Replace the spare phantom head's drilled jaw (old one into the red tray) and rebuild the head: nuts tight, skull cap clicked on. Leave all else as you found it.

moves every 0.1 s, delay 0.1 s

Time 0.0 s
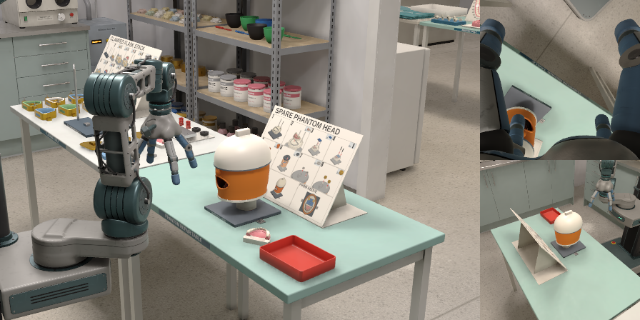C520 R448662683500600500453500588160t500407658i593500658m500593658r407500658e429593614

hold
R500497500
R500490500e500491500
R500482500e500482500
R500476500e500477500
R500475500e500478500
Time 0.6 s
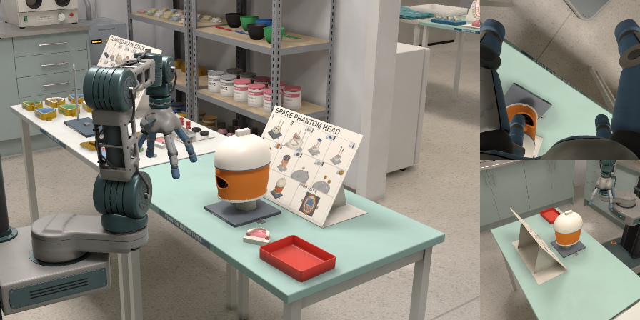C520 R448655683500600500453500588160t500407658i593500658m500593658r407500658e429587614

R500476500e500479500
R500478500e500479500
R500483500e500479500
Re500485500
hold
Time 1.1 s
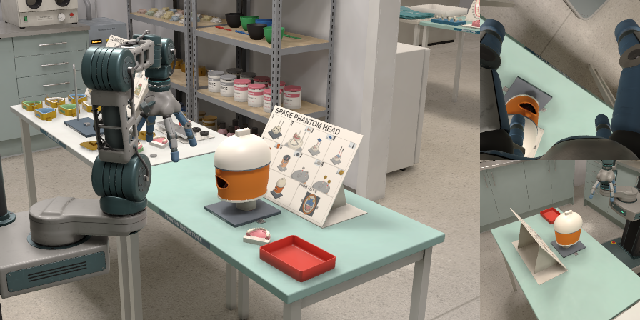C520 R448646683500600500453500588160t500407658i593500658m500593658r407500658e429577614

hold
hold
hold
hold
B501500502
B506500510
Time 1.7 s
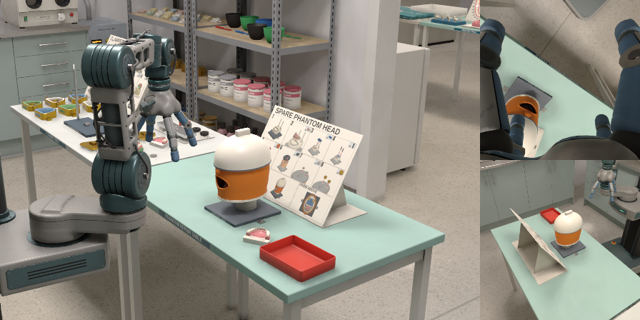C520 R448646683500600500453500588160t500407658i593500658m500593658r407500658e429577614

B514500522
B521501535
B528501547
R499500501 B534502555
B539502563
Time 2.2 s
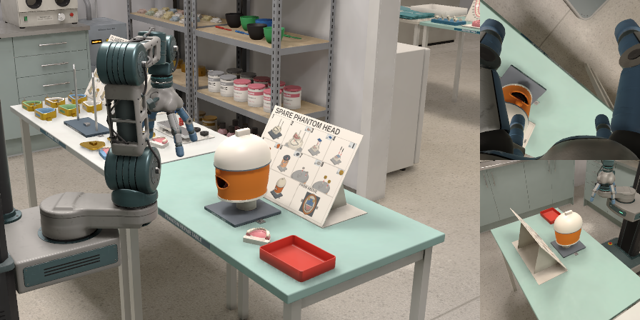C520 R449646696500600500443500582160t500407658i593500658m500593658r407500658e440577628

B543503569
B546503573
B547503576
B548503576
B547503575
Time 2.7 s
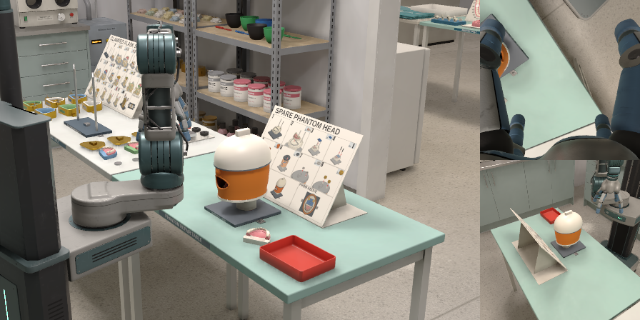C520 R445646727500600500423500564160t500407658i593500658m500593658r407500658e455577660

B545503572
B541503566
B537502558
B531502548
B525501539
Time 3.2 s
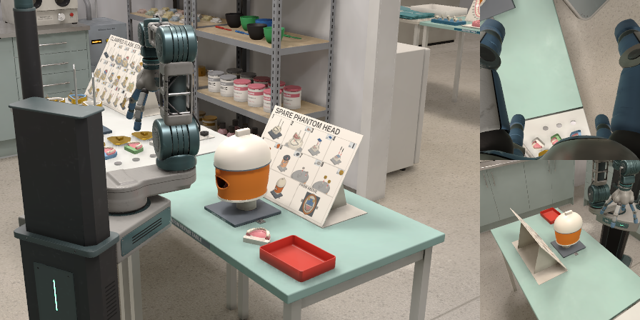C520 R434646754500600500409500542160t500407658i593500658m500593658r407500658e461577689

R500499499 B518501528
B510501516
R501499499
hold
hold
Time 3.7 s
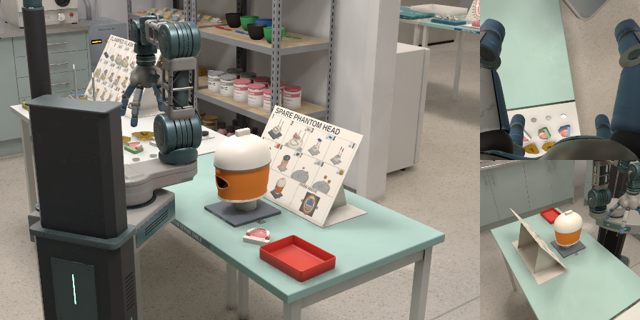C520 R430646761500600500407500536160t500407658i593500658m500593658r407500658e461577696

hold
hold
hold
R512497496500510500500t500509500i491500500m500491500r509500500
R525494491500521500500t500512500i488500500m500488500r512500500
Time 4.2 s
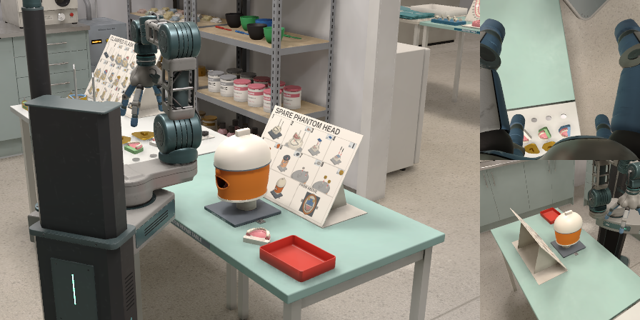C520 R431646761500600500408500540160t500409658i591500658m500591658r409500658e462577695

R540491485500533500500t500511500i489500500m500489500r511500500
R550489481500542500500t500511499i490500499m500490499r510500499
R556488479500547500500t500511500i489500500m500489500r511500500
R558488478500549500500t500511500i489500500m500489500r511500500
R558488478499549500500t500512500i489500500m500489500r511500500
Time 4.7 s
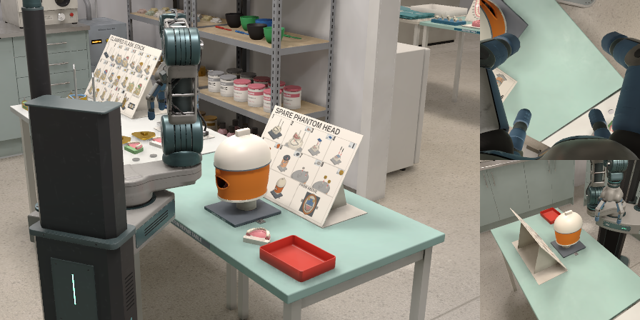C520 R457640751500600501460499591125t500429658i573500658m500573658r427500658e463579679

R558488479499550500500t500511500i489500500m500489500r511500500
R559489479499550500500t500511500i489500500m500489500r511500500
R559491478500550500500t500512500i489500500m500489500r511500500
R558495478500550500500t500512500i489500500m500489500r511500500
R556498480500548500500t500512500i488500500m500488500r512500500
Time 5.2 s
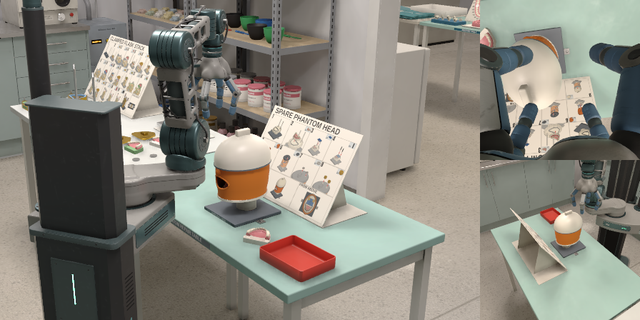C520 R487635739500600500547500588090t500448658i557500658m500557658r443500658e457578674

R549500484500541500500t500511500i488500500m500488500r512500500
R538502488500531500500t500505500i488500500m500488500r512500500e507496506
R521504493500517500500t500504500i494500500m500494500r506500500
R508503497501506500500i498500499m500498499r502500499
R500500502t500509498i489500497m500489497r511500497
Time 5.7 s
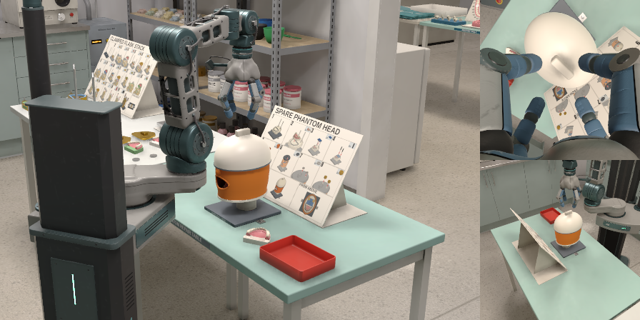C520 R504635733500600500582501558067t500458658i544500658m500544658r456500658e459577678

Rt500501499i498500499m500498499r502500499
Rt500507498i488500497m500488497r512500497
R500500500500500500500t500496501i503500501m500502501r498500501
R500504500t500497501
R501513501
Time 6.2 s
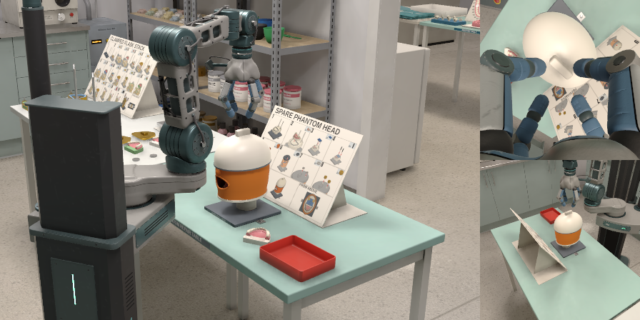C520 R503636734500600500582500558058t500461657i539500657m500538657r462500657e459577678

R502522501500501500500m500503501r497500501
R502528501
R502528500
R501524500
R500515500
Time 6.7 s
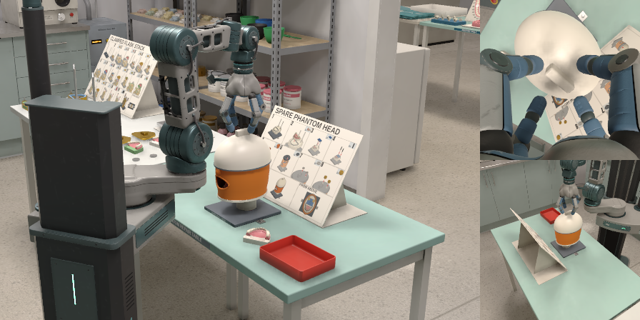C520 R504648734500600500582500557062t500459657i541500657m500541657r459500657e459577678

R499507500
hold
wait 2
Rt500505500i496500500m500495500r505500500
hold
Rt500505500i496500500m500495500r505500500
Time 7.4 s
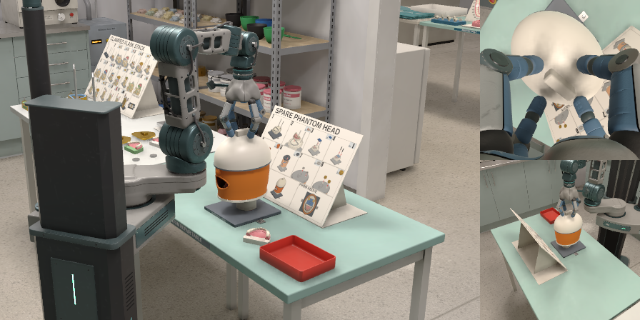C520 R504650734500600500582500557057t500462657i539500657m500539657r461500658e459577678

Rt500505500i496500500m500495500r505500500
Rt500505500i496500500m500495500r505500500
Rt500505500i496500500m500495500r505500500
Rt500505500i496500500m500499500r505500500
Rt500499500i496500500r505500500
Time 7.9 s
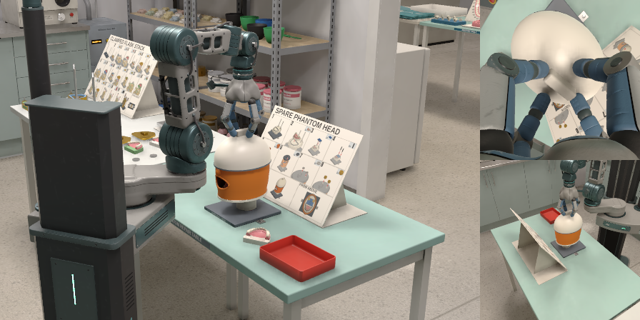C520 R504650734500600500582500557045t500469658i534500657m500533658r469500657e459577678

Rt500499500i496500501r505500500
Ri496500500r505500500
Ri495500500r505500500
Ri495500500r505500500
Ri495500500r505500500
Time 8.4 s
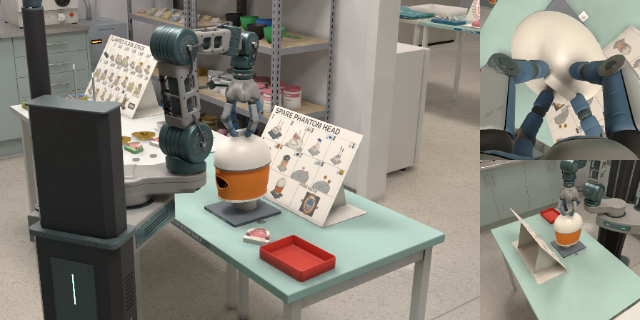C520 R504650734500600500582500557047t500468658i527500657m500534658r476500657e459577678

Ri495500500r505500500
Ri495500500r505500500
Ri495500500r505500500
Ri495500500r505500500
Ri495500500r505500500
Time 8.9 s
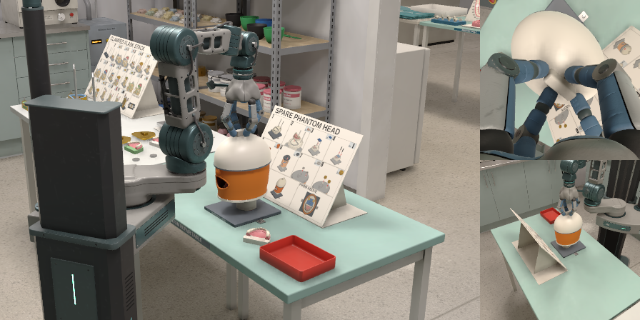C520 R504650734500600500582500557047t500468658i520500657m500534658r483500658e459577678

Ri495500500r500500499
Ri495500500r500500499
Rt500505498i494500497m500493497r508500496
R500500500t500513495i484500490m500481493r520500490
Rt500518492i475500484m500472488r528500484
Ri475500484m500473488r527500484
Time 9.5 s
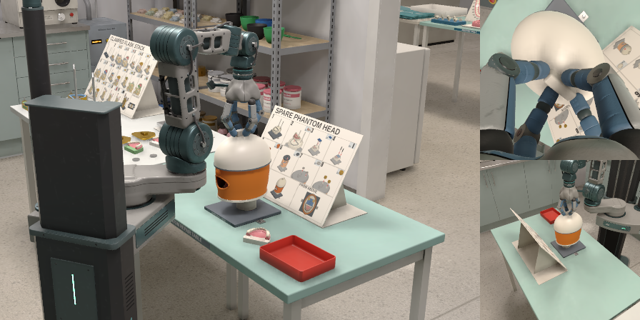C520 R504650734500600500582500557042t500470657i515500657m500532657r485500657e459577678

hold
hold
R500486500
R501472500
R504462497500501500500i476500485
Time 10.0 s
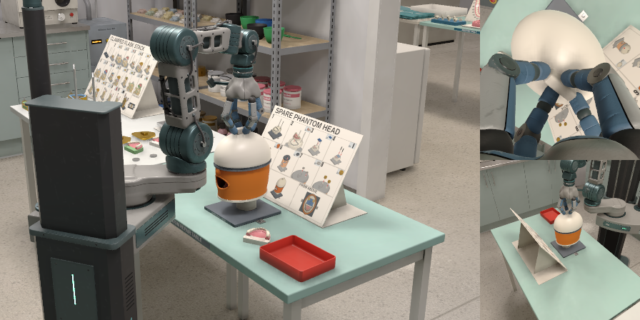C520 R504645734500600500582500557042t500471656i515500657m500531657r486500657e459577678

R510463493500502500500t500518492i473500482m500470485r530500481
R524474484500505500500t500521490i470500479m500467482r533500477
R538487473500509500500t500523489i467500476m500464480r536500474
R548497466500511500500
R552503463500512500500
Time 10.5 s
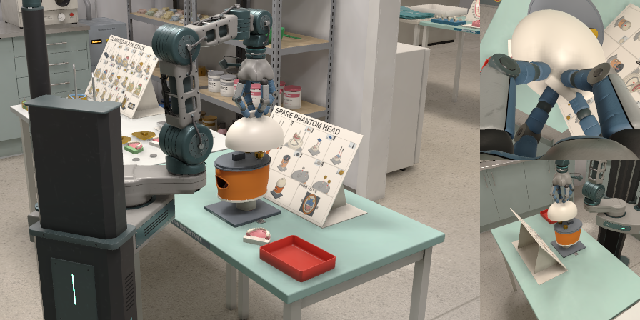C520 R518634724500600500588500547041t500471656i514500657m500531657r486500657e462576679

R553511463500512500500m501464480e527501500
R553519463500511500500
R550527465500511500500
R547533467500511499500
R546537469500511499500
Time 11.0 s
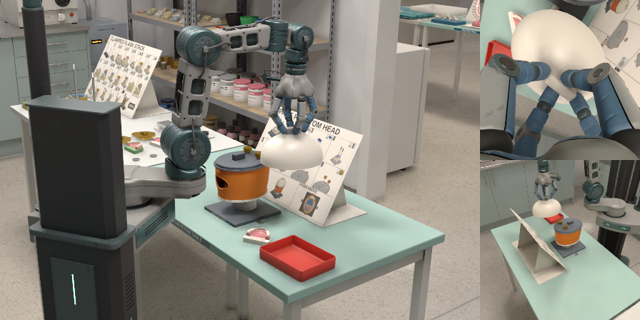C520 R545645706499600500596501529041t500471656i514500657m500531657r486500657e478578679

R545539468500510499500
R543541470499509499500
R541544472499509498500
R538548473500509498500
R536551475500508499500
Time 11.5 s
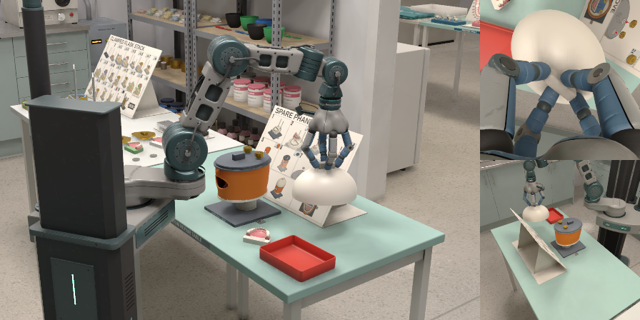C520 R566667690499600500599501512041t500471656i514500657m500531657r486500657e497585678

R531552479500507499500
R524552484500505499500i468500477m501464480
R514544490500503498500m501464480e520518495
R506533496m501464480e512512497
R502519500499501499500m501464480e506507499
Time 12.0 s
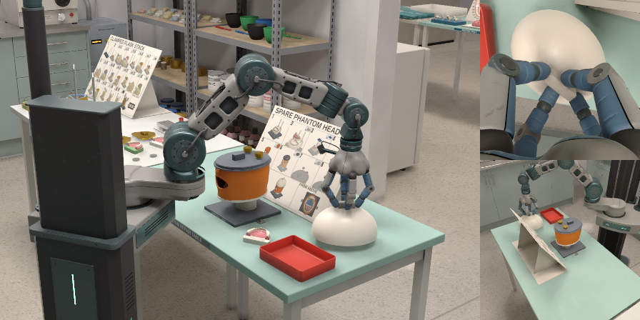C520 R577690682499600500600501504041t500471656i514500657m500531657r486500657e511596676

R500510501m502464479r536500473e503504500
Rm502464479e500501500
Rm502464479
Rm502464480
R500500501m502464480
Ri468501477m502464480
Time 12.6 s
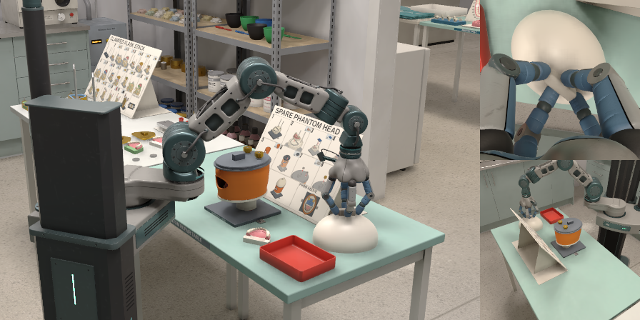C520 R577693682500600499600500504041t500471656i514500657m500531657r486500657e512597676

Ri468501477m502464479
R500500500t500517492i475501484m502472486r528500481
Rt500506498i491500496m501490497r510500495
R500498500t500499500i501500500m500501500r499500500
R500491500t500497500i503500500m500503500r497500500
R500483500t500495500i505500500m500505500r495500500
R500477500t500485500i526500499m500514499r473500499
R500476500i524500500m500512500r475500500
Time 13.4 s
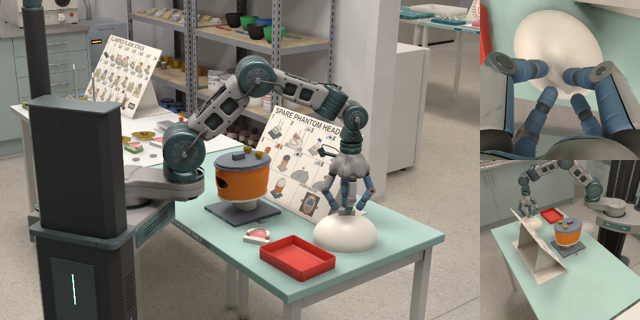C520 R577687682500600500600500504056t500463657i524500657m500538657r477500658e510595676

R500484500t500495501i518500500m500504500r482500500
Rt500503500i506500500m500497500
Rt500504500
Rt500502500
hold
R497494503500502500500t500511500i489500500m500489500r512500500
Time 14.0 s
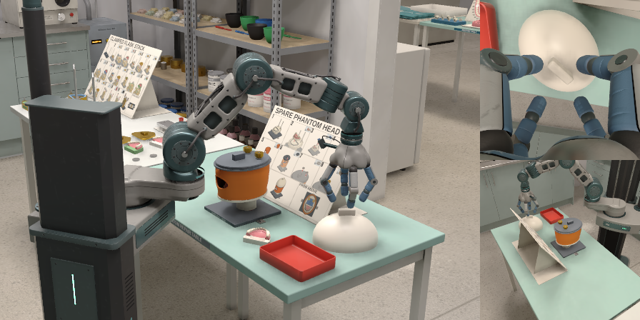C520 R577683682500600500600500504063t500459657i541500657m500541657r459500658e509594676

R491483508500506500500t500512500
R479475519500513500500t500503499i495500499m500496499r505500498
R466474531500522500500t500510496i483500494m500484494r517500493
R457476540500528500500t500504499i495500498m500495498r506500498
R453476544500531500500t500512496i483500494m500483494r518500494
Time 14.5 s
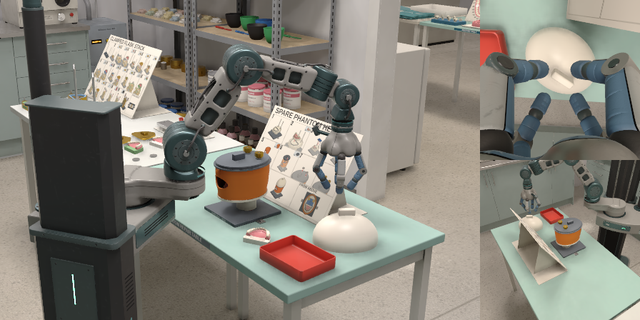C520 R567673692500600500598500480036t500472655i526500655m500527655r475500654e497585681

R451476544500532501500t500516493i477500488m500477488r524500488
R451477544500533501500t500499501i501500501m500501501r499500501
R451477544500533501500t500489505i515500507m500514507r484500507e462489510
R451477545501533501500t500487506
R451477544501533501500
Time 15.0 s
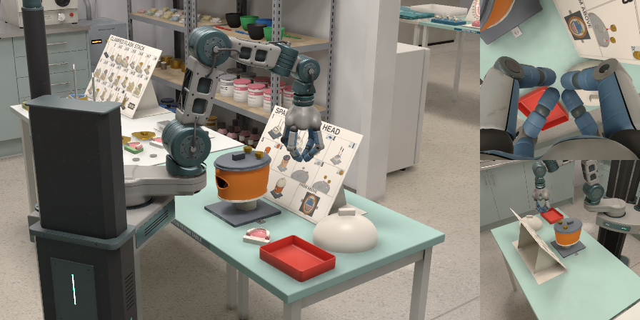C520 R542661715501600499571499430030t500474656i523500655m500523655r478500655e475577687

R450479546500532501500
R450480546500532501500
R451482545500533501500
R455484541500530501500
R463487535500525501500
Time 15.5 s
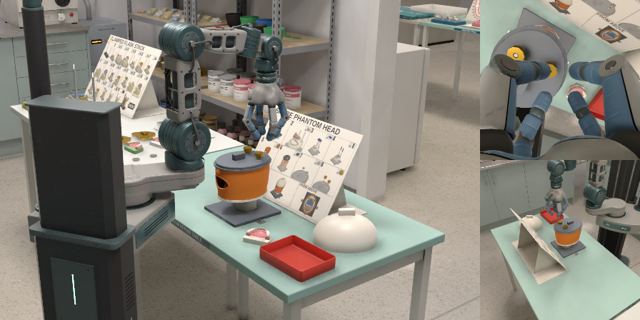C520 R517651738501600500520500402039t500471657i529500657m500529657r471500657e459576694

R475492523500517501500
R489496510
hold
hold
R500500500
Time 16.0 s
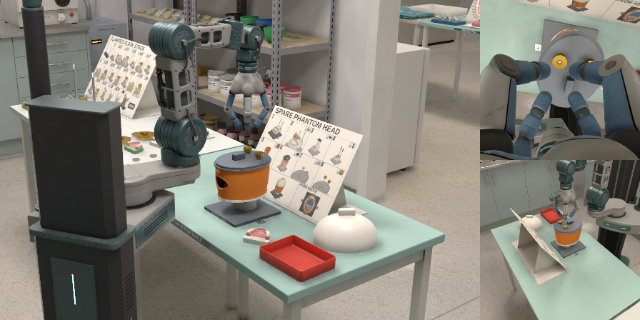C520 R508648746500600500501500400039t500471657i529500657m500529657r471500657e456576696

R500502500
R500511500e504500498
R501523500
R501535500
R500541501
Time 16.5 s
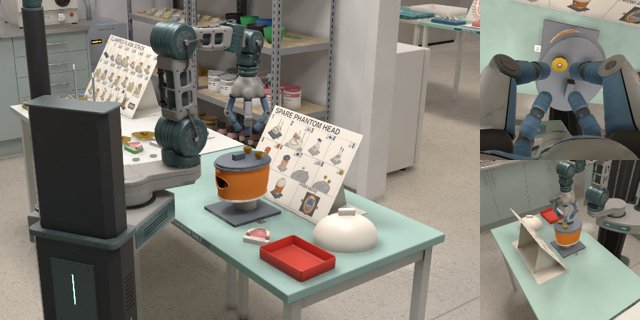C520 R508654746500600499501499400039t500471657i529500657m500529657r471500657e458576697

R499536501
R500527500
R500514499
hold
hold
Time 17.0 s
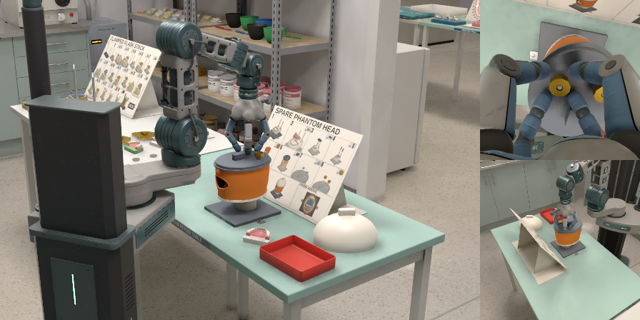C520 R508668746500600499501499400039t500471657i529500657m500529657r471500657e461576699

R500500500
hold
Rt500505500i495500500m500496500r504500500
hold
Rt500505500i495500500m500496500r504500500
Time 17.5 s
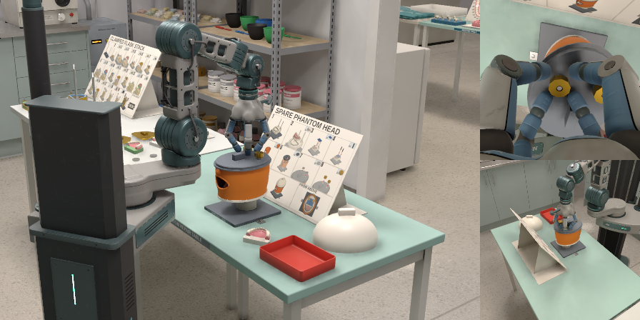C520 R508668746500600500501500400033t500474657i526500657m500526657r474500657e461576699

Rt500505500i495500500m500496500r504500500
Rt500505500i495500500m500496500r504500500
Rt500505500i495500500m500496500r504500500
Rt500499500i500500499m500496500r502500500
Rt500504498i495500497m500496498r504500498
Rt500510495i486500493m500488494r513500494
Rt500515492i478500489m500481489r520500489
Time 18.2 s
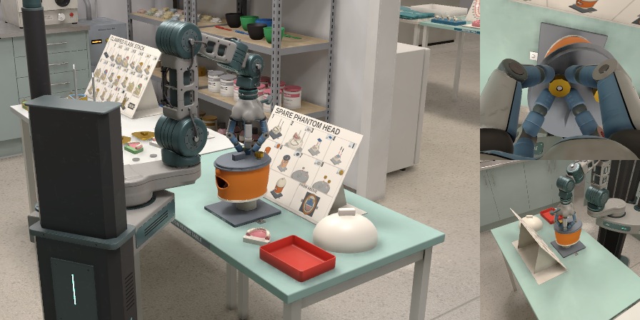C520 R508668746500600500501500400023t500479657i521500657m500521657r478500657e461576699

Rt500511495i484500493m500486493r515500493
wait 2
R500499500500493500500t500516492i477500487m500478488r523500488
R500499500500482500500t500520489i471500482m500473483r529500483
R500499500500464500500i470500482m500472483
R499499500500449500500r529500482
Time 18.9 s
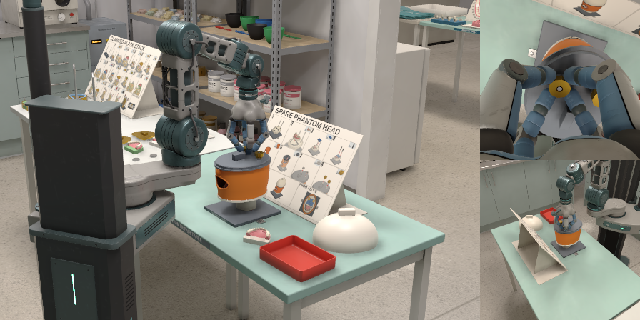C520 R508669746500600500527500404021t500480657i520500657m500520656r479500657e461576698

R499499500500441500500t500522488i467500479m500468480r533500479e510500490
R499499500500439501500t500525485i464500475m500465476r536500475
R500499500500439501500t500527483i461500471m500462472r539500471
R499499500500439500500
R499499499501439500500
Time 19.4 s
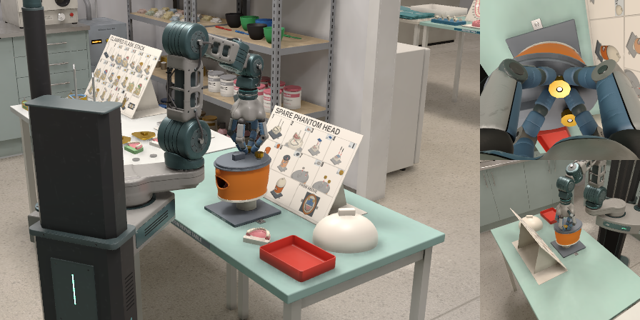C520 R508669746500600500598499478021t500480656i519500656m500520656r479500657e466576695

R500499499500439501500
R500499500500440501500
R500499500500440500500
R500499499500439500500
R500499499500439500500
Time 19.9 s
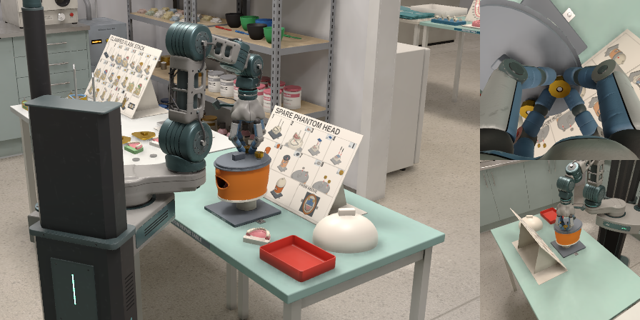C520 R508669746500600500564500577021t500480656i519500657m500520656r479500656e468577692

R500499499500439500500
R500499499500439500500
R500499500500439500500
R500499500500439500500
R500499500500439500500
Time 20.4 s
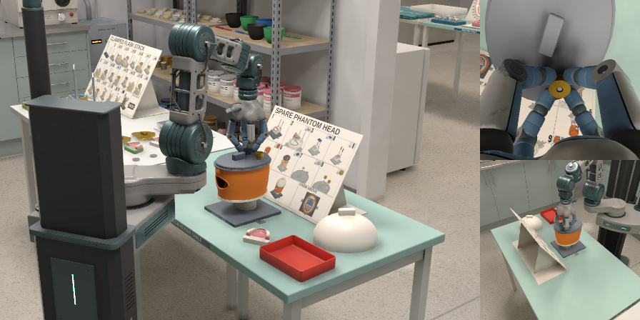C520 R508668746500600501461499592021t500480656i519500657m500520656r479500656e470577690

R500499500500440500500
R500499500500439499500
R500499500500439499500
R500498500500439500500
R500499500500439500500
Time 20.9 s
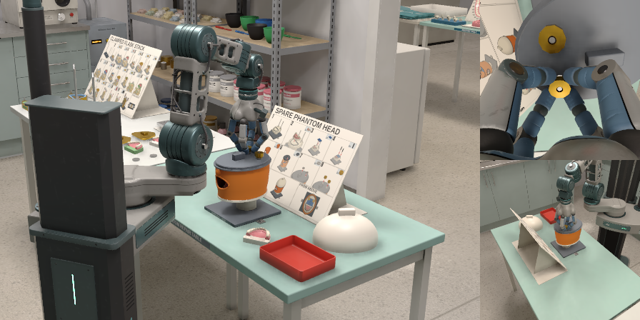C520 R508668746500600500400500508021t500480656i519500657m500520656r479500656e472577690

R500499500500439500500
R500498500500443499500
R500499500500463500500
hold
hold
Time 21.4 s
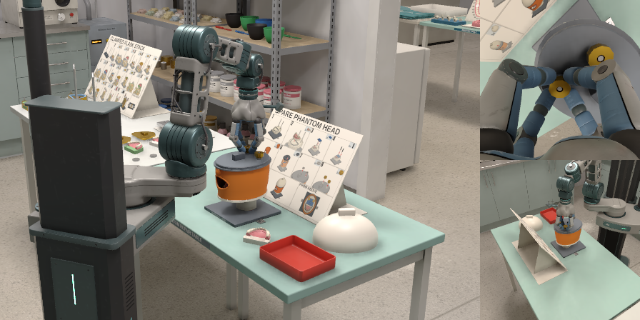C520 R508668746500600500423499437021t500480656i519500656m500520656r479500656e472578689

Rt500522488i467499478m500468478r533499478
Rt500518491i472499483m500472483r529499482
Ri471499483r529499482
Ri471499483r529499482
R500498500
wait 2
R500498500501504500500t500510495i485499492m500485492r516499492e502501496
R500498500501511500500t500499500i500500499m500499500r500500499
R500498500500529500500t500498500i502500500m500502500r498500500
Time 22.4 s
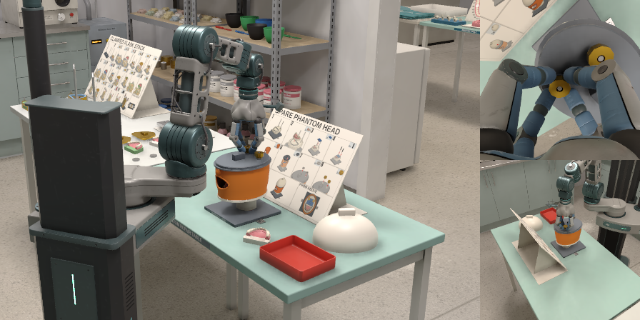C520 R508668746500600500420500440022t500479657i520500657m500521656r478500657e473578688

R500499500500547500500t500496500i504500500m500504500r497500500
R500499500500557500500
R500500500500559500500t500498500
R499501501499560500500i502500500
R500500501500560500500t500499500i502500500m500501500r499500500
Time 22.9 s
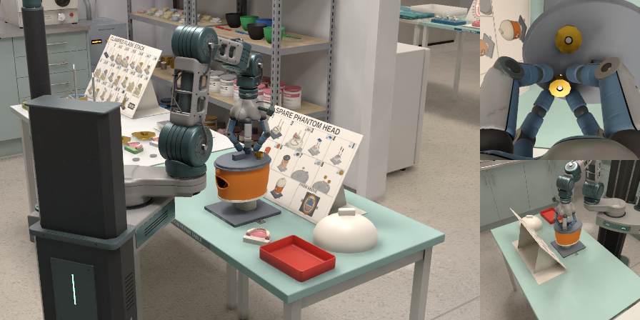C520 R508668746500600500403500524031t500475657i524500657m500525657r475500657e471577689

R500500500500559500500
R500500499500559500500r499500500e500500501
R500500500500560500500t500499501m500501501
R500500500500560500500
R500500500500559501500i501500500
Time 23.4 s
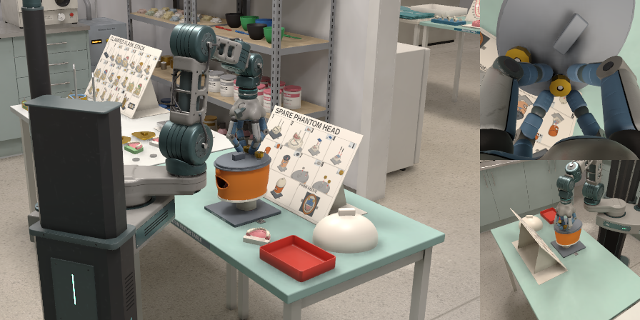C520 R508668746501600500475500597033t500474657i526500657m500526657r474500657e470577690

R499501500500559501500
R500500500500559500500
R500500500500559500500
R500500501500559500500
R500500500500560500500e497500503
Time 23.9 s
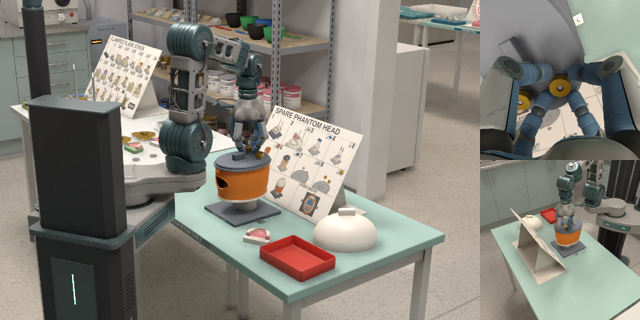C520 R508668746500600500572500569034t500473658i527500657m500527658r474500657e468576693

R500500500500560500500
R500500499500559500500
R500500500500559500500
R500500500500559500500
R500500500500560500500
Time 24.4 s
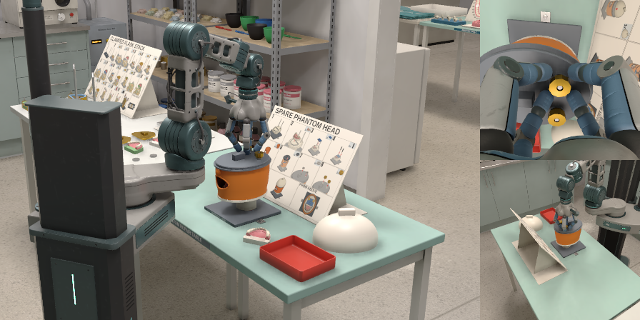C520 R508668746500600500595500470034t500473658i527500657m500527658r474500657e465576695

R500500500500560500500e494500505
R500500500500559500500
R500500500500559500500
R499500500500559500500
R499500500500555500500
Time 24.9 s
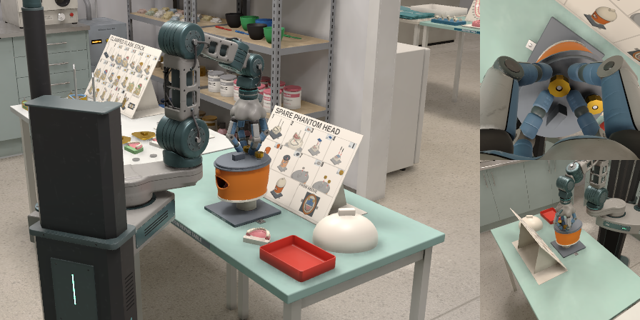C520 R508668746500600500519500402034t500473658i527500657m500527658r474500657e461576699

R500500500500536500500
hold
hold
hold
R500499500499497500500t500506500i496500501m500494500r504500501
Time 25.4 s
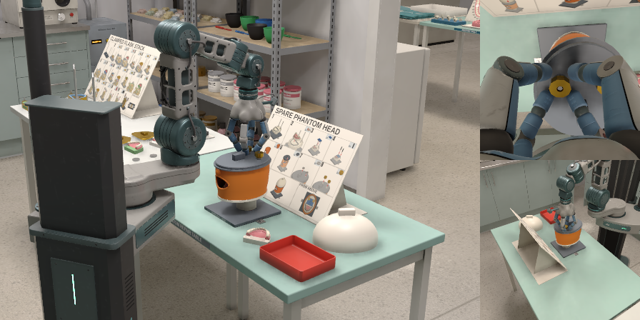C520 R508668746500600500477500403034t500473658i527500657m500527658r474500657e459576700

R500500500499494500500
R500500500500491500500t500506499i495500500m500494499r504500500e504500496
R500500500500486500500t500501500i494500500m500499500r506500500
R500500500500468500500i494500500r506500500
R500500500500450500500t500504498i496500498m500495498r504500498
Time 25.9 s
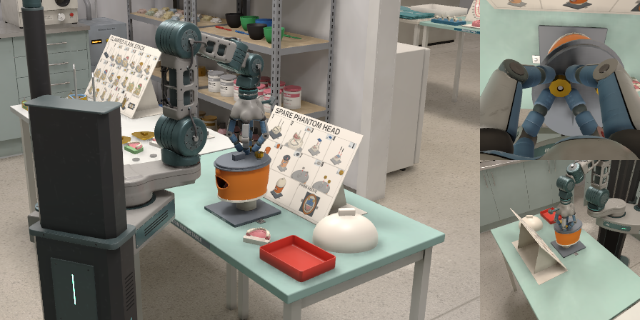C520 R508668746500600500495500400025t500478658i522500658m500523658r478500658e461576699

R500500499501441500500t500510495i488500493m500486493r512500493
R500500500501440500500t500514493i479500488m500478489r520500488
R500499500500439500500t500515492i477500487m500477487r523500487
R500499499500439500500m500477488r522500488e510500492
R501499499500439500500t500514493
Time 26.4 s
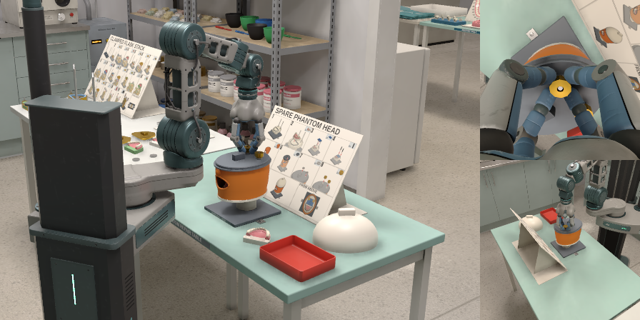C520 R508668746500600500584500446021t500480657i521500657m500521657r480500657e465576695

R501499499500439500500
R500499500500440500500i478500488m500478488
R500499500500440501500
R500499500500439501500
R500499500500439500500
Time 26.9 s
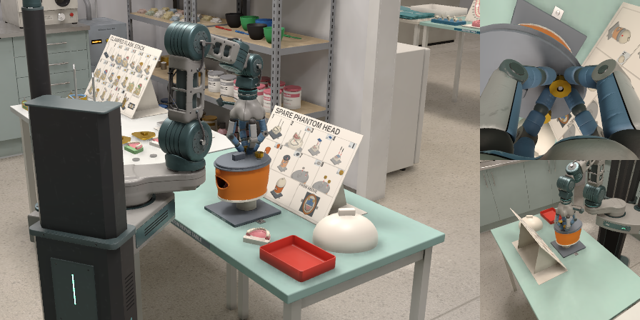C520 R508668746500600500587500550021t500480657i521500657m500521657r480500657e468576692

R500499500500439500500
R500499500500439500500
R500499500500439500500
R500499500500439500500
R500499500500439500500
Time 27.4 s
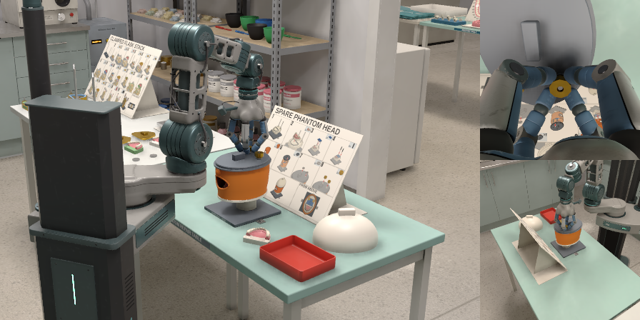C520 R508668746500600500495500600021t500480657i521500657m500521657r480500657e470577691

R500499500500439500500
R500499500500439500500
R500499500500439500500
R500499500500439499500
R500499500500439499500e504502495
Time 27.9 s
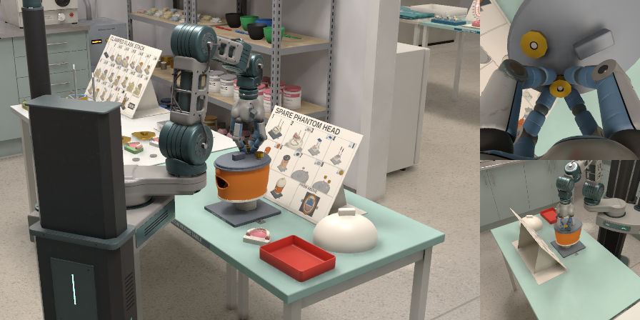C520 R508668746499600500409500541021t500480657i521500657m500521657r480500657e471577690

R500499500500440500500
R500499500500443500500
R500499500500463500500
R500499499
hold
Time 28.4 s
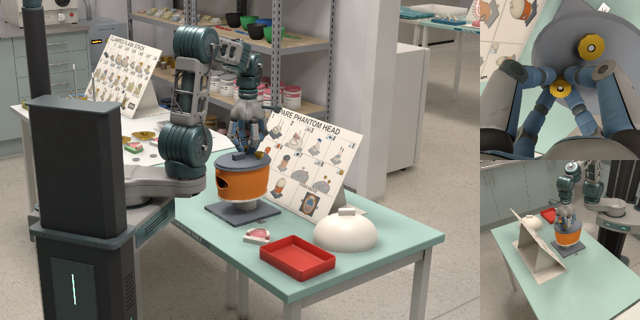C520 R508668746500600500410500457021t500480657i520500657m500521657r480500657e473578689

hold
R500499499500504500500t500507497i489500495m500488495r511500495
R500499499500511500500t500501500i501500500m500501500r501500500
R500499499500531500500t500498500i502500500m500502500r498500500
R500499499500550500500t500496500i504500500m500504500r496500500
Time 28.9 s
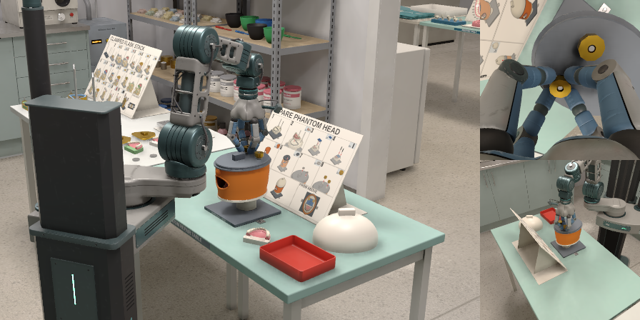C520 R508668746500600500405500468024t500479657i522500658m500522658r478500658e472578689

R500500500500560500500r497500499
R500500500500561500500
R500500501500561500500t500499500i502500500r498500500
R499500501500562500500t500498500m500501500
R500500501500562500500m500501500
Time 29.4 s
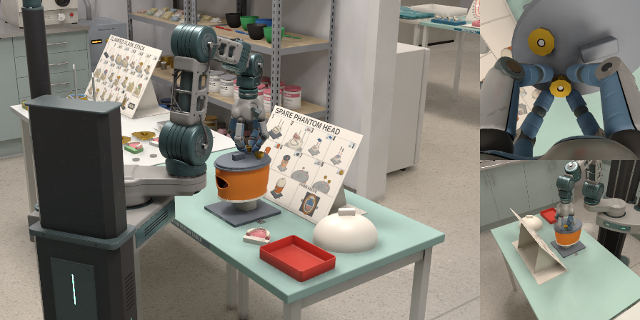C520 R508668746500600500426500567031t500475657i525500657m500525658r475500657e471577690

R500500500500562500500i501500500m500501500e499500501
R500500499500562500500
R500500499500561500500
R500500501500561501500
R500500501500562501500
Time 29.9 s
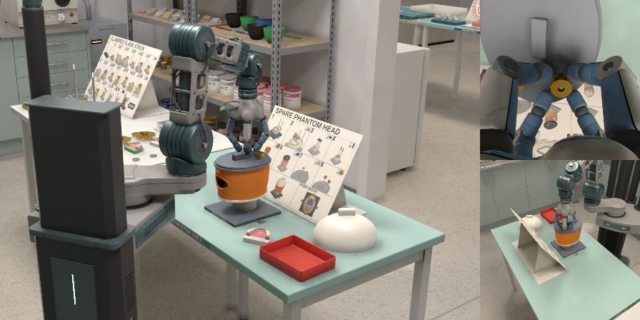C520 R508668746501600500527500596033t500474657i527500658m500526658r474500657e469577691

R500500500500562500500
R500500500500562500500
R500500500500561500500e497500502
R500500500500561500500
R500499499500562500500
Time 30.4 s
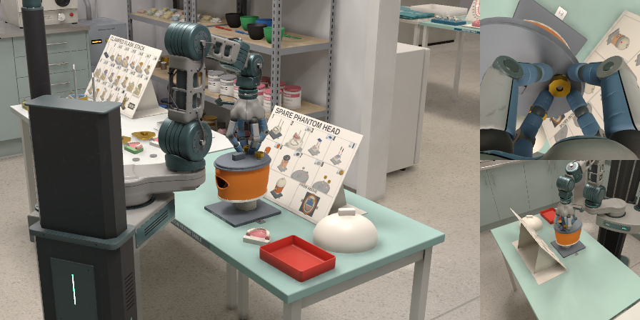C520 R508668746500600500598500519033t500474657i527500658m500526658r474500657e467576693

R499499500500562500500
R500500500500562500500
R500500500500561500500
R500500500500561500500e494500506
R500500500500562500500
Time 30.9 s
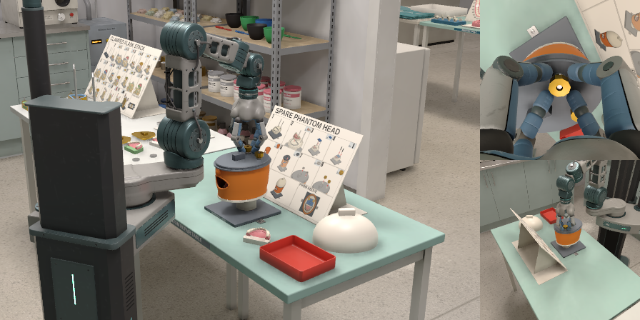C520 R508668746500600500560500420033t500474657i527500658m500526658r474500657e463576697

R500500500500562500500
R500500501500557500500
R499500501499537500500
hold
hold
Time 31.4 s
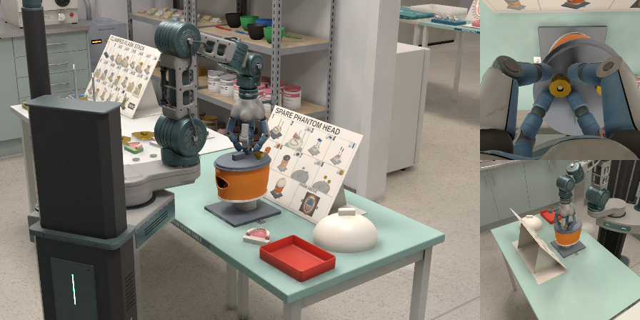C520 R508668746499600500476500403033t500474657i527500658m500526658r474500657e460576700

hold
hold
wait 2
R500501500
hold
hold
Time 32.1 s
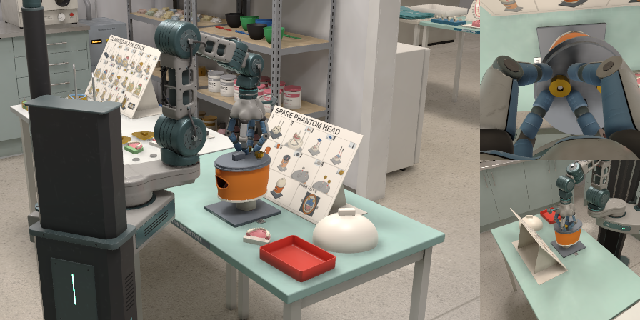C520 R508668746500600500476500403033t500474657i527500658m500526658r474500657e460576700

hold
R500499500500498500500t500504500i495500500m500495500r505500500
R500500500500494500500
R501500500500491500500t500504500i495500500m500495500r505500500
R500500500500486500500t500504500i495500500m500495500r505500500
R500500500501469500500t500504501i499500500m500499500r501500500e506500492
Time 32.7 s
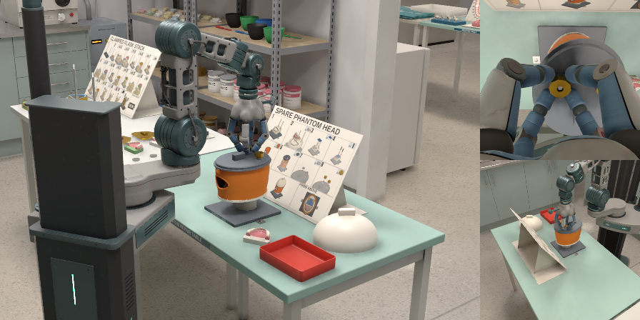C520 R508668746500600500489499401025t500478657i522500658m500522658r478500658e460576700

R500500500501451500500t500502499i495500498m500495498r505500498
R500500499500441500500t500507496i486500493m500486493r513500493
R500500500500439500500t500512492i478500488m500478488r522500488
R500500500500439500500t500514492i477500487m500476487r523500487
R500499500500439500500t500513494r522500488
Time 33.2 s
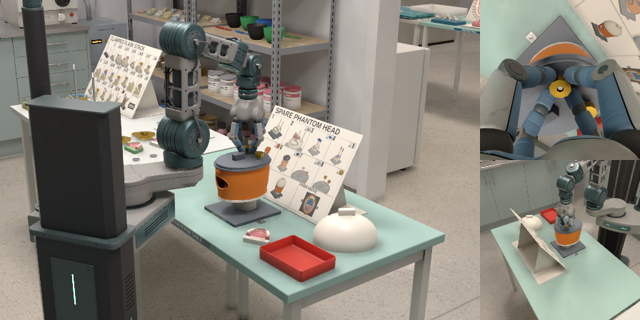C520 R508668746500600500577500437022t500480656i520500657m500520657r480500657e464576696

R500499500500439500500i478500488m500478488
R500499500500439500500e509500492
R500499500500439501500
R501499500500439501500
R500499500500439500500
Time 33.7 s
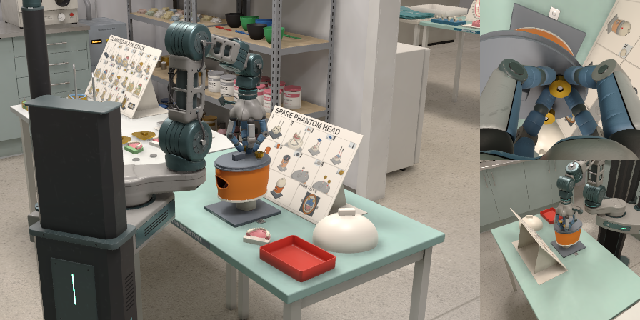C520 R508668746500600500592500540021t500480656i520500657m500520657r480500657e468576693

R500499500500440500500
R500499500500440500500
R500499500500439500500
R500499500500439500500
R501499500500439500500
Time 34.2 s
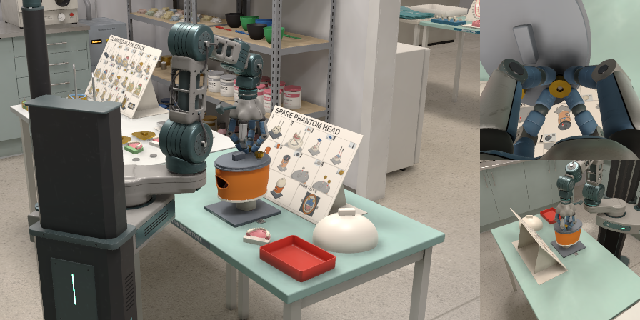C520 R508668746500600500507500600021t500480656i520500657m500520657r480500657e470577691

R501499500500439500500
R500499500500439500500
R500499500500439500500
R500499500500439500500
R501499500500439500500
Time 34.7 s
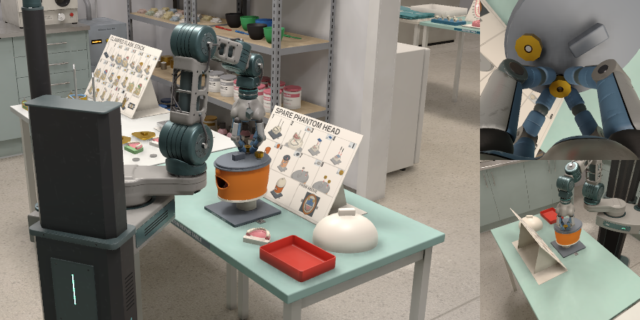C520 R508668746500600500414500552021t500480656i520500657m500521657r480500657e471577690

R500499500500439500500
R500499500500439500500
R500499500500444499500
R501499499500464499500
R501499499500486500500
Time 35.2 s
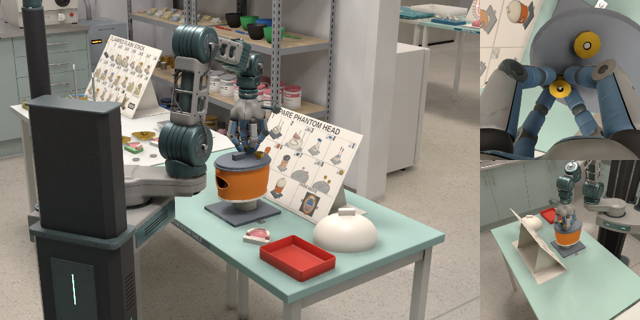C520 R508668746500600500408500460021t500480656i520500657m500521657r480500657e472577689

R500499500
R501499499
hold
R501499499500502500500t500506497i489500495m500488495r511500495
R501499499500506500500t500499500i501500500m500499500r501500500
R500499499500520500500t500498500i502500500m500502500r498500500e501501497
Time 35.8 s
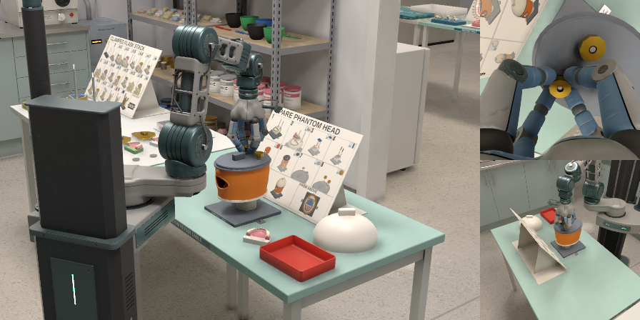C520 R508668746500600500409500459022t500480657i521500657m500521658r479500657e472577689

R500499500500541500500t500496500i504500500m500504500r496500500
R500500500500557500500m500503499r497500499
R500500501500562500500
R499500500500561500500i502500500m500502500r499500500
R500499500500561500500t500499500r498500500
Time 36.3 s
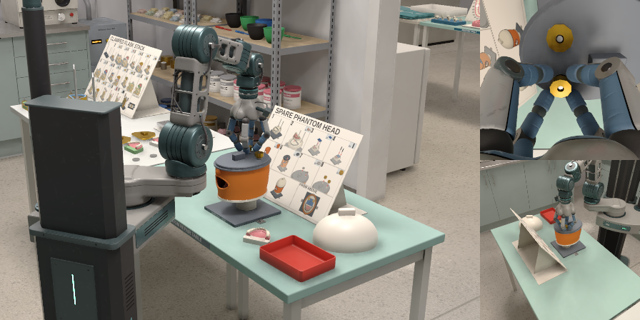C520 R508668746500600500408500540031t500475657i525500657m500525657r475500657e471577689

R500500500500562500500
R500500501500562500500t500499501i501500500
R500500500500562500500t500499501e499500502
R500500500500562501500
R500500500500561501500
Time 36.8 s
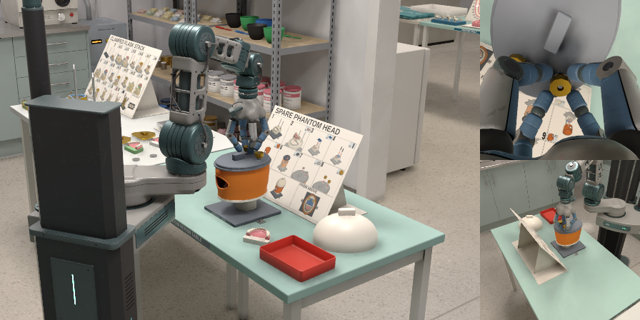C520 R508668746500600500495500600033t500474658i526500657m500526658r473500657e470577690

R500499500500561500500
R500499500500562500500
R500500499500562500500
R500500500500561500500e497500503
R500500500500561500500
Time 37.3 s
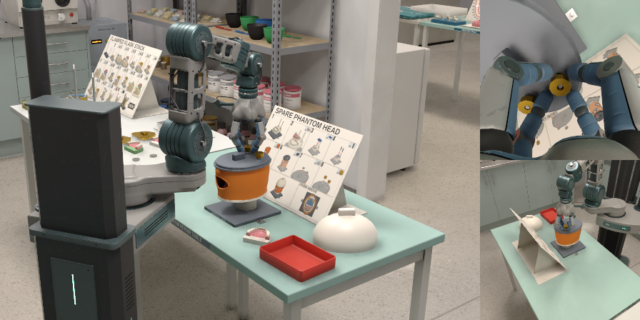C520 R508667746500600500587500549033t500474658i526500657m500526658r473500657e467576692

R500499500500562500500
R500500500500562500500
R500500501500561500500
R500500500500561500500
R500499500500562500500e494500505
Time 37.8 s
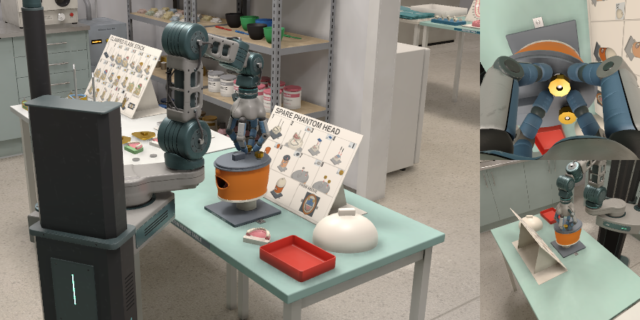C520 R508667746500600500583500444033t500474658i526500657m500526658r473500657e464576696

R500499500500562500500
R500500499500562500500
R499500500500561500500
R499500501500548500500
R500499500500525500500
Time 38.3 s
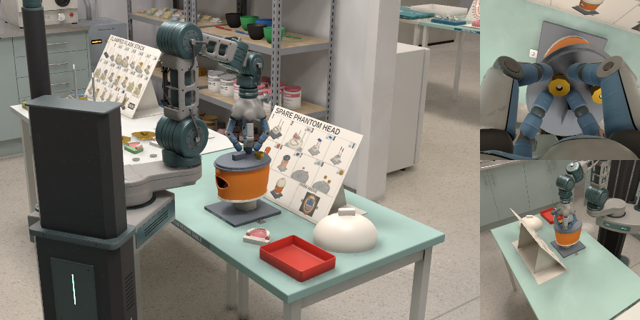C520 R508667746500600500488500401033t500474658i526500657m500526658r473500657e460576699

hold
R500500500
hold
Rt500505500i495500500m500495500r504500500
R500500500500497500500
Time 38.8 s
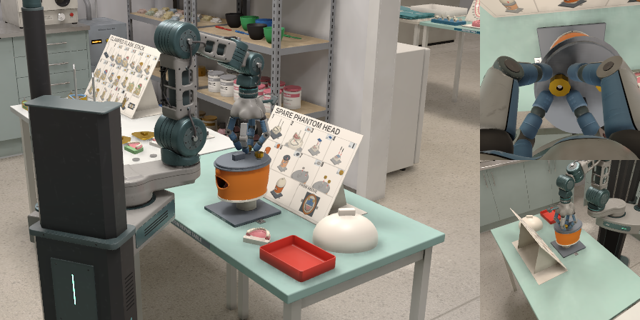C520 R508667746500600500476500403033t500474658i526500657m500526658r473500657e460576700

R500500500500494500500t500506500i495500500m500495500r504500500
R500500500500491500500t500506500i495500500m500494500r504500500
R500500500500486500500t500500499i499500500m500499499r504500500
R500500500500468500500t500504498i496500498m500494497r503500498e507500493
R500500500500450500500t500510495i487500494m500486493r512500494
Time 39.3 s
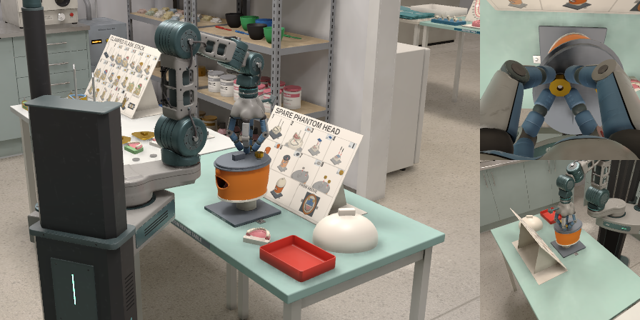C520 R508667746500600500494500400025t500478658i522500658m500523658r478500658e461576698

R501500500500441500500t500515493i479500489m500478489r519500490
R500499500500440500500t500516492i477500487m500476487r521500489
R500499500500440500500i478500488
R501499499500439500500
R501499499501439500500
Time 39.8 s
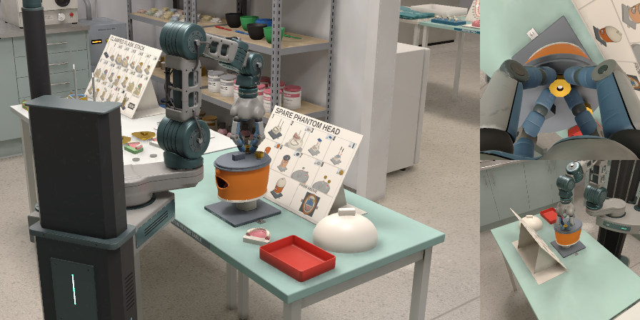C520 R508667746500600499583500445021t500480657i520500657m500521657r479500657e465576695

R501499500501439500500e509500492
R501499500500439500500
R501499500500439500500
R501499500500440500500
R501499500500440500500
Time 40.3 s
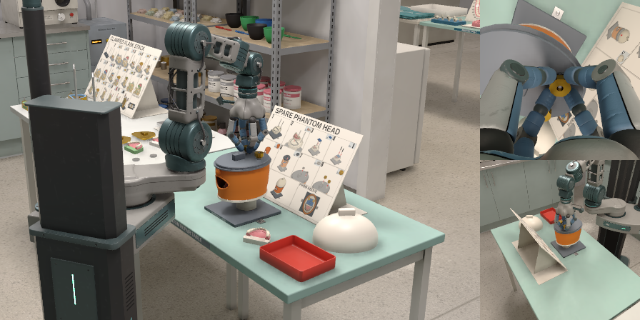C520 R508667746500600500587500549021t500480657i520500657m500521657r479500657e468576692

R501499500500439500500
R500499500500439500500
R500499500500439500500
R500499500500439500500
R500499500500439500500
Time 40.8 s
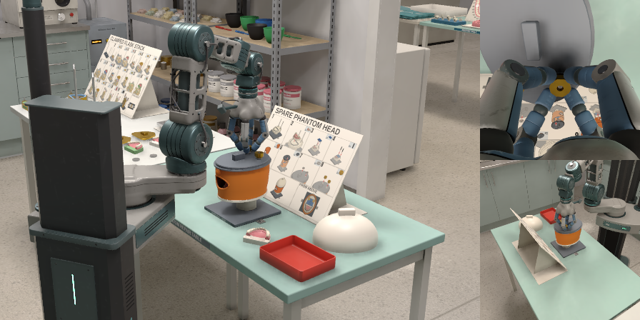C520 R508667746500600500496500600021t500480657i520500657m500521657r479500657e470577690

R500499500500439500500
R500499500500439500500
R500499500500439500500
R500498500500439500500
R500498500500439500500
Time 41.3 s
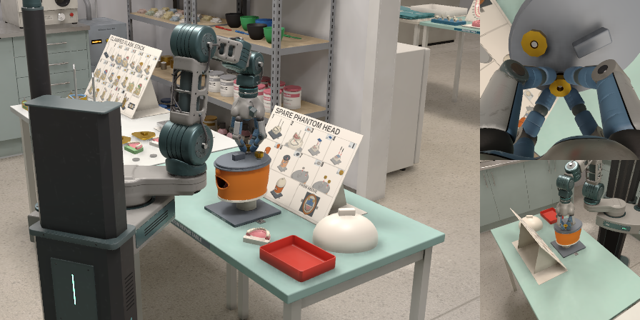C520 R508667746500600500409500542021t500480657i520500657m500521657r479500657e471577689

R500498500500440500500
R500498500500444500500
R500498500500463500500
hold
hold
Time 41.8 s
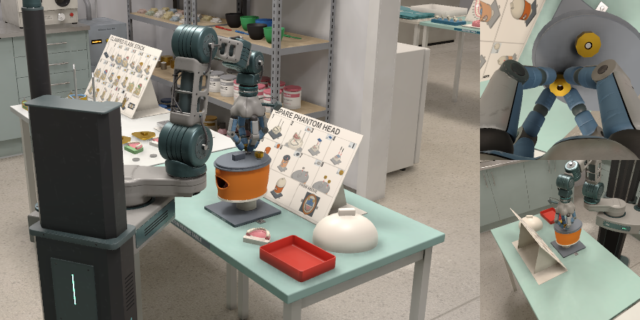C520 R508666746500600499409499458021t500480657i520500657m500521657r479500657e472577689

hold
R499485500501501500500
R496473502501504500500e496499491
R487473506500515500500e495499494
R477484512499527500500
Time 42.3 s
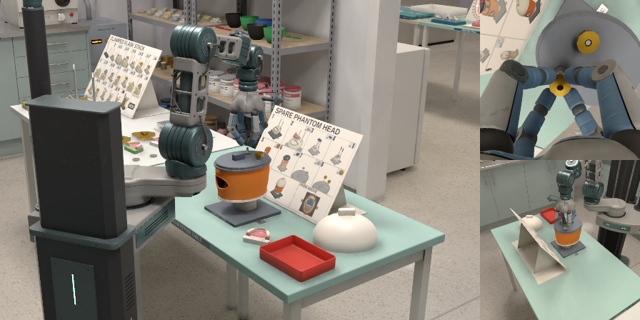C520 R507659747500600501407500462021t500480657i520500657m500521657r479500657e470577686

R464501520499540500500
R455517525500550500500
R451529527500556500500
R451537527500557501500
R451541526500557501500
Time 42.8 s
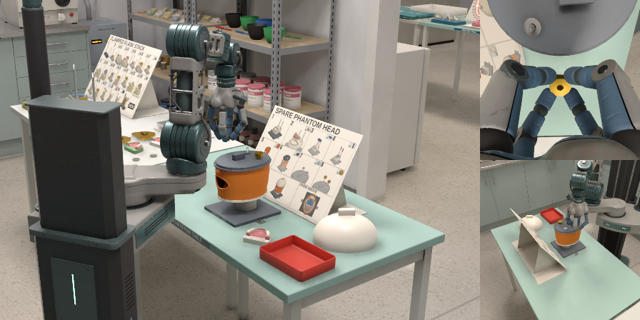C520 R487665758500600500409501541021t500480657i520500657m500521657r479500657e466577694

R452543525500556500500
R452543525501555500500
R452544526501555500500
R452544526501555501500t500514493i478500488e486510549
R452544526501554501500e482513551
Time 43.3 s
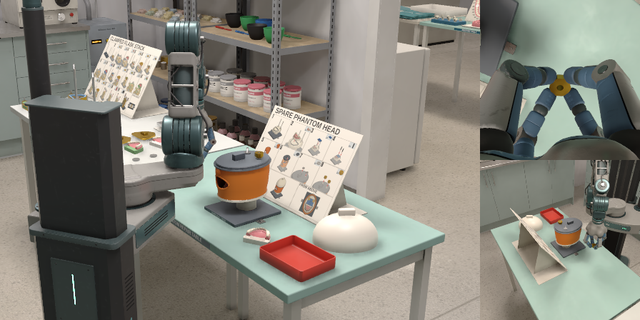C520 R462687771501600499485501599021t500480657i520500657m500521657r479500657e461579717

R456544523501551501500e479516551
R461545521501544500500e477518549
R475540514501529500500
R488533506501514501500
R497520502501505501500
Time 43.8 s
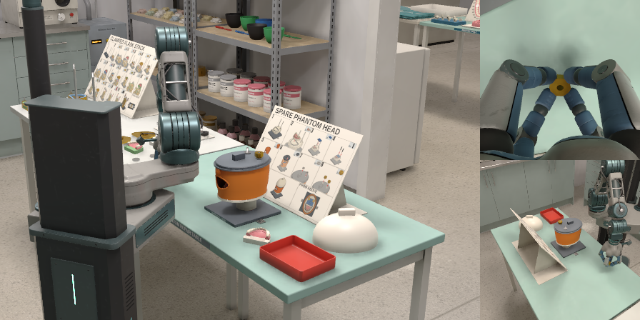C520 R443709781501600499555500584021t500480657i520500657m500521657r479500657e451588739

R500510501
R501503501
hold
hold
Rt500507497i489500495m500488495r511500495
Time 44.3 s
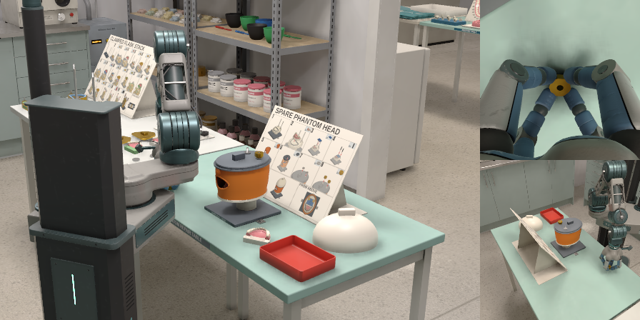C520 R443713781500600500557500583022t500480657i520500657m500521657r479500657e451589741

Rt500501500i501500500m500501500r499500500
R500500500t500498500i502500500m500502500r498500500
R501500500t500496500i504500500m500504500r496500500
Rt500492500i507500500m500507500r492500500
Rt500492500i507500500m500507500
Rt500495500m500504500r496500501
hold
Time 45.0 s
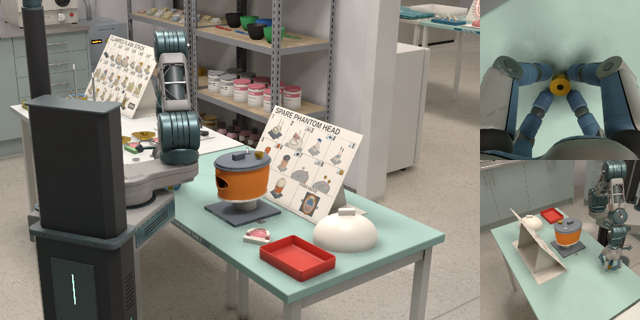C520 R443713781500600500556500583039t500471657i528500657m500529658r471500657e451589741

R500493500
R500481500500501500500
R504466497500505500500
R511453493500512500500
R522449486500522500500
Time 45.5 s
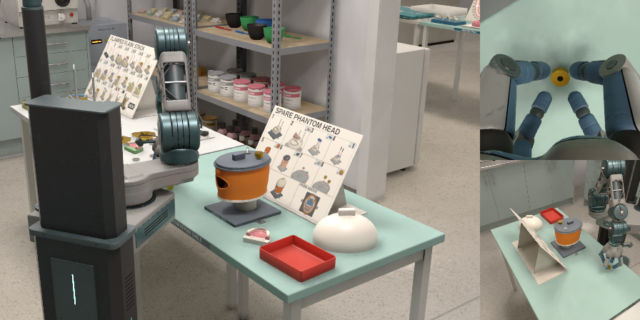C520 R444703781500600500560500580040t500470657i530500657m500529658r470500658e453583731

R533453479500533500500
R540457474499541500500
R543459473499544500500
R543460472499545500500
R544460472499545500500
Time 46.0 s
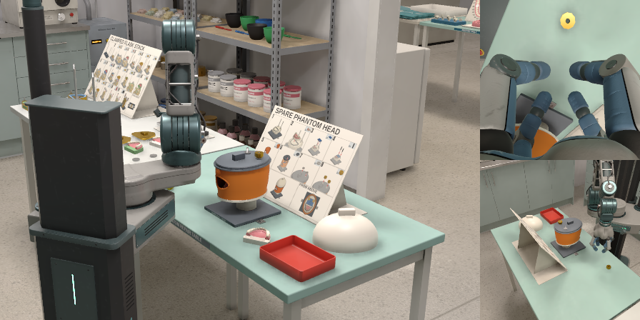C520 R462680769500600501596500528040t500470657i530500657m500529658r470500658e461576705

R544460472499545500500
R544461472499545500500
R545464471499547500500
R548467470499549500500e500501478
R550474469499551500500
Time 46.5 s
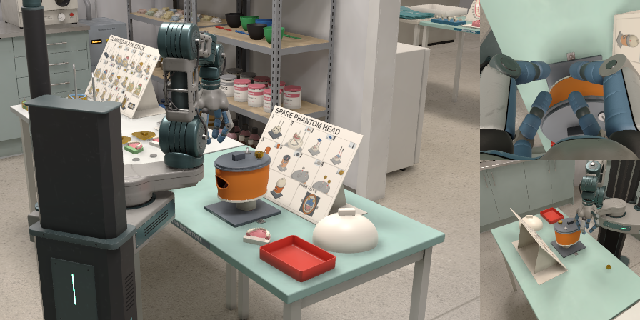C520 R484660755500600501586501449040t500470657i530500657m500529658r470500658e461576687

R552482467499553500500
R552490468499554500500
R551498468499553500500
R544512472499545500500
R532528480499533499500e513500505
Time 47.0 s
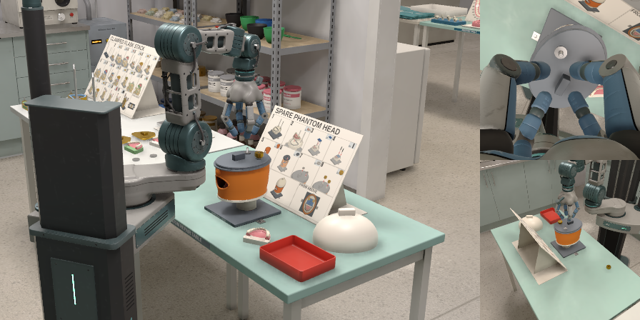C520 R510654738499600501510501401040t500470657i530500657m500529658r470500658e463576686

R518537489499519499500
R508535495500508499500
R502524498500502499500
R499511499
hold
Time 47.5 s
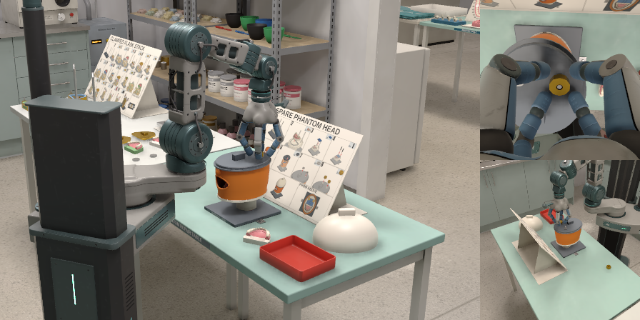C520 R517668734500600500486500401040t500470657i530500657m500529658r470500658e468576689

hold
hold
Rt500505500i495500500m500494500r506500500
hold
Rt500505500m500494500r506500500
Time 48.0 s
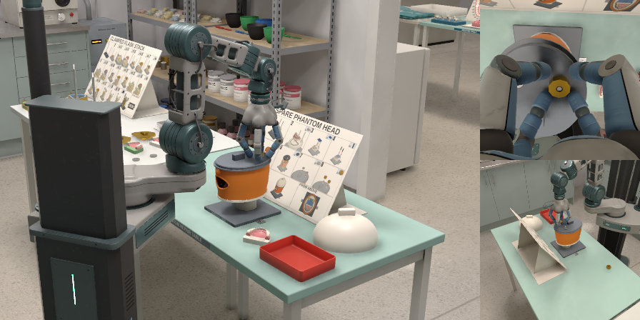C520 R517668734500600500486500401032t500474657i526500657m500526658r474500658e467576689

Rt500505500i495500500m500494500r506500500
Rt500505500i495500500m500494500r506500500
Rt500505500i495500500m500494499r501500499
Rt500500499i495500500m500499499
Rt500504498i495500498m500493497r508500497
Rt500509496i488500494m500484493r517500493
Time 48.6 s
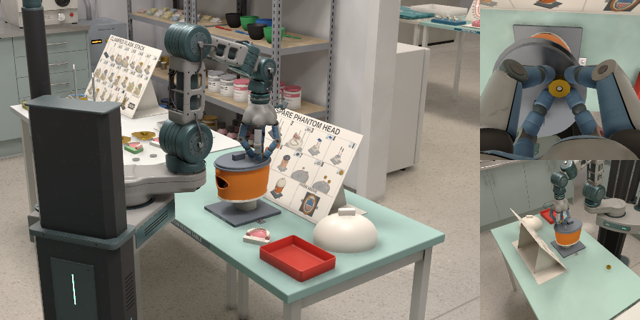C520 R517668734500600500486500401024t500478657i521500658m500521658r478500658e467576689

Rt500512495i485500492m500481491r520500491
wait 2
R501500501500492500500t500516492i478500487m500474486r526500486
R501500501500482500500t500520489i472500482m500469480r532500481
R501500501500464500500i472500482m500468480
R500500501500449500500t500522487i468500479m500464476r536500477
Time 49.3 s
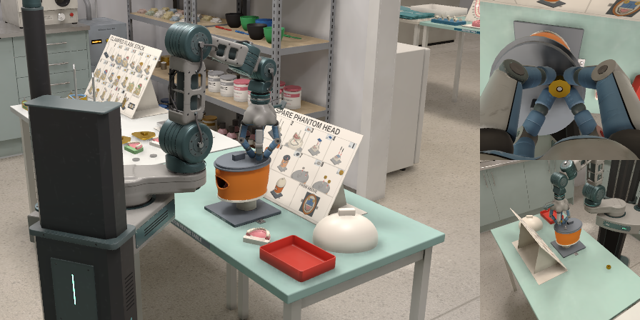C520 R517669734500600500504500400021t500480657i519500657m500520658r479500658e468576689

R500499501501441500500t500525485i465500475m500461472r539500472
R500499500501439500500t500527483i462500471m500458468r542500469
R500499500500438500500
R500499500500439500500e507501493
R500499500500439500500
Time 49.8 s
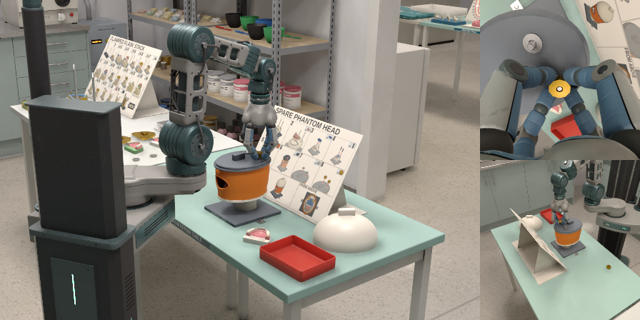C520 R517669734500600499589500454020t500480656i519500657m500520658r480500658e470577686

R500499500501439500500
R500499500500439501500
R501499500500439501500
R501499500500439500500
R501499499501440500500
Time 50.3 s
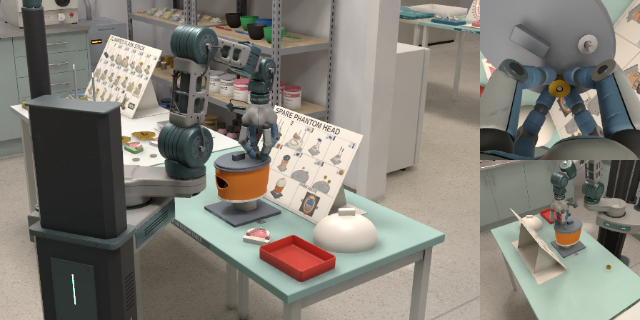C520 R517669734500600500581500558020t500480657i519500657m500519657r480500657e472577684

R501499499500440500500
R501499500500439500500
R501499500500439500500
R501499499500439500500
R501499500500439500500
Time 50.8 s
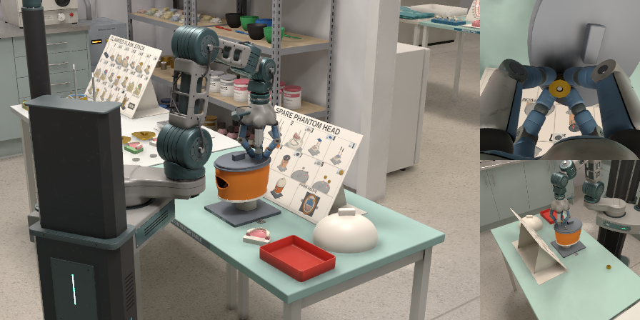C520 R517668734500600500486500599020t500480656i519500657m500520657r480500657e473577683

R501499500500439500500
R501499500500440500500
R501499500500440499500e503503496
R501499500500439499500
R501499500500439500500
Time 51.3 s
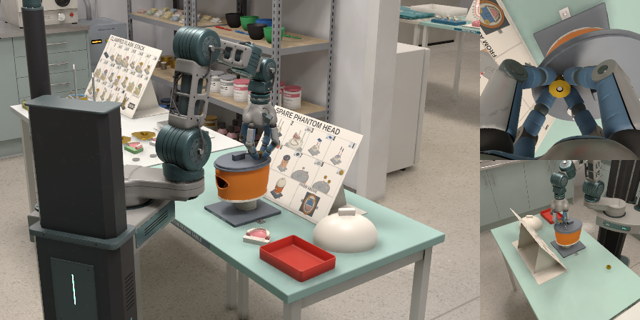C520 R517668734500600500406500533020t500480656i519500657m500520658r480500657e474578681

R501499500500439500500
R501499500500443500500
R501499500500463499500
hold
hold
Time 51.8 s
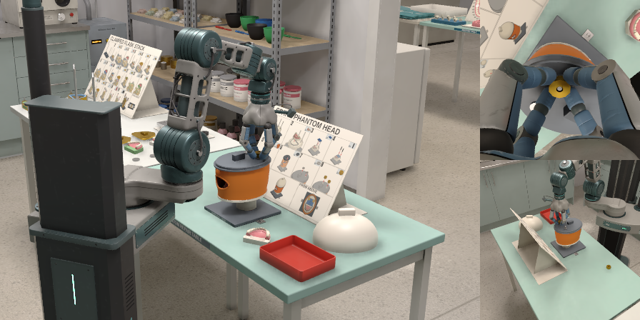C520 R517668734500600500414500449020t500480656i519500657m500520658r480500657e474579681

Rt500526484m499458468
Rm499458468
R501499500500502500500t500514493i479500488m499477487r523500487
R501499500500506500500t500501500i499500500m500501500r499500500
R501499500500520500500t500498500i502500500m500502500r498500500
R501500500500540499500t500496500i504500500m500504500r496500500
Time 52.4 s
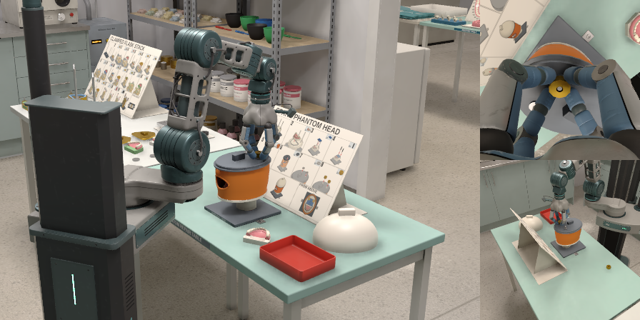C520 R517668734500600500409500459025t500479657i521500657m500522658r477500658e474578681

R500500501500554500500t500496499i504500499
R499500501500558500500t500498499
R500500500500559500500t500499500m500502500r498500500
R500500500500559500500t500499501i501500501m500502500e501500500
R500500500500559500500i501500501
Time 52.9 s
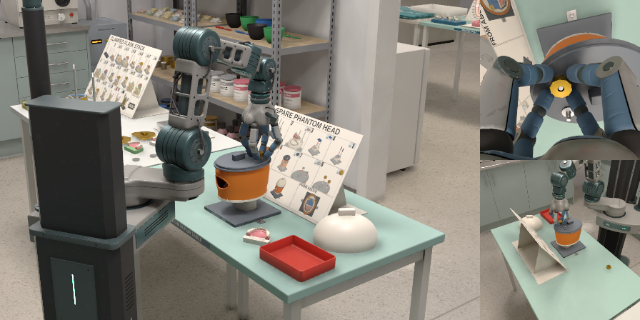C520 R517668734500600500417500556032t500475657i525500657m500526658r474500658e474578682

R500500500500559500500t500499501i501500501
R499500501500559501500i501500500
R500500501500558501500t500499500i501500500
R500500499500558500500
R500500499500559500500
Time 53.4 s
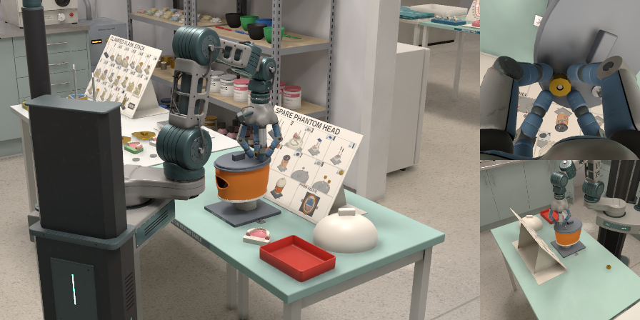C520 R517668734500600500507500600034t500474657i526500657m500527658r474500658e473577683

R500500500500559500500
R500500500500559500500e500501502
R500500501500558500500
R500500500500558500500
R500500500500559500500
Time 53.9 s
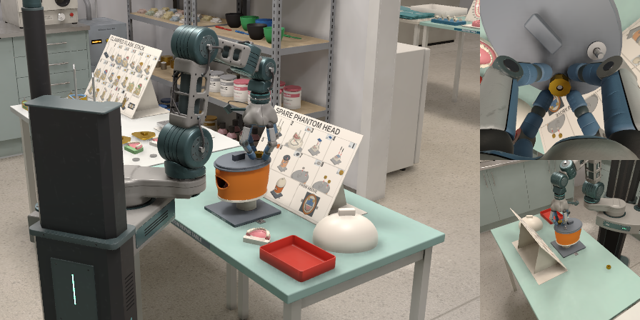C520 R517668734500600500590500543034t500473657i527500657m500527658r474500658e472577684

R500500500500559500500
R500500500500559500500
R500500500500559500500
R500500500500558500500e498499501
R500499500500558500500
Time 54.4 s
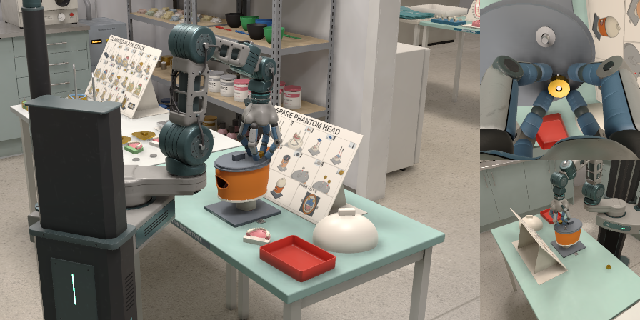C520 R517668734500600500581500442034t500473657i527500657m500527658r474500658e470577686

R500499500500559500500
R499500501500559500500
R499500500500559499500
R500500499500559499500
R500500500500546500500e497500503
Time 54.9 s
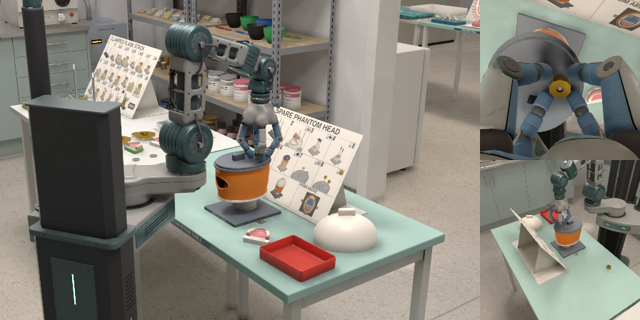C520 R517668734500600500489500401034t500473657i527500657m500527658r474500658e467576689

R500500501500523500500
hold
R500500500500500500500
hold
Rt500504500i495500500m500494499r506500499
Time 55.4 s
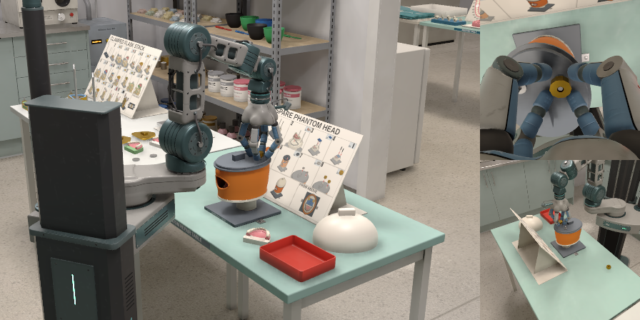C520 R517668734500600500469500405034t500473657i527500657m500527658r474500658e467576689

R500500500500497500500
R500500500500494500500t500504500m500494500r506500500
R500500500500491500500t500505500i495500500m500499500r499500500
R500500500500486500500i495500500m500500499r499500500
R500500500500468500500t500501500i499500500m500497499r503500499
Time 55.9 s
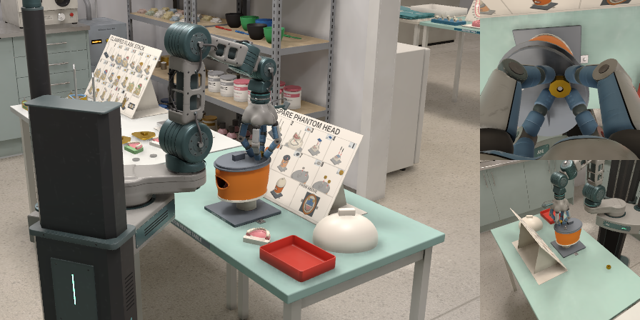C520 R517668734500600500482500402025t500479658i521500658m500523658r476500658e467576689

R500500500500450500500t500505497i491500495m500487495r513500495
R499500499500441500500t500509495i484500491m500480491r520500491
R500500500500440500500t500514492i478500487m500475487r525500487
R500499500500439500500i479500488
R500499499500439500500e506501492
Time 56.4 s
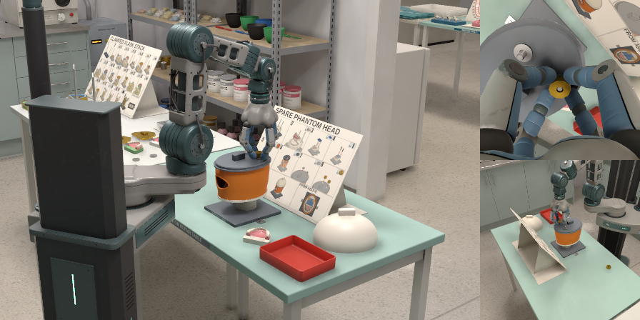C520 R517668734500600500573500431022t500480656i520500657m500521657r479500658e469576687

R500499499500439500500t500513494
R500499499500439500500
R501499499500440501500
R501499499500440501500
R501499499500439500500
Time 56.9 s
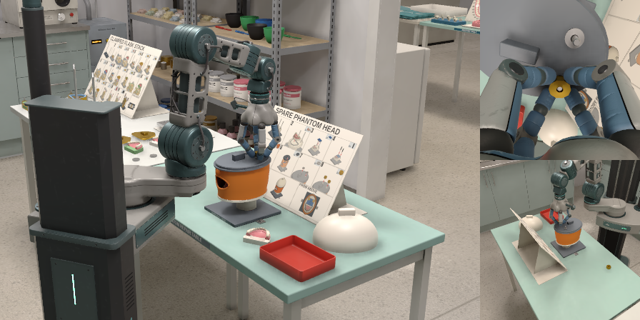C520 R517668734500600500594500533022t500480657i520500657m500521657r479500657e472577684

R501499499501439500500
R501499499500439500500
R501499499500439500500
R501499499500440500500
R501499499500440500500
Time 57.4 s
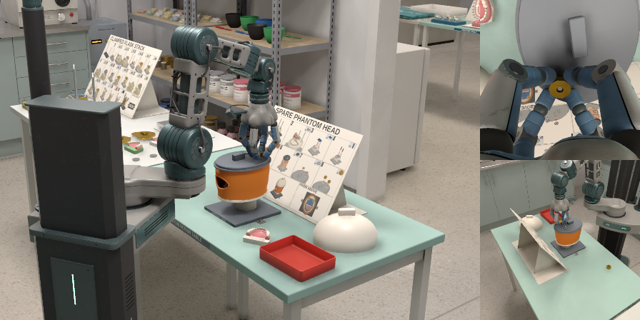C520 R517668734500600500514500599022t500480656i520500657m500521657r479500657e472577683

R501499500500439500500
R501499500500439500500e505502497
R501499500500439500500
R501499500500439500500
R501499501500439500500
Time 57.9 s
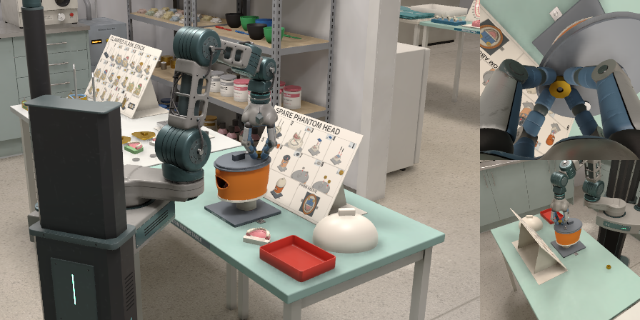C520 R517668734500600500418500558022t500480656i520500657m500521658r479500657e474578681

R500499501500439500500
R500499501500439499500t500512494i479501489m499477487r524501487
R500499501500443499500i479501489m499477488
R500499501500463500500i479501489m499477488
Ri479501489m499477488
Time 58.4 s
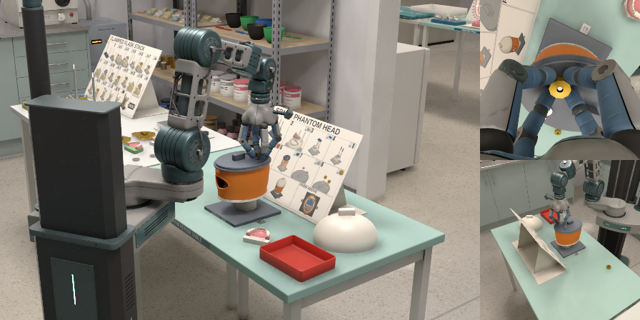C520 R517668734500600500406500466022t500480656i520500657m500521658r479500657e474578681

Ri479501489m499477488r524501487
Rt500508497i486501493m499483492r517501492
Rt500509495i483501491m498481490r520501490
R500499500500502499500t500505498i491500496m499490496r510500496
R500499500500505499500t500501500i499500500m500499500r501500500
R500499500500520500500t500498500i502500500m500502500r498500500
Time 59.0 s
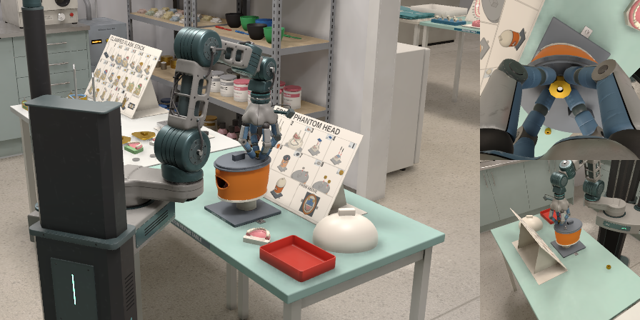C520 R517668734500600500405500467024t500479657i521500657m500522658r478500658e474578681

R500500500500541500500t500496500i504500500m500504500r496500500
R500500500500556500500i503500499m500503499r497500499
R500500500500561500500t500498500e500501499
R500500500500562500500t500499500i502500500m500502500r498500500
R500500499500562500500t500499500m500501500
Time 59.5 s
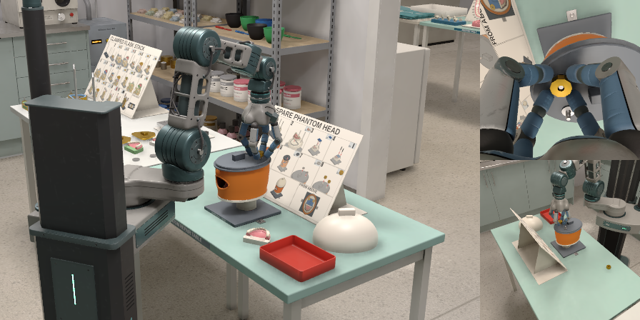C520 R517668734500600500417500556031t500476657i525500657m500526658r474500657e474578681

R500500500500562500500t500498501r499500500
R499500500500561501500i501500501
R500500500500561501500i501500500
R500500500500562500500i501500500
R500500500500562500500e499500501
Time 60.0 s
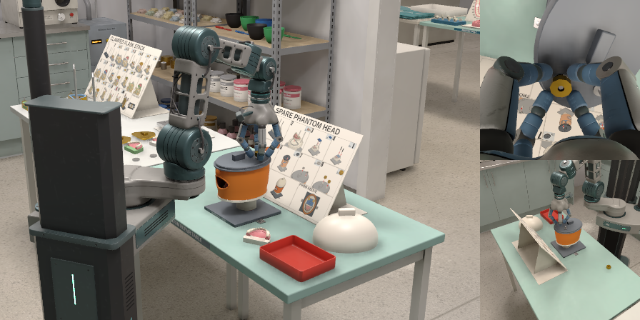C520 R517668734500600500513500599034t500474658i526500657m500527658r473500658e472577683

R499500500500561500500
R500500500500561500500
R500500501500562500500
R500500501500562500500
R500500499500562500500e499499501
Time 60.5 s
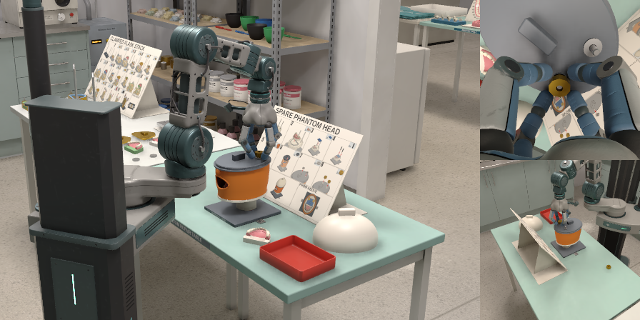C520 R517668734500600500595500532034t500474658i527500657m500527658r473500658e471577684

R500500500500561500500
R500500500500561500500
R500500501500561500500
R500500500500562500500
R500500499500562500500
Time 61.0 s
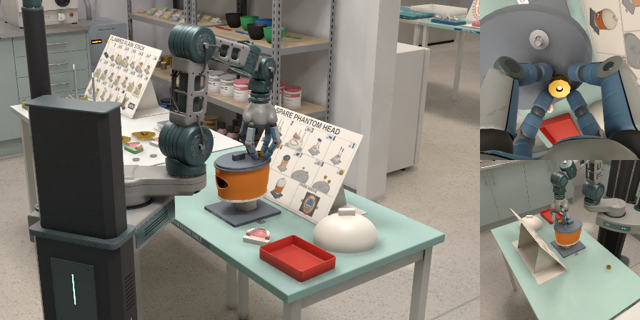C520 R517668734500600500571500430034t500474658i527500657m500527658r473500658e470576686

R500499500500562499500e495500503
R500499500500562499500
R500500500500562500500
R499500500500548500500
R499500501500524500500
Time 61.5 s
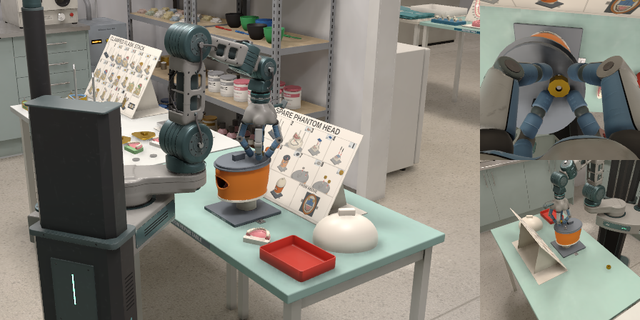C520 R517668734500600500474500403034t500474658i527500657m500527658r473500658e467576689

R500500500
hold
R500500500500500500500
hold
hold
R500500500500497500500t500506500i495500500m500494500r505500500
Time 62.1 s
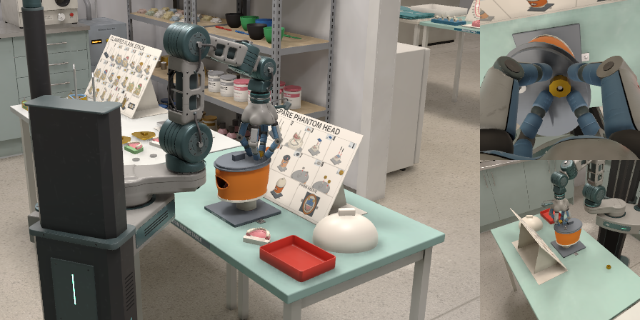C520 R517668734500600500469500405034t500474658i527500657m500527658r473500658e467576689

R500500500500494500500
R500500500500491500500t500506500i495500500m500494500r505500500
R500500500500485500500t500501500i495500500m500494500r505500500
R500500500500468500500t500502499i499500500m500498499r501500500
R500500500500451500500t500508496i491500496m500490495r509500496e507500493
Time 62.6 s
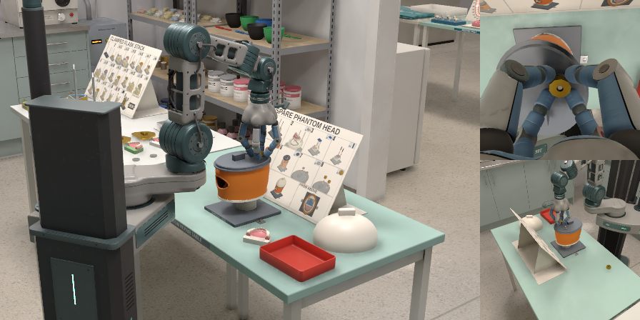C520 R517668734500600500487500401024t500478658i522500658m500522659r478500658e467576688

R500500500500442500500t500514493i483500491m500482490r517500491
R500500499500439500500t500517491i478500487m500476486r523500487
R500500500500439500500t500516492i479500488m500477487r522500488
R500499500500439500500
R501499499500439500500
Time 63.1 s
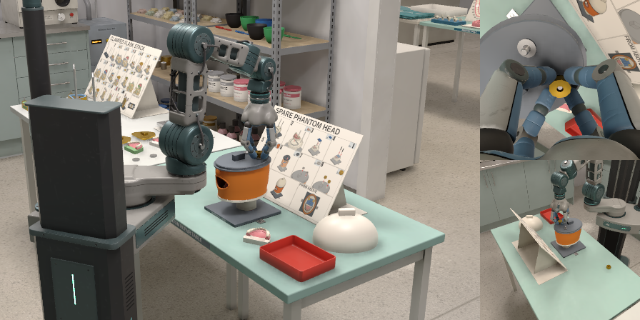C520 R517668734500600500579500439021t500480657i520500657m500520657r480500657e470577686

R501499499500439500500
R501499499500439500500
R501499499500439500500e505501494
R501499499500440500500
R501499499500440500500
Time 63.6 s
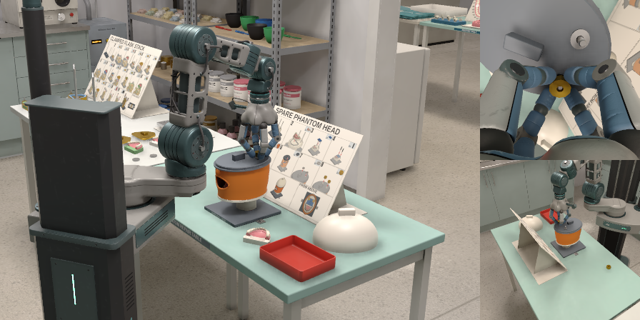C520 R517668734500600500590500543021t500480657i520500657m500520657r480500657e472577683

R501499499500439500500
R501499499500439500500
R501499499500439500500
R501499500500440500500
R501499500500440500500
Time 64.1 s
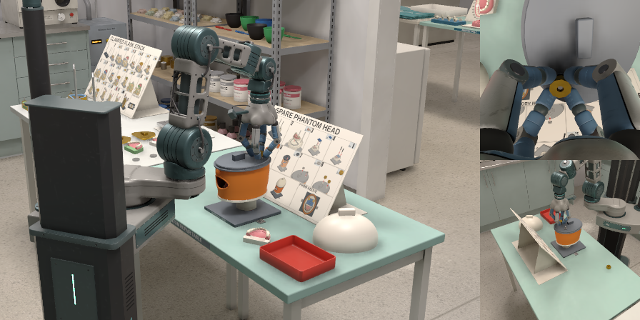C520 R517668734500600500503500600021t500480657i520500657m500520657r480500657e473577682

R501499500500439500500
R501499500500439499500
R500499499500439499500
R500499500500439500500
R500499500500439500500
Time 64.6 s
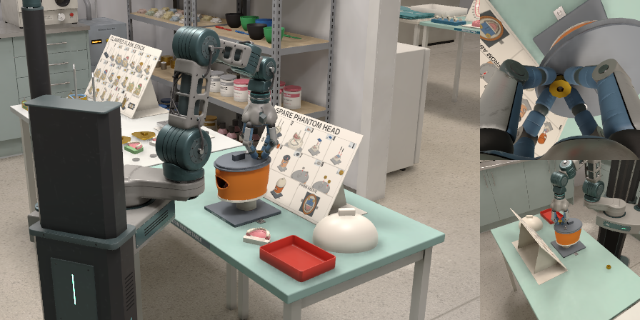C520 R517668734500600500413500549021t500480657i520500657m500521657r480500657e473578682

R500499500500439500500e502503496
R500499500500443499500
R500499500500463500500
hold
R500499500500498500500
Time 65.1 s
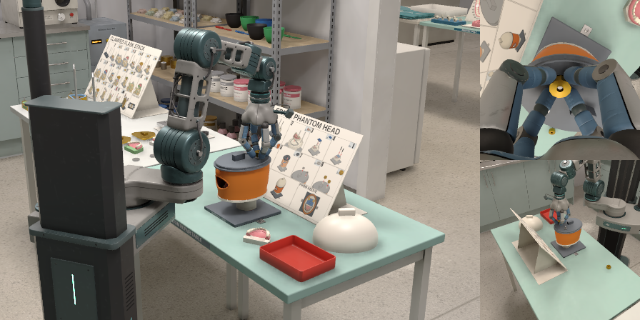C520 R517668734500600500406500465021t500480657i520500657m500521657r480500657e474579681

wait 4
R500498500
hold
hold
R500498500500504500500t500507497i489500495m500488495r511500495
R500498500500511500500t500499500i499500500m500499500r499500500
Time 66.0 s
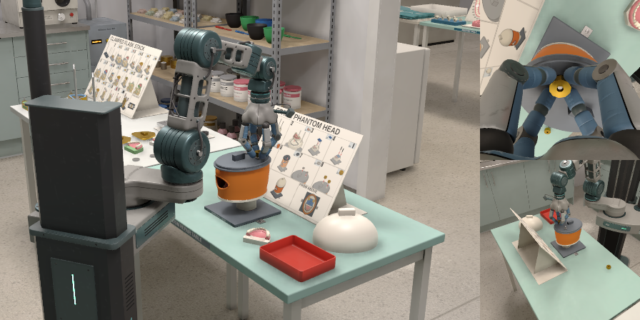C520 R517668734500600500406500467022t500480657i520500657m500521657r479500657e474579681

R500498500500530500500t500498500i502500500m500502500r498500500
R500499500500549500500t500496500i504500500m500504500r496500500
R500499500500559500500i504500499m500504499
R500500500500561500500t500497500r497500500
R500500500500562500500t500498500i501500500
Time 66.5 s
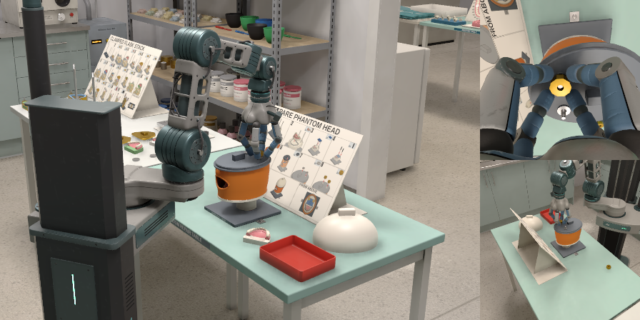C520 R517667734500600500411500546031t500475657i525500657m500526657r475500657e473578681

R499500500499562500500i501500501m500501500e500500500
R499500500499562500500t500499500
R500500499500562500500
R500500500501562500500
R500500500500561500500
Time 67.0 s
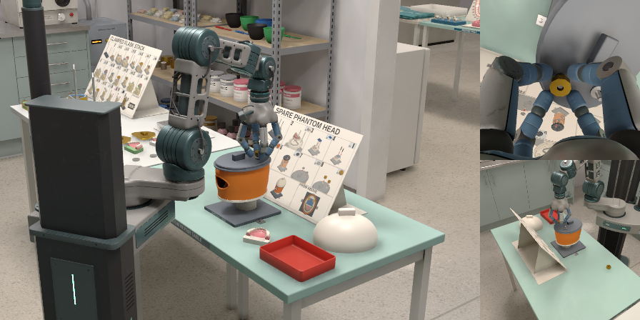C520 R517667734500600500503500600033t500474657i526500658m500526657r474500657e473577682

R500499500500561501500
R500499500500561500500
R500500500500562500500
R500500500500562500500e499500501
R500500500500561500500
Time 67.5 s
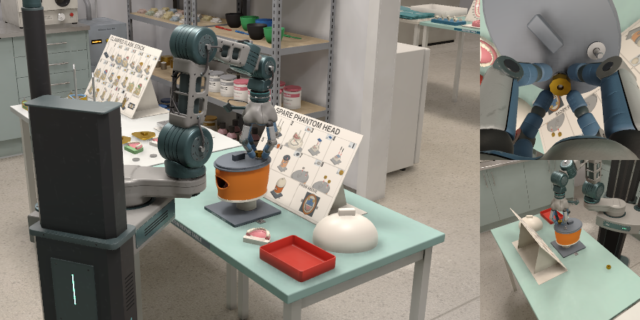C520 R517667734500600500591500542033t500474657i526500658m500526657r474500657e471577684

R500500499500561500500
R500499500500562500500
R500499501500562500500
R500499500500562500500
R500500500500561500500e497499502
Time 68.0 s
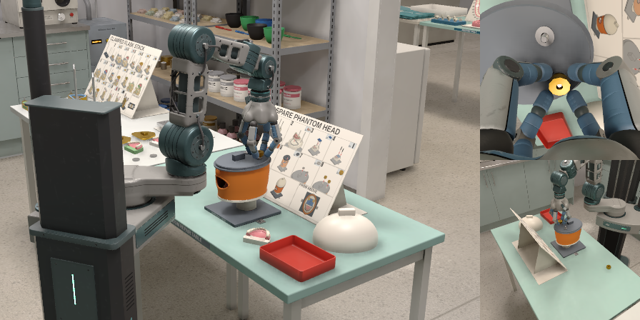C520 R517667734500600500578500438033t500474657i526500658m500526657r474500657e469577686

R500500500500561500500
R500500499500562500500
R500500500500562500500
R499500501500557499500
R500499500500537499500
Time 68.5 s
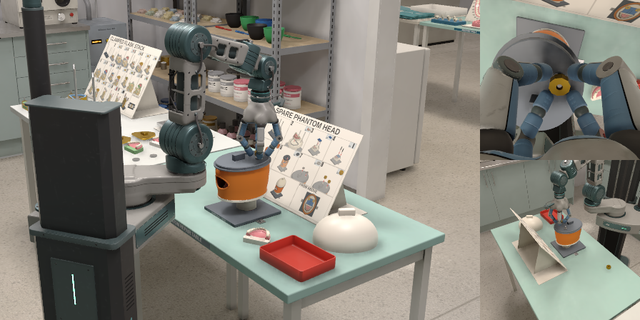C520 R517667734500600500481500402033t500474657i526500658m500526657r474500657e467576688

hold
hold
hold
hold
R500500500500497500500t500505500i495500500m500495500r505500500
R500500500500494500500
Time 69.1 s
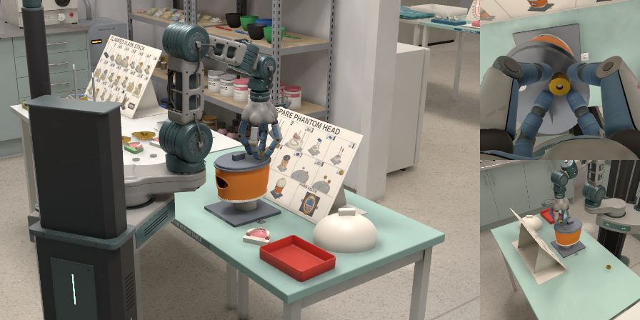C520 R517667734500600500470500405033t500474657i526500658m500526657r474500657e466576689

R500500500500491500500t500505500i494500500m500495500r505500500
R500500500500486500500t500501500i494500500m500495500r505500500e505500496
R500500500500469500500t500501499i498500499m500499499r502500499
R500500500500451500500t500506497i491500495m500491495r510500495
R500500500500441500500t500512494i483500490m500483491r518500490
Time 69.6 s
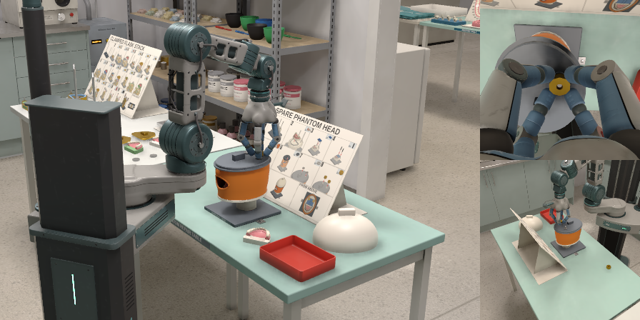C520 R517667734500600500505500400025t500478657i521500658m500522658r478500658e468576687

R500500500500439500500t500515492i477500487m500478488r523500487
R500499500500439500500t500514493i478500488m500479489r522500488
R500499500500439500500
R500499500500439500500
R500499500500439500500e506501494
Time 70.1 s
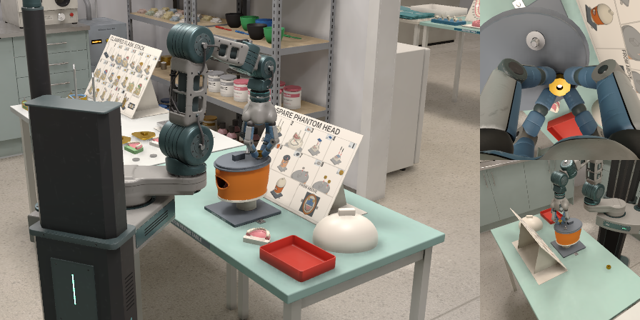C520 R517667734500600500591500458021t500479656i520500657m500520657r479500657e470576685

R500499500500439500500
R500499499500439500500
R500499500500439500500
R500499500499439500500
R500499500499439500500
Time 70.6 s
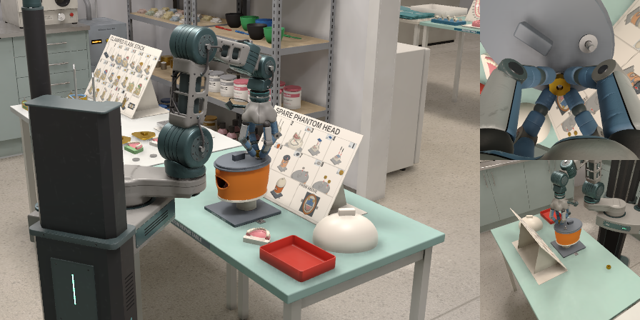C520 R517667734500600500579499562021t500479656i520500657m500520657r479500657e472577683

R500499500500440500500
R500499499500440500500
R500499499500439500500
R500499500499439500500
R500499500500439500500
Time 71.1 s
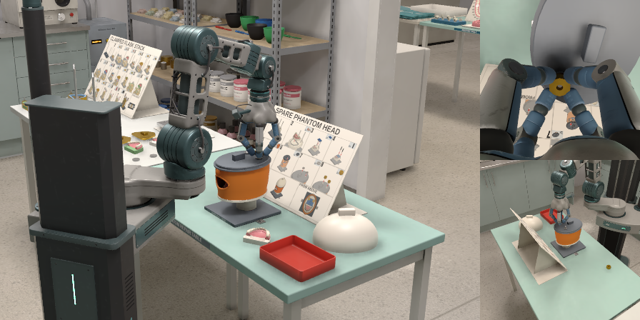C520 R517667734500600500481500598021t500480656i520500657m500520657r479500657e473577682

R500499500500439500500
R500499500500439500500e503503496
R500498500500439500500
R500498500500439500500
R500498500500439500500
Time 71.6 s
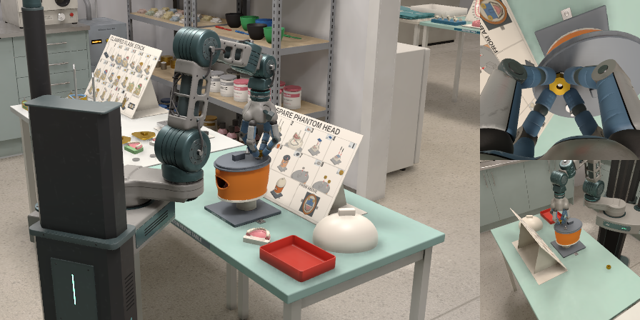C520 R517666734500600500404500528021t500480656i520500657m500520657r479500657e474578681

R499500500500443500500t500511496i478500488r522500488
R499500500500464500500
R499500500500486500500
Rt500508496r521500489
Ri480500489r513500493
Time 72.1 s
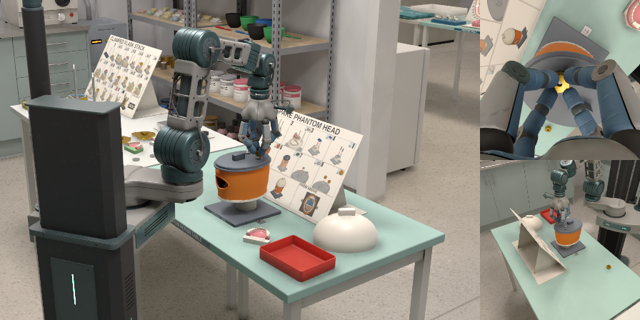C520 R517665734500600500407500464014t500485655i519500657m500518656r486500654e473578680

hold
Rt500504497i489500495m500491495r507500496
R500499499t500500501i500500501m500501500r500500499
Rt500498500i502500500m500502500r498500500
R500499500t500496500i504500499m500504500r496500500
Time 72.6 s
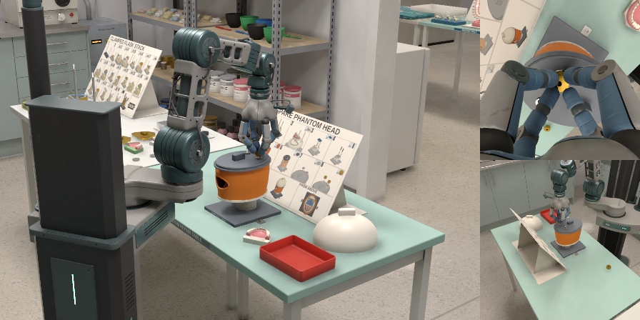C520 R517665734500600500407500464015t500484655i520500657m500519656r485500654e473578680

R500499500500502500500t500492500i506500499m500507500r492500501
R500500500500506500500t500492502i506500500m500506501r491500502
R500500500500519500500t500493502i504500501m500505501r492500503
R500500500500539500500t500496502m500503501
R500500500500553500500r497500502
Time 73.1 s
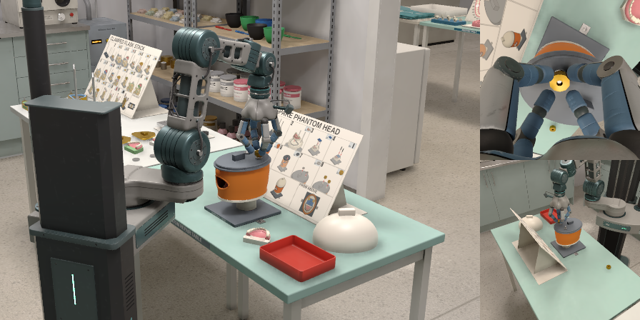C520 R517664734500600500401500483032t500475657i527500657m500526657r475500656e473578680

R500500501500558500500t500499501r498500501
R501500501500559500500t500499500
R500500500500559500500e501500500
R500499500500559500500
R500499499500559500500
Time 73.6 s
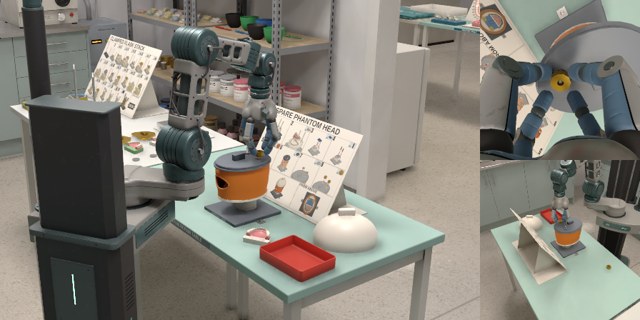C520 R517664734500600500436500576035t500473657i527500657m500527657r473500657e473577681

R500500501500559500500
R500500501500559500500
R500500500500559501500
R500500500500559501500
R500500500500547500500
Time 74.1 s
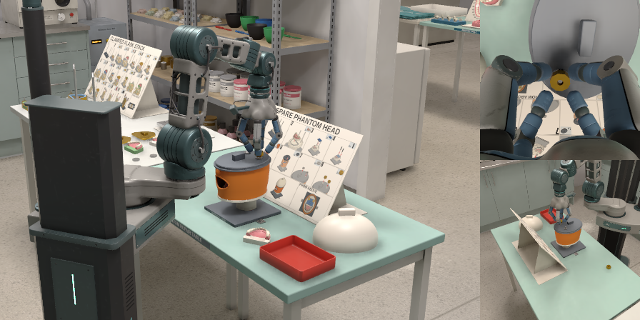C520 R517664734500600500536500593035t500473657i527500657m500527657r473500657e472577682

R500500500500524500500
hold
R500500500500500500500
hold
hold
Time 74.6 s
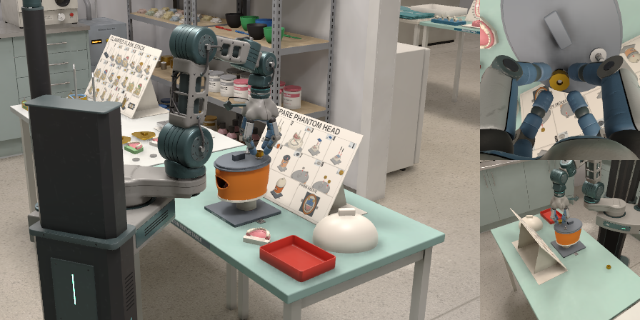C520 R517664734500600500563500578035t500473657i527500657m500527657r473500657e471577683

hold
hold
R500501500
hold
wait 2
R500500500500504500500
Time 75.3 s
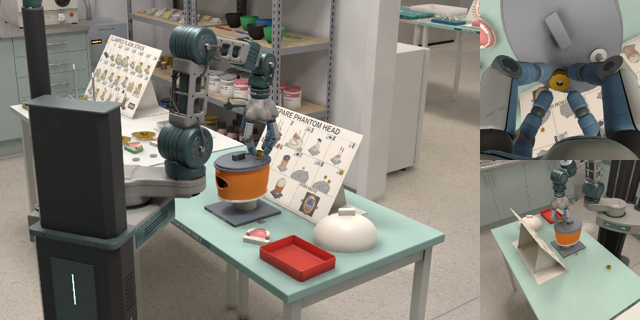C520 R517665734500600500563500578035t500473657i527500657m500527657r473500657e471577683

R500501500500511500500e502501498
R500501500500530500500
R500502499500549500500
R500502500500560500500
R500503500500562500500
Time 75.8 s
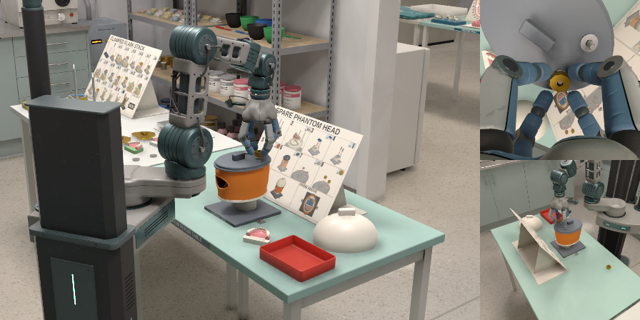C520 R517665734500600500597500526035t500473657i527500657m500527657r473500657e471577683

R500502500500562500500
R500503500500562500500e498500502
R500503500500562500500
R500502499500561500500
R500502500500561500500
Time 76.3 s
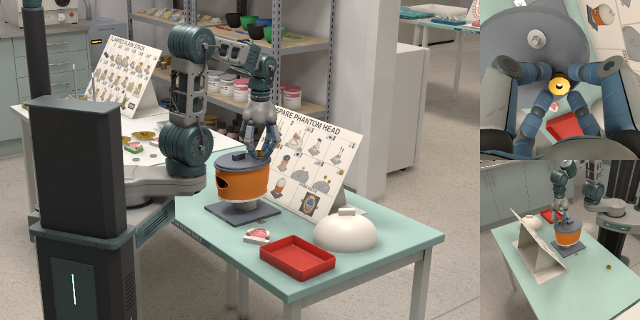C520 R517667734500600500566500425035t500473657i527500657m500527657r473500657e469577686

R500503501500562499500
R500503500500562500500e497499505
R500502500500557500500
R500501499500537500500
hold
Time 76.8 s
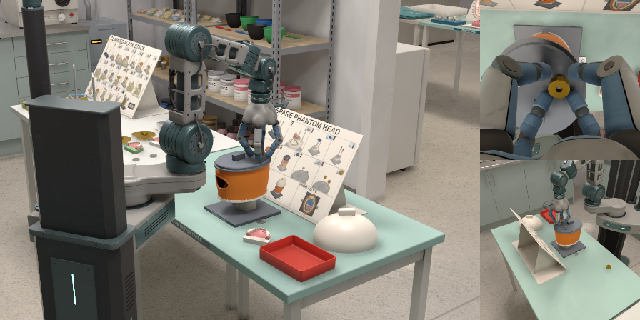C520 R517668734500600500475500403035t500473657i527500657m500527657r473500657e467576688

hold
R500500500500500500500
hold
hold
R500500500500497500500t500505500i495500500m500496500r505500500
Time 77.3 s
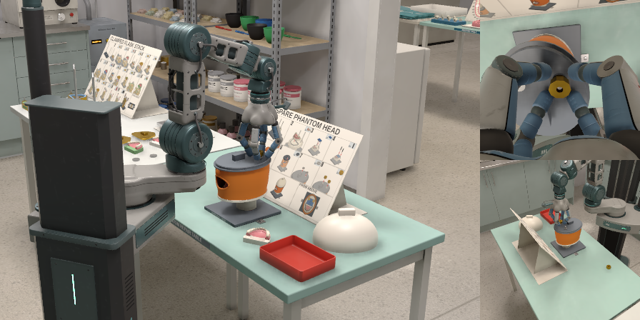C520 R517668734500600500473500404035t500473657i527500657m500527657r473500657e467576688

R500500500500494500500
R500500500500491500500t500505500i495500500r505500500
R500500500500485500500t500505500i495500500m500496500r505500500
R500500500500468500500t500505500i495500500m500496501r501500500
R500500500500451500500t500499500i500500499m500499501
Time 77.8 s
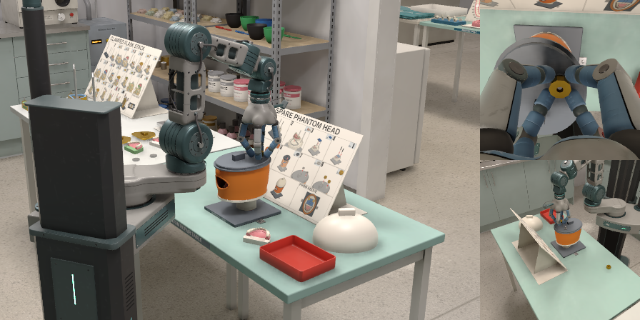C520 R517668734500600500500500400025t500479658i522500658m500523658r478500658e468576688

R500500500500442500500t500507496i489500494m500490495r513500494
R500500500500439500500t500515492i478500488m500479488r524500487e507501493
R500500500500439500500t500520489i470500482m500472482r531500481
R500500499500439500500i471500483r530500482
R501499500500439500500m500474484r529500483
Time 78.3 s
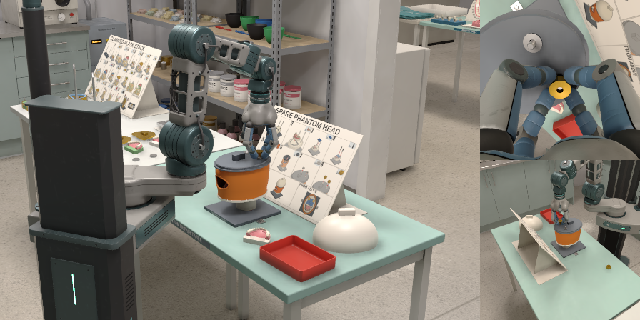C520 R517668734500600500588500452021t500480656i520500657m500520656r480500657e470577685

R501499500500439500500
R501500500500440500500
R501500500500440500500
R501500500500439500500
R501500500500439500500
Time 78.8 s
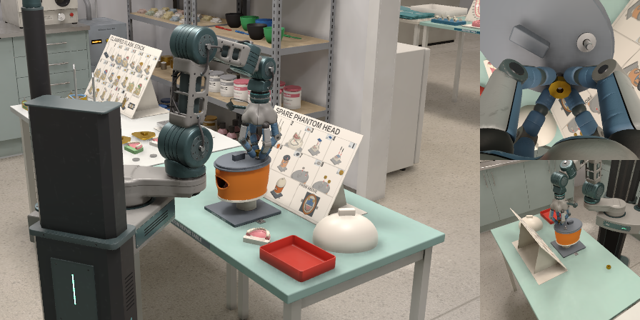C520 R517668734500600500583500556021t500480656i520500657m500520656r480500657e472577684

R500499500500439500500
R500499500500439500500
R500500500500440500500e504502495
R500500500500440500500
R500500500500439500500
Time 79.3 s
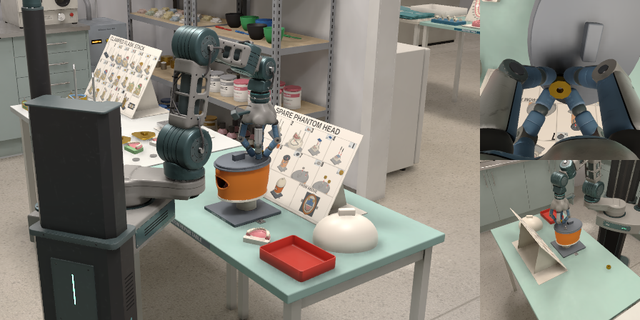C520 R517668734500600500489500599021t500480656i520500657m500521656r480500657e473578682

R500500501500439500500
R500500501500439500500
R500499500500439500500
R500499500500439500500
R499500500500439500500
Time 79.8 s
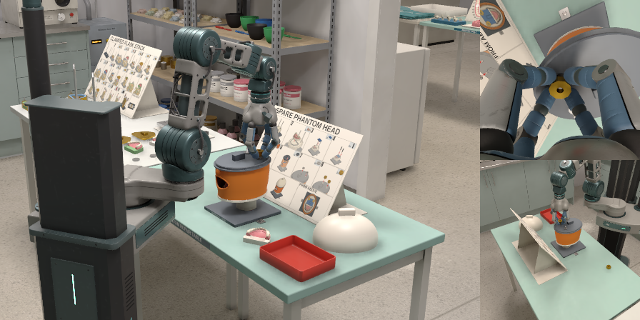C520 R517668734500600500406500535021t500480656i520500657m500521656r480500657e474578682

R500500500500439500500
R500500500500443500500
R500500500500464500500
R500499500501486499500
R500499500
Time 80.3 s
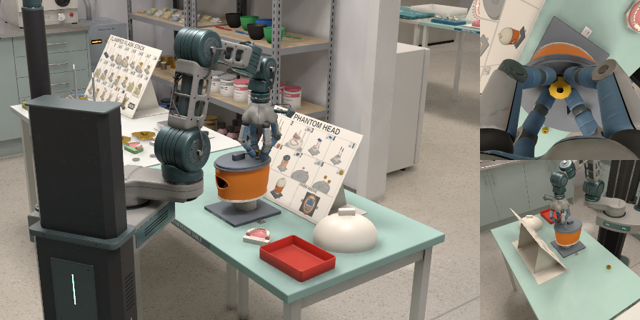C520 R517668734500600500408500460021t500480656i520500657m500521656r480500657e474578681

R500500499500500500500
hold
R500500500t500518491m500473484
R500499500500502500500t500509496i485500493m500486493r515500493
R500499500500506500500t500500499i501500500m500501500r501500500
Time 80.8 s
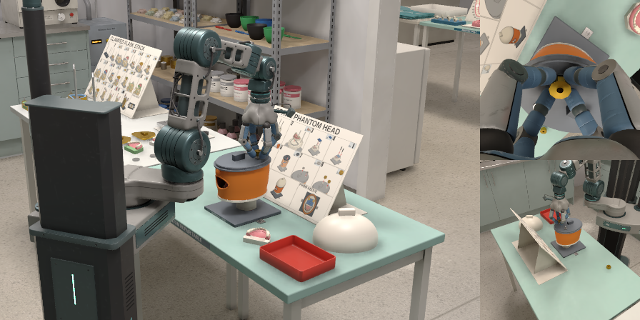C520 R517668734500600500408500461022t500480657i520500657m500521657r479500657e474578681

R500500500500519500500t500498500i502500500m500502500r498500500
R499500500500538500500t500496500i504500500m500504500r496500500
R500500500500552500500e501501499
R500499500500557500500
R500500499500558500500t500499500i502500500r498500500
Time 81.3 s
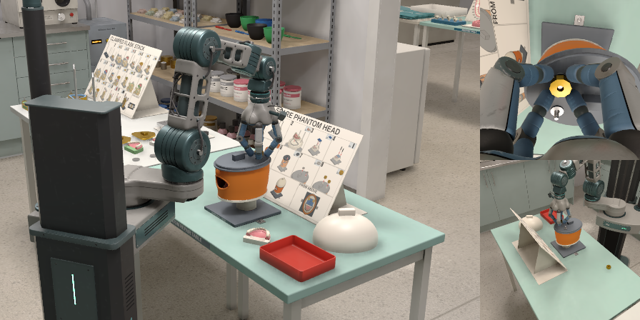C520 R517668734500600500404500528030t500475657i524500657m500525657r475500658e474578681

R500500501500558500500t500499500
R500500501500557500500t500498501m500501501
R500499500500557500500r499500500
R500500500500557500500i501500500
R500500500500557501500
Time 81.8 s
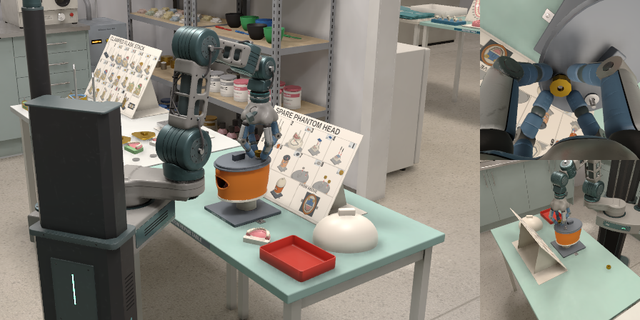C520 R517667734501600500475500597034t500473658i526500657m500526658r474500658e473577682

R500500500500557501500
R500499500500557500500e500500500
R500500500500557500500
R500500499500558500500
R500500500500558500500
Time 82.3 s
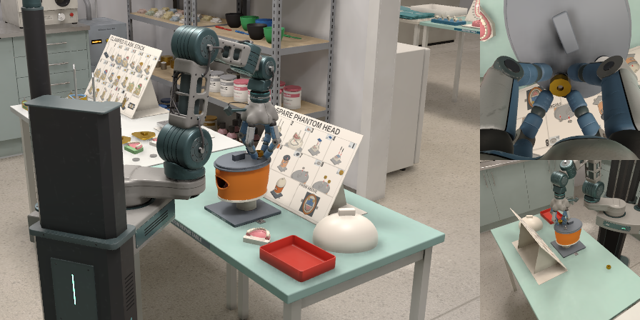C520 R517667734500600500570500571034t500473658i527500657m500526658r473500658e472577683

R499500501500557500500
R500499500500557500500
R500499500500557500500
R500500500500557500500e499500501
R500500500500557500500
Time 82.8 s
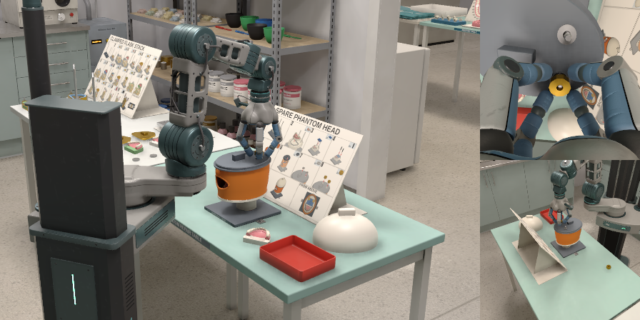C520 R517667734500600500597500476034t500473658i527500657m500526658r473500658e471577685

R500500499500557500500
R500499500500557500500
R500499500500558500500
R500499500500558500500
R500500500500557500500e496500503
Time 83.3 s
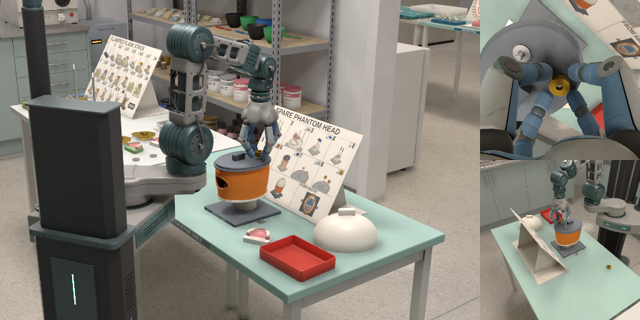C520 R517667734499600500529500404034t500473658i527500657m500526658r473500658e468576687

R500500501500557499500
R500500500500545499500
R499500500500523500500
hold
hold
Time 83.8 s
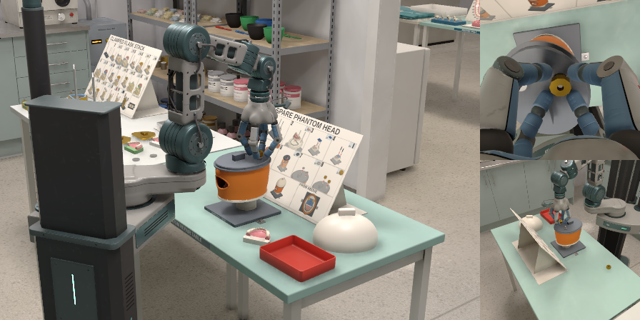C520 R517667734500600500468500405034t500473658i527500657m500526658r473500658e467576688

hold
R500500501500497500500t500505500i496500500m500494500r505500500
R500500500500494500500
R500500500500491500500t500506500i496500501m500494500r505500500
R500500500500486500500t500506500i496500501m500494500r505500500
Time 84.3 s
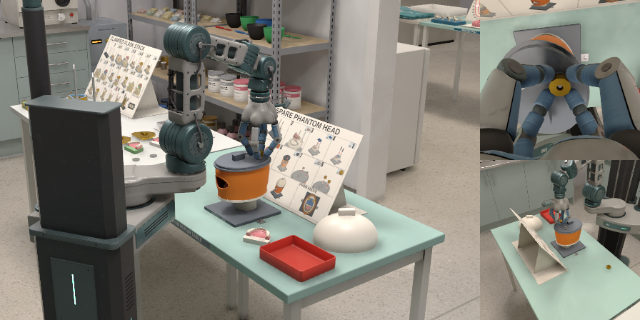C520 R517667734500600500476500403025t500478658i523500657m500522658r477500658e467576688

R500500500500469500500t500500499i495500500m500499499r503500500
R500500500500451500500t500503499i498500499m500496498r502500499
R500500500500442500500t500508496i490500495m500487494r511500495e507500493
R501500500500440500500t500514494i482500490m500479490r519500490
R501499500500440500500t500517492i477500487m500474486r524500487
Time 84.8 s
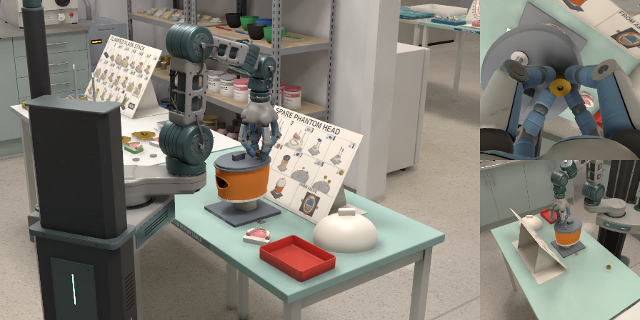C520 R517667734500600500554500416022t500479658i521500657m500521658r479500658e469576686

R500499500500440500500i478500488m500476487r523500487
R500499500500439500500
R500499500500439500500t500516492i479500489
R500500500500439500500
R500500500500439500500
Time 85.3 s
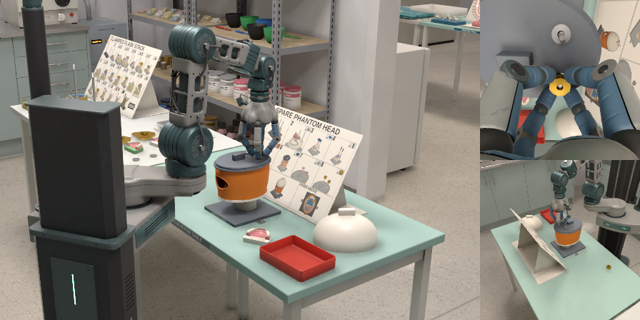C520 R517667734500600500600500508022t500480658i520500657m500520658r480500657e471577684

R500500500500439500500
R500500501500439500500e506502495
R500500501500439501500
R500499500500439500500
R500500501500439500500
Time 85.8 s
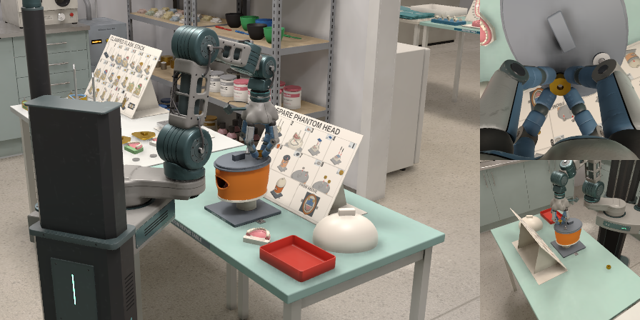C520 R517667734500600500541500591021t500480658i521500657m500520658r480500657e473577682

R500499501500439500500
R500499500500439500500
R499499501500439500500
R499498500500439500500
R499497500500438500500
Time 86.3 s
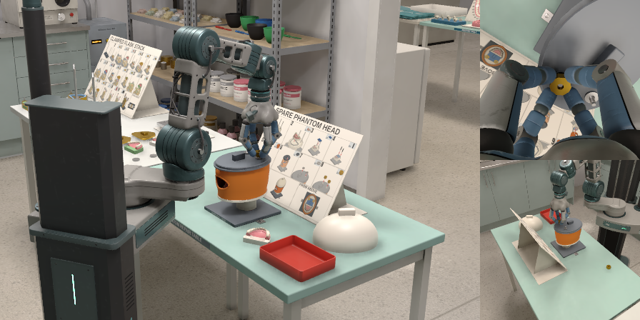C520 R517667734500600500439500579021t500480658i521500657m500520658r480500657e473578682

R499497500500438500500
R499497500500443500500i477500487r521500489
R499497500500463499500
hold
R500500499500497500500
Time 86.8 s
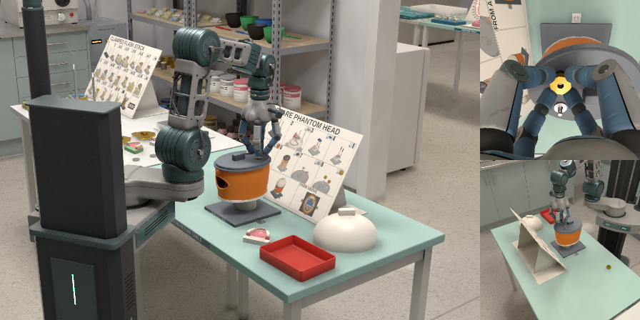C520 R517666734500600500401500514021t500480658i521500657m500520658r481500657e473578681

hold
hold
R499486500500502500500t500511495i483500492m500482492r514500494
R495474502500504500500
R483471510500513500500m500482491r514500493
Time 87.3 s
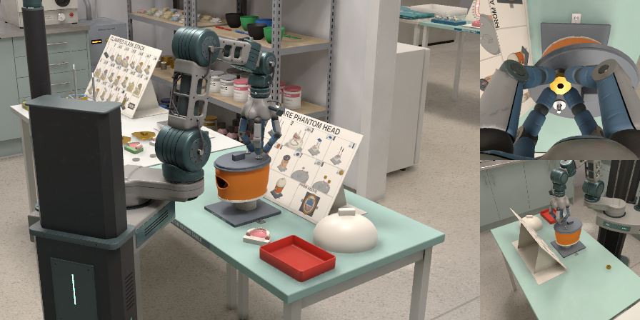C520 R516660734500600500401500517022t500480658i521500658m500521658r480500657e472577680

R470477520500523500500t500513493i481500490m500479489r517500491
R457490529500533500500t500515493i479500489m500477488r519500490
R449503533500539500500t500516492i477500487m500475486r521500489
R447513534500541501500e498501514
R448520533500541501500
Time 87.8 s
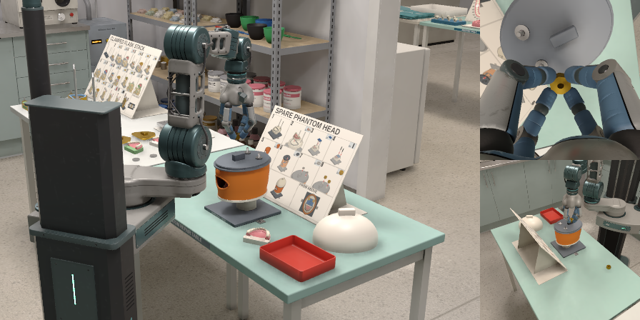C520 R494657749501600500427500568021t500480657i521500657m500520658r480500657e467576683

R451527531500539501500
R452533531500537501500
R454538530500535501500
R455540528501534501500
R456540528501534500500
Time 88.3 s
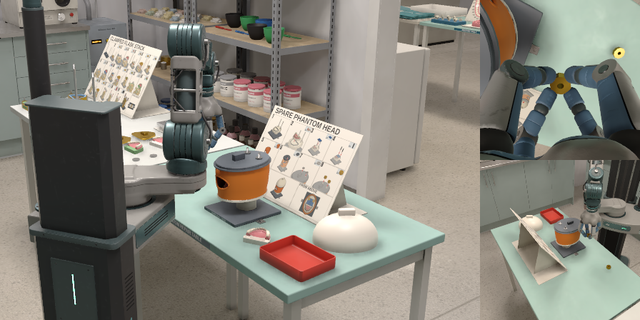C520 R470674764500600499484501599021t500480657i521500657m500520658r480500657e466578699

R456540528501534500500
R457541528501534501500
R458541527501533501500
R462543524501530500500e481517545
R468544520501525500500e482520540
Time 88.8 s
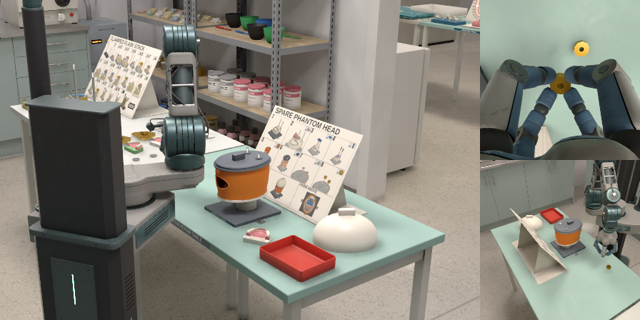C520 R448695778501600499541501591021t500480657i521500657m500520658r480500657e457584724

R480539513501516501500
R491530506501507501500
R498519502
R501510500
R501504500
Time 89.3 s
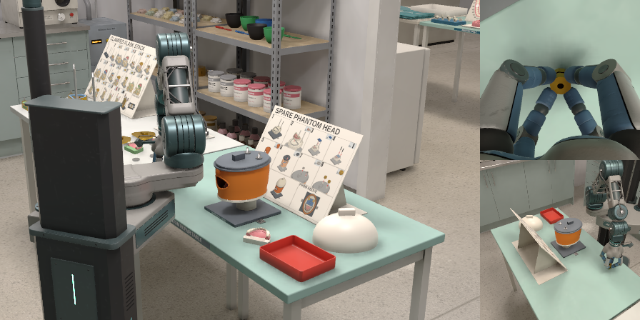C520 R443709781500600500554500584021t500480657i521500657m500520658r480500657e453590735

Rt500514494i479500489m501477488r518500491
Rt500515492i477500487m501475486r520500489
Rm501475486
Rm501475486
Rt500508497i488500494m501487494r510500495
Rt500500501i500500501m500500501r500500501
R501501500t500498500i502500500m500502500r498500500
Rt500496500i504500500m500504500r496500500
Rt500492499i508500499m500509499r492500499
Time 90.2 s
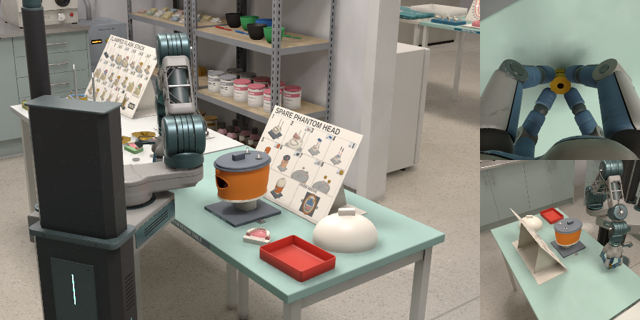C520 R443709781500600500554500584026t500478658i523500658m500522659r478500658e453590734

Rt500492500i508500500r492500500
R500500500t500496500i504500500m500505499
R500498500t500496500i504500500m500505499r494500500
R500487500500501500500r496500500
R502474498500502500500
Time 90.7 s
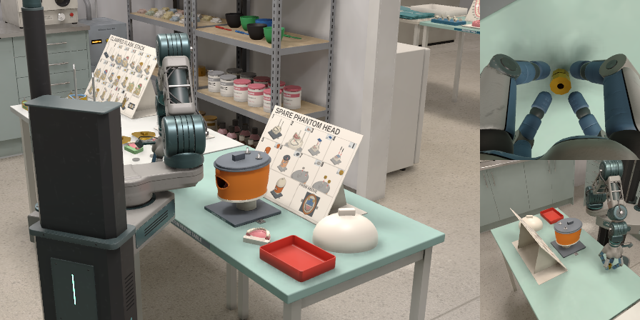C520 R443708781500600500554500584043t500469658i531500658m500531657r469500657e454589733

R509462492500509500500m500501500
R518455484500517500500
R528455476500527500500
R535459470499533500500
R539462467499537500500
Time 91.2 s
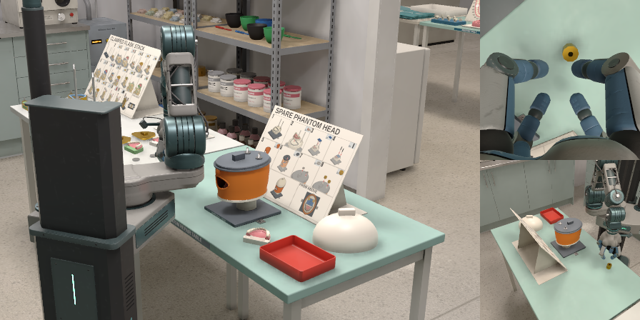C520 R451688774500600501576499565047t500467657i533500658m500533657r467500657e461580713

R540463467499538500500
R540463467499538500500
R540463467499538500500
R540463466499539500500
R541465465499540500500
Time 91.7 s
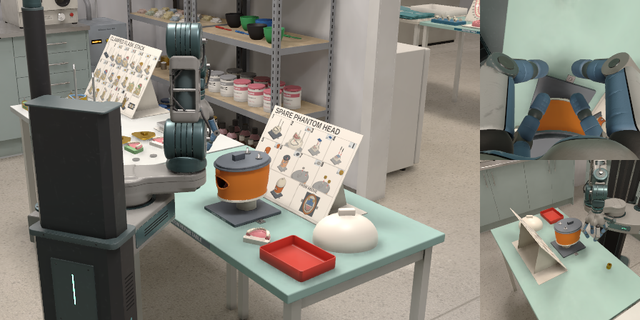C520 R472668757500600501600500503047t500467657i533500658m500533657r467500657e465576687

R543470464499541500500
R544475463499542500500e498500471
R544483463499542500500
R541493465499539500500
R531512475499530500500
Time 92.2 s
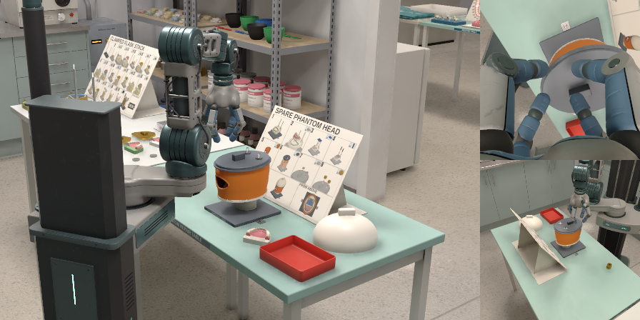C520 R494656738500600501576501435047t500467657i533500658m500533657r467500657e463576673

R519527484499519499500
R509532492499509499500
R503527497
R500516500
R500506500
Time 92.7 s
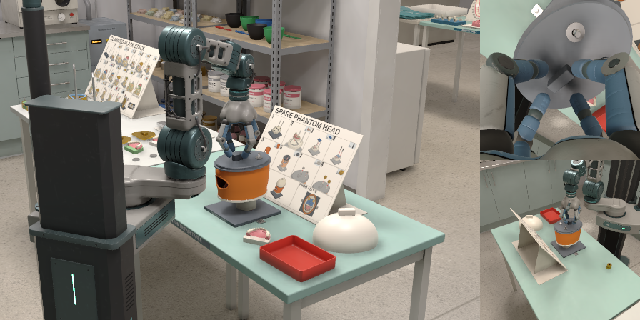C520 R501668732500600499558500418047t500467657i533500658m500533657r467500657e465576675

hold
hold
Rt500505500i495500500m500496500r505500500
hold
Rt500505500i495500500m500496500r505500500
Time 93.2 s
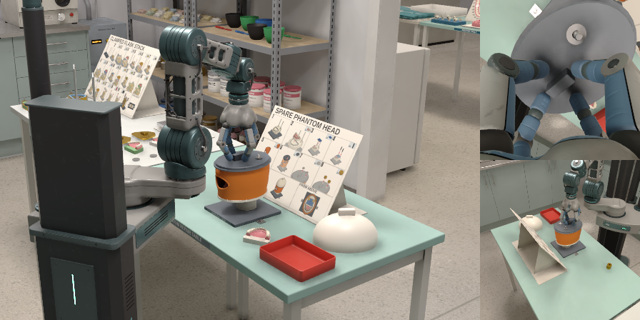C520 R501668732500600500558500418040t500471657i530500658m500531657r470500657e465576675

Rt500505500i495500500m500496500r505500500
Rt500505500i500500499m500496500r505500500
Rt500505500i500500499m500496500r499500500
Rt500505500m500496500r499500499
Rt500505500i499500500m500496500
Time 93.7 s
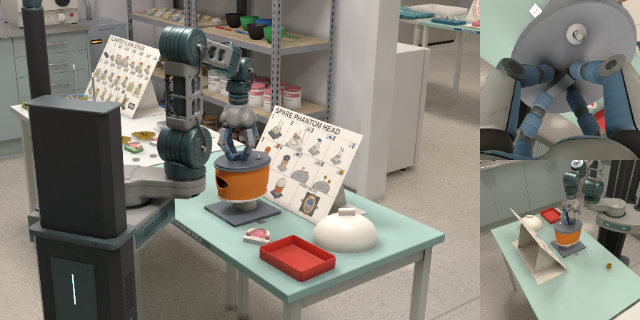C520 R501668732500600500558500418027t500478658i530500658m500525657r472500658e465576675

Rt500505500m500496500
Rt500505500m500496500
Rt500505500m500496500r499500500
Rt500501500m500496501
Rm500496500
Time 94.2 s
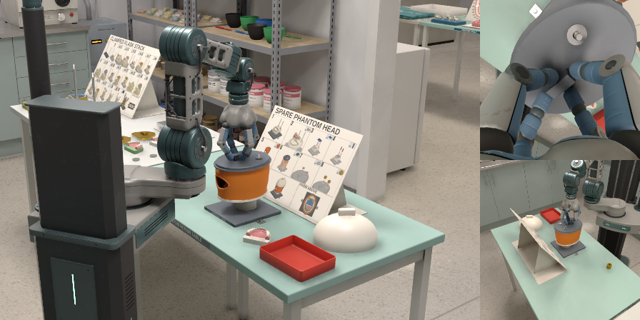C520 R501668732500600500558500418016t500484658i530500658m500519657r471500657e465576675

Rt500499499m500495500
Rm500494500
Rm500497500
Rt500508496i488500495m500490494r510500496
Rt500515493i478500490m500482488r520500491
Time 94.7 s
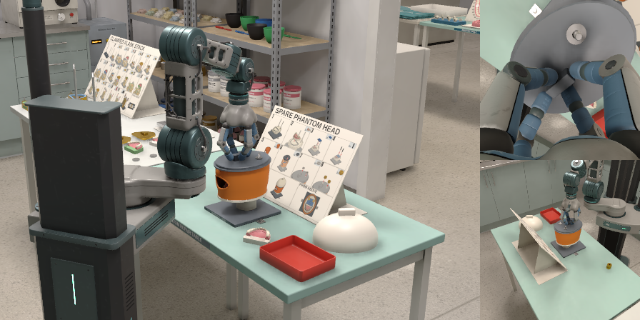C520 R501668732500600500558500418012t500483657i529500657m500515658r472500657e465576675

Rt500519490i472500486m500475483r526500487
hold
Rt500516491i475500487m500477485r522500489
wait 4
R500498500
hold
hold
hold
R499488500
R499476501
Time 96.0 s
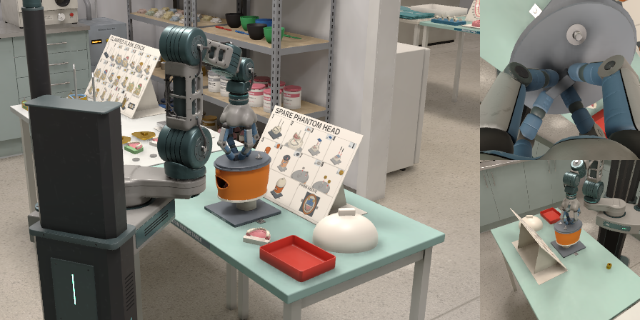C520 R501668732500600500558500418010t500485657i527500657m500514657r474500656e465576675

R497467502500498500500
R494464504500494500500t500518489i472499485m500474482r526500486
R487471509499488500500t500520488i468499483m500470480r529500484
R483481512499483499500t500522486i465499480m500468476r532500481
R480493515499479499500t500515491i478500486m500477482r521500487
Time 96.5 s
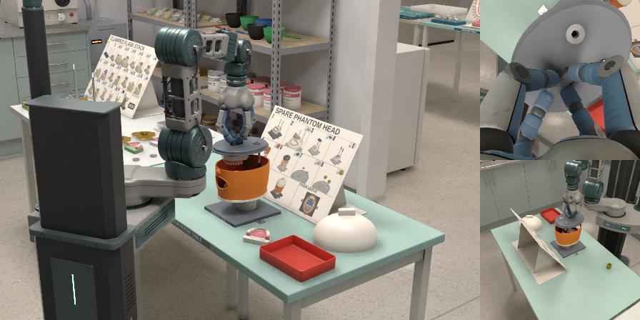C520 R497653734501600499567499426000t500493652i513500651m500506652r487500650e463576672

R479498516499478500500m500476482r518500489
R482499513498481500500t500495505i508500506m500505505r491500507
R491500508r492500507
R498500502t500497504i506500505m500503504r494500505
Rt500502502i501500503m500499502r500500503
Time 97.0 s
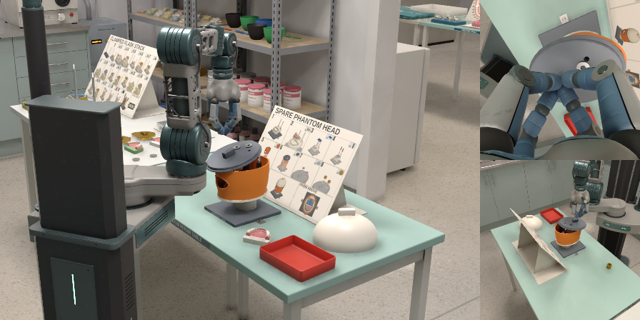C520 R490652740502600498585497448002t500489657i518500656m500510656r481500656e463576675

R500500500500500500500t500504500i498500501m500497501r503500501 B500500500
Rt500505500i496500500m500496500r504500500
R500500499t500492500i501500500m500511500r499500500
R500501495502504498500t500479499i514500500m500523499r486500500
R500503491504507496500t500477499i516500500m500523499r484500500
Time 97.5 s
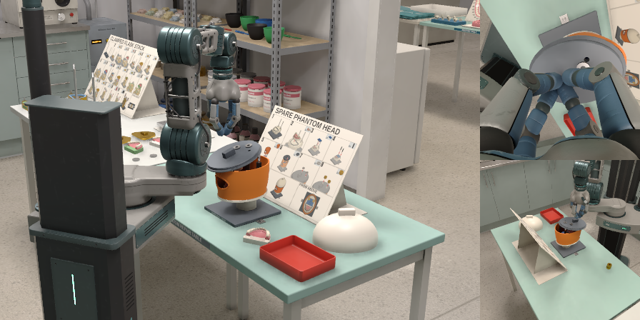C520 R490652740502600498585497447006t500487658i518500657m500513658r482500658e463576674

R500503489505508495500t500484500
R501503488506508495500m500507500
R501503488506508495500
R500503488506508496500
R500503489506508496500
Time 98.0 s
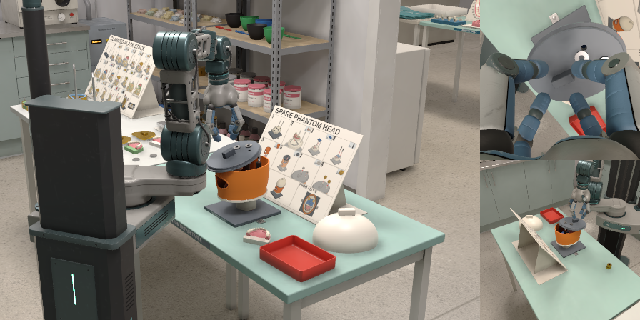C520 R490653734511599507576496435046t500467658i533500657m500532657r467500658e461579661

R501503489505508496500
R500503489505508496500
R500502491505507497500
R500501495503504498500
hold
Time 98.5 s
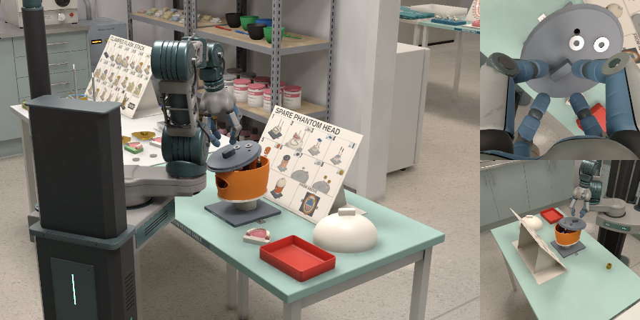C520 R491655729519597514566498425046t500467658i533500657m500532657r467500658e461582651

hold
R500500500
hold
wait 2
R499501500
hold
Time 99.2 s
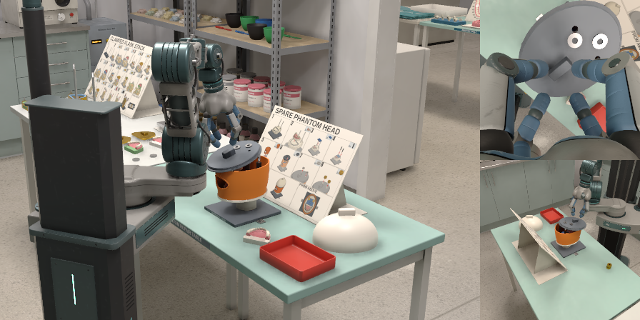C520 R491655729519597514566498425046t500467658i533500657m500532657r467500658e461582651

hold
R500501500
R501507501500501500500
R503513502500503499500
R503517503500503499500e502493508
R503517503501503499500e502491508
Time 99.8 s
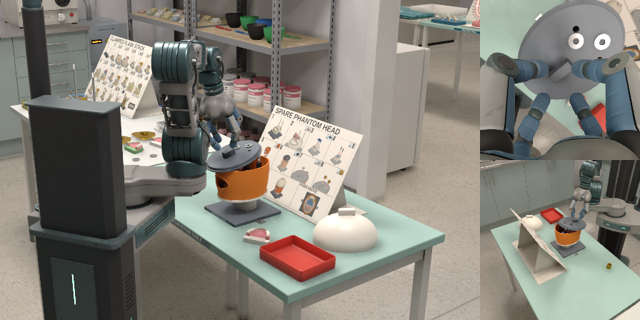C520 R491659730520597514564497423046t500467658i533500657m500533657r467500658e461581654

R503517502501503499500e502491508
R502516502501503499500
R501510502
hold
hold
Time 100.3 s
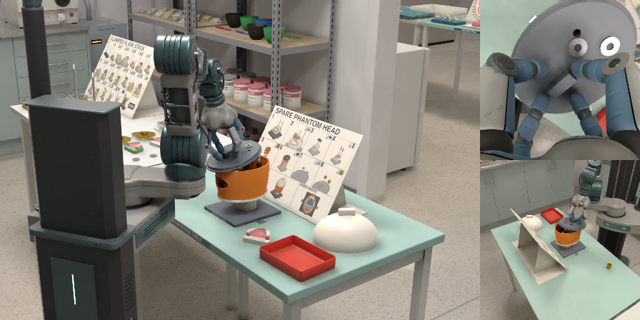C520 R492666731522597514561497421046t500467658i533500657m500533657r467500658e462578657

hold
Rt500505500i496500500m500495500r505500500
hold
Rt500506500i496500500m500495500r505500500
Rt500506500i501500500m500495500r505500500
Rt500506500i501500500m500495500r505500500
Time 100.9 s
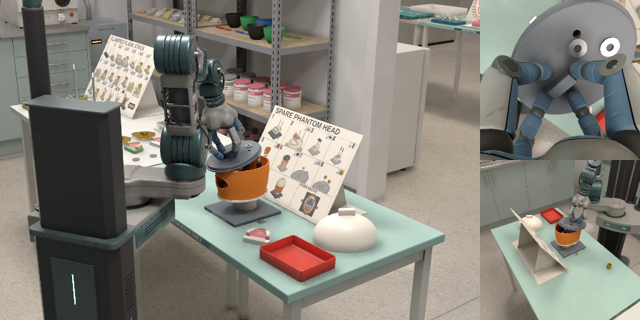C520 R492666731522597514561497421034t500474658i531500658m500527657r473500658e462578657

Rt500506500m500495500r505500500
Rt500506500m500495500r500500499
Rt500506500m500495500
Rt500506500m500495500
Rt500506500m500495500
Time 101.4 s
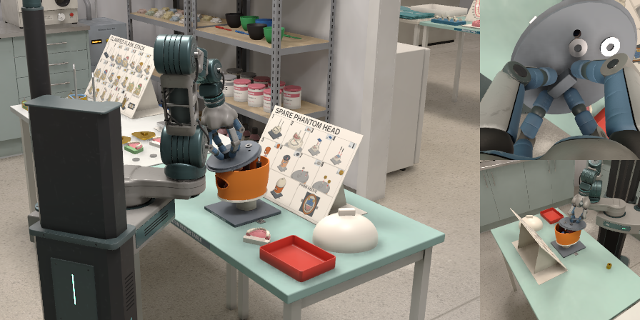C520 R492666731522597514561497421017t500484658i532500658m500520657r473500657e462578657

Rt500506500m500495500r499500500
Rt500500499m500495500
Rt500509494i486500495m500487493r513500495
Rt500518489i473500488m500475484r525500488
Rt500519489m500475483r525500487
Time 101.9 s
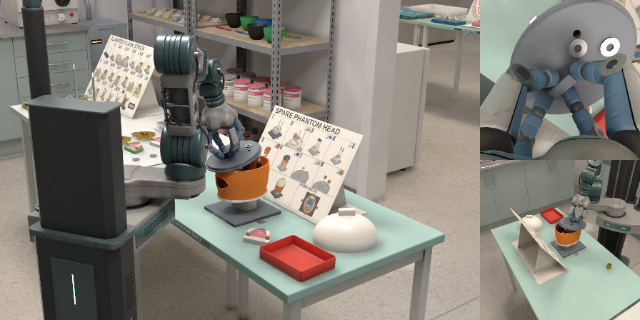C520 R492666731522597514561497421010t500486657i529500657m500515657r476500656e462578657

Rt500518490m500476485
Ri476500488r523500488
Rm500476485
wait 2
R500488500
R500477500499500501500
R499466501498499504500t500518489i474500487m500474483r525500487
R498463503495497507500
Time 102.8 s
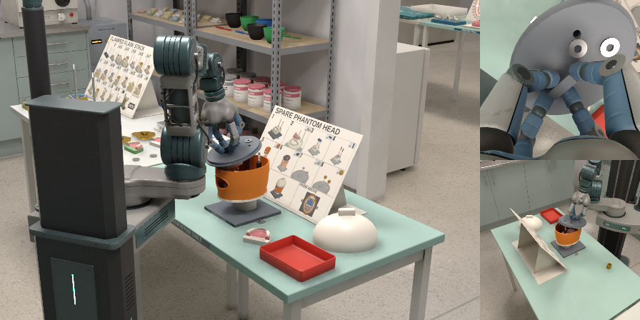C520 R492658731519597512561498421010t500487657i529500657m500515657r476500656e461579656

R495469507493493509500t500521488i471500485m500471480r528500484
R492481511491488510500t500523486i468500482m500468477r531500481
R489491513492485510500t500523485i466499481m500467476r533500480
R487497513493483509500
R486500513496482505500
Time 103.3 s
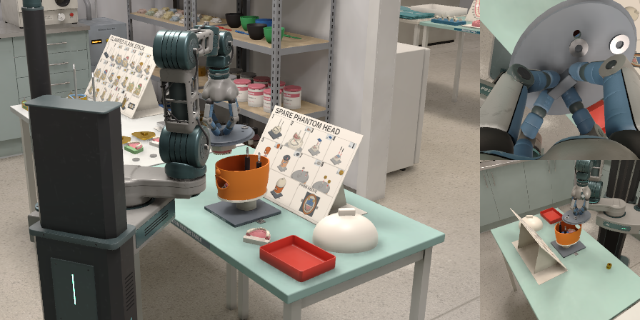C520 R487649736502600501577499436009t500487657i528500657m500515657r476500656e462577667

R485501514499481502500
R485502514500481500500
R485503513500481500500
R485504514500482500500
R485505514501482500500
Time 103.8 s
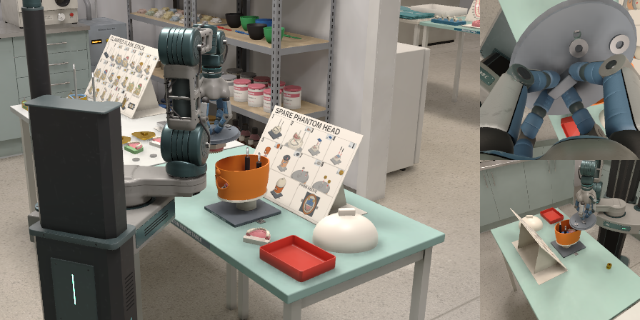C520 R480651743500600500594500465009t500487657i528500657m500515657r476500656e464576673

R485507513501482500500
R485509513500481500500
R485511513500481500500
R485514514500482500500
R485518513500482500500
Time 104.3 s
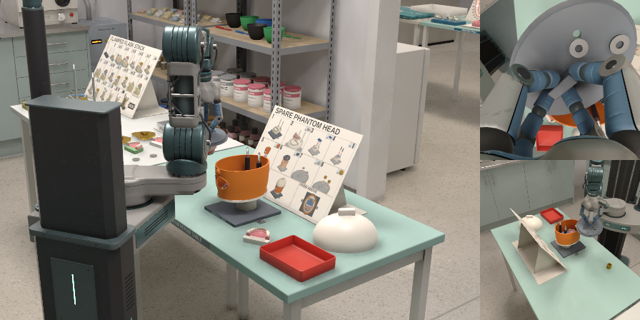C520 R472657750500600500600500498009t500487657i528500657m500515657r476500656e465576680

R485523513499482499500
R485527514498481499500
R485531514498481499500
R485533514499482499500
R485534513499482499500
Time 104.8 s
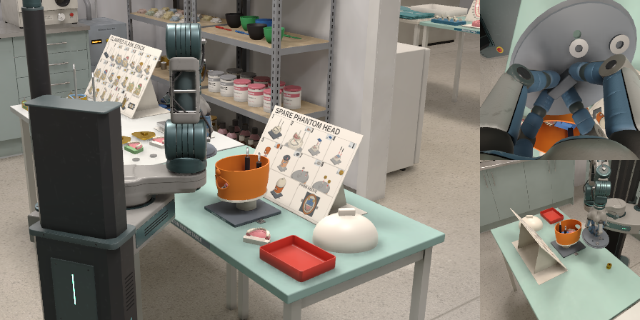C520 R464672757503600497595498531009t500487657i528500657m500515657r476500656e464577694

R485534513498482499500
R486534513498482500500t500523486i466499480m500466475r532499480
R487535512498484500500e494511532
R489534510498486499500
R493530506498491499500
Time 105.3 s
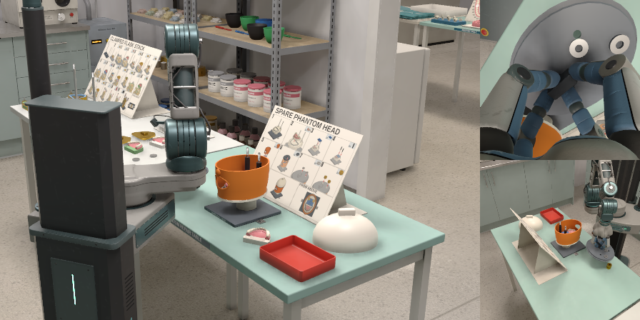C520 R457691763505600493581500558009t500487657i528500657m500515657r476500656e461581712

R496523504499496499500i466499480r532499480
R499512501i466499480r532499480
Ri466499480r532499480
Ri466499480r532499480
Ri466499480r532499480
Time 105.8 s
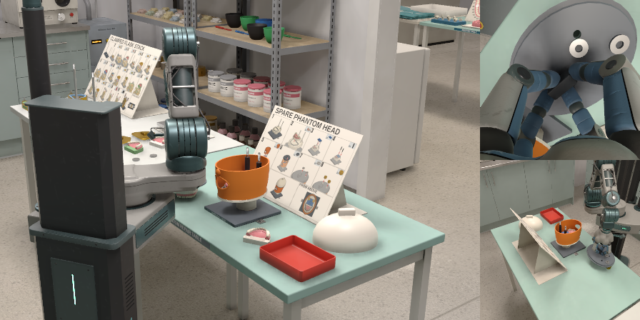C520 R456698764507599492579499561009t500487657i528500657m500515657r476500656e459583717

Rt500522486i466499480r532499480
R500499500i466499480r532499480
R499500501i466499480r532499480
R499501501i466498480r532499480
R500502501i466498480r532498480
R500503500i466498480r532498480
R500503500i466498480r532498480
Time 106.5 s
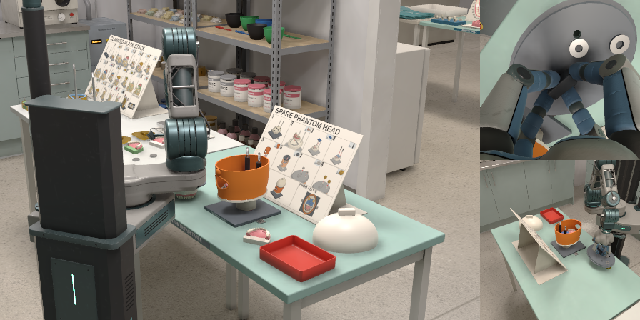C520 R456699764507599492579500561009t500487657i528500657m500515657r476500656e459584718

R500502500i466498480r532498480
Ri466498480r532498480
Ri466498480m500466474r532498480
Ri466498480r532498480
Ri466498480r532498480
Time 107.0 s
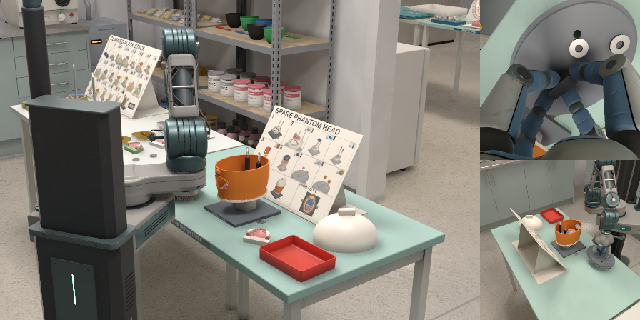C520 R456700764506600492579499561009t500487657i528500657m500515657r476500656e459584719

R500500500t500517490i474499486m500473482r525499486
Rt500506497i491499496m500490495r509499496
R500499500t500499500i501500500m500501500r499500500
Rt500497500i503500500m500503500r497500500
R500499500t500495500i505500500m500505500r495500500
Rt500481499i514500500m500517499r486500500
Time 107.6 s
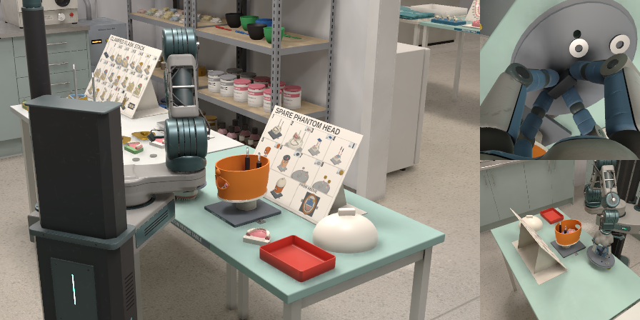C520 R456699764507600492579499561015t500484657i531500657m500518657r473500656e459584719

Rt500483500i511500501m500515500r488500501
Rt500489500i504500500r495500501
R500499500t500493500i501500500m500507500r498500500
R500489500t500484500i512500500m500517500r488500500
R500476500t500473500i524500500m500527500r475500500
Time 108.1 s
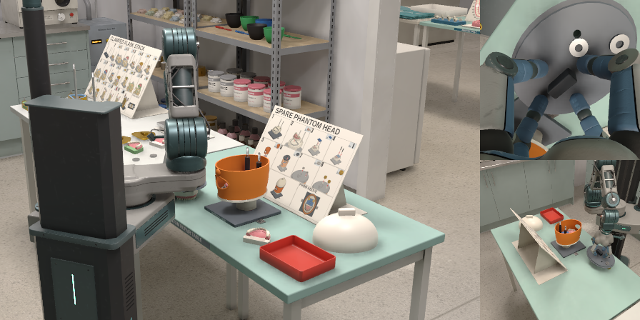C520 R456699764507599492579500561051t500464657i541500657m500535657r462500657e459583718

R502460499500499500500t500466500i534500500m500535500r466500500
R504448497500498500500t500464500i538500500m500538500r462500500
R513443491500495501500t500467500i531500500m500536500r465500500
R523445485499490501500i519500499r477500499
R534451479499486502500
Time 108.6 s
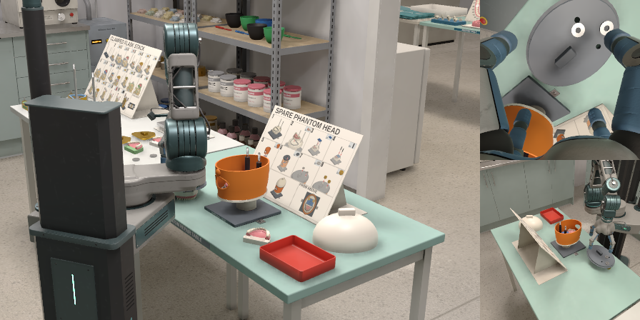C520 R460675762506600494576500565155t500412658i589500658m500586659r413500659e463577700

R541458475500482503500m500504499
R547467470501480503500t500499500
R552476467501478502500
R554482466501477502500
R554485467501476502500
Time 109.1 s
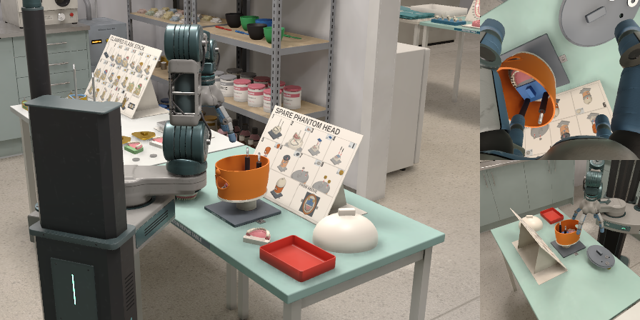C520 R482657748503600497549501587160t500406658i593500658m500593657r407500657e465576679

R550488469501478502500
R543493473501481501500
R530509481501487500500
R516528490500494500500
R506544497
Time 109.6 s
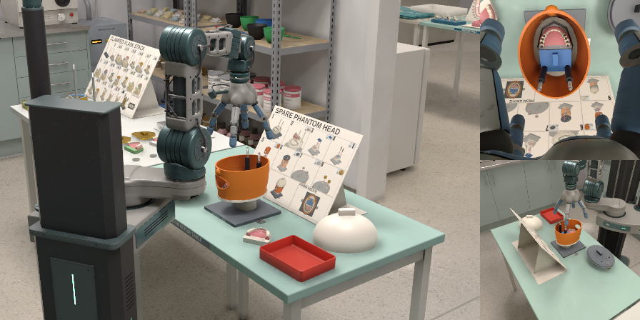C520 R503656735500600501518499598160t500406658i593500658m500594657r407500657e466576675

R502552500
R500547499500500499500
R499536499
R499520500e506503504
R500508500
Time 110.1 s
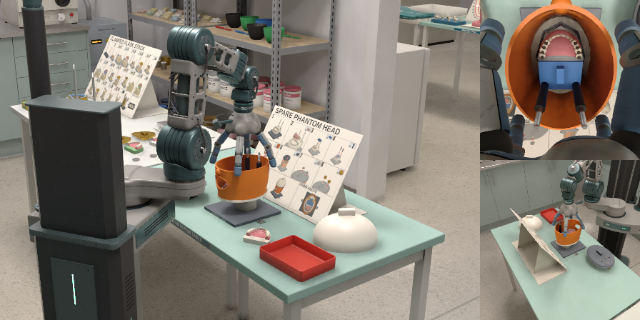C520 R504678734500600500517500599160t500406658i593500658m500594657r407500657e471577681

R500501499
hold
hold
Rt500505500i495500500m500495500r505500500
hold
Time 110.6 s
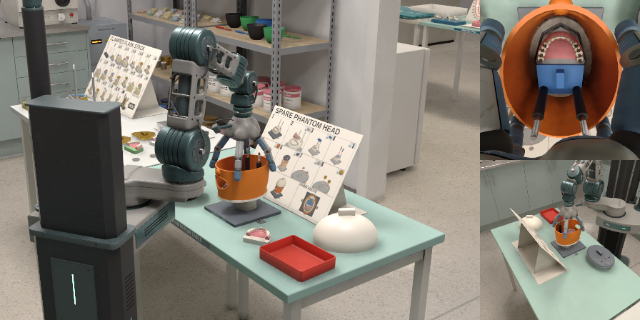C520 R504679734500600500517500599160t500408658i592500658m500592657r408500657e471578681

Rt500504500i495500500m500495500r505500500
Rt500504500i501500500m500501500r505500500
Rt500501500i499500500m500499500r501500500
Rt500508502i485500504m500485504r513500504
Rt500518504i467500505m500466505r529500505
Rt500528505i453500504m500453504r545500504
Rt500527504
Ri456500503
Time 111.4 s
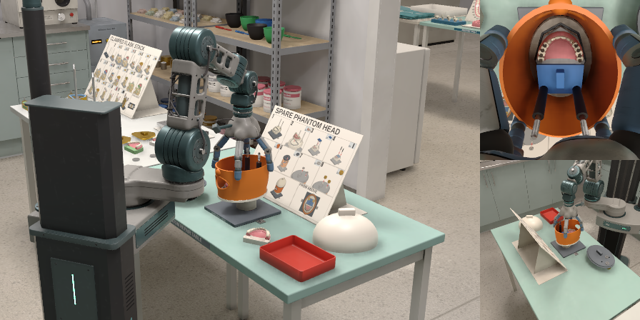C520 R504679734500600500517500599152t500415658i586500658m500586658r415500658e471578681

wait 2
R500486500
R500470500
R500451501
R500439501
R500433501
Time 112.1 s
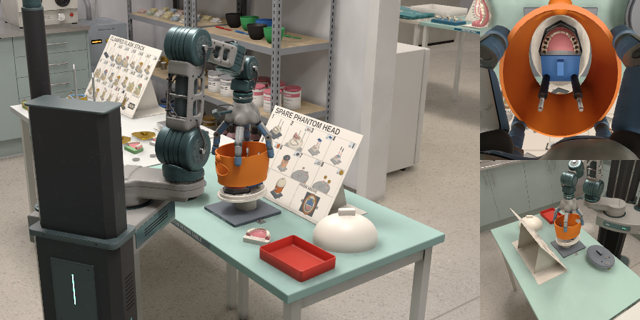C520 R504661734500600500517500599152t500415658i586500658m500586658r415500658e467576675

R498434503
R492445515500499500500
R485461530500498500500
R478482546499497500500
R472500556499497500500
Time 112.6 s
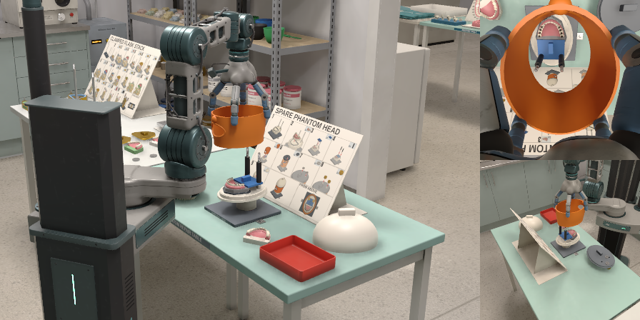C520 R499637745500600500515500599150t500416658i585500658m500585658r415500658e466576681

R470515559500496500500
R471525557501496500500
R473532554501497500500
R474537552501497500500
R474539551501497500500e501512546
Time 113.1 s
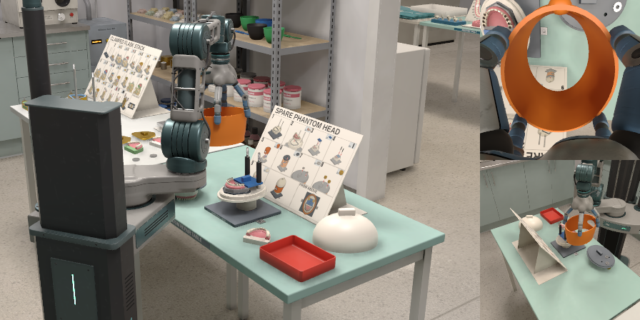C520 R484650774500600499510501600150t500416658i585500658m500585658r415500658e468578704

R474540550501497500500
R474540550501497501500
R474540551501496501500i457501503m501457503r543501503
R475541551501497500500i457501503m501457503r543501503
R476542548501497500500i457501503m501457503r543501503
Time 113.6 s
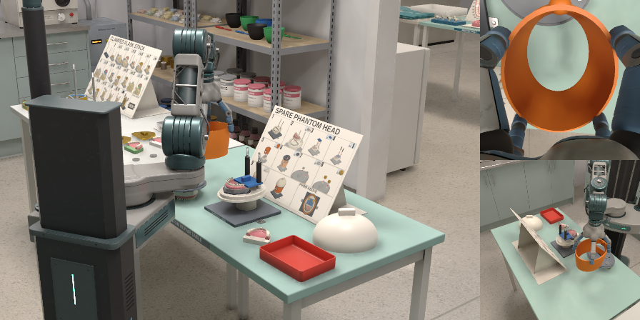C520 R471671800500600499504501600150t500416658i585500658m500585658r415500658e466588731

R479546542i457501503m501457503r543501503
R483548534502498500500i457501503m501457503r543501503
R490542521i457501503m501457503r543501503
R496533509i457501503m501457503r543501503
R500520502i457502503m501457503r543502503
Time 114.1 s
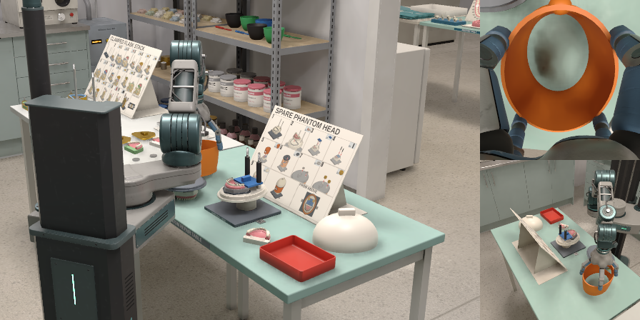C520 R464693815500600500501500600150t500416658i585500658m500585658r415500658e462599749

R501510500i457502503m501457503r543502503
R501509500
hold
R501508499497500500500
hold
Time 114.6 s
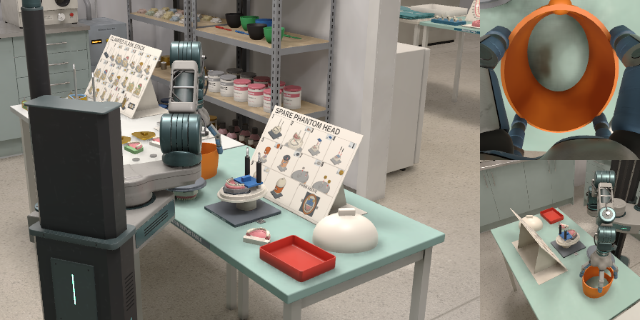C520 R464694815500600503501497600150t500416658i585500658m500586658r415500658e462598748

R501507499
R501505499t500513503i478500504m500478504r522500504
R501501499t500499500i501500500m500501500r501500500
R501497499t500498500i502500500m500502500r498500500
R501493499t500496500i504500500m500504500r496500500e501503500
R500486499t500494500i505500500m500504500r495500500
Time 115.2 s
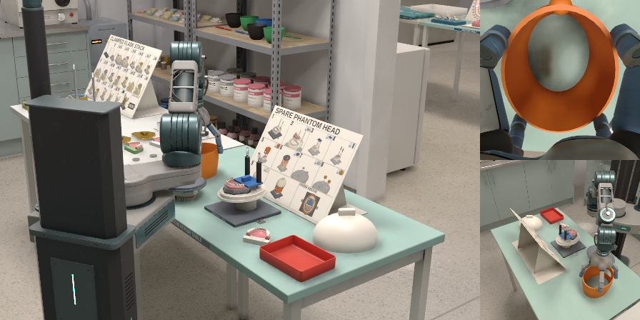C520 R464693815500600501501499600156t500413658i588500658m500589658r413500658e462599748

R500479499t500494500i505500500m500504500r495500500
R500480500
hold
Rm500501500r499500500
hold
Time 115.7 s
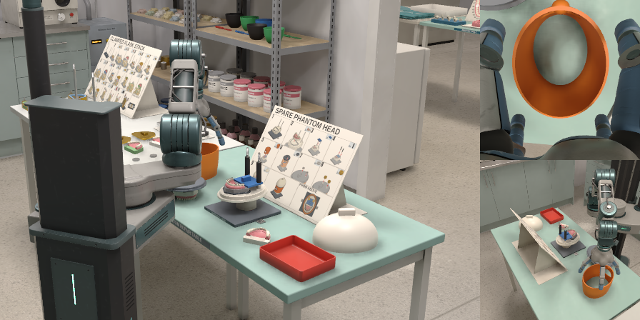C520 R464686814500600500501500600160t500407658i593500658m500593658r407500658e462597746

R500500500
R500498499t500506500i494500500m500494500r506500500
R504489495t500512500i488500500m500488500r512500500
R509480487t500510499
R518475472500502500500t500509499i490500499m500490499r510500499
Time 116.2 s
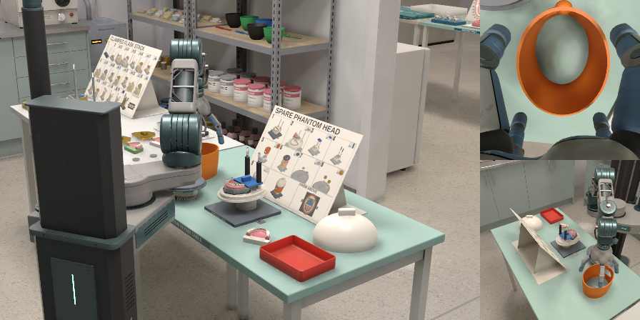C520 R466682812500600500502500600147t500417658i583500658m500584658r416500658e463594743

R526477458500503500500t500510499i490500499m500489499r510500499
R532479450500503500500t500511500i490500500m500489500r511500500
R534480448499503501500t500511500i489500500m500488500r511500500
R534480448499504501500t500512500i488500500m500488500r512500500
R534480447499504500500t500511500i489500500m500488500r511500500
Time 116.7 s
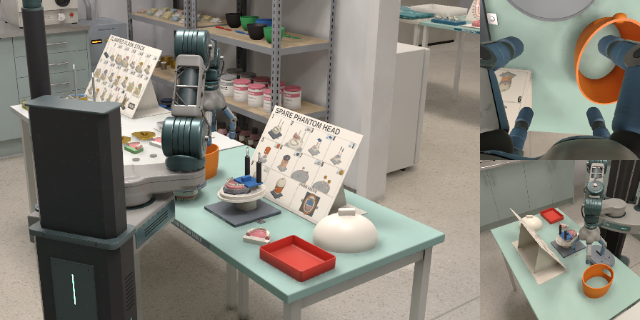C520 R481671788500600501507499600114t500434658i568500658m500567658r432500658e469584719

R534480447499503500500t500511500i489500500m500488500r511500500
R534480447499503500500t500512500i489500500m500488500r512500500
R534481448499504500500t500512500i489500500m500488500r512500500
R534481448499504500500t500512500i488500500m500488500r512500500
R532483451499504500500t500512500i488500500m500488500r512500500
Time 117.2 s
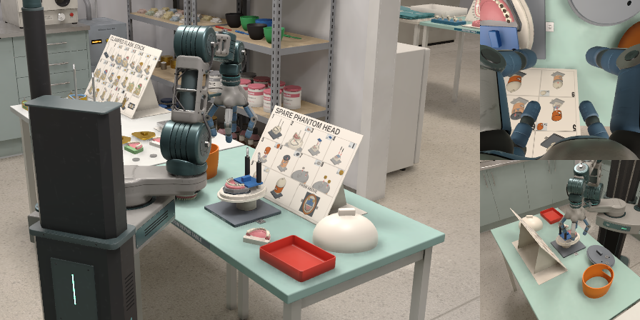C520 R499660760500600501514499599078t500453658i552500658m500550658r449500658e471578695

R528487457499503500500t500513500i487500500m500488500r512500500
R520501469499502500500t500513500i487500500m500488500r513500500
R512516482t500513500i487500500m500488500r513500500
R506534493t500506500i487500500m500488500r513500500
R502545498t500505500i494500500m500494500r506500500e510505508
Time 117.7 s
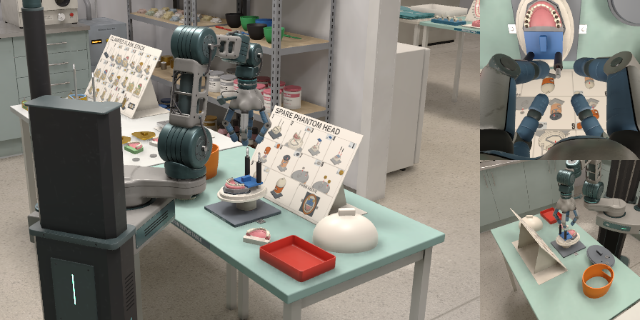C520 R508664746500600500517500599041t500472658i532500658m500532658r468500658e472578687

R500543500i494500500m500495500r506500500
R499532499t500507498i491500497m500492497r509500497
R499517500t500500499i497500500m500498500r502500500
Rt500499500
Ri502500501
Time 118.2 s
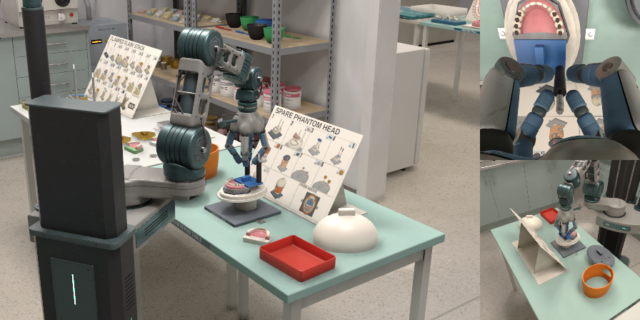C520 R508678746500600500517500599032t500475657i525500657m500526657r475500657e475580691

Rr499500500
hold
Rt500512500i488500500m500488500r512500500
hold
Rt500512500i488500500m500488500r512500500
Rt500504498i493500497m500493497r507500497
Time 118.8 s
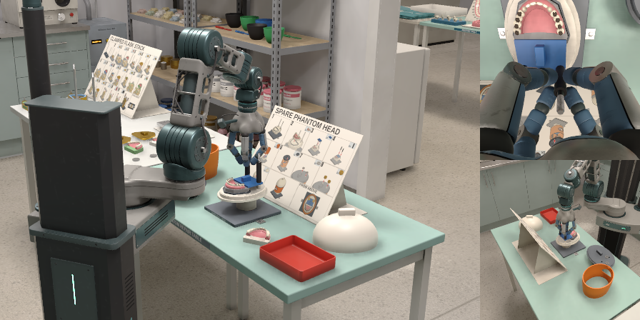C520 R508678746500600500517500599013t500485658i516500658m500517658r484500658e475580691

Rt500508495i486500492m500486492r514500492
Rt500514491i479500486m500478486r522500486
Rt500514492i478500486m500477486r523500486
R500500500t500511494i482500489m500481489r519500489
Rt500509495i486500492m500484491r515500491
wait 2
R500487500r515500492
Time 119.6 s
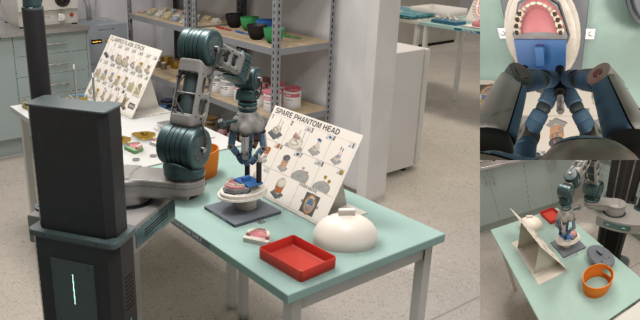C520 R508678746500600500517500599010t500486656i514500657m500515657r485500657e475580691

R500473500
R500456500
R500446500t500510494i483500490m500482489r517500490
R502440499t500512494i481500489m500480488r520500489
R504440496t500513493i479500487m500478486r522500487
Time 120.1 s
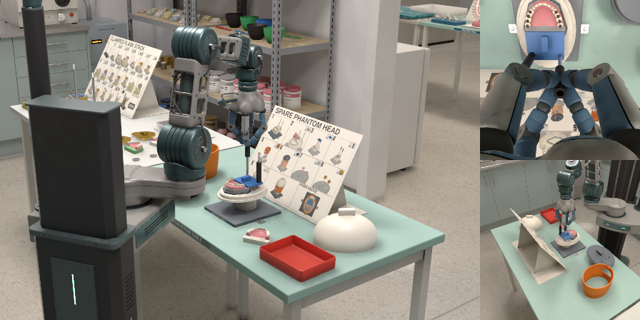C520 R508656746500600501517499599010t500486656i514500657m500515657r485500657e471577685

R512448487
R522462476
R532485466m500478487
R537508460
R535529461
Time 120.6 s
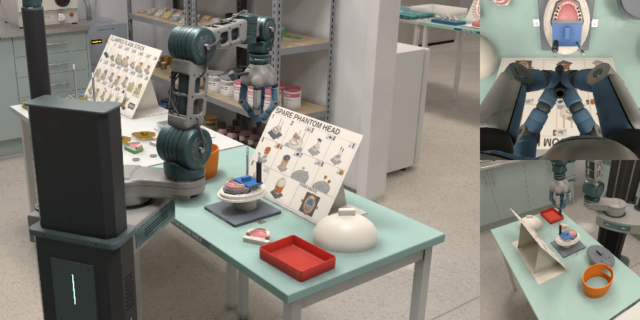C520 R520641733500600500517500599010t500486656i514500656m500515657r485500657e471577679

R531542465e512504489
R528549470
R526552472
R524553473
R524553473
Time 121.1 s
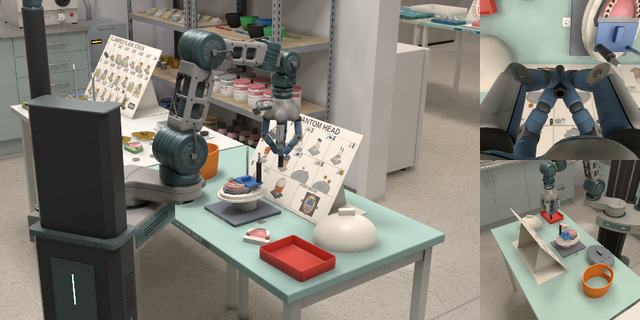C520 R535666716499600500517500599010t500486656i514500656m500515657r485500657e479580676

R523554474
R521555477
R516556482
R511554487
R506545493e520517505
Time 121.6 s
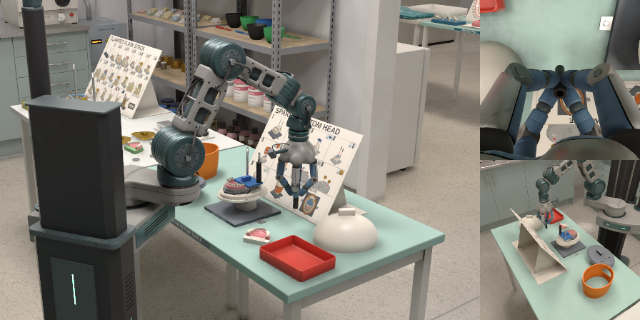C520 R544694706499600500517500599010t500486656i514500656m500515657r485500657e493587678

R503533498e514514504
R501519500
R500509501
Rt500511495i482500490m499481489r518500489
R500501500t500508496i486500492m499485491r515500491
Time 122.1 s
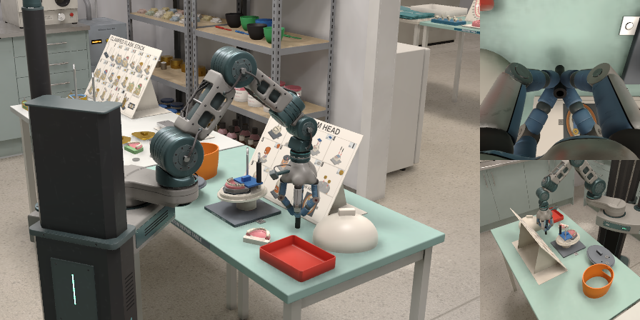C520 R545704705500600500517500599010t500486656i514500657m500515657r485500657e497591680

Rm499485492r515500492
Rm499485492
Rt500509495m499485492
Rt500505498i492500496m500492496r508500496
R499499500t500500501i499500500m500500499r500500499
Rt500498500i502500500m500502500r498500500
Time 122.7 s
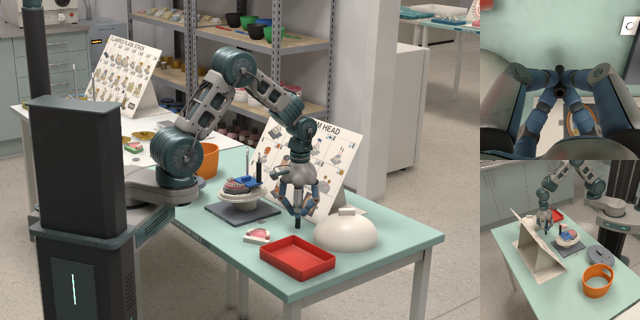C520 R545704705500600500517500599011t500485657i515500657m500515657r485500657e497591680

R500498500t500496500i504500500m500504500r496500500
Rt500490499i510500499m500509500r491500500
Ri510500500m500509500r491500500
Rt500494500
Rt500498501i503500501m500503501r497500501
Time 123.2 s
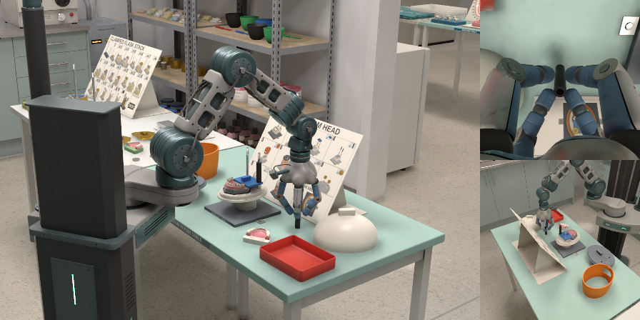C520 R545703705500600500517500599030t500475657i525500657m500524657r475500657e497591680

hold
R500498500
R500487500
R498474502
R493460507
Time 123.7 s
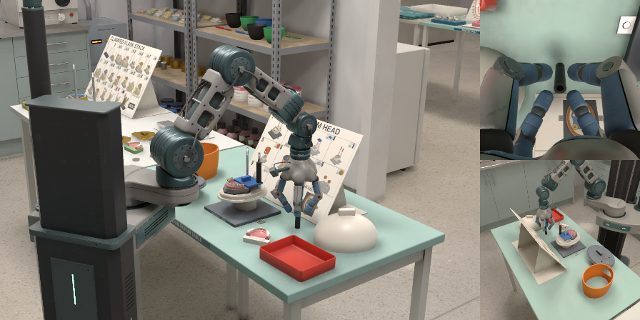C520 R545698705500600500517500599033t500474658i526500658m500526658r473500658e494588679

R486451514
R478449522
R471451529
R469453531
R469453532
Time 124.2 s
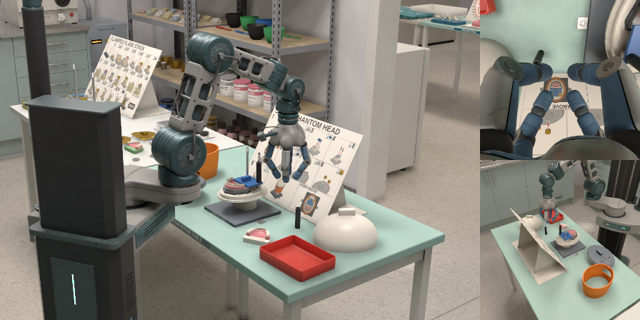C520 R533673717501600500517500599033t500474658i526500658m500526658r474500658e479580677

R468457533
R466465534
R469485531
R475506525
R486530515e506504509
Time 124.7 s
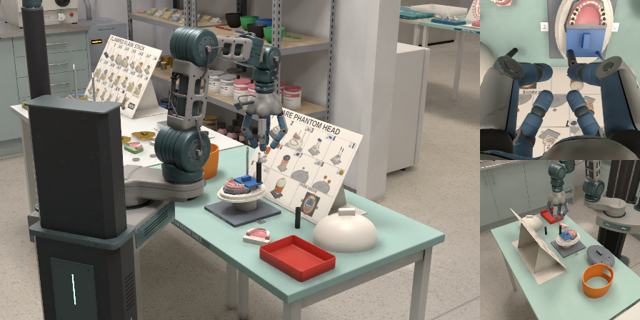C520 R518661732501600500517500599033t500474658i526500658m500526658r474500658e472577679

R494543506
R499542500
R500532500
R500517500
hold
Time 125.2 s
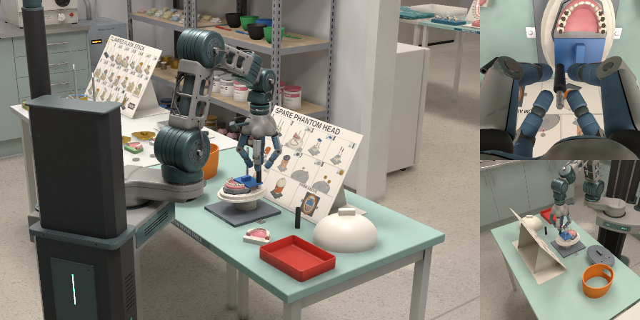C520 R517678734500600500517500599033t500474658i526500658m500526658r474500658e476580684

R500500500
hold
hold
Rt500512500i488500500m500488500r512500500
hold
Rt500511500i488500500m500488500r512500500
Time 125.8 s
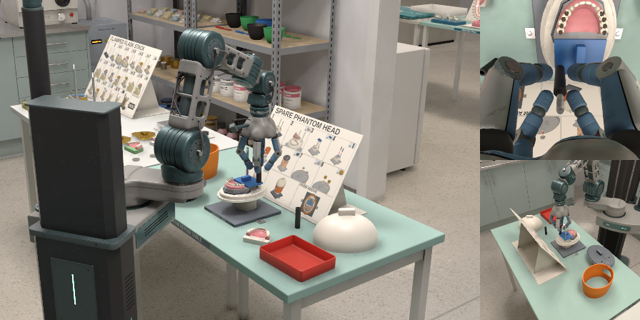C520 R517678734500600500517500599022t500480658i521500658m500521658r479500658e476580684

Rt500505498i492500497m500492497r508500497
Rt500509494i485500491m500485491r515500491
Rt500515490i478500485m500477485r523500485
Ri478500486m500477485
hold
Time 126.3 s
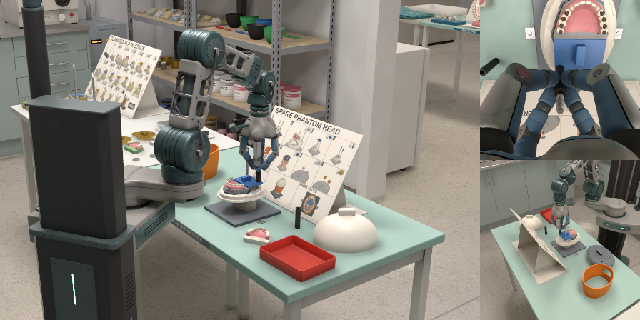C520 R517678734500600500517500599009t500486656i514500657m500515657r486500657e476580684

Rm500478486
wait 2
R500487500
R500472500
R500456500
R499446500
R498439502
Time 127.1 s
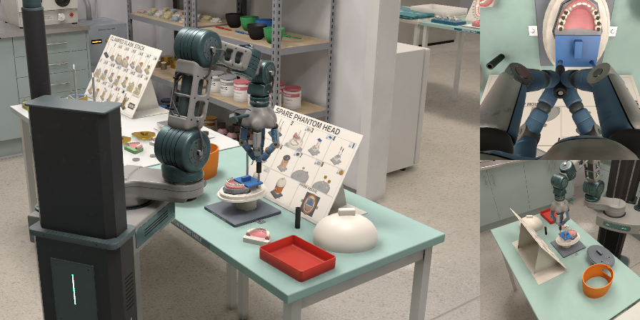C520 R517665734500600500517500599009t500486656i514500657m500515657r486500657e472578680

R496439505
R489448516
R481463528
R473486540
R469509547
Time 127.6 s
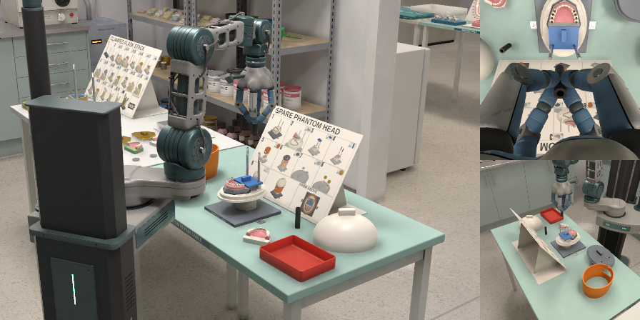C520 R511639742500600501517499599009t500486656i514500657m500515657r486500657e470577683

R470529545
R473542540
R476549534e506506526
R477552532
R478553531
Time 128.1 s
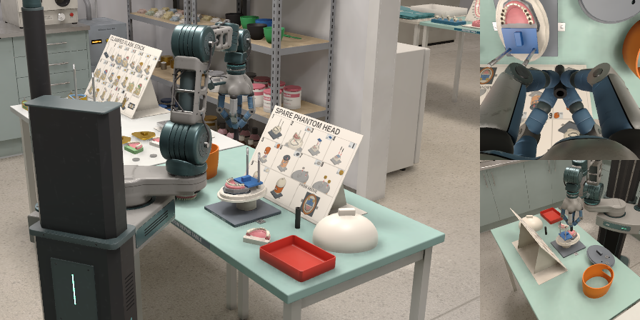C520 R497658763500600499517501599009t500486656i514500657m500515657r486500657e472579699

R479553531
R480554530
R481555526
R485557520t500513493m500477486
R490555514
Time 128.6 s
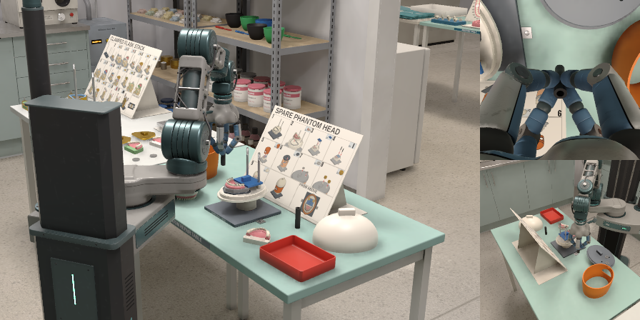C520 R487686777500600499517501599009t500486656i514500657m500515657r486500657e472586719

R495545508e503518522
R498533503
R500519500
R500510500
hold
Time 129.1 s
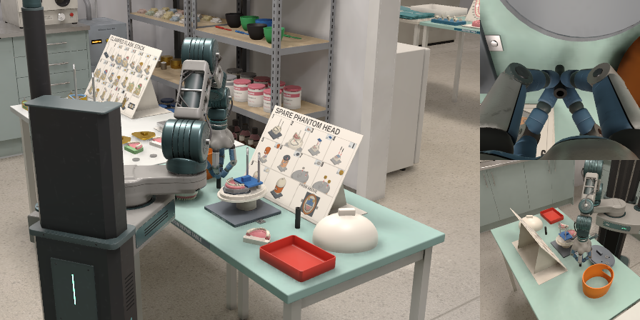C520 R485703780500600500517500599009t500486656i514500657m500515657r486500657e473592726

hold
hold
Rt500494499i504500500m500504500r496500500
Rt500493500
Rt500483506i504500500m500504500r496500500
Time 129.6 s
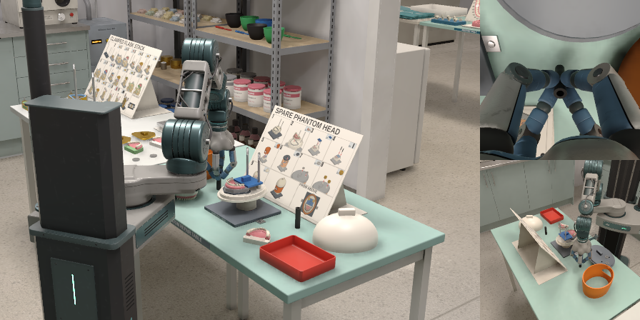C520 R485704780500600500517500599013t500484655i516500657m500516657r484500657e474592726

Rt500483506i504500500m500504500r496500500
Rt500483505i504500500m500504500r496500500
Rt500482503i505500500m500504499r495500500
Rt500482503i504500501m500504500r496500501
Rt500482502m500504500
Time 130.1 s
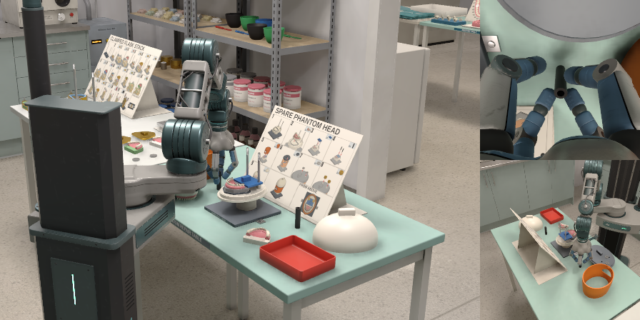C520 R485704780500600500517500599046t500457663i522500657m500522656r478500657e474592726

Rt500482500m500505500
Rt500482499m500505500
Rt500482498m500505500
Rt500482497m500506501
Rt500482496m500507501
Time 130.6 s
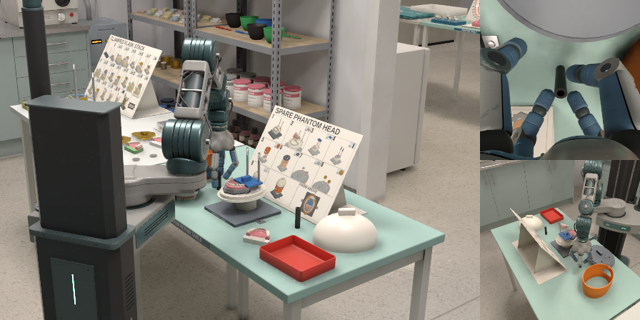C520 R485704780500600500517500599082t500428663i524500657m500529657r476500658e474592726

R500493500t500479494m500516501
R500479500t500485495m500516501
R502462495500503500500m500516500
R506448488500506500500m500512500
R511441479500511500500
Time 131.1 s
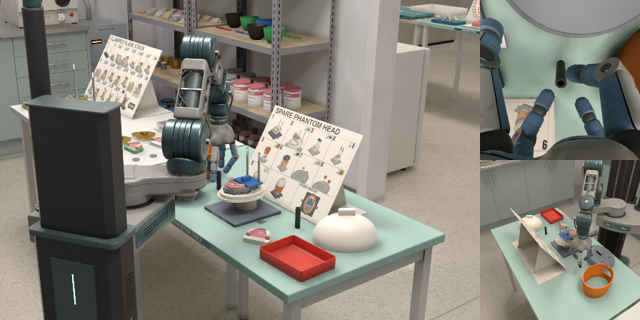C520 R485693779500600500519500598125t500404656i524500657m500548658r476500658e472586718

R515440471500515500500
R518443465499518500500
R520446461499520501500
R523456455499523501500
R527469447499527500500
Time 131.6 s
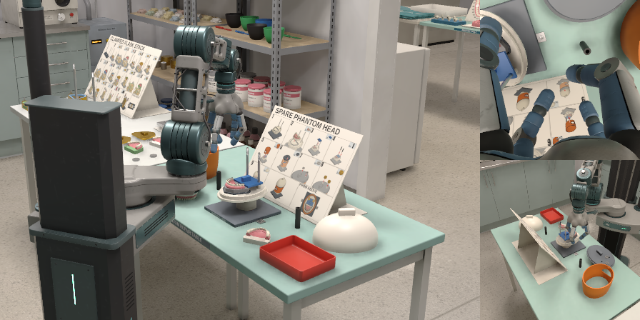C520 R494664763500600501547499588131t500404656i524500657m500554658r476500658e470578694

R528484443499528500500
R527496446499527500500
R521513458499522501500
R512530475499513500500
R506546489499506500500e510503504
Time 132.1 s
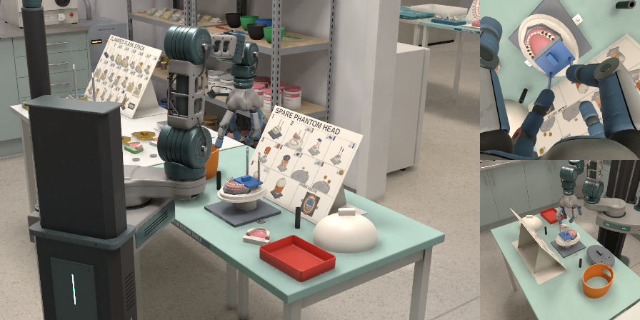C520 R506661737500600501580500560131t500404656i524500657m500554658r476500658e468577679

R502556497
R500555499
R499544501
R499528501
R500512499
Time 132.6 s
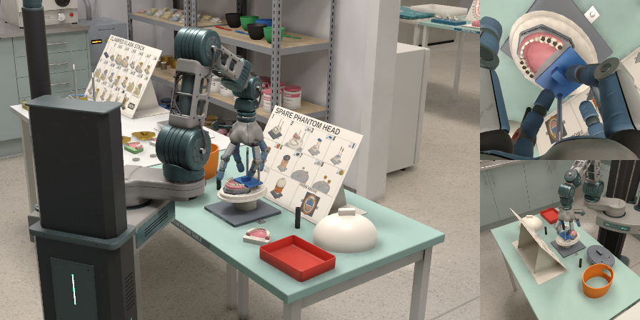C520 R507686736500600499582501557131t500404656i524500657m500554658r476500658e475579687

hold
hold
hold
Ri490500501r510500501
Ri480500490r521500490
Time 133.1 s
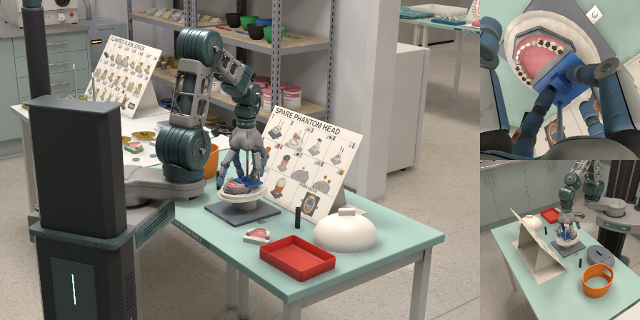C520 R507688736500600500582500557131t500404656i524500658m500554658r476500658e475579687

Ri479500489r521500489
Ri479500488r521500488
Ri480500487r520500487
hold
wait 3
R500485500
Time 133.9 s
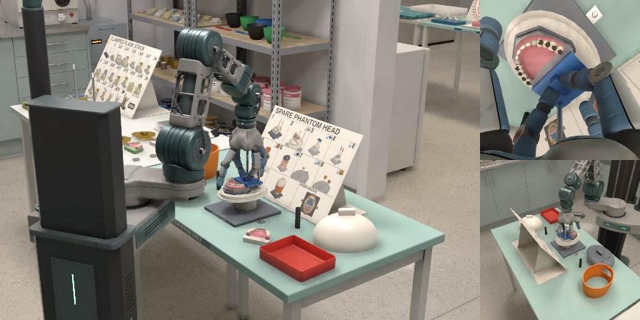C520 R507688736500600500582500557131t500404656i514500655m500554658r487500655e475579688

R500469501
R500451501
R500440501
R500433503500499500500
R500432508
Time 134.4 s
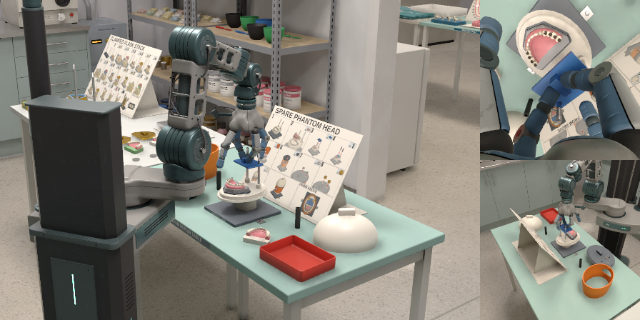C520 R507666736500600501582500557131t500404656i514500655m500554658r487500655e468577678

R500437522499497500500
R499446538499494500500
R499461553499492501500
R499474563499491501500
R499483568499490500500
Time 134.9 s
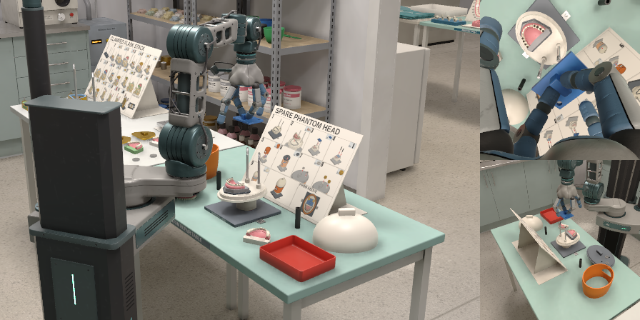C520 R507639753500600500576500565131t500404656i514500655m500554658r487500655e472578694

R499487571500489499500
R498488571501489500500
R498489571501489500500
R498490570500490499500
R500492567500490499500
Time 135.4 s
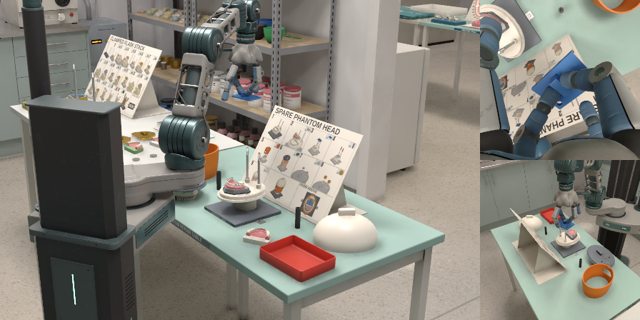C520 R506631789499600500563501578131t500404656i514500655m500554658r487500655e477587730

R500498553501492499500
R499506538501494499500
R500508528500496499500
R500509527500496499500
R498513527500496499500e489522533
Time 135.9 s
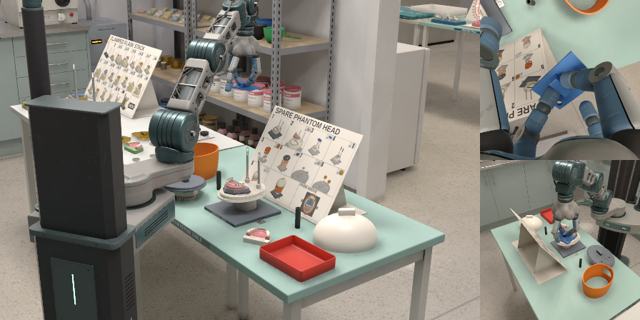C520 R506632811499600500554501584131t500404656i514500655m500554658r487500655e476602757

R499526522500497499500e489503513
R501541517500498499500e492489496
R502555512500498500500e496485487
R501563507e498487485
R499568502e501491487
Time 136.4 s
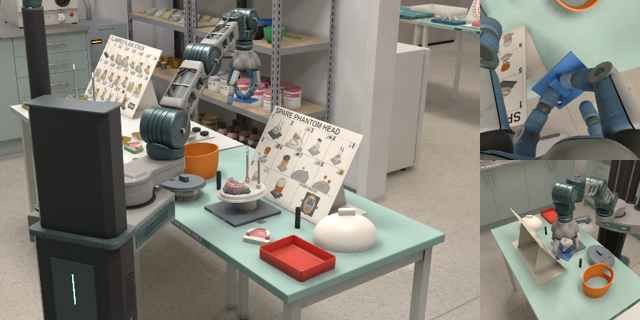C520 R506651820499600499549501587131t500404656i514500655m500554658r487500655e473600758

R500570499
R500570499
R499571500
R500570499
R500568499
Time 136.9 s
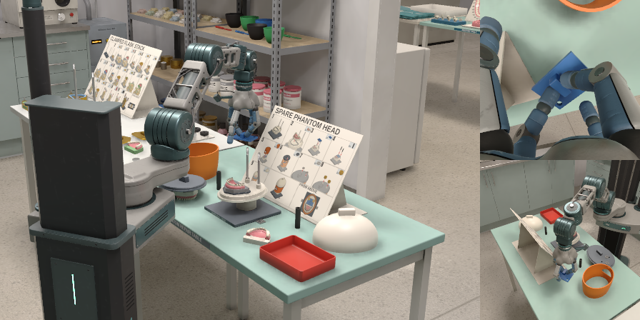C520 R506687820500600499549501587131t500404656i514500655m500554658r487500655e476604759

R500559499
R499545500
R499529499
R500516499
R500507500
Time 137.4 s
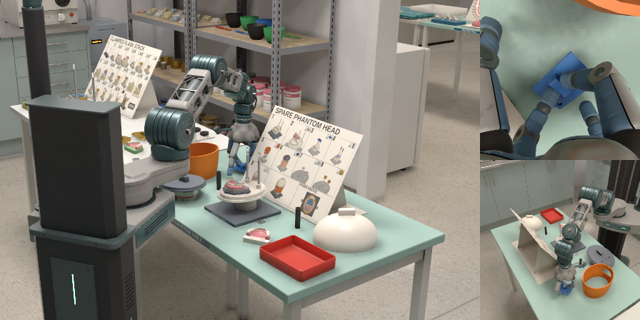C520 R506711820500600499549501587131t500404656i514500655m500554658r487500655e478612763

hold
hold
hold
Ri500500497r500500497
Ri510500499r490500499
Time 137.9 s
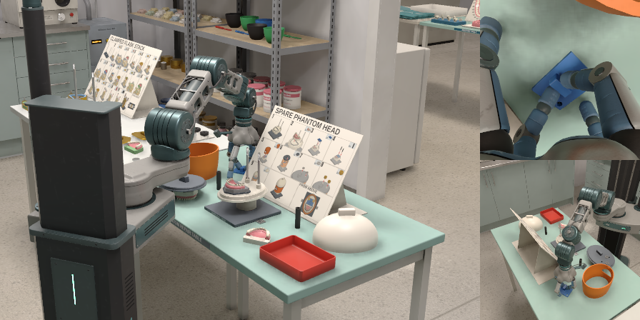C520 R506712820500600500549500587131t500404656i514500654m500554658r486500654e478613763

hold
Ri509500499r491500499
Ri512500500r488500500
Ri516500503r484500503
Ri519500504r481500504
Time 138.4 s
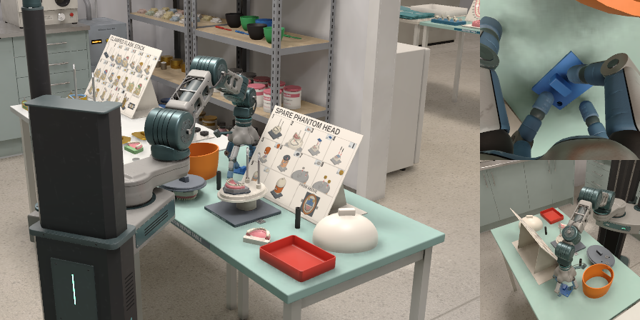C520 R506712820500600500549500587131t500404656i531500654m500554658r470500654e478613763

Ri521500503r480500503
Ri515500502r485500502
hold
hold
hold
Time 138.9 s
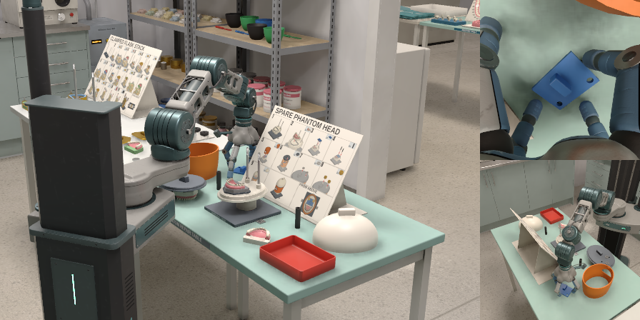C520 R506712820500600500549500587131t500404656i551500657m500554658r450500658e478613763

R500486500t500508501i503500500r497500500
R500469500t500515501
R500450499t500514501
R500440499500500500500t500512500
R500433500t500512500
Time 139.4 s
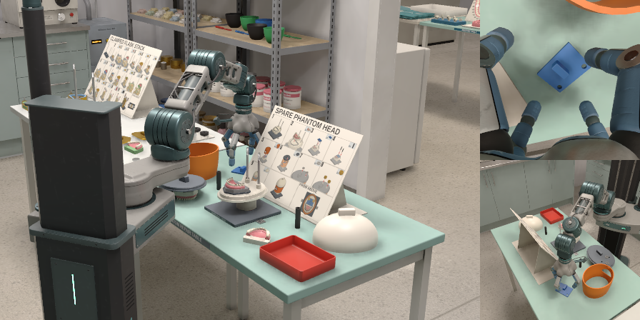C520 R506694820500600500549500587114t500421658i553500657m500554658r447500658e476604759

R500431500t500511500
R500430500t500511500
R500433500t500511500
R500448499t500511500
R501464499t500511500
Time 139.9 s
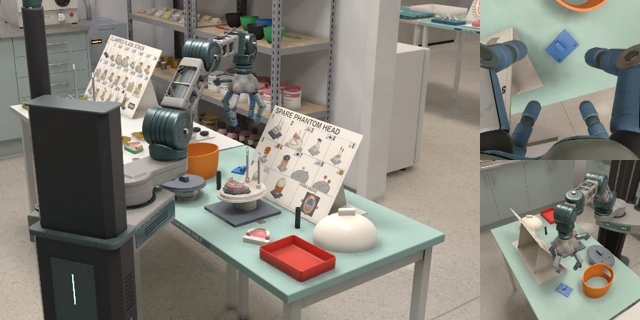C520 R506660820500600501549499587096t500439658i553500657m500554658r447500658e473598756

R501473500t500509499i484500497m500484497r516500497e493504509
R500474501t500504500i501500500m500500499r499500500e492505511
R498473500i503500500m500503500r497500500e496506509
R499470490500506500500
R500467478500514500500
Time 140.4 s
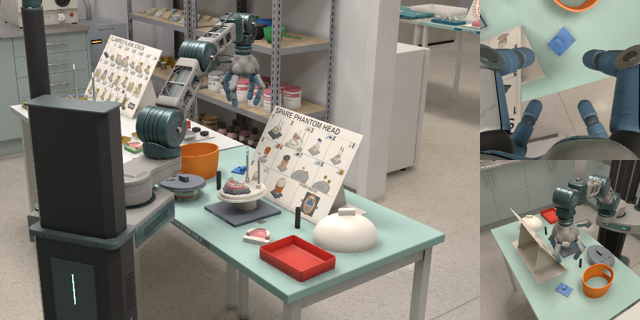C520 R506646819500600500552500586087t500446658i552500657m500552657r448500657e470599758

R497475467500521500500
R496491460499525500500
R496502456499528500500
R495505456500528500500e475475466
R495507456500527500500e472482472
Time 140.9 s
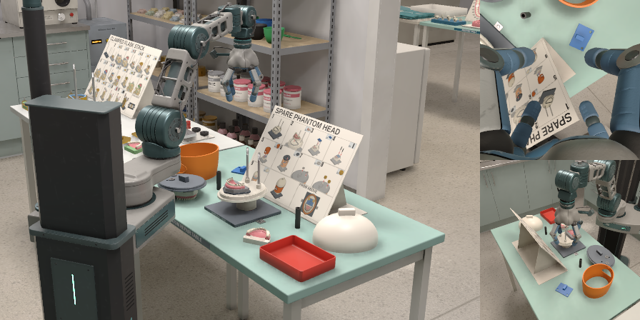C520 R504641799501600501584499555088t500446658i553500657m500553657r447500657e461583741

R495508457499527501500e474486474
R495510451499531501500
R495512441499537500500
R494514434499541500500
R493514432499543500500
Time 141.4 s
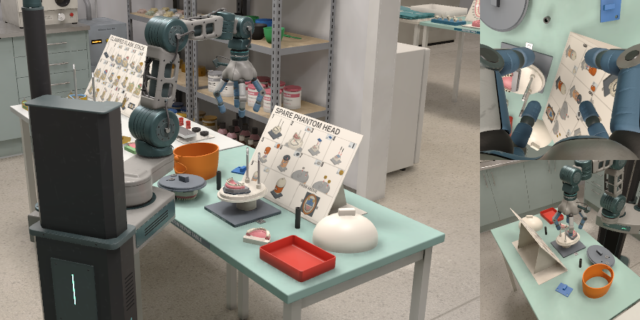C520 R501647771501600501600500497088t500446658i553500657m500553657r447500657e446577724

R494515432499543501500
R494515432499543501500
R494519434499541500500
R495527438499539500500
R496540453499530501500
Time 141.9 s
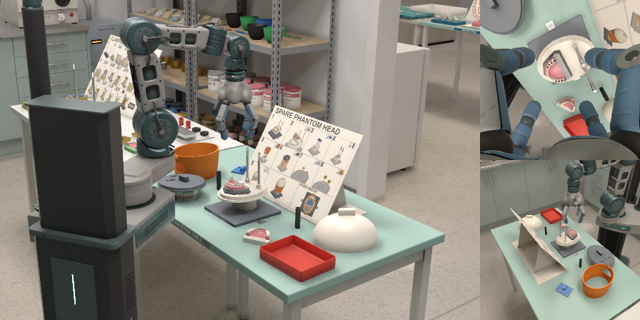C520 R498657737501600501571500429088t500446658i553500657m500553657r447500657e430577714

R498553472499518501500
R500562487498508500500e522497510
R500564495e532497516
R499556499e533500517
R500543500e528503514
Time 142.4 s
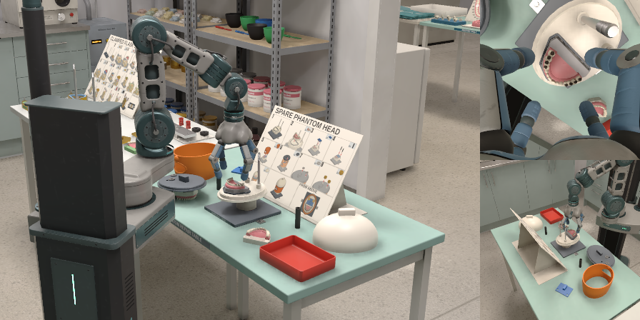C520 R497686729499600500557500418088t500446658i553500657m500553657r447500657e442576720

R500526500e517504509
R501511501
hold
hold
R500500500500500500500
Rt500505500i495500500m500495500r505500500
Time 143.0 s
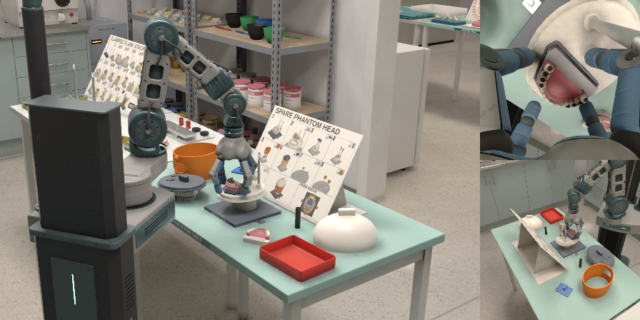C520 R497693729500600500558500418088t500446658i553500657m500553657r447500657e446577722

hold
Rt500505500m500495500r505500500
Rt500505500i496500500m500495500r505500500
Rt500505500i496500500m500495500r505500500
Rt500506500i496500500m500495500r505500500
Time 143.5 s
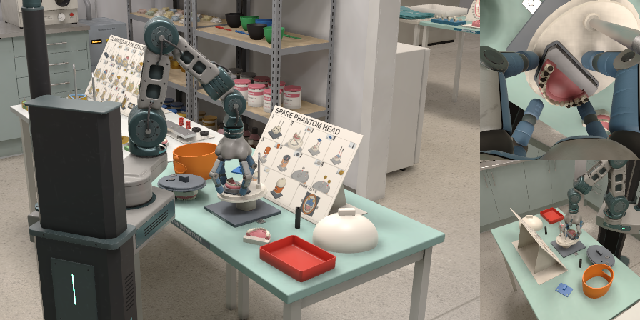C520 R497693729500600500558500418073t500454658i547500657m500547658r454500657e446577722

Rt500506500i496500500m500495500r505500500
Rt500506500i496500500m500495500r505500500
Rt500501500i496500500m500495500r505500500
Ri496500500m500499500r505500500
Ri496500500r505500500
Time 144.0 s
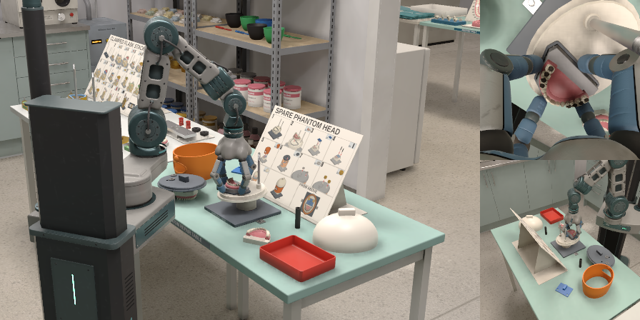C520 R497693729500600500558500418065t500458658i542500657m500542658r461500657e446577722

Ri501500500r501500500
Rt500506498i494500498m500491498r507500498
Rt500511496i486500496m500484495r514500495
Rt500514496i481500494m500479493r519500493
hold
Ri481500494m500481494r517500494
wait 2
R500486500
R500471500
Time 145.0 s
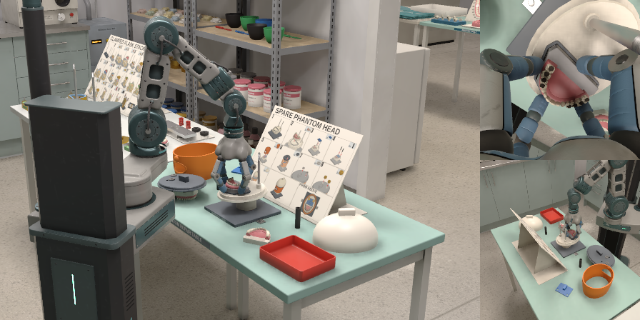C520 R497693729500600500558500418060t500461657i540500657m500539657r464500657e445577722

R500454499
R502444498500499500500
R506444490500497500500
R510454481500494501500
R518477466500490501500
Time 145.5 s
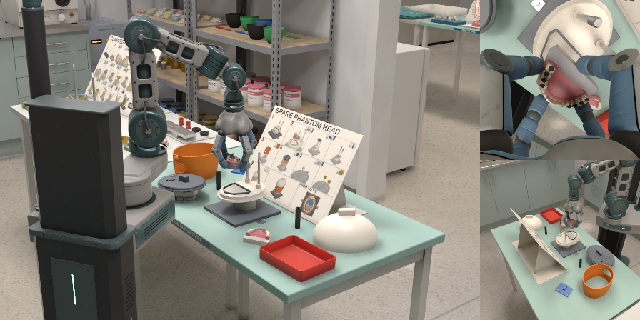C520 R499668727501600500560499420060t500461657i540500657m500539657r464500657e431576719

R525499454500486501500
R529515447500484501500
R530521445500483500500
R529524445499483500500
R529525445499482500500
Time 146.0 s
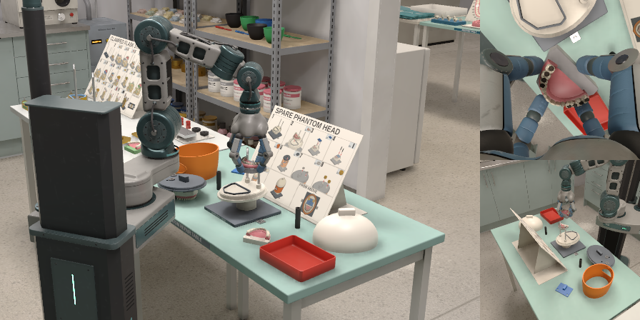C520 R512671702500600501579501439060t500461657i540500657m500539657r464500657e450576714

R530525445499482500500
R530525445500483499500
R530525445500483499500
R530525445499483499500e545514467
R530525445499483499500
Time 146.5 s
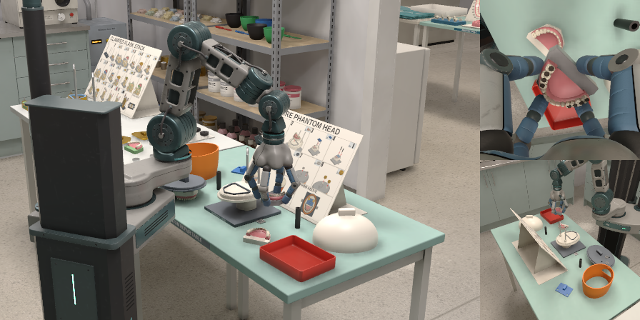C520 R527684674499600501594501466060t500461657i540500657m500539657r464500657e475580697

R528524448499483499500
R524521454499486499500
R519516465500489499500
R511508482
R504503493499498499500
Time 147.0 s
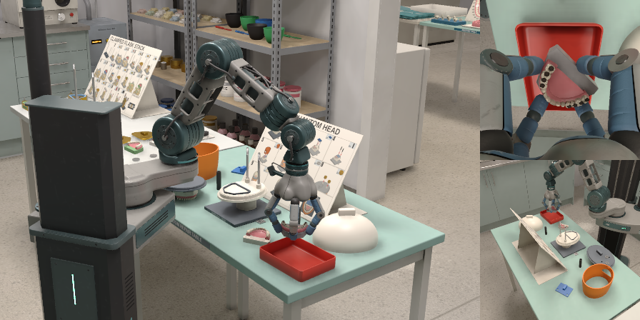C520 R539695651499600501600501491060t500461657i540500657m500539657r464500657e490588682

hold
hold
R500499500
R500504500
R500513501
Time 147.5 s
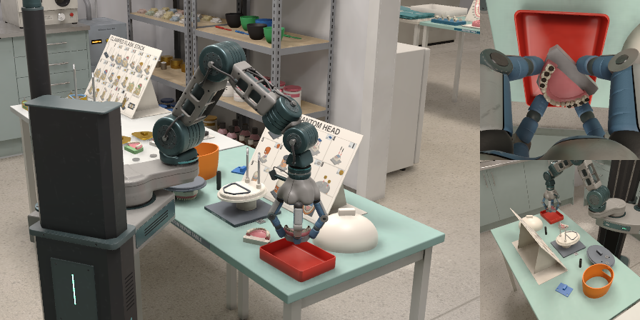C520 R539695650500600500600500492060t500461657i540500657m500539657r464500657e490588682

R500523501
R501531500
R500531500
R500525500
R500517500
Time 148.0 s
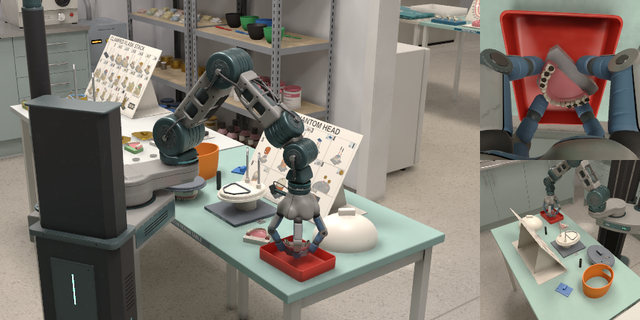C520 R539708650500600500600500492060t500461657i540500657m500539657r464500657e496593678

R500510500
R500505500
hold
hold
Rt500509498i486500496m501485496r512500497
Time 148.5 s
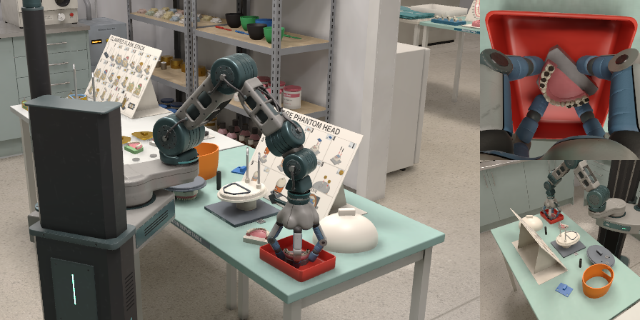C520 R539712650500600500600500491060t500460657i540500657m500540657r463500657e497595677

R500499500t500503499i495500499m500495499r504500499
Rt500499500i501500500m500501500r499500500
Rt500497500i503500500m500503500r497500500
Rt500495500i505500500m500505500r495500500
Rt500489500i511500500m500511500r486500500
Rt500491500i508500500m500509500r488500500
Rt500495500
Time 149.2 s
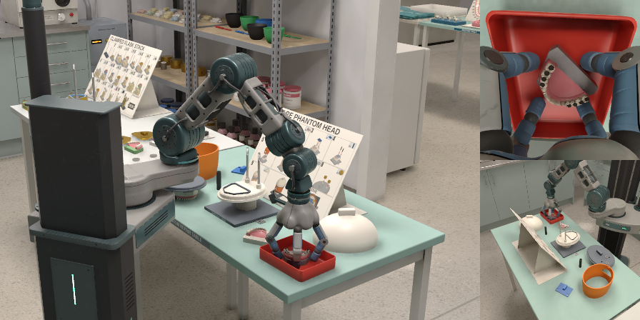C520 R539712650500600500600500491080t500450657i550500657m500549658r452500657e497595677

R500499500t500497500i503500500m500504500r495500500
R500488500
R499475501500499500500
R496466506500488500500
R492465512500474500500
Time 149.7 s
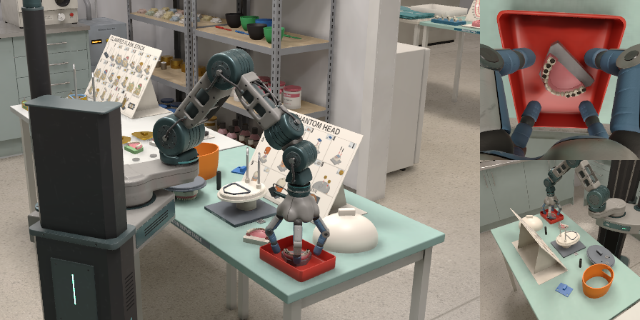C520 R539703651501600500600499498087t500447657i553500657m500553657r447500657e493590680

R489474519500461501500
R486485523500452501500
R485493525500447501500
R484496525500446500500
R484498525500446501500
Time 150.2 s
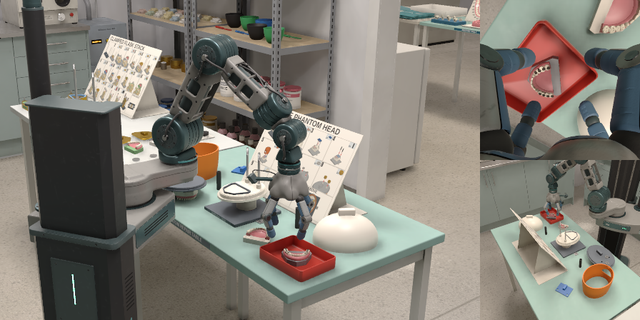C520 R532695662501600500568500573087t500447657i553500657m500553657r447500657e483583689

R485498525500446501500
R485498525500446501500
R484497525500446500500
R484497525500447500500
R484498525500447501500
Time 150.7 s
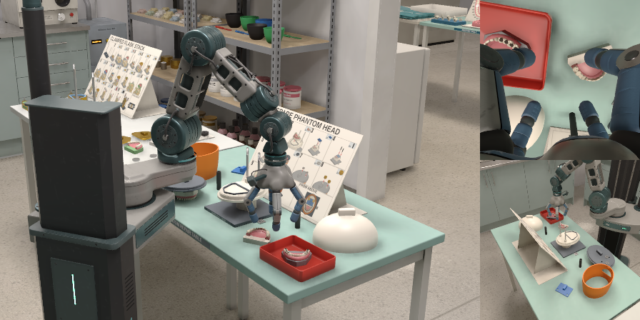C520 R524694675501600500478501598087t500447657i553500657m500553657r447500657e475579697

R484498525500447501500
R485498524500448501500
R487498520500456500500
R490499516501466500500
R494499509501480501500
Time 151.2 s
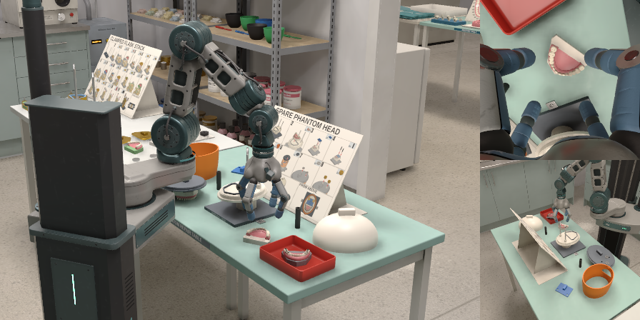C520 R517693687501600500413501549087t500447657i553500657m500553657r447500657e467577702

R498499503500492501500
hold
hold
R500500500
R500505499
R500515496
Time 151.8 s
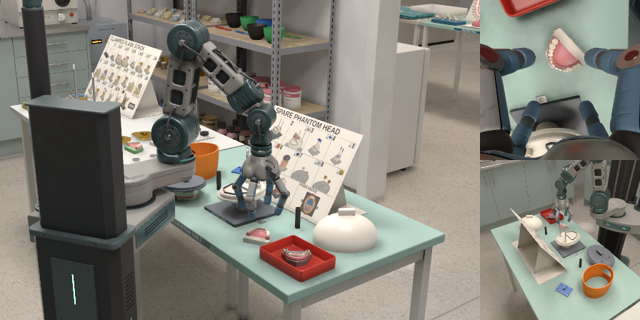C520 R516693687500600500410500543087t500447657i553500657m500553657r447500657e468577702

R499527494
R499537493500499500500
R499539494
R500533496
R500522499
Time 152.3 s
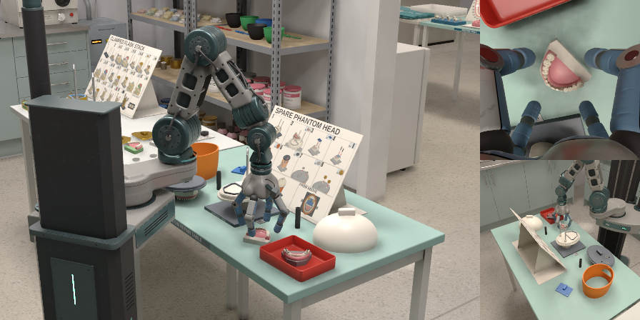C520 R516709685499600500409499542087t500447657i553500657m500553657r447500657e483582695

R500510500
hold
hold
Rt500504500i496500500m500495500r504500500
Rt500505500i495500500r505500500
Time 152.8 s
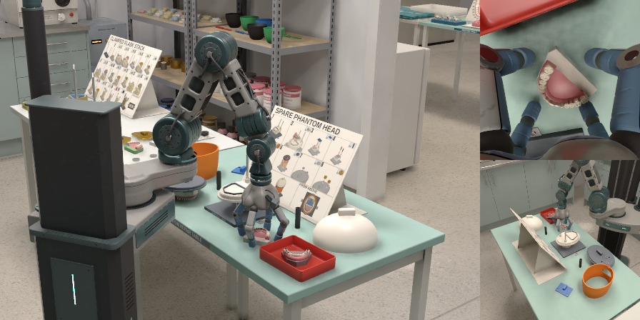C520 R516713684500600500409500542086t500448657i552500657m500552657r448500657e486583695

Rm500495500
Rt500505500i495500500m500495500r505500500
Rt500504500i496500500m500495500r505500500
Rt500504500i496500500m500495500
Rt500504500i496500500m500495500r504500500
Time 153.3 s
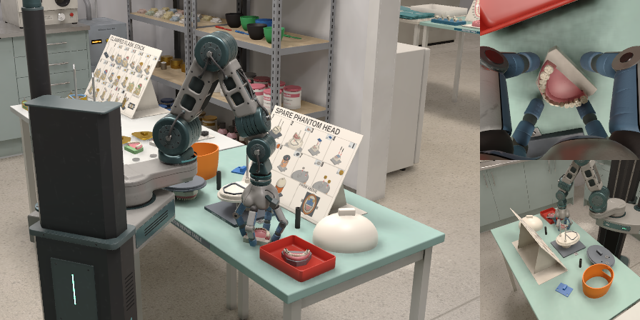C520 R516713684500600500409500542071t500455657i546500657m500545658r455500657e486583695

Rt500504500i496500500m500495500r504500500
Rt500504500i496500500m500495500r504500500
Rt500504500i496500500m500499500r504500500
Rt500499500i496500500r504500500
Ri496500500r504500500
Rt500501500i499500500m500498499r500500501
Rt500506499i493500498m500491498r507500498
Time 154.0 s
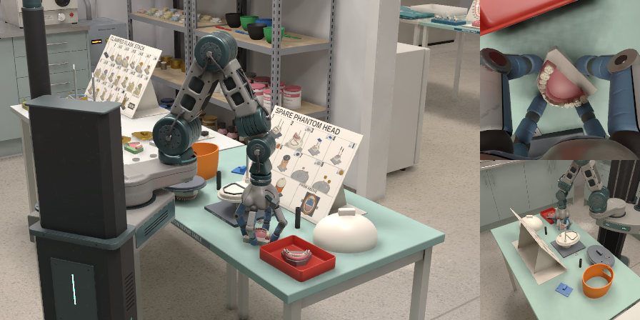C520 R516713684500600500409500542063t500459657i540500657m500541658r461500657e486583695

Rt500511497i486500495m500484495r514500495
Rt500513496i481500493m500479493r519500493
Ri481500494
hold
Rm500481494
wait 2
R499486502500506500500
R497473506500514500500
R494467513500530499500e461489523
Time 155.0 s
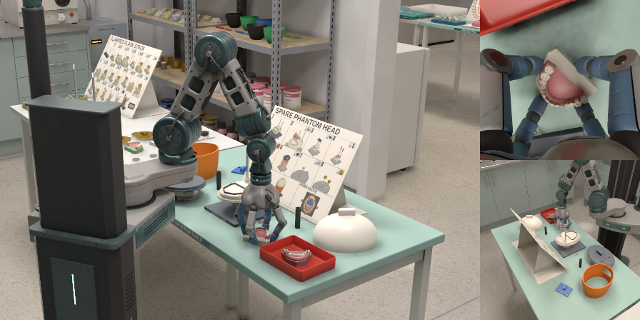C520 R516710685500600500412500547061t500460657i539500657m500540657r462500657e480581697

R492469520500544500500e460493530
R491471524500553501500e462495529
R490474524500556501500
R491477523500556500500
R491477524500556500500
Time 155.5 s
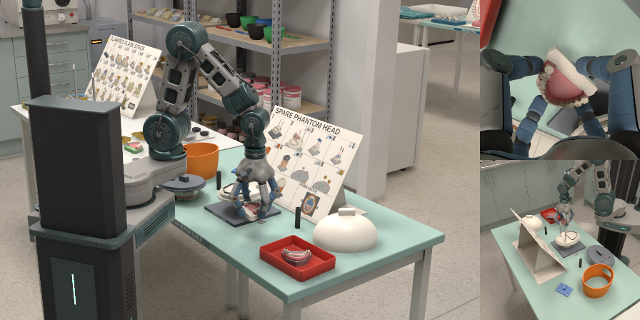C520 R511694696500600500477500597061t500460657i539500657m500540657r462500657e461578710

R490478524500557500500
R490479524500557501500
R490480524501556501500
R491480524501556500500
R490481524501557500500
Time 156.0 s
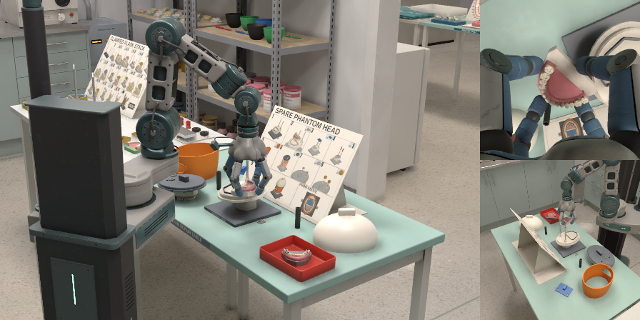C520 R506683708500600500570500571061t500460657i539500657m500540657r462500657e446576717

R490481524500557500500
R491482524500556500500
R491483524501556500500
R491484524501556500500
R490487523501555500500
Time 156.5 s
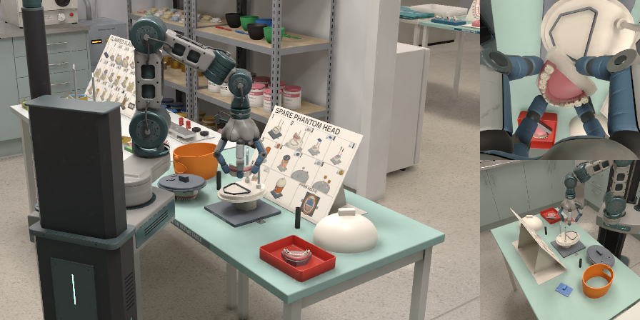C520 R501674721501600500597499477061t500460657i539500657m500540657r462500657e436576720

R491496521501550500500m501481494r516501495
R493508517501542500500
R496528511500527500500
R498544505500513500500
R499545501
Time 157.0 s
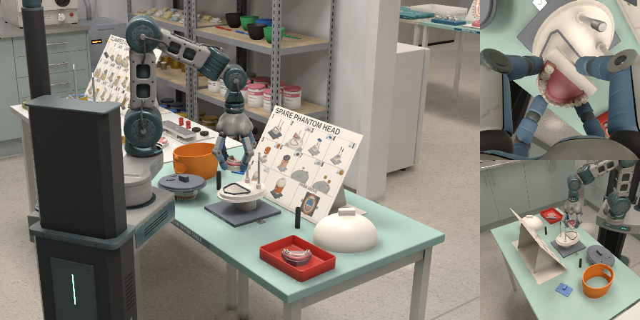C520 R498679729500600499559499419061t500460657i539500657m500540657r462500657e438577722

R500534500501500500500
R499518500
hold
Ri482501494m501481494r516501495
Ri482501494m501481494r516501495
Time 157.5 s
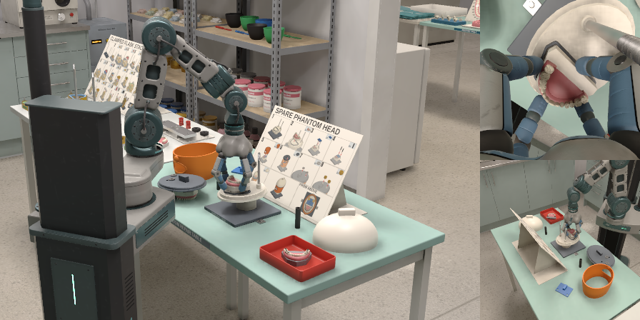C520 R498691730500600500558500418061t500460657i539500657m500540657r462500657e444578722

Ri482501494m501481494r516501495
R500501499i482501494m501481494r516501495
R500504499i482501494m501481494r516501495
R501505499i481501494m501481494r516501495
R501505500i481501494m502481494r516501495
R501503500i482501494m502481494r516501495
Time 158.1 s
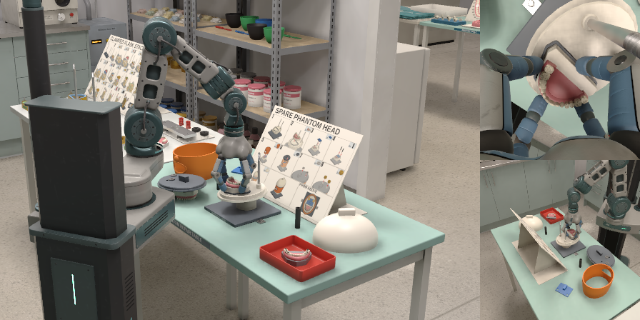C520 R497693729500600500558500418061t500460657i539500657m500540657r462500657e446578722

R501502500i482501494m502481494r516501495
Ri482501494m502481494r516501495
Ri482501494m502481494r516501495
Ri482501494m502481494r516501495
Rt500510497i485501495m501484495r513501496
Rt500504499i494500499m501494499r505500499
R501500500t500499500i501500500m500501500r499500500
Rt500497500i503500500m500503500r497500500
Rt500495500i505500500m500505500r495500500
Rt500487500i514500500m500513500r486500500
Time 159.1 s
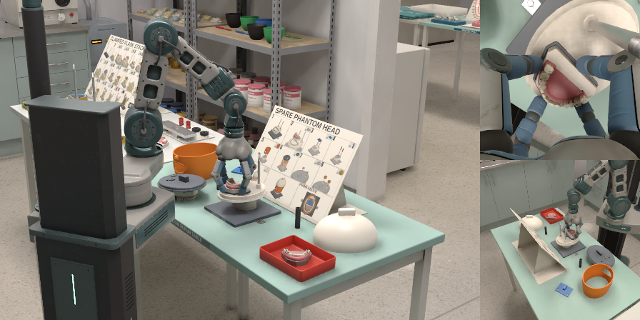C520 R498693729500600500558500418066t500457657i541500657m500542657r460500657e446578723

R500499500t500487500i512500500m500511500r487500500
Rt500493500i508500500m500507500r491500500
Rt500499500
R500494500
R500480500
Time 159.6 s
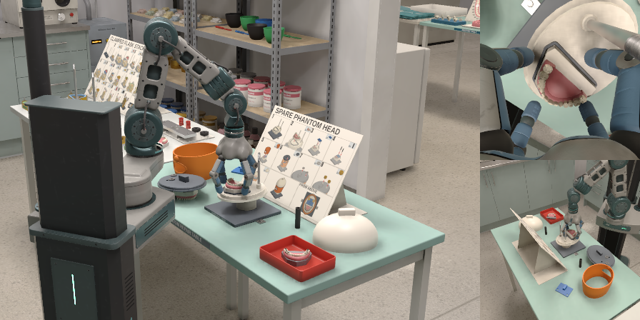C520 R498693729500600500558500418088t500446657i553500657m500553657r447500657e445578722

R500463500
R499448500
R500438500
R500433501
R501437505500497501500
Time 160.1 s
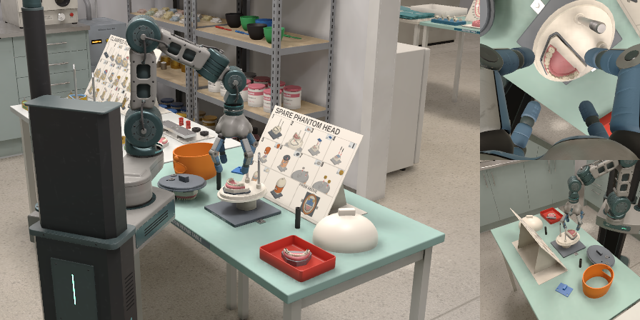C520 R498669729501600500558500418088t500446657i553500657m500553657r447500657e430576720

R501447512500492501500
R503462525499484501500
R504478545499472501500
R506491561500462501500
R506499568500457501500
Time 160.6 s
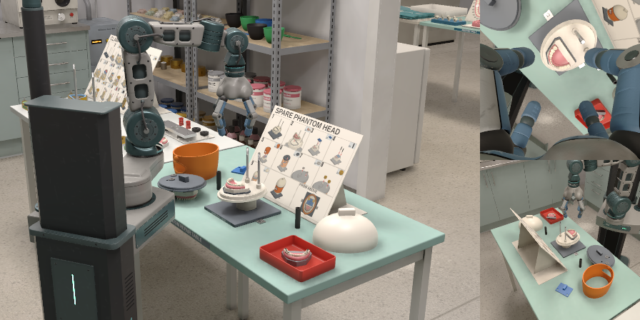C520 R499648743500600500579499439088t500446657i553500657m500553657r447500657e432576721

R506502569500456500500
R506503570501455500500e529507529
R506504571501455500500
R506504571501455500500
R507504570501456500500
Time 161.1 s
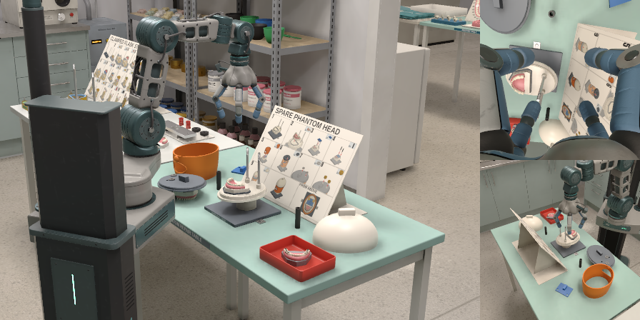C520 R502648779500600499599500513088t500446657i553500657m500553657r447500657e448580736

R507503570501456500500
R506508569501456500500
R506519566501458500500
R505534554501465500500
R504551537502477500500
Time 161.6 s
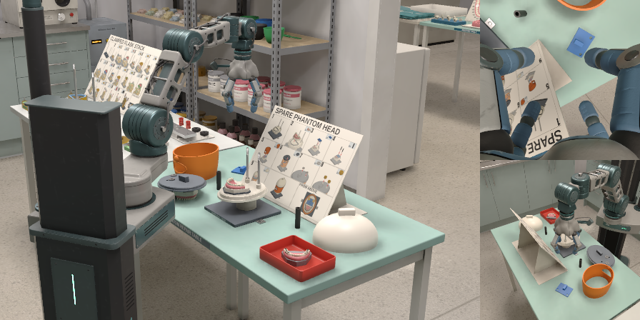C520 R505654813499600499563501578088t500446657i553500657m500553657r447500657e464596758

R502562520502487499500
R501568508
R501564502
R500554500
R500537499
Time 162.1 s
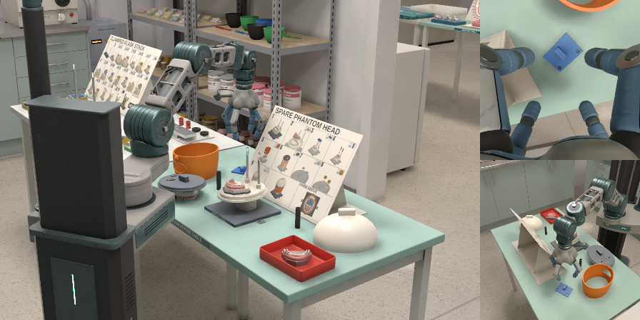C520 R506685820500600500549500587088t500446657i553500657m500553657r447500657e466603763

R500519499
hold
R500501500500500500500
hold
R500500500
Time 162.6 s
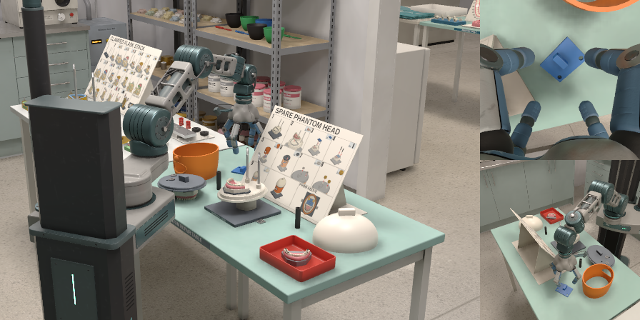C520 R506692820500600500549500587088t500446657i553500657m500553657r447500657e466605764

Rt500488500i495500500r505500500
Rt500490501i497500501r503500501
Rt500492501i497500501r503500501
Rt500495501i497500501r503500501
Rt500495501i497500501r503500501
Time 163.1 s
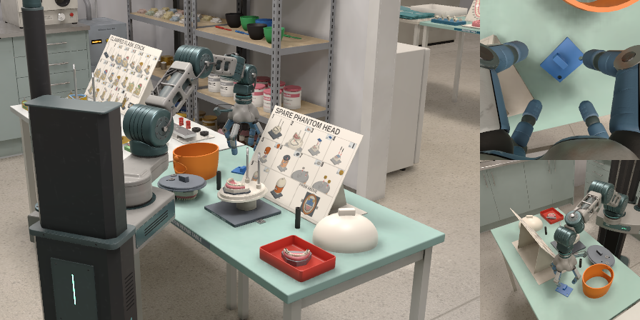C520 R506692820500600500549500587098t500436658i550500658m500553657r450500658e466605764

Rt500495501i497500501r503500501
Rt500495500i497500501r503500501
Rt500495500i497500501r503500501
Rt500495500i496500501r504500501
Rt500496500i496500500r504500500
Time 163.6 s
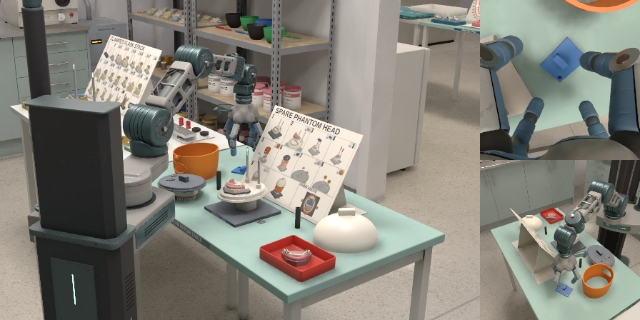C520 R506692820500600500549500587107t500427659i545500659m500553657r455500659e466605764

Rt500496500i495500500r505500500
Rt500496500i495500500r505500500
Rt500496500i495500500r505500500
Rt500496500i495500500r505500500
R500494500t500485498i485500498r515500498
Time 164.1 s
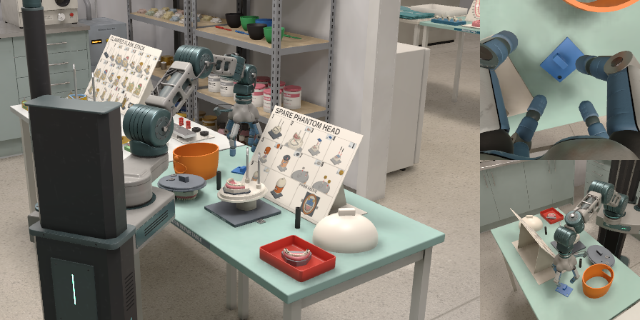C520 R506692820500600500549500587113t500421659i538500660m500553657r461500659e466605764

R500482500t500485498
R500466500t500488497
R500451500t500495499
R500441500
R500437500
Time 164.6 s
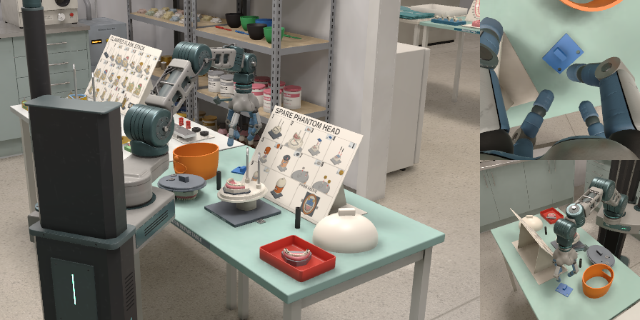C520 R506676820500600500549500587130t500404656i525500658m500553657r475500658e465600761

R500437500
R500441500e512504501
R500451500e516511504
R501468499
R499490500
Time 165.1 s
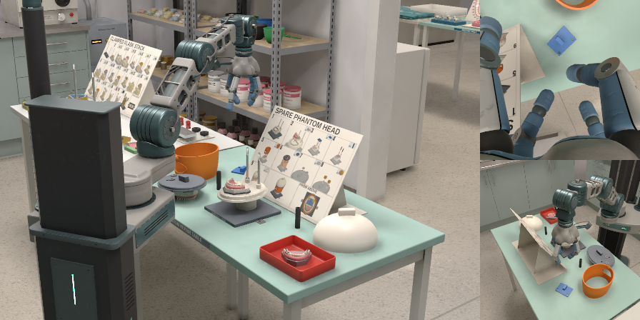C520 R506646820501600500549499587130t500404656i524500658m500553657r475500658e470602762

R498517501
R500539500
R501555500
R500562500
R499565500
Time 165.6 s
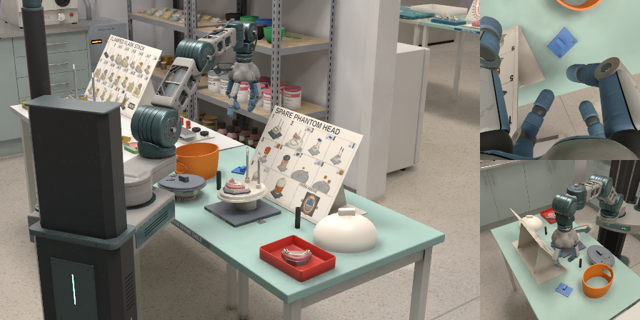C520 R506662820500600500549500587130t500404657i524500658m500553657r475500658e468599760

R500564500
R500565500
R500564500
R500562500
R500555500
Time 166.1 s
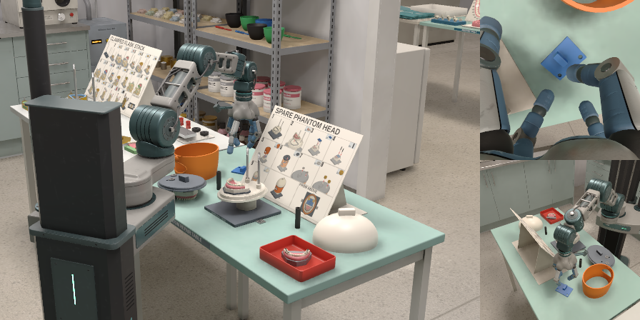C520 R506696820500600499549501587130t500404657i524500658m500553657r475500658e470606765

R500543500
R500528500
R500513500
R500504500
hold
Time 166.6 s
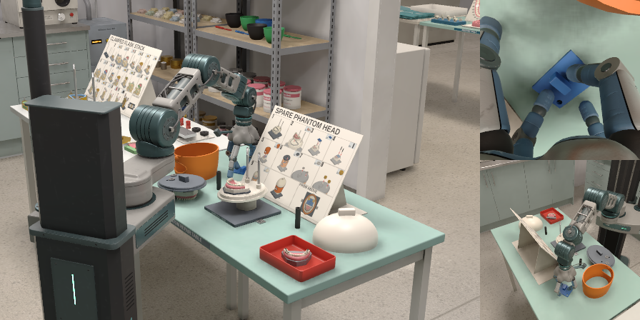C520 R506712820500600500549500587130t500404657i524500658m500553657r475500658e472612767

hold
Ri494500500r506500500
Ri482500493r518500493
Ri479500490r521500490
Ri479500488r521500488
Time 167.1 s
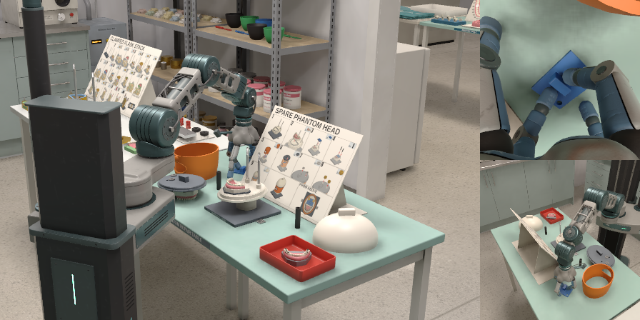C520 R506712820500600500549500587130t500404657i514500655m500553657r486500655e472612767

Ri480500487r520500487
hold
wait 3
R500486500
R500470500
R500452500
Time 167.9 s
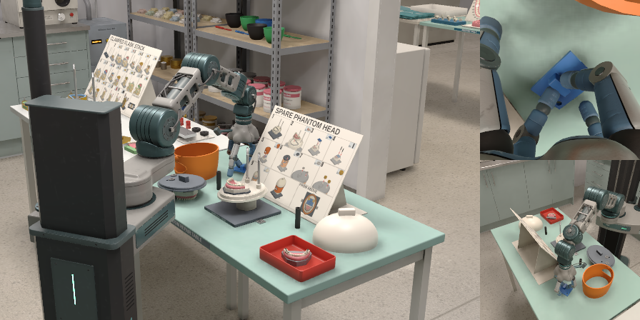C520 R506706820500600500549500587130t500404657i514500654m500553657r486500654e471609766

R500442500
R500435500
R500433500
R500432500
R500433500
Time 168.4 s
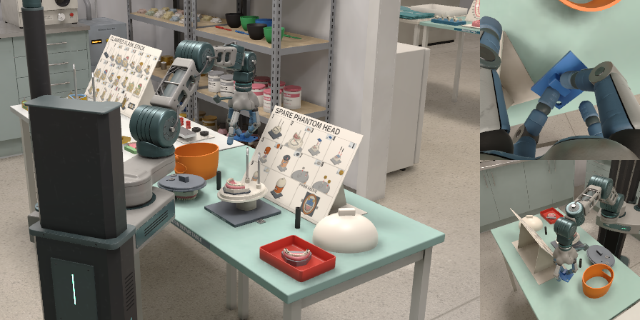C520 R506674820500600501549499587130t500404657i514500654m500553657r486500654e467599760

R501433500
R501434499
R500442492499501500500
R500454483499503500500
R500474472500504501500e488480484
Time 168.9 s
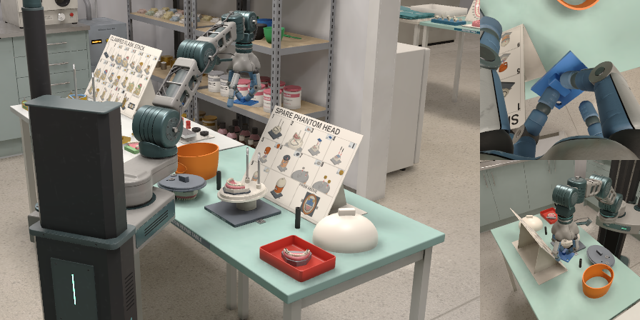C520 R506643817501600500551500586130t500404657i514500654m500553657r486500654e469599759

R501492463500505501500e478469473
R499503455500507500500
R500507445499509500500
R501510436499510500500
R501512433500510500500
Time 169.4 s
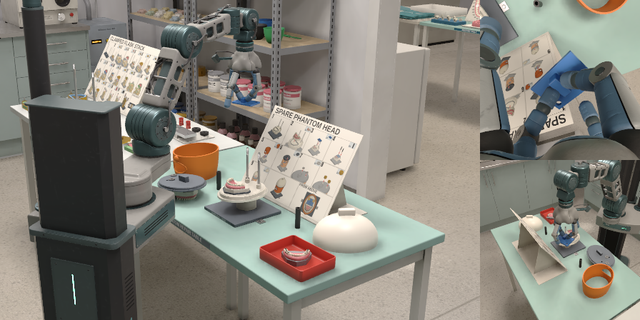C520 R507643792500600500562500579130t500404657i514500654m500553657r486500654e457583740

R501512432500510500500
R501511433499510501500
R501511433499510501500
R501511433499510500500
R501513435498510500500
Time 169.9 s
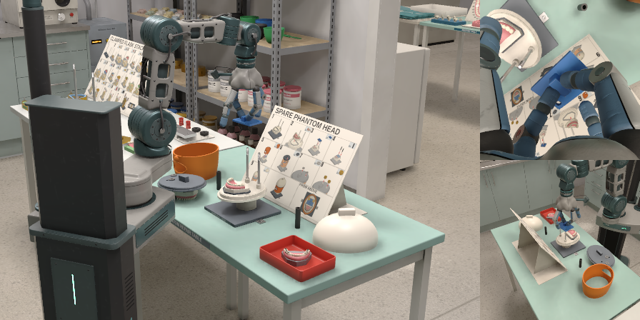C520 R507649758501600502575498566130t500404657i514500654m500553657r486500654e444576721

R502517439498509501500
R502522449498508501500
R501525467
R500523485499502500500
R500514496
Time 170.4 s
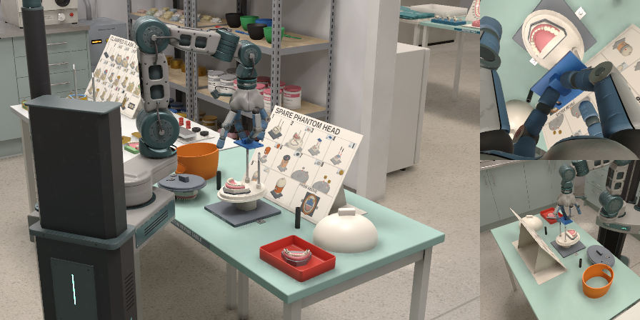C520 R507660736500600501581500558130t500404657i514500654m500553657r486500654e440576716

hold
R500500500
hold
hold
R500501500
R499504500500501500500
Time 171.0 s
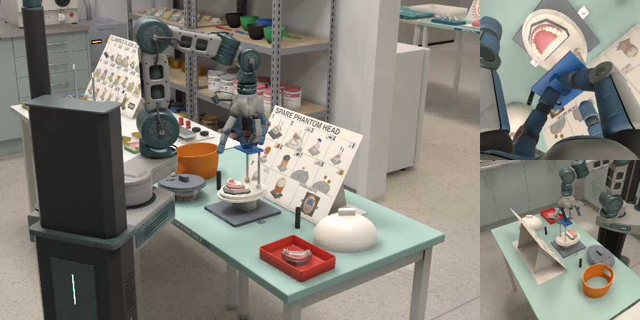C520 R507662736500600500582500558130t500404657i514500654m500553657r486500654e441576717

R499505500
R500505500
hold
hold
R500500500
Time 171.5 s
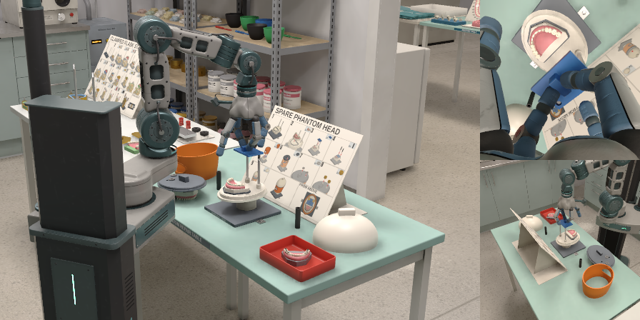C520 R507664736500600500582500557130t500404657i514500654m500553657r486500654e441576717

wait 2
R500511500
R500521500
R500528500
R500528500
R500529500
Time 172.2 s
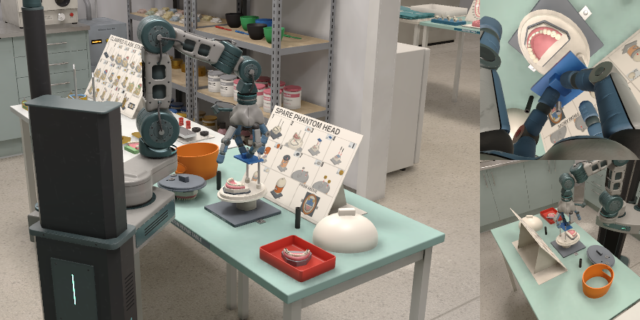C520 R507673736500600500582500557130t500404657i514500654m500553657r486500654e445576718

R500528500
R500527500
R500523500
R500516500
R500508500
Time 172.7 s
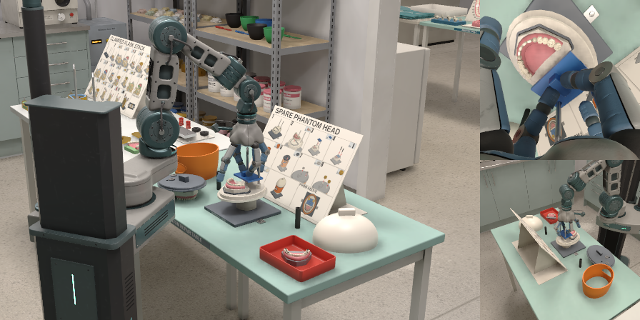C520 R507686736500600500582500557130t500404657i514500654m500553657r486500654e453577720

R499504500
R500503500
R500502500
hold
hold
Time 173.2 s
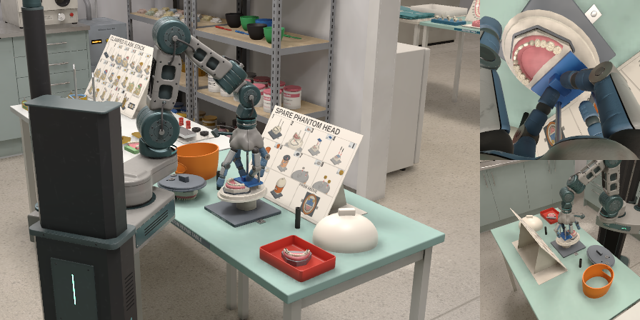C520 R507688736500600500582500557130t500404657i514500654m500553657r486500654e454577720

Ri500500497r500500497
Ri510500499r490500499
hold
Ri509500499r491500499
Ri512500500r488500500
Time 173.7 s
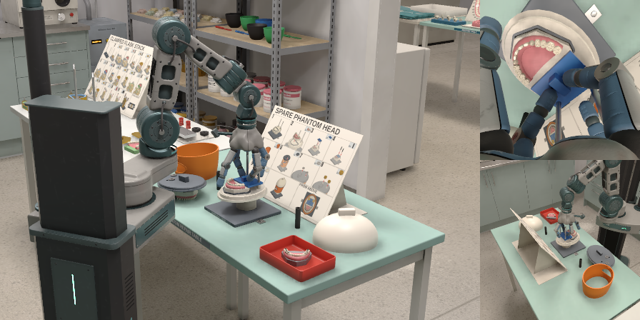C520 R507688736500600500582500557130t500404657i521500653m500553657r478500653e454577720

Ri517500503r483500503
Ri520500504r480500504
Ri521500504r479500504
hold
hold
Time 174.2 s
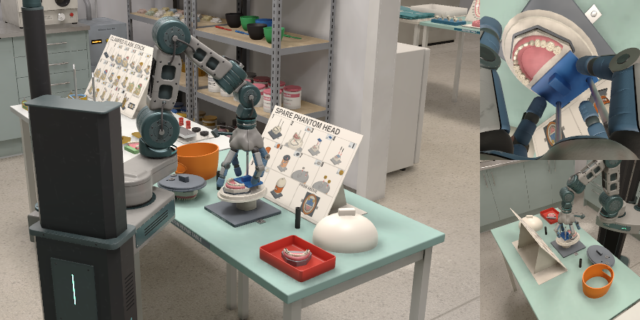C520 R507688736500600500582500557130t500404657i546500657m500553657r454500657e454577720

hold
hold
R500486500t500509501i494500500m500494500r506500500
R500470500t500515501i488500500m500488500r512500500
R500452500i488500500m500488500r512500500
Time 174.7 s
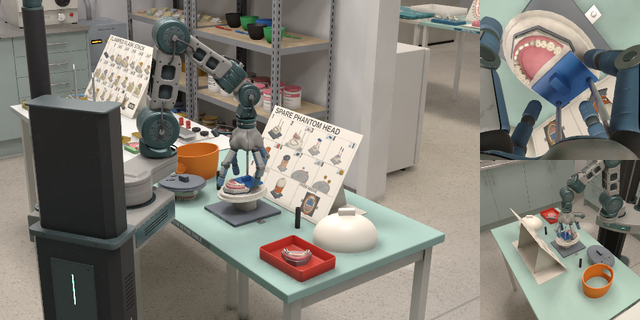C520 R507685736500600500582500557122t500409658i549500657m500550657r451500657e450576719

R500442500t500511500i488500500m500488500r512500500
R498443503t500511500i488500500m500488500r512500500
R495452509t500511500i488500500m500488500r512500500
R488470524t500511500i495500500m500489500r505500500
R481487540t500511500i495500500m500495500r505500500
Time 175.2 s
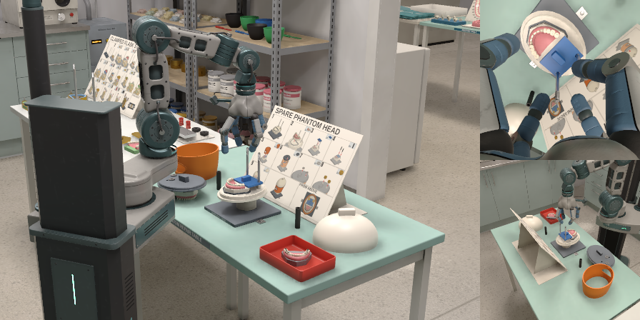C520 R506658739501600500582499557084t500429658i530500658m500532658r470500657e438576716

R474498552t500511500m500496500
R471503558t500511500
R471514557t500511500
R473528553t500512500
R478542544t500512500
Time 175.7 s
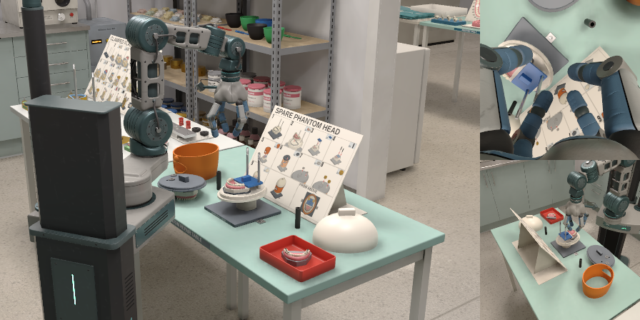C520 R492661766500600499582500557061t500447658i527500658m500526658r473500657e438576725

R483551534t500512500
R488549525t500513500
R491539517501500500500t500513500
R495522509t500513500
Rt500509496i486500494m500486494r514500494
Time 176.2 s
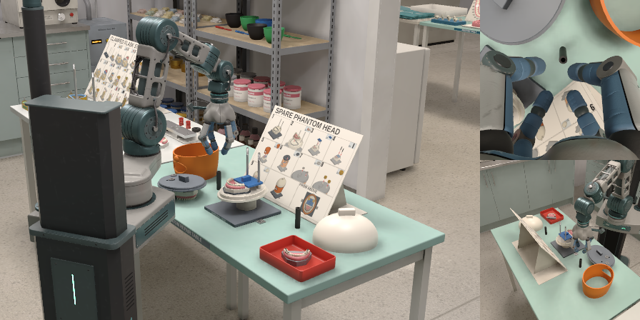C520 R485683780500600499582501557040t500467658i527500658m500526658r473500657e443579736

Rt500505500i499500500m500501500r501500500
R501500499i503500501m500503501r498500501
hold
hold
R500511500
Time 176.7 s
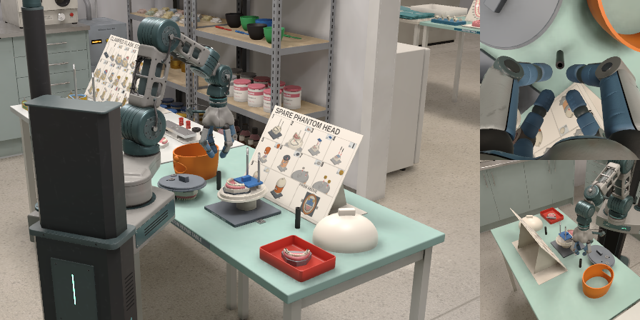C520 R485684781500600500582500557033t500474658i526500657m500526657r475500657e443579736

R500523500r499500500
R500535500
R501539500
R500536500
R500527500
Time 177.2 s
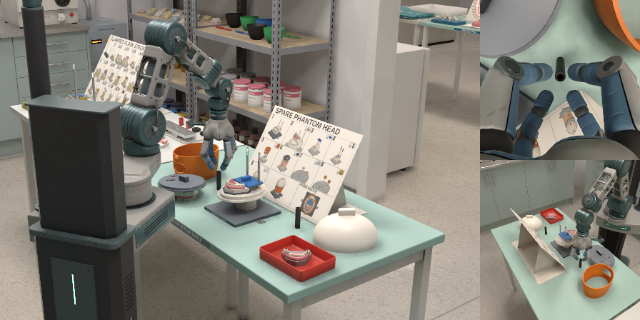C520 R485698781500600500582500557033t500474658i527500657m500526657r474500657e450584744

R499514500
hold
hold
hold
hold
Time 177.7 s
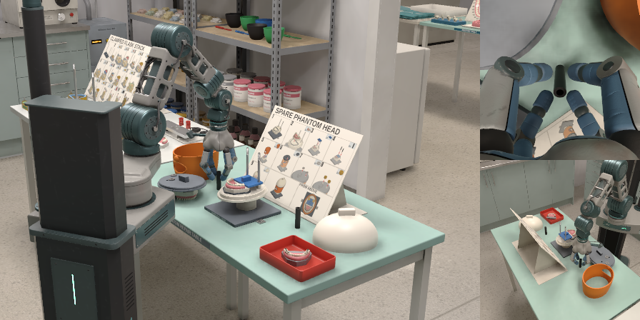C520 R485704781500600500582500557033t500474658i527500657m500526657r474500657e452585745

Rt500513499i488500500m500488500r511500500
hold
Rt500511500i487500500m500488500r512500500
Rt500505500i494500500r505500500
Rt500501499i498500499m500497498r501500499
Rt500507495i490500493m500488493r510500494
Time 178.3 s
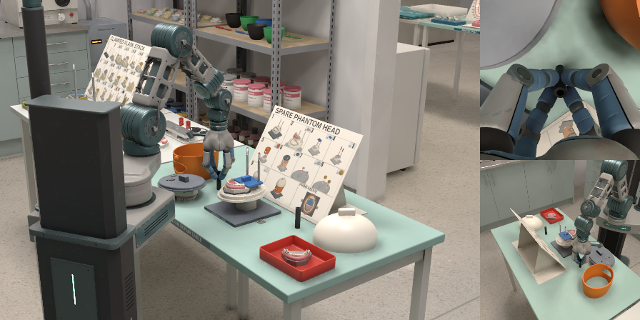C520 R485703781500600500582500557012t500485659i516500659m500517659r484500658e452585745

Rt500512492i482500488m500480488r518500489
Rt500516491i477500486m500476485r523500486
hold
Rm500476485
hold
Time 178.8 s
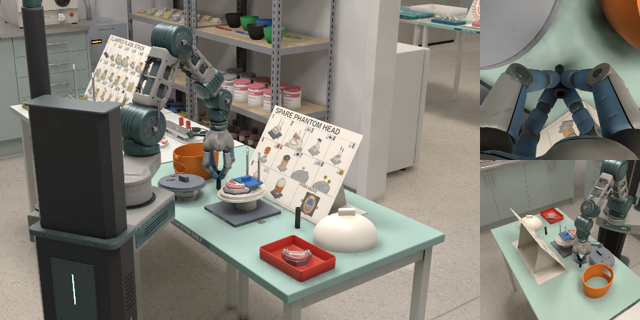C520 R485704781500600500582500557009t500486656i514500657m500515657r485500657e452585745

hold
R501487498500501500500
R503472495500502500500
R509458487500506500500
R515451479500510500500
R519448473500513500500
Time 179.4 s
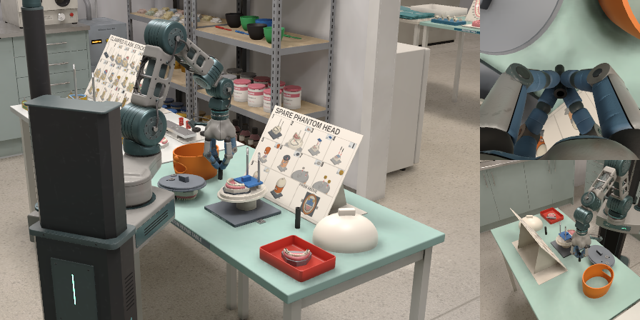C520 R488688776500600501586499550009t500486656i514500657m500515657r485500657e446580736

R521447470499514500500
R522447469499515501500
R523446468499516501500
R523447467499516501500
R524450465500516500500
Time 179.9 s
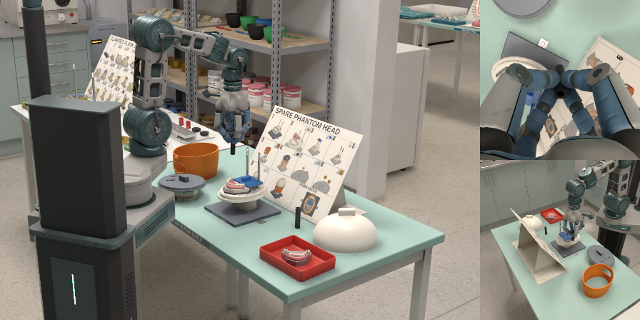C520 R499660760500600500597500526009t500486656i514500657m500515657r485500657e440576723

R527458461500519500500
R531467455499521501500
R532484454499522501500
R531501457499521500500
R521515470499515500500
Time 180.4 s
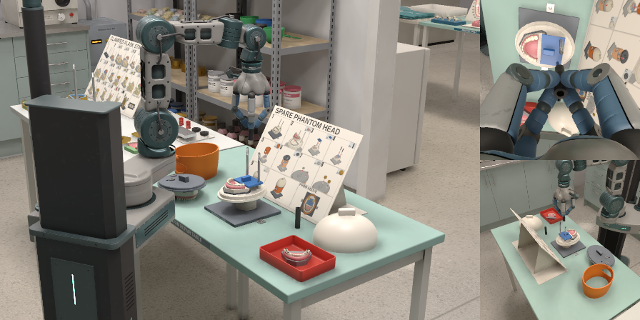C520 R514648738500600500600500490009t500486656i514500657m500515657r485500657e445576718

R511520484500508500500
R504515494
hold
hold
hold
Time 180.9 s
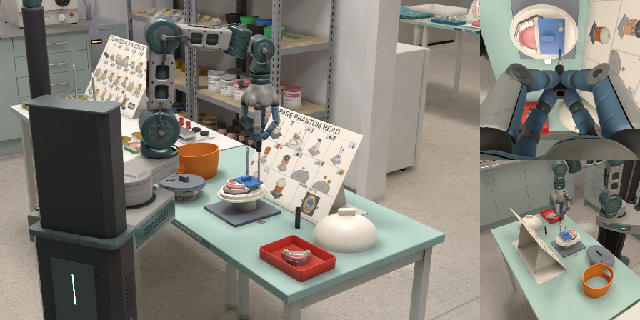C520 R517653734500600500599500483009t500486656i514500657m500515657r485500657e447576717

hold
hold
R501501501
hold
R501501500
R500501500
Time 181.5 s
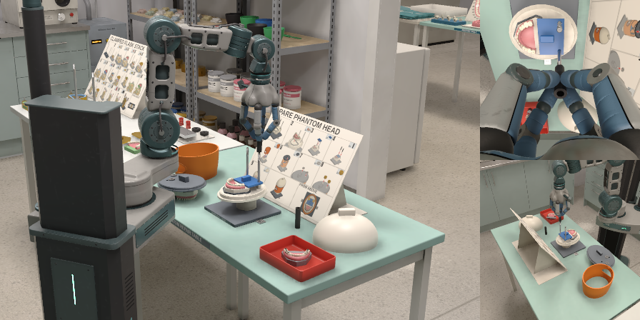C520 R517654734500600500599500483009t500486656i514500657m500515657r485500657e448576718

R500503500
R500504500
R500504500
R500504499
R500504500t500514492i479499488m499476485
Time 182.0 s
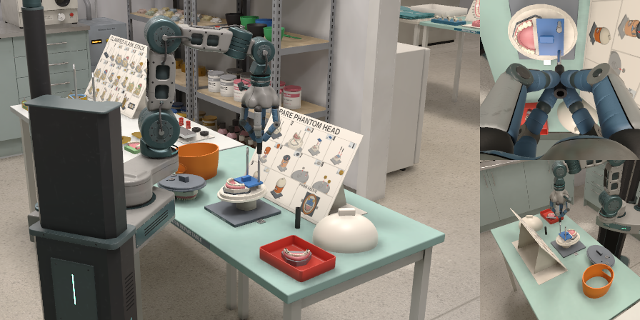C520 R517656734500600500599500483009t500486656i514500657m500515657r485500657e448576718

R500503500
R500502500
hold
hold
hold
R500509500
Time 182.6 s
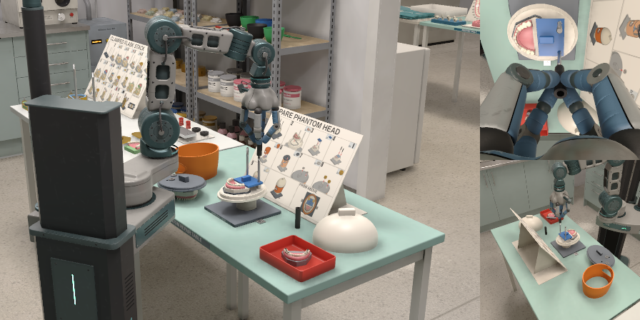C520 R517657734500600500599500483009t500486656i514500657m500515657r485500657e448576718

R500519500
R499525500
R499526500
R499526500
R500526500
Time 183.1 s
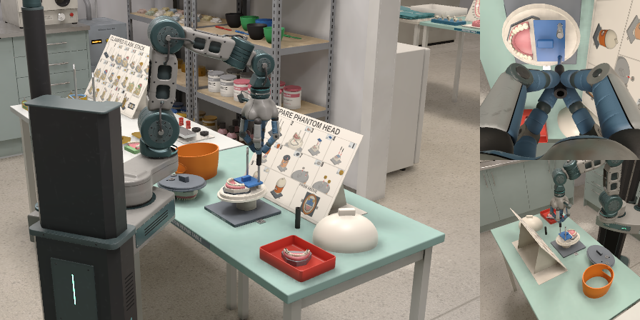C520 R517667734500600500599500483009t500486656i514500657m500515657r485500657e452577719

R500524500
R500521500
R500514500
R500508500
R500504500
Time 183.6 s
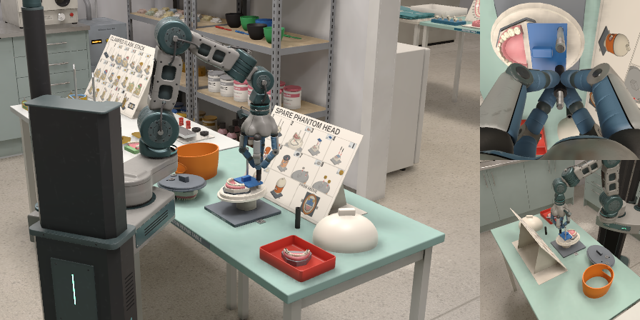C520 R517678734500600500599500483009t500486656i514500657m500515657r485500657e455577720

R500503500
hold
hold
hold
Rt500507496i489500494m499487493r512500494
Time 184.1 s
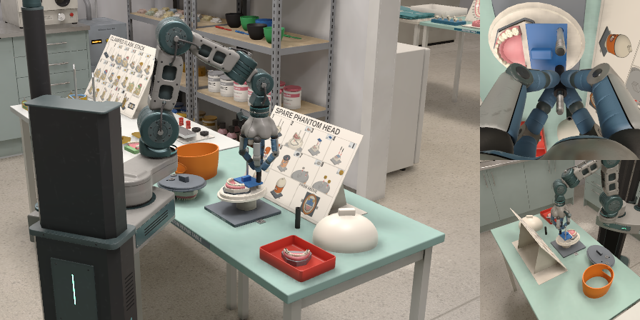C520 R517679734500600500599500483009t500486656i514500657m500515657r485500657e456577720

R501499500t500501500i501500500m500501500r501500500
Rt500498500i502500500m500502500r498500500
R500499500t500496500i504500500m500504500r496500500
R500499500t500490500i510500500m500510500r490500500
Rt500489500i510500500r489500500
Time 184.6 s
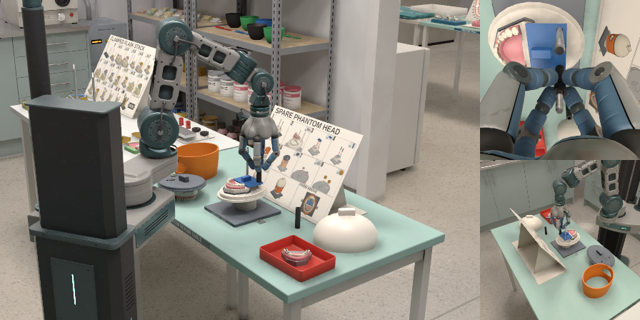C520 R517678734500600500599500483020t500481657i519500657m500520658r480500657e455577720

Rt500493500i507500500r493500500
hold
hold
R500486500
R501471499t500500501e487499500
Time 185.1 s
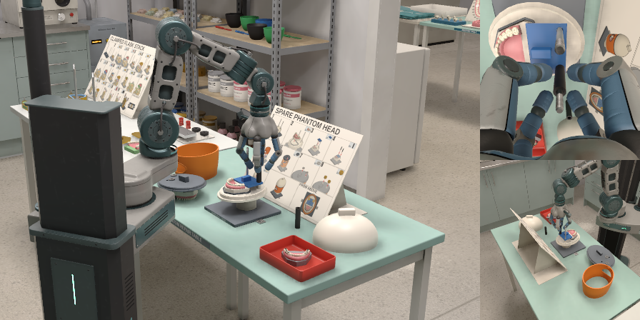C520 R517676734500600500599500483034t500474657i526500657m500527658r473500657e455577720

R503457497
R507455492
R519471481
R529494470
R536518464
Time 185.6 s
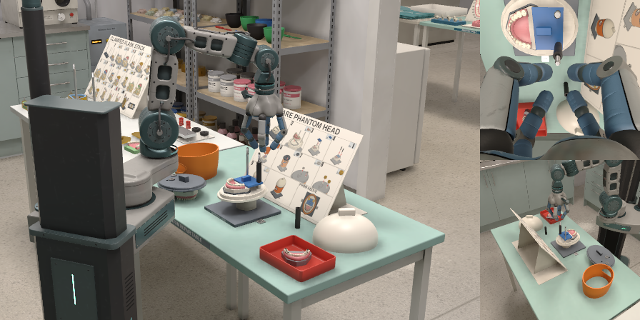C520 R524661727500600501599500483034t500474658i526500657m500527658r473500657e454577717

R538533462
R538542462
R536543464
R530537469
R522528476
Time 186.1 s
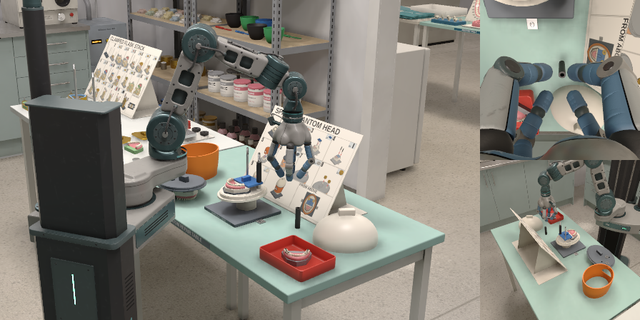C520 R542680708499600501599501483034t500474658i526500657m500527658r473500657e478582710

R513515487
hold
hold
R499500500
hold
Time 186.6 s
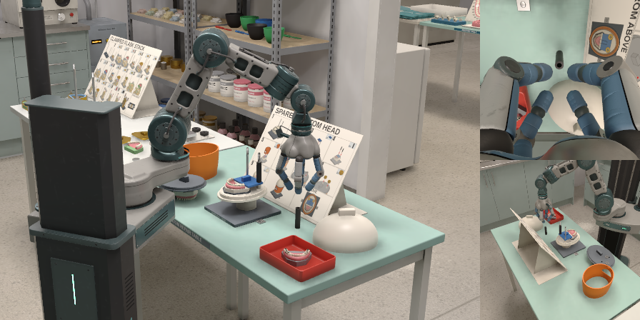C520 R545684705500600500599500483034t500474658i526500657m500527658r473500657e482584709

R500506500
R500516500
R500529500
R500539500
R500539500
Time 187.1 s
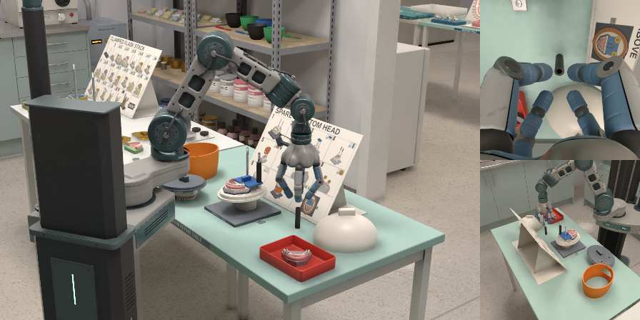C520 R545694705500600500599500483034t500474658i526500657m500527658r473500657e487587708

R500532500
R499520500
hold
R500501500
hold
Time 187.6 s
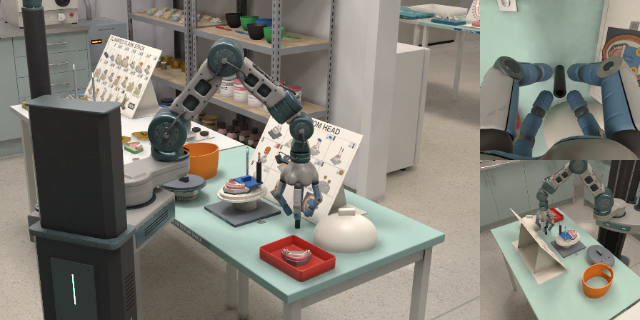C520 R545704705500600500599500483034t500474658i526500657m500527658r473500657e492590708

hold
Rt500507500i495500501m500493500r505500501
Rt500513500i489500501m500487500r511500501
Rt500513500i488500500m500487500r512500500
Rt500506499i494500499m500494499r506500499
Ri494500499m500499499r506500499
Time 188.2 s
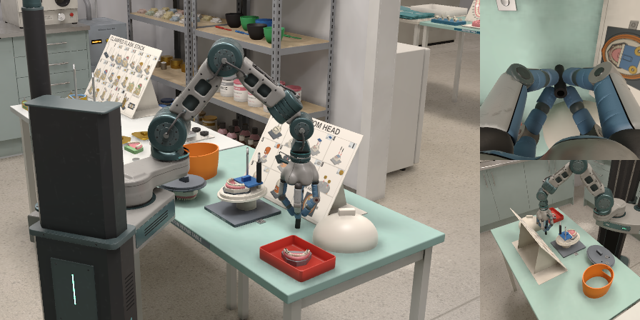C520 R545704705500600500599500483013t500485658i516500658m500517659r483500658e492590708

Rt500507496i491500495m500489494r509500495
Rt500513493i483500490m500480489r517500490
Rt500517491i477500486m500474485r523500486
hold
hold
R499487501
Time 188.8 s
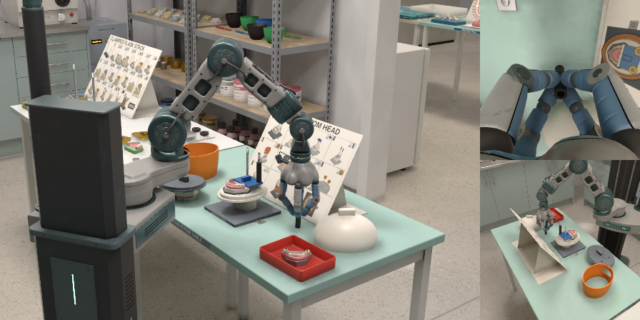C520 R545704705500600500599500483009t500487657i514500657m500515657r485500657e492590708

R496473504
R489459511
R483451518
R478447524
R475446527
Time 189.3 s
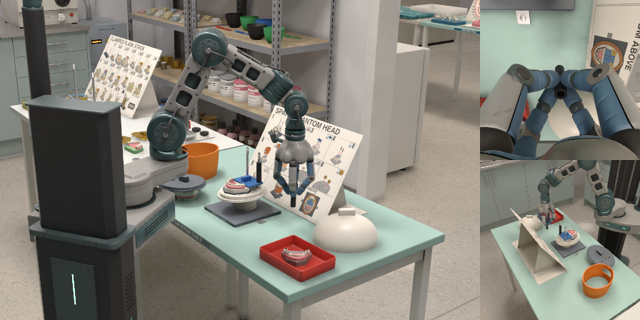C520 R539683712501600500599499483009t500487657i514500657m500515657r485500657e476582712

R475447529
R475447529
R474447529
R472449530
R468457535
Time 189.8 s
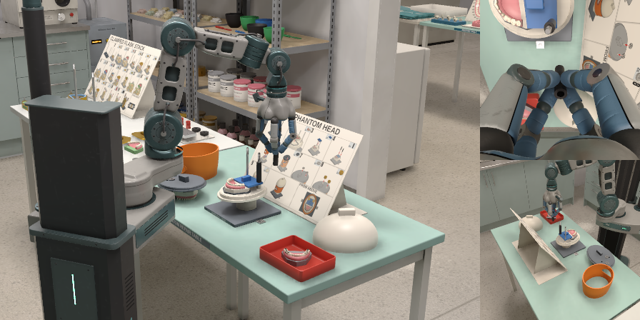C520 R526655726501600500599499483009t500487657i514500657m500515657r485500657e455577716

R464468540
R463484542
R465500539
R476514527
R487520514
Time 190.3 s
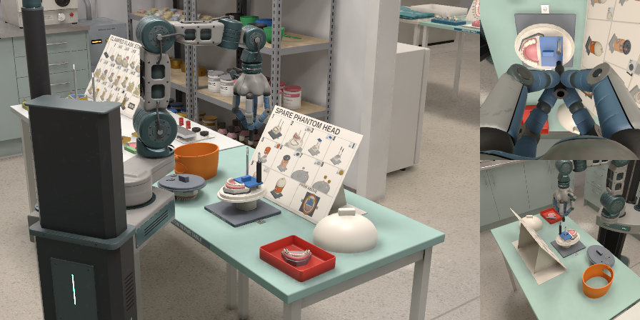C520 R509650745501600500599499483009t500487657i514500657m500515657r485500657e442576719

R496515504
hold
hold
R500500500
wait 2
R501500500
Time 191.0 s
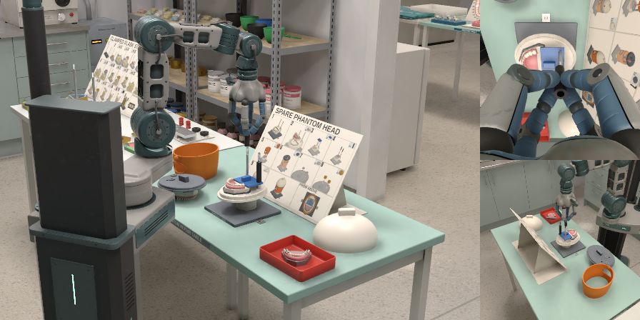C520 R508654746500600500599500483009t500487657i514500657m500515657r485500657e442576720

R502501500
hold
R500501500
R500502500
R500504500
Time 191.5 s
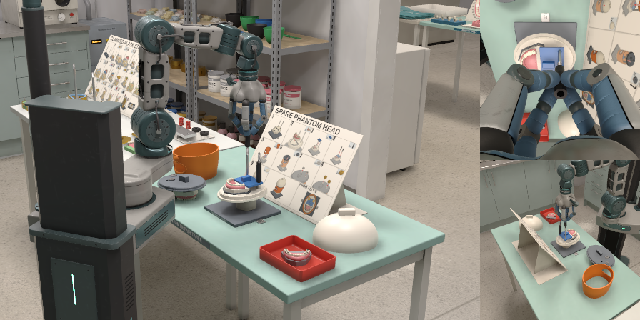C520 R508654746500600500599500483009t500487657i514500657m500515657r485500657e442576720

R500505500
R500504499
R500504499
R500503500
hold
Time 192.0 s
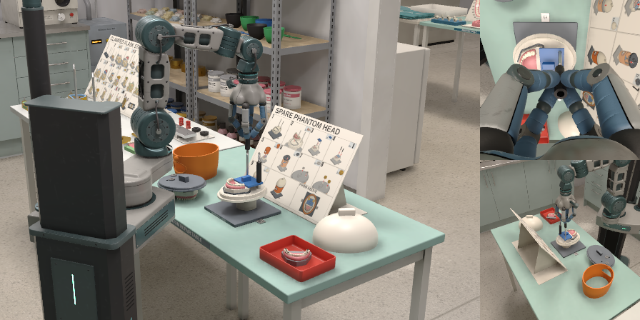C520 R508656746500600500599500483009t500487657i514500657m500515657r485500657e442576720

hold
hold
R500509500
R500519500
R500525500
R500526500
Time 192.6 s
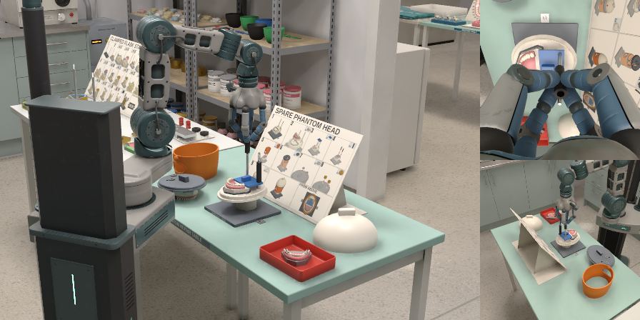C520 R508662746500600500599500483009t500487657i514500657m500515657r485500657e444576721

R499526500
R500526500
R500524500
R500521500
R500514500
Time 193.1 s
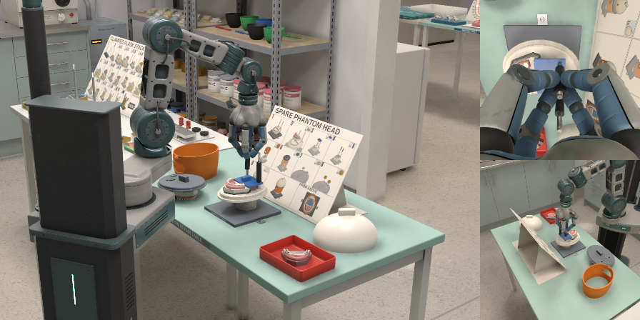C520 R508675746500600500599500483009t500487657i514500657m500515657r485500657e449577723

R500508500
R500505500
R500503500
hold
R500500500
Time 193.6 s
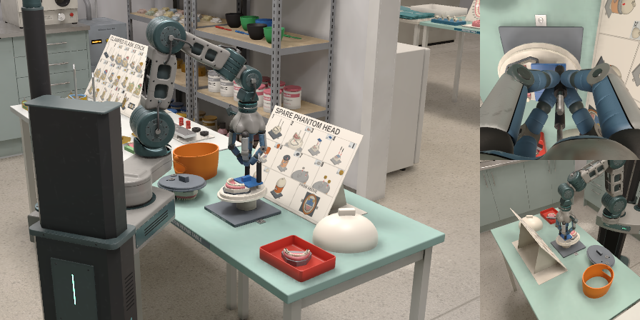C520 R508679746500600500599500483009t500487657i514500657m500515657r485500657e450577723

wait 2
Rt500508496i489500494m500487493r511500494
R500499500t500499500i499500500m500499500r501500500
R500498500t500498500i502500500m500502500r498500500
Rt500496500i504500500m500504500r496500500
Rt500489499i510500499m500510499r490500499
Rt500489500i511500500m500511500r489500500
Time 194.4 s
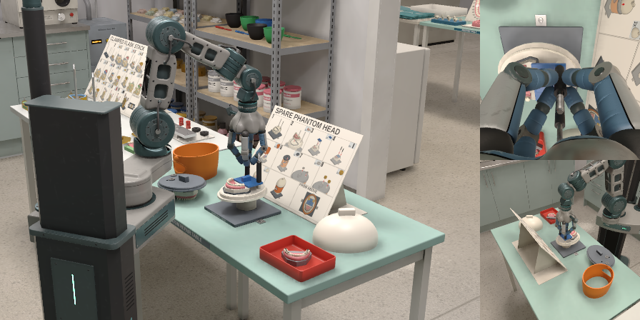C520 R508678746500600500599500483020t500481657i519500657m500520657r480500657e449577723

Rt500493500i507500500m500507500r493500500
Rm500502500
hold
R500492500t500487500i513500500m500512500r488500500
R500479500t500476500i525500500m500524500r476500500
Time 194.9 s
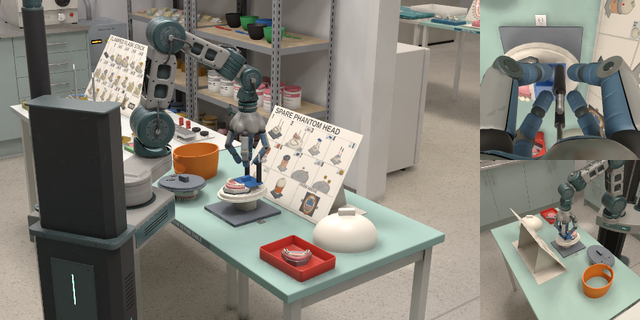C520 R508677746500600500599500483039t500471657i528500657m500529657r471500657e449577723

R499464500t500467500i534500500m500534500r466500500
R499453502499499500500t500464500i538500500m500538500r462500500
R494454509499493500500t500463500i539500500m500539500r461500500
R487466520500485501500t500468499i534500499m500534499r466500499
R478482534500476501500i522500499r478500499
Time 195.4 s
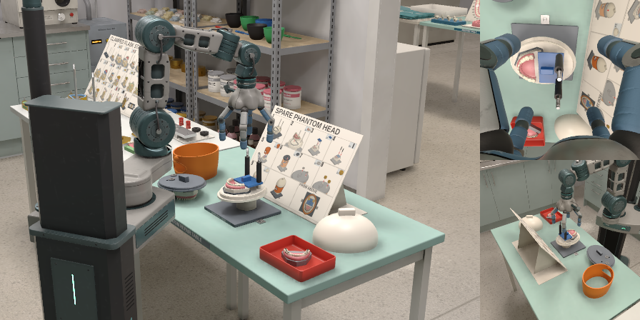C520 R505657750501600500600499493149t500415658i583500658m500583659r417500658e441576721

R471495546500467501500e491501511
R465504553500462500500
R464510555500461500500
R465515554500461500500
R466520553500461500500
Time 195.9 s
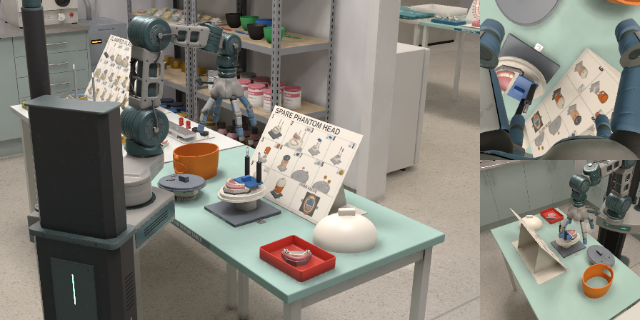C520 R489659776500600500583500555160t500406657i593500657m500593657r407500657e438577728

R465523553501462500500
R466523552501462500500
R466523552501462501500
R467522552501463501500
R470520547501467500500
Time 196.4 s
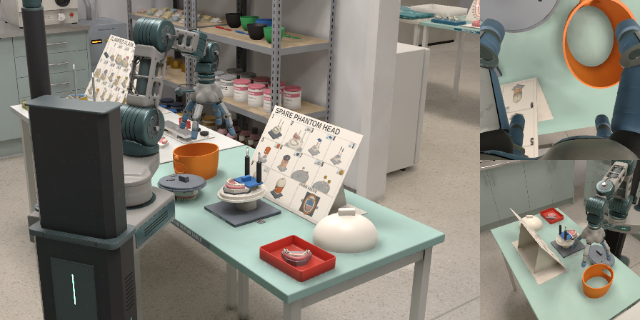C520 R471671804500600499529501596160t500407657i593500657m500593657r407500657e440581744

R475517538501473500500
R484511525501482500500
R493505512501492500500
R499501503501498500500
hold
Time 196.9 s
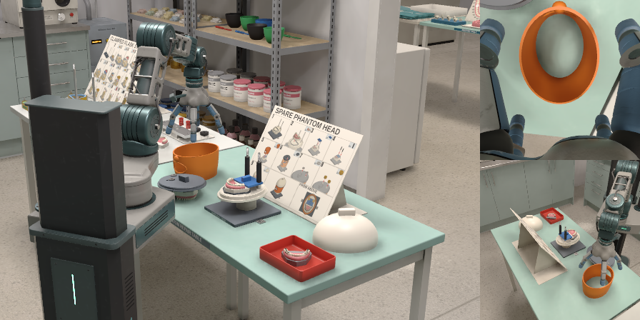C520 R463676815500600500501500600160t500407657i593500657m500593657r407500657e439585752

hold
hold
hold
R501499499
hold
hold
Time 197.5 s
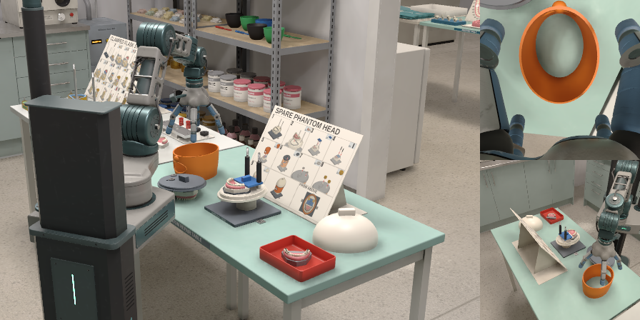C520 R464676815500600500501500600160t500407657i593500657m500593657r407500657e440585752

R501500500
hold
hold
R500511500
R499524500
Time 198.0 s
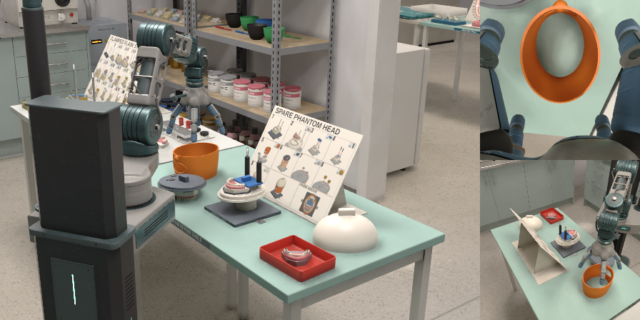C520 R464676815500600500501500600160t500407657i593500657m500593657r407500657e440585752

R500535500
R500539500
R500535500
R500527500
R500514500
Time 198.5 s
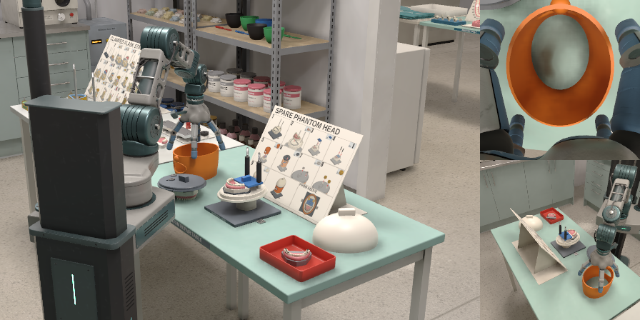C520 R464694815500600499501501600160t500407657i593500657m500593657r407500657e442590759

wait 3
R500500500
hold
hold
R499500500
hold
hold
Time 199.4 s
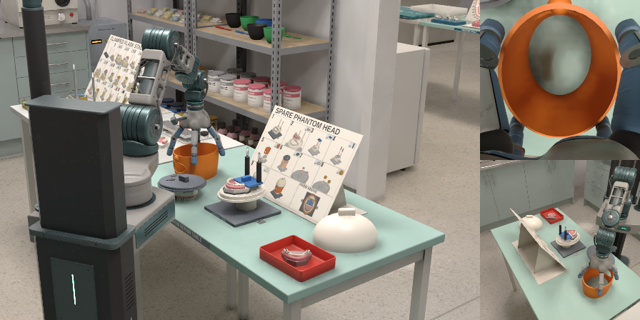C520 R464696815500600500501500600160t500407657i593500657m500593657r407500657e442590759

hold
Rt500506500i495500500m500495500r505500500
hold
Rt500506500i495500500m500495500r505500500
Rt500500501i495500500m500495500r498500500
Rt500507502i492500503m500491503r509500503
Rt500518504i476500506m500476506r526500506
Rt500529504i461500505m500460505r543500505
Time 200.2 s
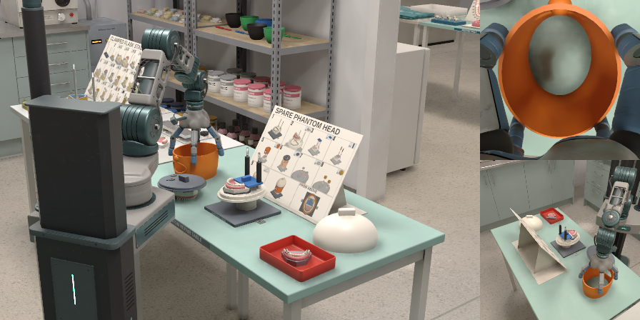C520 R464696815500600500501500600154t500414658i587500658m500587658r412500658e442590759

Rt500530504i456500504m500456504r545500504
Rm500456504
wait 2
R501487499
R502472496
R507457486500501500500
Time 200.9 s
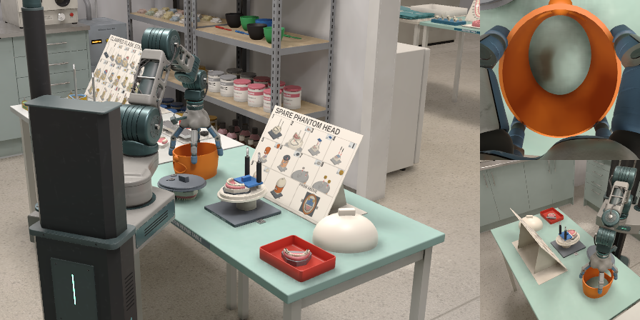C520 R464693815500600500501500600152t500415658i586500659m500586658r413500658e442588757

R512451475
R519451465500502500500
R522454458500502500500
R524458453499503500500
R524460451499503500500
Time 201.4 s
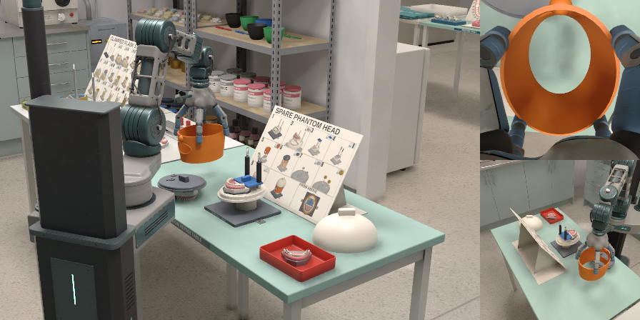C520 R472669799500600501504499600151t500416658i585500659m500586658r414500659e440579736

R525462451499503500500
R525462450499503500500e492495467
R525462450499503500500e492497471
R525462450499503500500e493499474
R526464449499503500500
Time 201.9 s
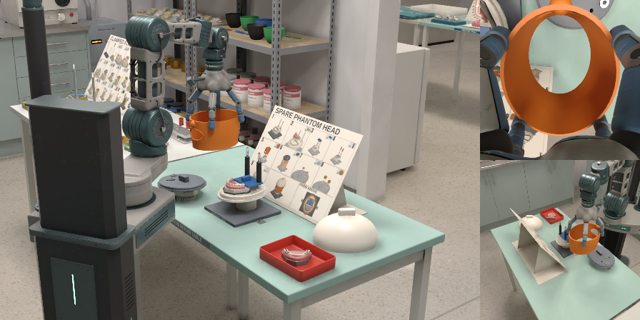C520 R484649773500600501509499600151t500416658i585500659m500586658r414500659e436576718

R527467448499503501500
R528475445499503501500
R530485443499504500500
R528498445500504500500
R524509452500503500500
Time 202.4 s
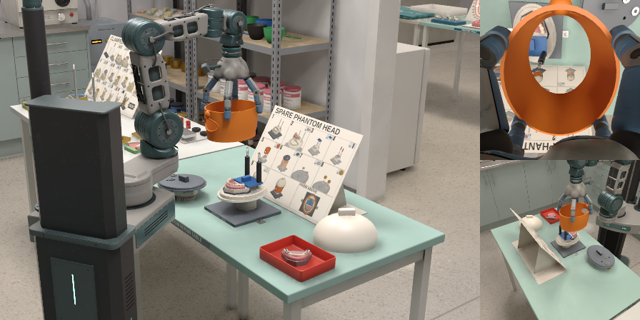C520 R499637746500600500515500599150t500416658i585500659m500586658r414500659e436577710

R516519469
R508522485499501500500
R502516495
hold
hold
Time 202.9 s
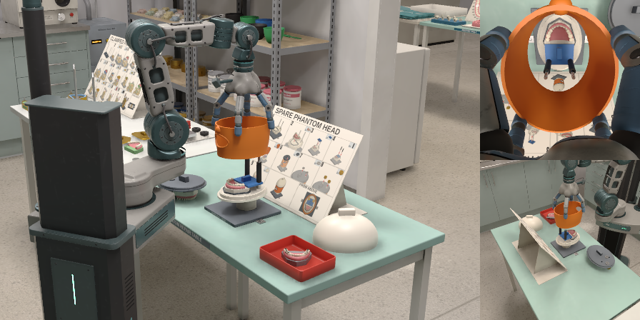C520 R504645734500600500517500599150t500416658i585500659m500585659r415500659e437577709

hold
hold
R500512501
R500526500500499500500
R500536500
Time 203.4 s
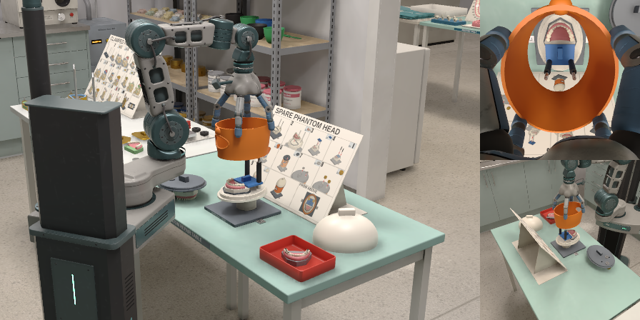C520 R504649734500600500517500599150t500416658i585500659m500585659r415500659e437577709

R500538500500499500500
R499540500500498499500
R499540500
R499535500500499500500
R500528500500499500500
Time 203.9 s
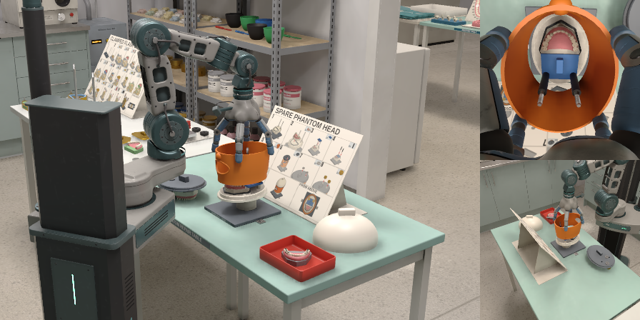C520 R504669734500600500514500599150t500416658i585500659m500585659r415500659e443576711

R500518500
R499509499t500527503i457501503r542501503
R500504498i457501503m500456503r542501503
R500503499i457501503r542501503
Ri457501503r542501503
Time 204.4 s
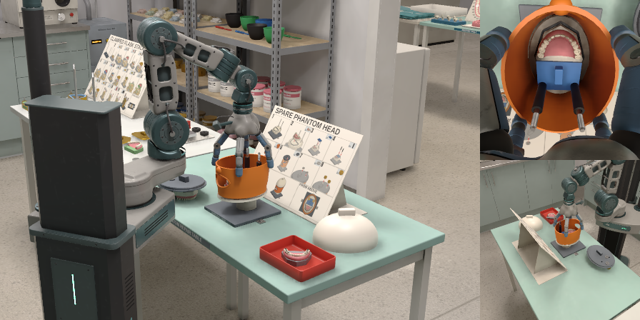C520 R504676735500600501513499599150t500417658i585500659m500586658r415500659e445576712

Ri457502503r542502503
Ri457502503r542502503
Ri457502503r542502503
Ri457502503r542502503
Rt500513503i479501504m500478504r521501504
R500500499t500499500i499500500m500499500r499500500
R500495499t500498500i502500500m500502500r498500500
R500487499t500496500i504500500m500504500r496500500
R499479500t500493500i504500500m500504500r497500500
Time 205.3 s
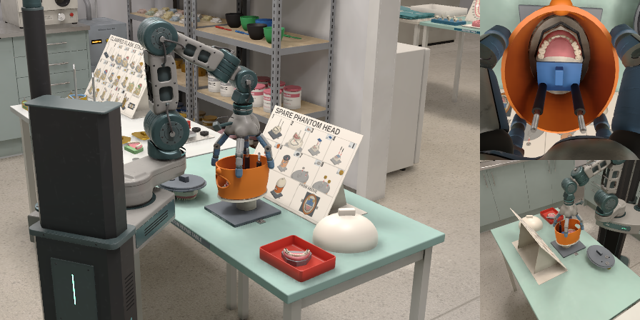C520 R504675734500600501514499599155t500414658i588500658m500588658r412500658e444576711

R499476500t500493500i504500500m500504500r496500500
R500480500i503500500
R501490500
Rm500501500r499500500
Ri501500499r499500499
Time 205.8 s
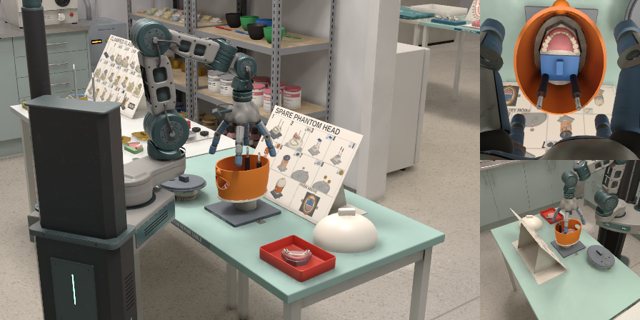C520 R504667734500600500514500599160t500406658i593500658m500593658r407500658e441577710

hold
R499497500t500506499i495500499m500494499r505500499
R498486501500501500500t500512500i488500500m500488500r512500500
R495474504500503500500i488500500r512500500
R481475512499509499500t500511500i489500500m500489500r511500500
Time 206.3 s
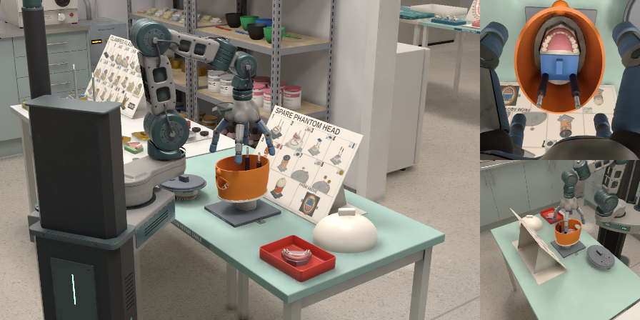C520 R503663735500600500515500599151t500415658i585500658m500585658r415500658e438577709

R465484522498516499500t500511500i489500500m500489500r511500500
R451499531498522498500t500510500i489500500m500489500r511500500
R445511535498525497500t500510500i489500500m500490500r511500500
R444520536498525497500t500510500i489500500m500490500r511500500e472499505
R445524535498525497500t500510500i489500500m500489500r511500500
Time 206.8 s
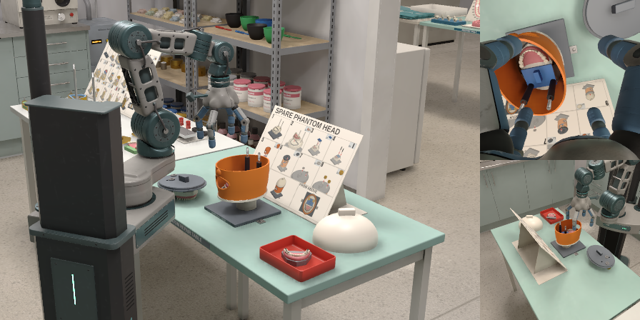C520 R482661748504600496547502588119t500431658i569500658m500570658r431500658e423578710

R448530533499524497500t500510500i489500500m500490500r511500500
R452534530500522497500t500511500i489500500m500489500r511500500
R461534524500518498500t500511500i488500500m500489500r512500500
R472530518500513499500t500512500i488500500m500489500r512500500
R486518510501507500500t500513499i488500499m500488499r512500499
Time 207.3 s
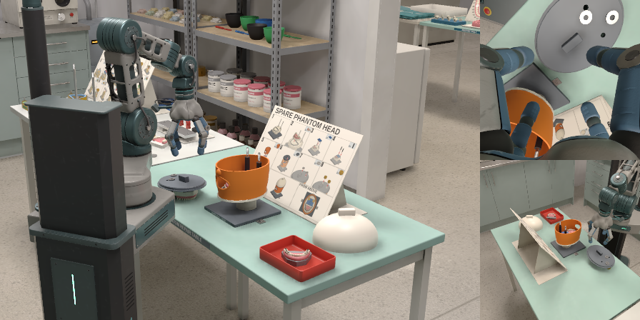C520 R458677763507599491577500564086t500448658i552500658m500554658r448500658e419576718

R495506503501502500500t500513499i487500499m500487499r513500499
Rt500512500i487500500m500487500r513500500
Rt500505500i490500500m500488500r510500500
Rt500504500i495500500m500495500r505500500
R501500500t500501500i499500500r501500500
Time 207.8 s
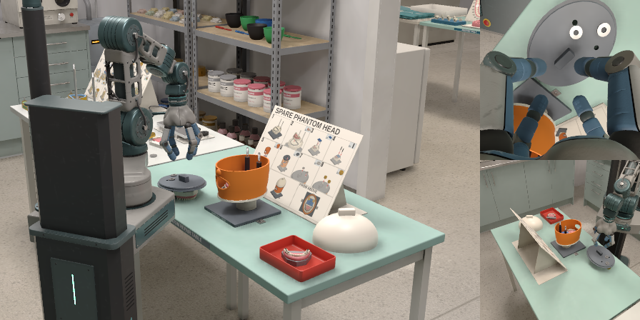C520 R456680765507599492579500561052t500465658i535500657m500536658r465500657e419576719

Rt500508498i491500497m500491497r509500497
R501500500t500501500i499500500m500499500r501500500
Rt500507497i488500496m500488496r512500496
R501500500t500497501i503500501m500502501r497500501
hold
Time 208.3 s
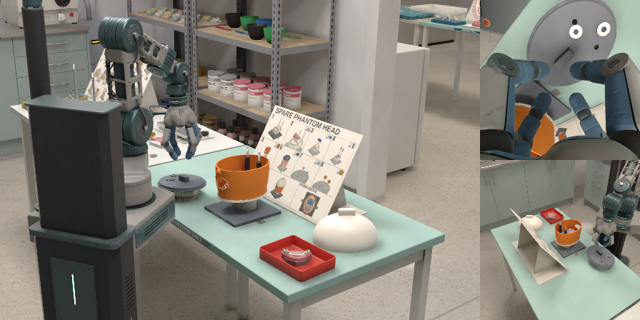C520 R456680765507599492579500561038t500471656i527500655m500528655r473500655e419576719

hold
hold
R500511500500502500500
R501523500500503500500
R501534500500503500500e509502526
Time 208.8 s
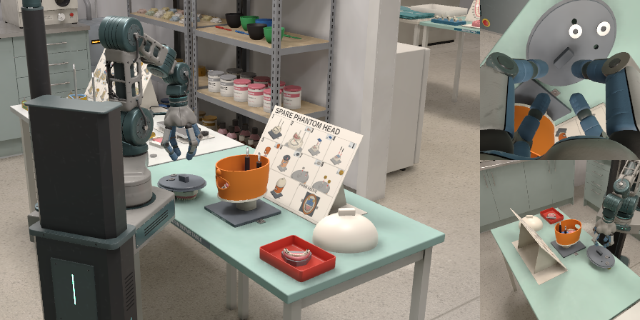C520 R456683765507599491580500560047t500467658i533500657m500533657r467500657e421576722

R501539500500503500500e508504532
R499536500e507506529
R500527500e506506521
R500514500
hold
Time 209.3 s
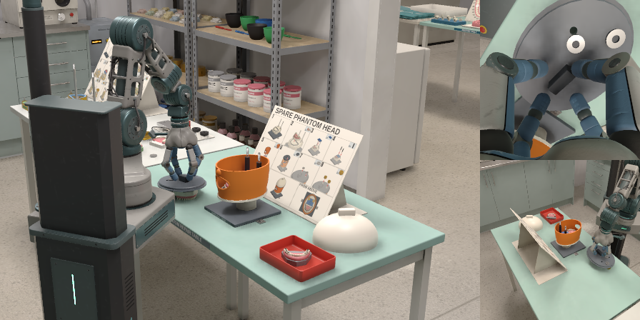C520 R457699765506599491582500557047t500467658i533500657m500533657r467500657e425579735

hold
hold
hold
Rt500505500i496500500m500496500r504500500
hold
Rt500505500i496500500m500496500r504500500
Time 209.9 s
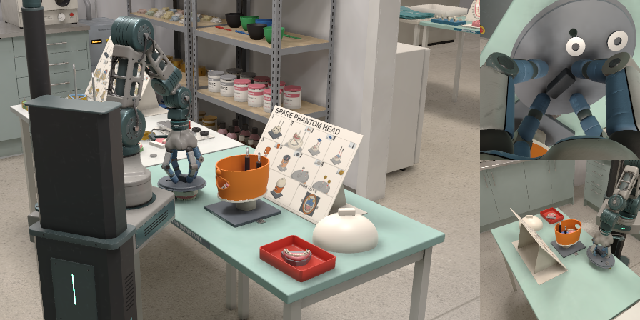C520 R457700765506599491582500557043t500469658i531500657m500531657r469500657e425579735

Rt500505500i499500500m500496500r504500500
Rt500505500i501500500m500496500r504500500
Rt500505500m500496500r504500500
Rt500505500m500496500r501500500
Rt500505500m500496500r499500500
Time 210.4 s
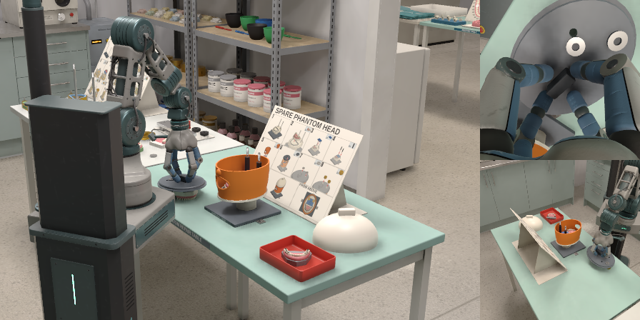C520 R457700765506599491582500557029t500477658i531500657m500525657r473500657e425579735

Rt500505500m500496500
Rt500505500m500496500
Rt500505500m500496500
Rt500501500m500496500
Rm500496500
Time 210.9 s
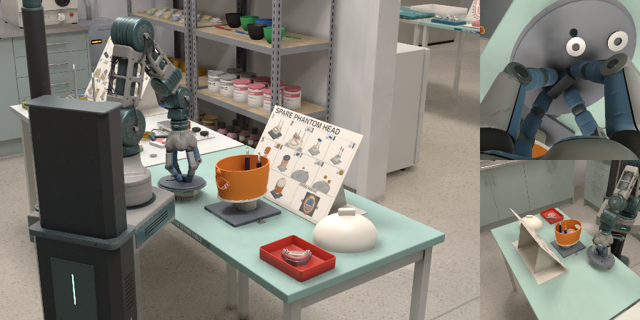C520 R457700765506599491582500557017t500484658i531500657m500520657r472500657e425579735

Rm500496500
Rm500496500
Rm500495500
Rt500506497i492500497m500493496r508500497
Rt500516492i478500491m500480488r522500490
Rt500523486i467500483m500469478r533500482
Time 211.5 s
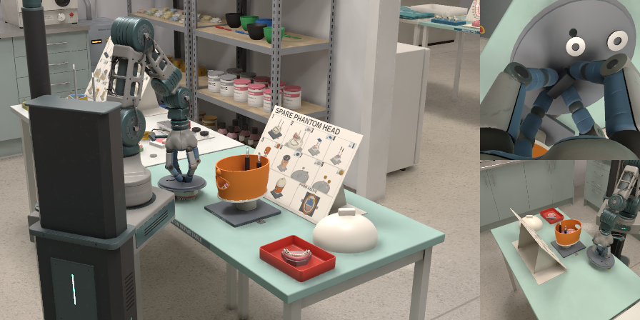C520 R457700765506599491582500557011t500485657i529500657m500515657r475500657e425579735

Rt500524485i466500481m500467476r534500480
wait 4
R500499500
hold
hold
R500489499501501500500
R501478499502501501500e485496484
R504469496503504501500
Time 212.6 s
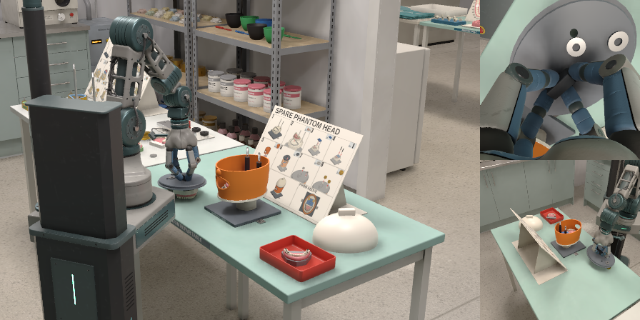C520 R457696765506600492583500556009t500485657i528500656m500514657r476500656e422578732

R507463494503508502500
R513460491504512502500
R517459488504516502500
R518459487504518503500
R519459487503519503500
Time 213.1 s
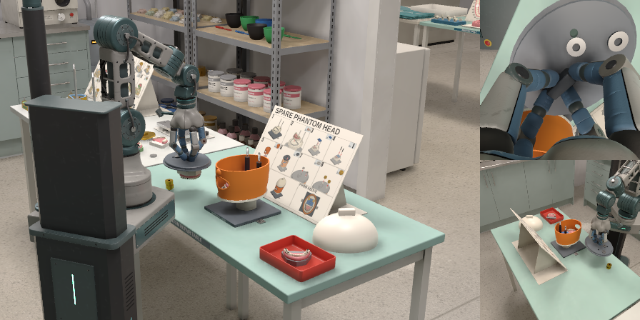C520 R463676760501600499593499536009t500485657i528500656m500514657r476500656e414576719

R520459486501519501500
R519460486500519500500
R519465486500519500500
R520471486500520501500
R520478486500520501500
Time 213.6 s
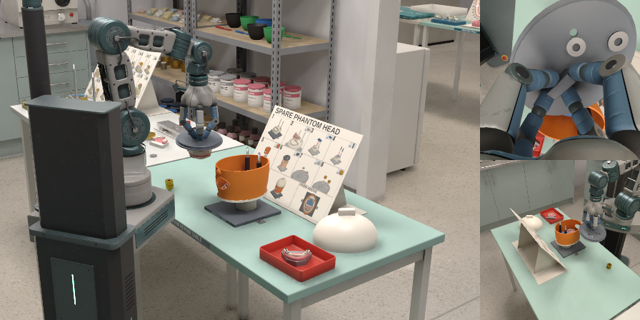C520 R473657753500600500600500503009t500485657i528500656m500514657r476500656e412577717

R519483486500520500500
R519487486500520500500
R519490486499520500500
R520494485499520500500
R520496485500520500500
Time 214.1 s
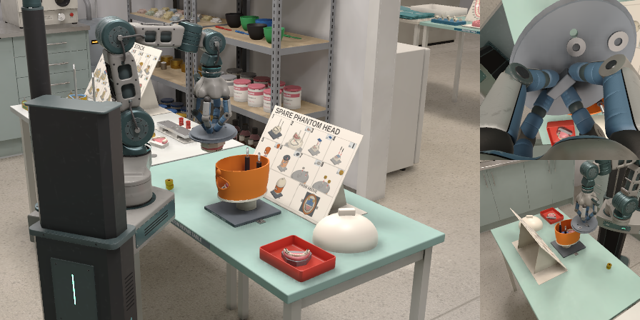C520 R483651745500600500594500467009t500486657i528500656m500514657r476500656e416576719

R519497486500520500500
R519498486500519499500t500522486i467499481m500468476r533499480
R519499486500519499500
R519499485500520500500
R519499486500519500500
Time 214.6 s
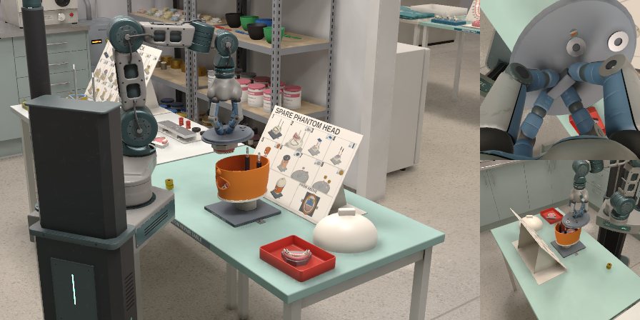C520 R493651738500600500577500436009t500485657i528500656m500514656r476500656e423576720

R518500487500518499500
R515500489500515499500
R512502491500513500500
R508508493500509500500
R505515496500506500500
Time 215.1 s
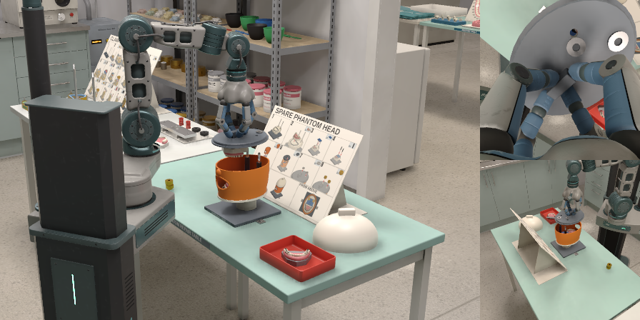C520 R500652732500600500558500418009t500485657i528500656m500514656r476500656e430576721

R502518498
R501517499
R500510499
R500502500500500499500
hold
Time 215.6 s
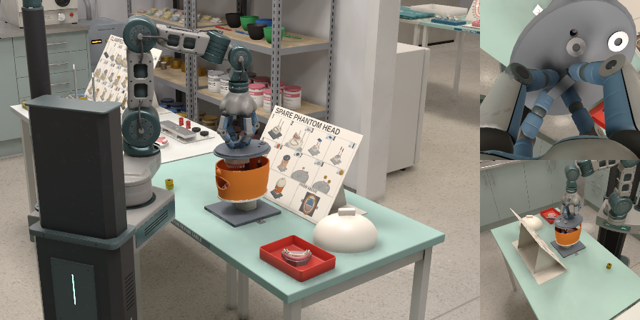C520 R501659732500600500556500417009t500485657i528500656m500514656r476500656e432576721

hold
R499499500
R499500500500501500500
R500503500500502500500
R501504500500503500500
R500505500t500522487i466499481r533499480
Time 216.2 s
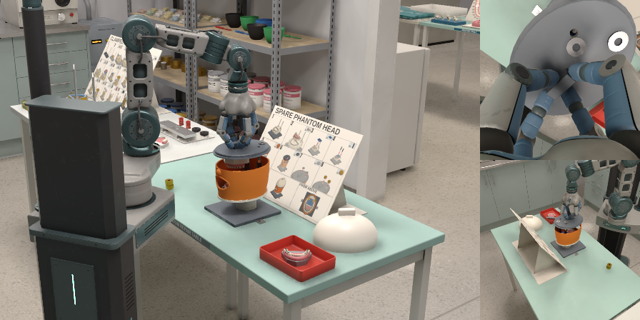C520 R501660732500600500554500416009t500485657i528500656m500514656r476500656e432576721

R500504500
R500504500i466499481r533499480
R500504500i467499481r533499480
R500505500i467499481r533499480
R500505500i466499481r533499480
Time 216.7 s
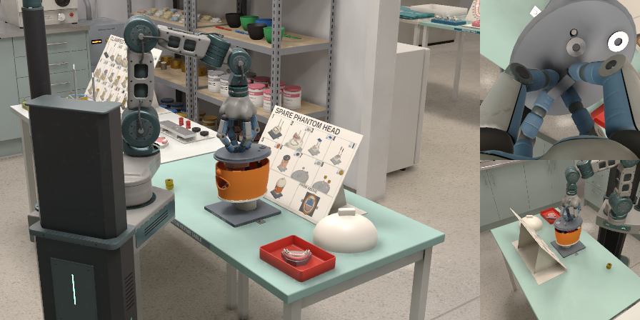C520 R501663732500600500553500415009t500485657i528500656m500514656r476500656e433576722

R500504500i466499481r533499480
R500504500i466499481r533499480
R500504500i466499481r533499480
R500504500i466499481r533499480
R499504499i466499481r533499480
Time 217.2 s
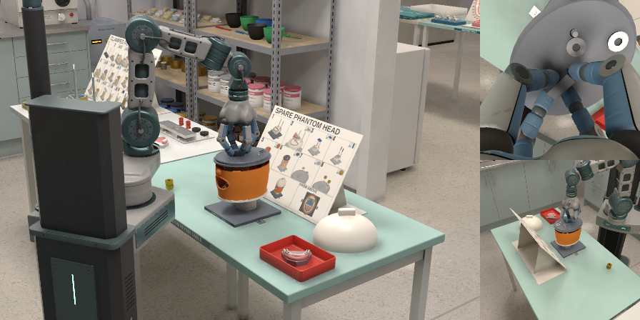C520 R501666732500600500553500415009t500485657i528500656m500514656r476500656e434576722

R499504499i466499481r533499480
R500504500i466499481r533499480
R500504500t500521487i466499481r533499480
Ri466499481r533499480
Ri466499480r533499479
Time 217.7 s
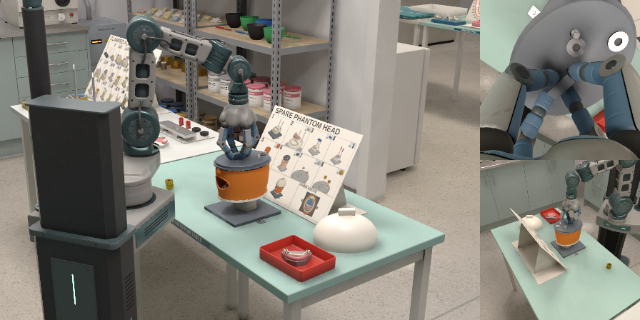C520 R501669732500600500553500415009t500485657i528500656m500514656r476500656e434576722

Ri466498480r533499479
Ri466498480r533498479
Rt500520488i468498482m500469478r532499481
R500500500t500510495i484499493m500484491r516499493
Rt500499500i501500500m500501500r499500500
R500499500t500498500i502500500m500502500r498500500
Rt500496500i504500500m500504500r496500500
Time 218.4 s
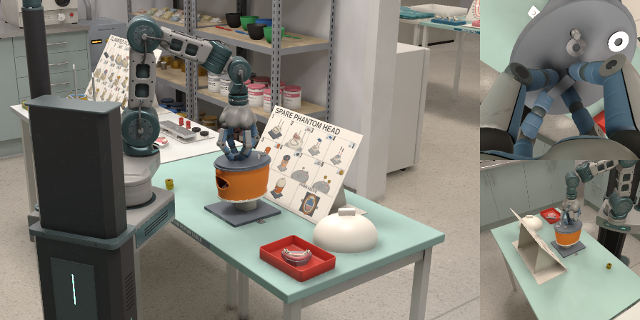C520 R501669732500600500553500415013t500484657i530500657m500516657r474500657e434576722

Rt500484500i512500500m500516500r489500500
Rt500483500i512500500m500517500r487500500
Rt500489500i506500500m500513500r493500500
Ri498500500r501500500
Ri493500500r505500500
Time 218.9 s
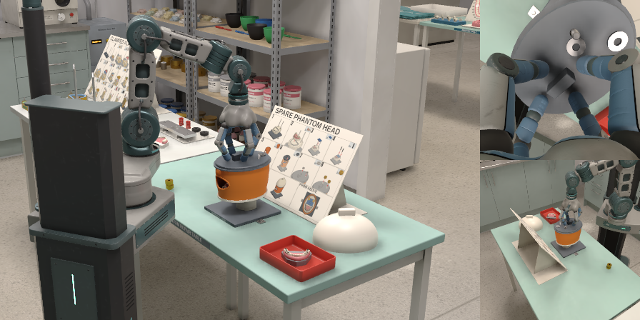C520 R501669732500600500553500415046t500467657i541500657m500532657r462500657e434576722

Ri493500500
hold
R499500500
hold
hold
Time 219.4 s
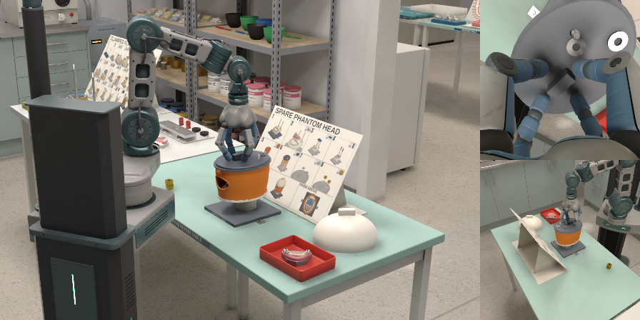C520 R500669732500600500553500415047t500467657i533500657m500533657r467500657e434576722

R500499499
R500489499
R500478500
R500473500
R500477500
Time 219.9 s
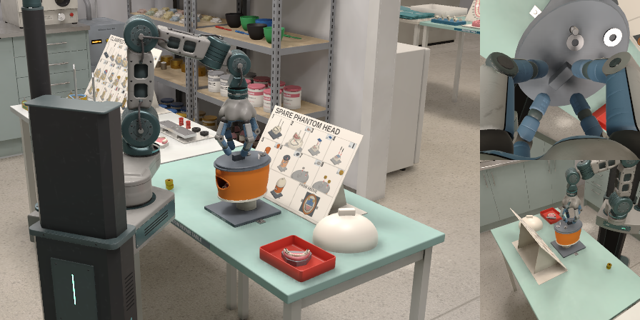C520 R500661732501600500553499415047t500467657i533500657m500533657r467500657e431576721

R501486500
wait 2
R500500500
hold
Rt500497501i505500502m500503501r495500502
Rt500482505i525500506m500517505r478500505
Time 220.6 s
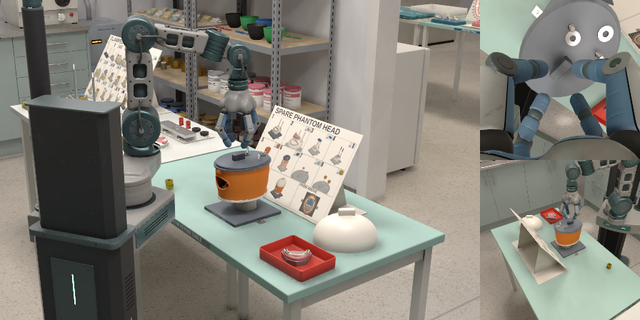C520 R501658732500600500553500415047t500467657i533500657m500533657r467500657e431576721

Rt500461505i555500501m500539505r447500502
Rt500450500i570500490m500551500r424500486
Rt500459495i566500476m500544495r439500482
hold
Rm500512497r485500490
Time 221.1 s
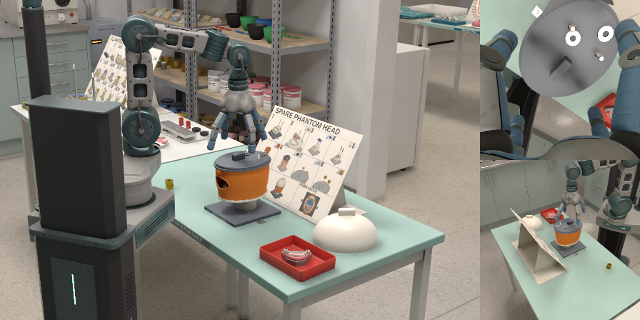C520 R501658732500600500553500415156t500411659i611500648m500586659r391500650e431576721

Rr491500493
Ri503500498r493500495
R503500502500499501500t500512500i502500498m500488500r493500495
R509501505498497503500i501500499
R518503508496495504500t500511499m500490499
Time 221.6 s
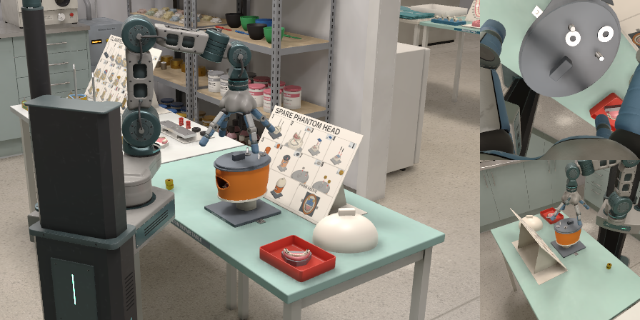C520 R501658732499600499554500416154t500414658i623500638m500588658r377500639e434576722

R525504512495493506500t500511499m500490499
R528504514494491507500t500512500m500489500
R529504514494491508500t500513500m500488500
R525504512495492507500t500513500m500488500
R519503509497494505500t500512500m500489500
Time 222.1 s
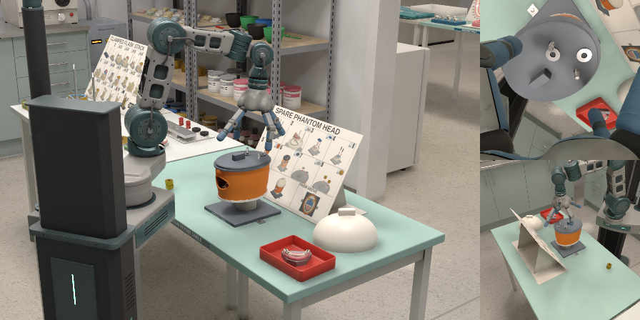C520 R514659738488599489565499424119t500433657i624500638m500571658r376500638e457580728

R511502506498497503500t500512500m500488500
R505501503499499501500t500512500m500488500
Rt500512500m500488500
Rt500512490m500488500
Rt500512480m500488493
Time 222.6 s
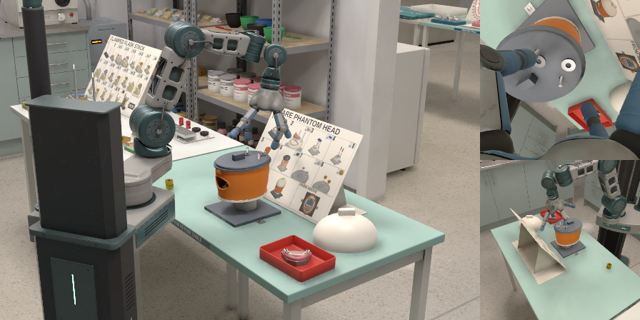C520 R518660740484598486568500427082t500452657i624500638m500553658r376500638e462582729

Rt500513473m500488484
Rt500511480m500487475
Rt500510489m500488476
Rt500502497m500489484
Rt500501499m500500499
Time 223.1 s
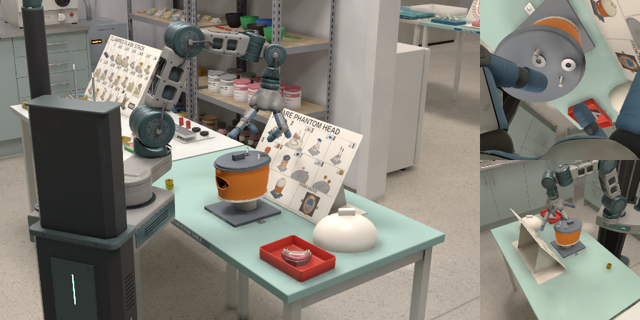C520 R518660740485598486568500427042t500472628i624500638m500533632r376500638e462582729

Rt500505497i498500502m500496498r502500502
Rt500502499i500500501m500495496r501500500
Rt500505496i497500503m500488489r502500502
R500501500t500500501i501500499m500497499r499500499
R500508500
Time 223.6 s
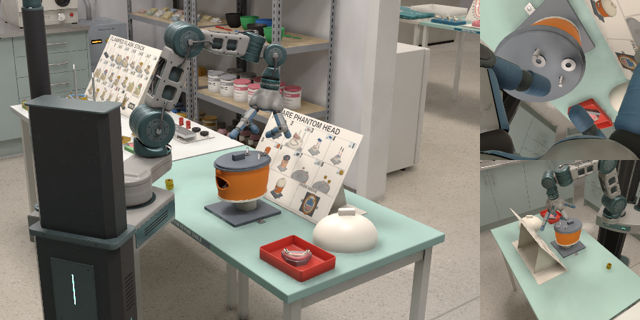C520 R518660740485598486568500427030t500474627i622500640m500524624r377500639e462582729

R500517500t500499501
R500524500m500502501
R500527500
R500525500
R501521500
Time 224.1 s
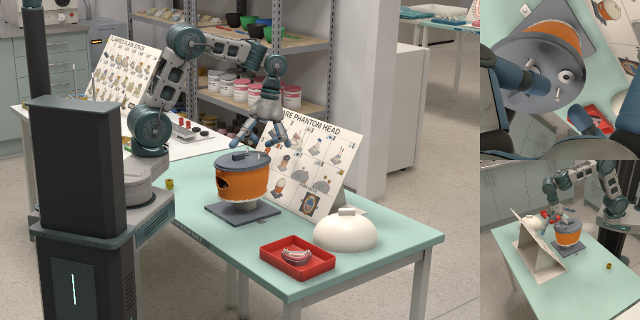C520 R518671740484598485568500427033t500474627i624500638m500526627r376500638e464584731

R500513500
hold
R500500500
hold
hold
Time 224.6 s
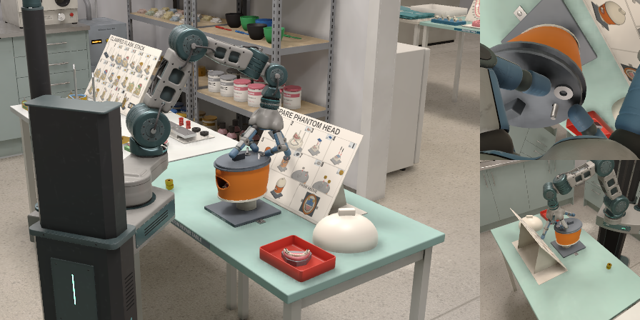C520 R518675740485598486568500427034t500474627i624500638m500527627r376500638e465584731

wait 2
R500501500
R500502500
R500503500
R500504500
R500504500
R500500500
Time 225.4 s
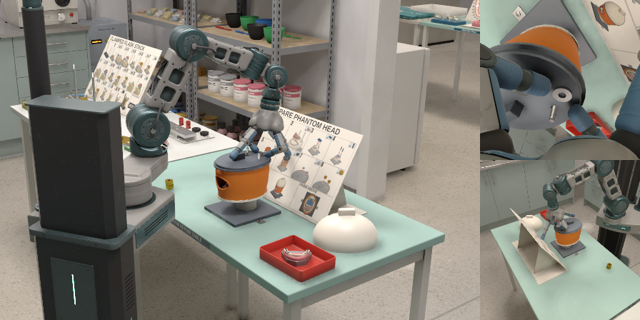C520 R518676740485598486568500427033t500474627i624500638m500526627r376500638e465584731

Rt500499501m500500501
hold
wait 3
Rt500504500m500496500
Rt500505500m500495500
R500501500t500505500
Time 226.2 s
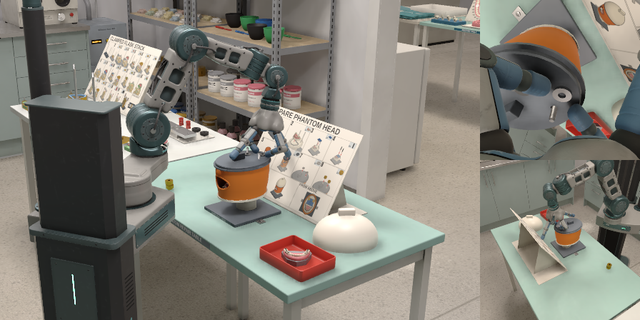C520 R518676740485598486568500427029t500476627i624500638m500524627r376500638e465584731

Rt500505500m500495500
R500502500t500505500m500495500
Rt500505501
Rt500504501m500496501
Rt500499501m500496501
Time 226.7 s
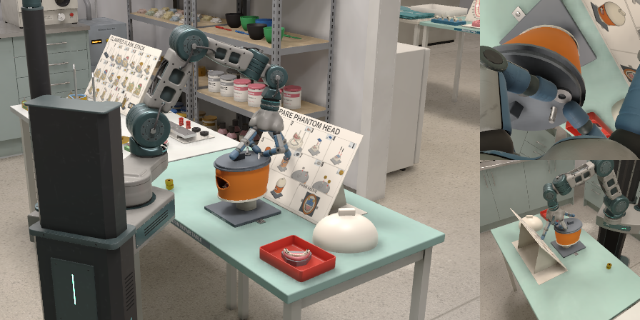C520 R518677740485598486568500427014t500484627i624500638m500517627r376500638e465584731

Rt500500499i499500501m500499499
Rt500501498i495500504m500498497r504500503
Ri493500506m500499498r507500506
Rt500502499i493500505m500498499
Rt500502500i493500505r507500505
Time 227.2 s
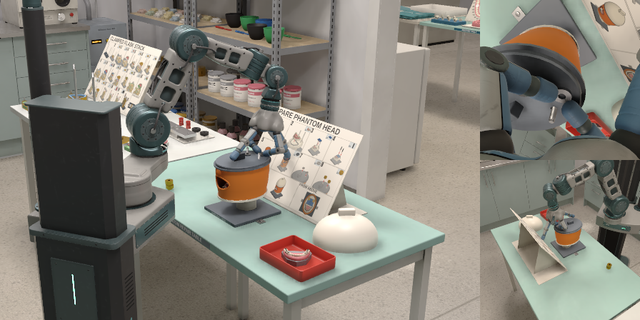C520 R518677740485598486568500427013t500484626i619500642m500516626r381500642e465584731

Ri493500505r507500505
Rr507500505
Ri495500504r507500505
Ri495500504r507500505
Ri494500504r507500504
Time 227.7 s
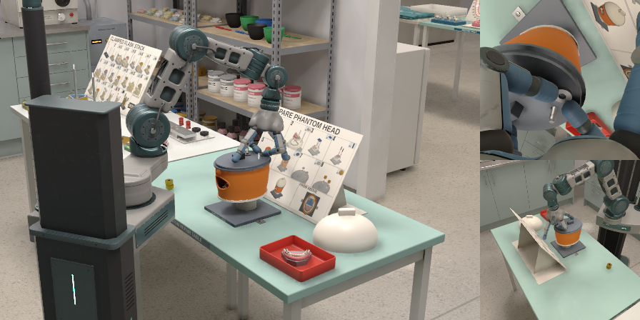C520 R518676740485598486568500427013t500484627i610500648m500516626r391500650e465584731

R500499500i493500504r504500502
R500496500
R500493500r502500501
R500491499i501500499m500499499r499500499
R500490500i504500498r496500498
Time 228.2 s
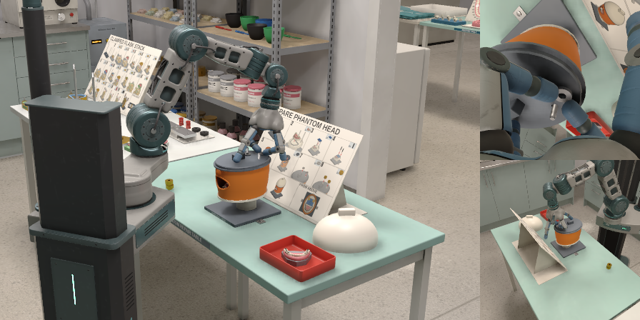C520 R518675740485598486568500427013t500485627i603500653m500517627r396500653e464584731

R500490500i506500497r494500497
R500492500t500501500i505500497r495500497
hold
Ri502500498m500498499r498500498
R500500500
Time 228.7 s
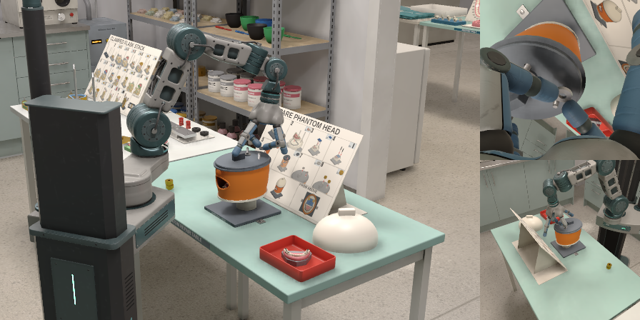C520 R518671740485598486568500427013t500485627i609500649m500517627r391500649e463583730

hold
R500500499500499500500
R498498493500493500500
R495496486500487500500
R493497482500483500500
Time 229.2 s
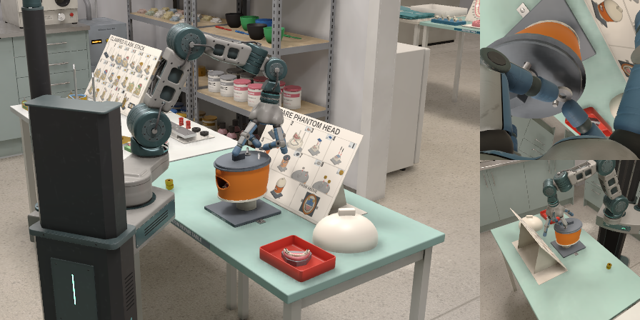C520 R518670738486598485573500431013t500485628i610500648m500517627r389500648e462582729

R494500482500483500500
R496501489499488500500t500501498m500497498
R499501495t500502498i499500501r501500501
Ri498500502r503500502
Rt500501499
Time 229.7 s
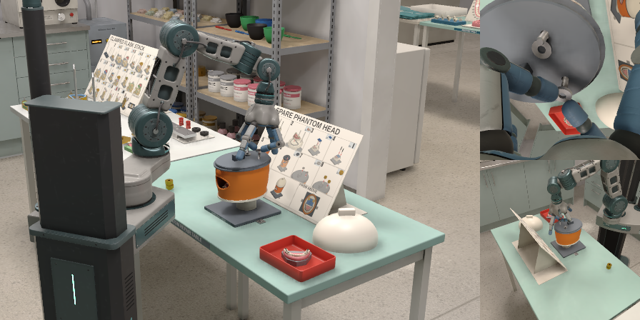C520 R516670732489598482585500447013t500485627i610500648m500517627r390500648e459580727

Ri500500501m500498498r500500501
Ri501500499r499500499
R500500501r498500499
R500501501i503500498r496500497
R500502500i501500499m500498499r494500495
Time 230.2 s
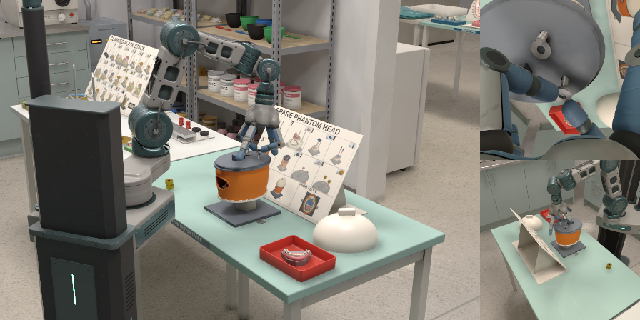C520 R516670732489598482585500447013t500485627i610500649m500516627r389500649e459581728

R500503500
R500504500
R500504500
R500504500
R500503500501500500500
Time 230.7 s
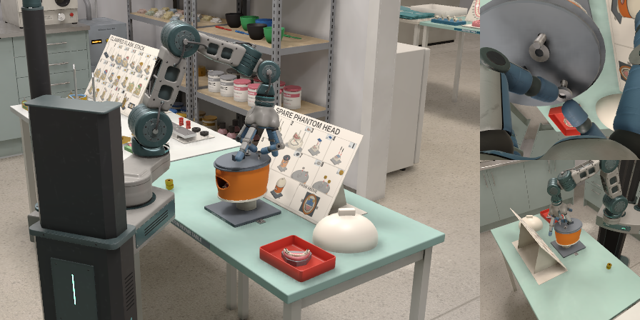C520 R516672732489598482585500447013t500484627i611500648m500516627r384500645e459581728

hold
hold
R500503499
R500506500
R500508500
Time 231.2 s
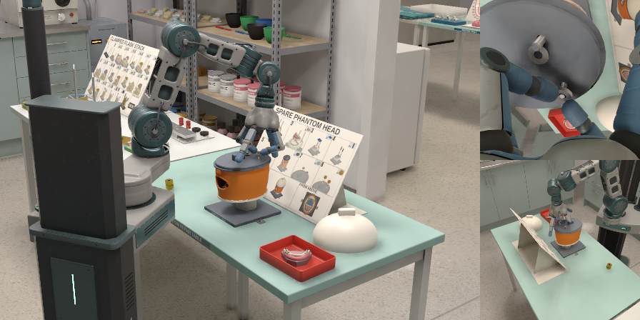C520 R516674732489598483585500447013t500484627i611500648m500516627r384500645e460581728

R500507500
hold
hold
R500500500
hold
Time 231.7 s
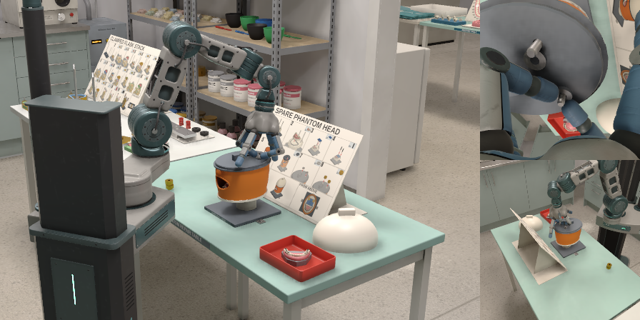C520 R516676732489598483585500447013t500484627i611500648m500516627r384500645e460581728

hold
Rt500501500m500499499
Rt500499500m500501500
Rt500498500m500502500
Rt500495500m500505500
Rt500490500i506500496m500509500r496500497
Ri509500493m500508500r495500495
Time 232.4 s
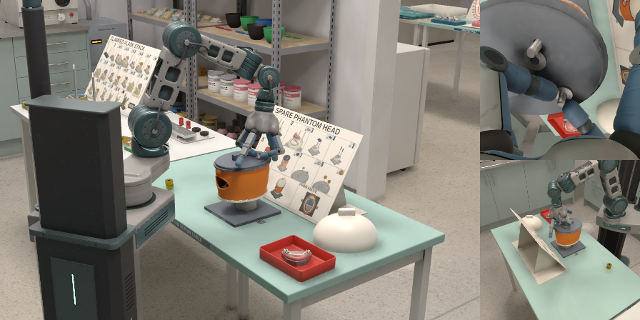C520 R516676732489598483585500447019t500481627i611500648m500520627r383500645e460581728

Ri510500493r494500495
Ri508500494r496500496
Ri505500496r497500497
hold
Ri501500499
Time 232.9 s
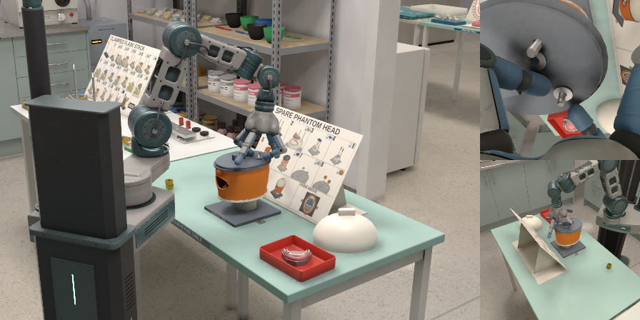C520 R516676732489598483585500447033t500474627i623500639m500526627r376500639e460581728

Ri501500499
hold
R500498500
R500487500
R499476501500498500500
R495474505500491500500
R490480509500483500500
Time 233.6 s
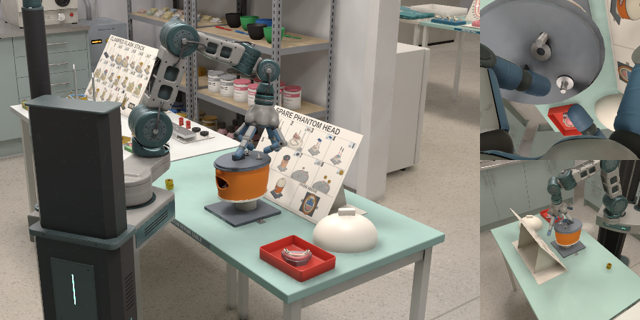C520 R515668733490598482587500452033t500474627i624500638m500526627r376500638e457580727

R486488514500476500500
R484495516500472500500
R485499515499474500500
R488500512499479500500
R493500507499488500500
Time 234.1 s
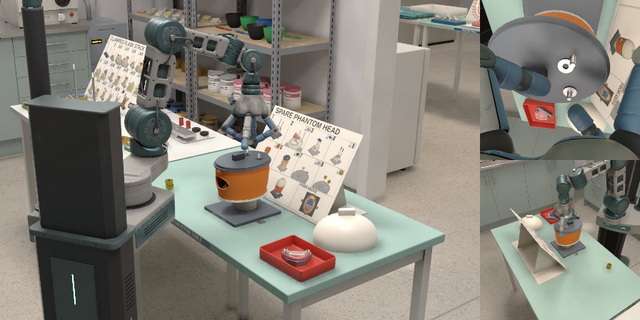C520 R508665740499598480600500493033t500474627i624500638m500526627r376500638e448578727

hold
hold
hold
R500510500
R500520500
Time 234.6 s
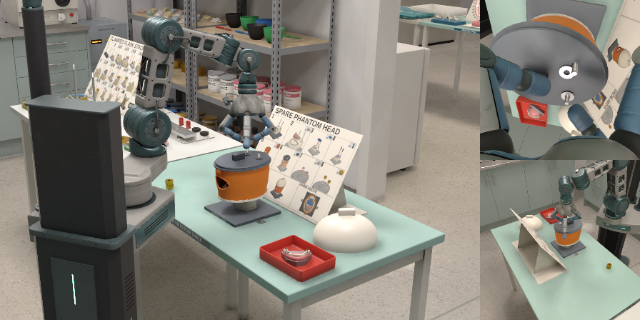C520 R508666741500598479600499496033t500474627i624500638m500526627r376500638e447578728

R500525500
R500522500
R500513500
hold
hold
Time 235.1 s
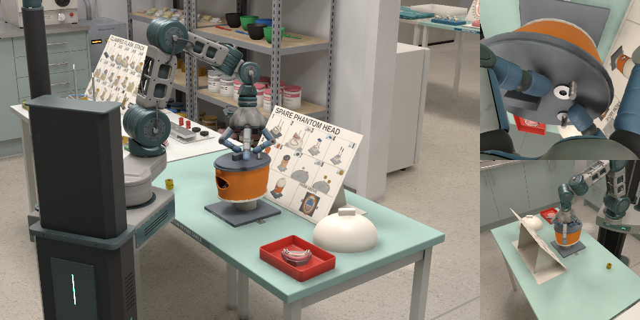C520 R508675741500598479600500496033t500474627i624500638m500526627r376500638e450579729

hold
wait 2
R500502500
R500503500
R500504500
R500503500
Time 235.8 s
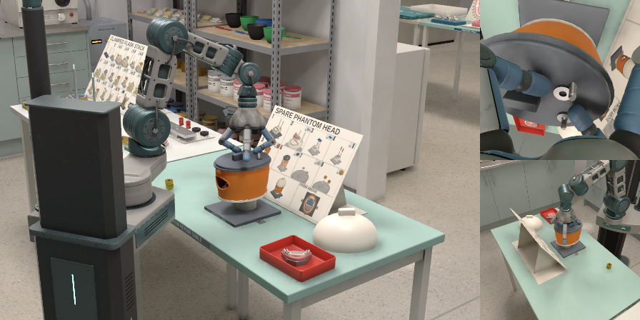C520 R508676741500598479600499496033t500474627i624500638m500526627r376500638e450579729

R500503500
R500504500
R500500500t500500501
hold
Rt500499501m500501501
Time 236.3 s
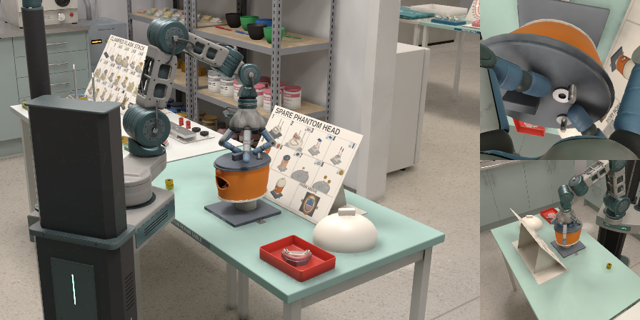C520 R508676741500598479600499496033t500474627i624500638m500526627r376500638e450579729

Rm500501501
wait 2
Rt500500501m500500501
Rt500505501m500496501
R500501500t500505500
R500502500t500505500m500495500
Rt500505500m500495500
Rt500505500m500495500
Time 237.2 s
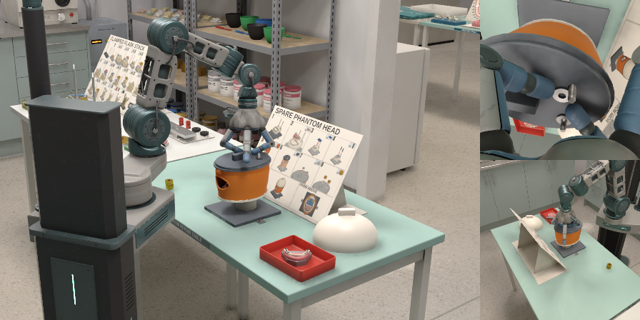C520 R508677741500598479600499496021t500480627i624500638m500520627r376500638e450579729

Rt500502501m500496501
Rt500498501m500496501
Rm500496501
Rt500498500m500495500
Rt500501500m500501500
R500502500t500502499i499500501m500500499r501500501
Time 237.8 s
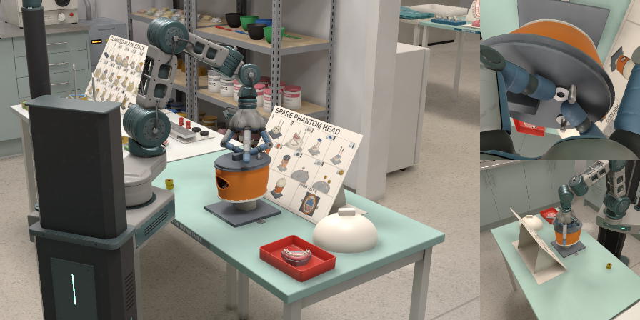C520 R508677741500598479600499496014t500481627i624500638m500513627r376500638e450579729

Ri495500504m500499498r505500504
Rt500502499i493500506r507500506
Ri493500506r507500506
Ri493500505r507500505
Ri493500505r507500505
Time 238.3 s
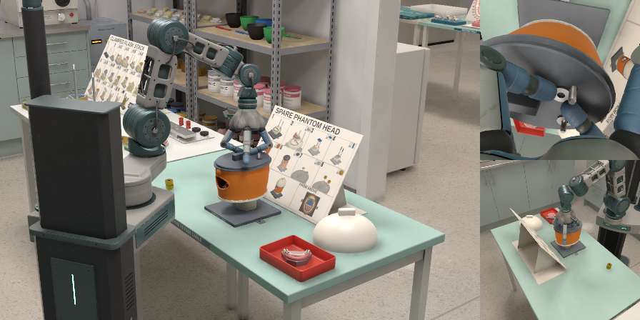C520 R508677741500598479600500496013t500482626i617500644m500514626r383500644e450579729

Ri494500504r506500504
Ri493500505r507500505
Ri493500504r507500504
R500499500
R500496499
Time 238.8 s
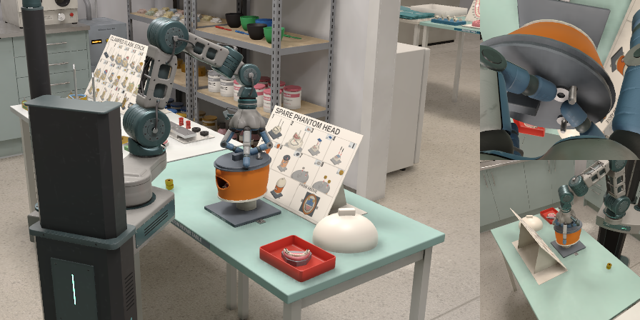C520 R508677741500598479600500496013t500482626i606500651m500514626r394500651e450579729

R500493499i497500502r503500502
R500491499t500501500i499500500m500499500r501500500
R501491499i503500499r497500498
R501490500i505500497r495500497
R500490500500500501500i505500497m500498499r494500497
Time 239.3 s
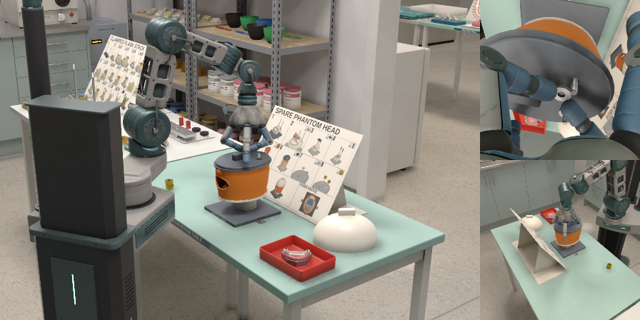C520 R508673740500598479600499496013t500482627i606500652m500515627r395500652e449578728

R500493500i504500497
R500497500r497500498
hold
hold
R502500508
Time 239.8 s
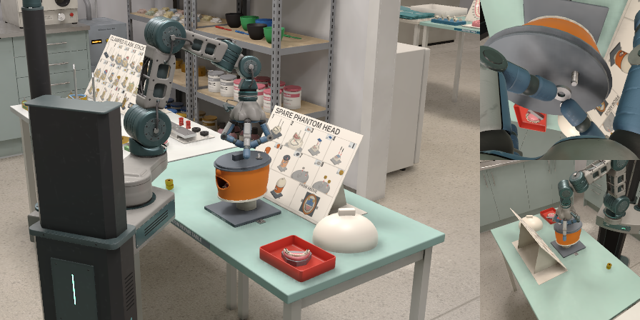C520 R508670740499598479600500496013t500482627i611500648m500515627r389500648e449578728

R503499514
R502499511
R500500504
hold
R500500500
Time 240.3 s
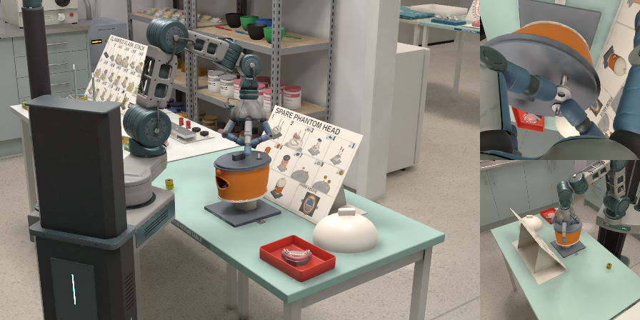C520 R508670744499598479600500496013t500482627i611500648m500515627r389500648e450579730

hold
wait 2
R500502500
R500503500
R500503500
R500503500
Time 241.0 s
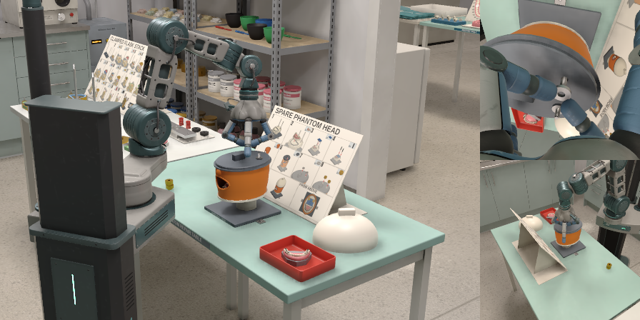C520 R509671744499598479600500496013t500482627i611500648m500515627r389500648e450579730

R500504500
R500504500
R500503500
hold
hold
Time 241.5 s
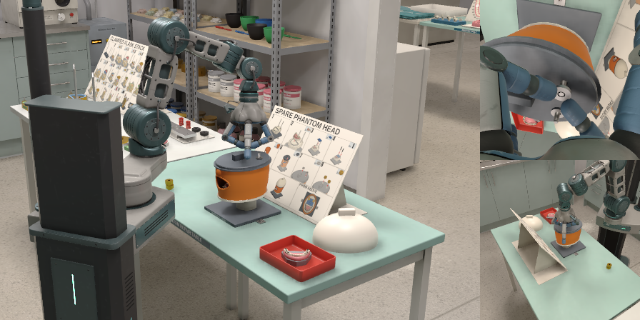C520 R509673744499598479600500496013t500482627i611500648m500515627r389500648e451579730

hold
R500503500
R500506500
R500507500
R500506500
R500504500
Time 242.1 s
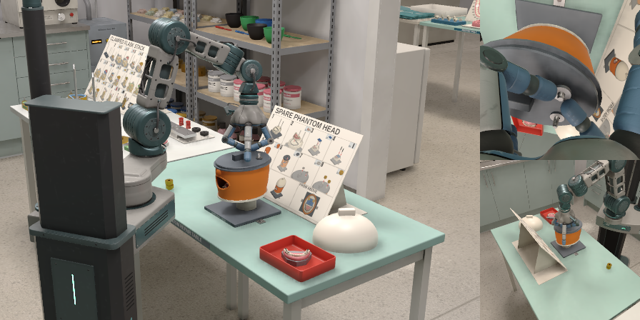C520 R509675744499598479600500496013t500482627i611500648m500515627r389500648e452579731

hold
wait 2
Rm500499499
Rt500501500m500501500
Rt500498500m500502500
Rt500495500m500504500
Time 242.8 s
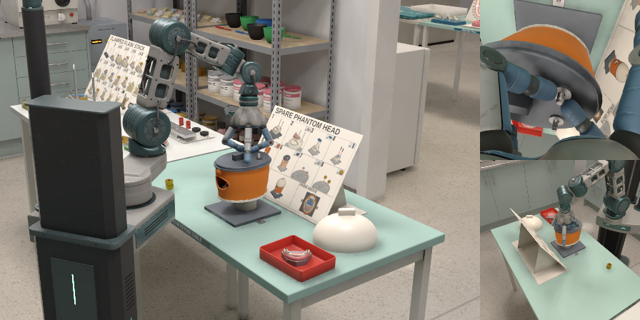C520 R509676744499598479600500496014t500482627i611500648m500515627r389500648e452579731

Rt500490500i504500497m500511500r496500498
Rt500493500i508500494r492500494
Ri510500493r491500493
Ri508500494r492500494
Ri506500495r495500495
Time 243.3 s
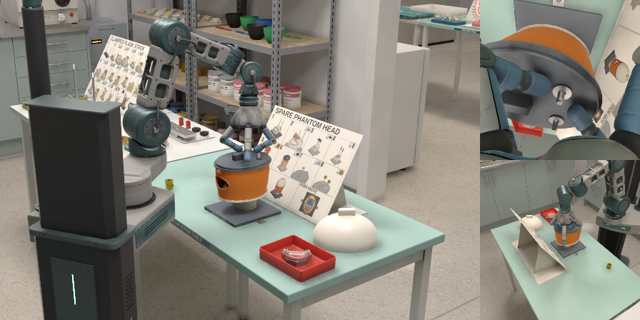C520 R509676744499598479600500496033t500473627i620500641m500526627r380500642e452579731

hold
Ri502500498r498500498
hold
Rr499500499
R500499500
R500490500501500500500
R498479500502500500500
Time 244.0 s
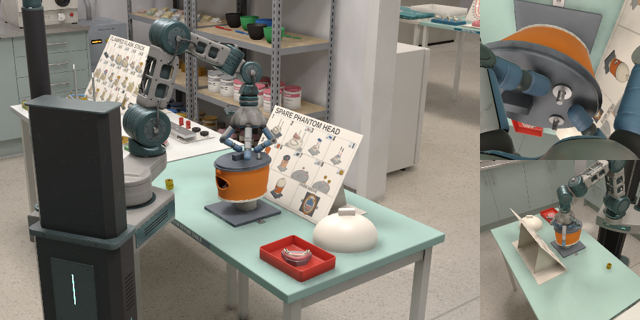C520 R509674744499598480600500496034t500473627i624500639m500526627r376500639e451579730

R494469502505500499500
R491464504509500499500
R489468506511500500500
R489475505511500501500
R492483504509500501500
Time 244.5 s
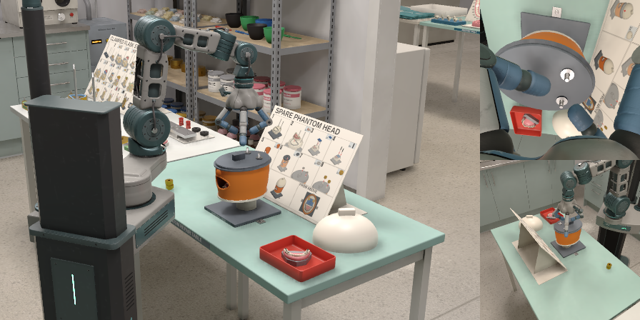C520 R504659747500600494600500497034t500473627i624500638m500526627r376500638e440576723

R494489503506500500500
R497495502503500500500
hold
R500500500
hold
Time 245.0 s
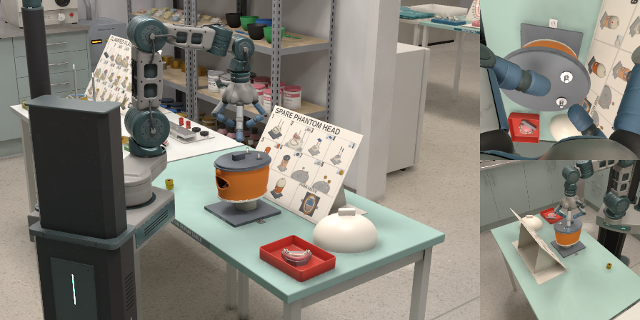C520 R502656748500600500600500497034t500473627i624500638m500526627r376500638e437576721

hold
Rt500498504i499500501m500502504r501500501
Rt500485519i492500507m500515519r508500507
Rt500465529i481500513m500540530r519500513
Rt500446524i474500516m500555525r526500516
Rt500454511i477500513m500547513r523500513
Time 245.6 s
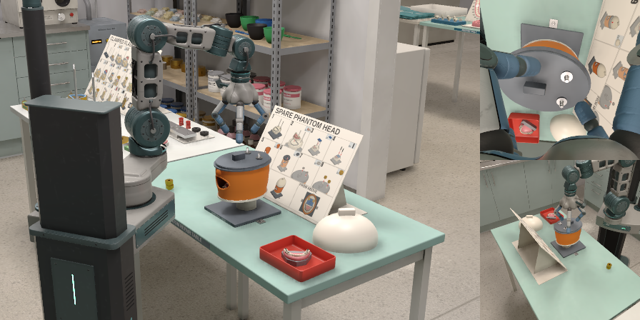C520 R502656748500600500600500497104t500437657i607500650m500561657r393500650e437576721

Ri486500507m500531501r514500507
Rt500487498m500516498
hold
hold
R489500506500490500500t500512500i488500500m500488500r512500500
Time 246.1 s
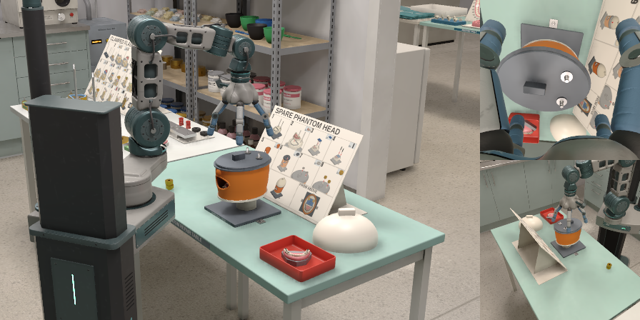C520 R502656748500600500600500497160t500407657i594500657m500593657r406500657e437576721

R476501513500479500500
R461502521500467500500t500511500i489500500m500489500r511500500
R452504526500459500500t500511499i489500499m500490499r511500499
R447509529500455500500t500511500i489500500m500489500r511500500
R446514530500454501500t500511500i489500500m500489500r511500500
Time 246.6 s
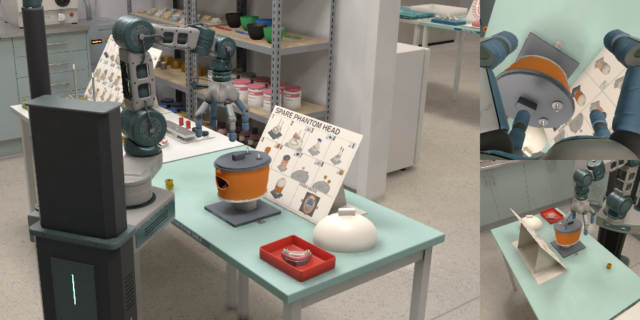C520 R483658759501600500584499554129t500427657i575500658m500575658r424500657e425576718

R449523529500456501500t500512500i488500500m500488500r512500500
R452531527500458501500t500511500i488500500m500489500r512500500
R454537525500461500500t500511500i489500500m500489500r512500500
R456540524500463500500t500512500i488500500m500489500r512500500
R458541523501464501500t500512500i488500500m500488500r512500500
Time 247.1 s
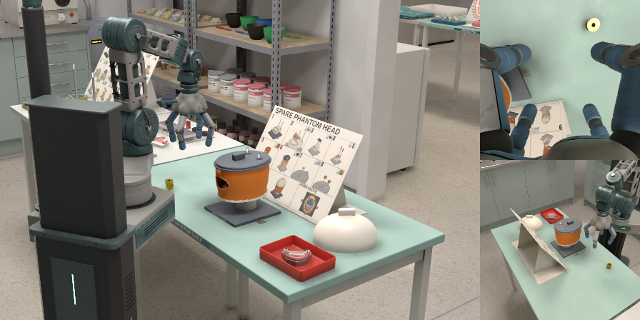C520 R458674773501600499525501597095t500445658i559500658m500559658r442500658e422576720

R460539522501465501500t500512500i488500500m500488500r512500500
R466533518501470500500t500512500i488500500m500488500r512500500
R474525514501478500500t500513500i488500500m500487500r512500500
R486514508501488500500t500513500i487500500m500487500r513500500
R496505503t500506500i487500500m500487500r513500500
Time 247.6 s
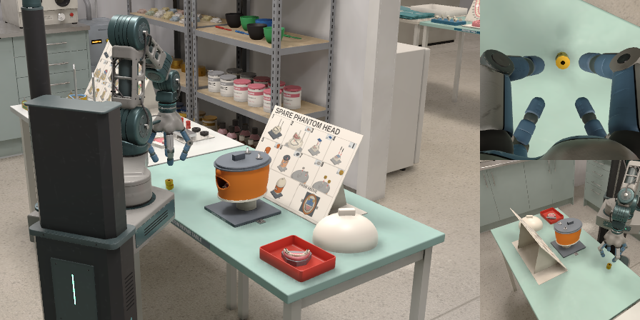C520 R442689781500600500479500598056t500465658i541500658m500540658r460500658e423577730

Rt500505500i489500500m500493500r511500500
Rt500505498i495500498m500494498r505500498
Rt500503500i496500500m500496500r503500500
Rt500503499i495500498m500494498r505500498
R500502500t500499500i501500500m500501500r499500500
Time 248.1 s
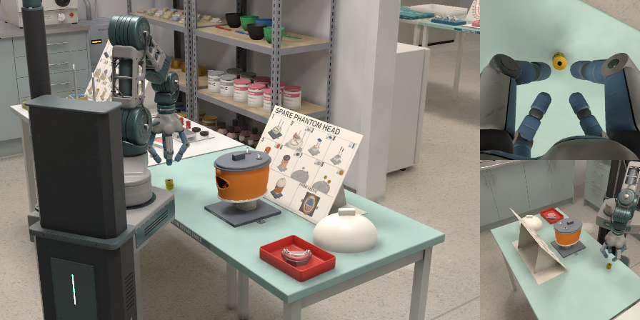C520 R442690781500600500479500598039t500471657i530500657m500530657r470500657e423577730

R500511500t500499500i500500501m500499500r500500501
R500522500i501500501m500500501r499500501
R501533501
R500539500
R500536499
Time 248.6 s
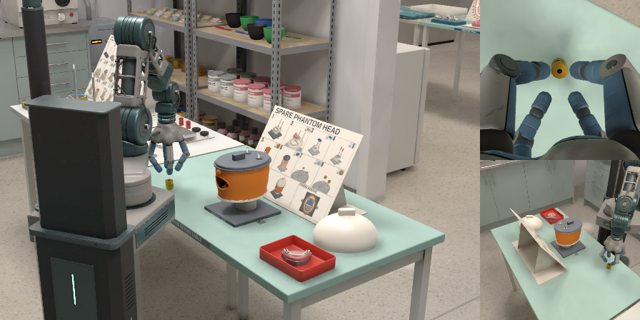C520 R442702782500600500479500598040t500471657i530500657m500529657r470500657e427579741

R500527499
R500514500
hold
hold
hold
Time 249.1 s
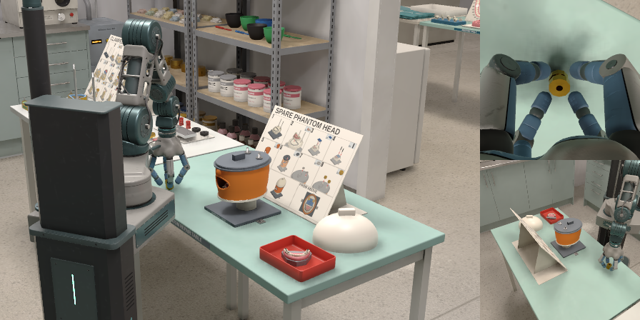C520 R442710782500600500479500598040t500471657i530500657m500529658r470500657e430582747

hold
Rt500504500i495500500m500495500r505500500
hold
Rt500504500i495500500m500495500r505500500
Rt500504500i495500500m500495500r505500500
Rt500504500i495500500m500495500r505500500
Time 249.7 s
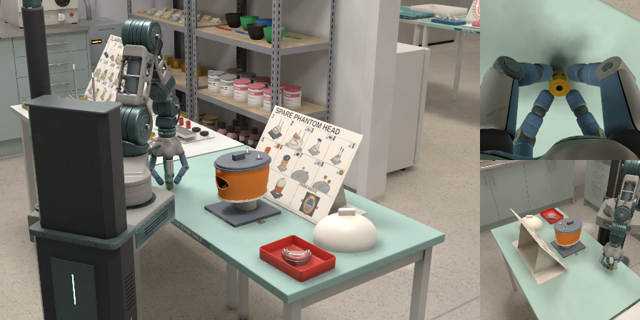C520 R442710782500600500479500598029t500475657i524500657m500524658r476500657e430582747

Rt500504500i495500500m500495500r505500500
Rt500504500i495500500m500499500r501500500
Rt500502499i495500498m500494498r505500498
Rt500508496i487500493m500486493r514500493
Rt500509495i484500491m500482491r518500491
Rr517500492
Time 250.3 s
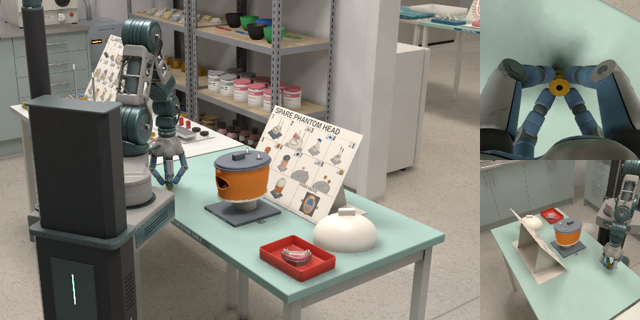C520 R442710782500600500479500598023t500479657i520500657m500521658r479500657e430582747

Rm500484492r516500492
hold
hold
R502487499500499500500
R505473497500496500500
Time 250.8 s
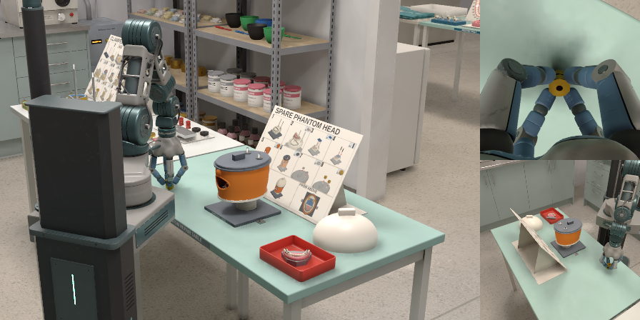C520 R442708781500600500478500598022t500479656i520500657m500520657r479500657e429581745

R515462490500489500500e494487463
R526458483499482500500t500510496i483500492m500482491r518500491e497489458
R537458477499476500500t500511494i481500490m500480489r520500489e502492456
R543460473500472501500t500513494i479500489m500478488r522500488
R545462472500471501500
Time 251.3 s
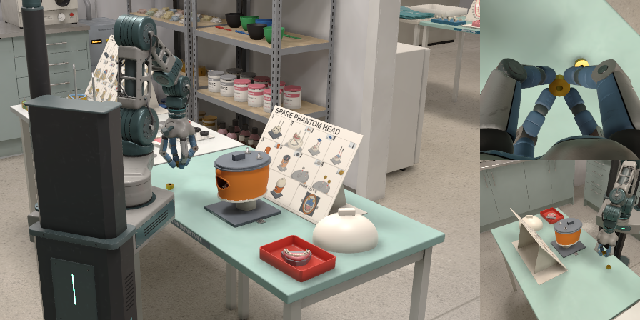C520 R456687772500600501447499585022t500479656i520500657m500520657r479500657e428576724

R545462472499470500500t500512494
R544462472499470499500
R545462471499470500500
R546463471499470500500
R546464471499469500500
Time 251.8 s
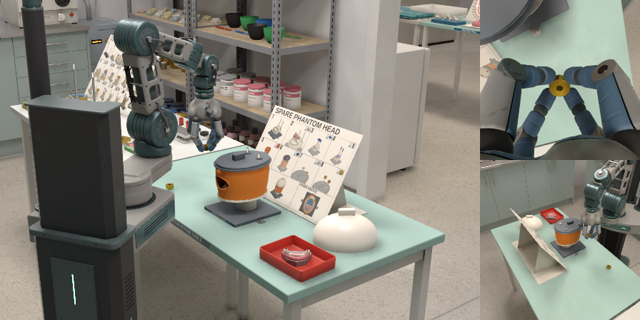C520 R479668758500600501411500546022t500479656i520500657m500520657r479500657e432577709

R547468470499468500500
R550472469499466500500e523499493
R553480467500465500500
R553488467500465500500
R548500469500468500500
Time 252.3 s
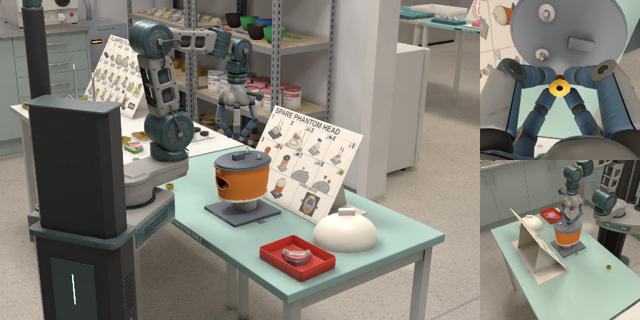C520 R505655741499600500401500488022t500479656i520500657m500520657r479500657e445577704

R540510474500473499500e535498487
R525519484500483499500e528498485
R512522492500492499500e519499489
R502516498
hold
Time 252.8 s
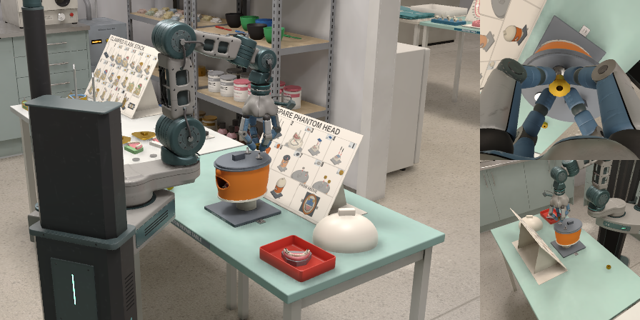C520 R517663734500600500408500461022t500479656i520500657m500520657r479500657e458576699

hold
Rt500507497i485500493m499484492r515500493
Rm499484492
R500501501m499484492
R500503501m499484492
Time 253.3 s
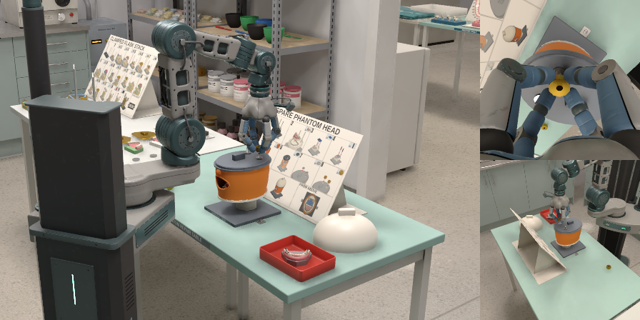C520 R517663734500600500408500461022t500479656i520500657m500520657r479500657e457576699

R501505501e505500498
R500506500e506500496
R500506499e505500496
R500506500e505500497
R500505500e505500497
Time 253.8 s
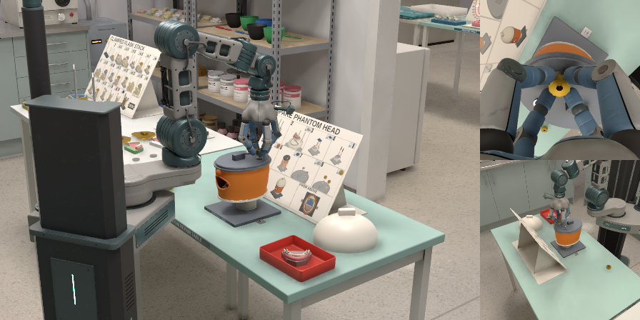C520 R517666734500600500408500461022t500479656i520500657m500520657r479500657e460576697

R500503500
R500501500
Rt500509496i484500492m499483491r517500492
Rt500508497i485500493m499484492r515500493
Rm499484492
R500500500500503500500m499484492
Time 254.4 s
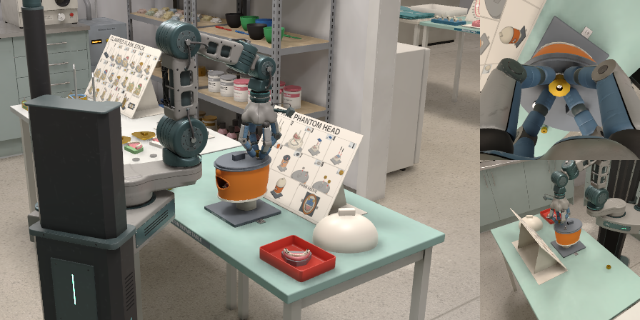C520 R517667734500600500408500461022t500479657i520500657m500520657r479500657e460576697

R500500500500510500500
R500500500500524500500
R500500500500542500500
R500500500500555500500t500509496i484500492m499483491r517500492
R500500501500560500500t500510495i482500490m499481490r519500490
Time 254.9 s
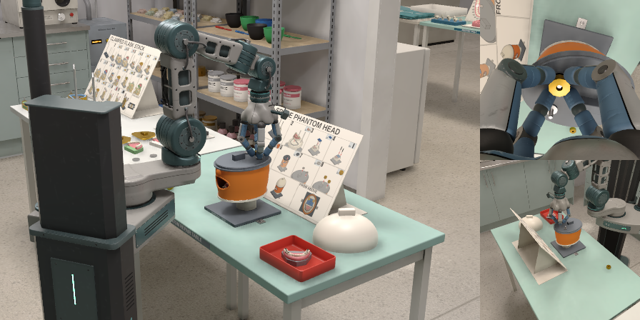C520 R517667734500600500401500515022t500479657i520500657m500520657r479500657e459576700

R500500501500561500500t500512494i480500489m499479488r521500489
R500500501499561500500i479500488m499478487r522500488
R500500501499561500500m499478487
R501500501500561500500m499478488
R501500500500561500500
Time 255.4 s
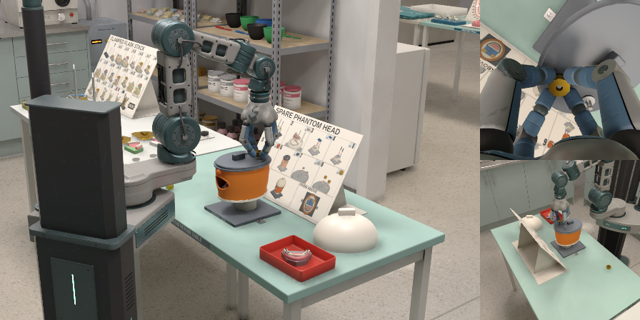C520 R517667734500600500469500595021t500479656i520500657m500520657r479500657e456576706

R501500500500561500500
R501500500500561500500
R501500500500561500500
R501500500500561500500
R501500500500560500500
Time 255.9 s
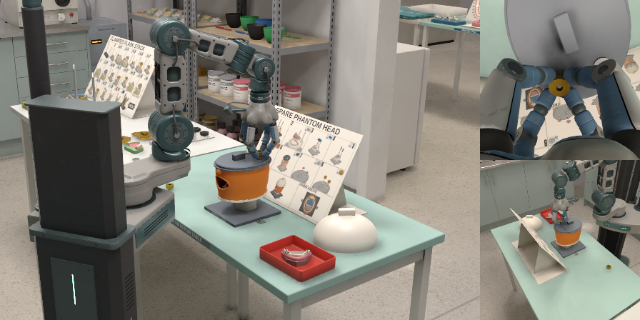C520 R517667734500600500570500571021t500479656i520500657m500520657r479500657e453576711

R501500500500560500500
R501500500500561500500
R500500500500561500500
R500500500500561500500m499479488
R500500500500561500500m499479488
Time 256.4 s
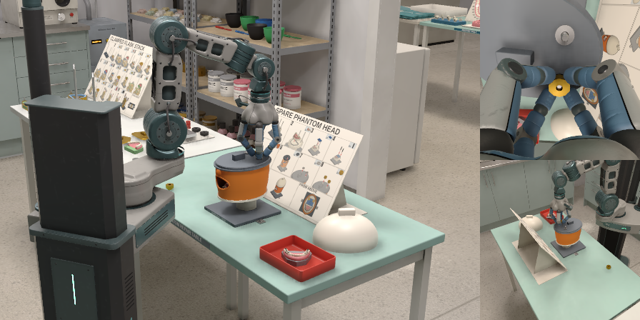C520 R517667734500600500596500471021t500479656i520500657m500520657r479500657e452576716

R500500500500561500500m499479488
R500500500500560500500m499478488
R500500500500560499500m499478488
R500500500500561499500m499478488
R500500500500561500500m499478488
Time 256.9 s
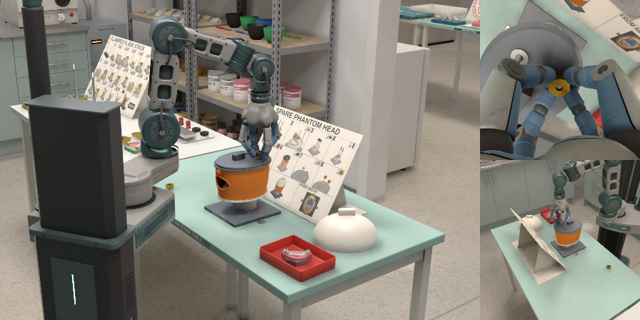C520 R517668734500600500518500402021t500479656i520500657m500520657r479500657e451577719

R500500500500561500500i479499488m499478488r522499488
R500500500500561500500i479499488m499478488r522499488
R500500500500550499500i479499488m499478488r522499488
R500500500500527500500i479499488m499478488r522499488
Ri479499488m498478488r522499488
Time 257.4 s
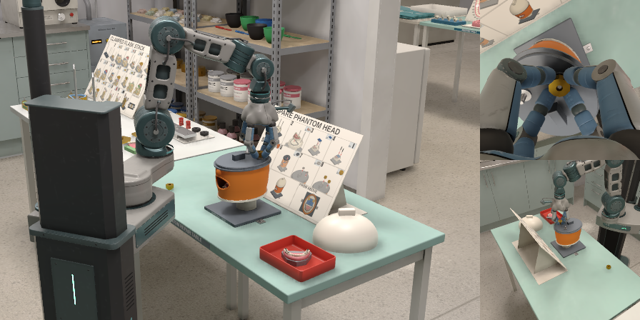C520 R517668734500600500435500424021t500479656i520500657m500520657r479500657e451577721

Rt500510495i481499490m498481490r519499490
Rt500507497i485499493m498485493r515499493
Rt500506497i488499494m499488494r512499494
R500500500500497500500t500502499i495500498m499495498r505500498
R500500500500491500500t500499500i501500500m500501500r499500500
R500500500500473500500t500497500i503500500m500503500r497500500
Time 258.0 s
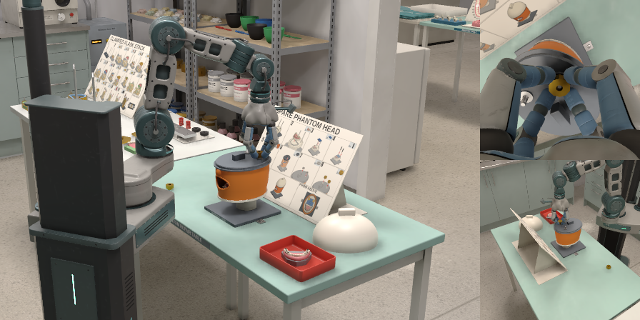C520 R517668734500600500437500422023t500478656i521500657m500521657r478500657e451577720

R500500500500454500500t500497500r497500500
R500501500500443500500
R501500500500441500500t500501500
R500500501500441500500t500499500i503500500m500503500r499500500
R500500500500441500500t500499501r499500500
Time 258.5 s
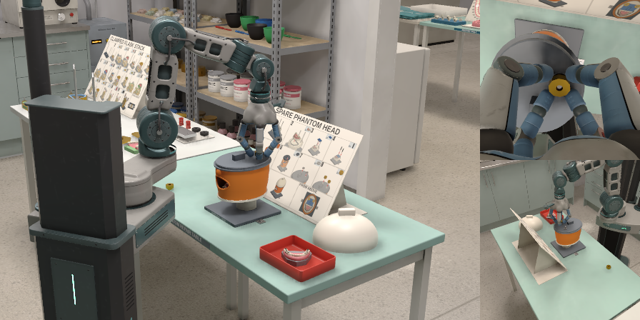C520 R517668734500600500518500402029t500476657i523500657m500523657r475500657e451577719

R500500500500441500500t500498501r499500500
R500500500500441500500r499500500
R500500500500441501500i501500500m500501500r499500500
R500500500500441501500
R500500500500441500500
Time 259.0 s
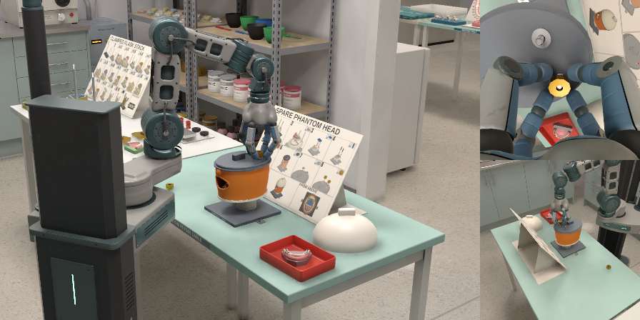C520 R517668734500600500595500468033t500474657i526500657m500526657r474500657e452576716

R500500500500441500500
R500500500500441500500
R500500500500441501500
R501500500500442501500
R500500500500442500500
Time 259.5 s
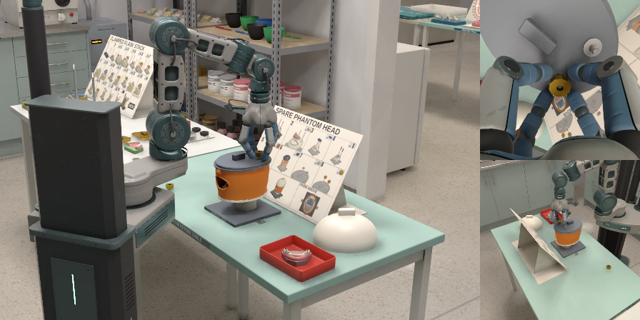C520 R517668734500600500574500567034t500474657i527500657m500527657r473500657e454576711

R500500500500441500500
R500500500500441500500
R500500500500441500500
R500500500500441500500
R500500500500441500500
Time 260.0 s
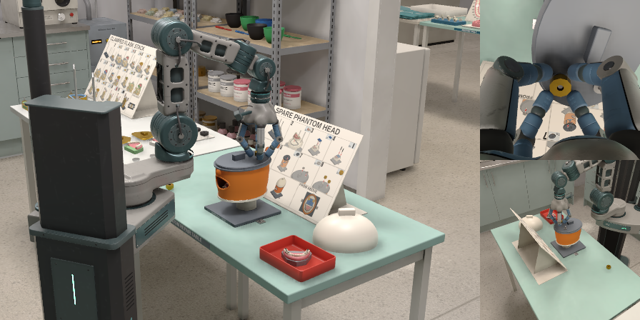C520 R517668734500600500477500597034t500474657i527500657m500527657r473500657e456576706

R500500500500441500500
R500500500500441500500
R500500500500442500500
R500500500500442500500e505500491
R500500500500444500500
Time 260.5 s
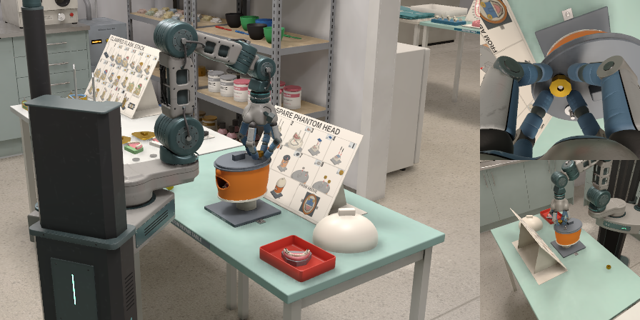C520 R517668734500600500404500528034t500474657i527500657m500527657r473500657e459576700

R500500500500462500500
R500500500500484500500
R500500500
hold
hold
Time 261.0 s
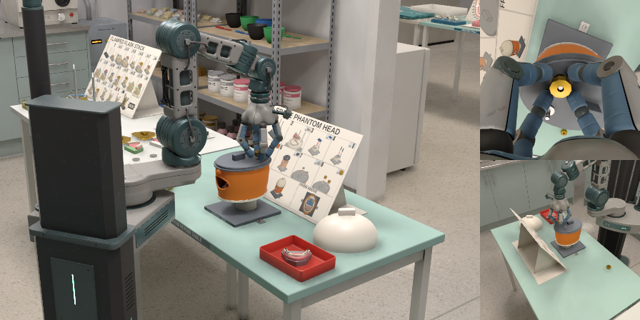C520 R517668734500600499401500483034t500474657i527500657m500527657r473500657e460576698

R500500500501503500500t500505500i496500500m500495500r505500500
R500500500500506500500
R500500500500510500500t500505500i496500500m500495500r505500500
R500500500500515500500t500505500i496500500m500495500r505500500
R500500500500531500500t500501500i496500500m500500499r505500500
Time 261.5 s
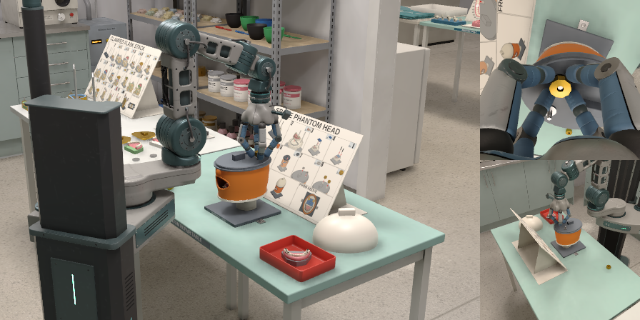C520 R517668734500600500400500494025t500479658i523500657m500523658r478500658e460576699

R500500500500549500500t500503499i496500499m500495498r505500498
R500501500500559500500t500509495i488500494m500486493r513500493
R500501499500561500500t500514492i480500489m500478489r520500488
R500500500500561500500t500515492i478500488m500477488r522500488
R500500500500561500500
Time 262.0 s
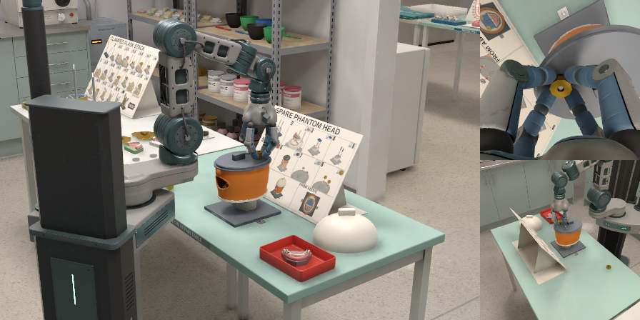C520 R517668734500600500434500575022t500481657i521500657m500521657r480500657e457576704

R500500500500561500500
R500499500500561500500
R500499500500561500500
R500500500500561500500
R500500500500560500500
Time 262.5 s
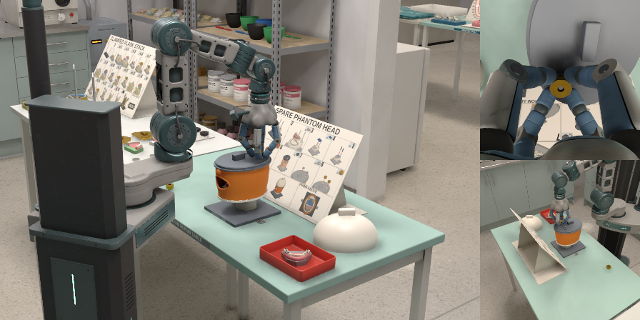C520 R517668734500600500537500593021t500481657i521500657m500521657r480500657e454576710

R500500501500560500500
R500500501500561500500
R500500501500561500500
R500500501500561500500
R500500500500561500500
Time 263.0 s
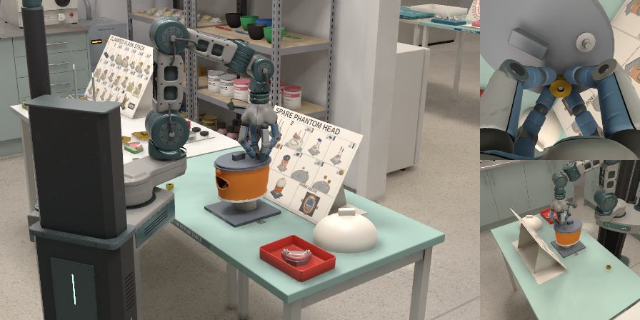C520 R517668734500600500600500510021t500481657i521500657m500521657r480500657e452576715

R501500500500561500500
R501500500500561500500
R501499500500561500500
R501500500500561500500
R501500500500561500500
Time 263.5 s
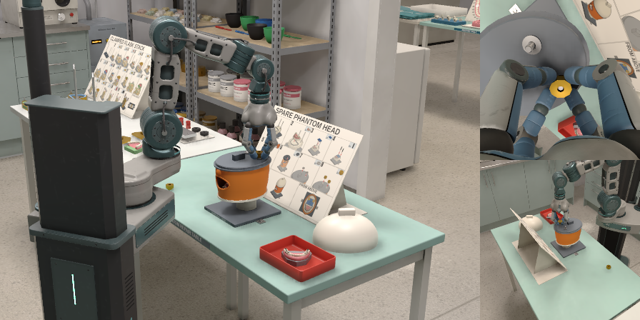C520 R517668734500600500554500416021t500481657i521500657m500521657r480500657e452576718

R501500500500561499500
R501500500500561499500
R501500500500561500500
R501500500500560500500
R500500500500556500500
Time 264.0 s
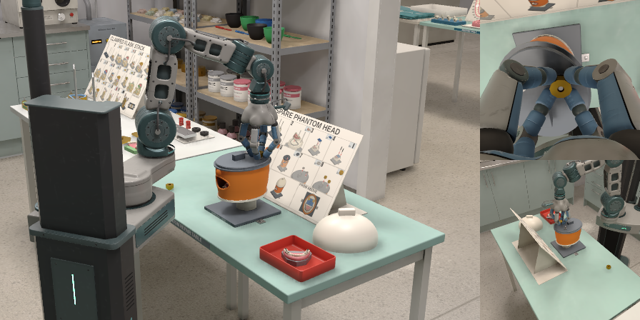C520 R517668734500600500450500413021t500481657i521500657m500521657r480500657e451577721

R500500500500537500500
R500500500500515500500
hold
hold
R500499500500495500500t500510496i484500492m500483492r516500492
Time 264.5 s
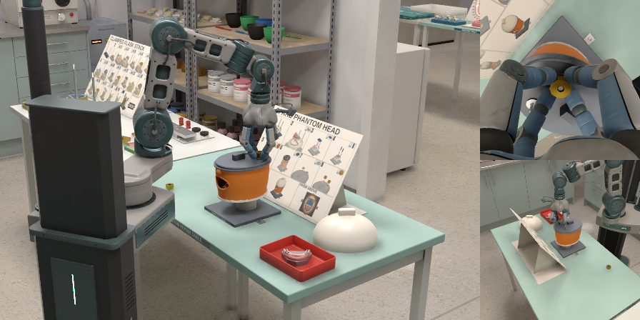C520 R517668734500600500418500443021t500481657i521500657m500521657r480500657e451577721

R500499500500488500500t500503499i494500498m500494498r506500498
R500500500500470500500t500499500i501500500m500501500r499500500
R500500500500451500500t500497500i503500500m500503500r497500500
R500500499500441500500t500496499i504500499m500504499r496500499
R500500500500438500500
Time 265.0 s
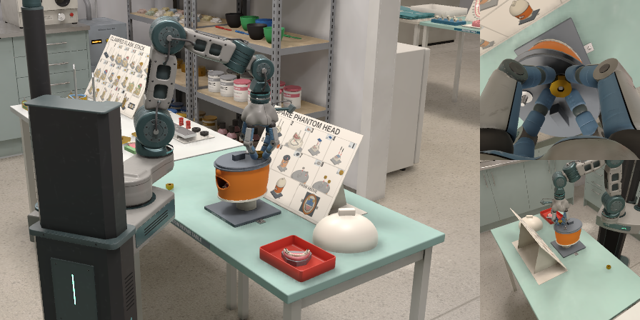C520 R517668734500600500457500410027t500478657i523500657m500524658r477500658e451577720

R500500500500438500500t500498500i501500500m500501500
R500500500500438500500t500498500i501500500m500501500r498500500
R500500500500439500500t500498501i501500501
R500500500500439500500
R500500500500439501500r499500501
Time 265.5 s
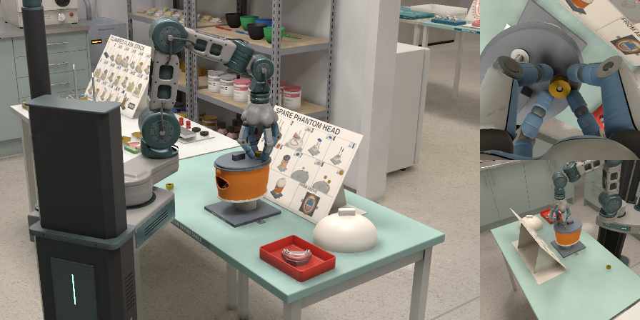C520 R517668734501600500562499421033t500474657i526500657m500526657r474500657e451576718

R500500499500439501500
R500500499500438500500
R500500500500438500500
R500500500500439500500
R500500500500439501500
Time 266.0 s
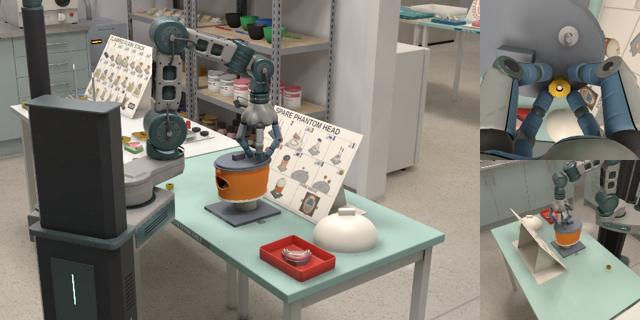C520 R517668734500600500598500520034t500473657i527500658m500526657r473500658e453576714

R500500500500439500500
R500500500500439500500
R500500500500439500500
R500500500500438500500
R500500500500438500500
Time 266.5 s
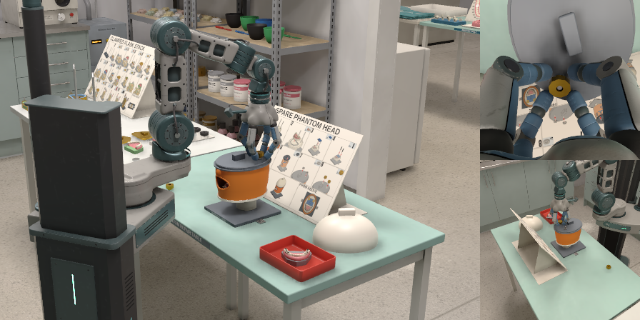C520 R517668734500600500526500596034t500473657i527500658m500526657r473500658e455576709

R500500500500439500500
R500500500500439500500
R500500500500439500500e504500492
R500499500500439500500
R500499501500438500500
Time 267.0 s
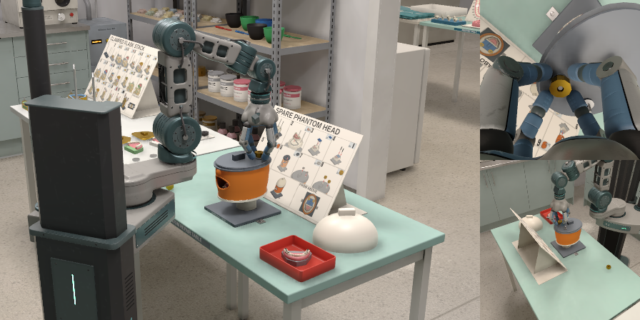C520 R517668734500600500426500567034t500473657i527500658m500526657r473500658e457576703

R500500500500438500500
R500500499500443500500
R500500500500464500500
R500500500500486500500
hold
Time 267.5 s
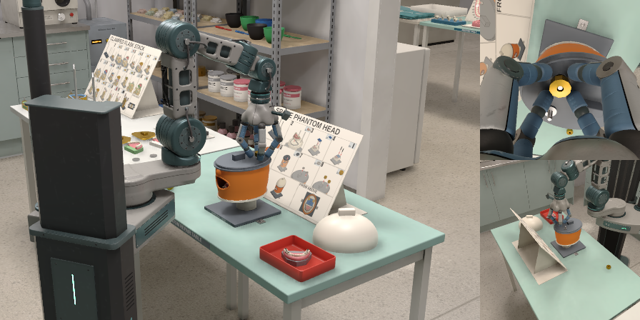C520 R517668734500600500401500486034t500473657i527500658m500526657r473500658e460576699

hold
hold
R500500500500503500500t500505500i495500500m500496501r506500500
R500500500500506500500
R500500500500509500500t500505500i495500500m500496500r506500500
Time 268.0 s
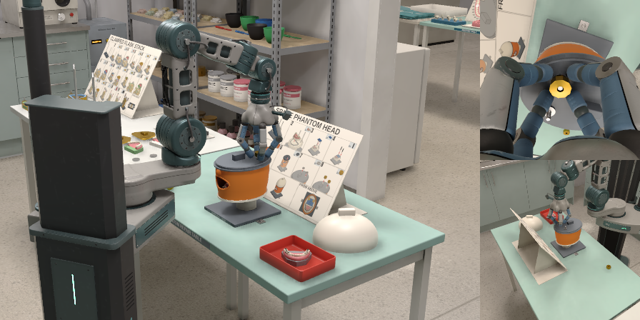C520 R517668734500600500401500489028t500477658i523500658m500524658r477500658e460576699

R500500500500514500500t500505500i494500500m500494500r506500500
R500500500500531500500t500501500i498500499m500498499r502500499
R500500500500549500500t500509495i485500492m500486493r515500492
R500500500500559500500t500517490i473500484m500473484r528500483
R500500500500561500500t500523486i465500477m500465477r535500476
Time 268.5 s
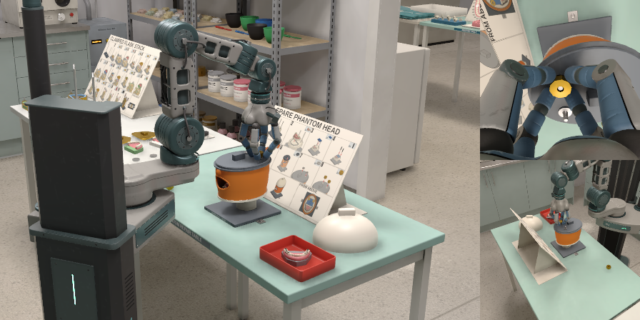C520 R517668734500600500414500551022t500480657i521500657m500521657r480500657e458576702

R500499500500561500500t500521487m500466478r534500477
R500499500500561500500t500521488
R500499501499561500500
R500499501499561500500
R500499501500561500500
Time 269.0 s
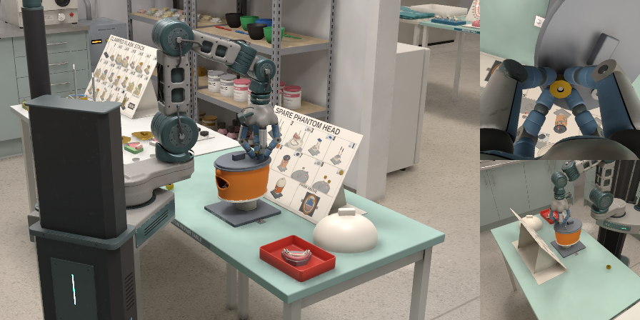C520 R517669734500600500506500600021t500481656i520500657m500521657r480500657e455576708

R500499501500561500500
R500499501500560500500
R500499501499560500500
R500499501499561500500
R500499501500561500500
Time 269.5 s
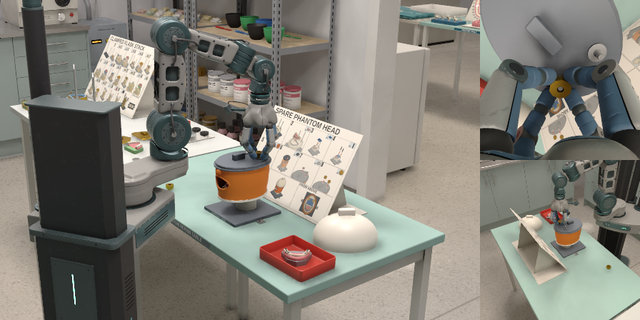C520 R517669734500600500592500540021t500481656i520500657m500520657r480500657e453576713

R500499501500561499500
R500499501500561499500
R501499501500561500500
R501499500500560500500
R501499500500560500500
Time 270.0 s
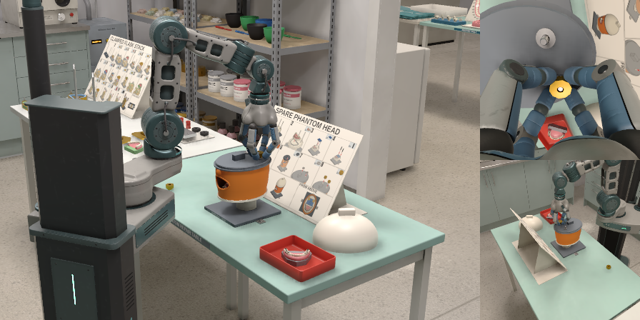C520 R517669734500600500578500437021t500481656i520500657m500521657r480500657e452576717

R500499500500561500500
R500499500500561500500
R500499500500561500500
R500499500500561500500
R500499500500561500500
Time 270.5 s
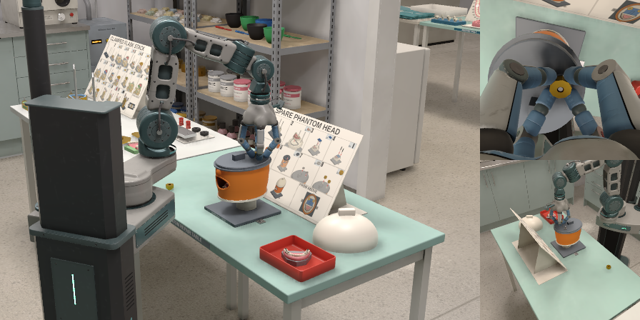C520 R517669734500600500480500402021t500481656i520500657m500521657r480500657e451577720

R500499500500561499500
R500499500500557499500
R500499500500537500500
hold
R500499500500502500500
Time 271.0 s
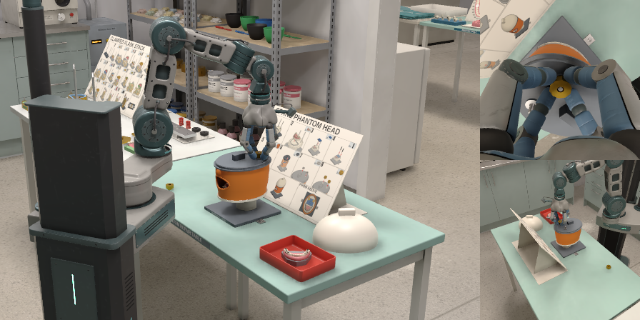C520 R517669734500600500418500443021t500481656i520500657m500521657r480500657e451577721

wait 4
R500498500
hold
hold
R500498500500496500500t500510495i482500491m500482491r518500491
R500498500500489500500t500499500i501500500m500499500r501500500
R500498500500470500500t500498500i502500500m500502500r498500500
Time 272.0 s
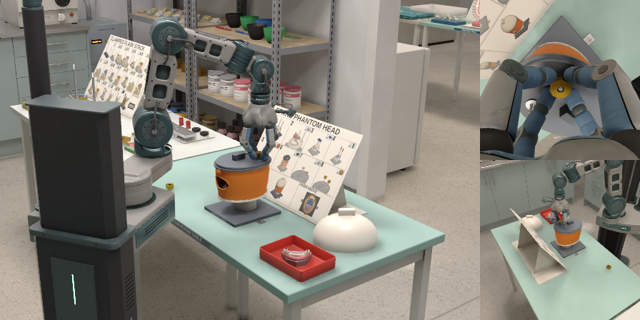C520 R517669734500600500420499440022t500480656i521500657m500521657r480500657e451577721

R500499500500451500500t500496500i504500500m500504500r496500500
R500499500501441500500m500503499r497500499
R500500500501438500500
R500500500500438500500i502500500r498500500
R500501500500438500500t500499500m500501500r498500500
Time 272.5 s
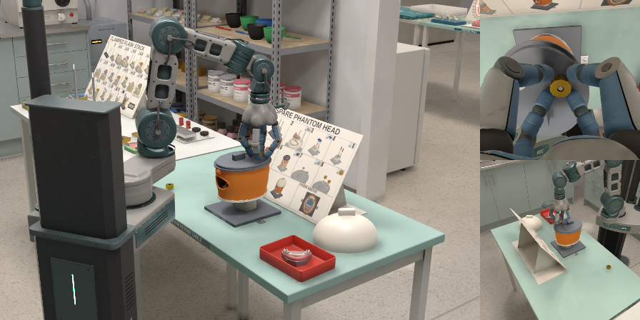C520 R517668734500600500499500400030t500476656i525500657m500525657r476500657e451577719

R500500500500439500500t500498501
R500500499500439500500i501500500
R499500500500438500500r499500500
R500500500500438501500
R500500500500439501500
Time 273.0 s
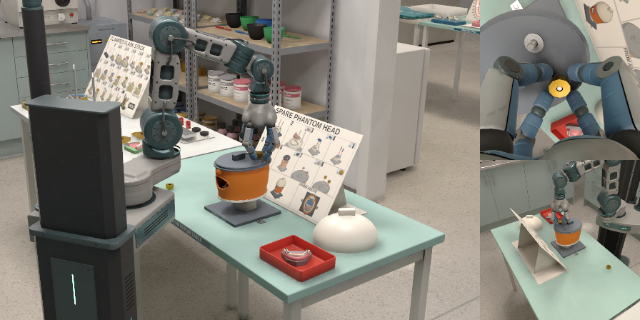C520 R517668734501600500589500455033t500474657i526500657m500526657r474500657e452576716

R500500500500439500500
R500500500500439500500
R500500500500438500500
R500500500500438500500
R500500500500439500500
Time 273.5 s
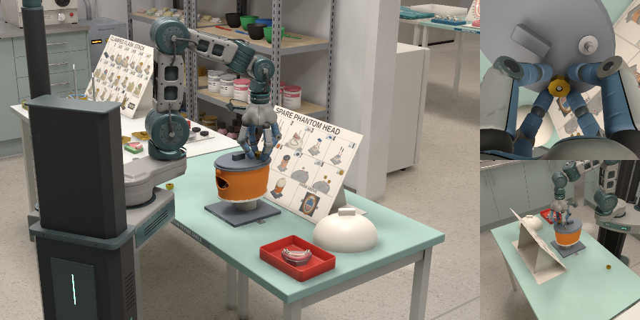C520 R517668734500600500580500560033t500474657i527500657m500526657r473500657e454576712

R500500500500439500500
R500500500500439500500
R500500500500438500500
R500500500500438500500
R500500500500439500500
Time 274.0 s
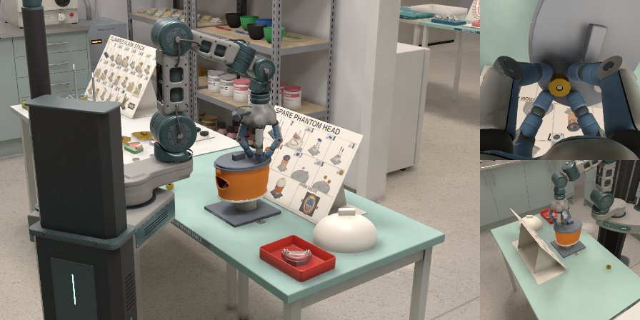C520 R517668734500600500483500598033t500474657i527500657m500526657r473500657e456576707

R500499500500439500500e504500492
R500499500500439500500
R500500500500439500500
R500500499500439500500
R500500499500442500500
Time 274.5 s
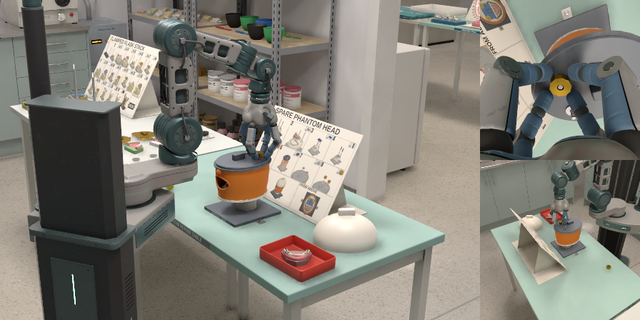C520 R517668734500600500404500529033t500474657i527500657m500526657r473500657e459576701

R500500500500463500500
R500500500500486500500
hold
hold
hold
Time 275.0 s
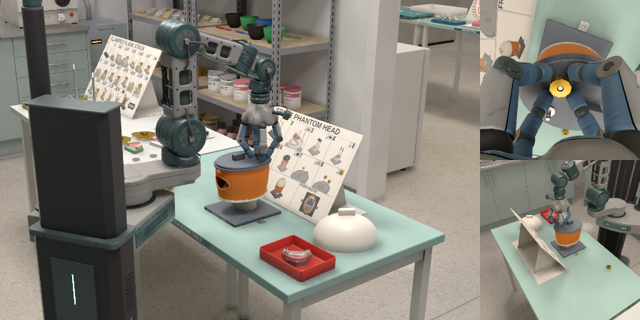C520 R517668734500600500401500486033t500474657i527500657m500526657r473500657e460576699

hold
hold
R500501501
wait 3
R500500499500502500500t500505500i495500500m500496500r505500500
R500500500500506500500
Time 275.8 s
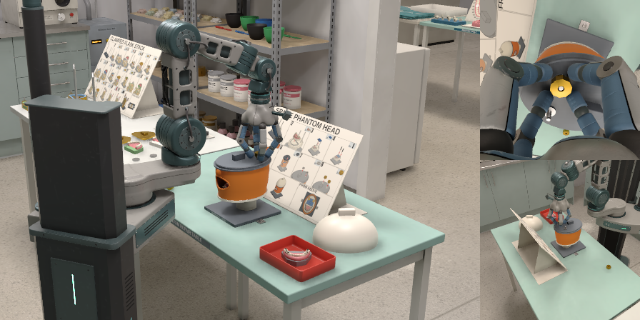C520 R517669734500600500401500486033t500474657i526500657m500526657r473500657e460576699

R500500500500509500500t500505500i495500500r505500500
R500500500500514500500t500505500i495500500m500496500r505500500
R500500500500531500500t500500499i500500499m500501500r505500500
R500500500500549500500t500504498i493500497m500494497r506500497
R500500500500559500500t500513493i479500489m500480490r519500489
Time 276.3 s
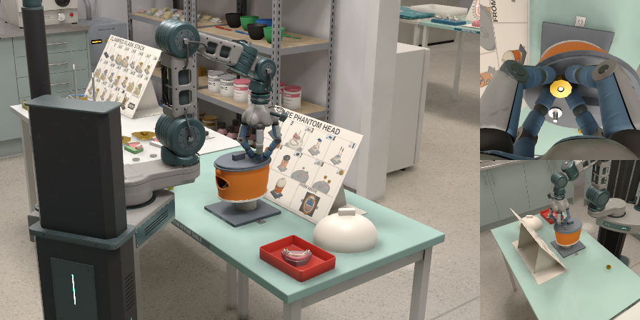C520 R517669734500600500402500521026t500479658i523500658m500523657r479500658e459576702

R500500500500561500500t500521489i467500481m500469482r530500481
R500499500500561500500t500523487i465500477m500467479r532500478
R500499500500561500500i466500478r532500479
R500499500500561500500
R500499500499561500500
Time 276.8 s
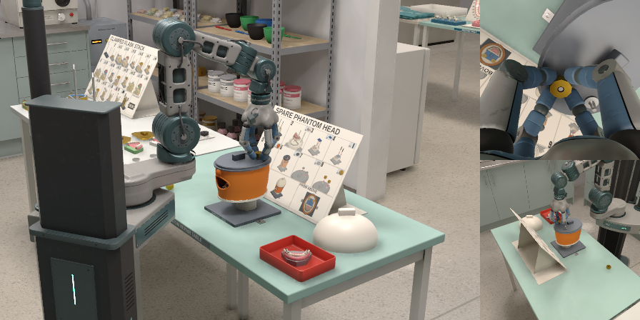C520 R517669734500600500474499597021t500481656i521500657m500521656r481500657e456576707

R500499500499561500500
R500499500500561500500
R500499500500561499500
R500499500500560500500
R500499500500560500500
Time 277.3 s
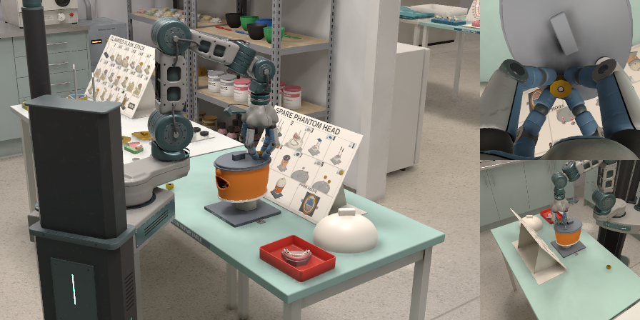C520 R517669734500600500574500567021t500481657i521500657m500521656r481500657e454576713

R500499500500561500500
R500499501500562500500
R500499501500561500500
R500499501500561500500
R500499500500561500500
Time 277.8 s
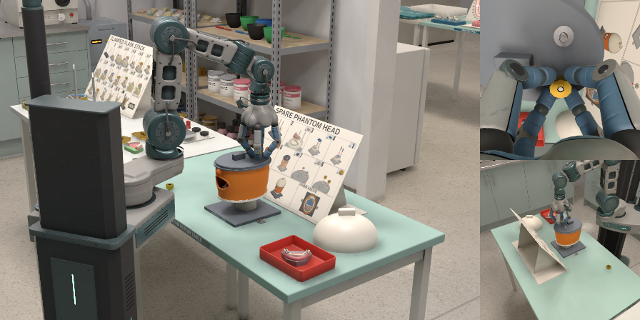C520 R517669734500600500594500466021t500481657i521500657m500521656r481500657e452576717

R500499500500562500500
R500500500500498500500
hold
hold
hold
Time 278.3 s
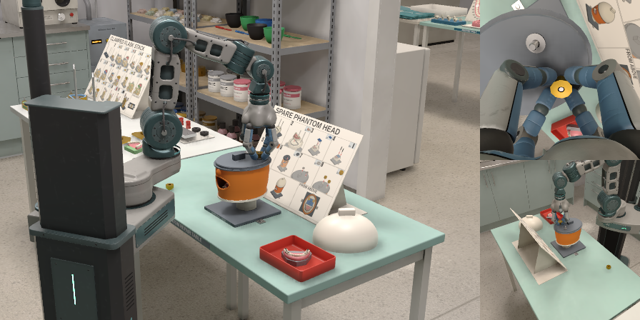C520 R516669734500600500579500439021t500481656i521500657m500521657r481500657e452576717

hold
R501500500500499500500t500519490i469500481m501470482r529500482
R500499500t500509496i485500493m500486493r514500493
Rt500499500i501500500m500501500r499500500
Rt500498500i503500500m500503500r497500500
Rt500496500i504500500m500504500r496500500
Rt500492500i507500500m500507500r493500500
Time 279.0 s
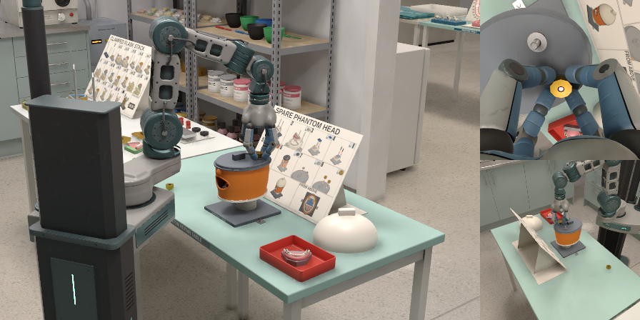C520 R516669734500600500579500439026t500478657i524500658m500524657r478500657e452576717

Rt500492500i506500500r493500500
R500500500m500503500
R500498500t500498500
R500486500t500500501
R498474501500498500500
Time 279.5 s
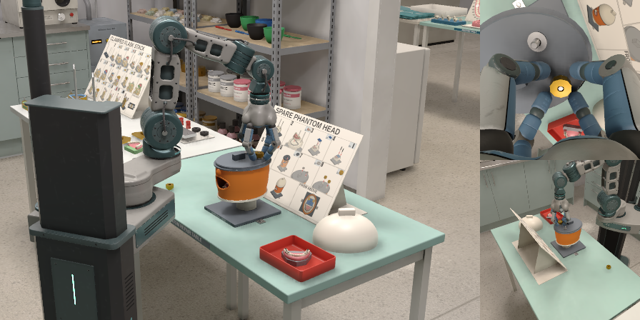C520 R516668734500600500580500439040t500470657i530500658m500530657r471500657e451576717

R488467508500490500500
R475470516500479500500
R460482526500467500500
R449497532500459501500
R445509535499455501500
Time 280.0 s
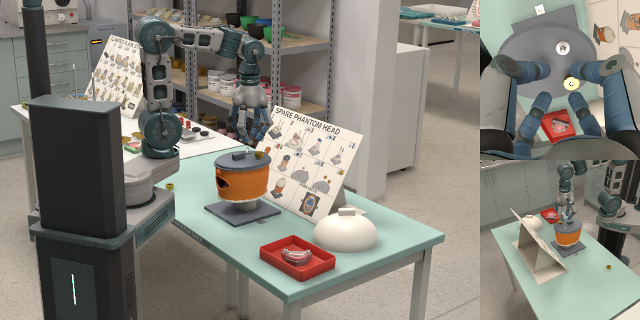C520 R504655742501600501596500471040t500471658i530500658m500530657r470500657e437576715

R446516535499455501500
R448524533500457501500
R450530531500459501500
R452534530501460500500
R453536530501461500500
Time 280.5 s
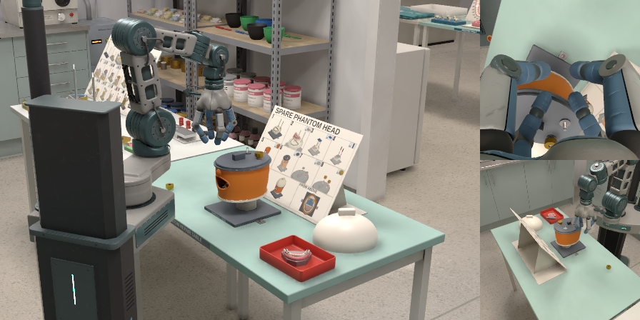C520 R477667759500600499588500547040t500471658i530500658m500530657r470500657e428577713

R453536530501462501500
R453536530500462501500
R454536530500462500500
R456535529501463500500
R462530525501468501500
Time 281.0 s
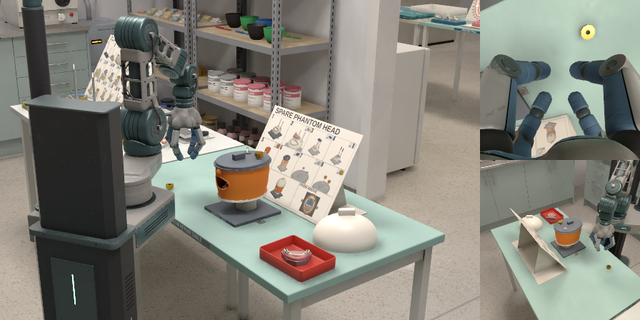C520 R453686775500600499537501593040t500471658i530500658m500530657r470500657e430576725

R470522519501476501500
R484512511501487500500
R495504504501495500500
hold
hold
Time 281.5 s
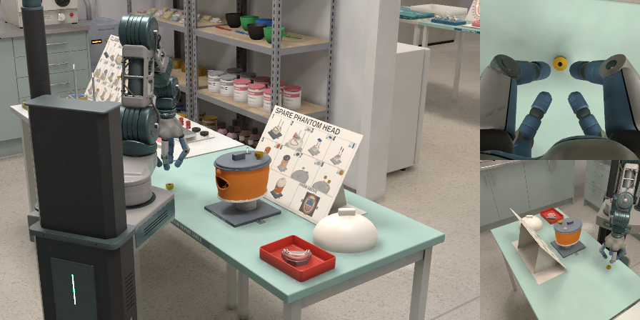C520 R443694781500600499508501600040t500471658i530500658m500530657r470500657e430577733

hold
R500511500
R500523500
R500535500
R500539500
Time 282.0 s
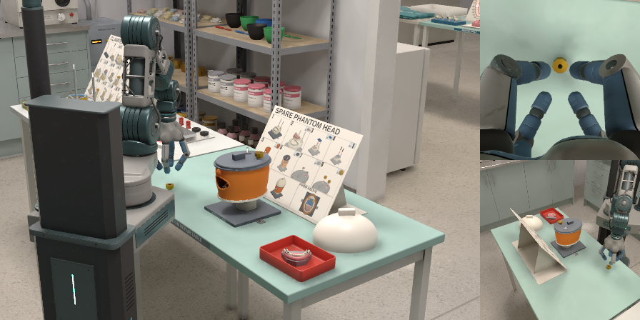C520 R443700782500600499508501600040t500471658i530500658m500530657r470500657e432579740

R500535499
R500526500
R500514499
hold
hold
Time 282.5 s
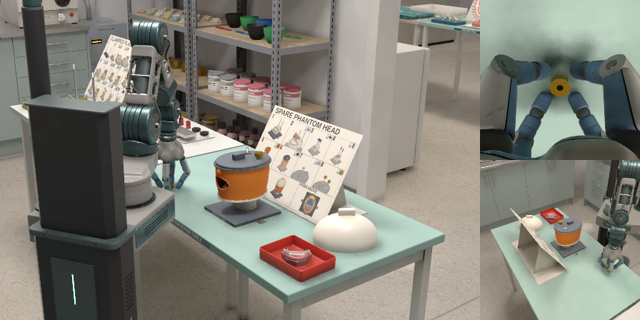C520 R443714781500600499508501600040t500471658i530500657m500530657r470500657e435583751

hold
Rt500506500i495500500m500496501r504500501
hold
Rt500506500i495500500m500496500r505500500
Rt500506500i495500500m500494500r506500500
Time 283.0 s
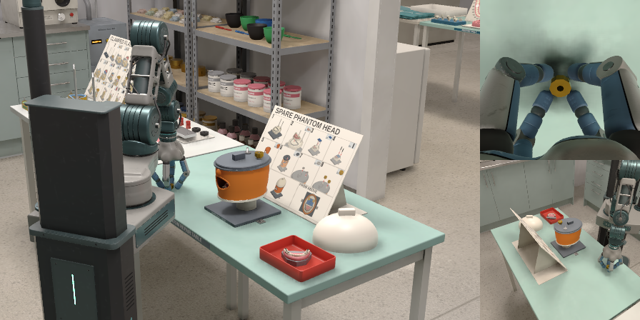C520 R443713781500600500508500600030t500477658i525500658m500526658r474500658e435583751

Rt500506500i495500500m500494500r506500500
Rt500506500i495500500m500495500r505500500
Rt500500499i495500500m500500499r501500500
Rt500505497i495500497m500493497r507500497
Rt500511495i487500493m500484493r515500493
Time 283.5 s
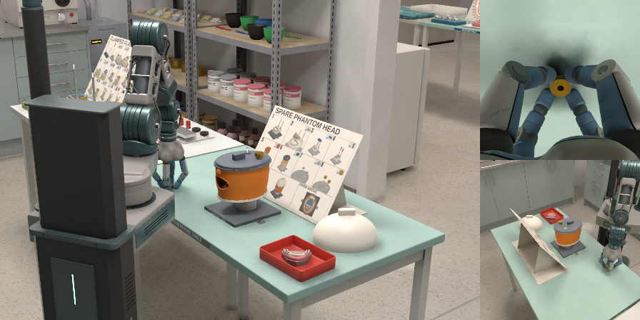C520 R443713781500600500508500600025t500480658i521500658m500524658r478500658e435583751

Rt500516492i479500488m500476488r523500488
Rt500516492i478500488m500475487r524500487
hold
Rm500476487
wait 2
R502487499500498500500
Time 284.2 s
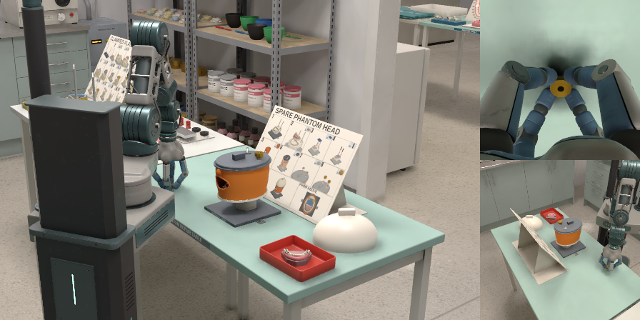C520 R443714781500600500508500600021t500482657i520500657m500522658r479500658e435583751

R506472497500495500500
R518460491500483500500
R530456484500471500500
R541456479499462500500
R546457476499457500500
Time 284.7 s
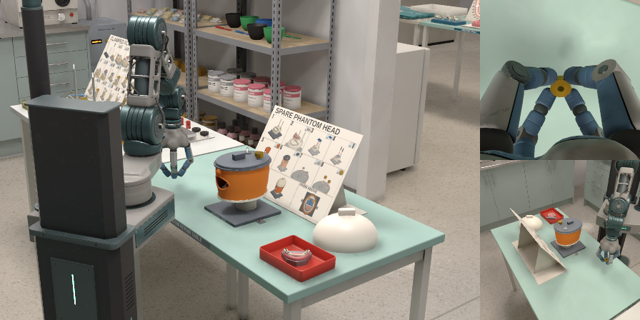C520 R451697777500600500479500598021t500482657i520500657m500522658r479500658e437577729

R547458475499455500500
R547458475499455500500
R548458475499455500500
R548458475499454500500
R548459474499454500500
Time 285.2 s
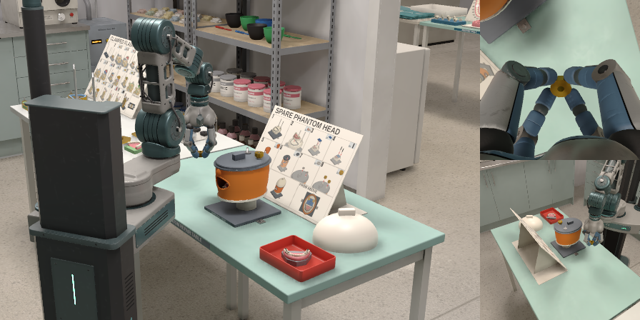C520 R475675764500600500415500553021t500482657i520500657m500522658r479500658e445576706

R548460474499454500500
R550464474499452500500
R551470474500451500500e521499488
R546484476500457500500
R537499481500466500500
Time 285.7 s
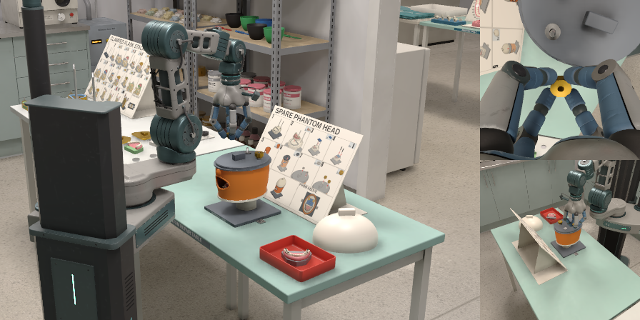C520 R500657751500600501404500472021t500482657i520500657m500522658r479500658e454576697

R522515488499479500500
R510522495500490499500
R502516499500497499500
R500506500
hold
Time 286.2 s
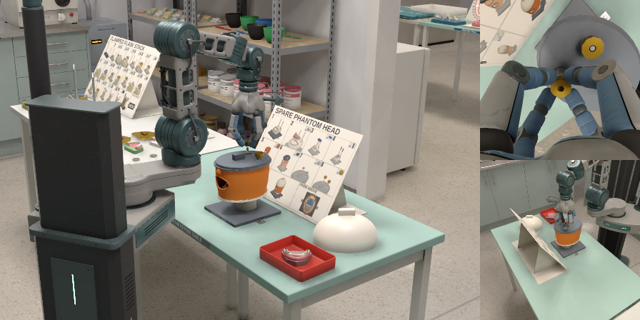C520 R508663746500600500415500448021t500482657i520500657m500522658r479500658e460576698

hold
hold
R500501500
R500503500
R500505500
R500506500
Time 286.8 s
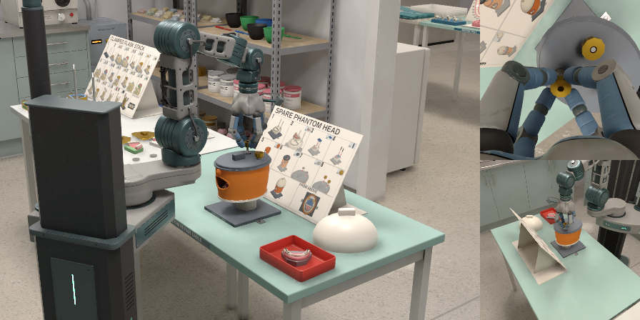C520 R509664746501600500415500448021t500482657i520500657m500522658r479500658e460576698

R500506500
R500506500
R499505500
R500503500
R500501500
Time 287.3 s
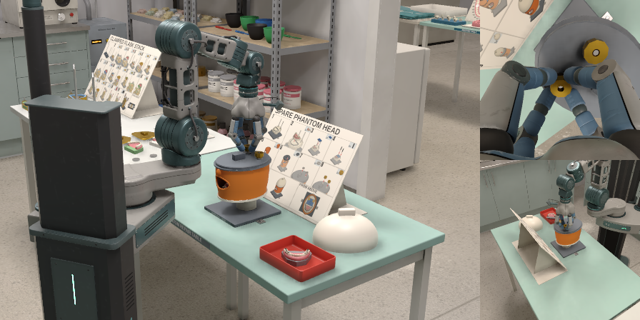C520 R509667746500600500415500448021t500482657i520500657m500522657r479500657e460576699

hold
Rt500514493i479501488r523501487
Ri479501488r523501487
R500500500500503500500i479501488r523501487
R500500499500510500500i479501489r523501487
R500500499500524500500i479501489r523501487
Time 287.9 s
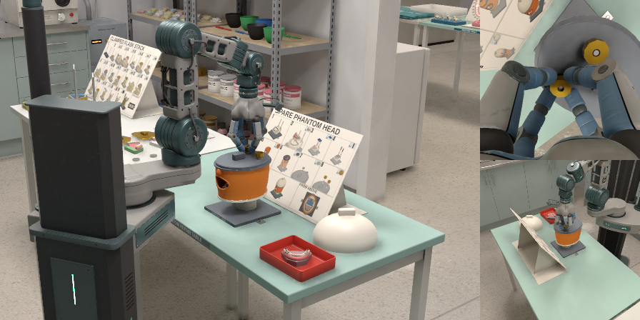C520 R509667746500600500412500453021t500482657i520500657m500522657r479500657e460576699

R500500499500543500500i479501489r523501487
R500500499500556500500i479501489m499476487r523501487
R499500499500560500500i479501489m499476487r523501487
R499500499499560500500i479501488m499476487r523501487
R499500500499561500500i479501489m499476487r523501487
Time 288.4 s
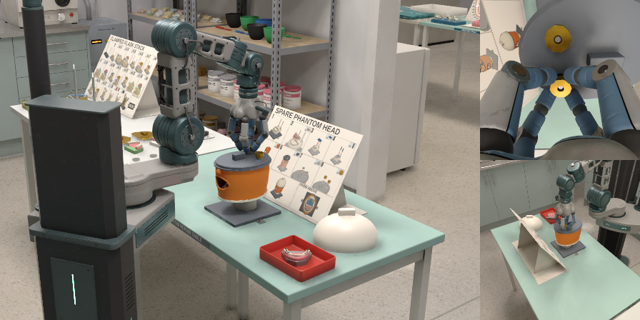C520 R508667746500600500410500543021t500482657i520500657m500522657r479500657e456576703

R499500500499561500500i479501489m499476487r523501487
R499500500500561500500i479501488m499476487r523501487
R499500500500561500500i479501488m499476487r523501487
R499500500500561500500i479501488m499476487r523501487
R499500500499560500500i479501489m499476487r523501487
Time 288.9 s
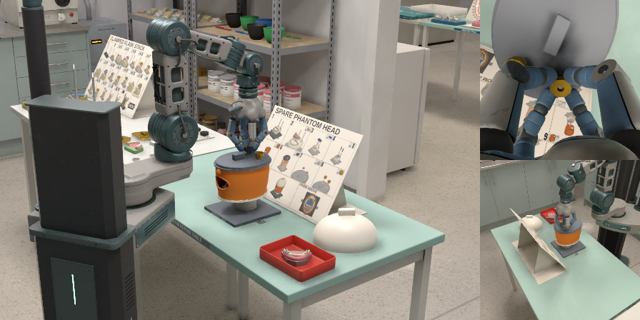C520 R508667746500600500497500600021t500482657i520500657m500522657r479500657e452576708

R499500500499560500500i479501489m499476487r523501487
R500500500500561500500i479501489m499476487r523501487
R500500501500561500500i479502488m499476487r523502487
R500500501500561500500i479502488m499476487r523502487
R500500501500561500500i479502488m499476487r523502487
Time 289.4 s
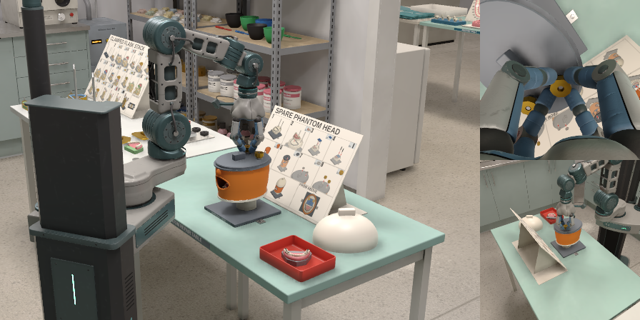C520 R508667746499600500587501549021t500481657i520500657m500522657r480500657e449576714

R500500501500560500500i479502488m499476487r523502487
R500500500500560500500i479502488m499476487r523502487
R500500500500561500500i479502488m499476487r523502487
R501500500500561500500i479502488m499476487r523502487
R501500500500561500500i479502488m499476487r523502487
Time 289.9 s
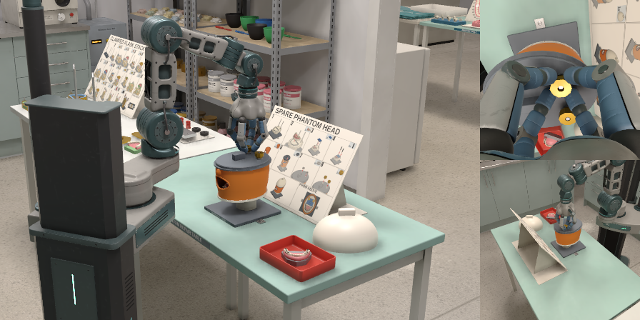C520 R508667746499600500584501445021t500481657i520500657m500522657r480500657e447576719

R501500500500561499500i479502488m499476487r523502487
R500500500500561499500i479502489m499476487r523502487
R501500500500561500500i479502489m499476487r523502487
R501500499500561500500i479502488m499476487r523502487
R500500499500561500500i479502488m499476487r523502487
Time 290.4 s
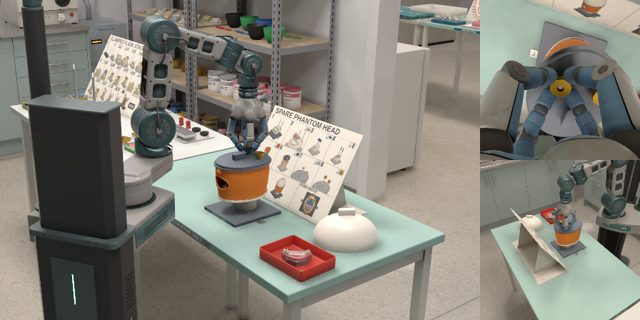C520 R508667747500600500489500401021t500481657i520500657m500522657r480500657e445576722

R500500499500550500500i479502489m499476487r523502487
R500500499500527500500i479502488m499476487r523502487
Ri479502488m499476487r523502487
Ri479502489m499476487r523502487
Ri479502489m499476487r523502487
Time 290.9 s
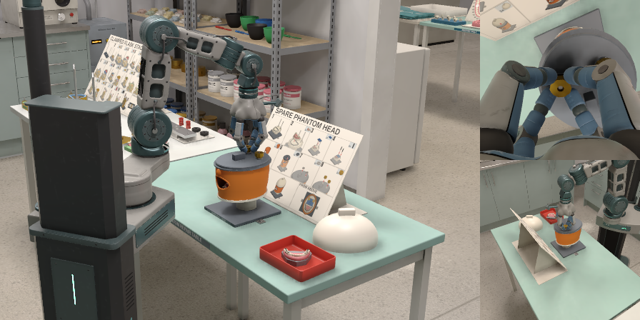C520 R508667746500600501446501416021t500481657i520500657m500522657r479500657e445577723

Rt500512495i483501491m499481490r519501490
R500500500500496500500t500504498i493501497m500492497r507501497
R500500500500490500500t500499500i501500500m500501500r499500500
R500500500500473500500t500497500i503500500m500503500r497500500
R500501500500454500500t500496500i505500500m500505500r496500500
R500501499500443500500t500493500i506500500m500505500r495500500
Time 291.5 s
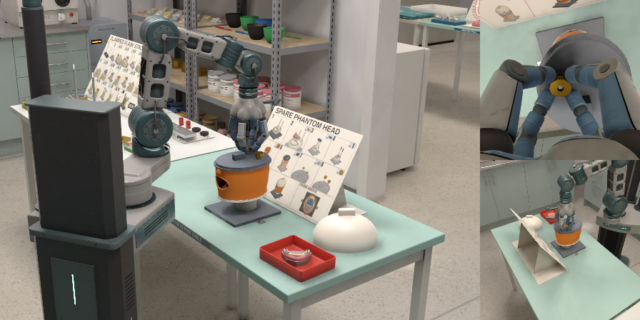C520 R508668746500600501480500402028t500478658i523500657m500525658r476500658e445577722

R500500499500441500500i503500500m500502500
R499500500500440500500t500497500r499500500
R500500500500440500500m500499500
R500500500500441500500
R500500500500441500500
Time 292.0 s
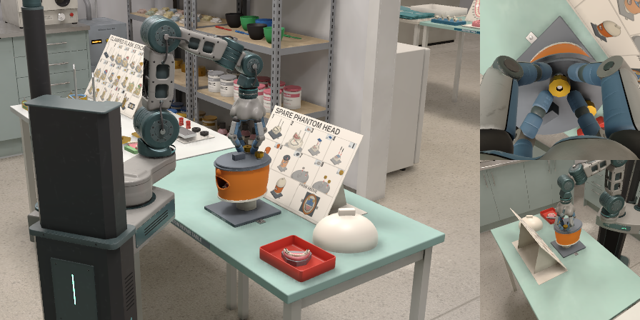C520 R508668746500600500577500436035t500473658i527500657m500527658r473500658e447576719

R500500500500441500500
R500500500500441500500
R500500499500441501500
R500500500500441501500
R500500500500441500500
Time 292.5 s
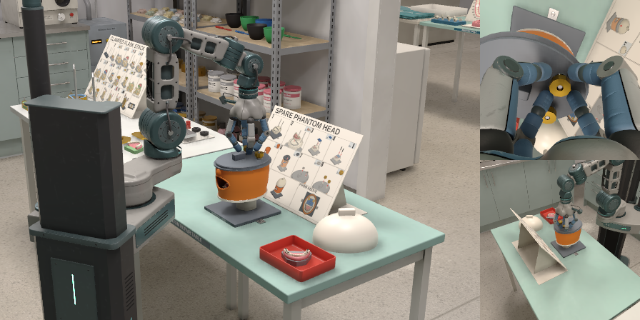C520 R508668746499600500593501536035t500473658i527500657m500527658r473500658e449576715

R500500500500440500500
R500500500500440500500
R500500500500441500500
R500500500500441500500
R500500500500441500500
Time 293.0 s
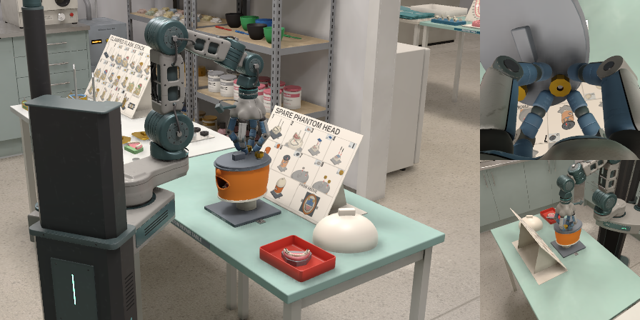C520 R508668746500600500513500599035t500473658i527500657m500527658r473500658e452576710

R500500500500441500500
R500500500500441500500
R500500500500441500500
R500500500500441500500
R500500500500441500500
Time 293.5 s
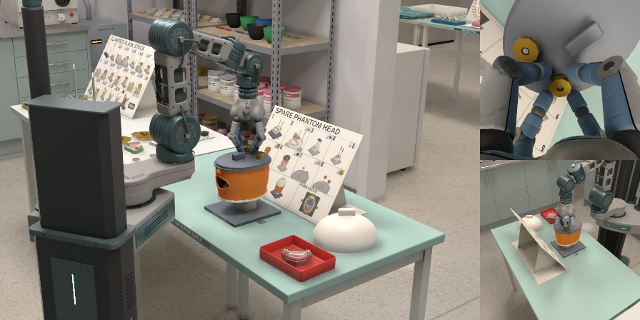C520 R508668746500600500420500560035t500473658i527500657m500527658r473500658e456576704

R499500500500441500500
R500500500500441500500
R500500500500443500500
R500500500500462500500
R500500500500484500500
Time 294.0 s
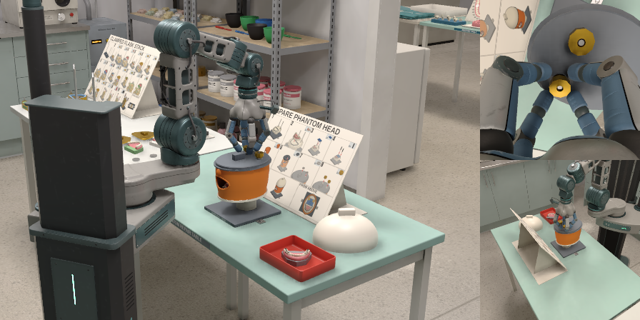C520 R508668746501600500405500469035t500473658i527500657m500527658r473500658e460576700

R500500500
hold
hold
R500500500500504500500t500506500i496500501m500495500r506500500
R500500500500507500500
R500500500500509500500t500506500i495500500m500494500r506500500
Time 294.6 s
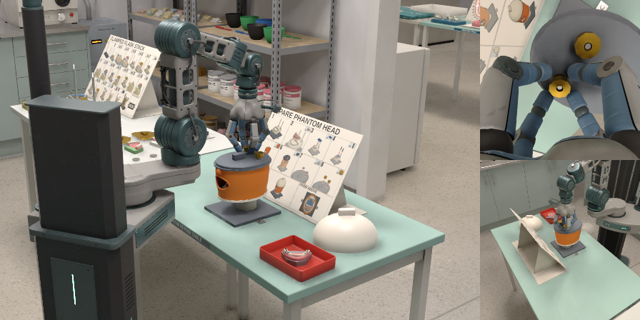C520 R508668746501600500405500469030t500476658i525500658m500525658r476500658e460576700

R500500500500514500500t500506500i494500500m500494500r501500500
R500500500500532500500t500501499i494500499m500499499
R500500500500549500500t500504498i495500498m500495497r507500497e491500511
R500500500500558500500t500509495i488500493m500486493r516500493
R500500500500561500500t500515493i480500489m500477489r524500488
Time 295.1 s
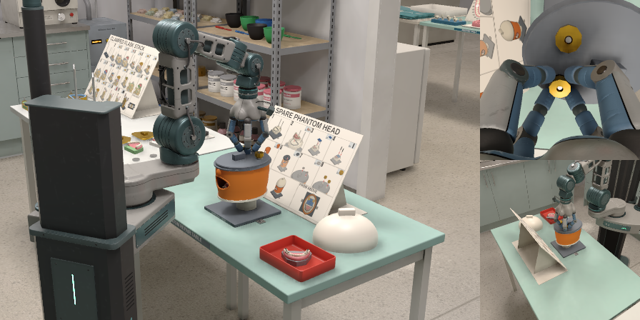C520 R508668746500600500403500523024t500479658i521500658m500522658r478500658e457576703

R500500500500561500500t500516492i478500487m500476487r525500487
R500500500500561500500i478500488r524500487
R500499500500561500500
R500499500499561500500
R500499500499561500500
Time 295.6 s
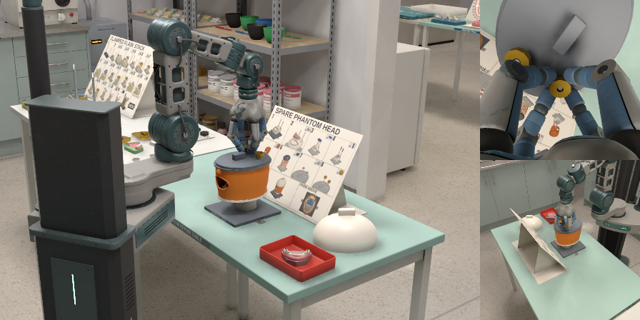C520 R508668746500600500476500597021t500480657i520500657m500521657r480500658e453576709

R500499500500561500500
R500499500500561500500
R500500500500561500500
R500500500500561500500
R500499500500560500500
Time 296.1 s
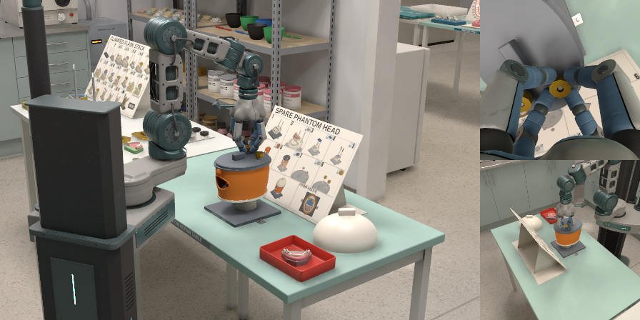C520 R508668746500600500576500565021t500480657i520500657m500521657r480500658e449576714

R500499500500560500500
R500500499500561500500
R500500499500561500500
R500499499500561500500
R500499499500561500500
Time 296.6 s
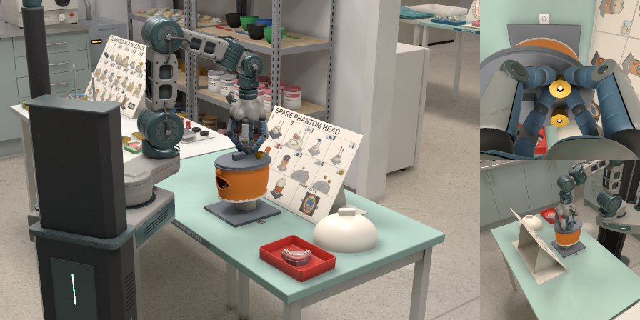C520 R508668746499600500593501463021t500480657i520500657m500521657r480500658e447576719

R500500499500561500500
R500500499500561500500
R500499499500561500500
R500499499500561500500
R500500499500561500500
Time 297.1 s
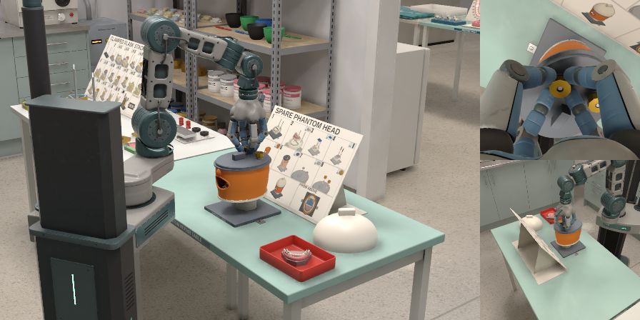C520 R508668746500600501510501400021t500480657i520500657m500521657r480500658e446576722

R499500499499561500500
R499499500499557500500
R499499500500536500500
R499499499500514499500
hold
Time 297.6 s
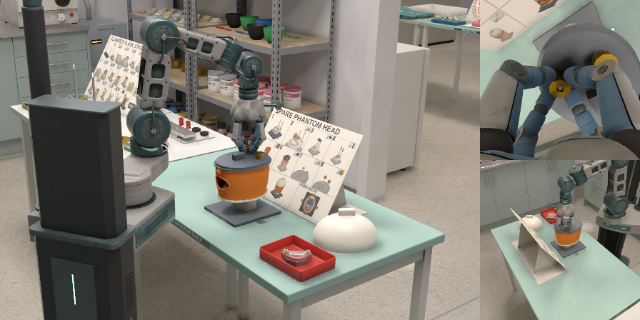C520 R508668746500600501430501428021t500480657i520500657m500521657r479500658e445577723

hold
R500499499500496500500t500511495i483500492m499483492r518500491
R500499500500489500500t500504498i494500497m500494497r506500497
R500499500500469500500t500499500i501500500m500501500r499500500
R499500500500450500500t500497500i503500500m500503500r497500500
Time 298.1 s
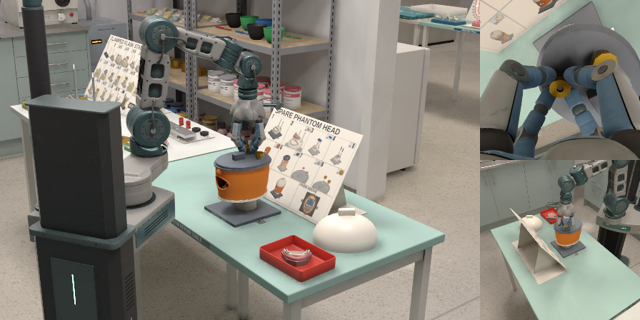C520 R508668746501600500438501421023t500480657i521500657m500522657r479500658e445577723

R500500499500440500500t500495500i505500500m500505500r495500500
R500500500500438500500t500495500i505500500m500505500r495500500
R500500500500438500500m500503500
R500500500500439500500m500501500r499500500
R500500500500439500500
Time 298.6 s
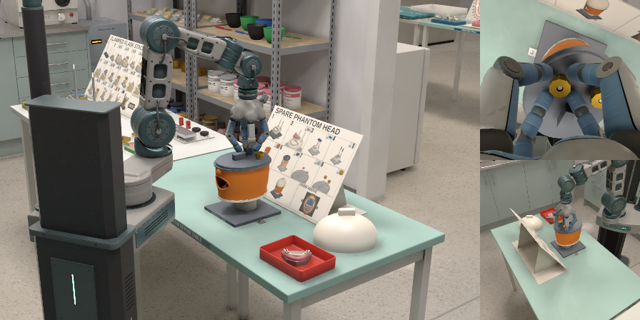C520 R508668746500600501539501408035t500473658i527500658m500527658r473500658e446576720

R500500500500438500500
R500500500499438500500
R500500500499439500500
R500500500500439501500
R500500500500439501500
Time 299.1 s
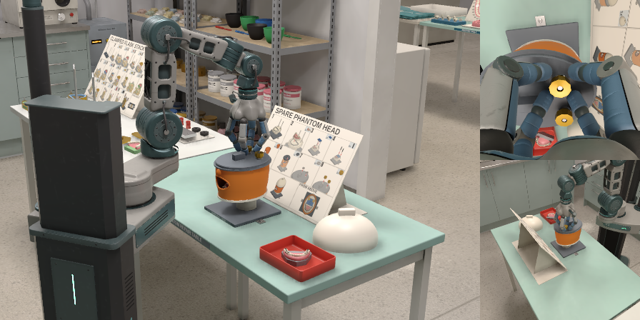C520 R508668746500600500600500494035t500473658i527500658m500527658r474500658e448576717

R500500500500438500500
R500500500500438500500
R500500500500439500500
R501500500500439500500
R500500500500439500500
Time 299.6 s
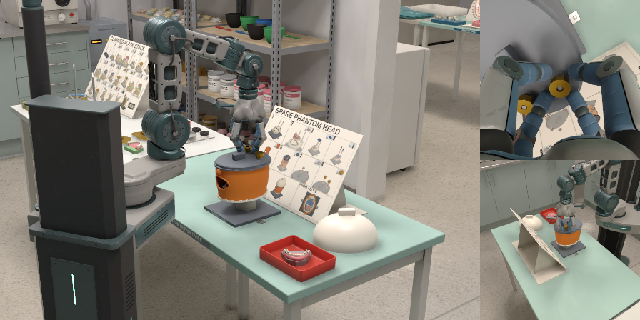C520 R508668746500600500550500586035t500473658i527500658m500527658r474500658e451576712

R500500499500439500500
R500500500500438500500
R500499500500438500500
R500500500500439500500
R500500500500439500500
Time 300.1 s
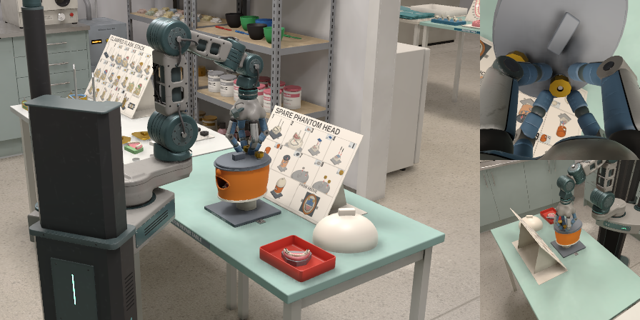C520 R508668746500600500445500584035t500473658i527500658m500527658r474500658e454576706

R500500500500439500500
R500500500500439500500
R500500500500439500500
R500500500500442500500
R500500500500463500500
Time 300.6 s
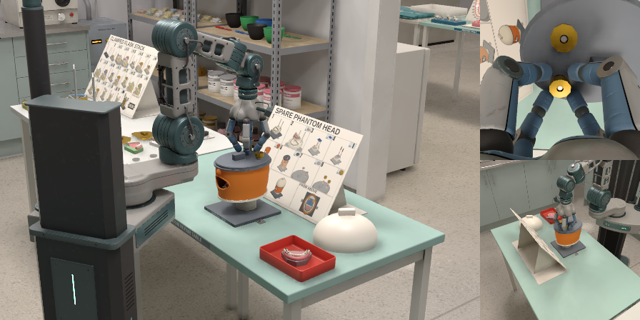C520 R508668746500600500401500489035t500473658i527500658m500527658r474500658e459576701

R500500500500486500500
hold
hold
hold
R500499500500503500500t500505500i495500500m500495500r506500500
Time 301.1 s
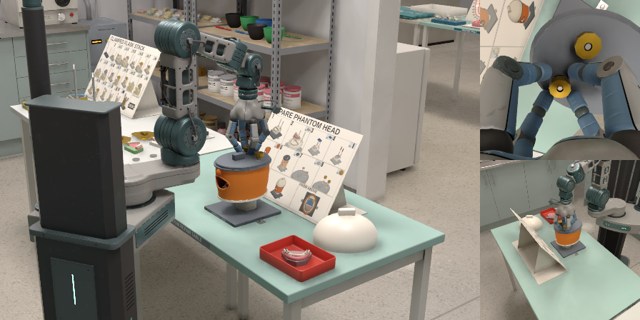C520 R508668746500600500405500468035t500473658i527500658m500527658r474500658e460576700

R499499500500506500500
R500500500500509500500t500505500i495500500m500495500r506500500
R500500500500514500500t500505500i495500500m500495500r506500500
R500500499500532500500t500501500i499500500m500495500r501500499
R500501499500549500500t500508496i487500494m500487494r515500493
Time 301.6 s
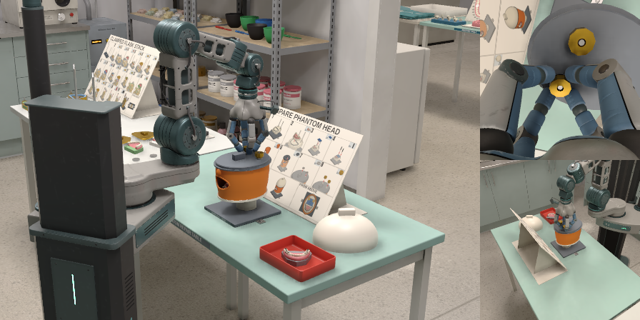C520 R508668746500600500400500494024t500478658i522500658m500522658r478500659e458576701

R500501500500559500500t500517490i475500485m500475485r528500483
R500501500500561500500t500523486i466500478m500466477r537500476
R500500499500561500500r535500476
R500499499500561500500r535500477
R500499500499561500500t500521488
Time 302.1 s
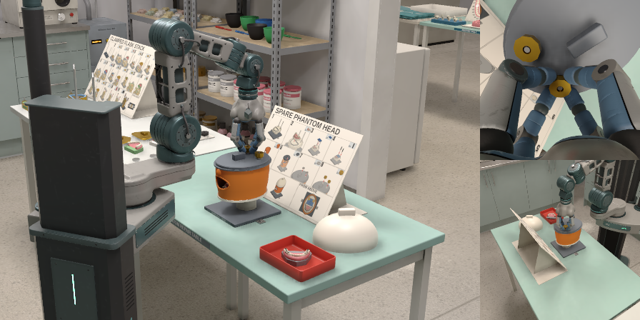C520 R508668746500600500447500585021t500480656i520500657m500520657r480500657e454576706

R500499500499561500500
R499499500500561500500
R499499499500561500500
R499499500500560500500
R500500500500560500500
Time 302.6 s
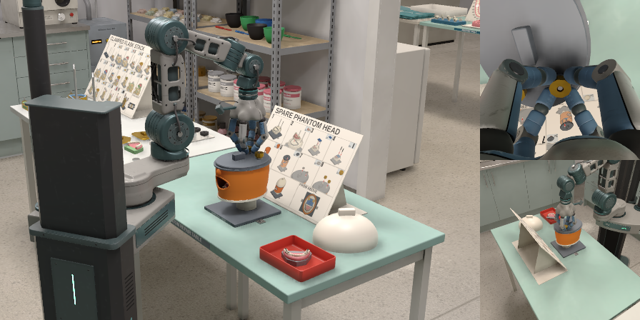C520 R508668746500600500551500586021t500480656i520500657m500520657r480500657e451576712

R500500500500561500500
R500499500500561500500
R500499500500561501500
R500499500500561500500
R500500500500561500500
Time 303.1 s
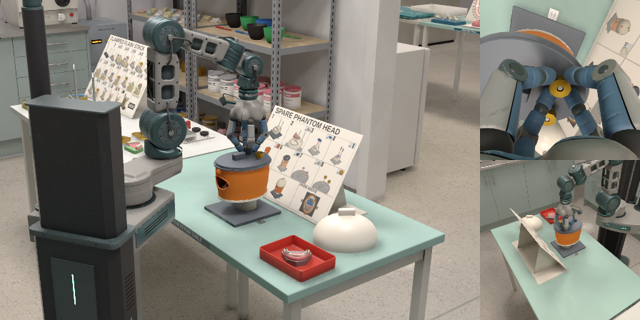C520 R508668746500600500600500494021t500480656i520500657m500520657r480500657e448576717

R500500500500561500500
R500499500500561500500
R500499500500560500500
R500500500500560500500
R500500500500561500500
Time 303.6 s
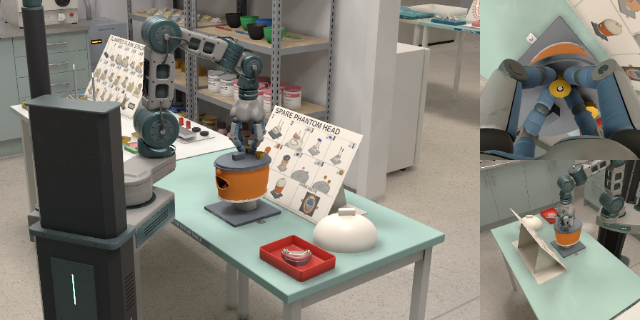C520 R508669746500600500541500409021t500480656i520500657m500520657r480500657e446576721

R500499500500561500500
R500499500500561499500
R500500500500561499500
R500500500500557500500
R500499500500537500500
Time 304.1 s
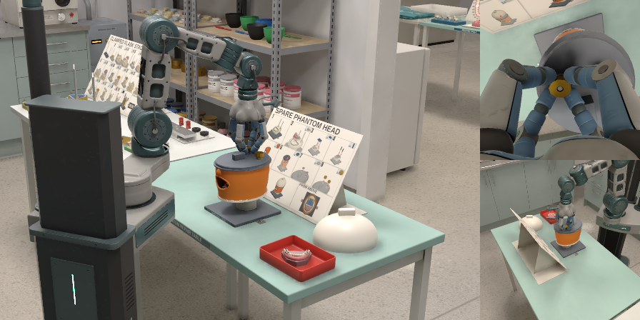C520 R508669746500600500439500421021t500480656i520500657m500520657r480500657e445577723

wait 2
Rt500516492i474500485m499473483r528500483
Rt500514493i477500486m499476485r526500485
R500500500500500500500m499476485
Rt500511495i482500491m500481490r520500490
R500499500500496500500t500504498i494500497m500493497r507500497
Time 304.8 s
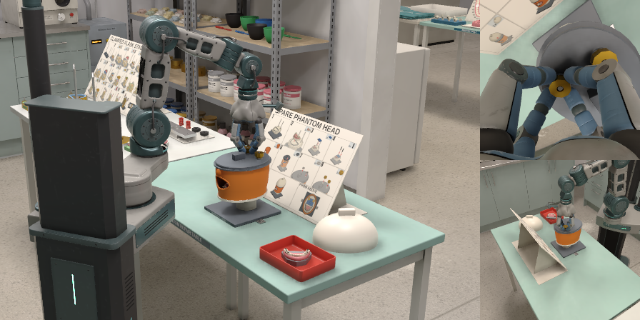C520 R508669746500600500429500429021t500480657i521500657m500520657r480500658e445577723

R500499500500489500500t500499500i501500500m500501500r499500500
R500500500500470500500t500497500i503500500m500503500r497500500
R500500500500451500500t500496500i504500500m500504500r496500500
R500500499500440500500
R500500500500438500500t500499500r497500500
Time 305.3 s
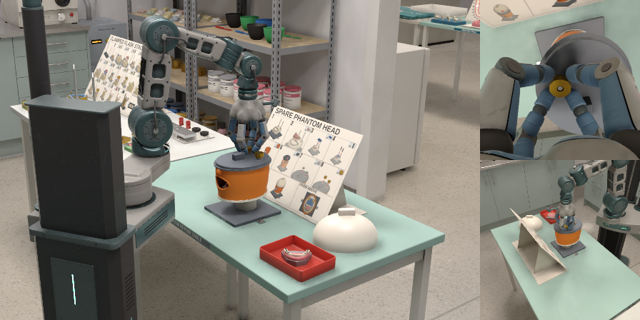C520 R508668746500600500484500401030t500475657i525500657m500525657r476500658e445576722

R500500500500438500500t500499500m500502500
R501500500500439500500i501500500
R500500500500439501500t500499500
R500500500500438501500
R500500500500438500500
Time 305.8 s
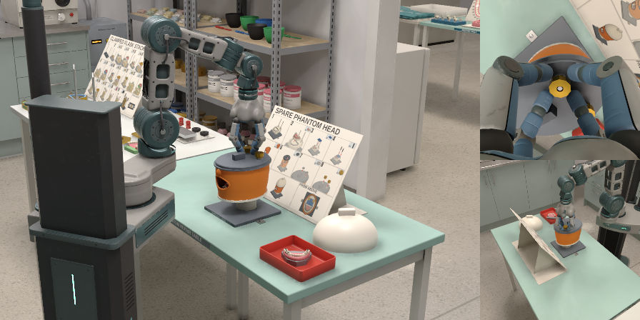C520 R508668746500600500581500442033t500474657i526500657m500526657r474500658e447576719

R500500500500439500500
R500500499500439500500
R500500500500439500500
R500500500500439501500
R500500500500438501500
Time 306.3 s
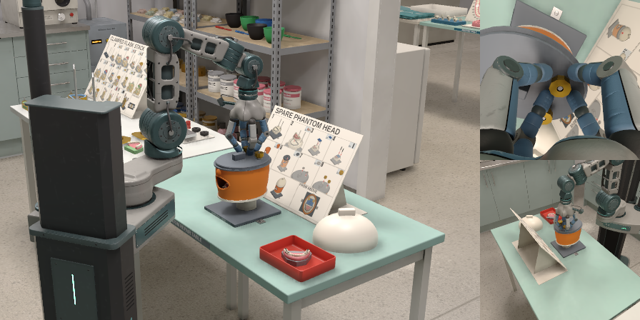C520 R508668746500600500589500546033t500474657i526500657m500527657r474500658e449576715

R501500500500438500500
R500500500500439500500
R499500500500439500500
R500500500500438500500
R501499500500438500500
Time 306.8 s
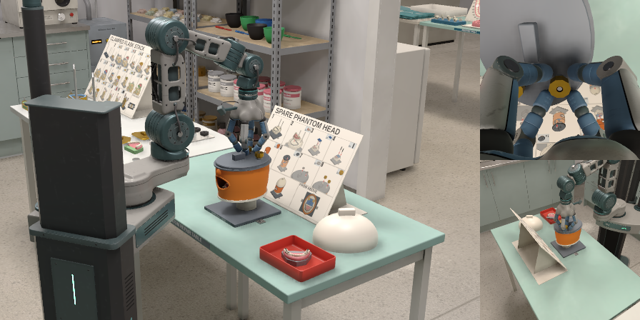C520 R508669746500600500498500600033t500474657i526500657m500527657r474500658e452576710

R500500500500439500500
R500500500500439500500
R500500500500439500500
R500500500500439500500
R500500500500439500500
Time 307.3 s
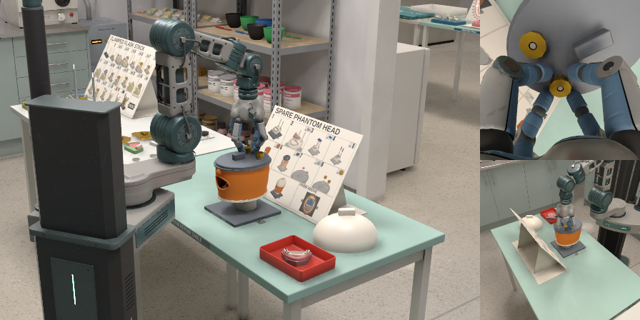C520 R508668746500600500410501543033t500474657i526500657m500527657r474500658e457576704

R500500500500438500500e506500492
R500500500500442500500
R499500500500463500500
R500500499500486500500
hold
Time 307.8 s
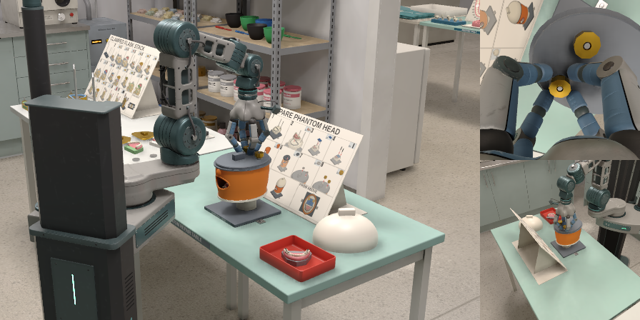C520 R508669746501600500405501468033t500474657i526500657m500527657r474500658e459576701

hold
R500500500500503500500t500504500i496500500m500495500r506500499
R500499500500506500500
R500500500500510500500i496500500m500495500r506500500
R500500500500515500500t500504500i496500500m500495500r499500500
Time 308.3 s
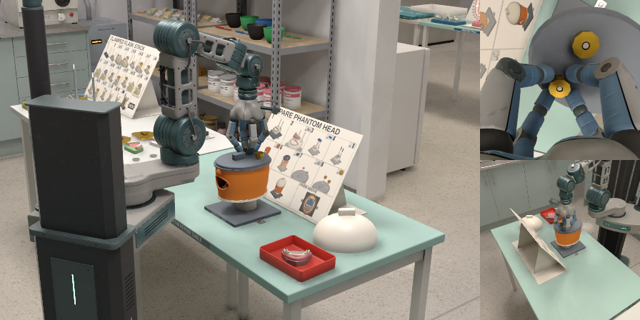C520 R508668746501600500403501475026t500477657i523500657m500523658r478500658e459576701

R500500500500531500500t500499501i496500501m500499500r499500500
R500500500500549500500t500499500i499500500m500498499r503500499
R500500501500559500500t500508496i488500494m500485493r517500493
R500500501500561500500t500518490i475500484m500472484r529500484
R500500500500561500500t500522487i466500477m500465477r536500477
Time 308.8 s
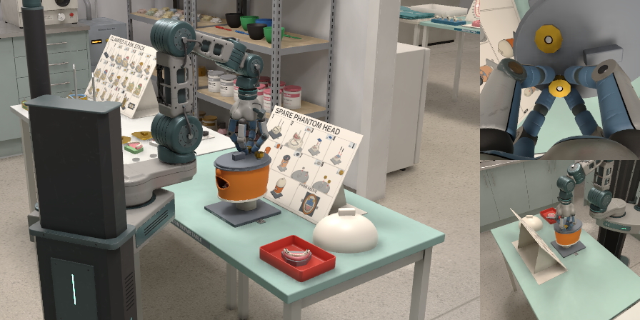C520 R508669746500600500416500555022t500479656i520500657m500520657r480500657e456576705

R500500500500561500500t500521488i467500478
R500499500500561500500m500467478
R500499500499561500500i468500479
R500499500499561500500t500520489
R500499500500561500500
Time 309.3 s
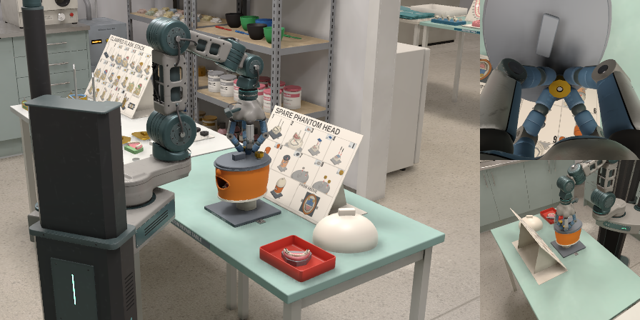C520 R508669746500600499511501599021t500480656i520500657m500520657r480500657e452576711

R500499500500560500500
R500499500500560500500
R500499500500561500500
R500499500500561500500
R500499500500561500500
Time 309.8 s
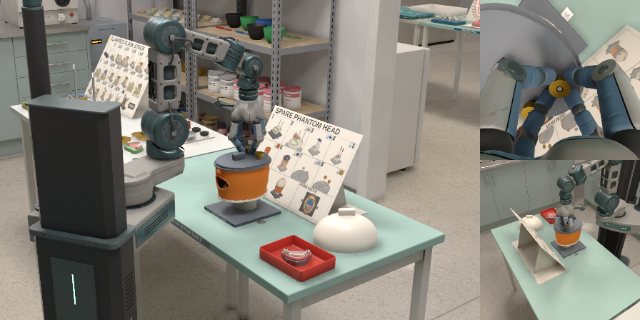C520 R508669746500600500593500536021t500480656i520500657m500520657r480500657e449576716

R500499500500561500500
R500499500500561500500
R500499500500561500500
R500499500500561500500
R500499500500561500500
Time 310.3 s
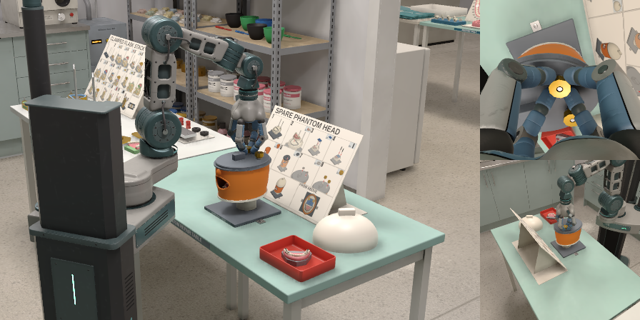C520 R508669746500600500576500434021t500480656i520500657m500520657r480500657e447576720

R500499500500561500500
R500500500500495500500
hold
hold
hold
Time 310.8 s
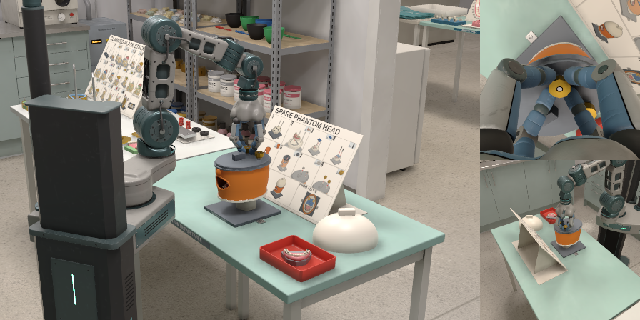C520 R508669746500600500563500422021t500480656i520500657m500520657r480500657e447576720

hold
R500499500t500517491i472500483m501471482r530500481
Rt500507497i488500494m500487494r514500494
Rt500499500i501500500m500501500r499500500
Rt500497500i503500500m500503500r497500500
Rt500496500i504500500m500504500r496500500
Rt500493500i507500499m500508499r492500499
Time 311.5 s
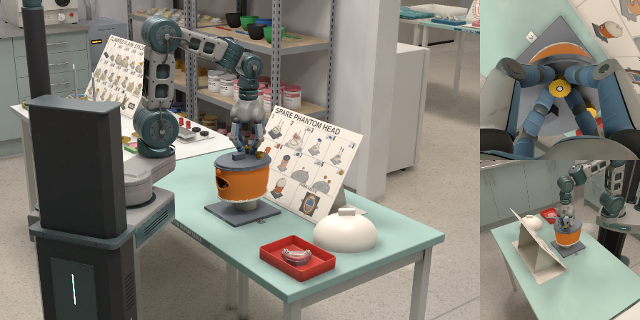C520 R508669746500600500563500422026t500477656i523500657m500522657r477500658e447576720

Rt500494501i506500500m500507500
Rt500497501r496500500
R500498500t500499501
R500486500500499500500
R501475498500495500500
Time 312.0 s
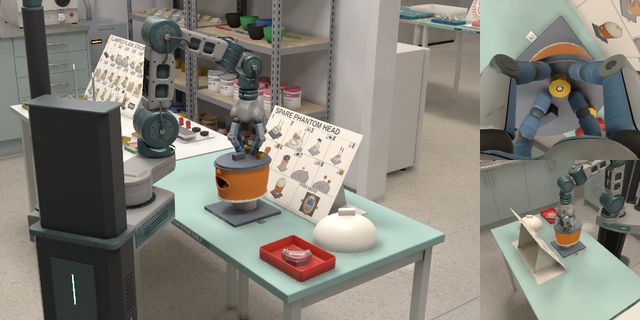C520 R508668746500600500563500423040t500471657i529500657m500529657r471500657e446576720

R505474492500481500500
R511481485500465500500
R515490480500453500500
R515498478500449501500
R514509480499451501500
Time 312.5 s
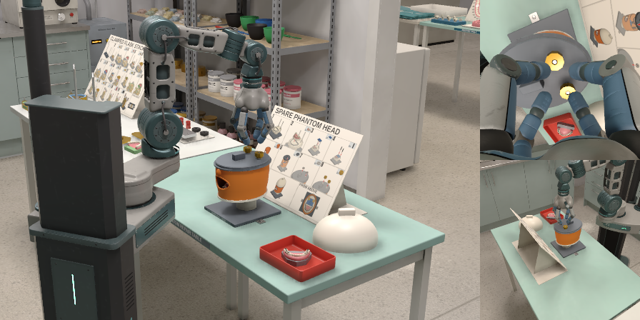C520 R513658740500600500594500466040t500471657i529500657m500530657r471500657e447576715

R512517483500458500500
R507524490500474500500
R502525496
R500517500
hold
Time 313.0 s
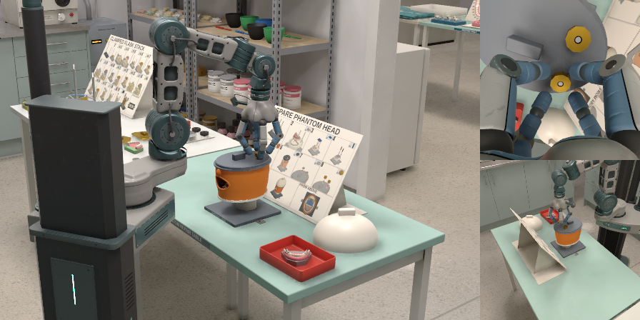C520 R517668734499600500599501515039t500471657i529500657m500530657r471500657e454576714

hold
R499500500
Rt500497501
Rt500503500i496500500m500496500r505500500
R500500500500501500500
R500500500500503500500t500504500m500496500r505500500
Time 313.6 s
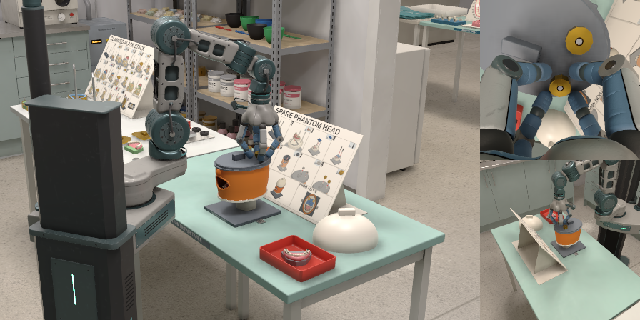C520 R517669734499600500599501514034t500474657i526500657m500527657r474500658e454576714

R500500500500504499500t500504500i496500500m500496500r505500500
R500500500500506499500t500504500i496500500m500496500r505500500
R500500500500508500500t500504500m500496500r505500500
R501500500500511500500t500502500i496500500m500496500r501500499
R500500500500515500500t500503499i494500498m500494498r507500497
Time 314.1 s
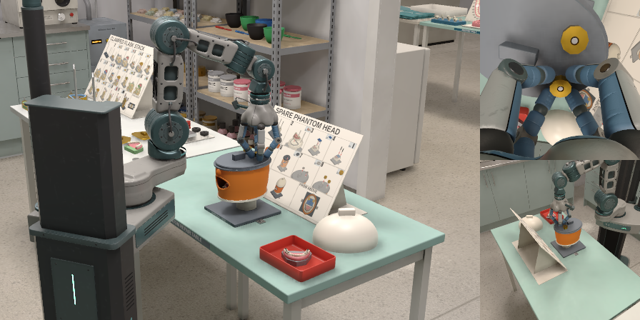C520 R517669734500600500600500502025t500478658i523500658m500523658r478500658e453576714

R500500501500519500500t500513493i480500490m500481490r521500489
R500500500500522500500t500518490i473500484m500474485r528500484
R500499500500524500500i475500485
R500499500500525500500t500518490i472500483m500472483r530500482
R501499500500522500500t500520489i469500480m500469480r533500479
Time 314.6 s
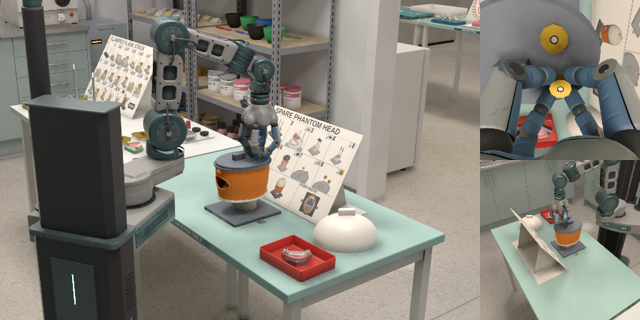C520 R516669734499600500593501464021t500481656i521500657m500521657r480500657e453576716

R500500500500493500500t500521488i467500478m500467478r534500477
hold
hold
hold
hold
R501499500t500513493i479500488m500479488r522500488
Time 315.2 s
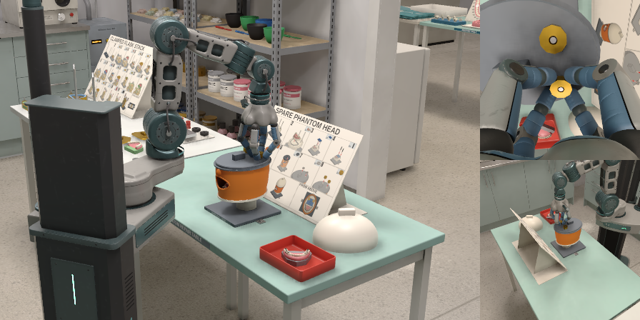C520 R516669734499600500595501470022t500481656i521500657m500522657r480500657e453576715

Rt500502499i496500498m500496498r504500498
Rt500498500i502500500m500502500r498500500
Rt500497500i504500500m500504500r496500500
Rt500494500i506500500m500506500r493500500
Rt500492501i506500500m500506500r492500500
Rt500494501r495500500
R499498500t500494501i505500500m500505500r495500500
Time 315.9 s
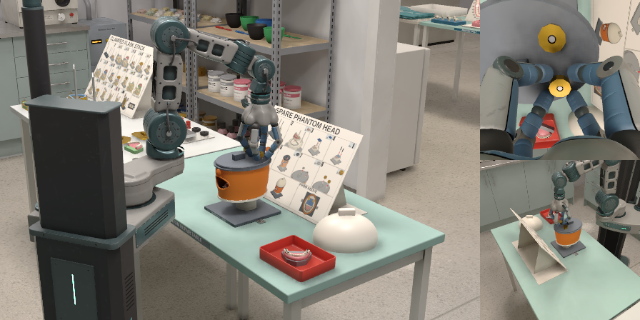C520 R517669734499600500595501470037t500472657i528500657m500528657r472500657e453576715

R499488500t500488500i513500500m500512500r488500500
R501475499t500489500
R509468493500499500500
R518470484500497500500
R532483473500495500500
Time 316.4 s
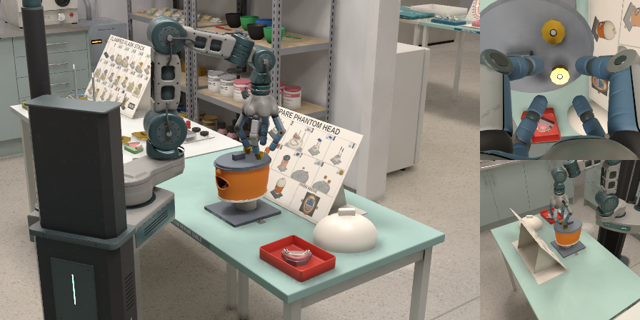C520 R519658732500600500596500471062t500459657i541500657m500540657r460500657e452576713

R542498465500493500500
R548510460500492501500
R550515459500492500500
R549517459500492499500
R549517459500491499500
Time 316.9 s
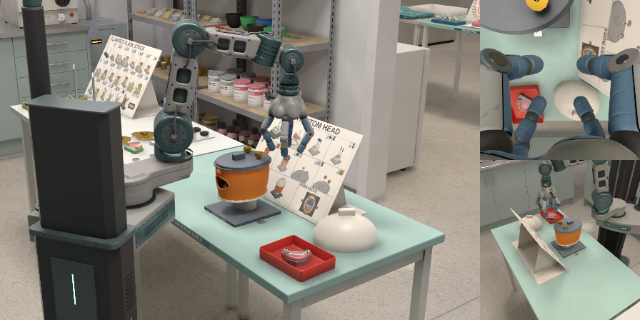C520 R541660713499600500599501483062t500459657i541500657m500541657r459500657e474578707

R548518458500492499500
R549518459500492499500
R548517459500492499500
R547517461500492499500
R540515466500493499500
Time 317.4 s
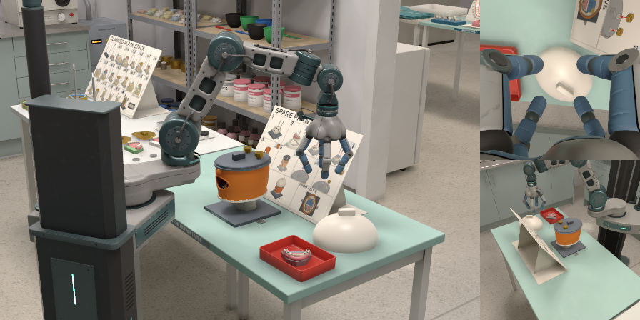C520 R566669692499600500600501498063t500459657i541500657m500541657r459500657e499588695

R532511474500495499500
R519506485
R507502495500499499500
R501500500
hold
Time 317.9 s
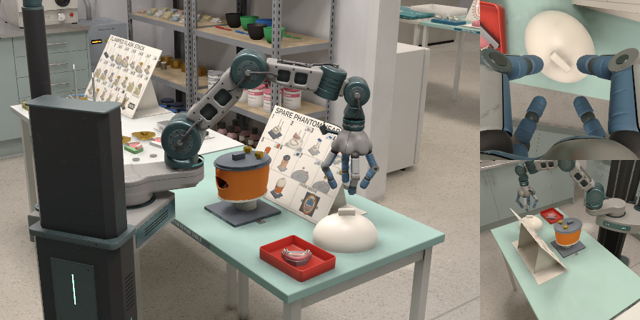C520 R577673682499600500600501505063t500459657i541500657m500541657r459500657e507594689

R500500500499500499500
hold
hold
hold
R500511500
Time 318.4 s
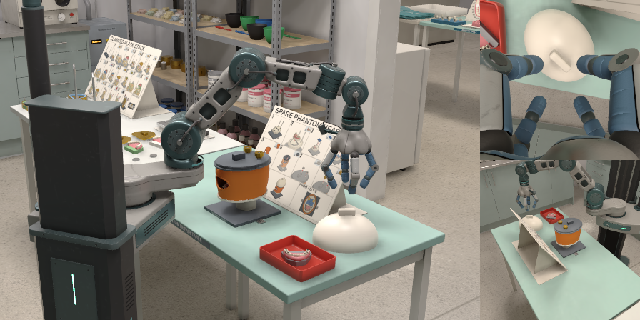C520 R577673682500600499600500505063t500459657i541500657m500541657r459500657e507593690

R500523501
R500535500
R500540500
R499536500
R500526500
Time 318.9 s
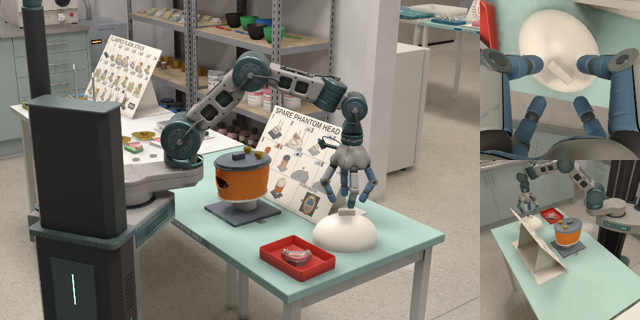C520 R577688682499600499600501505063t500459657i541500657m500541657r459500657e511597690

R500513500
R500505500
hold
hold
Rt500504500i496500500m500496500r505500500
hold
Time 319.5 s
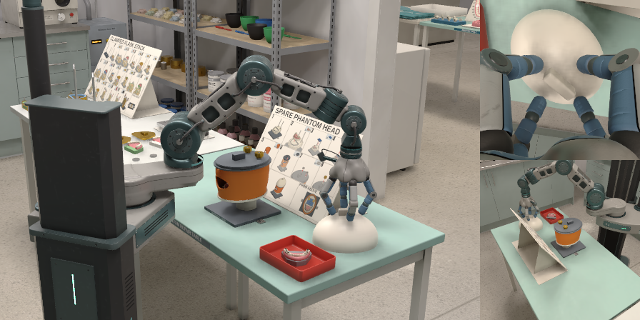C520 R577693682500600499600500505062t500459657i541500657m500541657r459500657e512599690

Rt500504500i496500500m500496500r505500500
Rt500504500i496500500m500496500r505500500
Rt500504500i496500500m500496500r505500500
Rt500504500i496500500m500496500r505500500
Rt500504500i496500500m500496500r505500500
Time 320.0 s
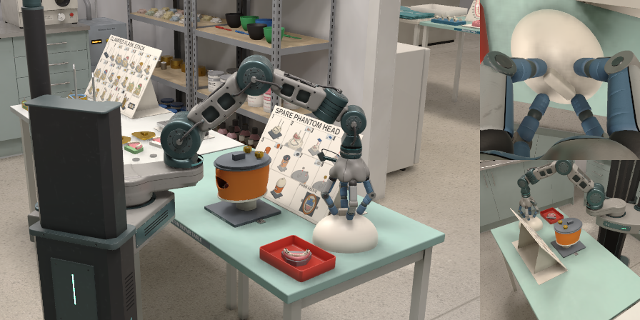C520 R577693682500600499600500505049t500466657i535500657m500534657r467500657e512599690

Rt500502500i496500500m500496500r505500500
Rt500499500i496500500m500496500r505500500
Ri496500500m500501500r505500500
Ri496500500r505500500
R499500500i496500500r505500500
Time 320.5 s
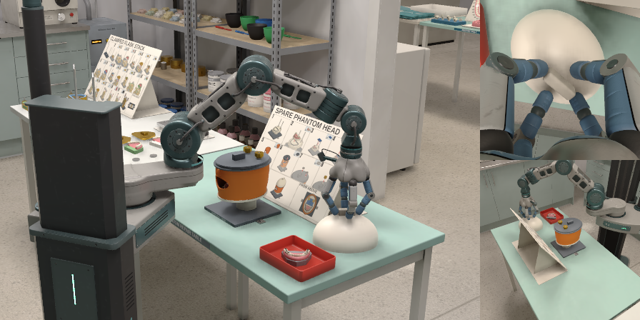C520 R577693682500600499600500505047t500466657i529500657m500532658r475500657e512599690

Ri496500500r505500500
Ri496500500r505500500
Ri496500500r505500500
Ri496500500r505500500
Ri496500500r505500500
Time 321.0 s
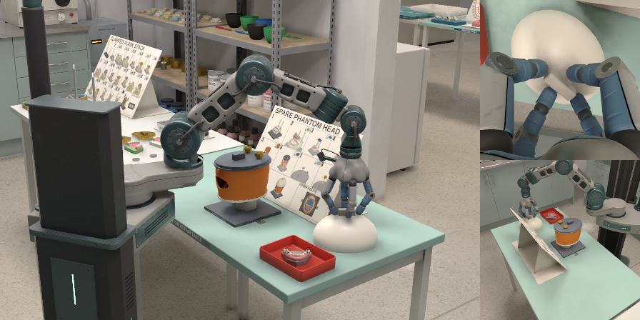C520 R577693682500600499600500505048t500466657i523500657m500534657r482500658e512598690

Ri496500500r505500500
Ri496500500r501500500
Ri496500500
Ri496500500
Rt500501500i499500500m500499500r502500499
Rt500510497i487500493m500485495r516500492
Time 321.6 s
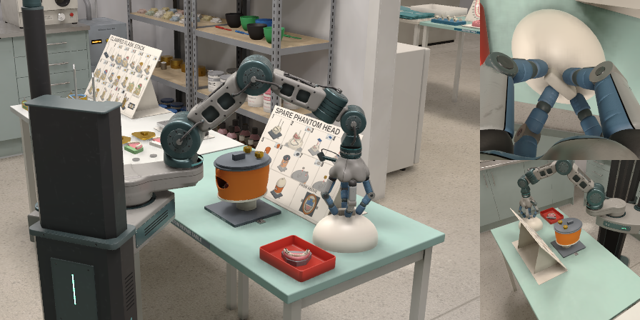C520 R577693683500600499600500505048t500467657i518500658m500533657r484500658e512598690

Rt500519492i474500484m500472487r528500482
Rt500520491i471500481m500469485r531500479
Rm500470485
Ri472500481m500470484
Rt500519491i471500480m500469484r530500479
Rr531500478
Rt500520491i470500480m500468483
Ri470500479r532500477
R500497500t500521490i469500478m500466482r533500476
R499486500i468500477m500466481r534500475
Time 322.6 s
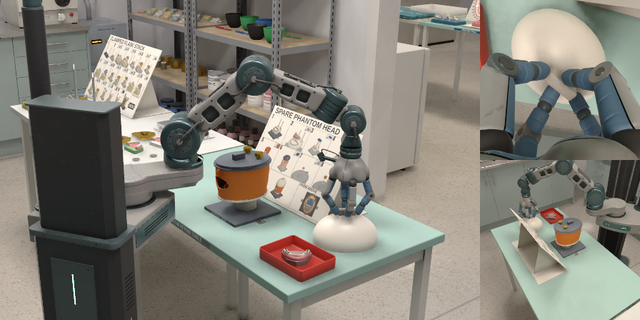C520 R577693682500600499600500505041t500470656i516500656m500530657r487500657e512598690

R498471501
R494455504501499500500
R490443508500497500500
R483439512500496500500
R477440517500495500500
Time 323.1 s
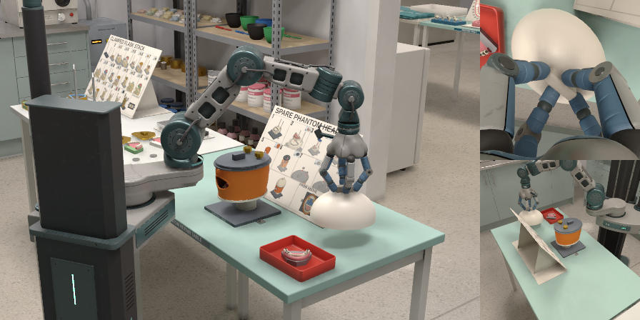C520 R573670685500600500600500508041t500470656i516500656m500530657r487500657e502590692

R468447522500493501500
R460455528500491501500
R454462533500490501500
R451466534500489501500
R451469534500489501500
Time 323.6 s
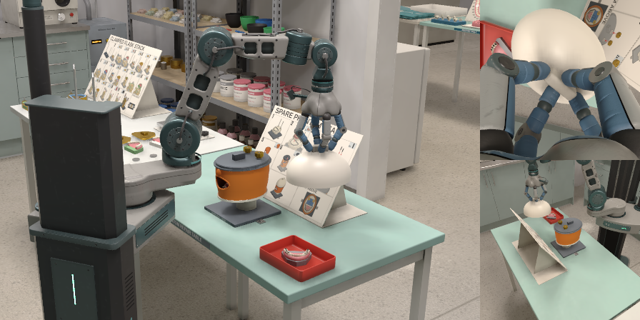C520 R553647700501600500597499524041t500470656i516500656m500530657r487500657e480579700

R450470535500489501500
R449473536500489501500
R447477537500488501500
R446485538500488501500
R445491539500488502500
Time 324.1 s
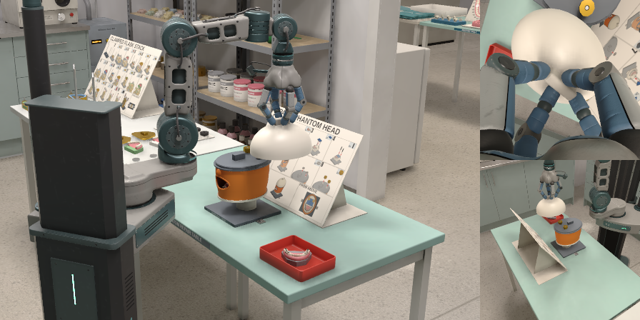C520 R526634718501600500590499543041t500470656i516500656m500530657r487500657e455576705

R447497538500488501500
R451503534499489501500
R463514525499492501500e477503493
R477524516500495501500e487503493
R490529507500497501500
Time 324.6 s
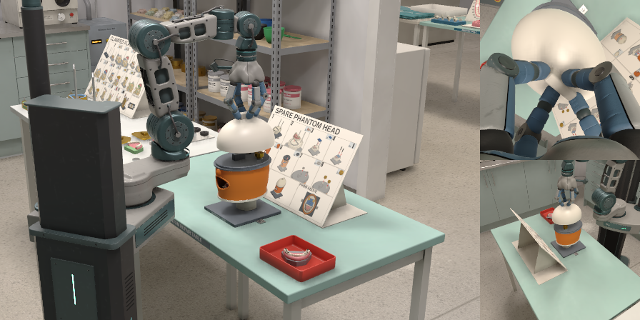C520 R505640733500600499582500557041t500470656i516500656m500530657r487500657e440577704

R496527503
R499517501
hold
hold
hold
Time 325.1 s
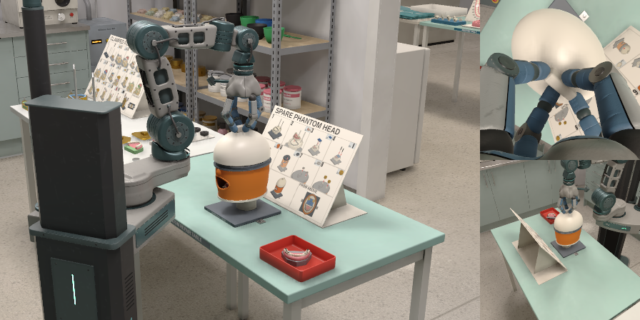C520 R504647734500600499582501558041t500470656i516500656m500530657r487500657e439578704

Ri469500478m501465480
R500501500
R500503500
R500505500
R500505500
R500505500
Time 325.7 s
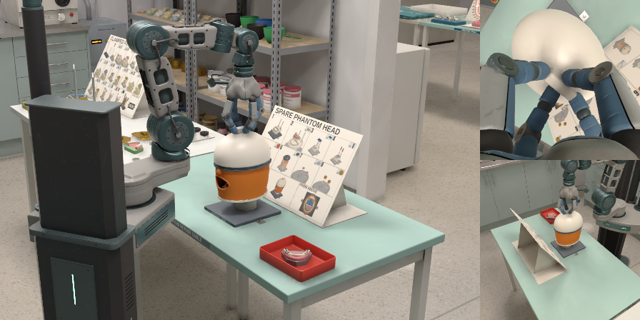C520 R504649734500600499582500558041t500470656i516500656m500530657r487500657e439577704

R500505500
R499505500
R499505500
R500507500
R500509500
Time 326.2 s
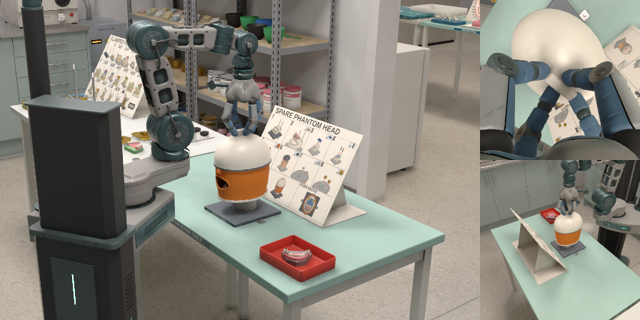C520 R504650734501600499582500558041t500470656i516500656m500530657r487500657e439577704

R500511500i468500477m500466481
R499511500
hold
hold
hold
R499504500
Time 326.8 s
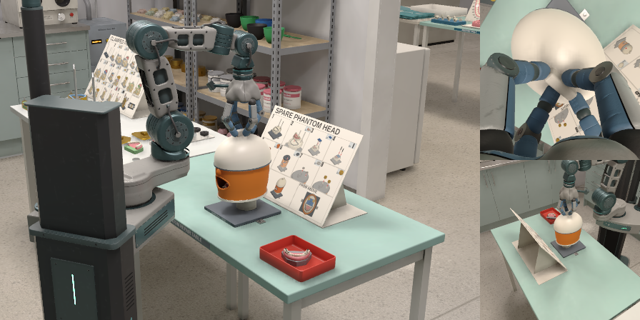C520 R504650734501600500582499558041t500470656i516500656m500530657r488500656e439577704

R499499500
R499498500
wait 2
Rt500511495i483500490m500482492r518500489
R499495500t500501500i501500500m500501500r500500499
R499486500t500498500i502500500m500502500r498500500
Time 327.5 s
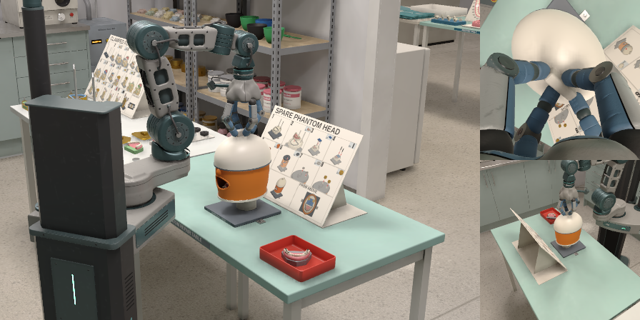C520 R504650734500600499582500558043t500469656i517500656m500531657r486500657e439578704

R498475500t500496500i504500500m500504500r496500500
R495471501t500489500i517500500m500509500r484500500
R488474503t500489501i522500501m500510500r474500500
R474483508t500495501m500505500r478500500
R459493512r487500500
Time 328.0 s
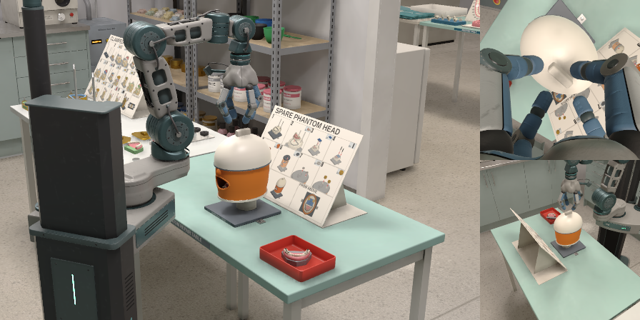C520 R499638735500600500582500558064t500458657i536500657m500541657r464500657e435578702

R449500514i504500500
R447501515i502500500e464506498
R454500513e465503506
R462500511e472500508
R480501506e485499505
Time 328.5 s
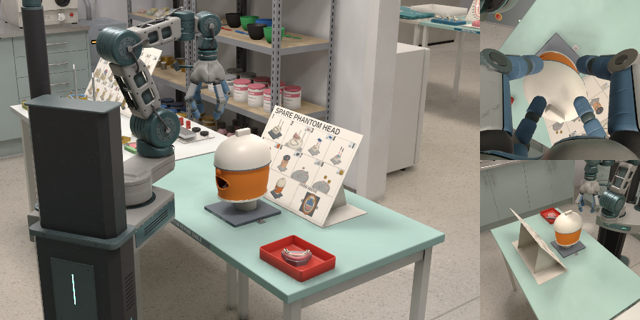C520 R475638742500600500582500558063t500459657i541500657m500541657r459500657e418581701

R494501502e495499503
Re500499502
R500500500
hold
hold
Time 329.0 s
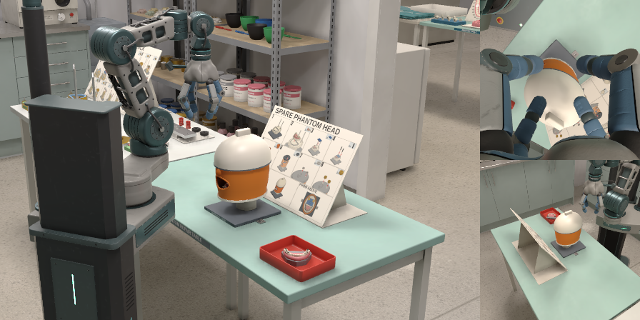C520 R473638743500600499582500558063t500459657i541500657m500541657r459500657e416581702

hold
hold
hold
hold
hold
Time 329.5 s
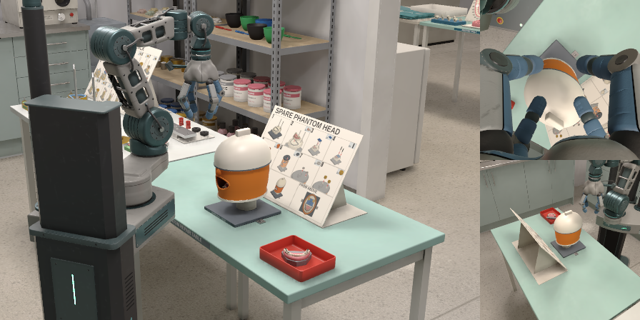C520 R473638743500600499582501558063t500459657i541500657m500541657r459500657e416581702

hold
hold
hold
hold
hold
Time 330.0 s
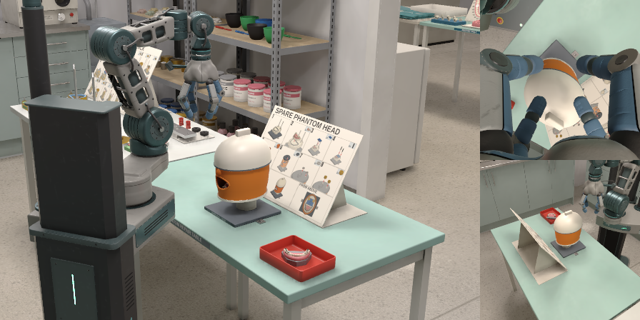C520 R473638743500600499582501558063t500459657i541500657m500541657r459500657e416581702

done
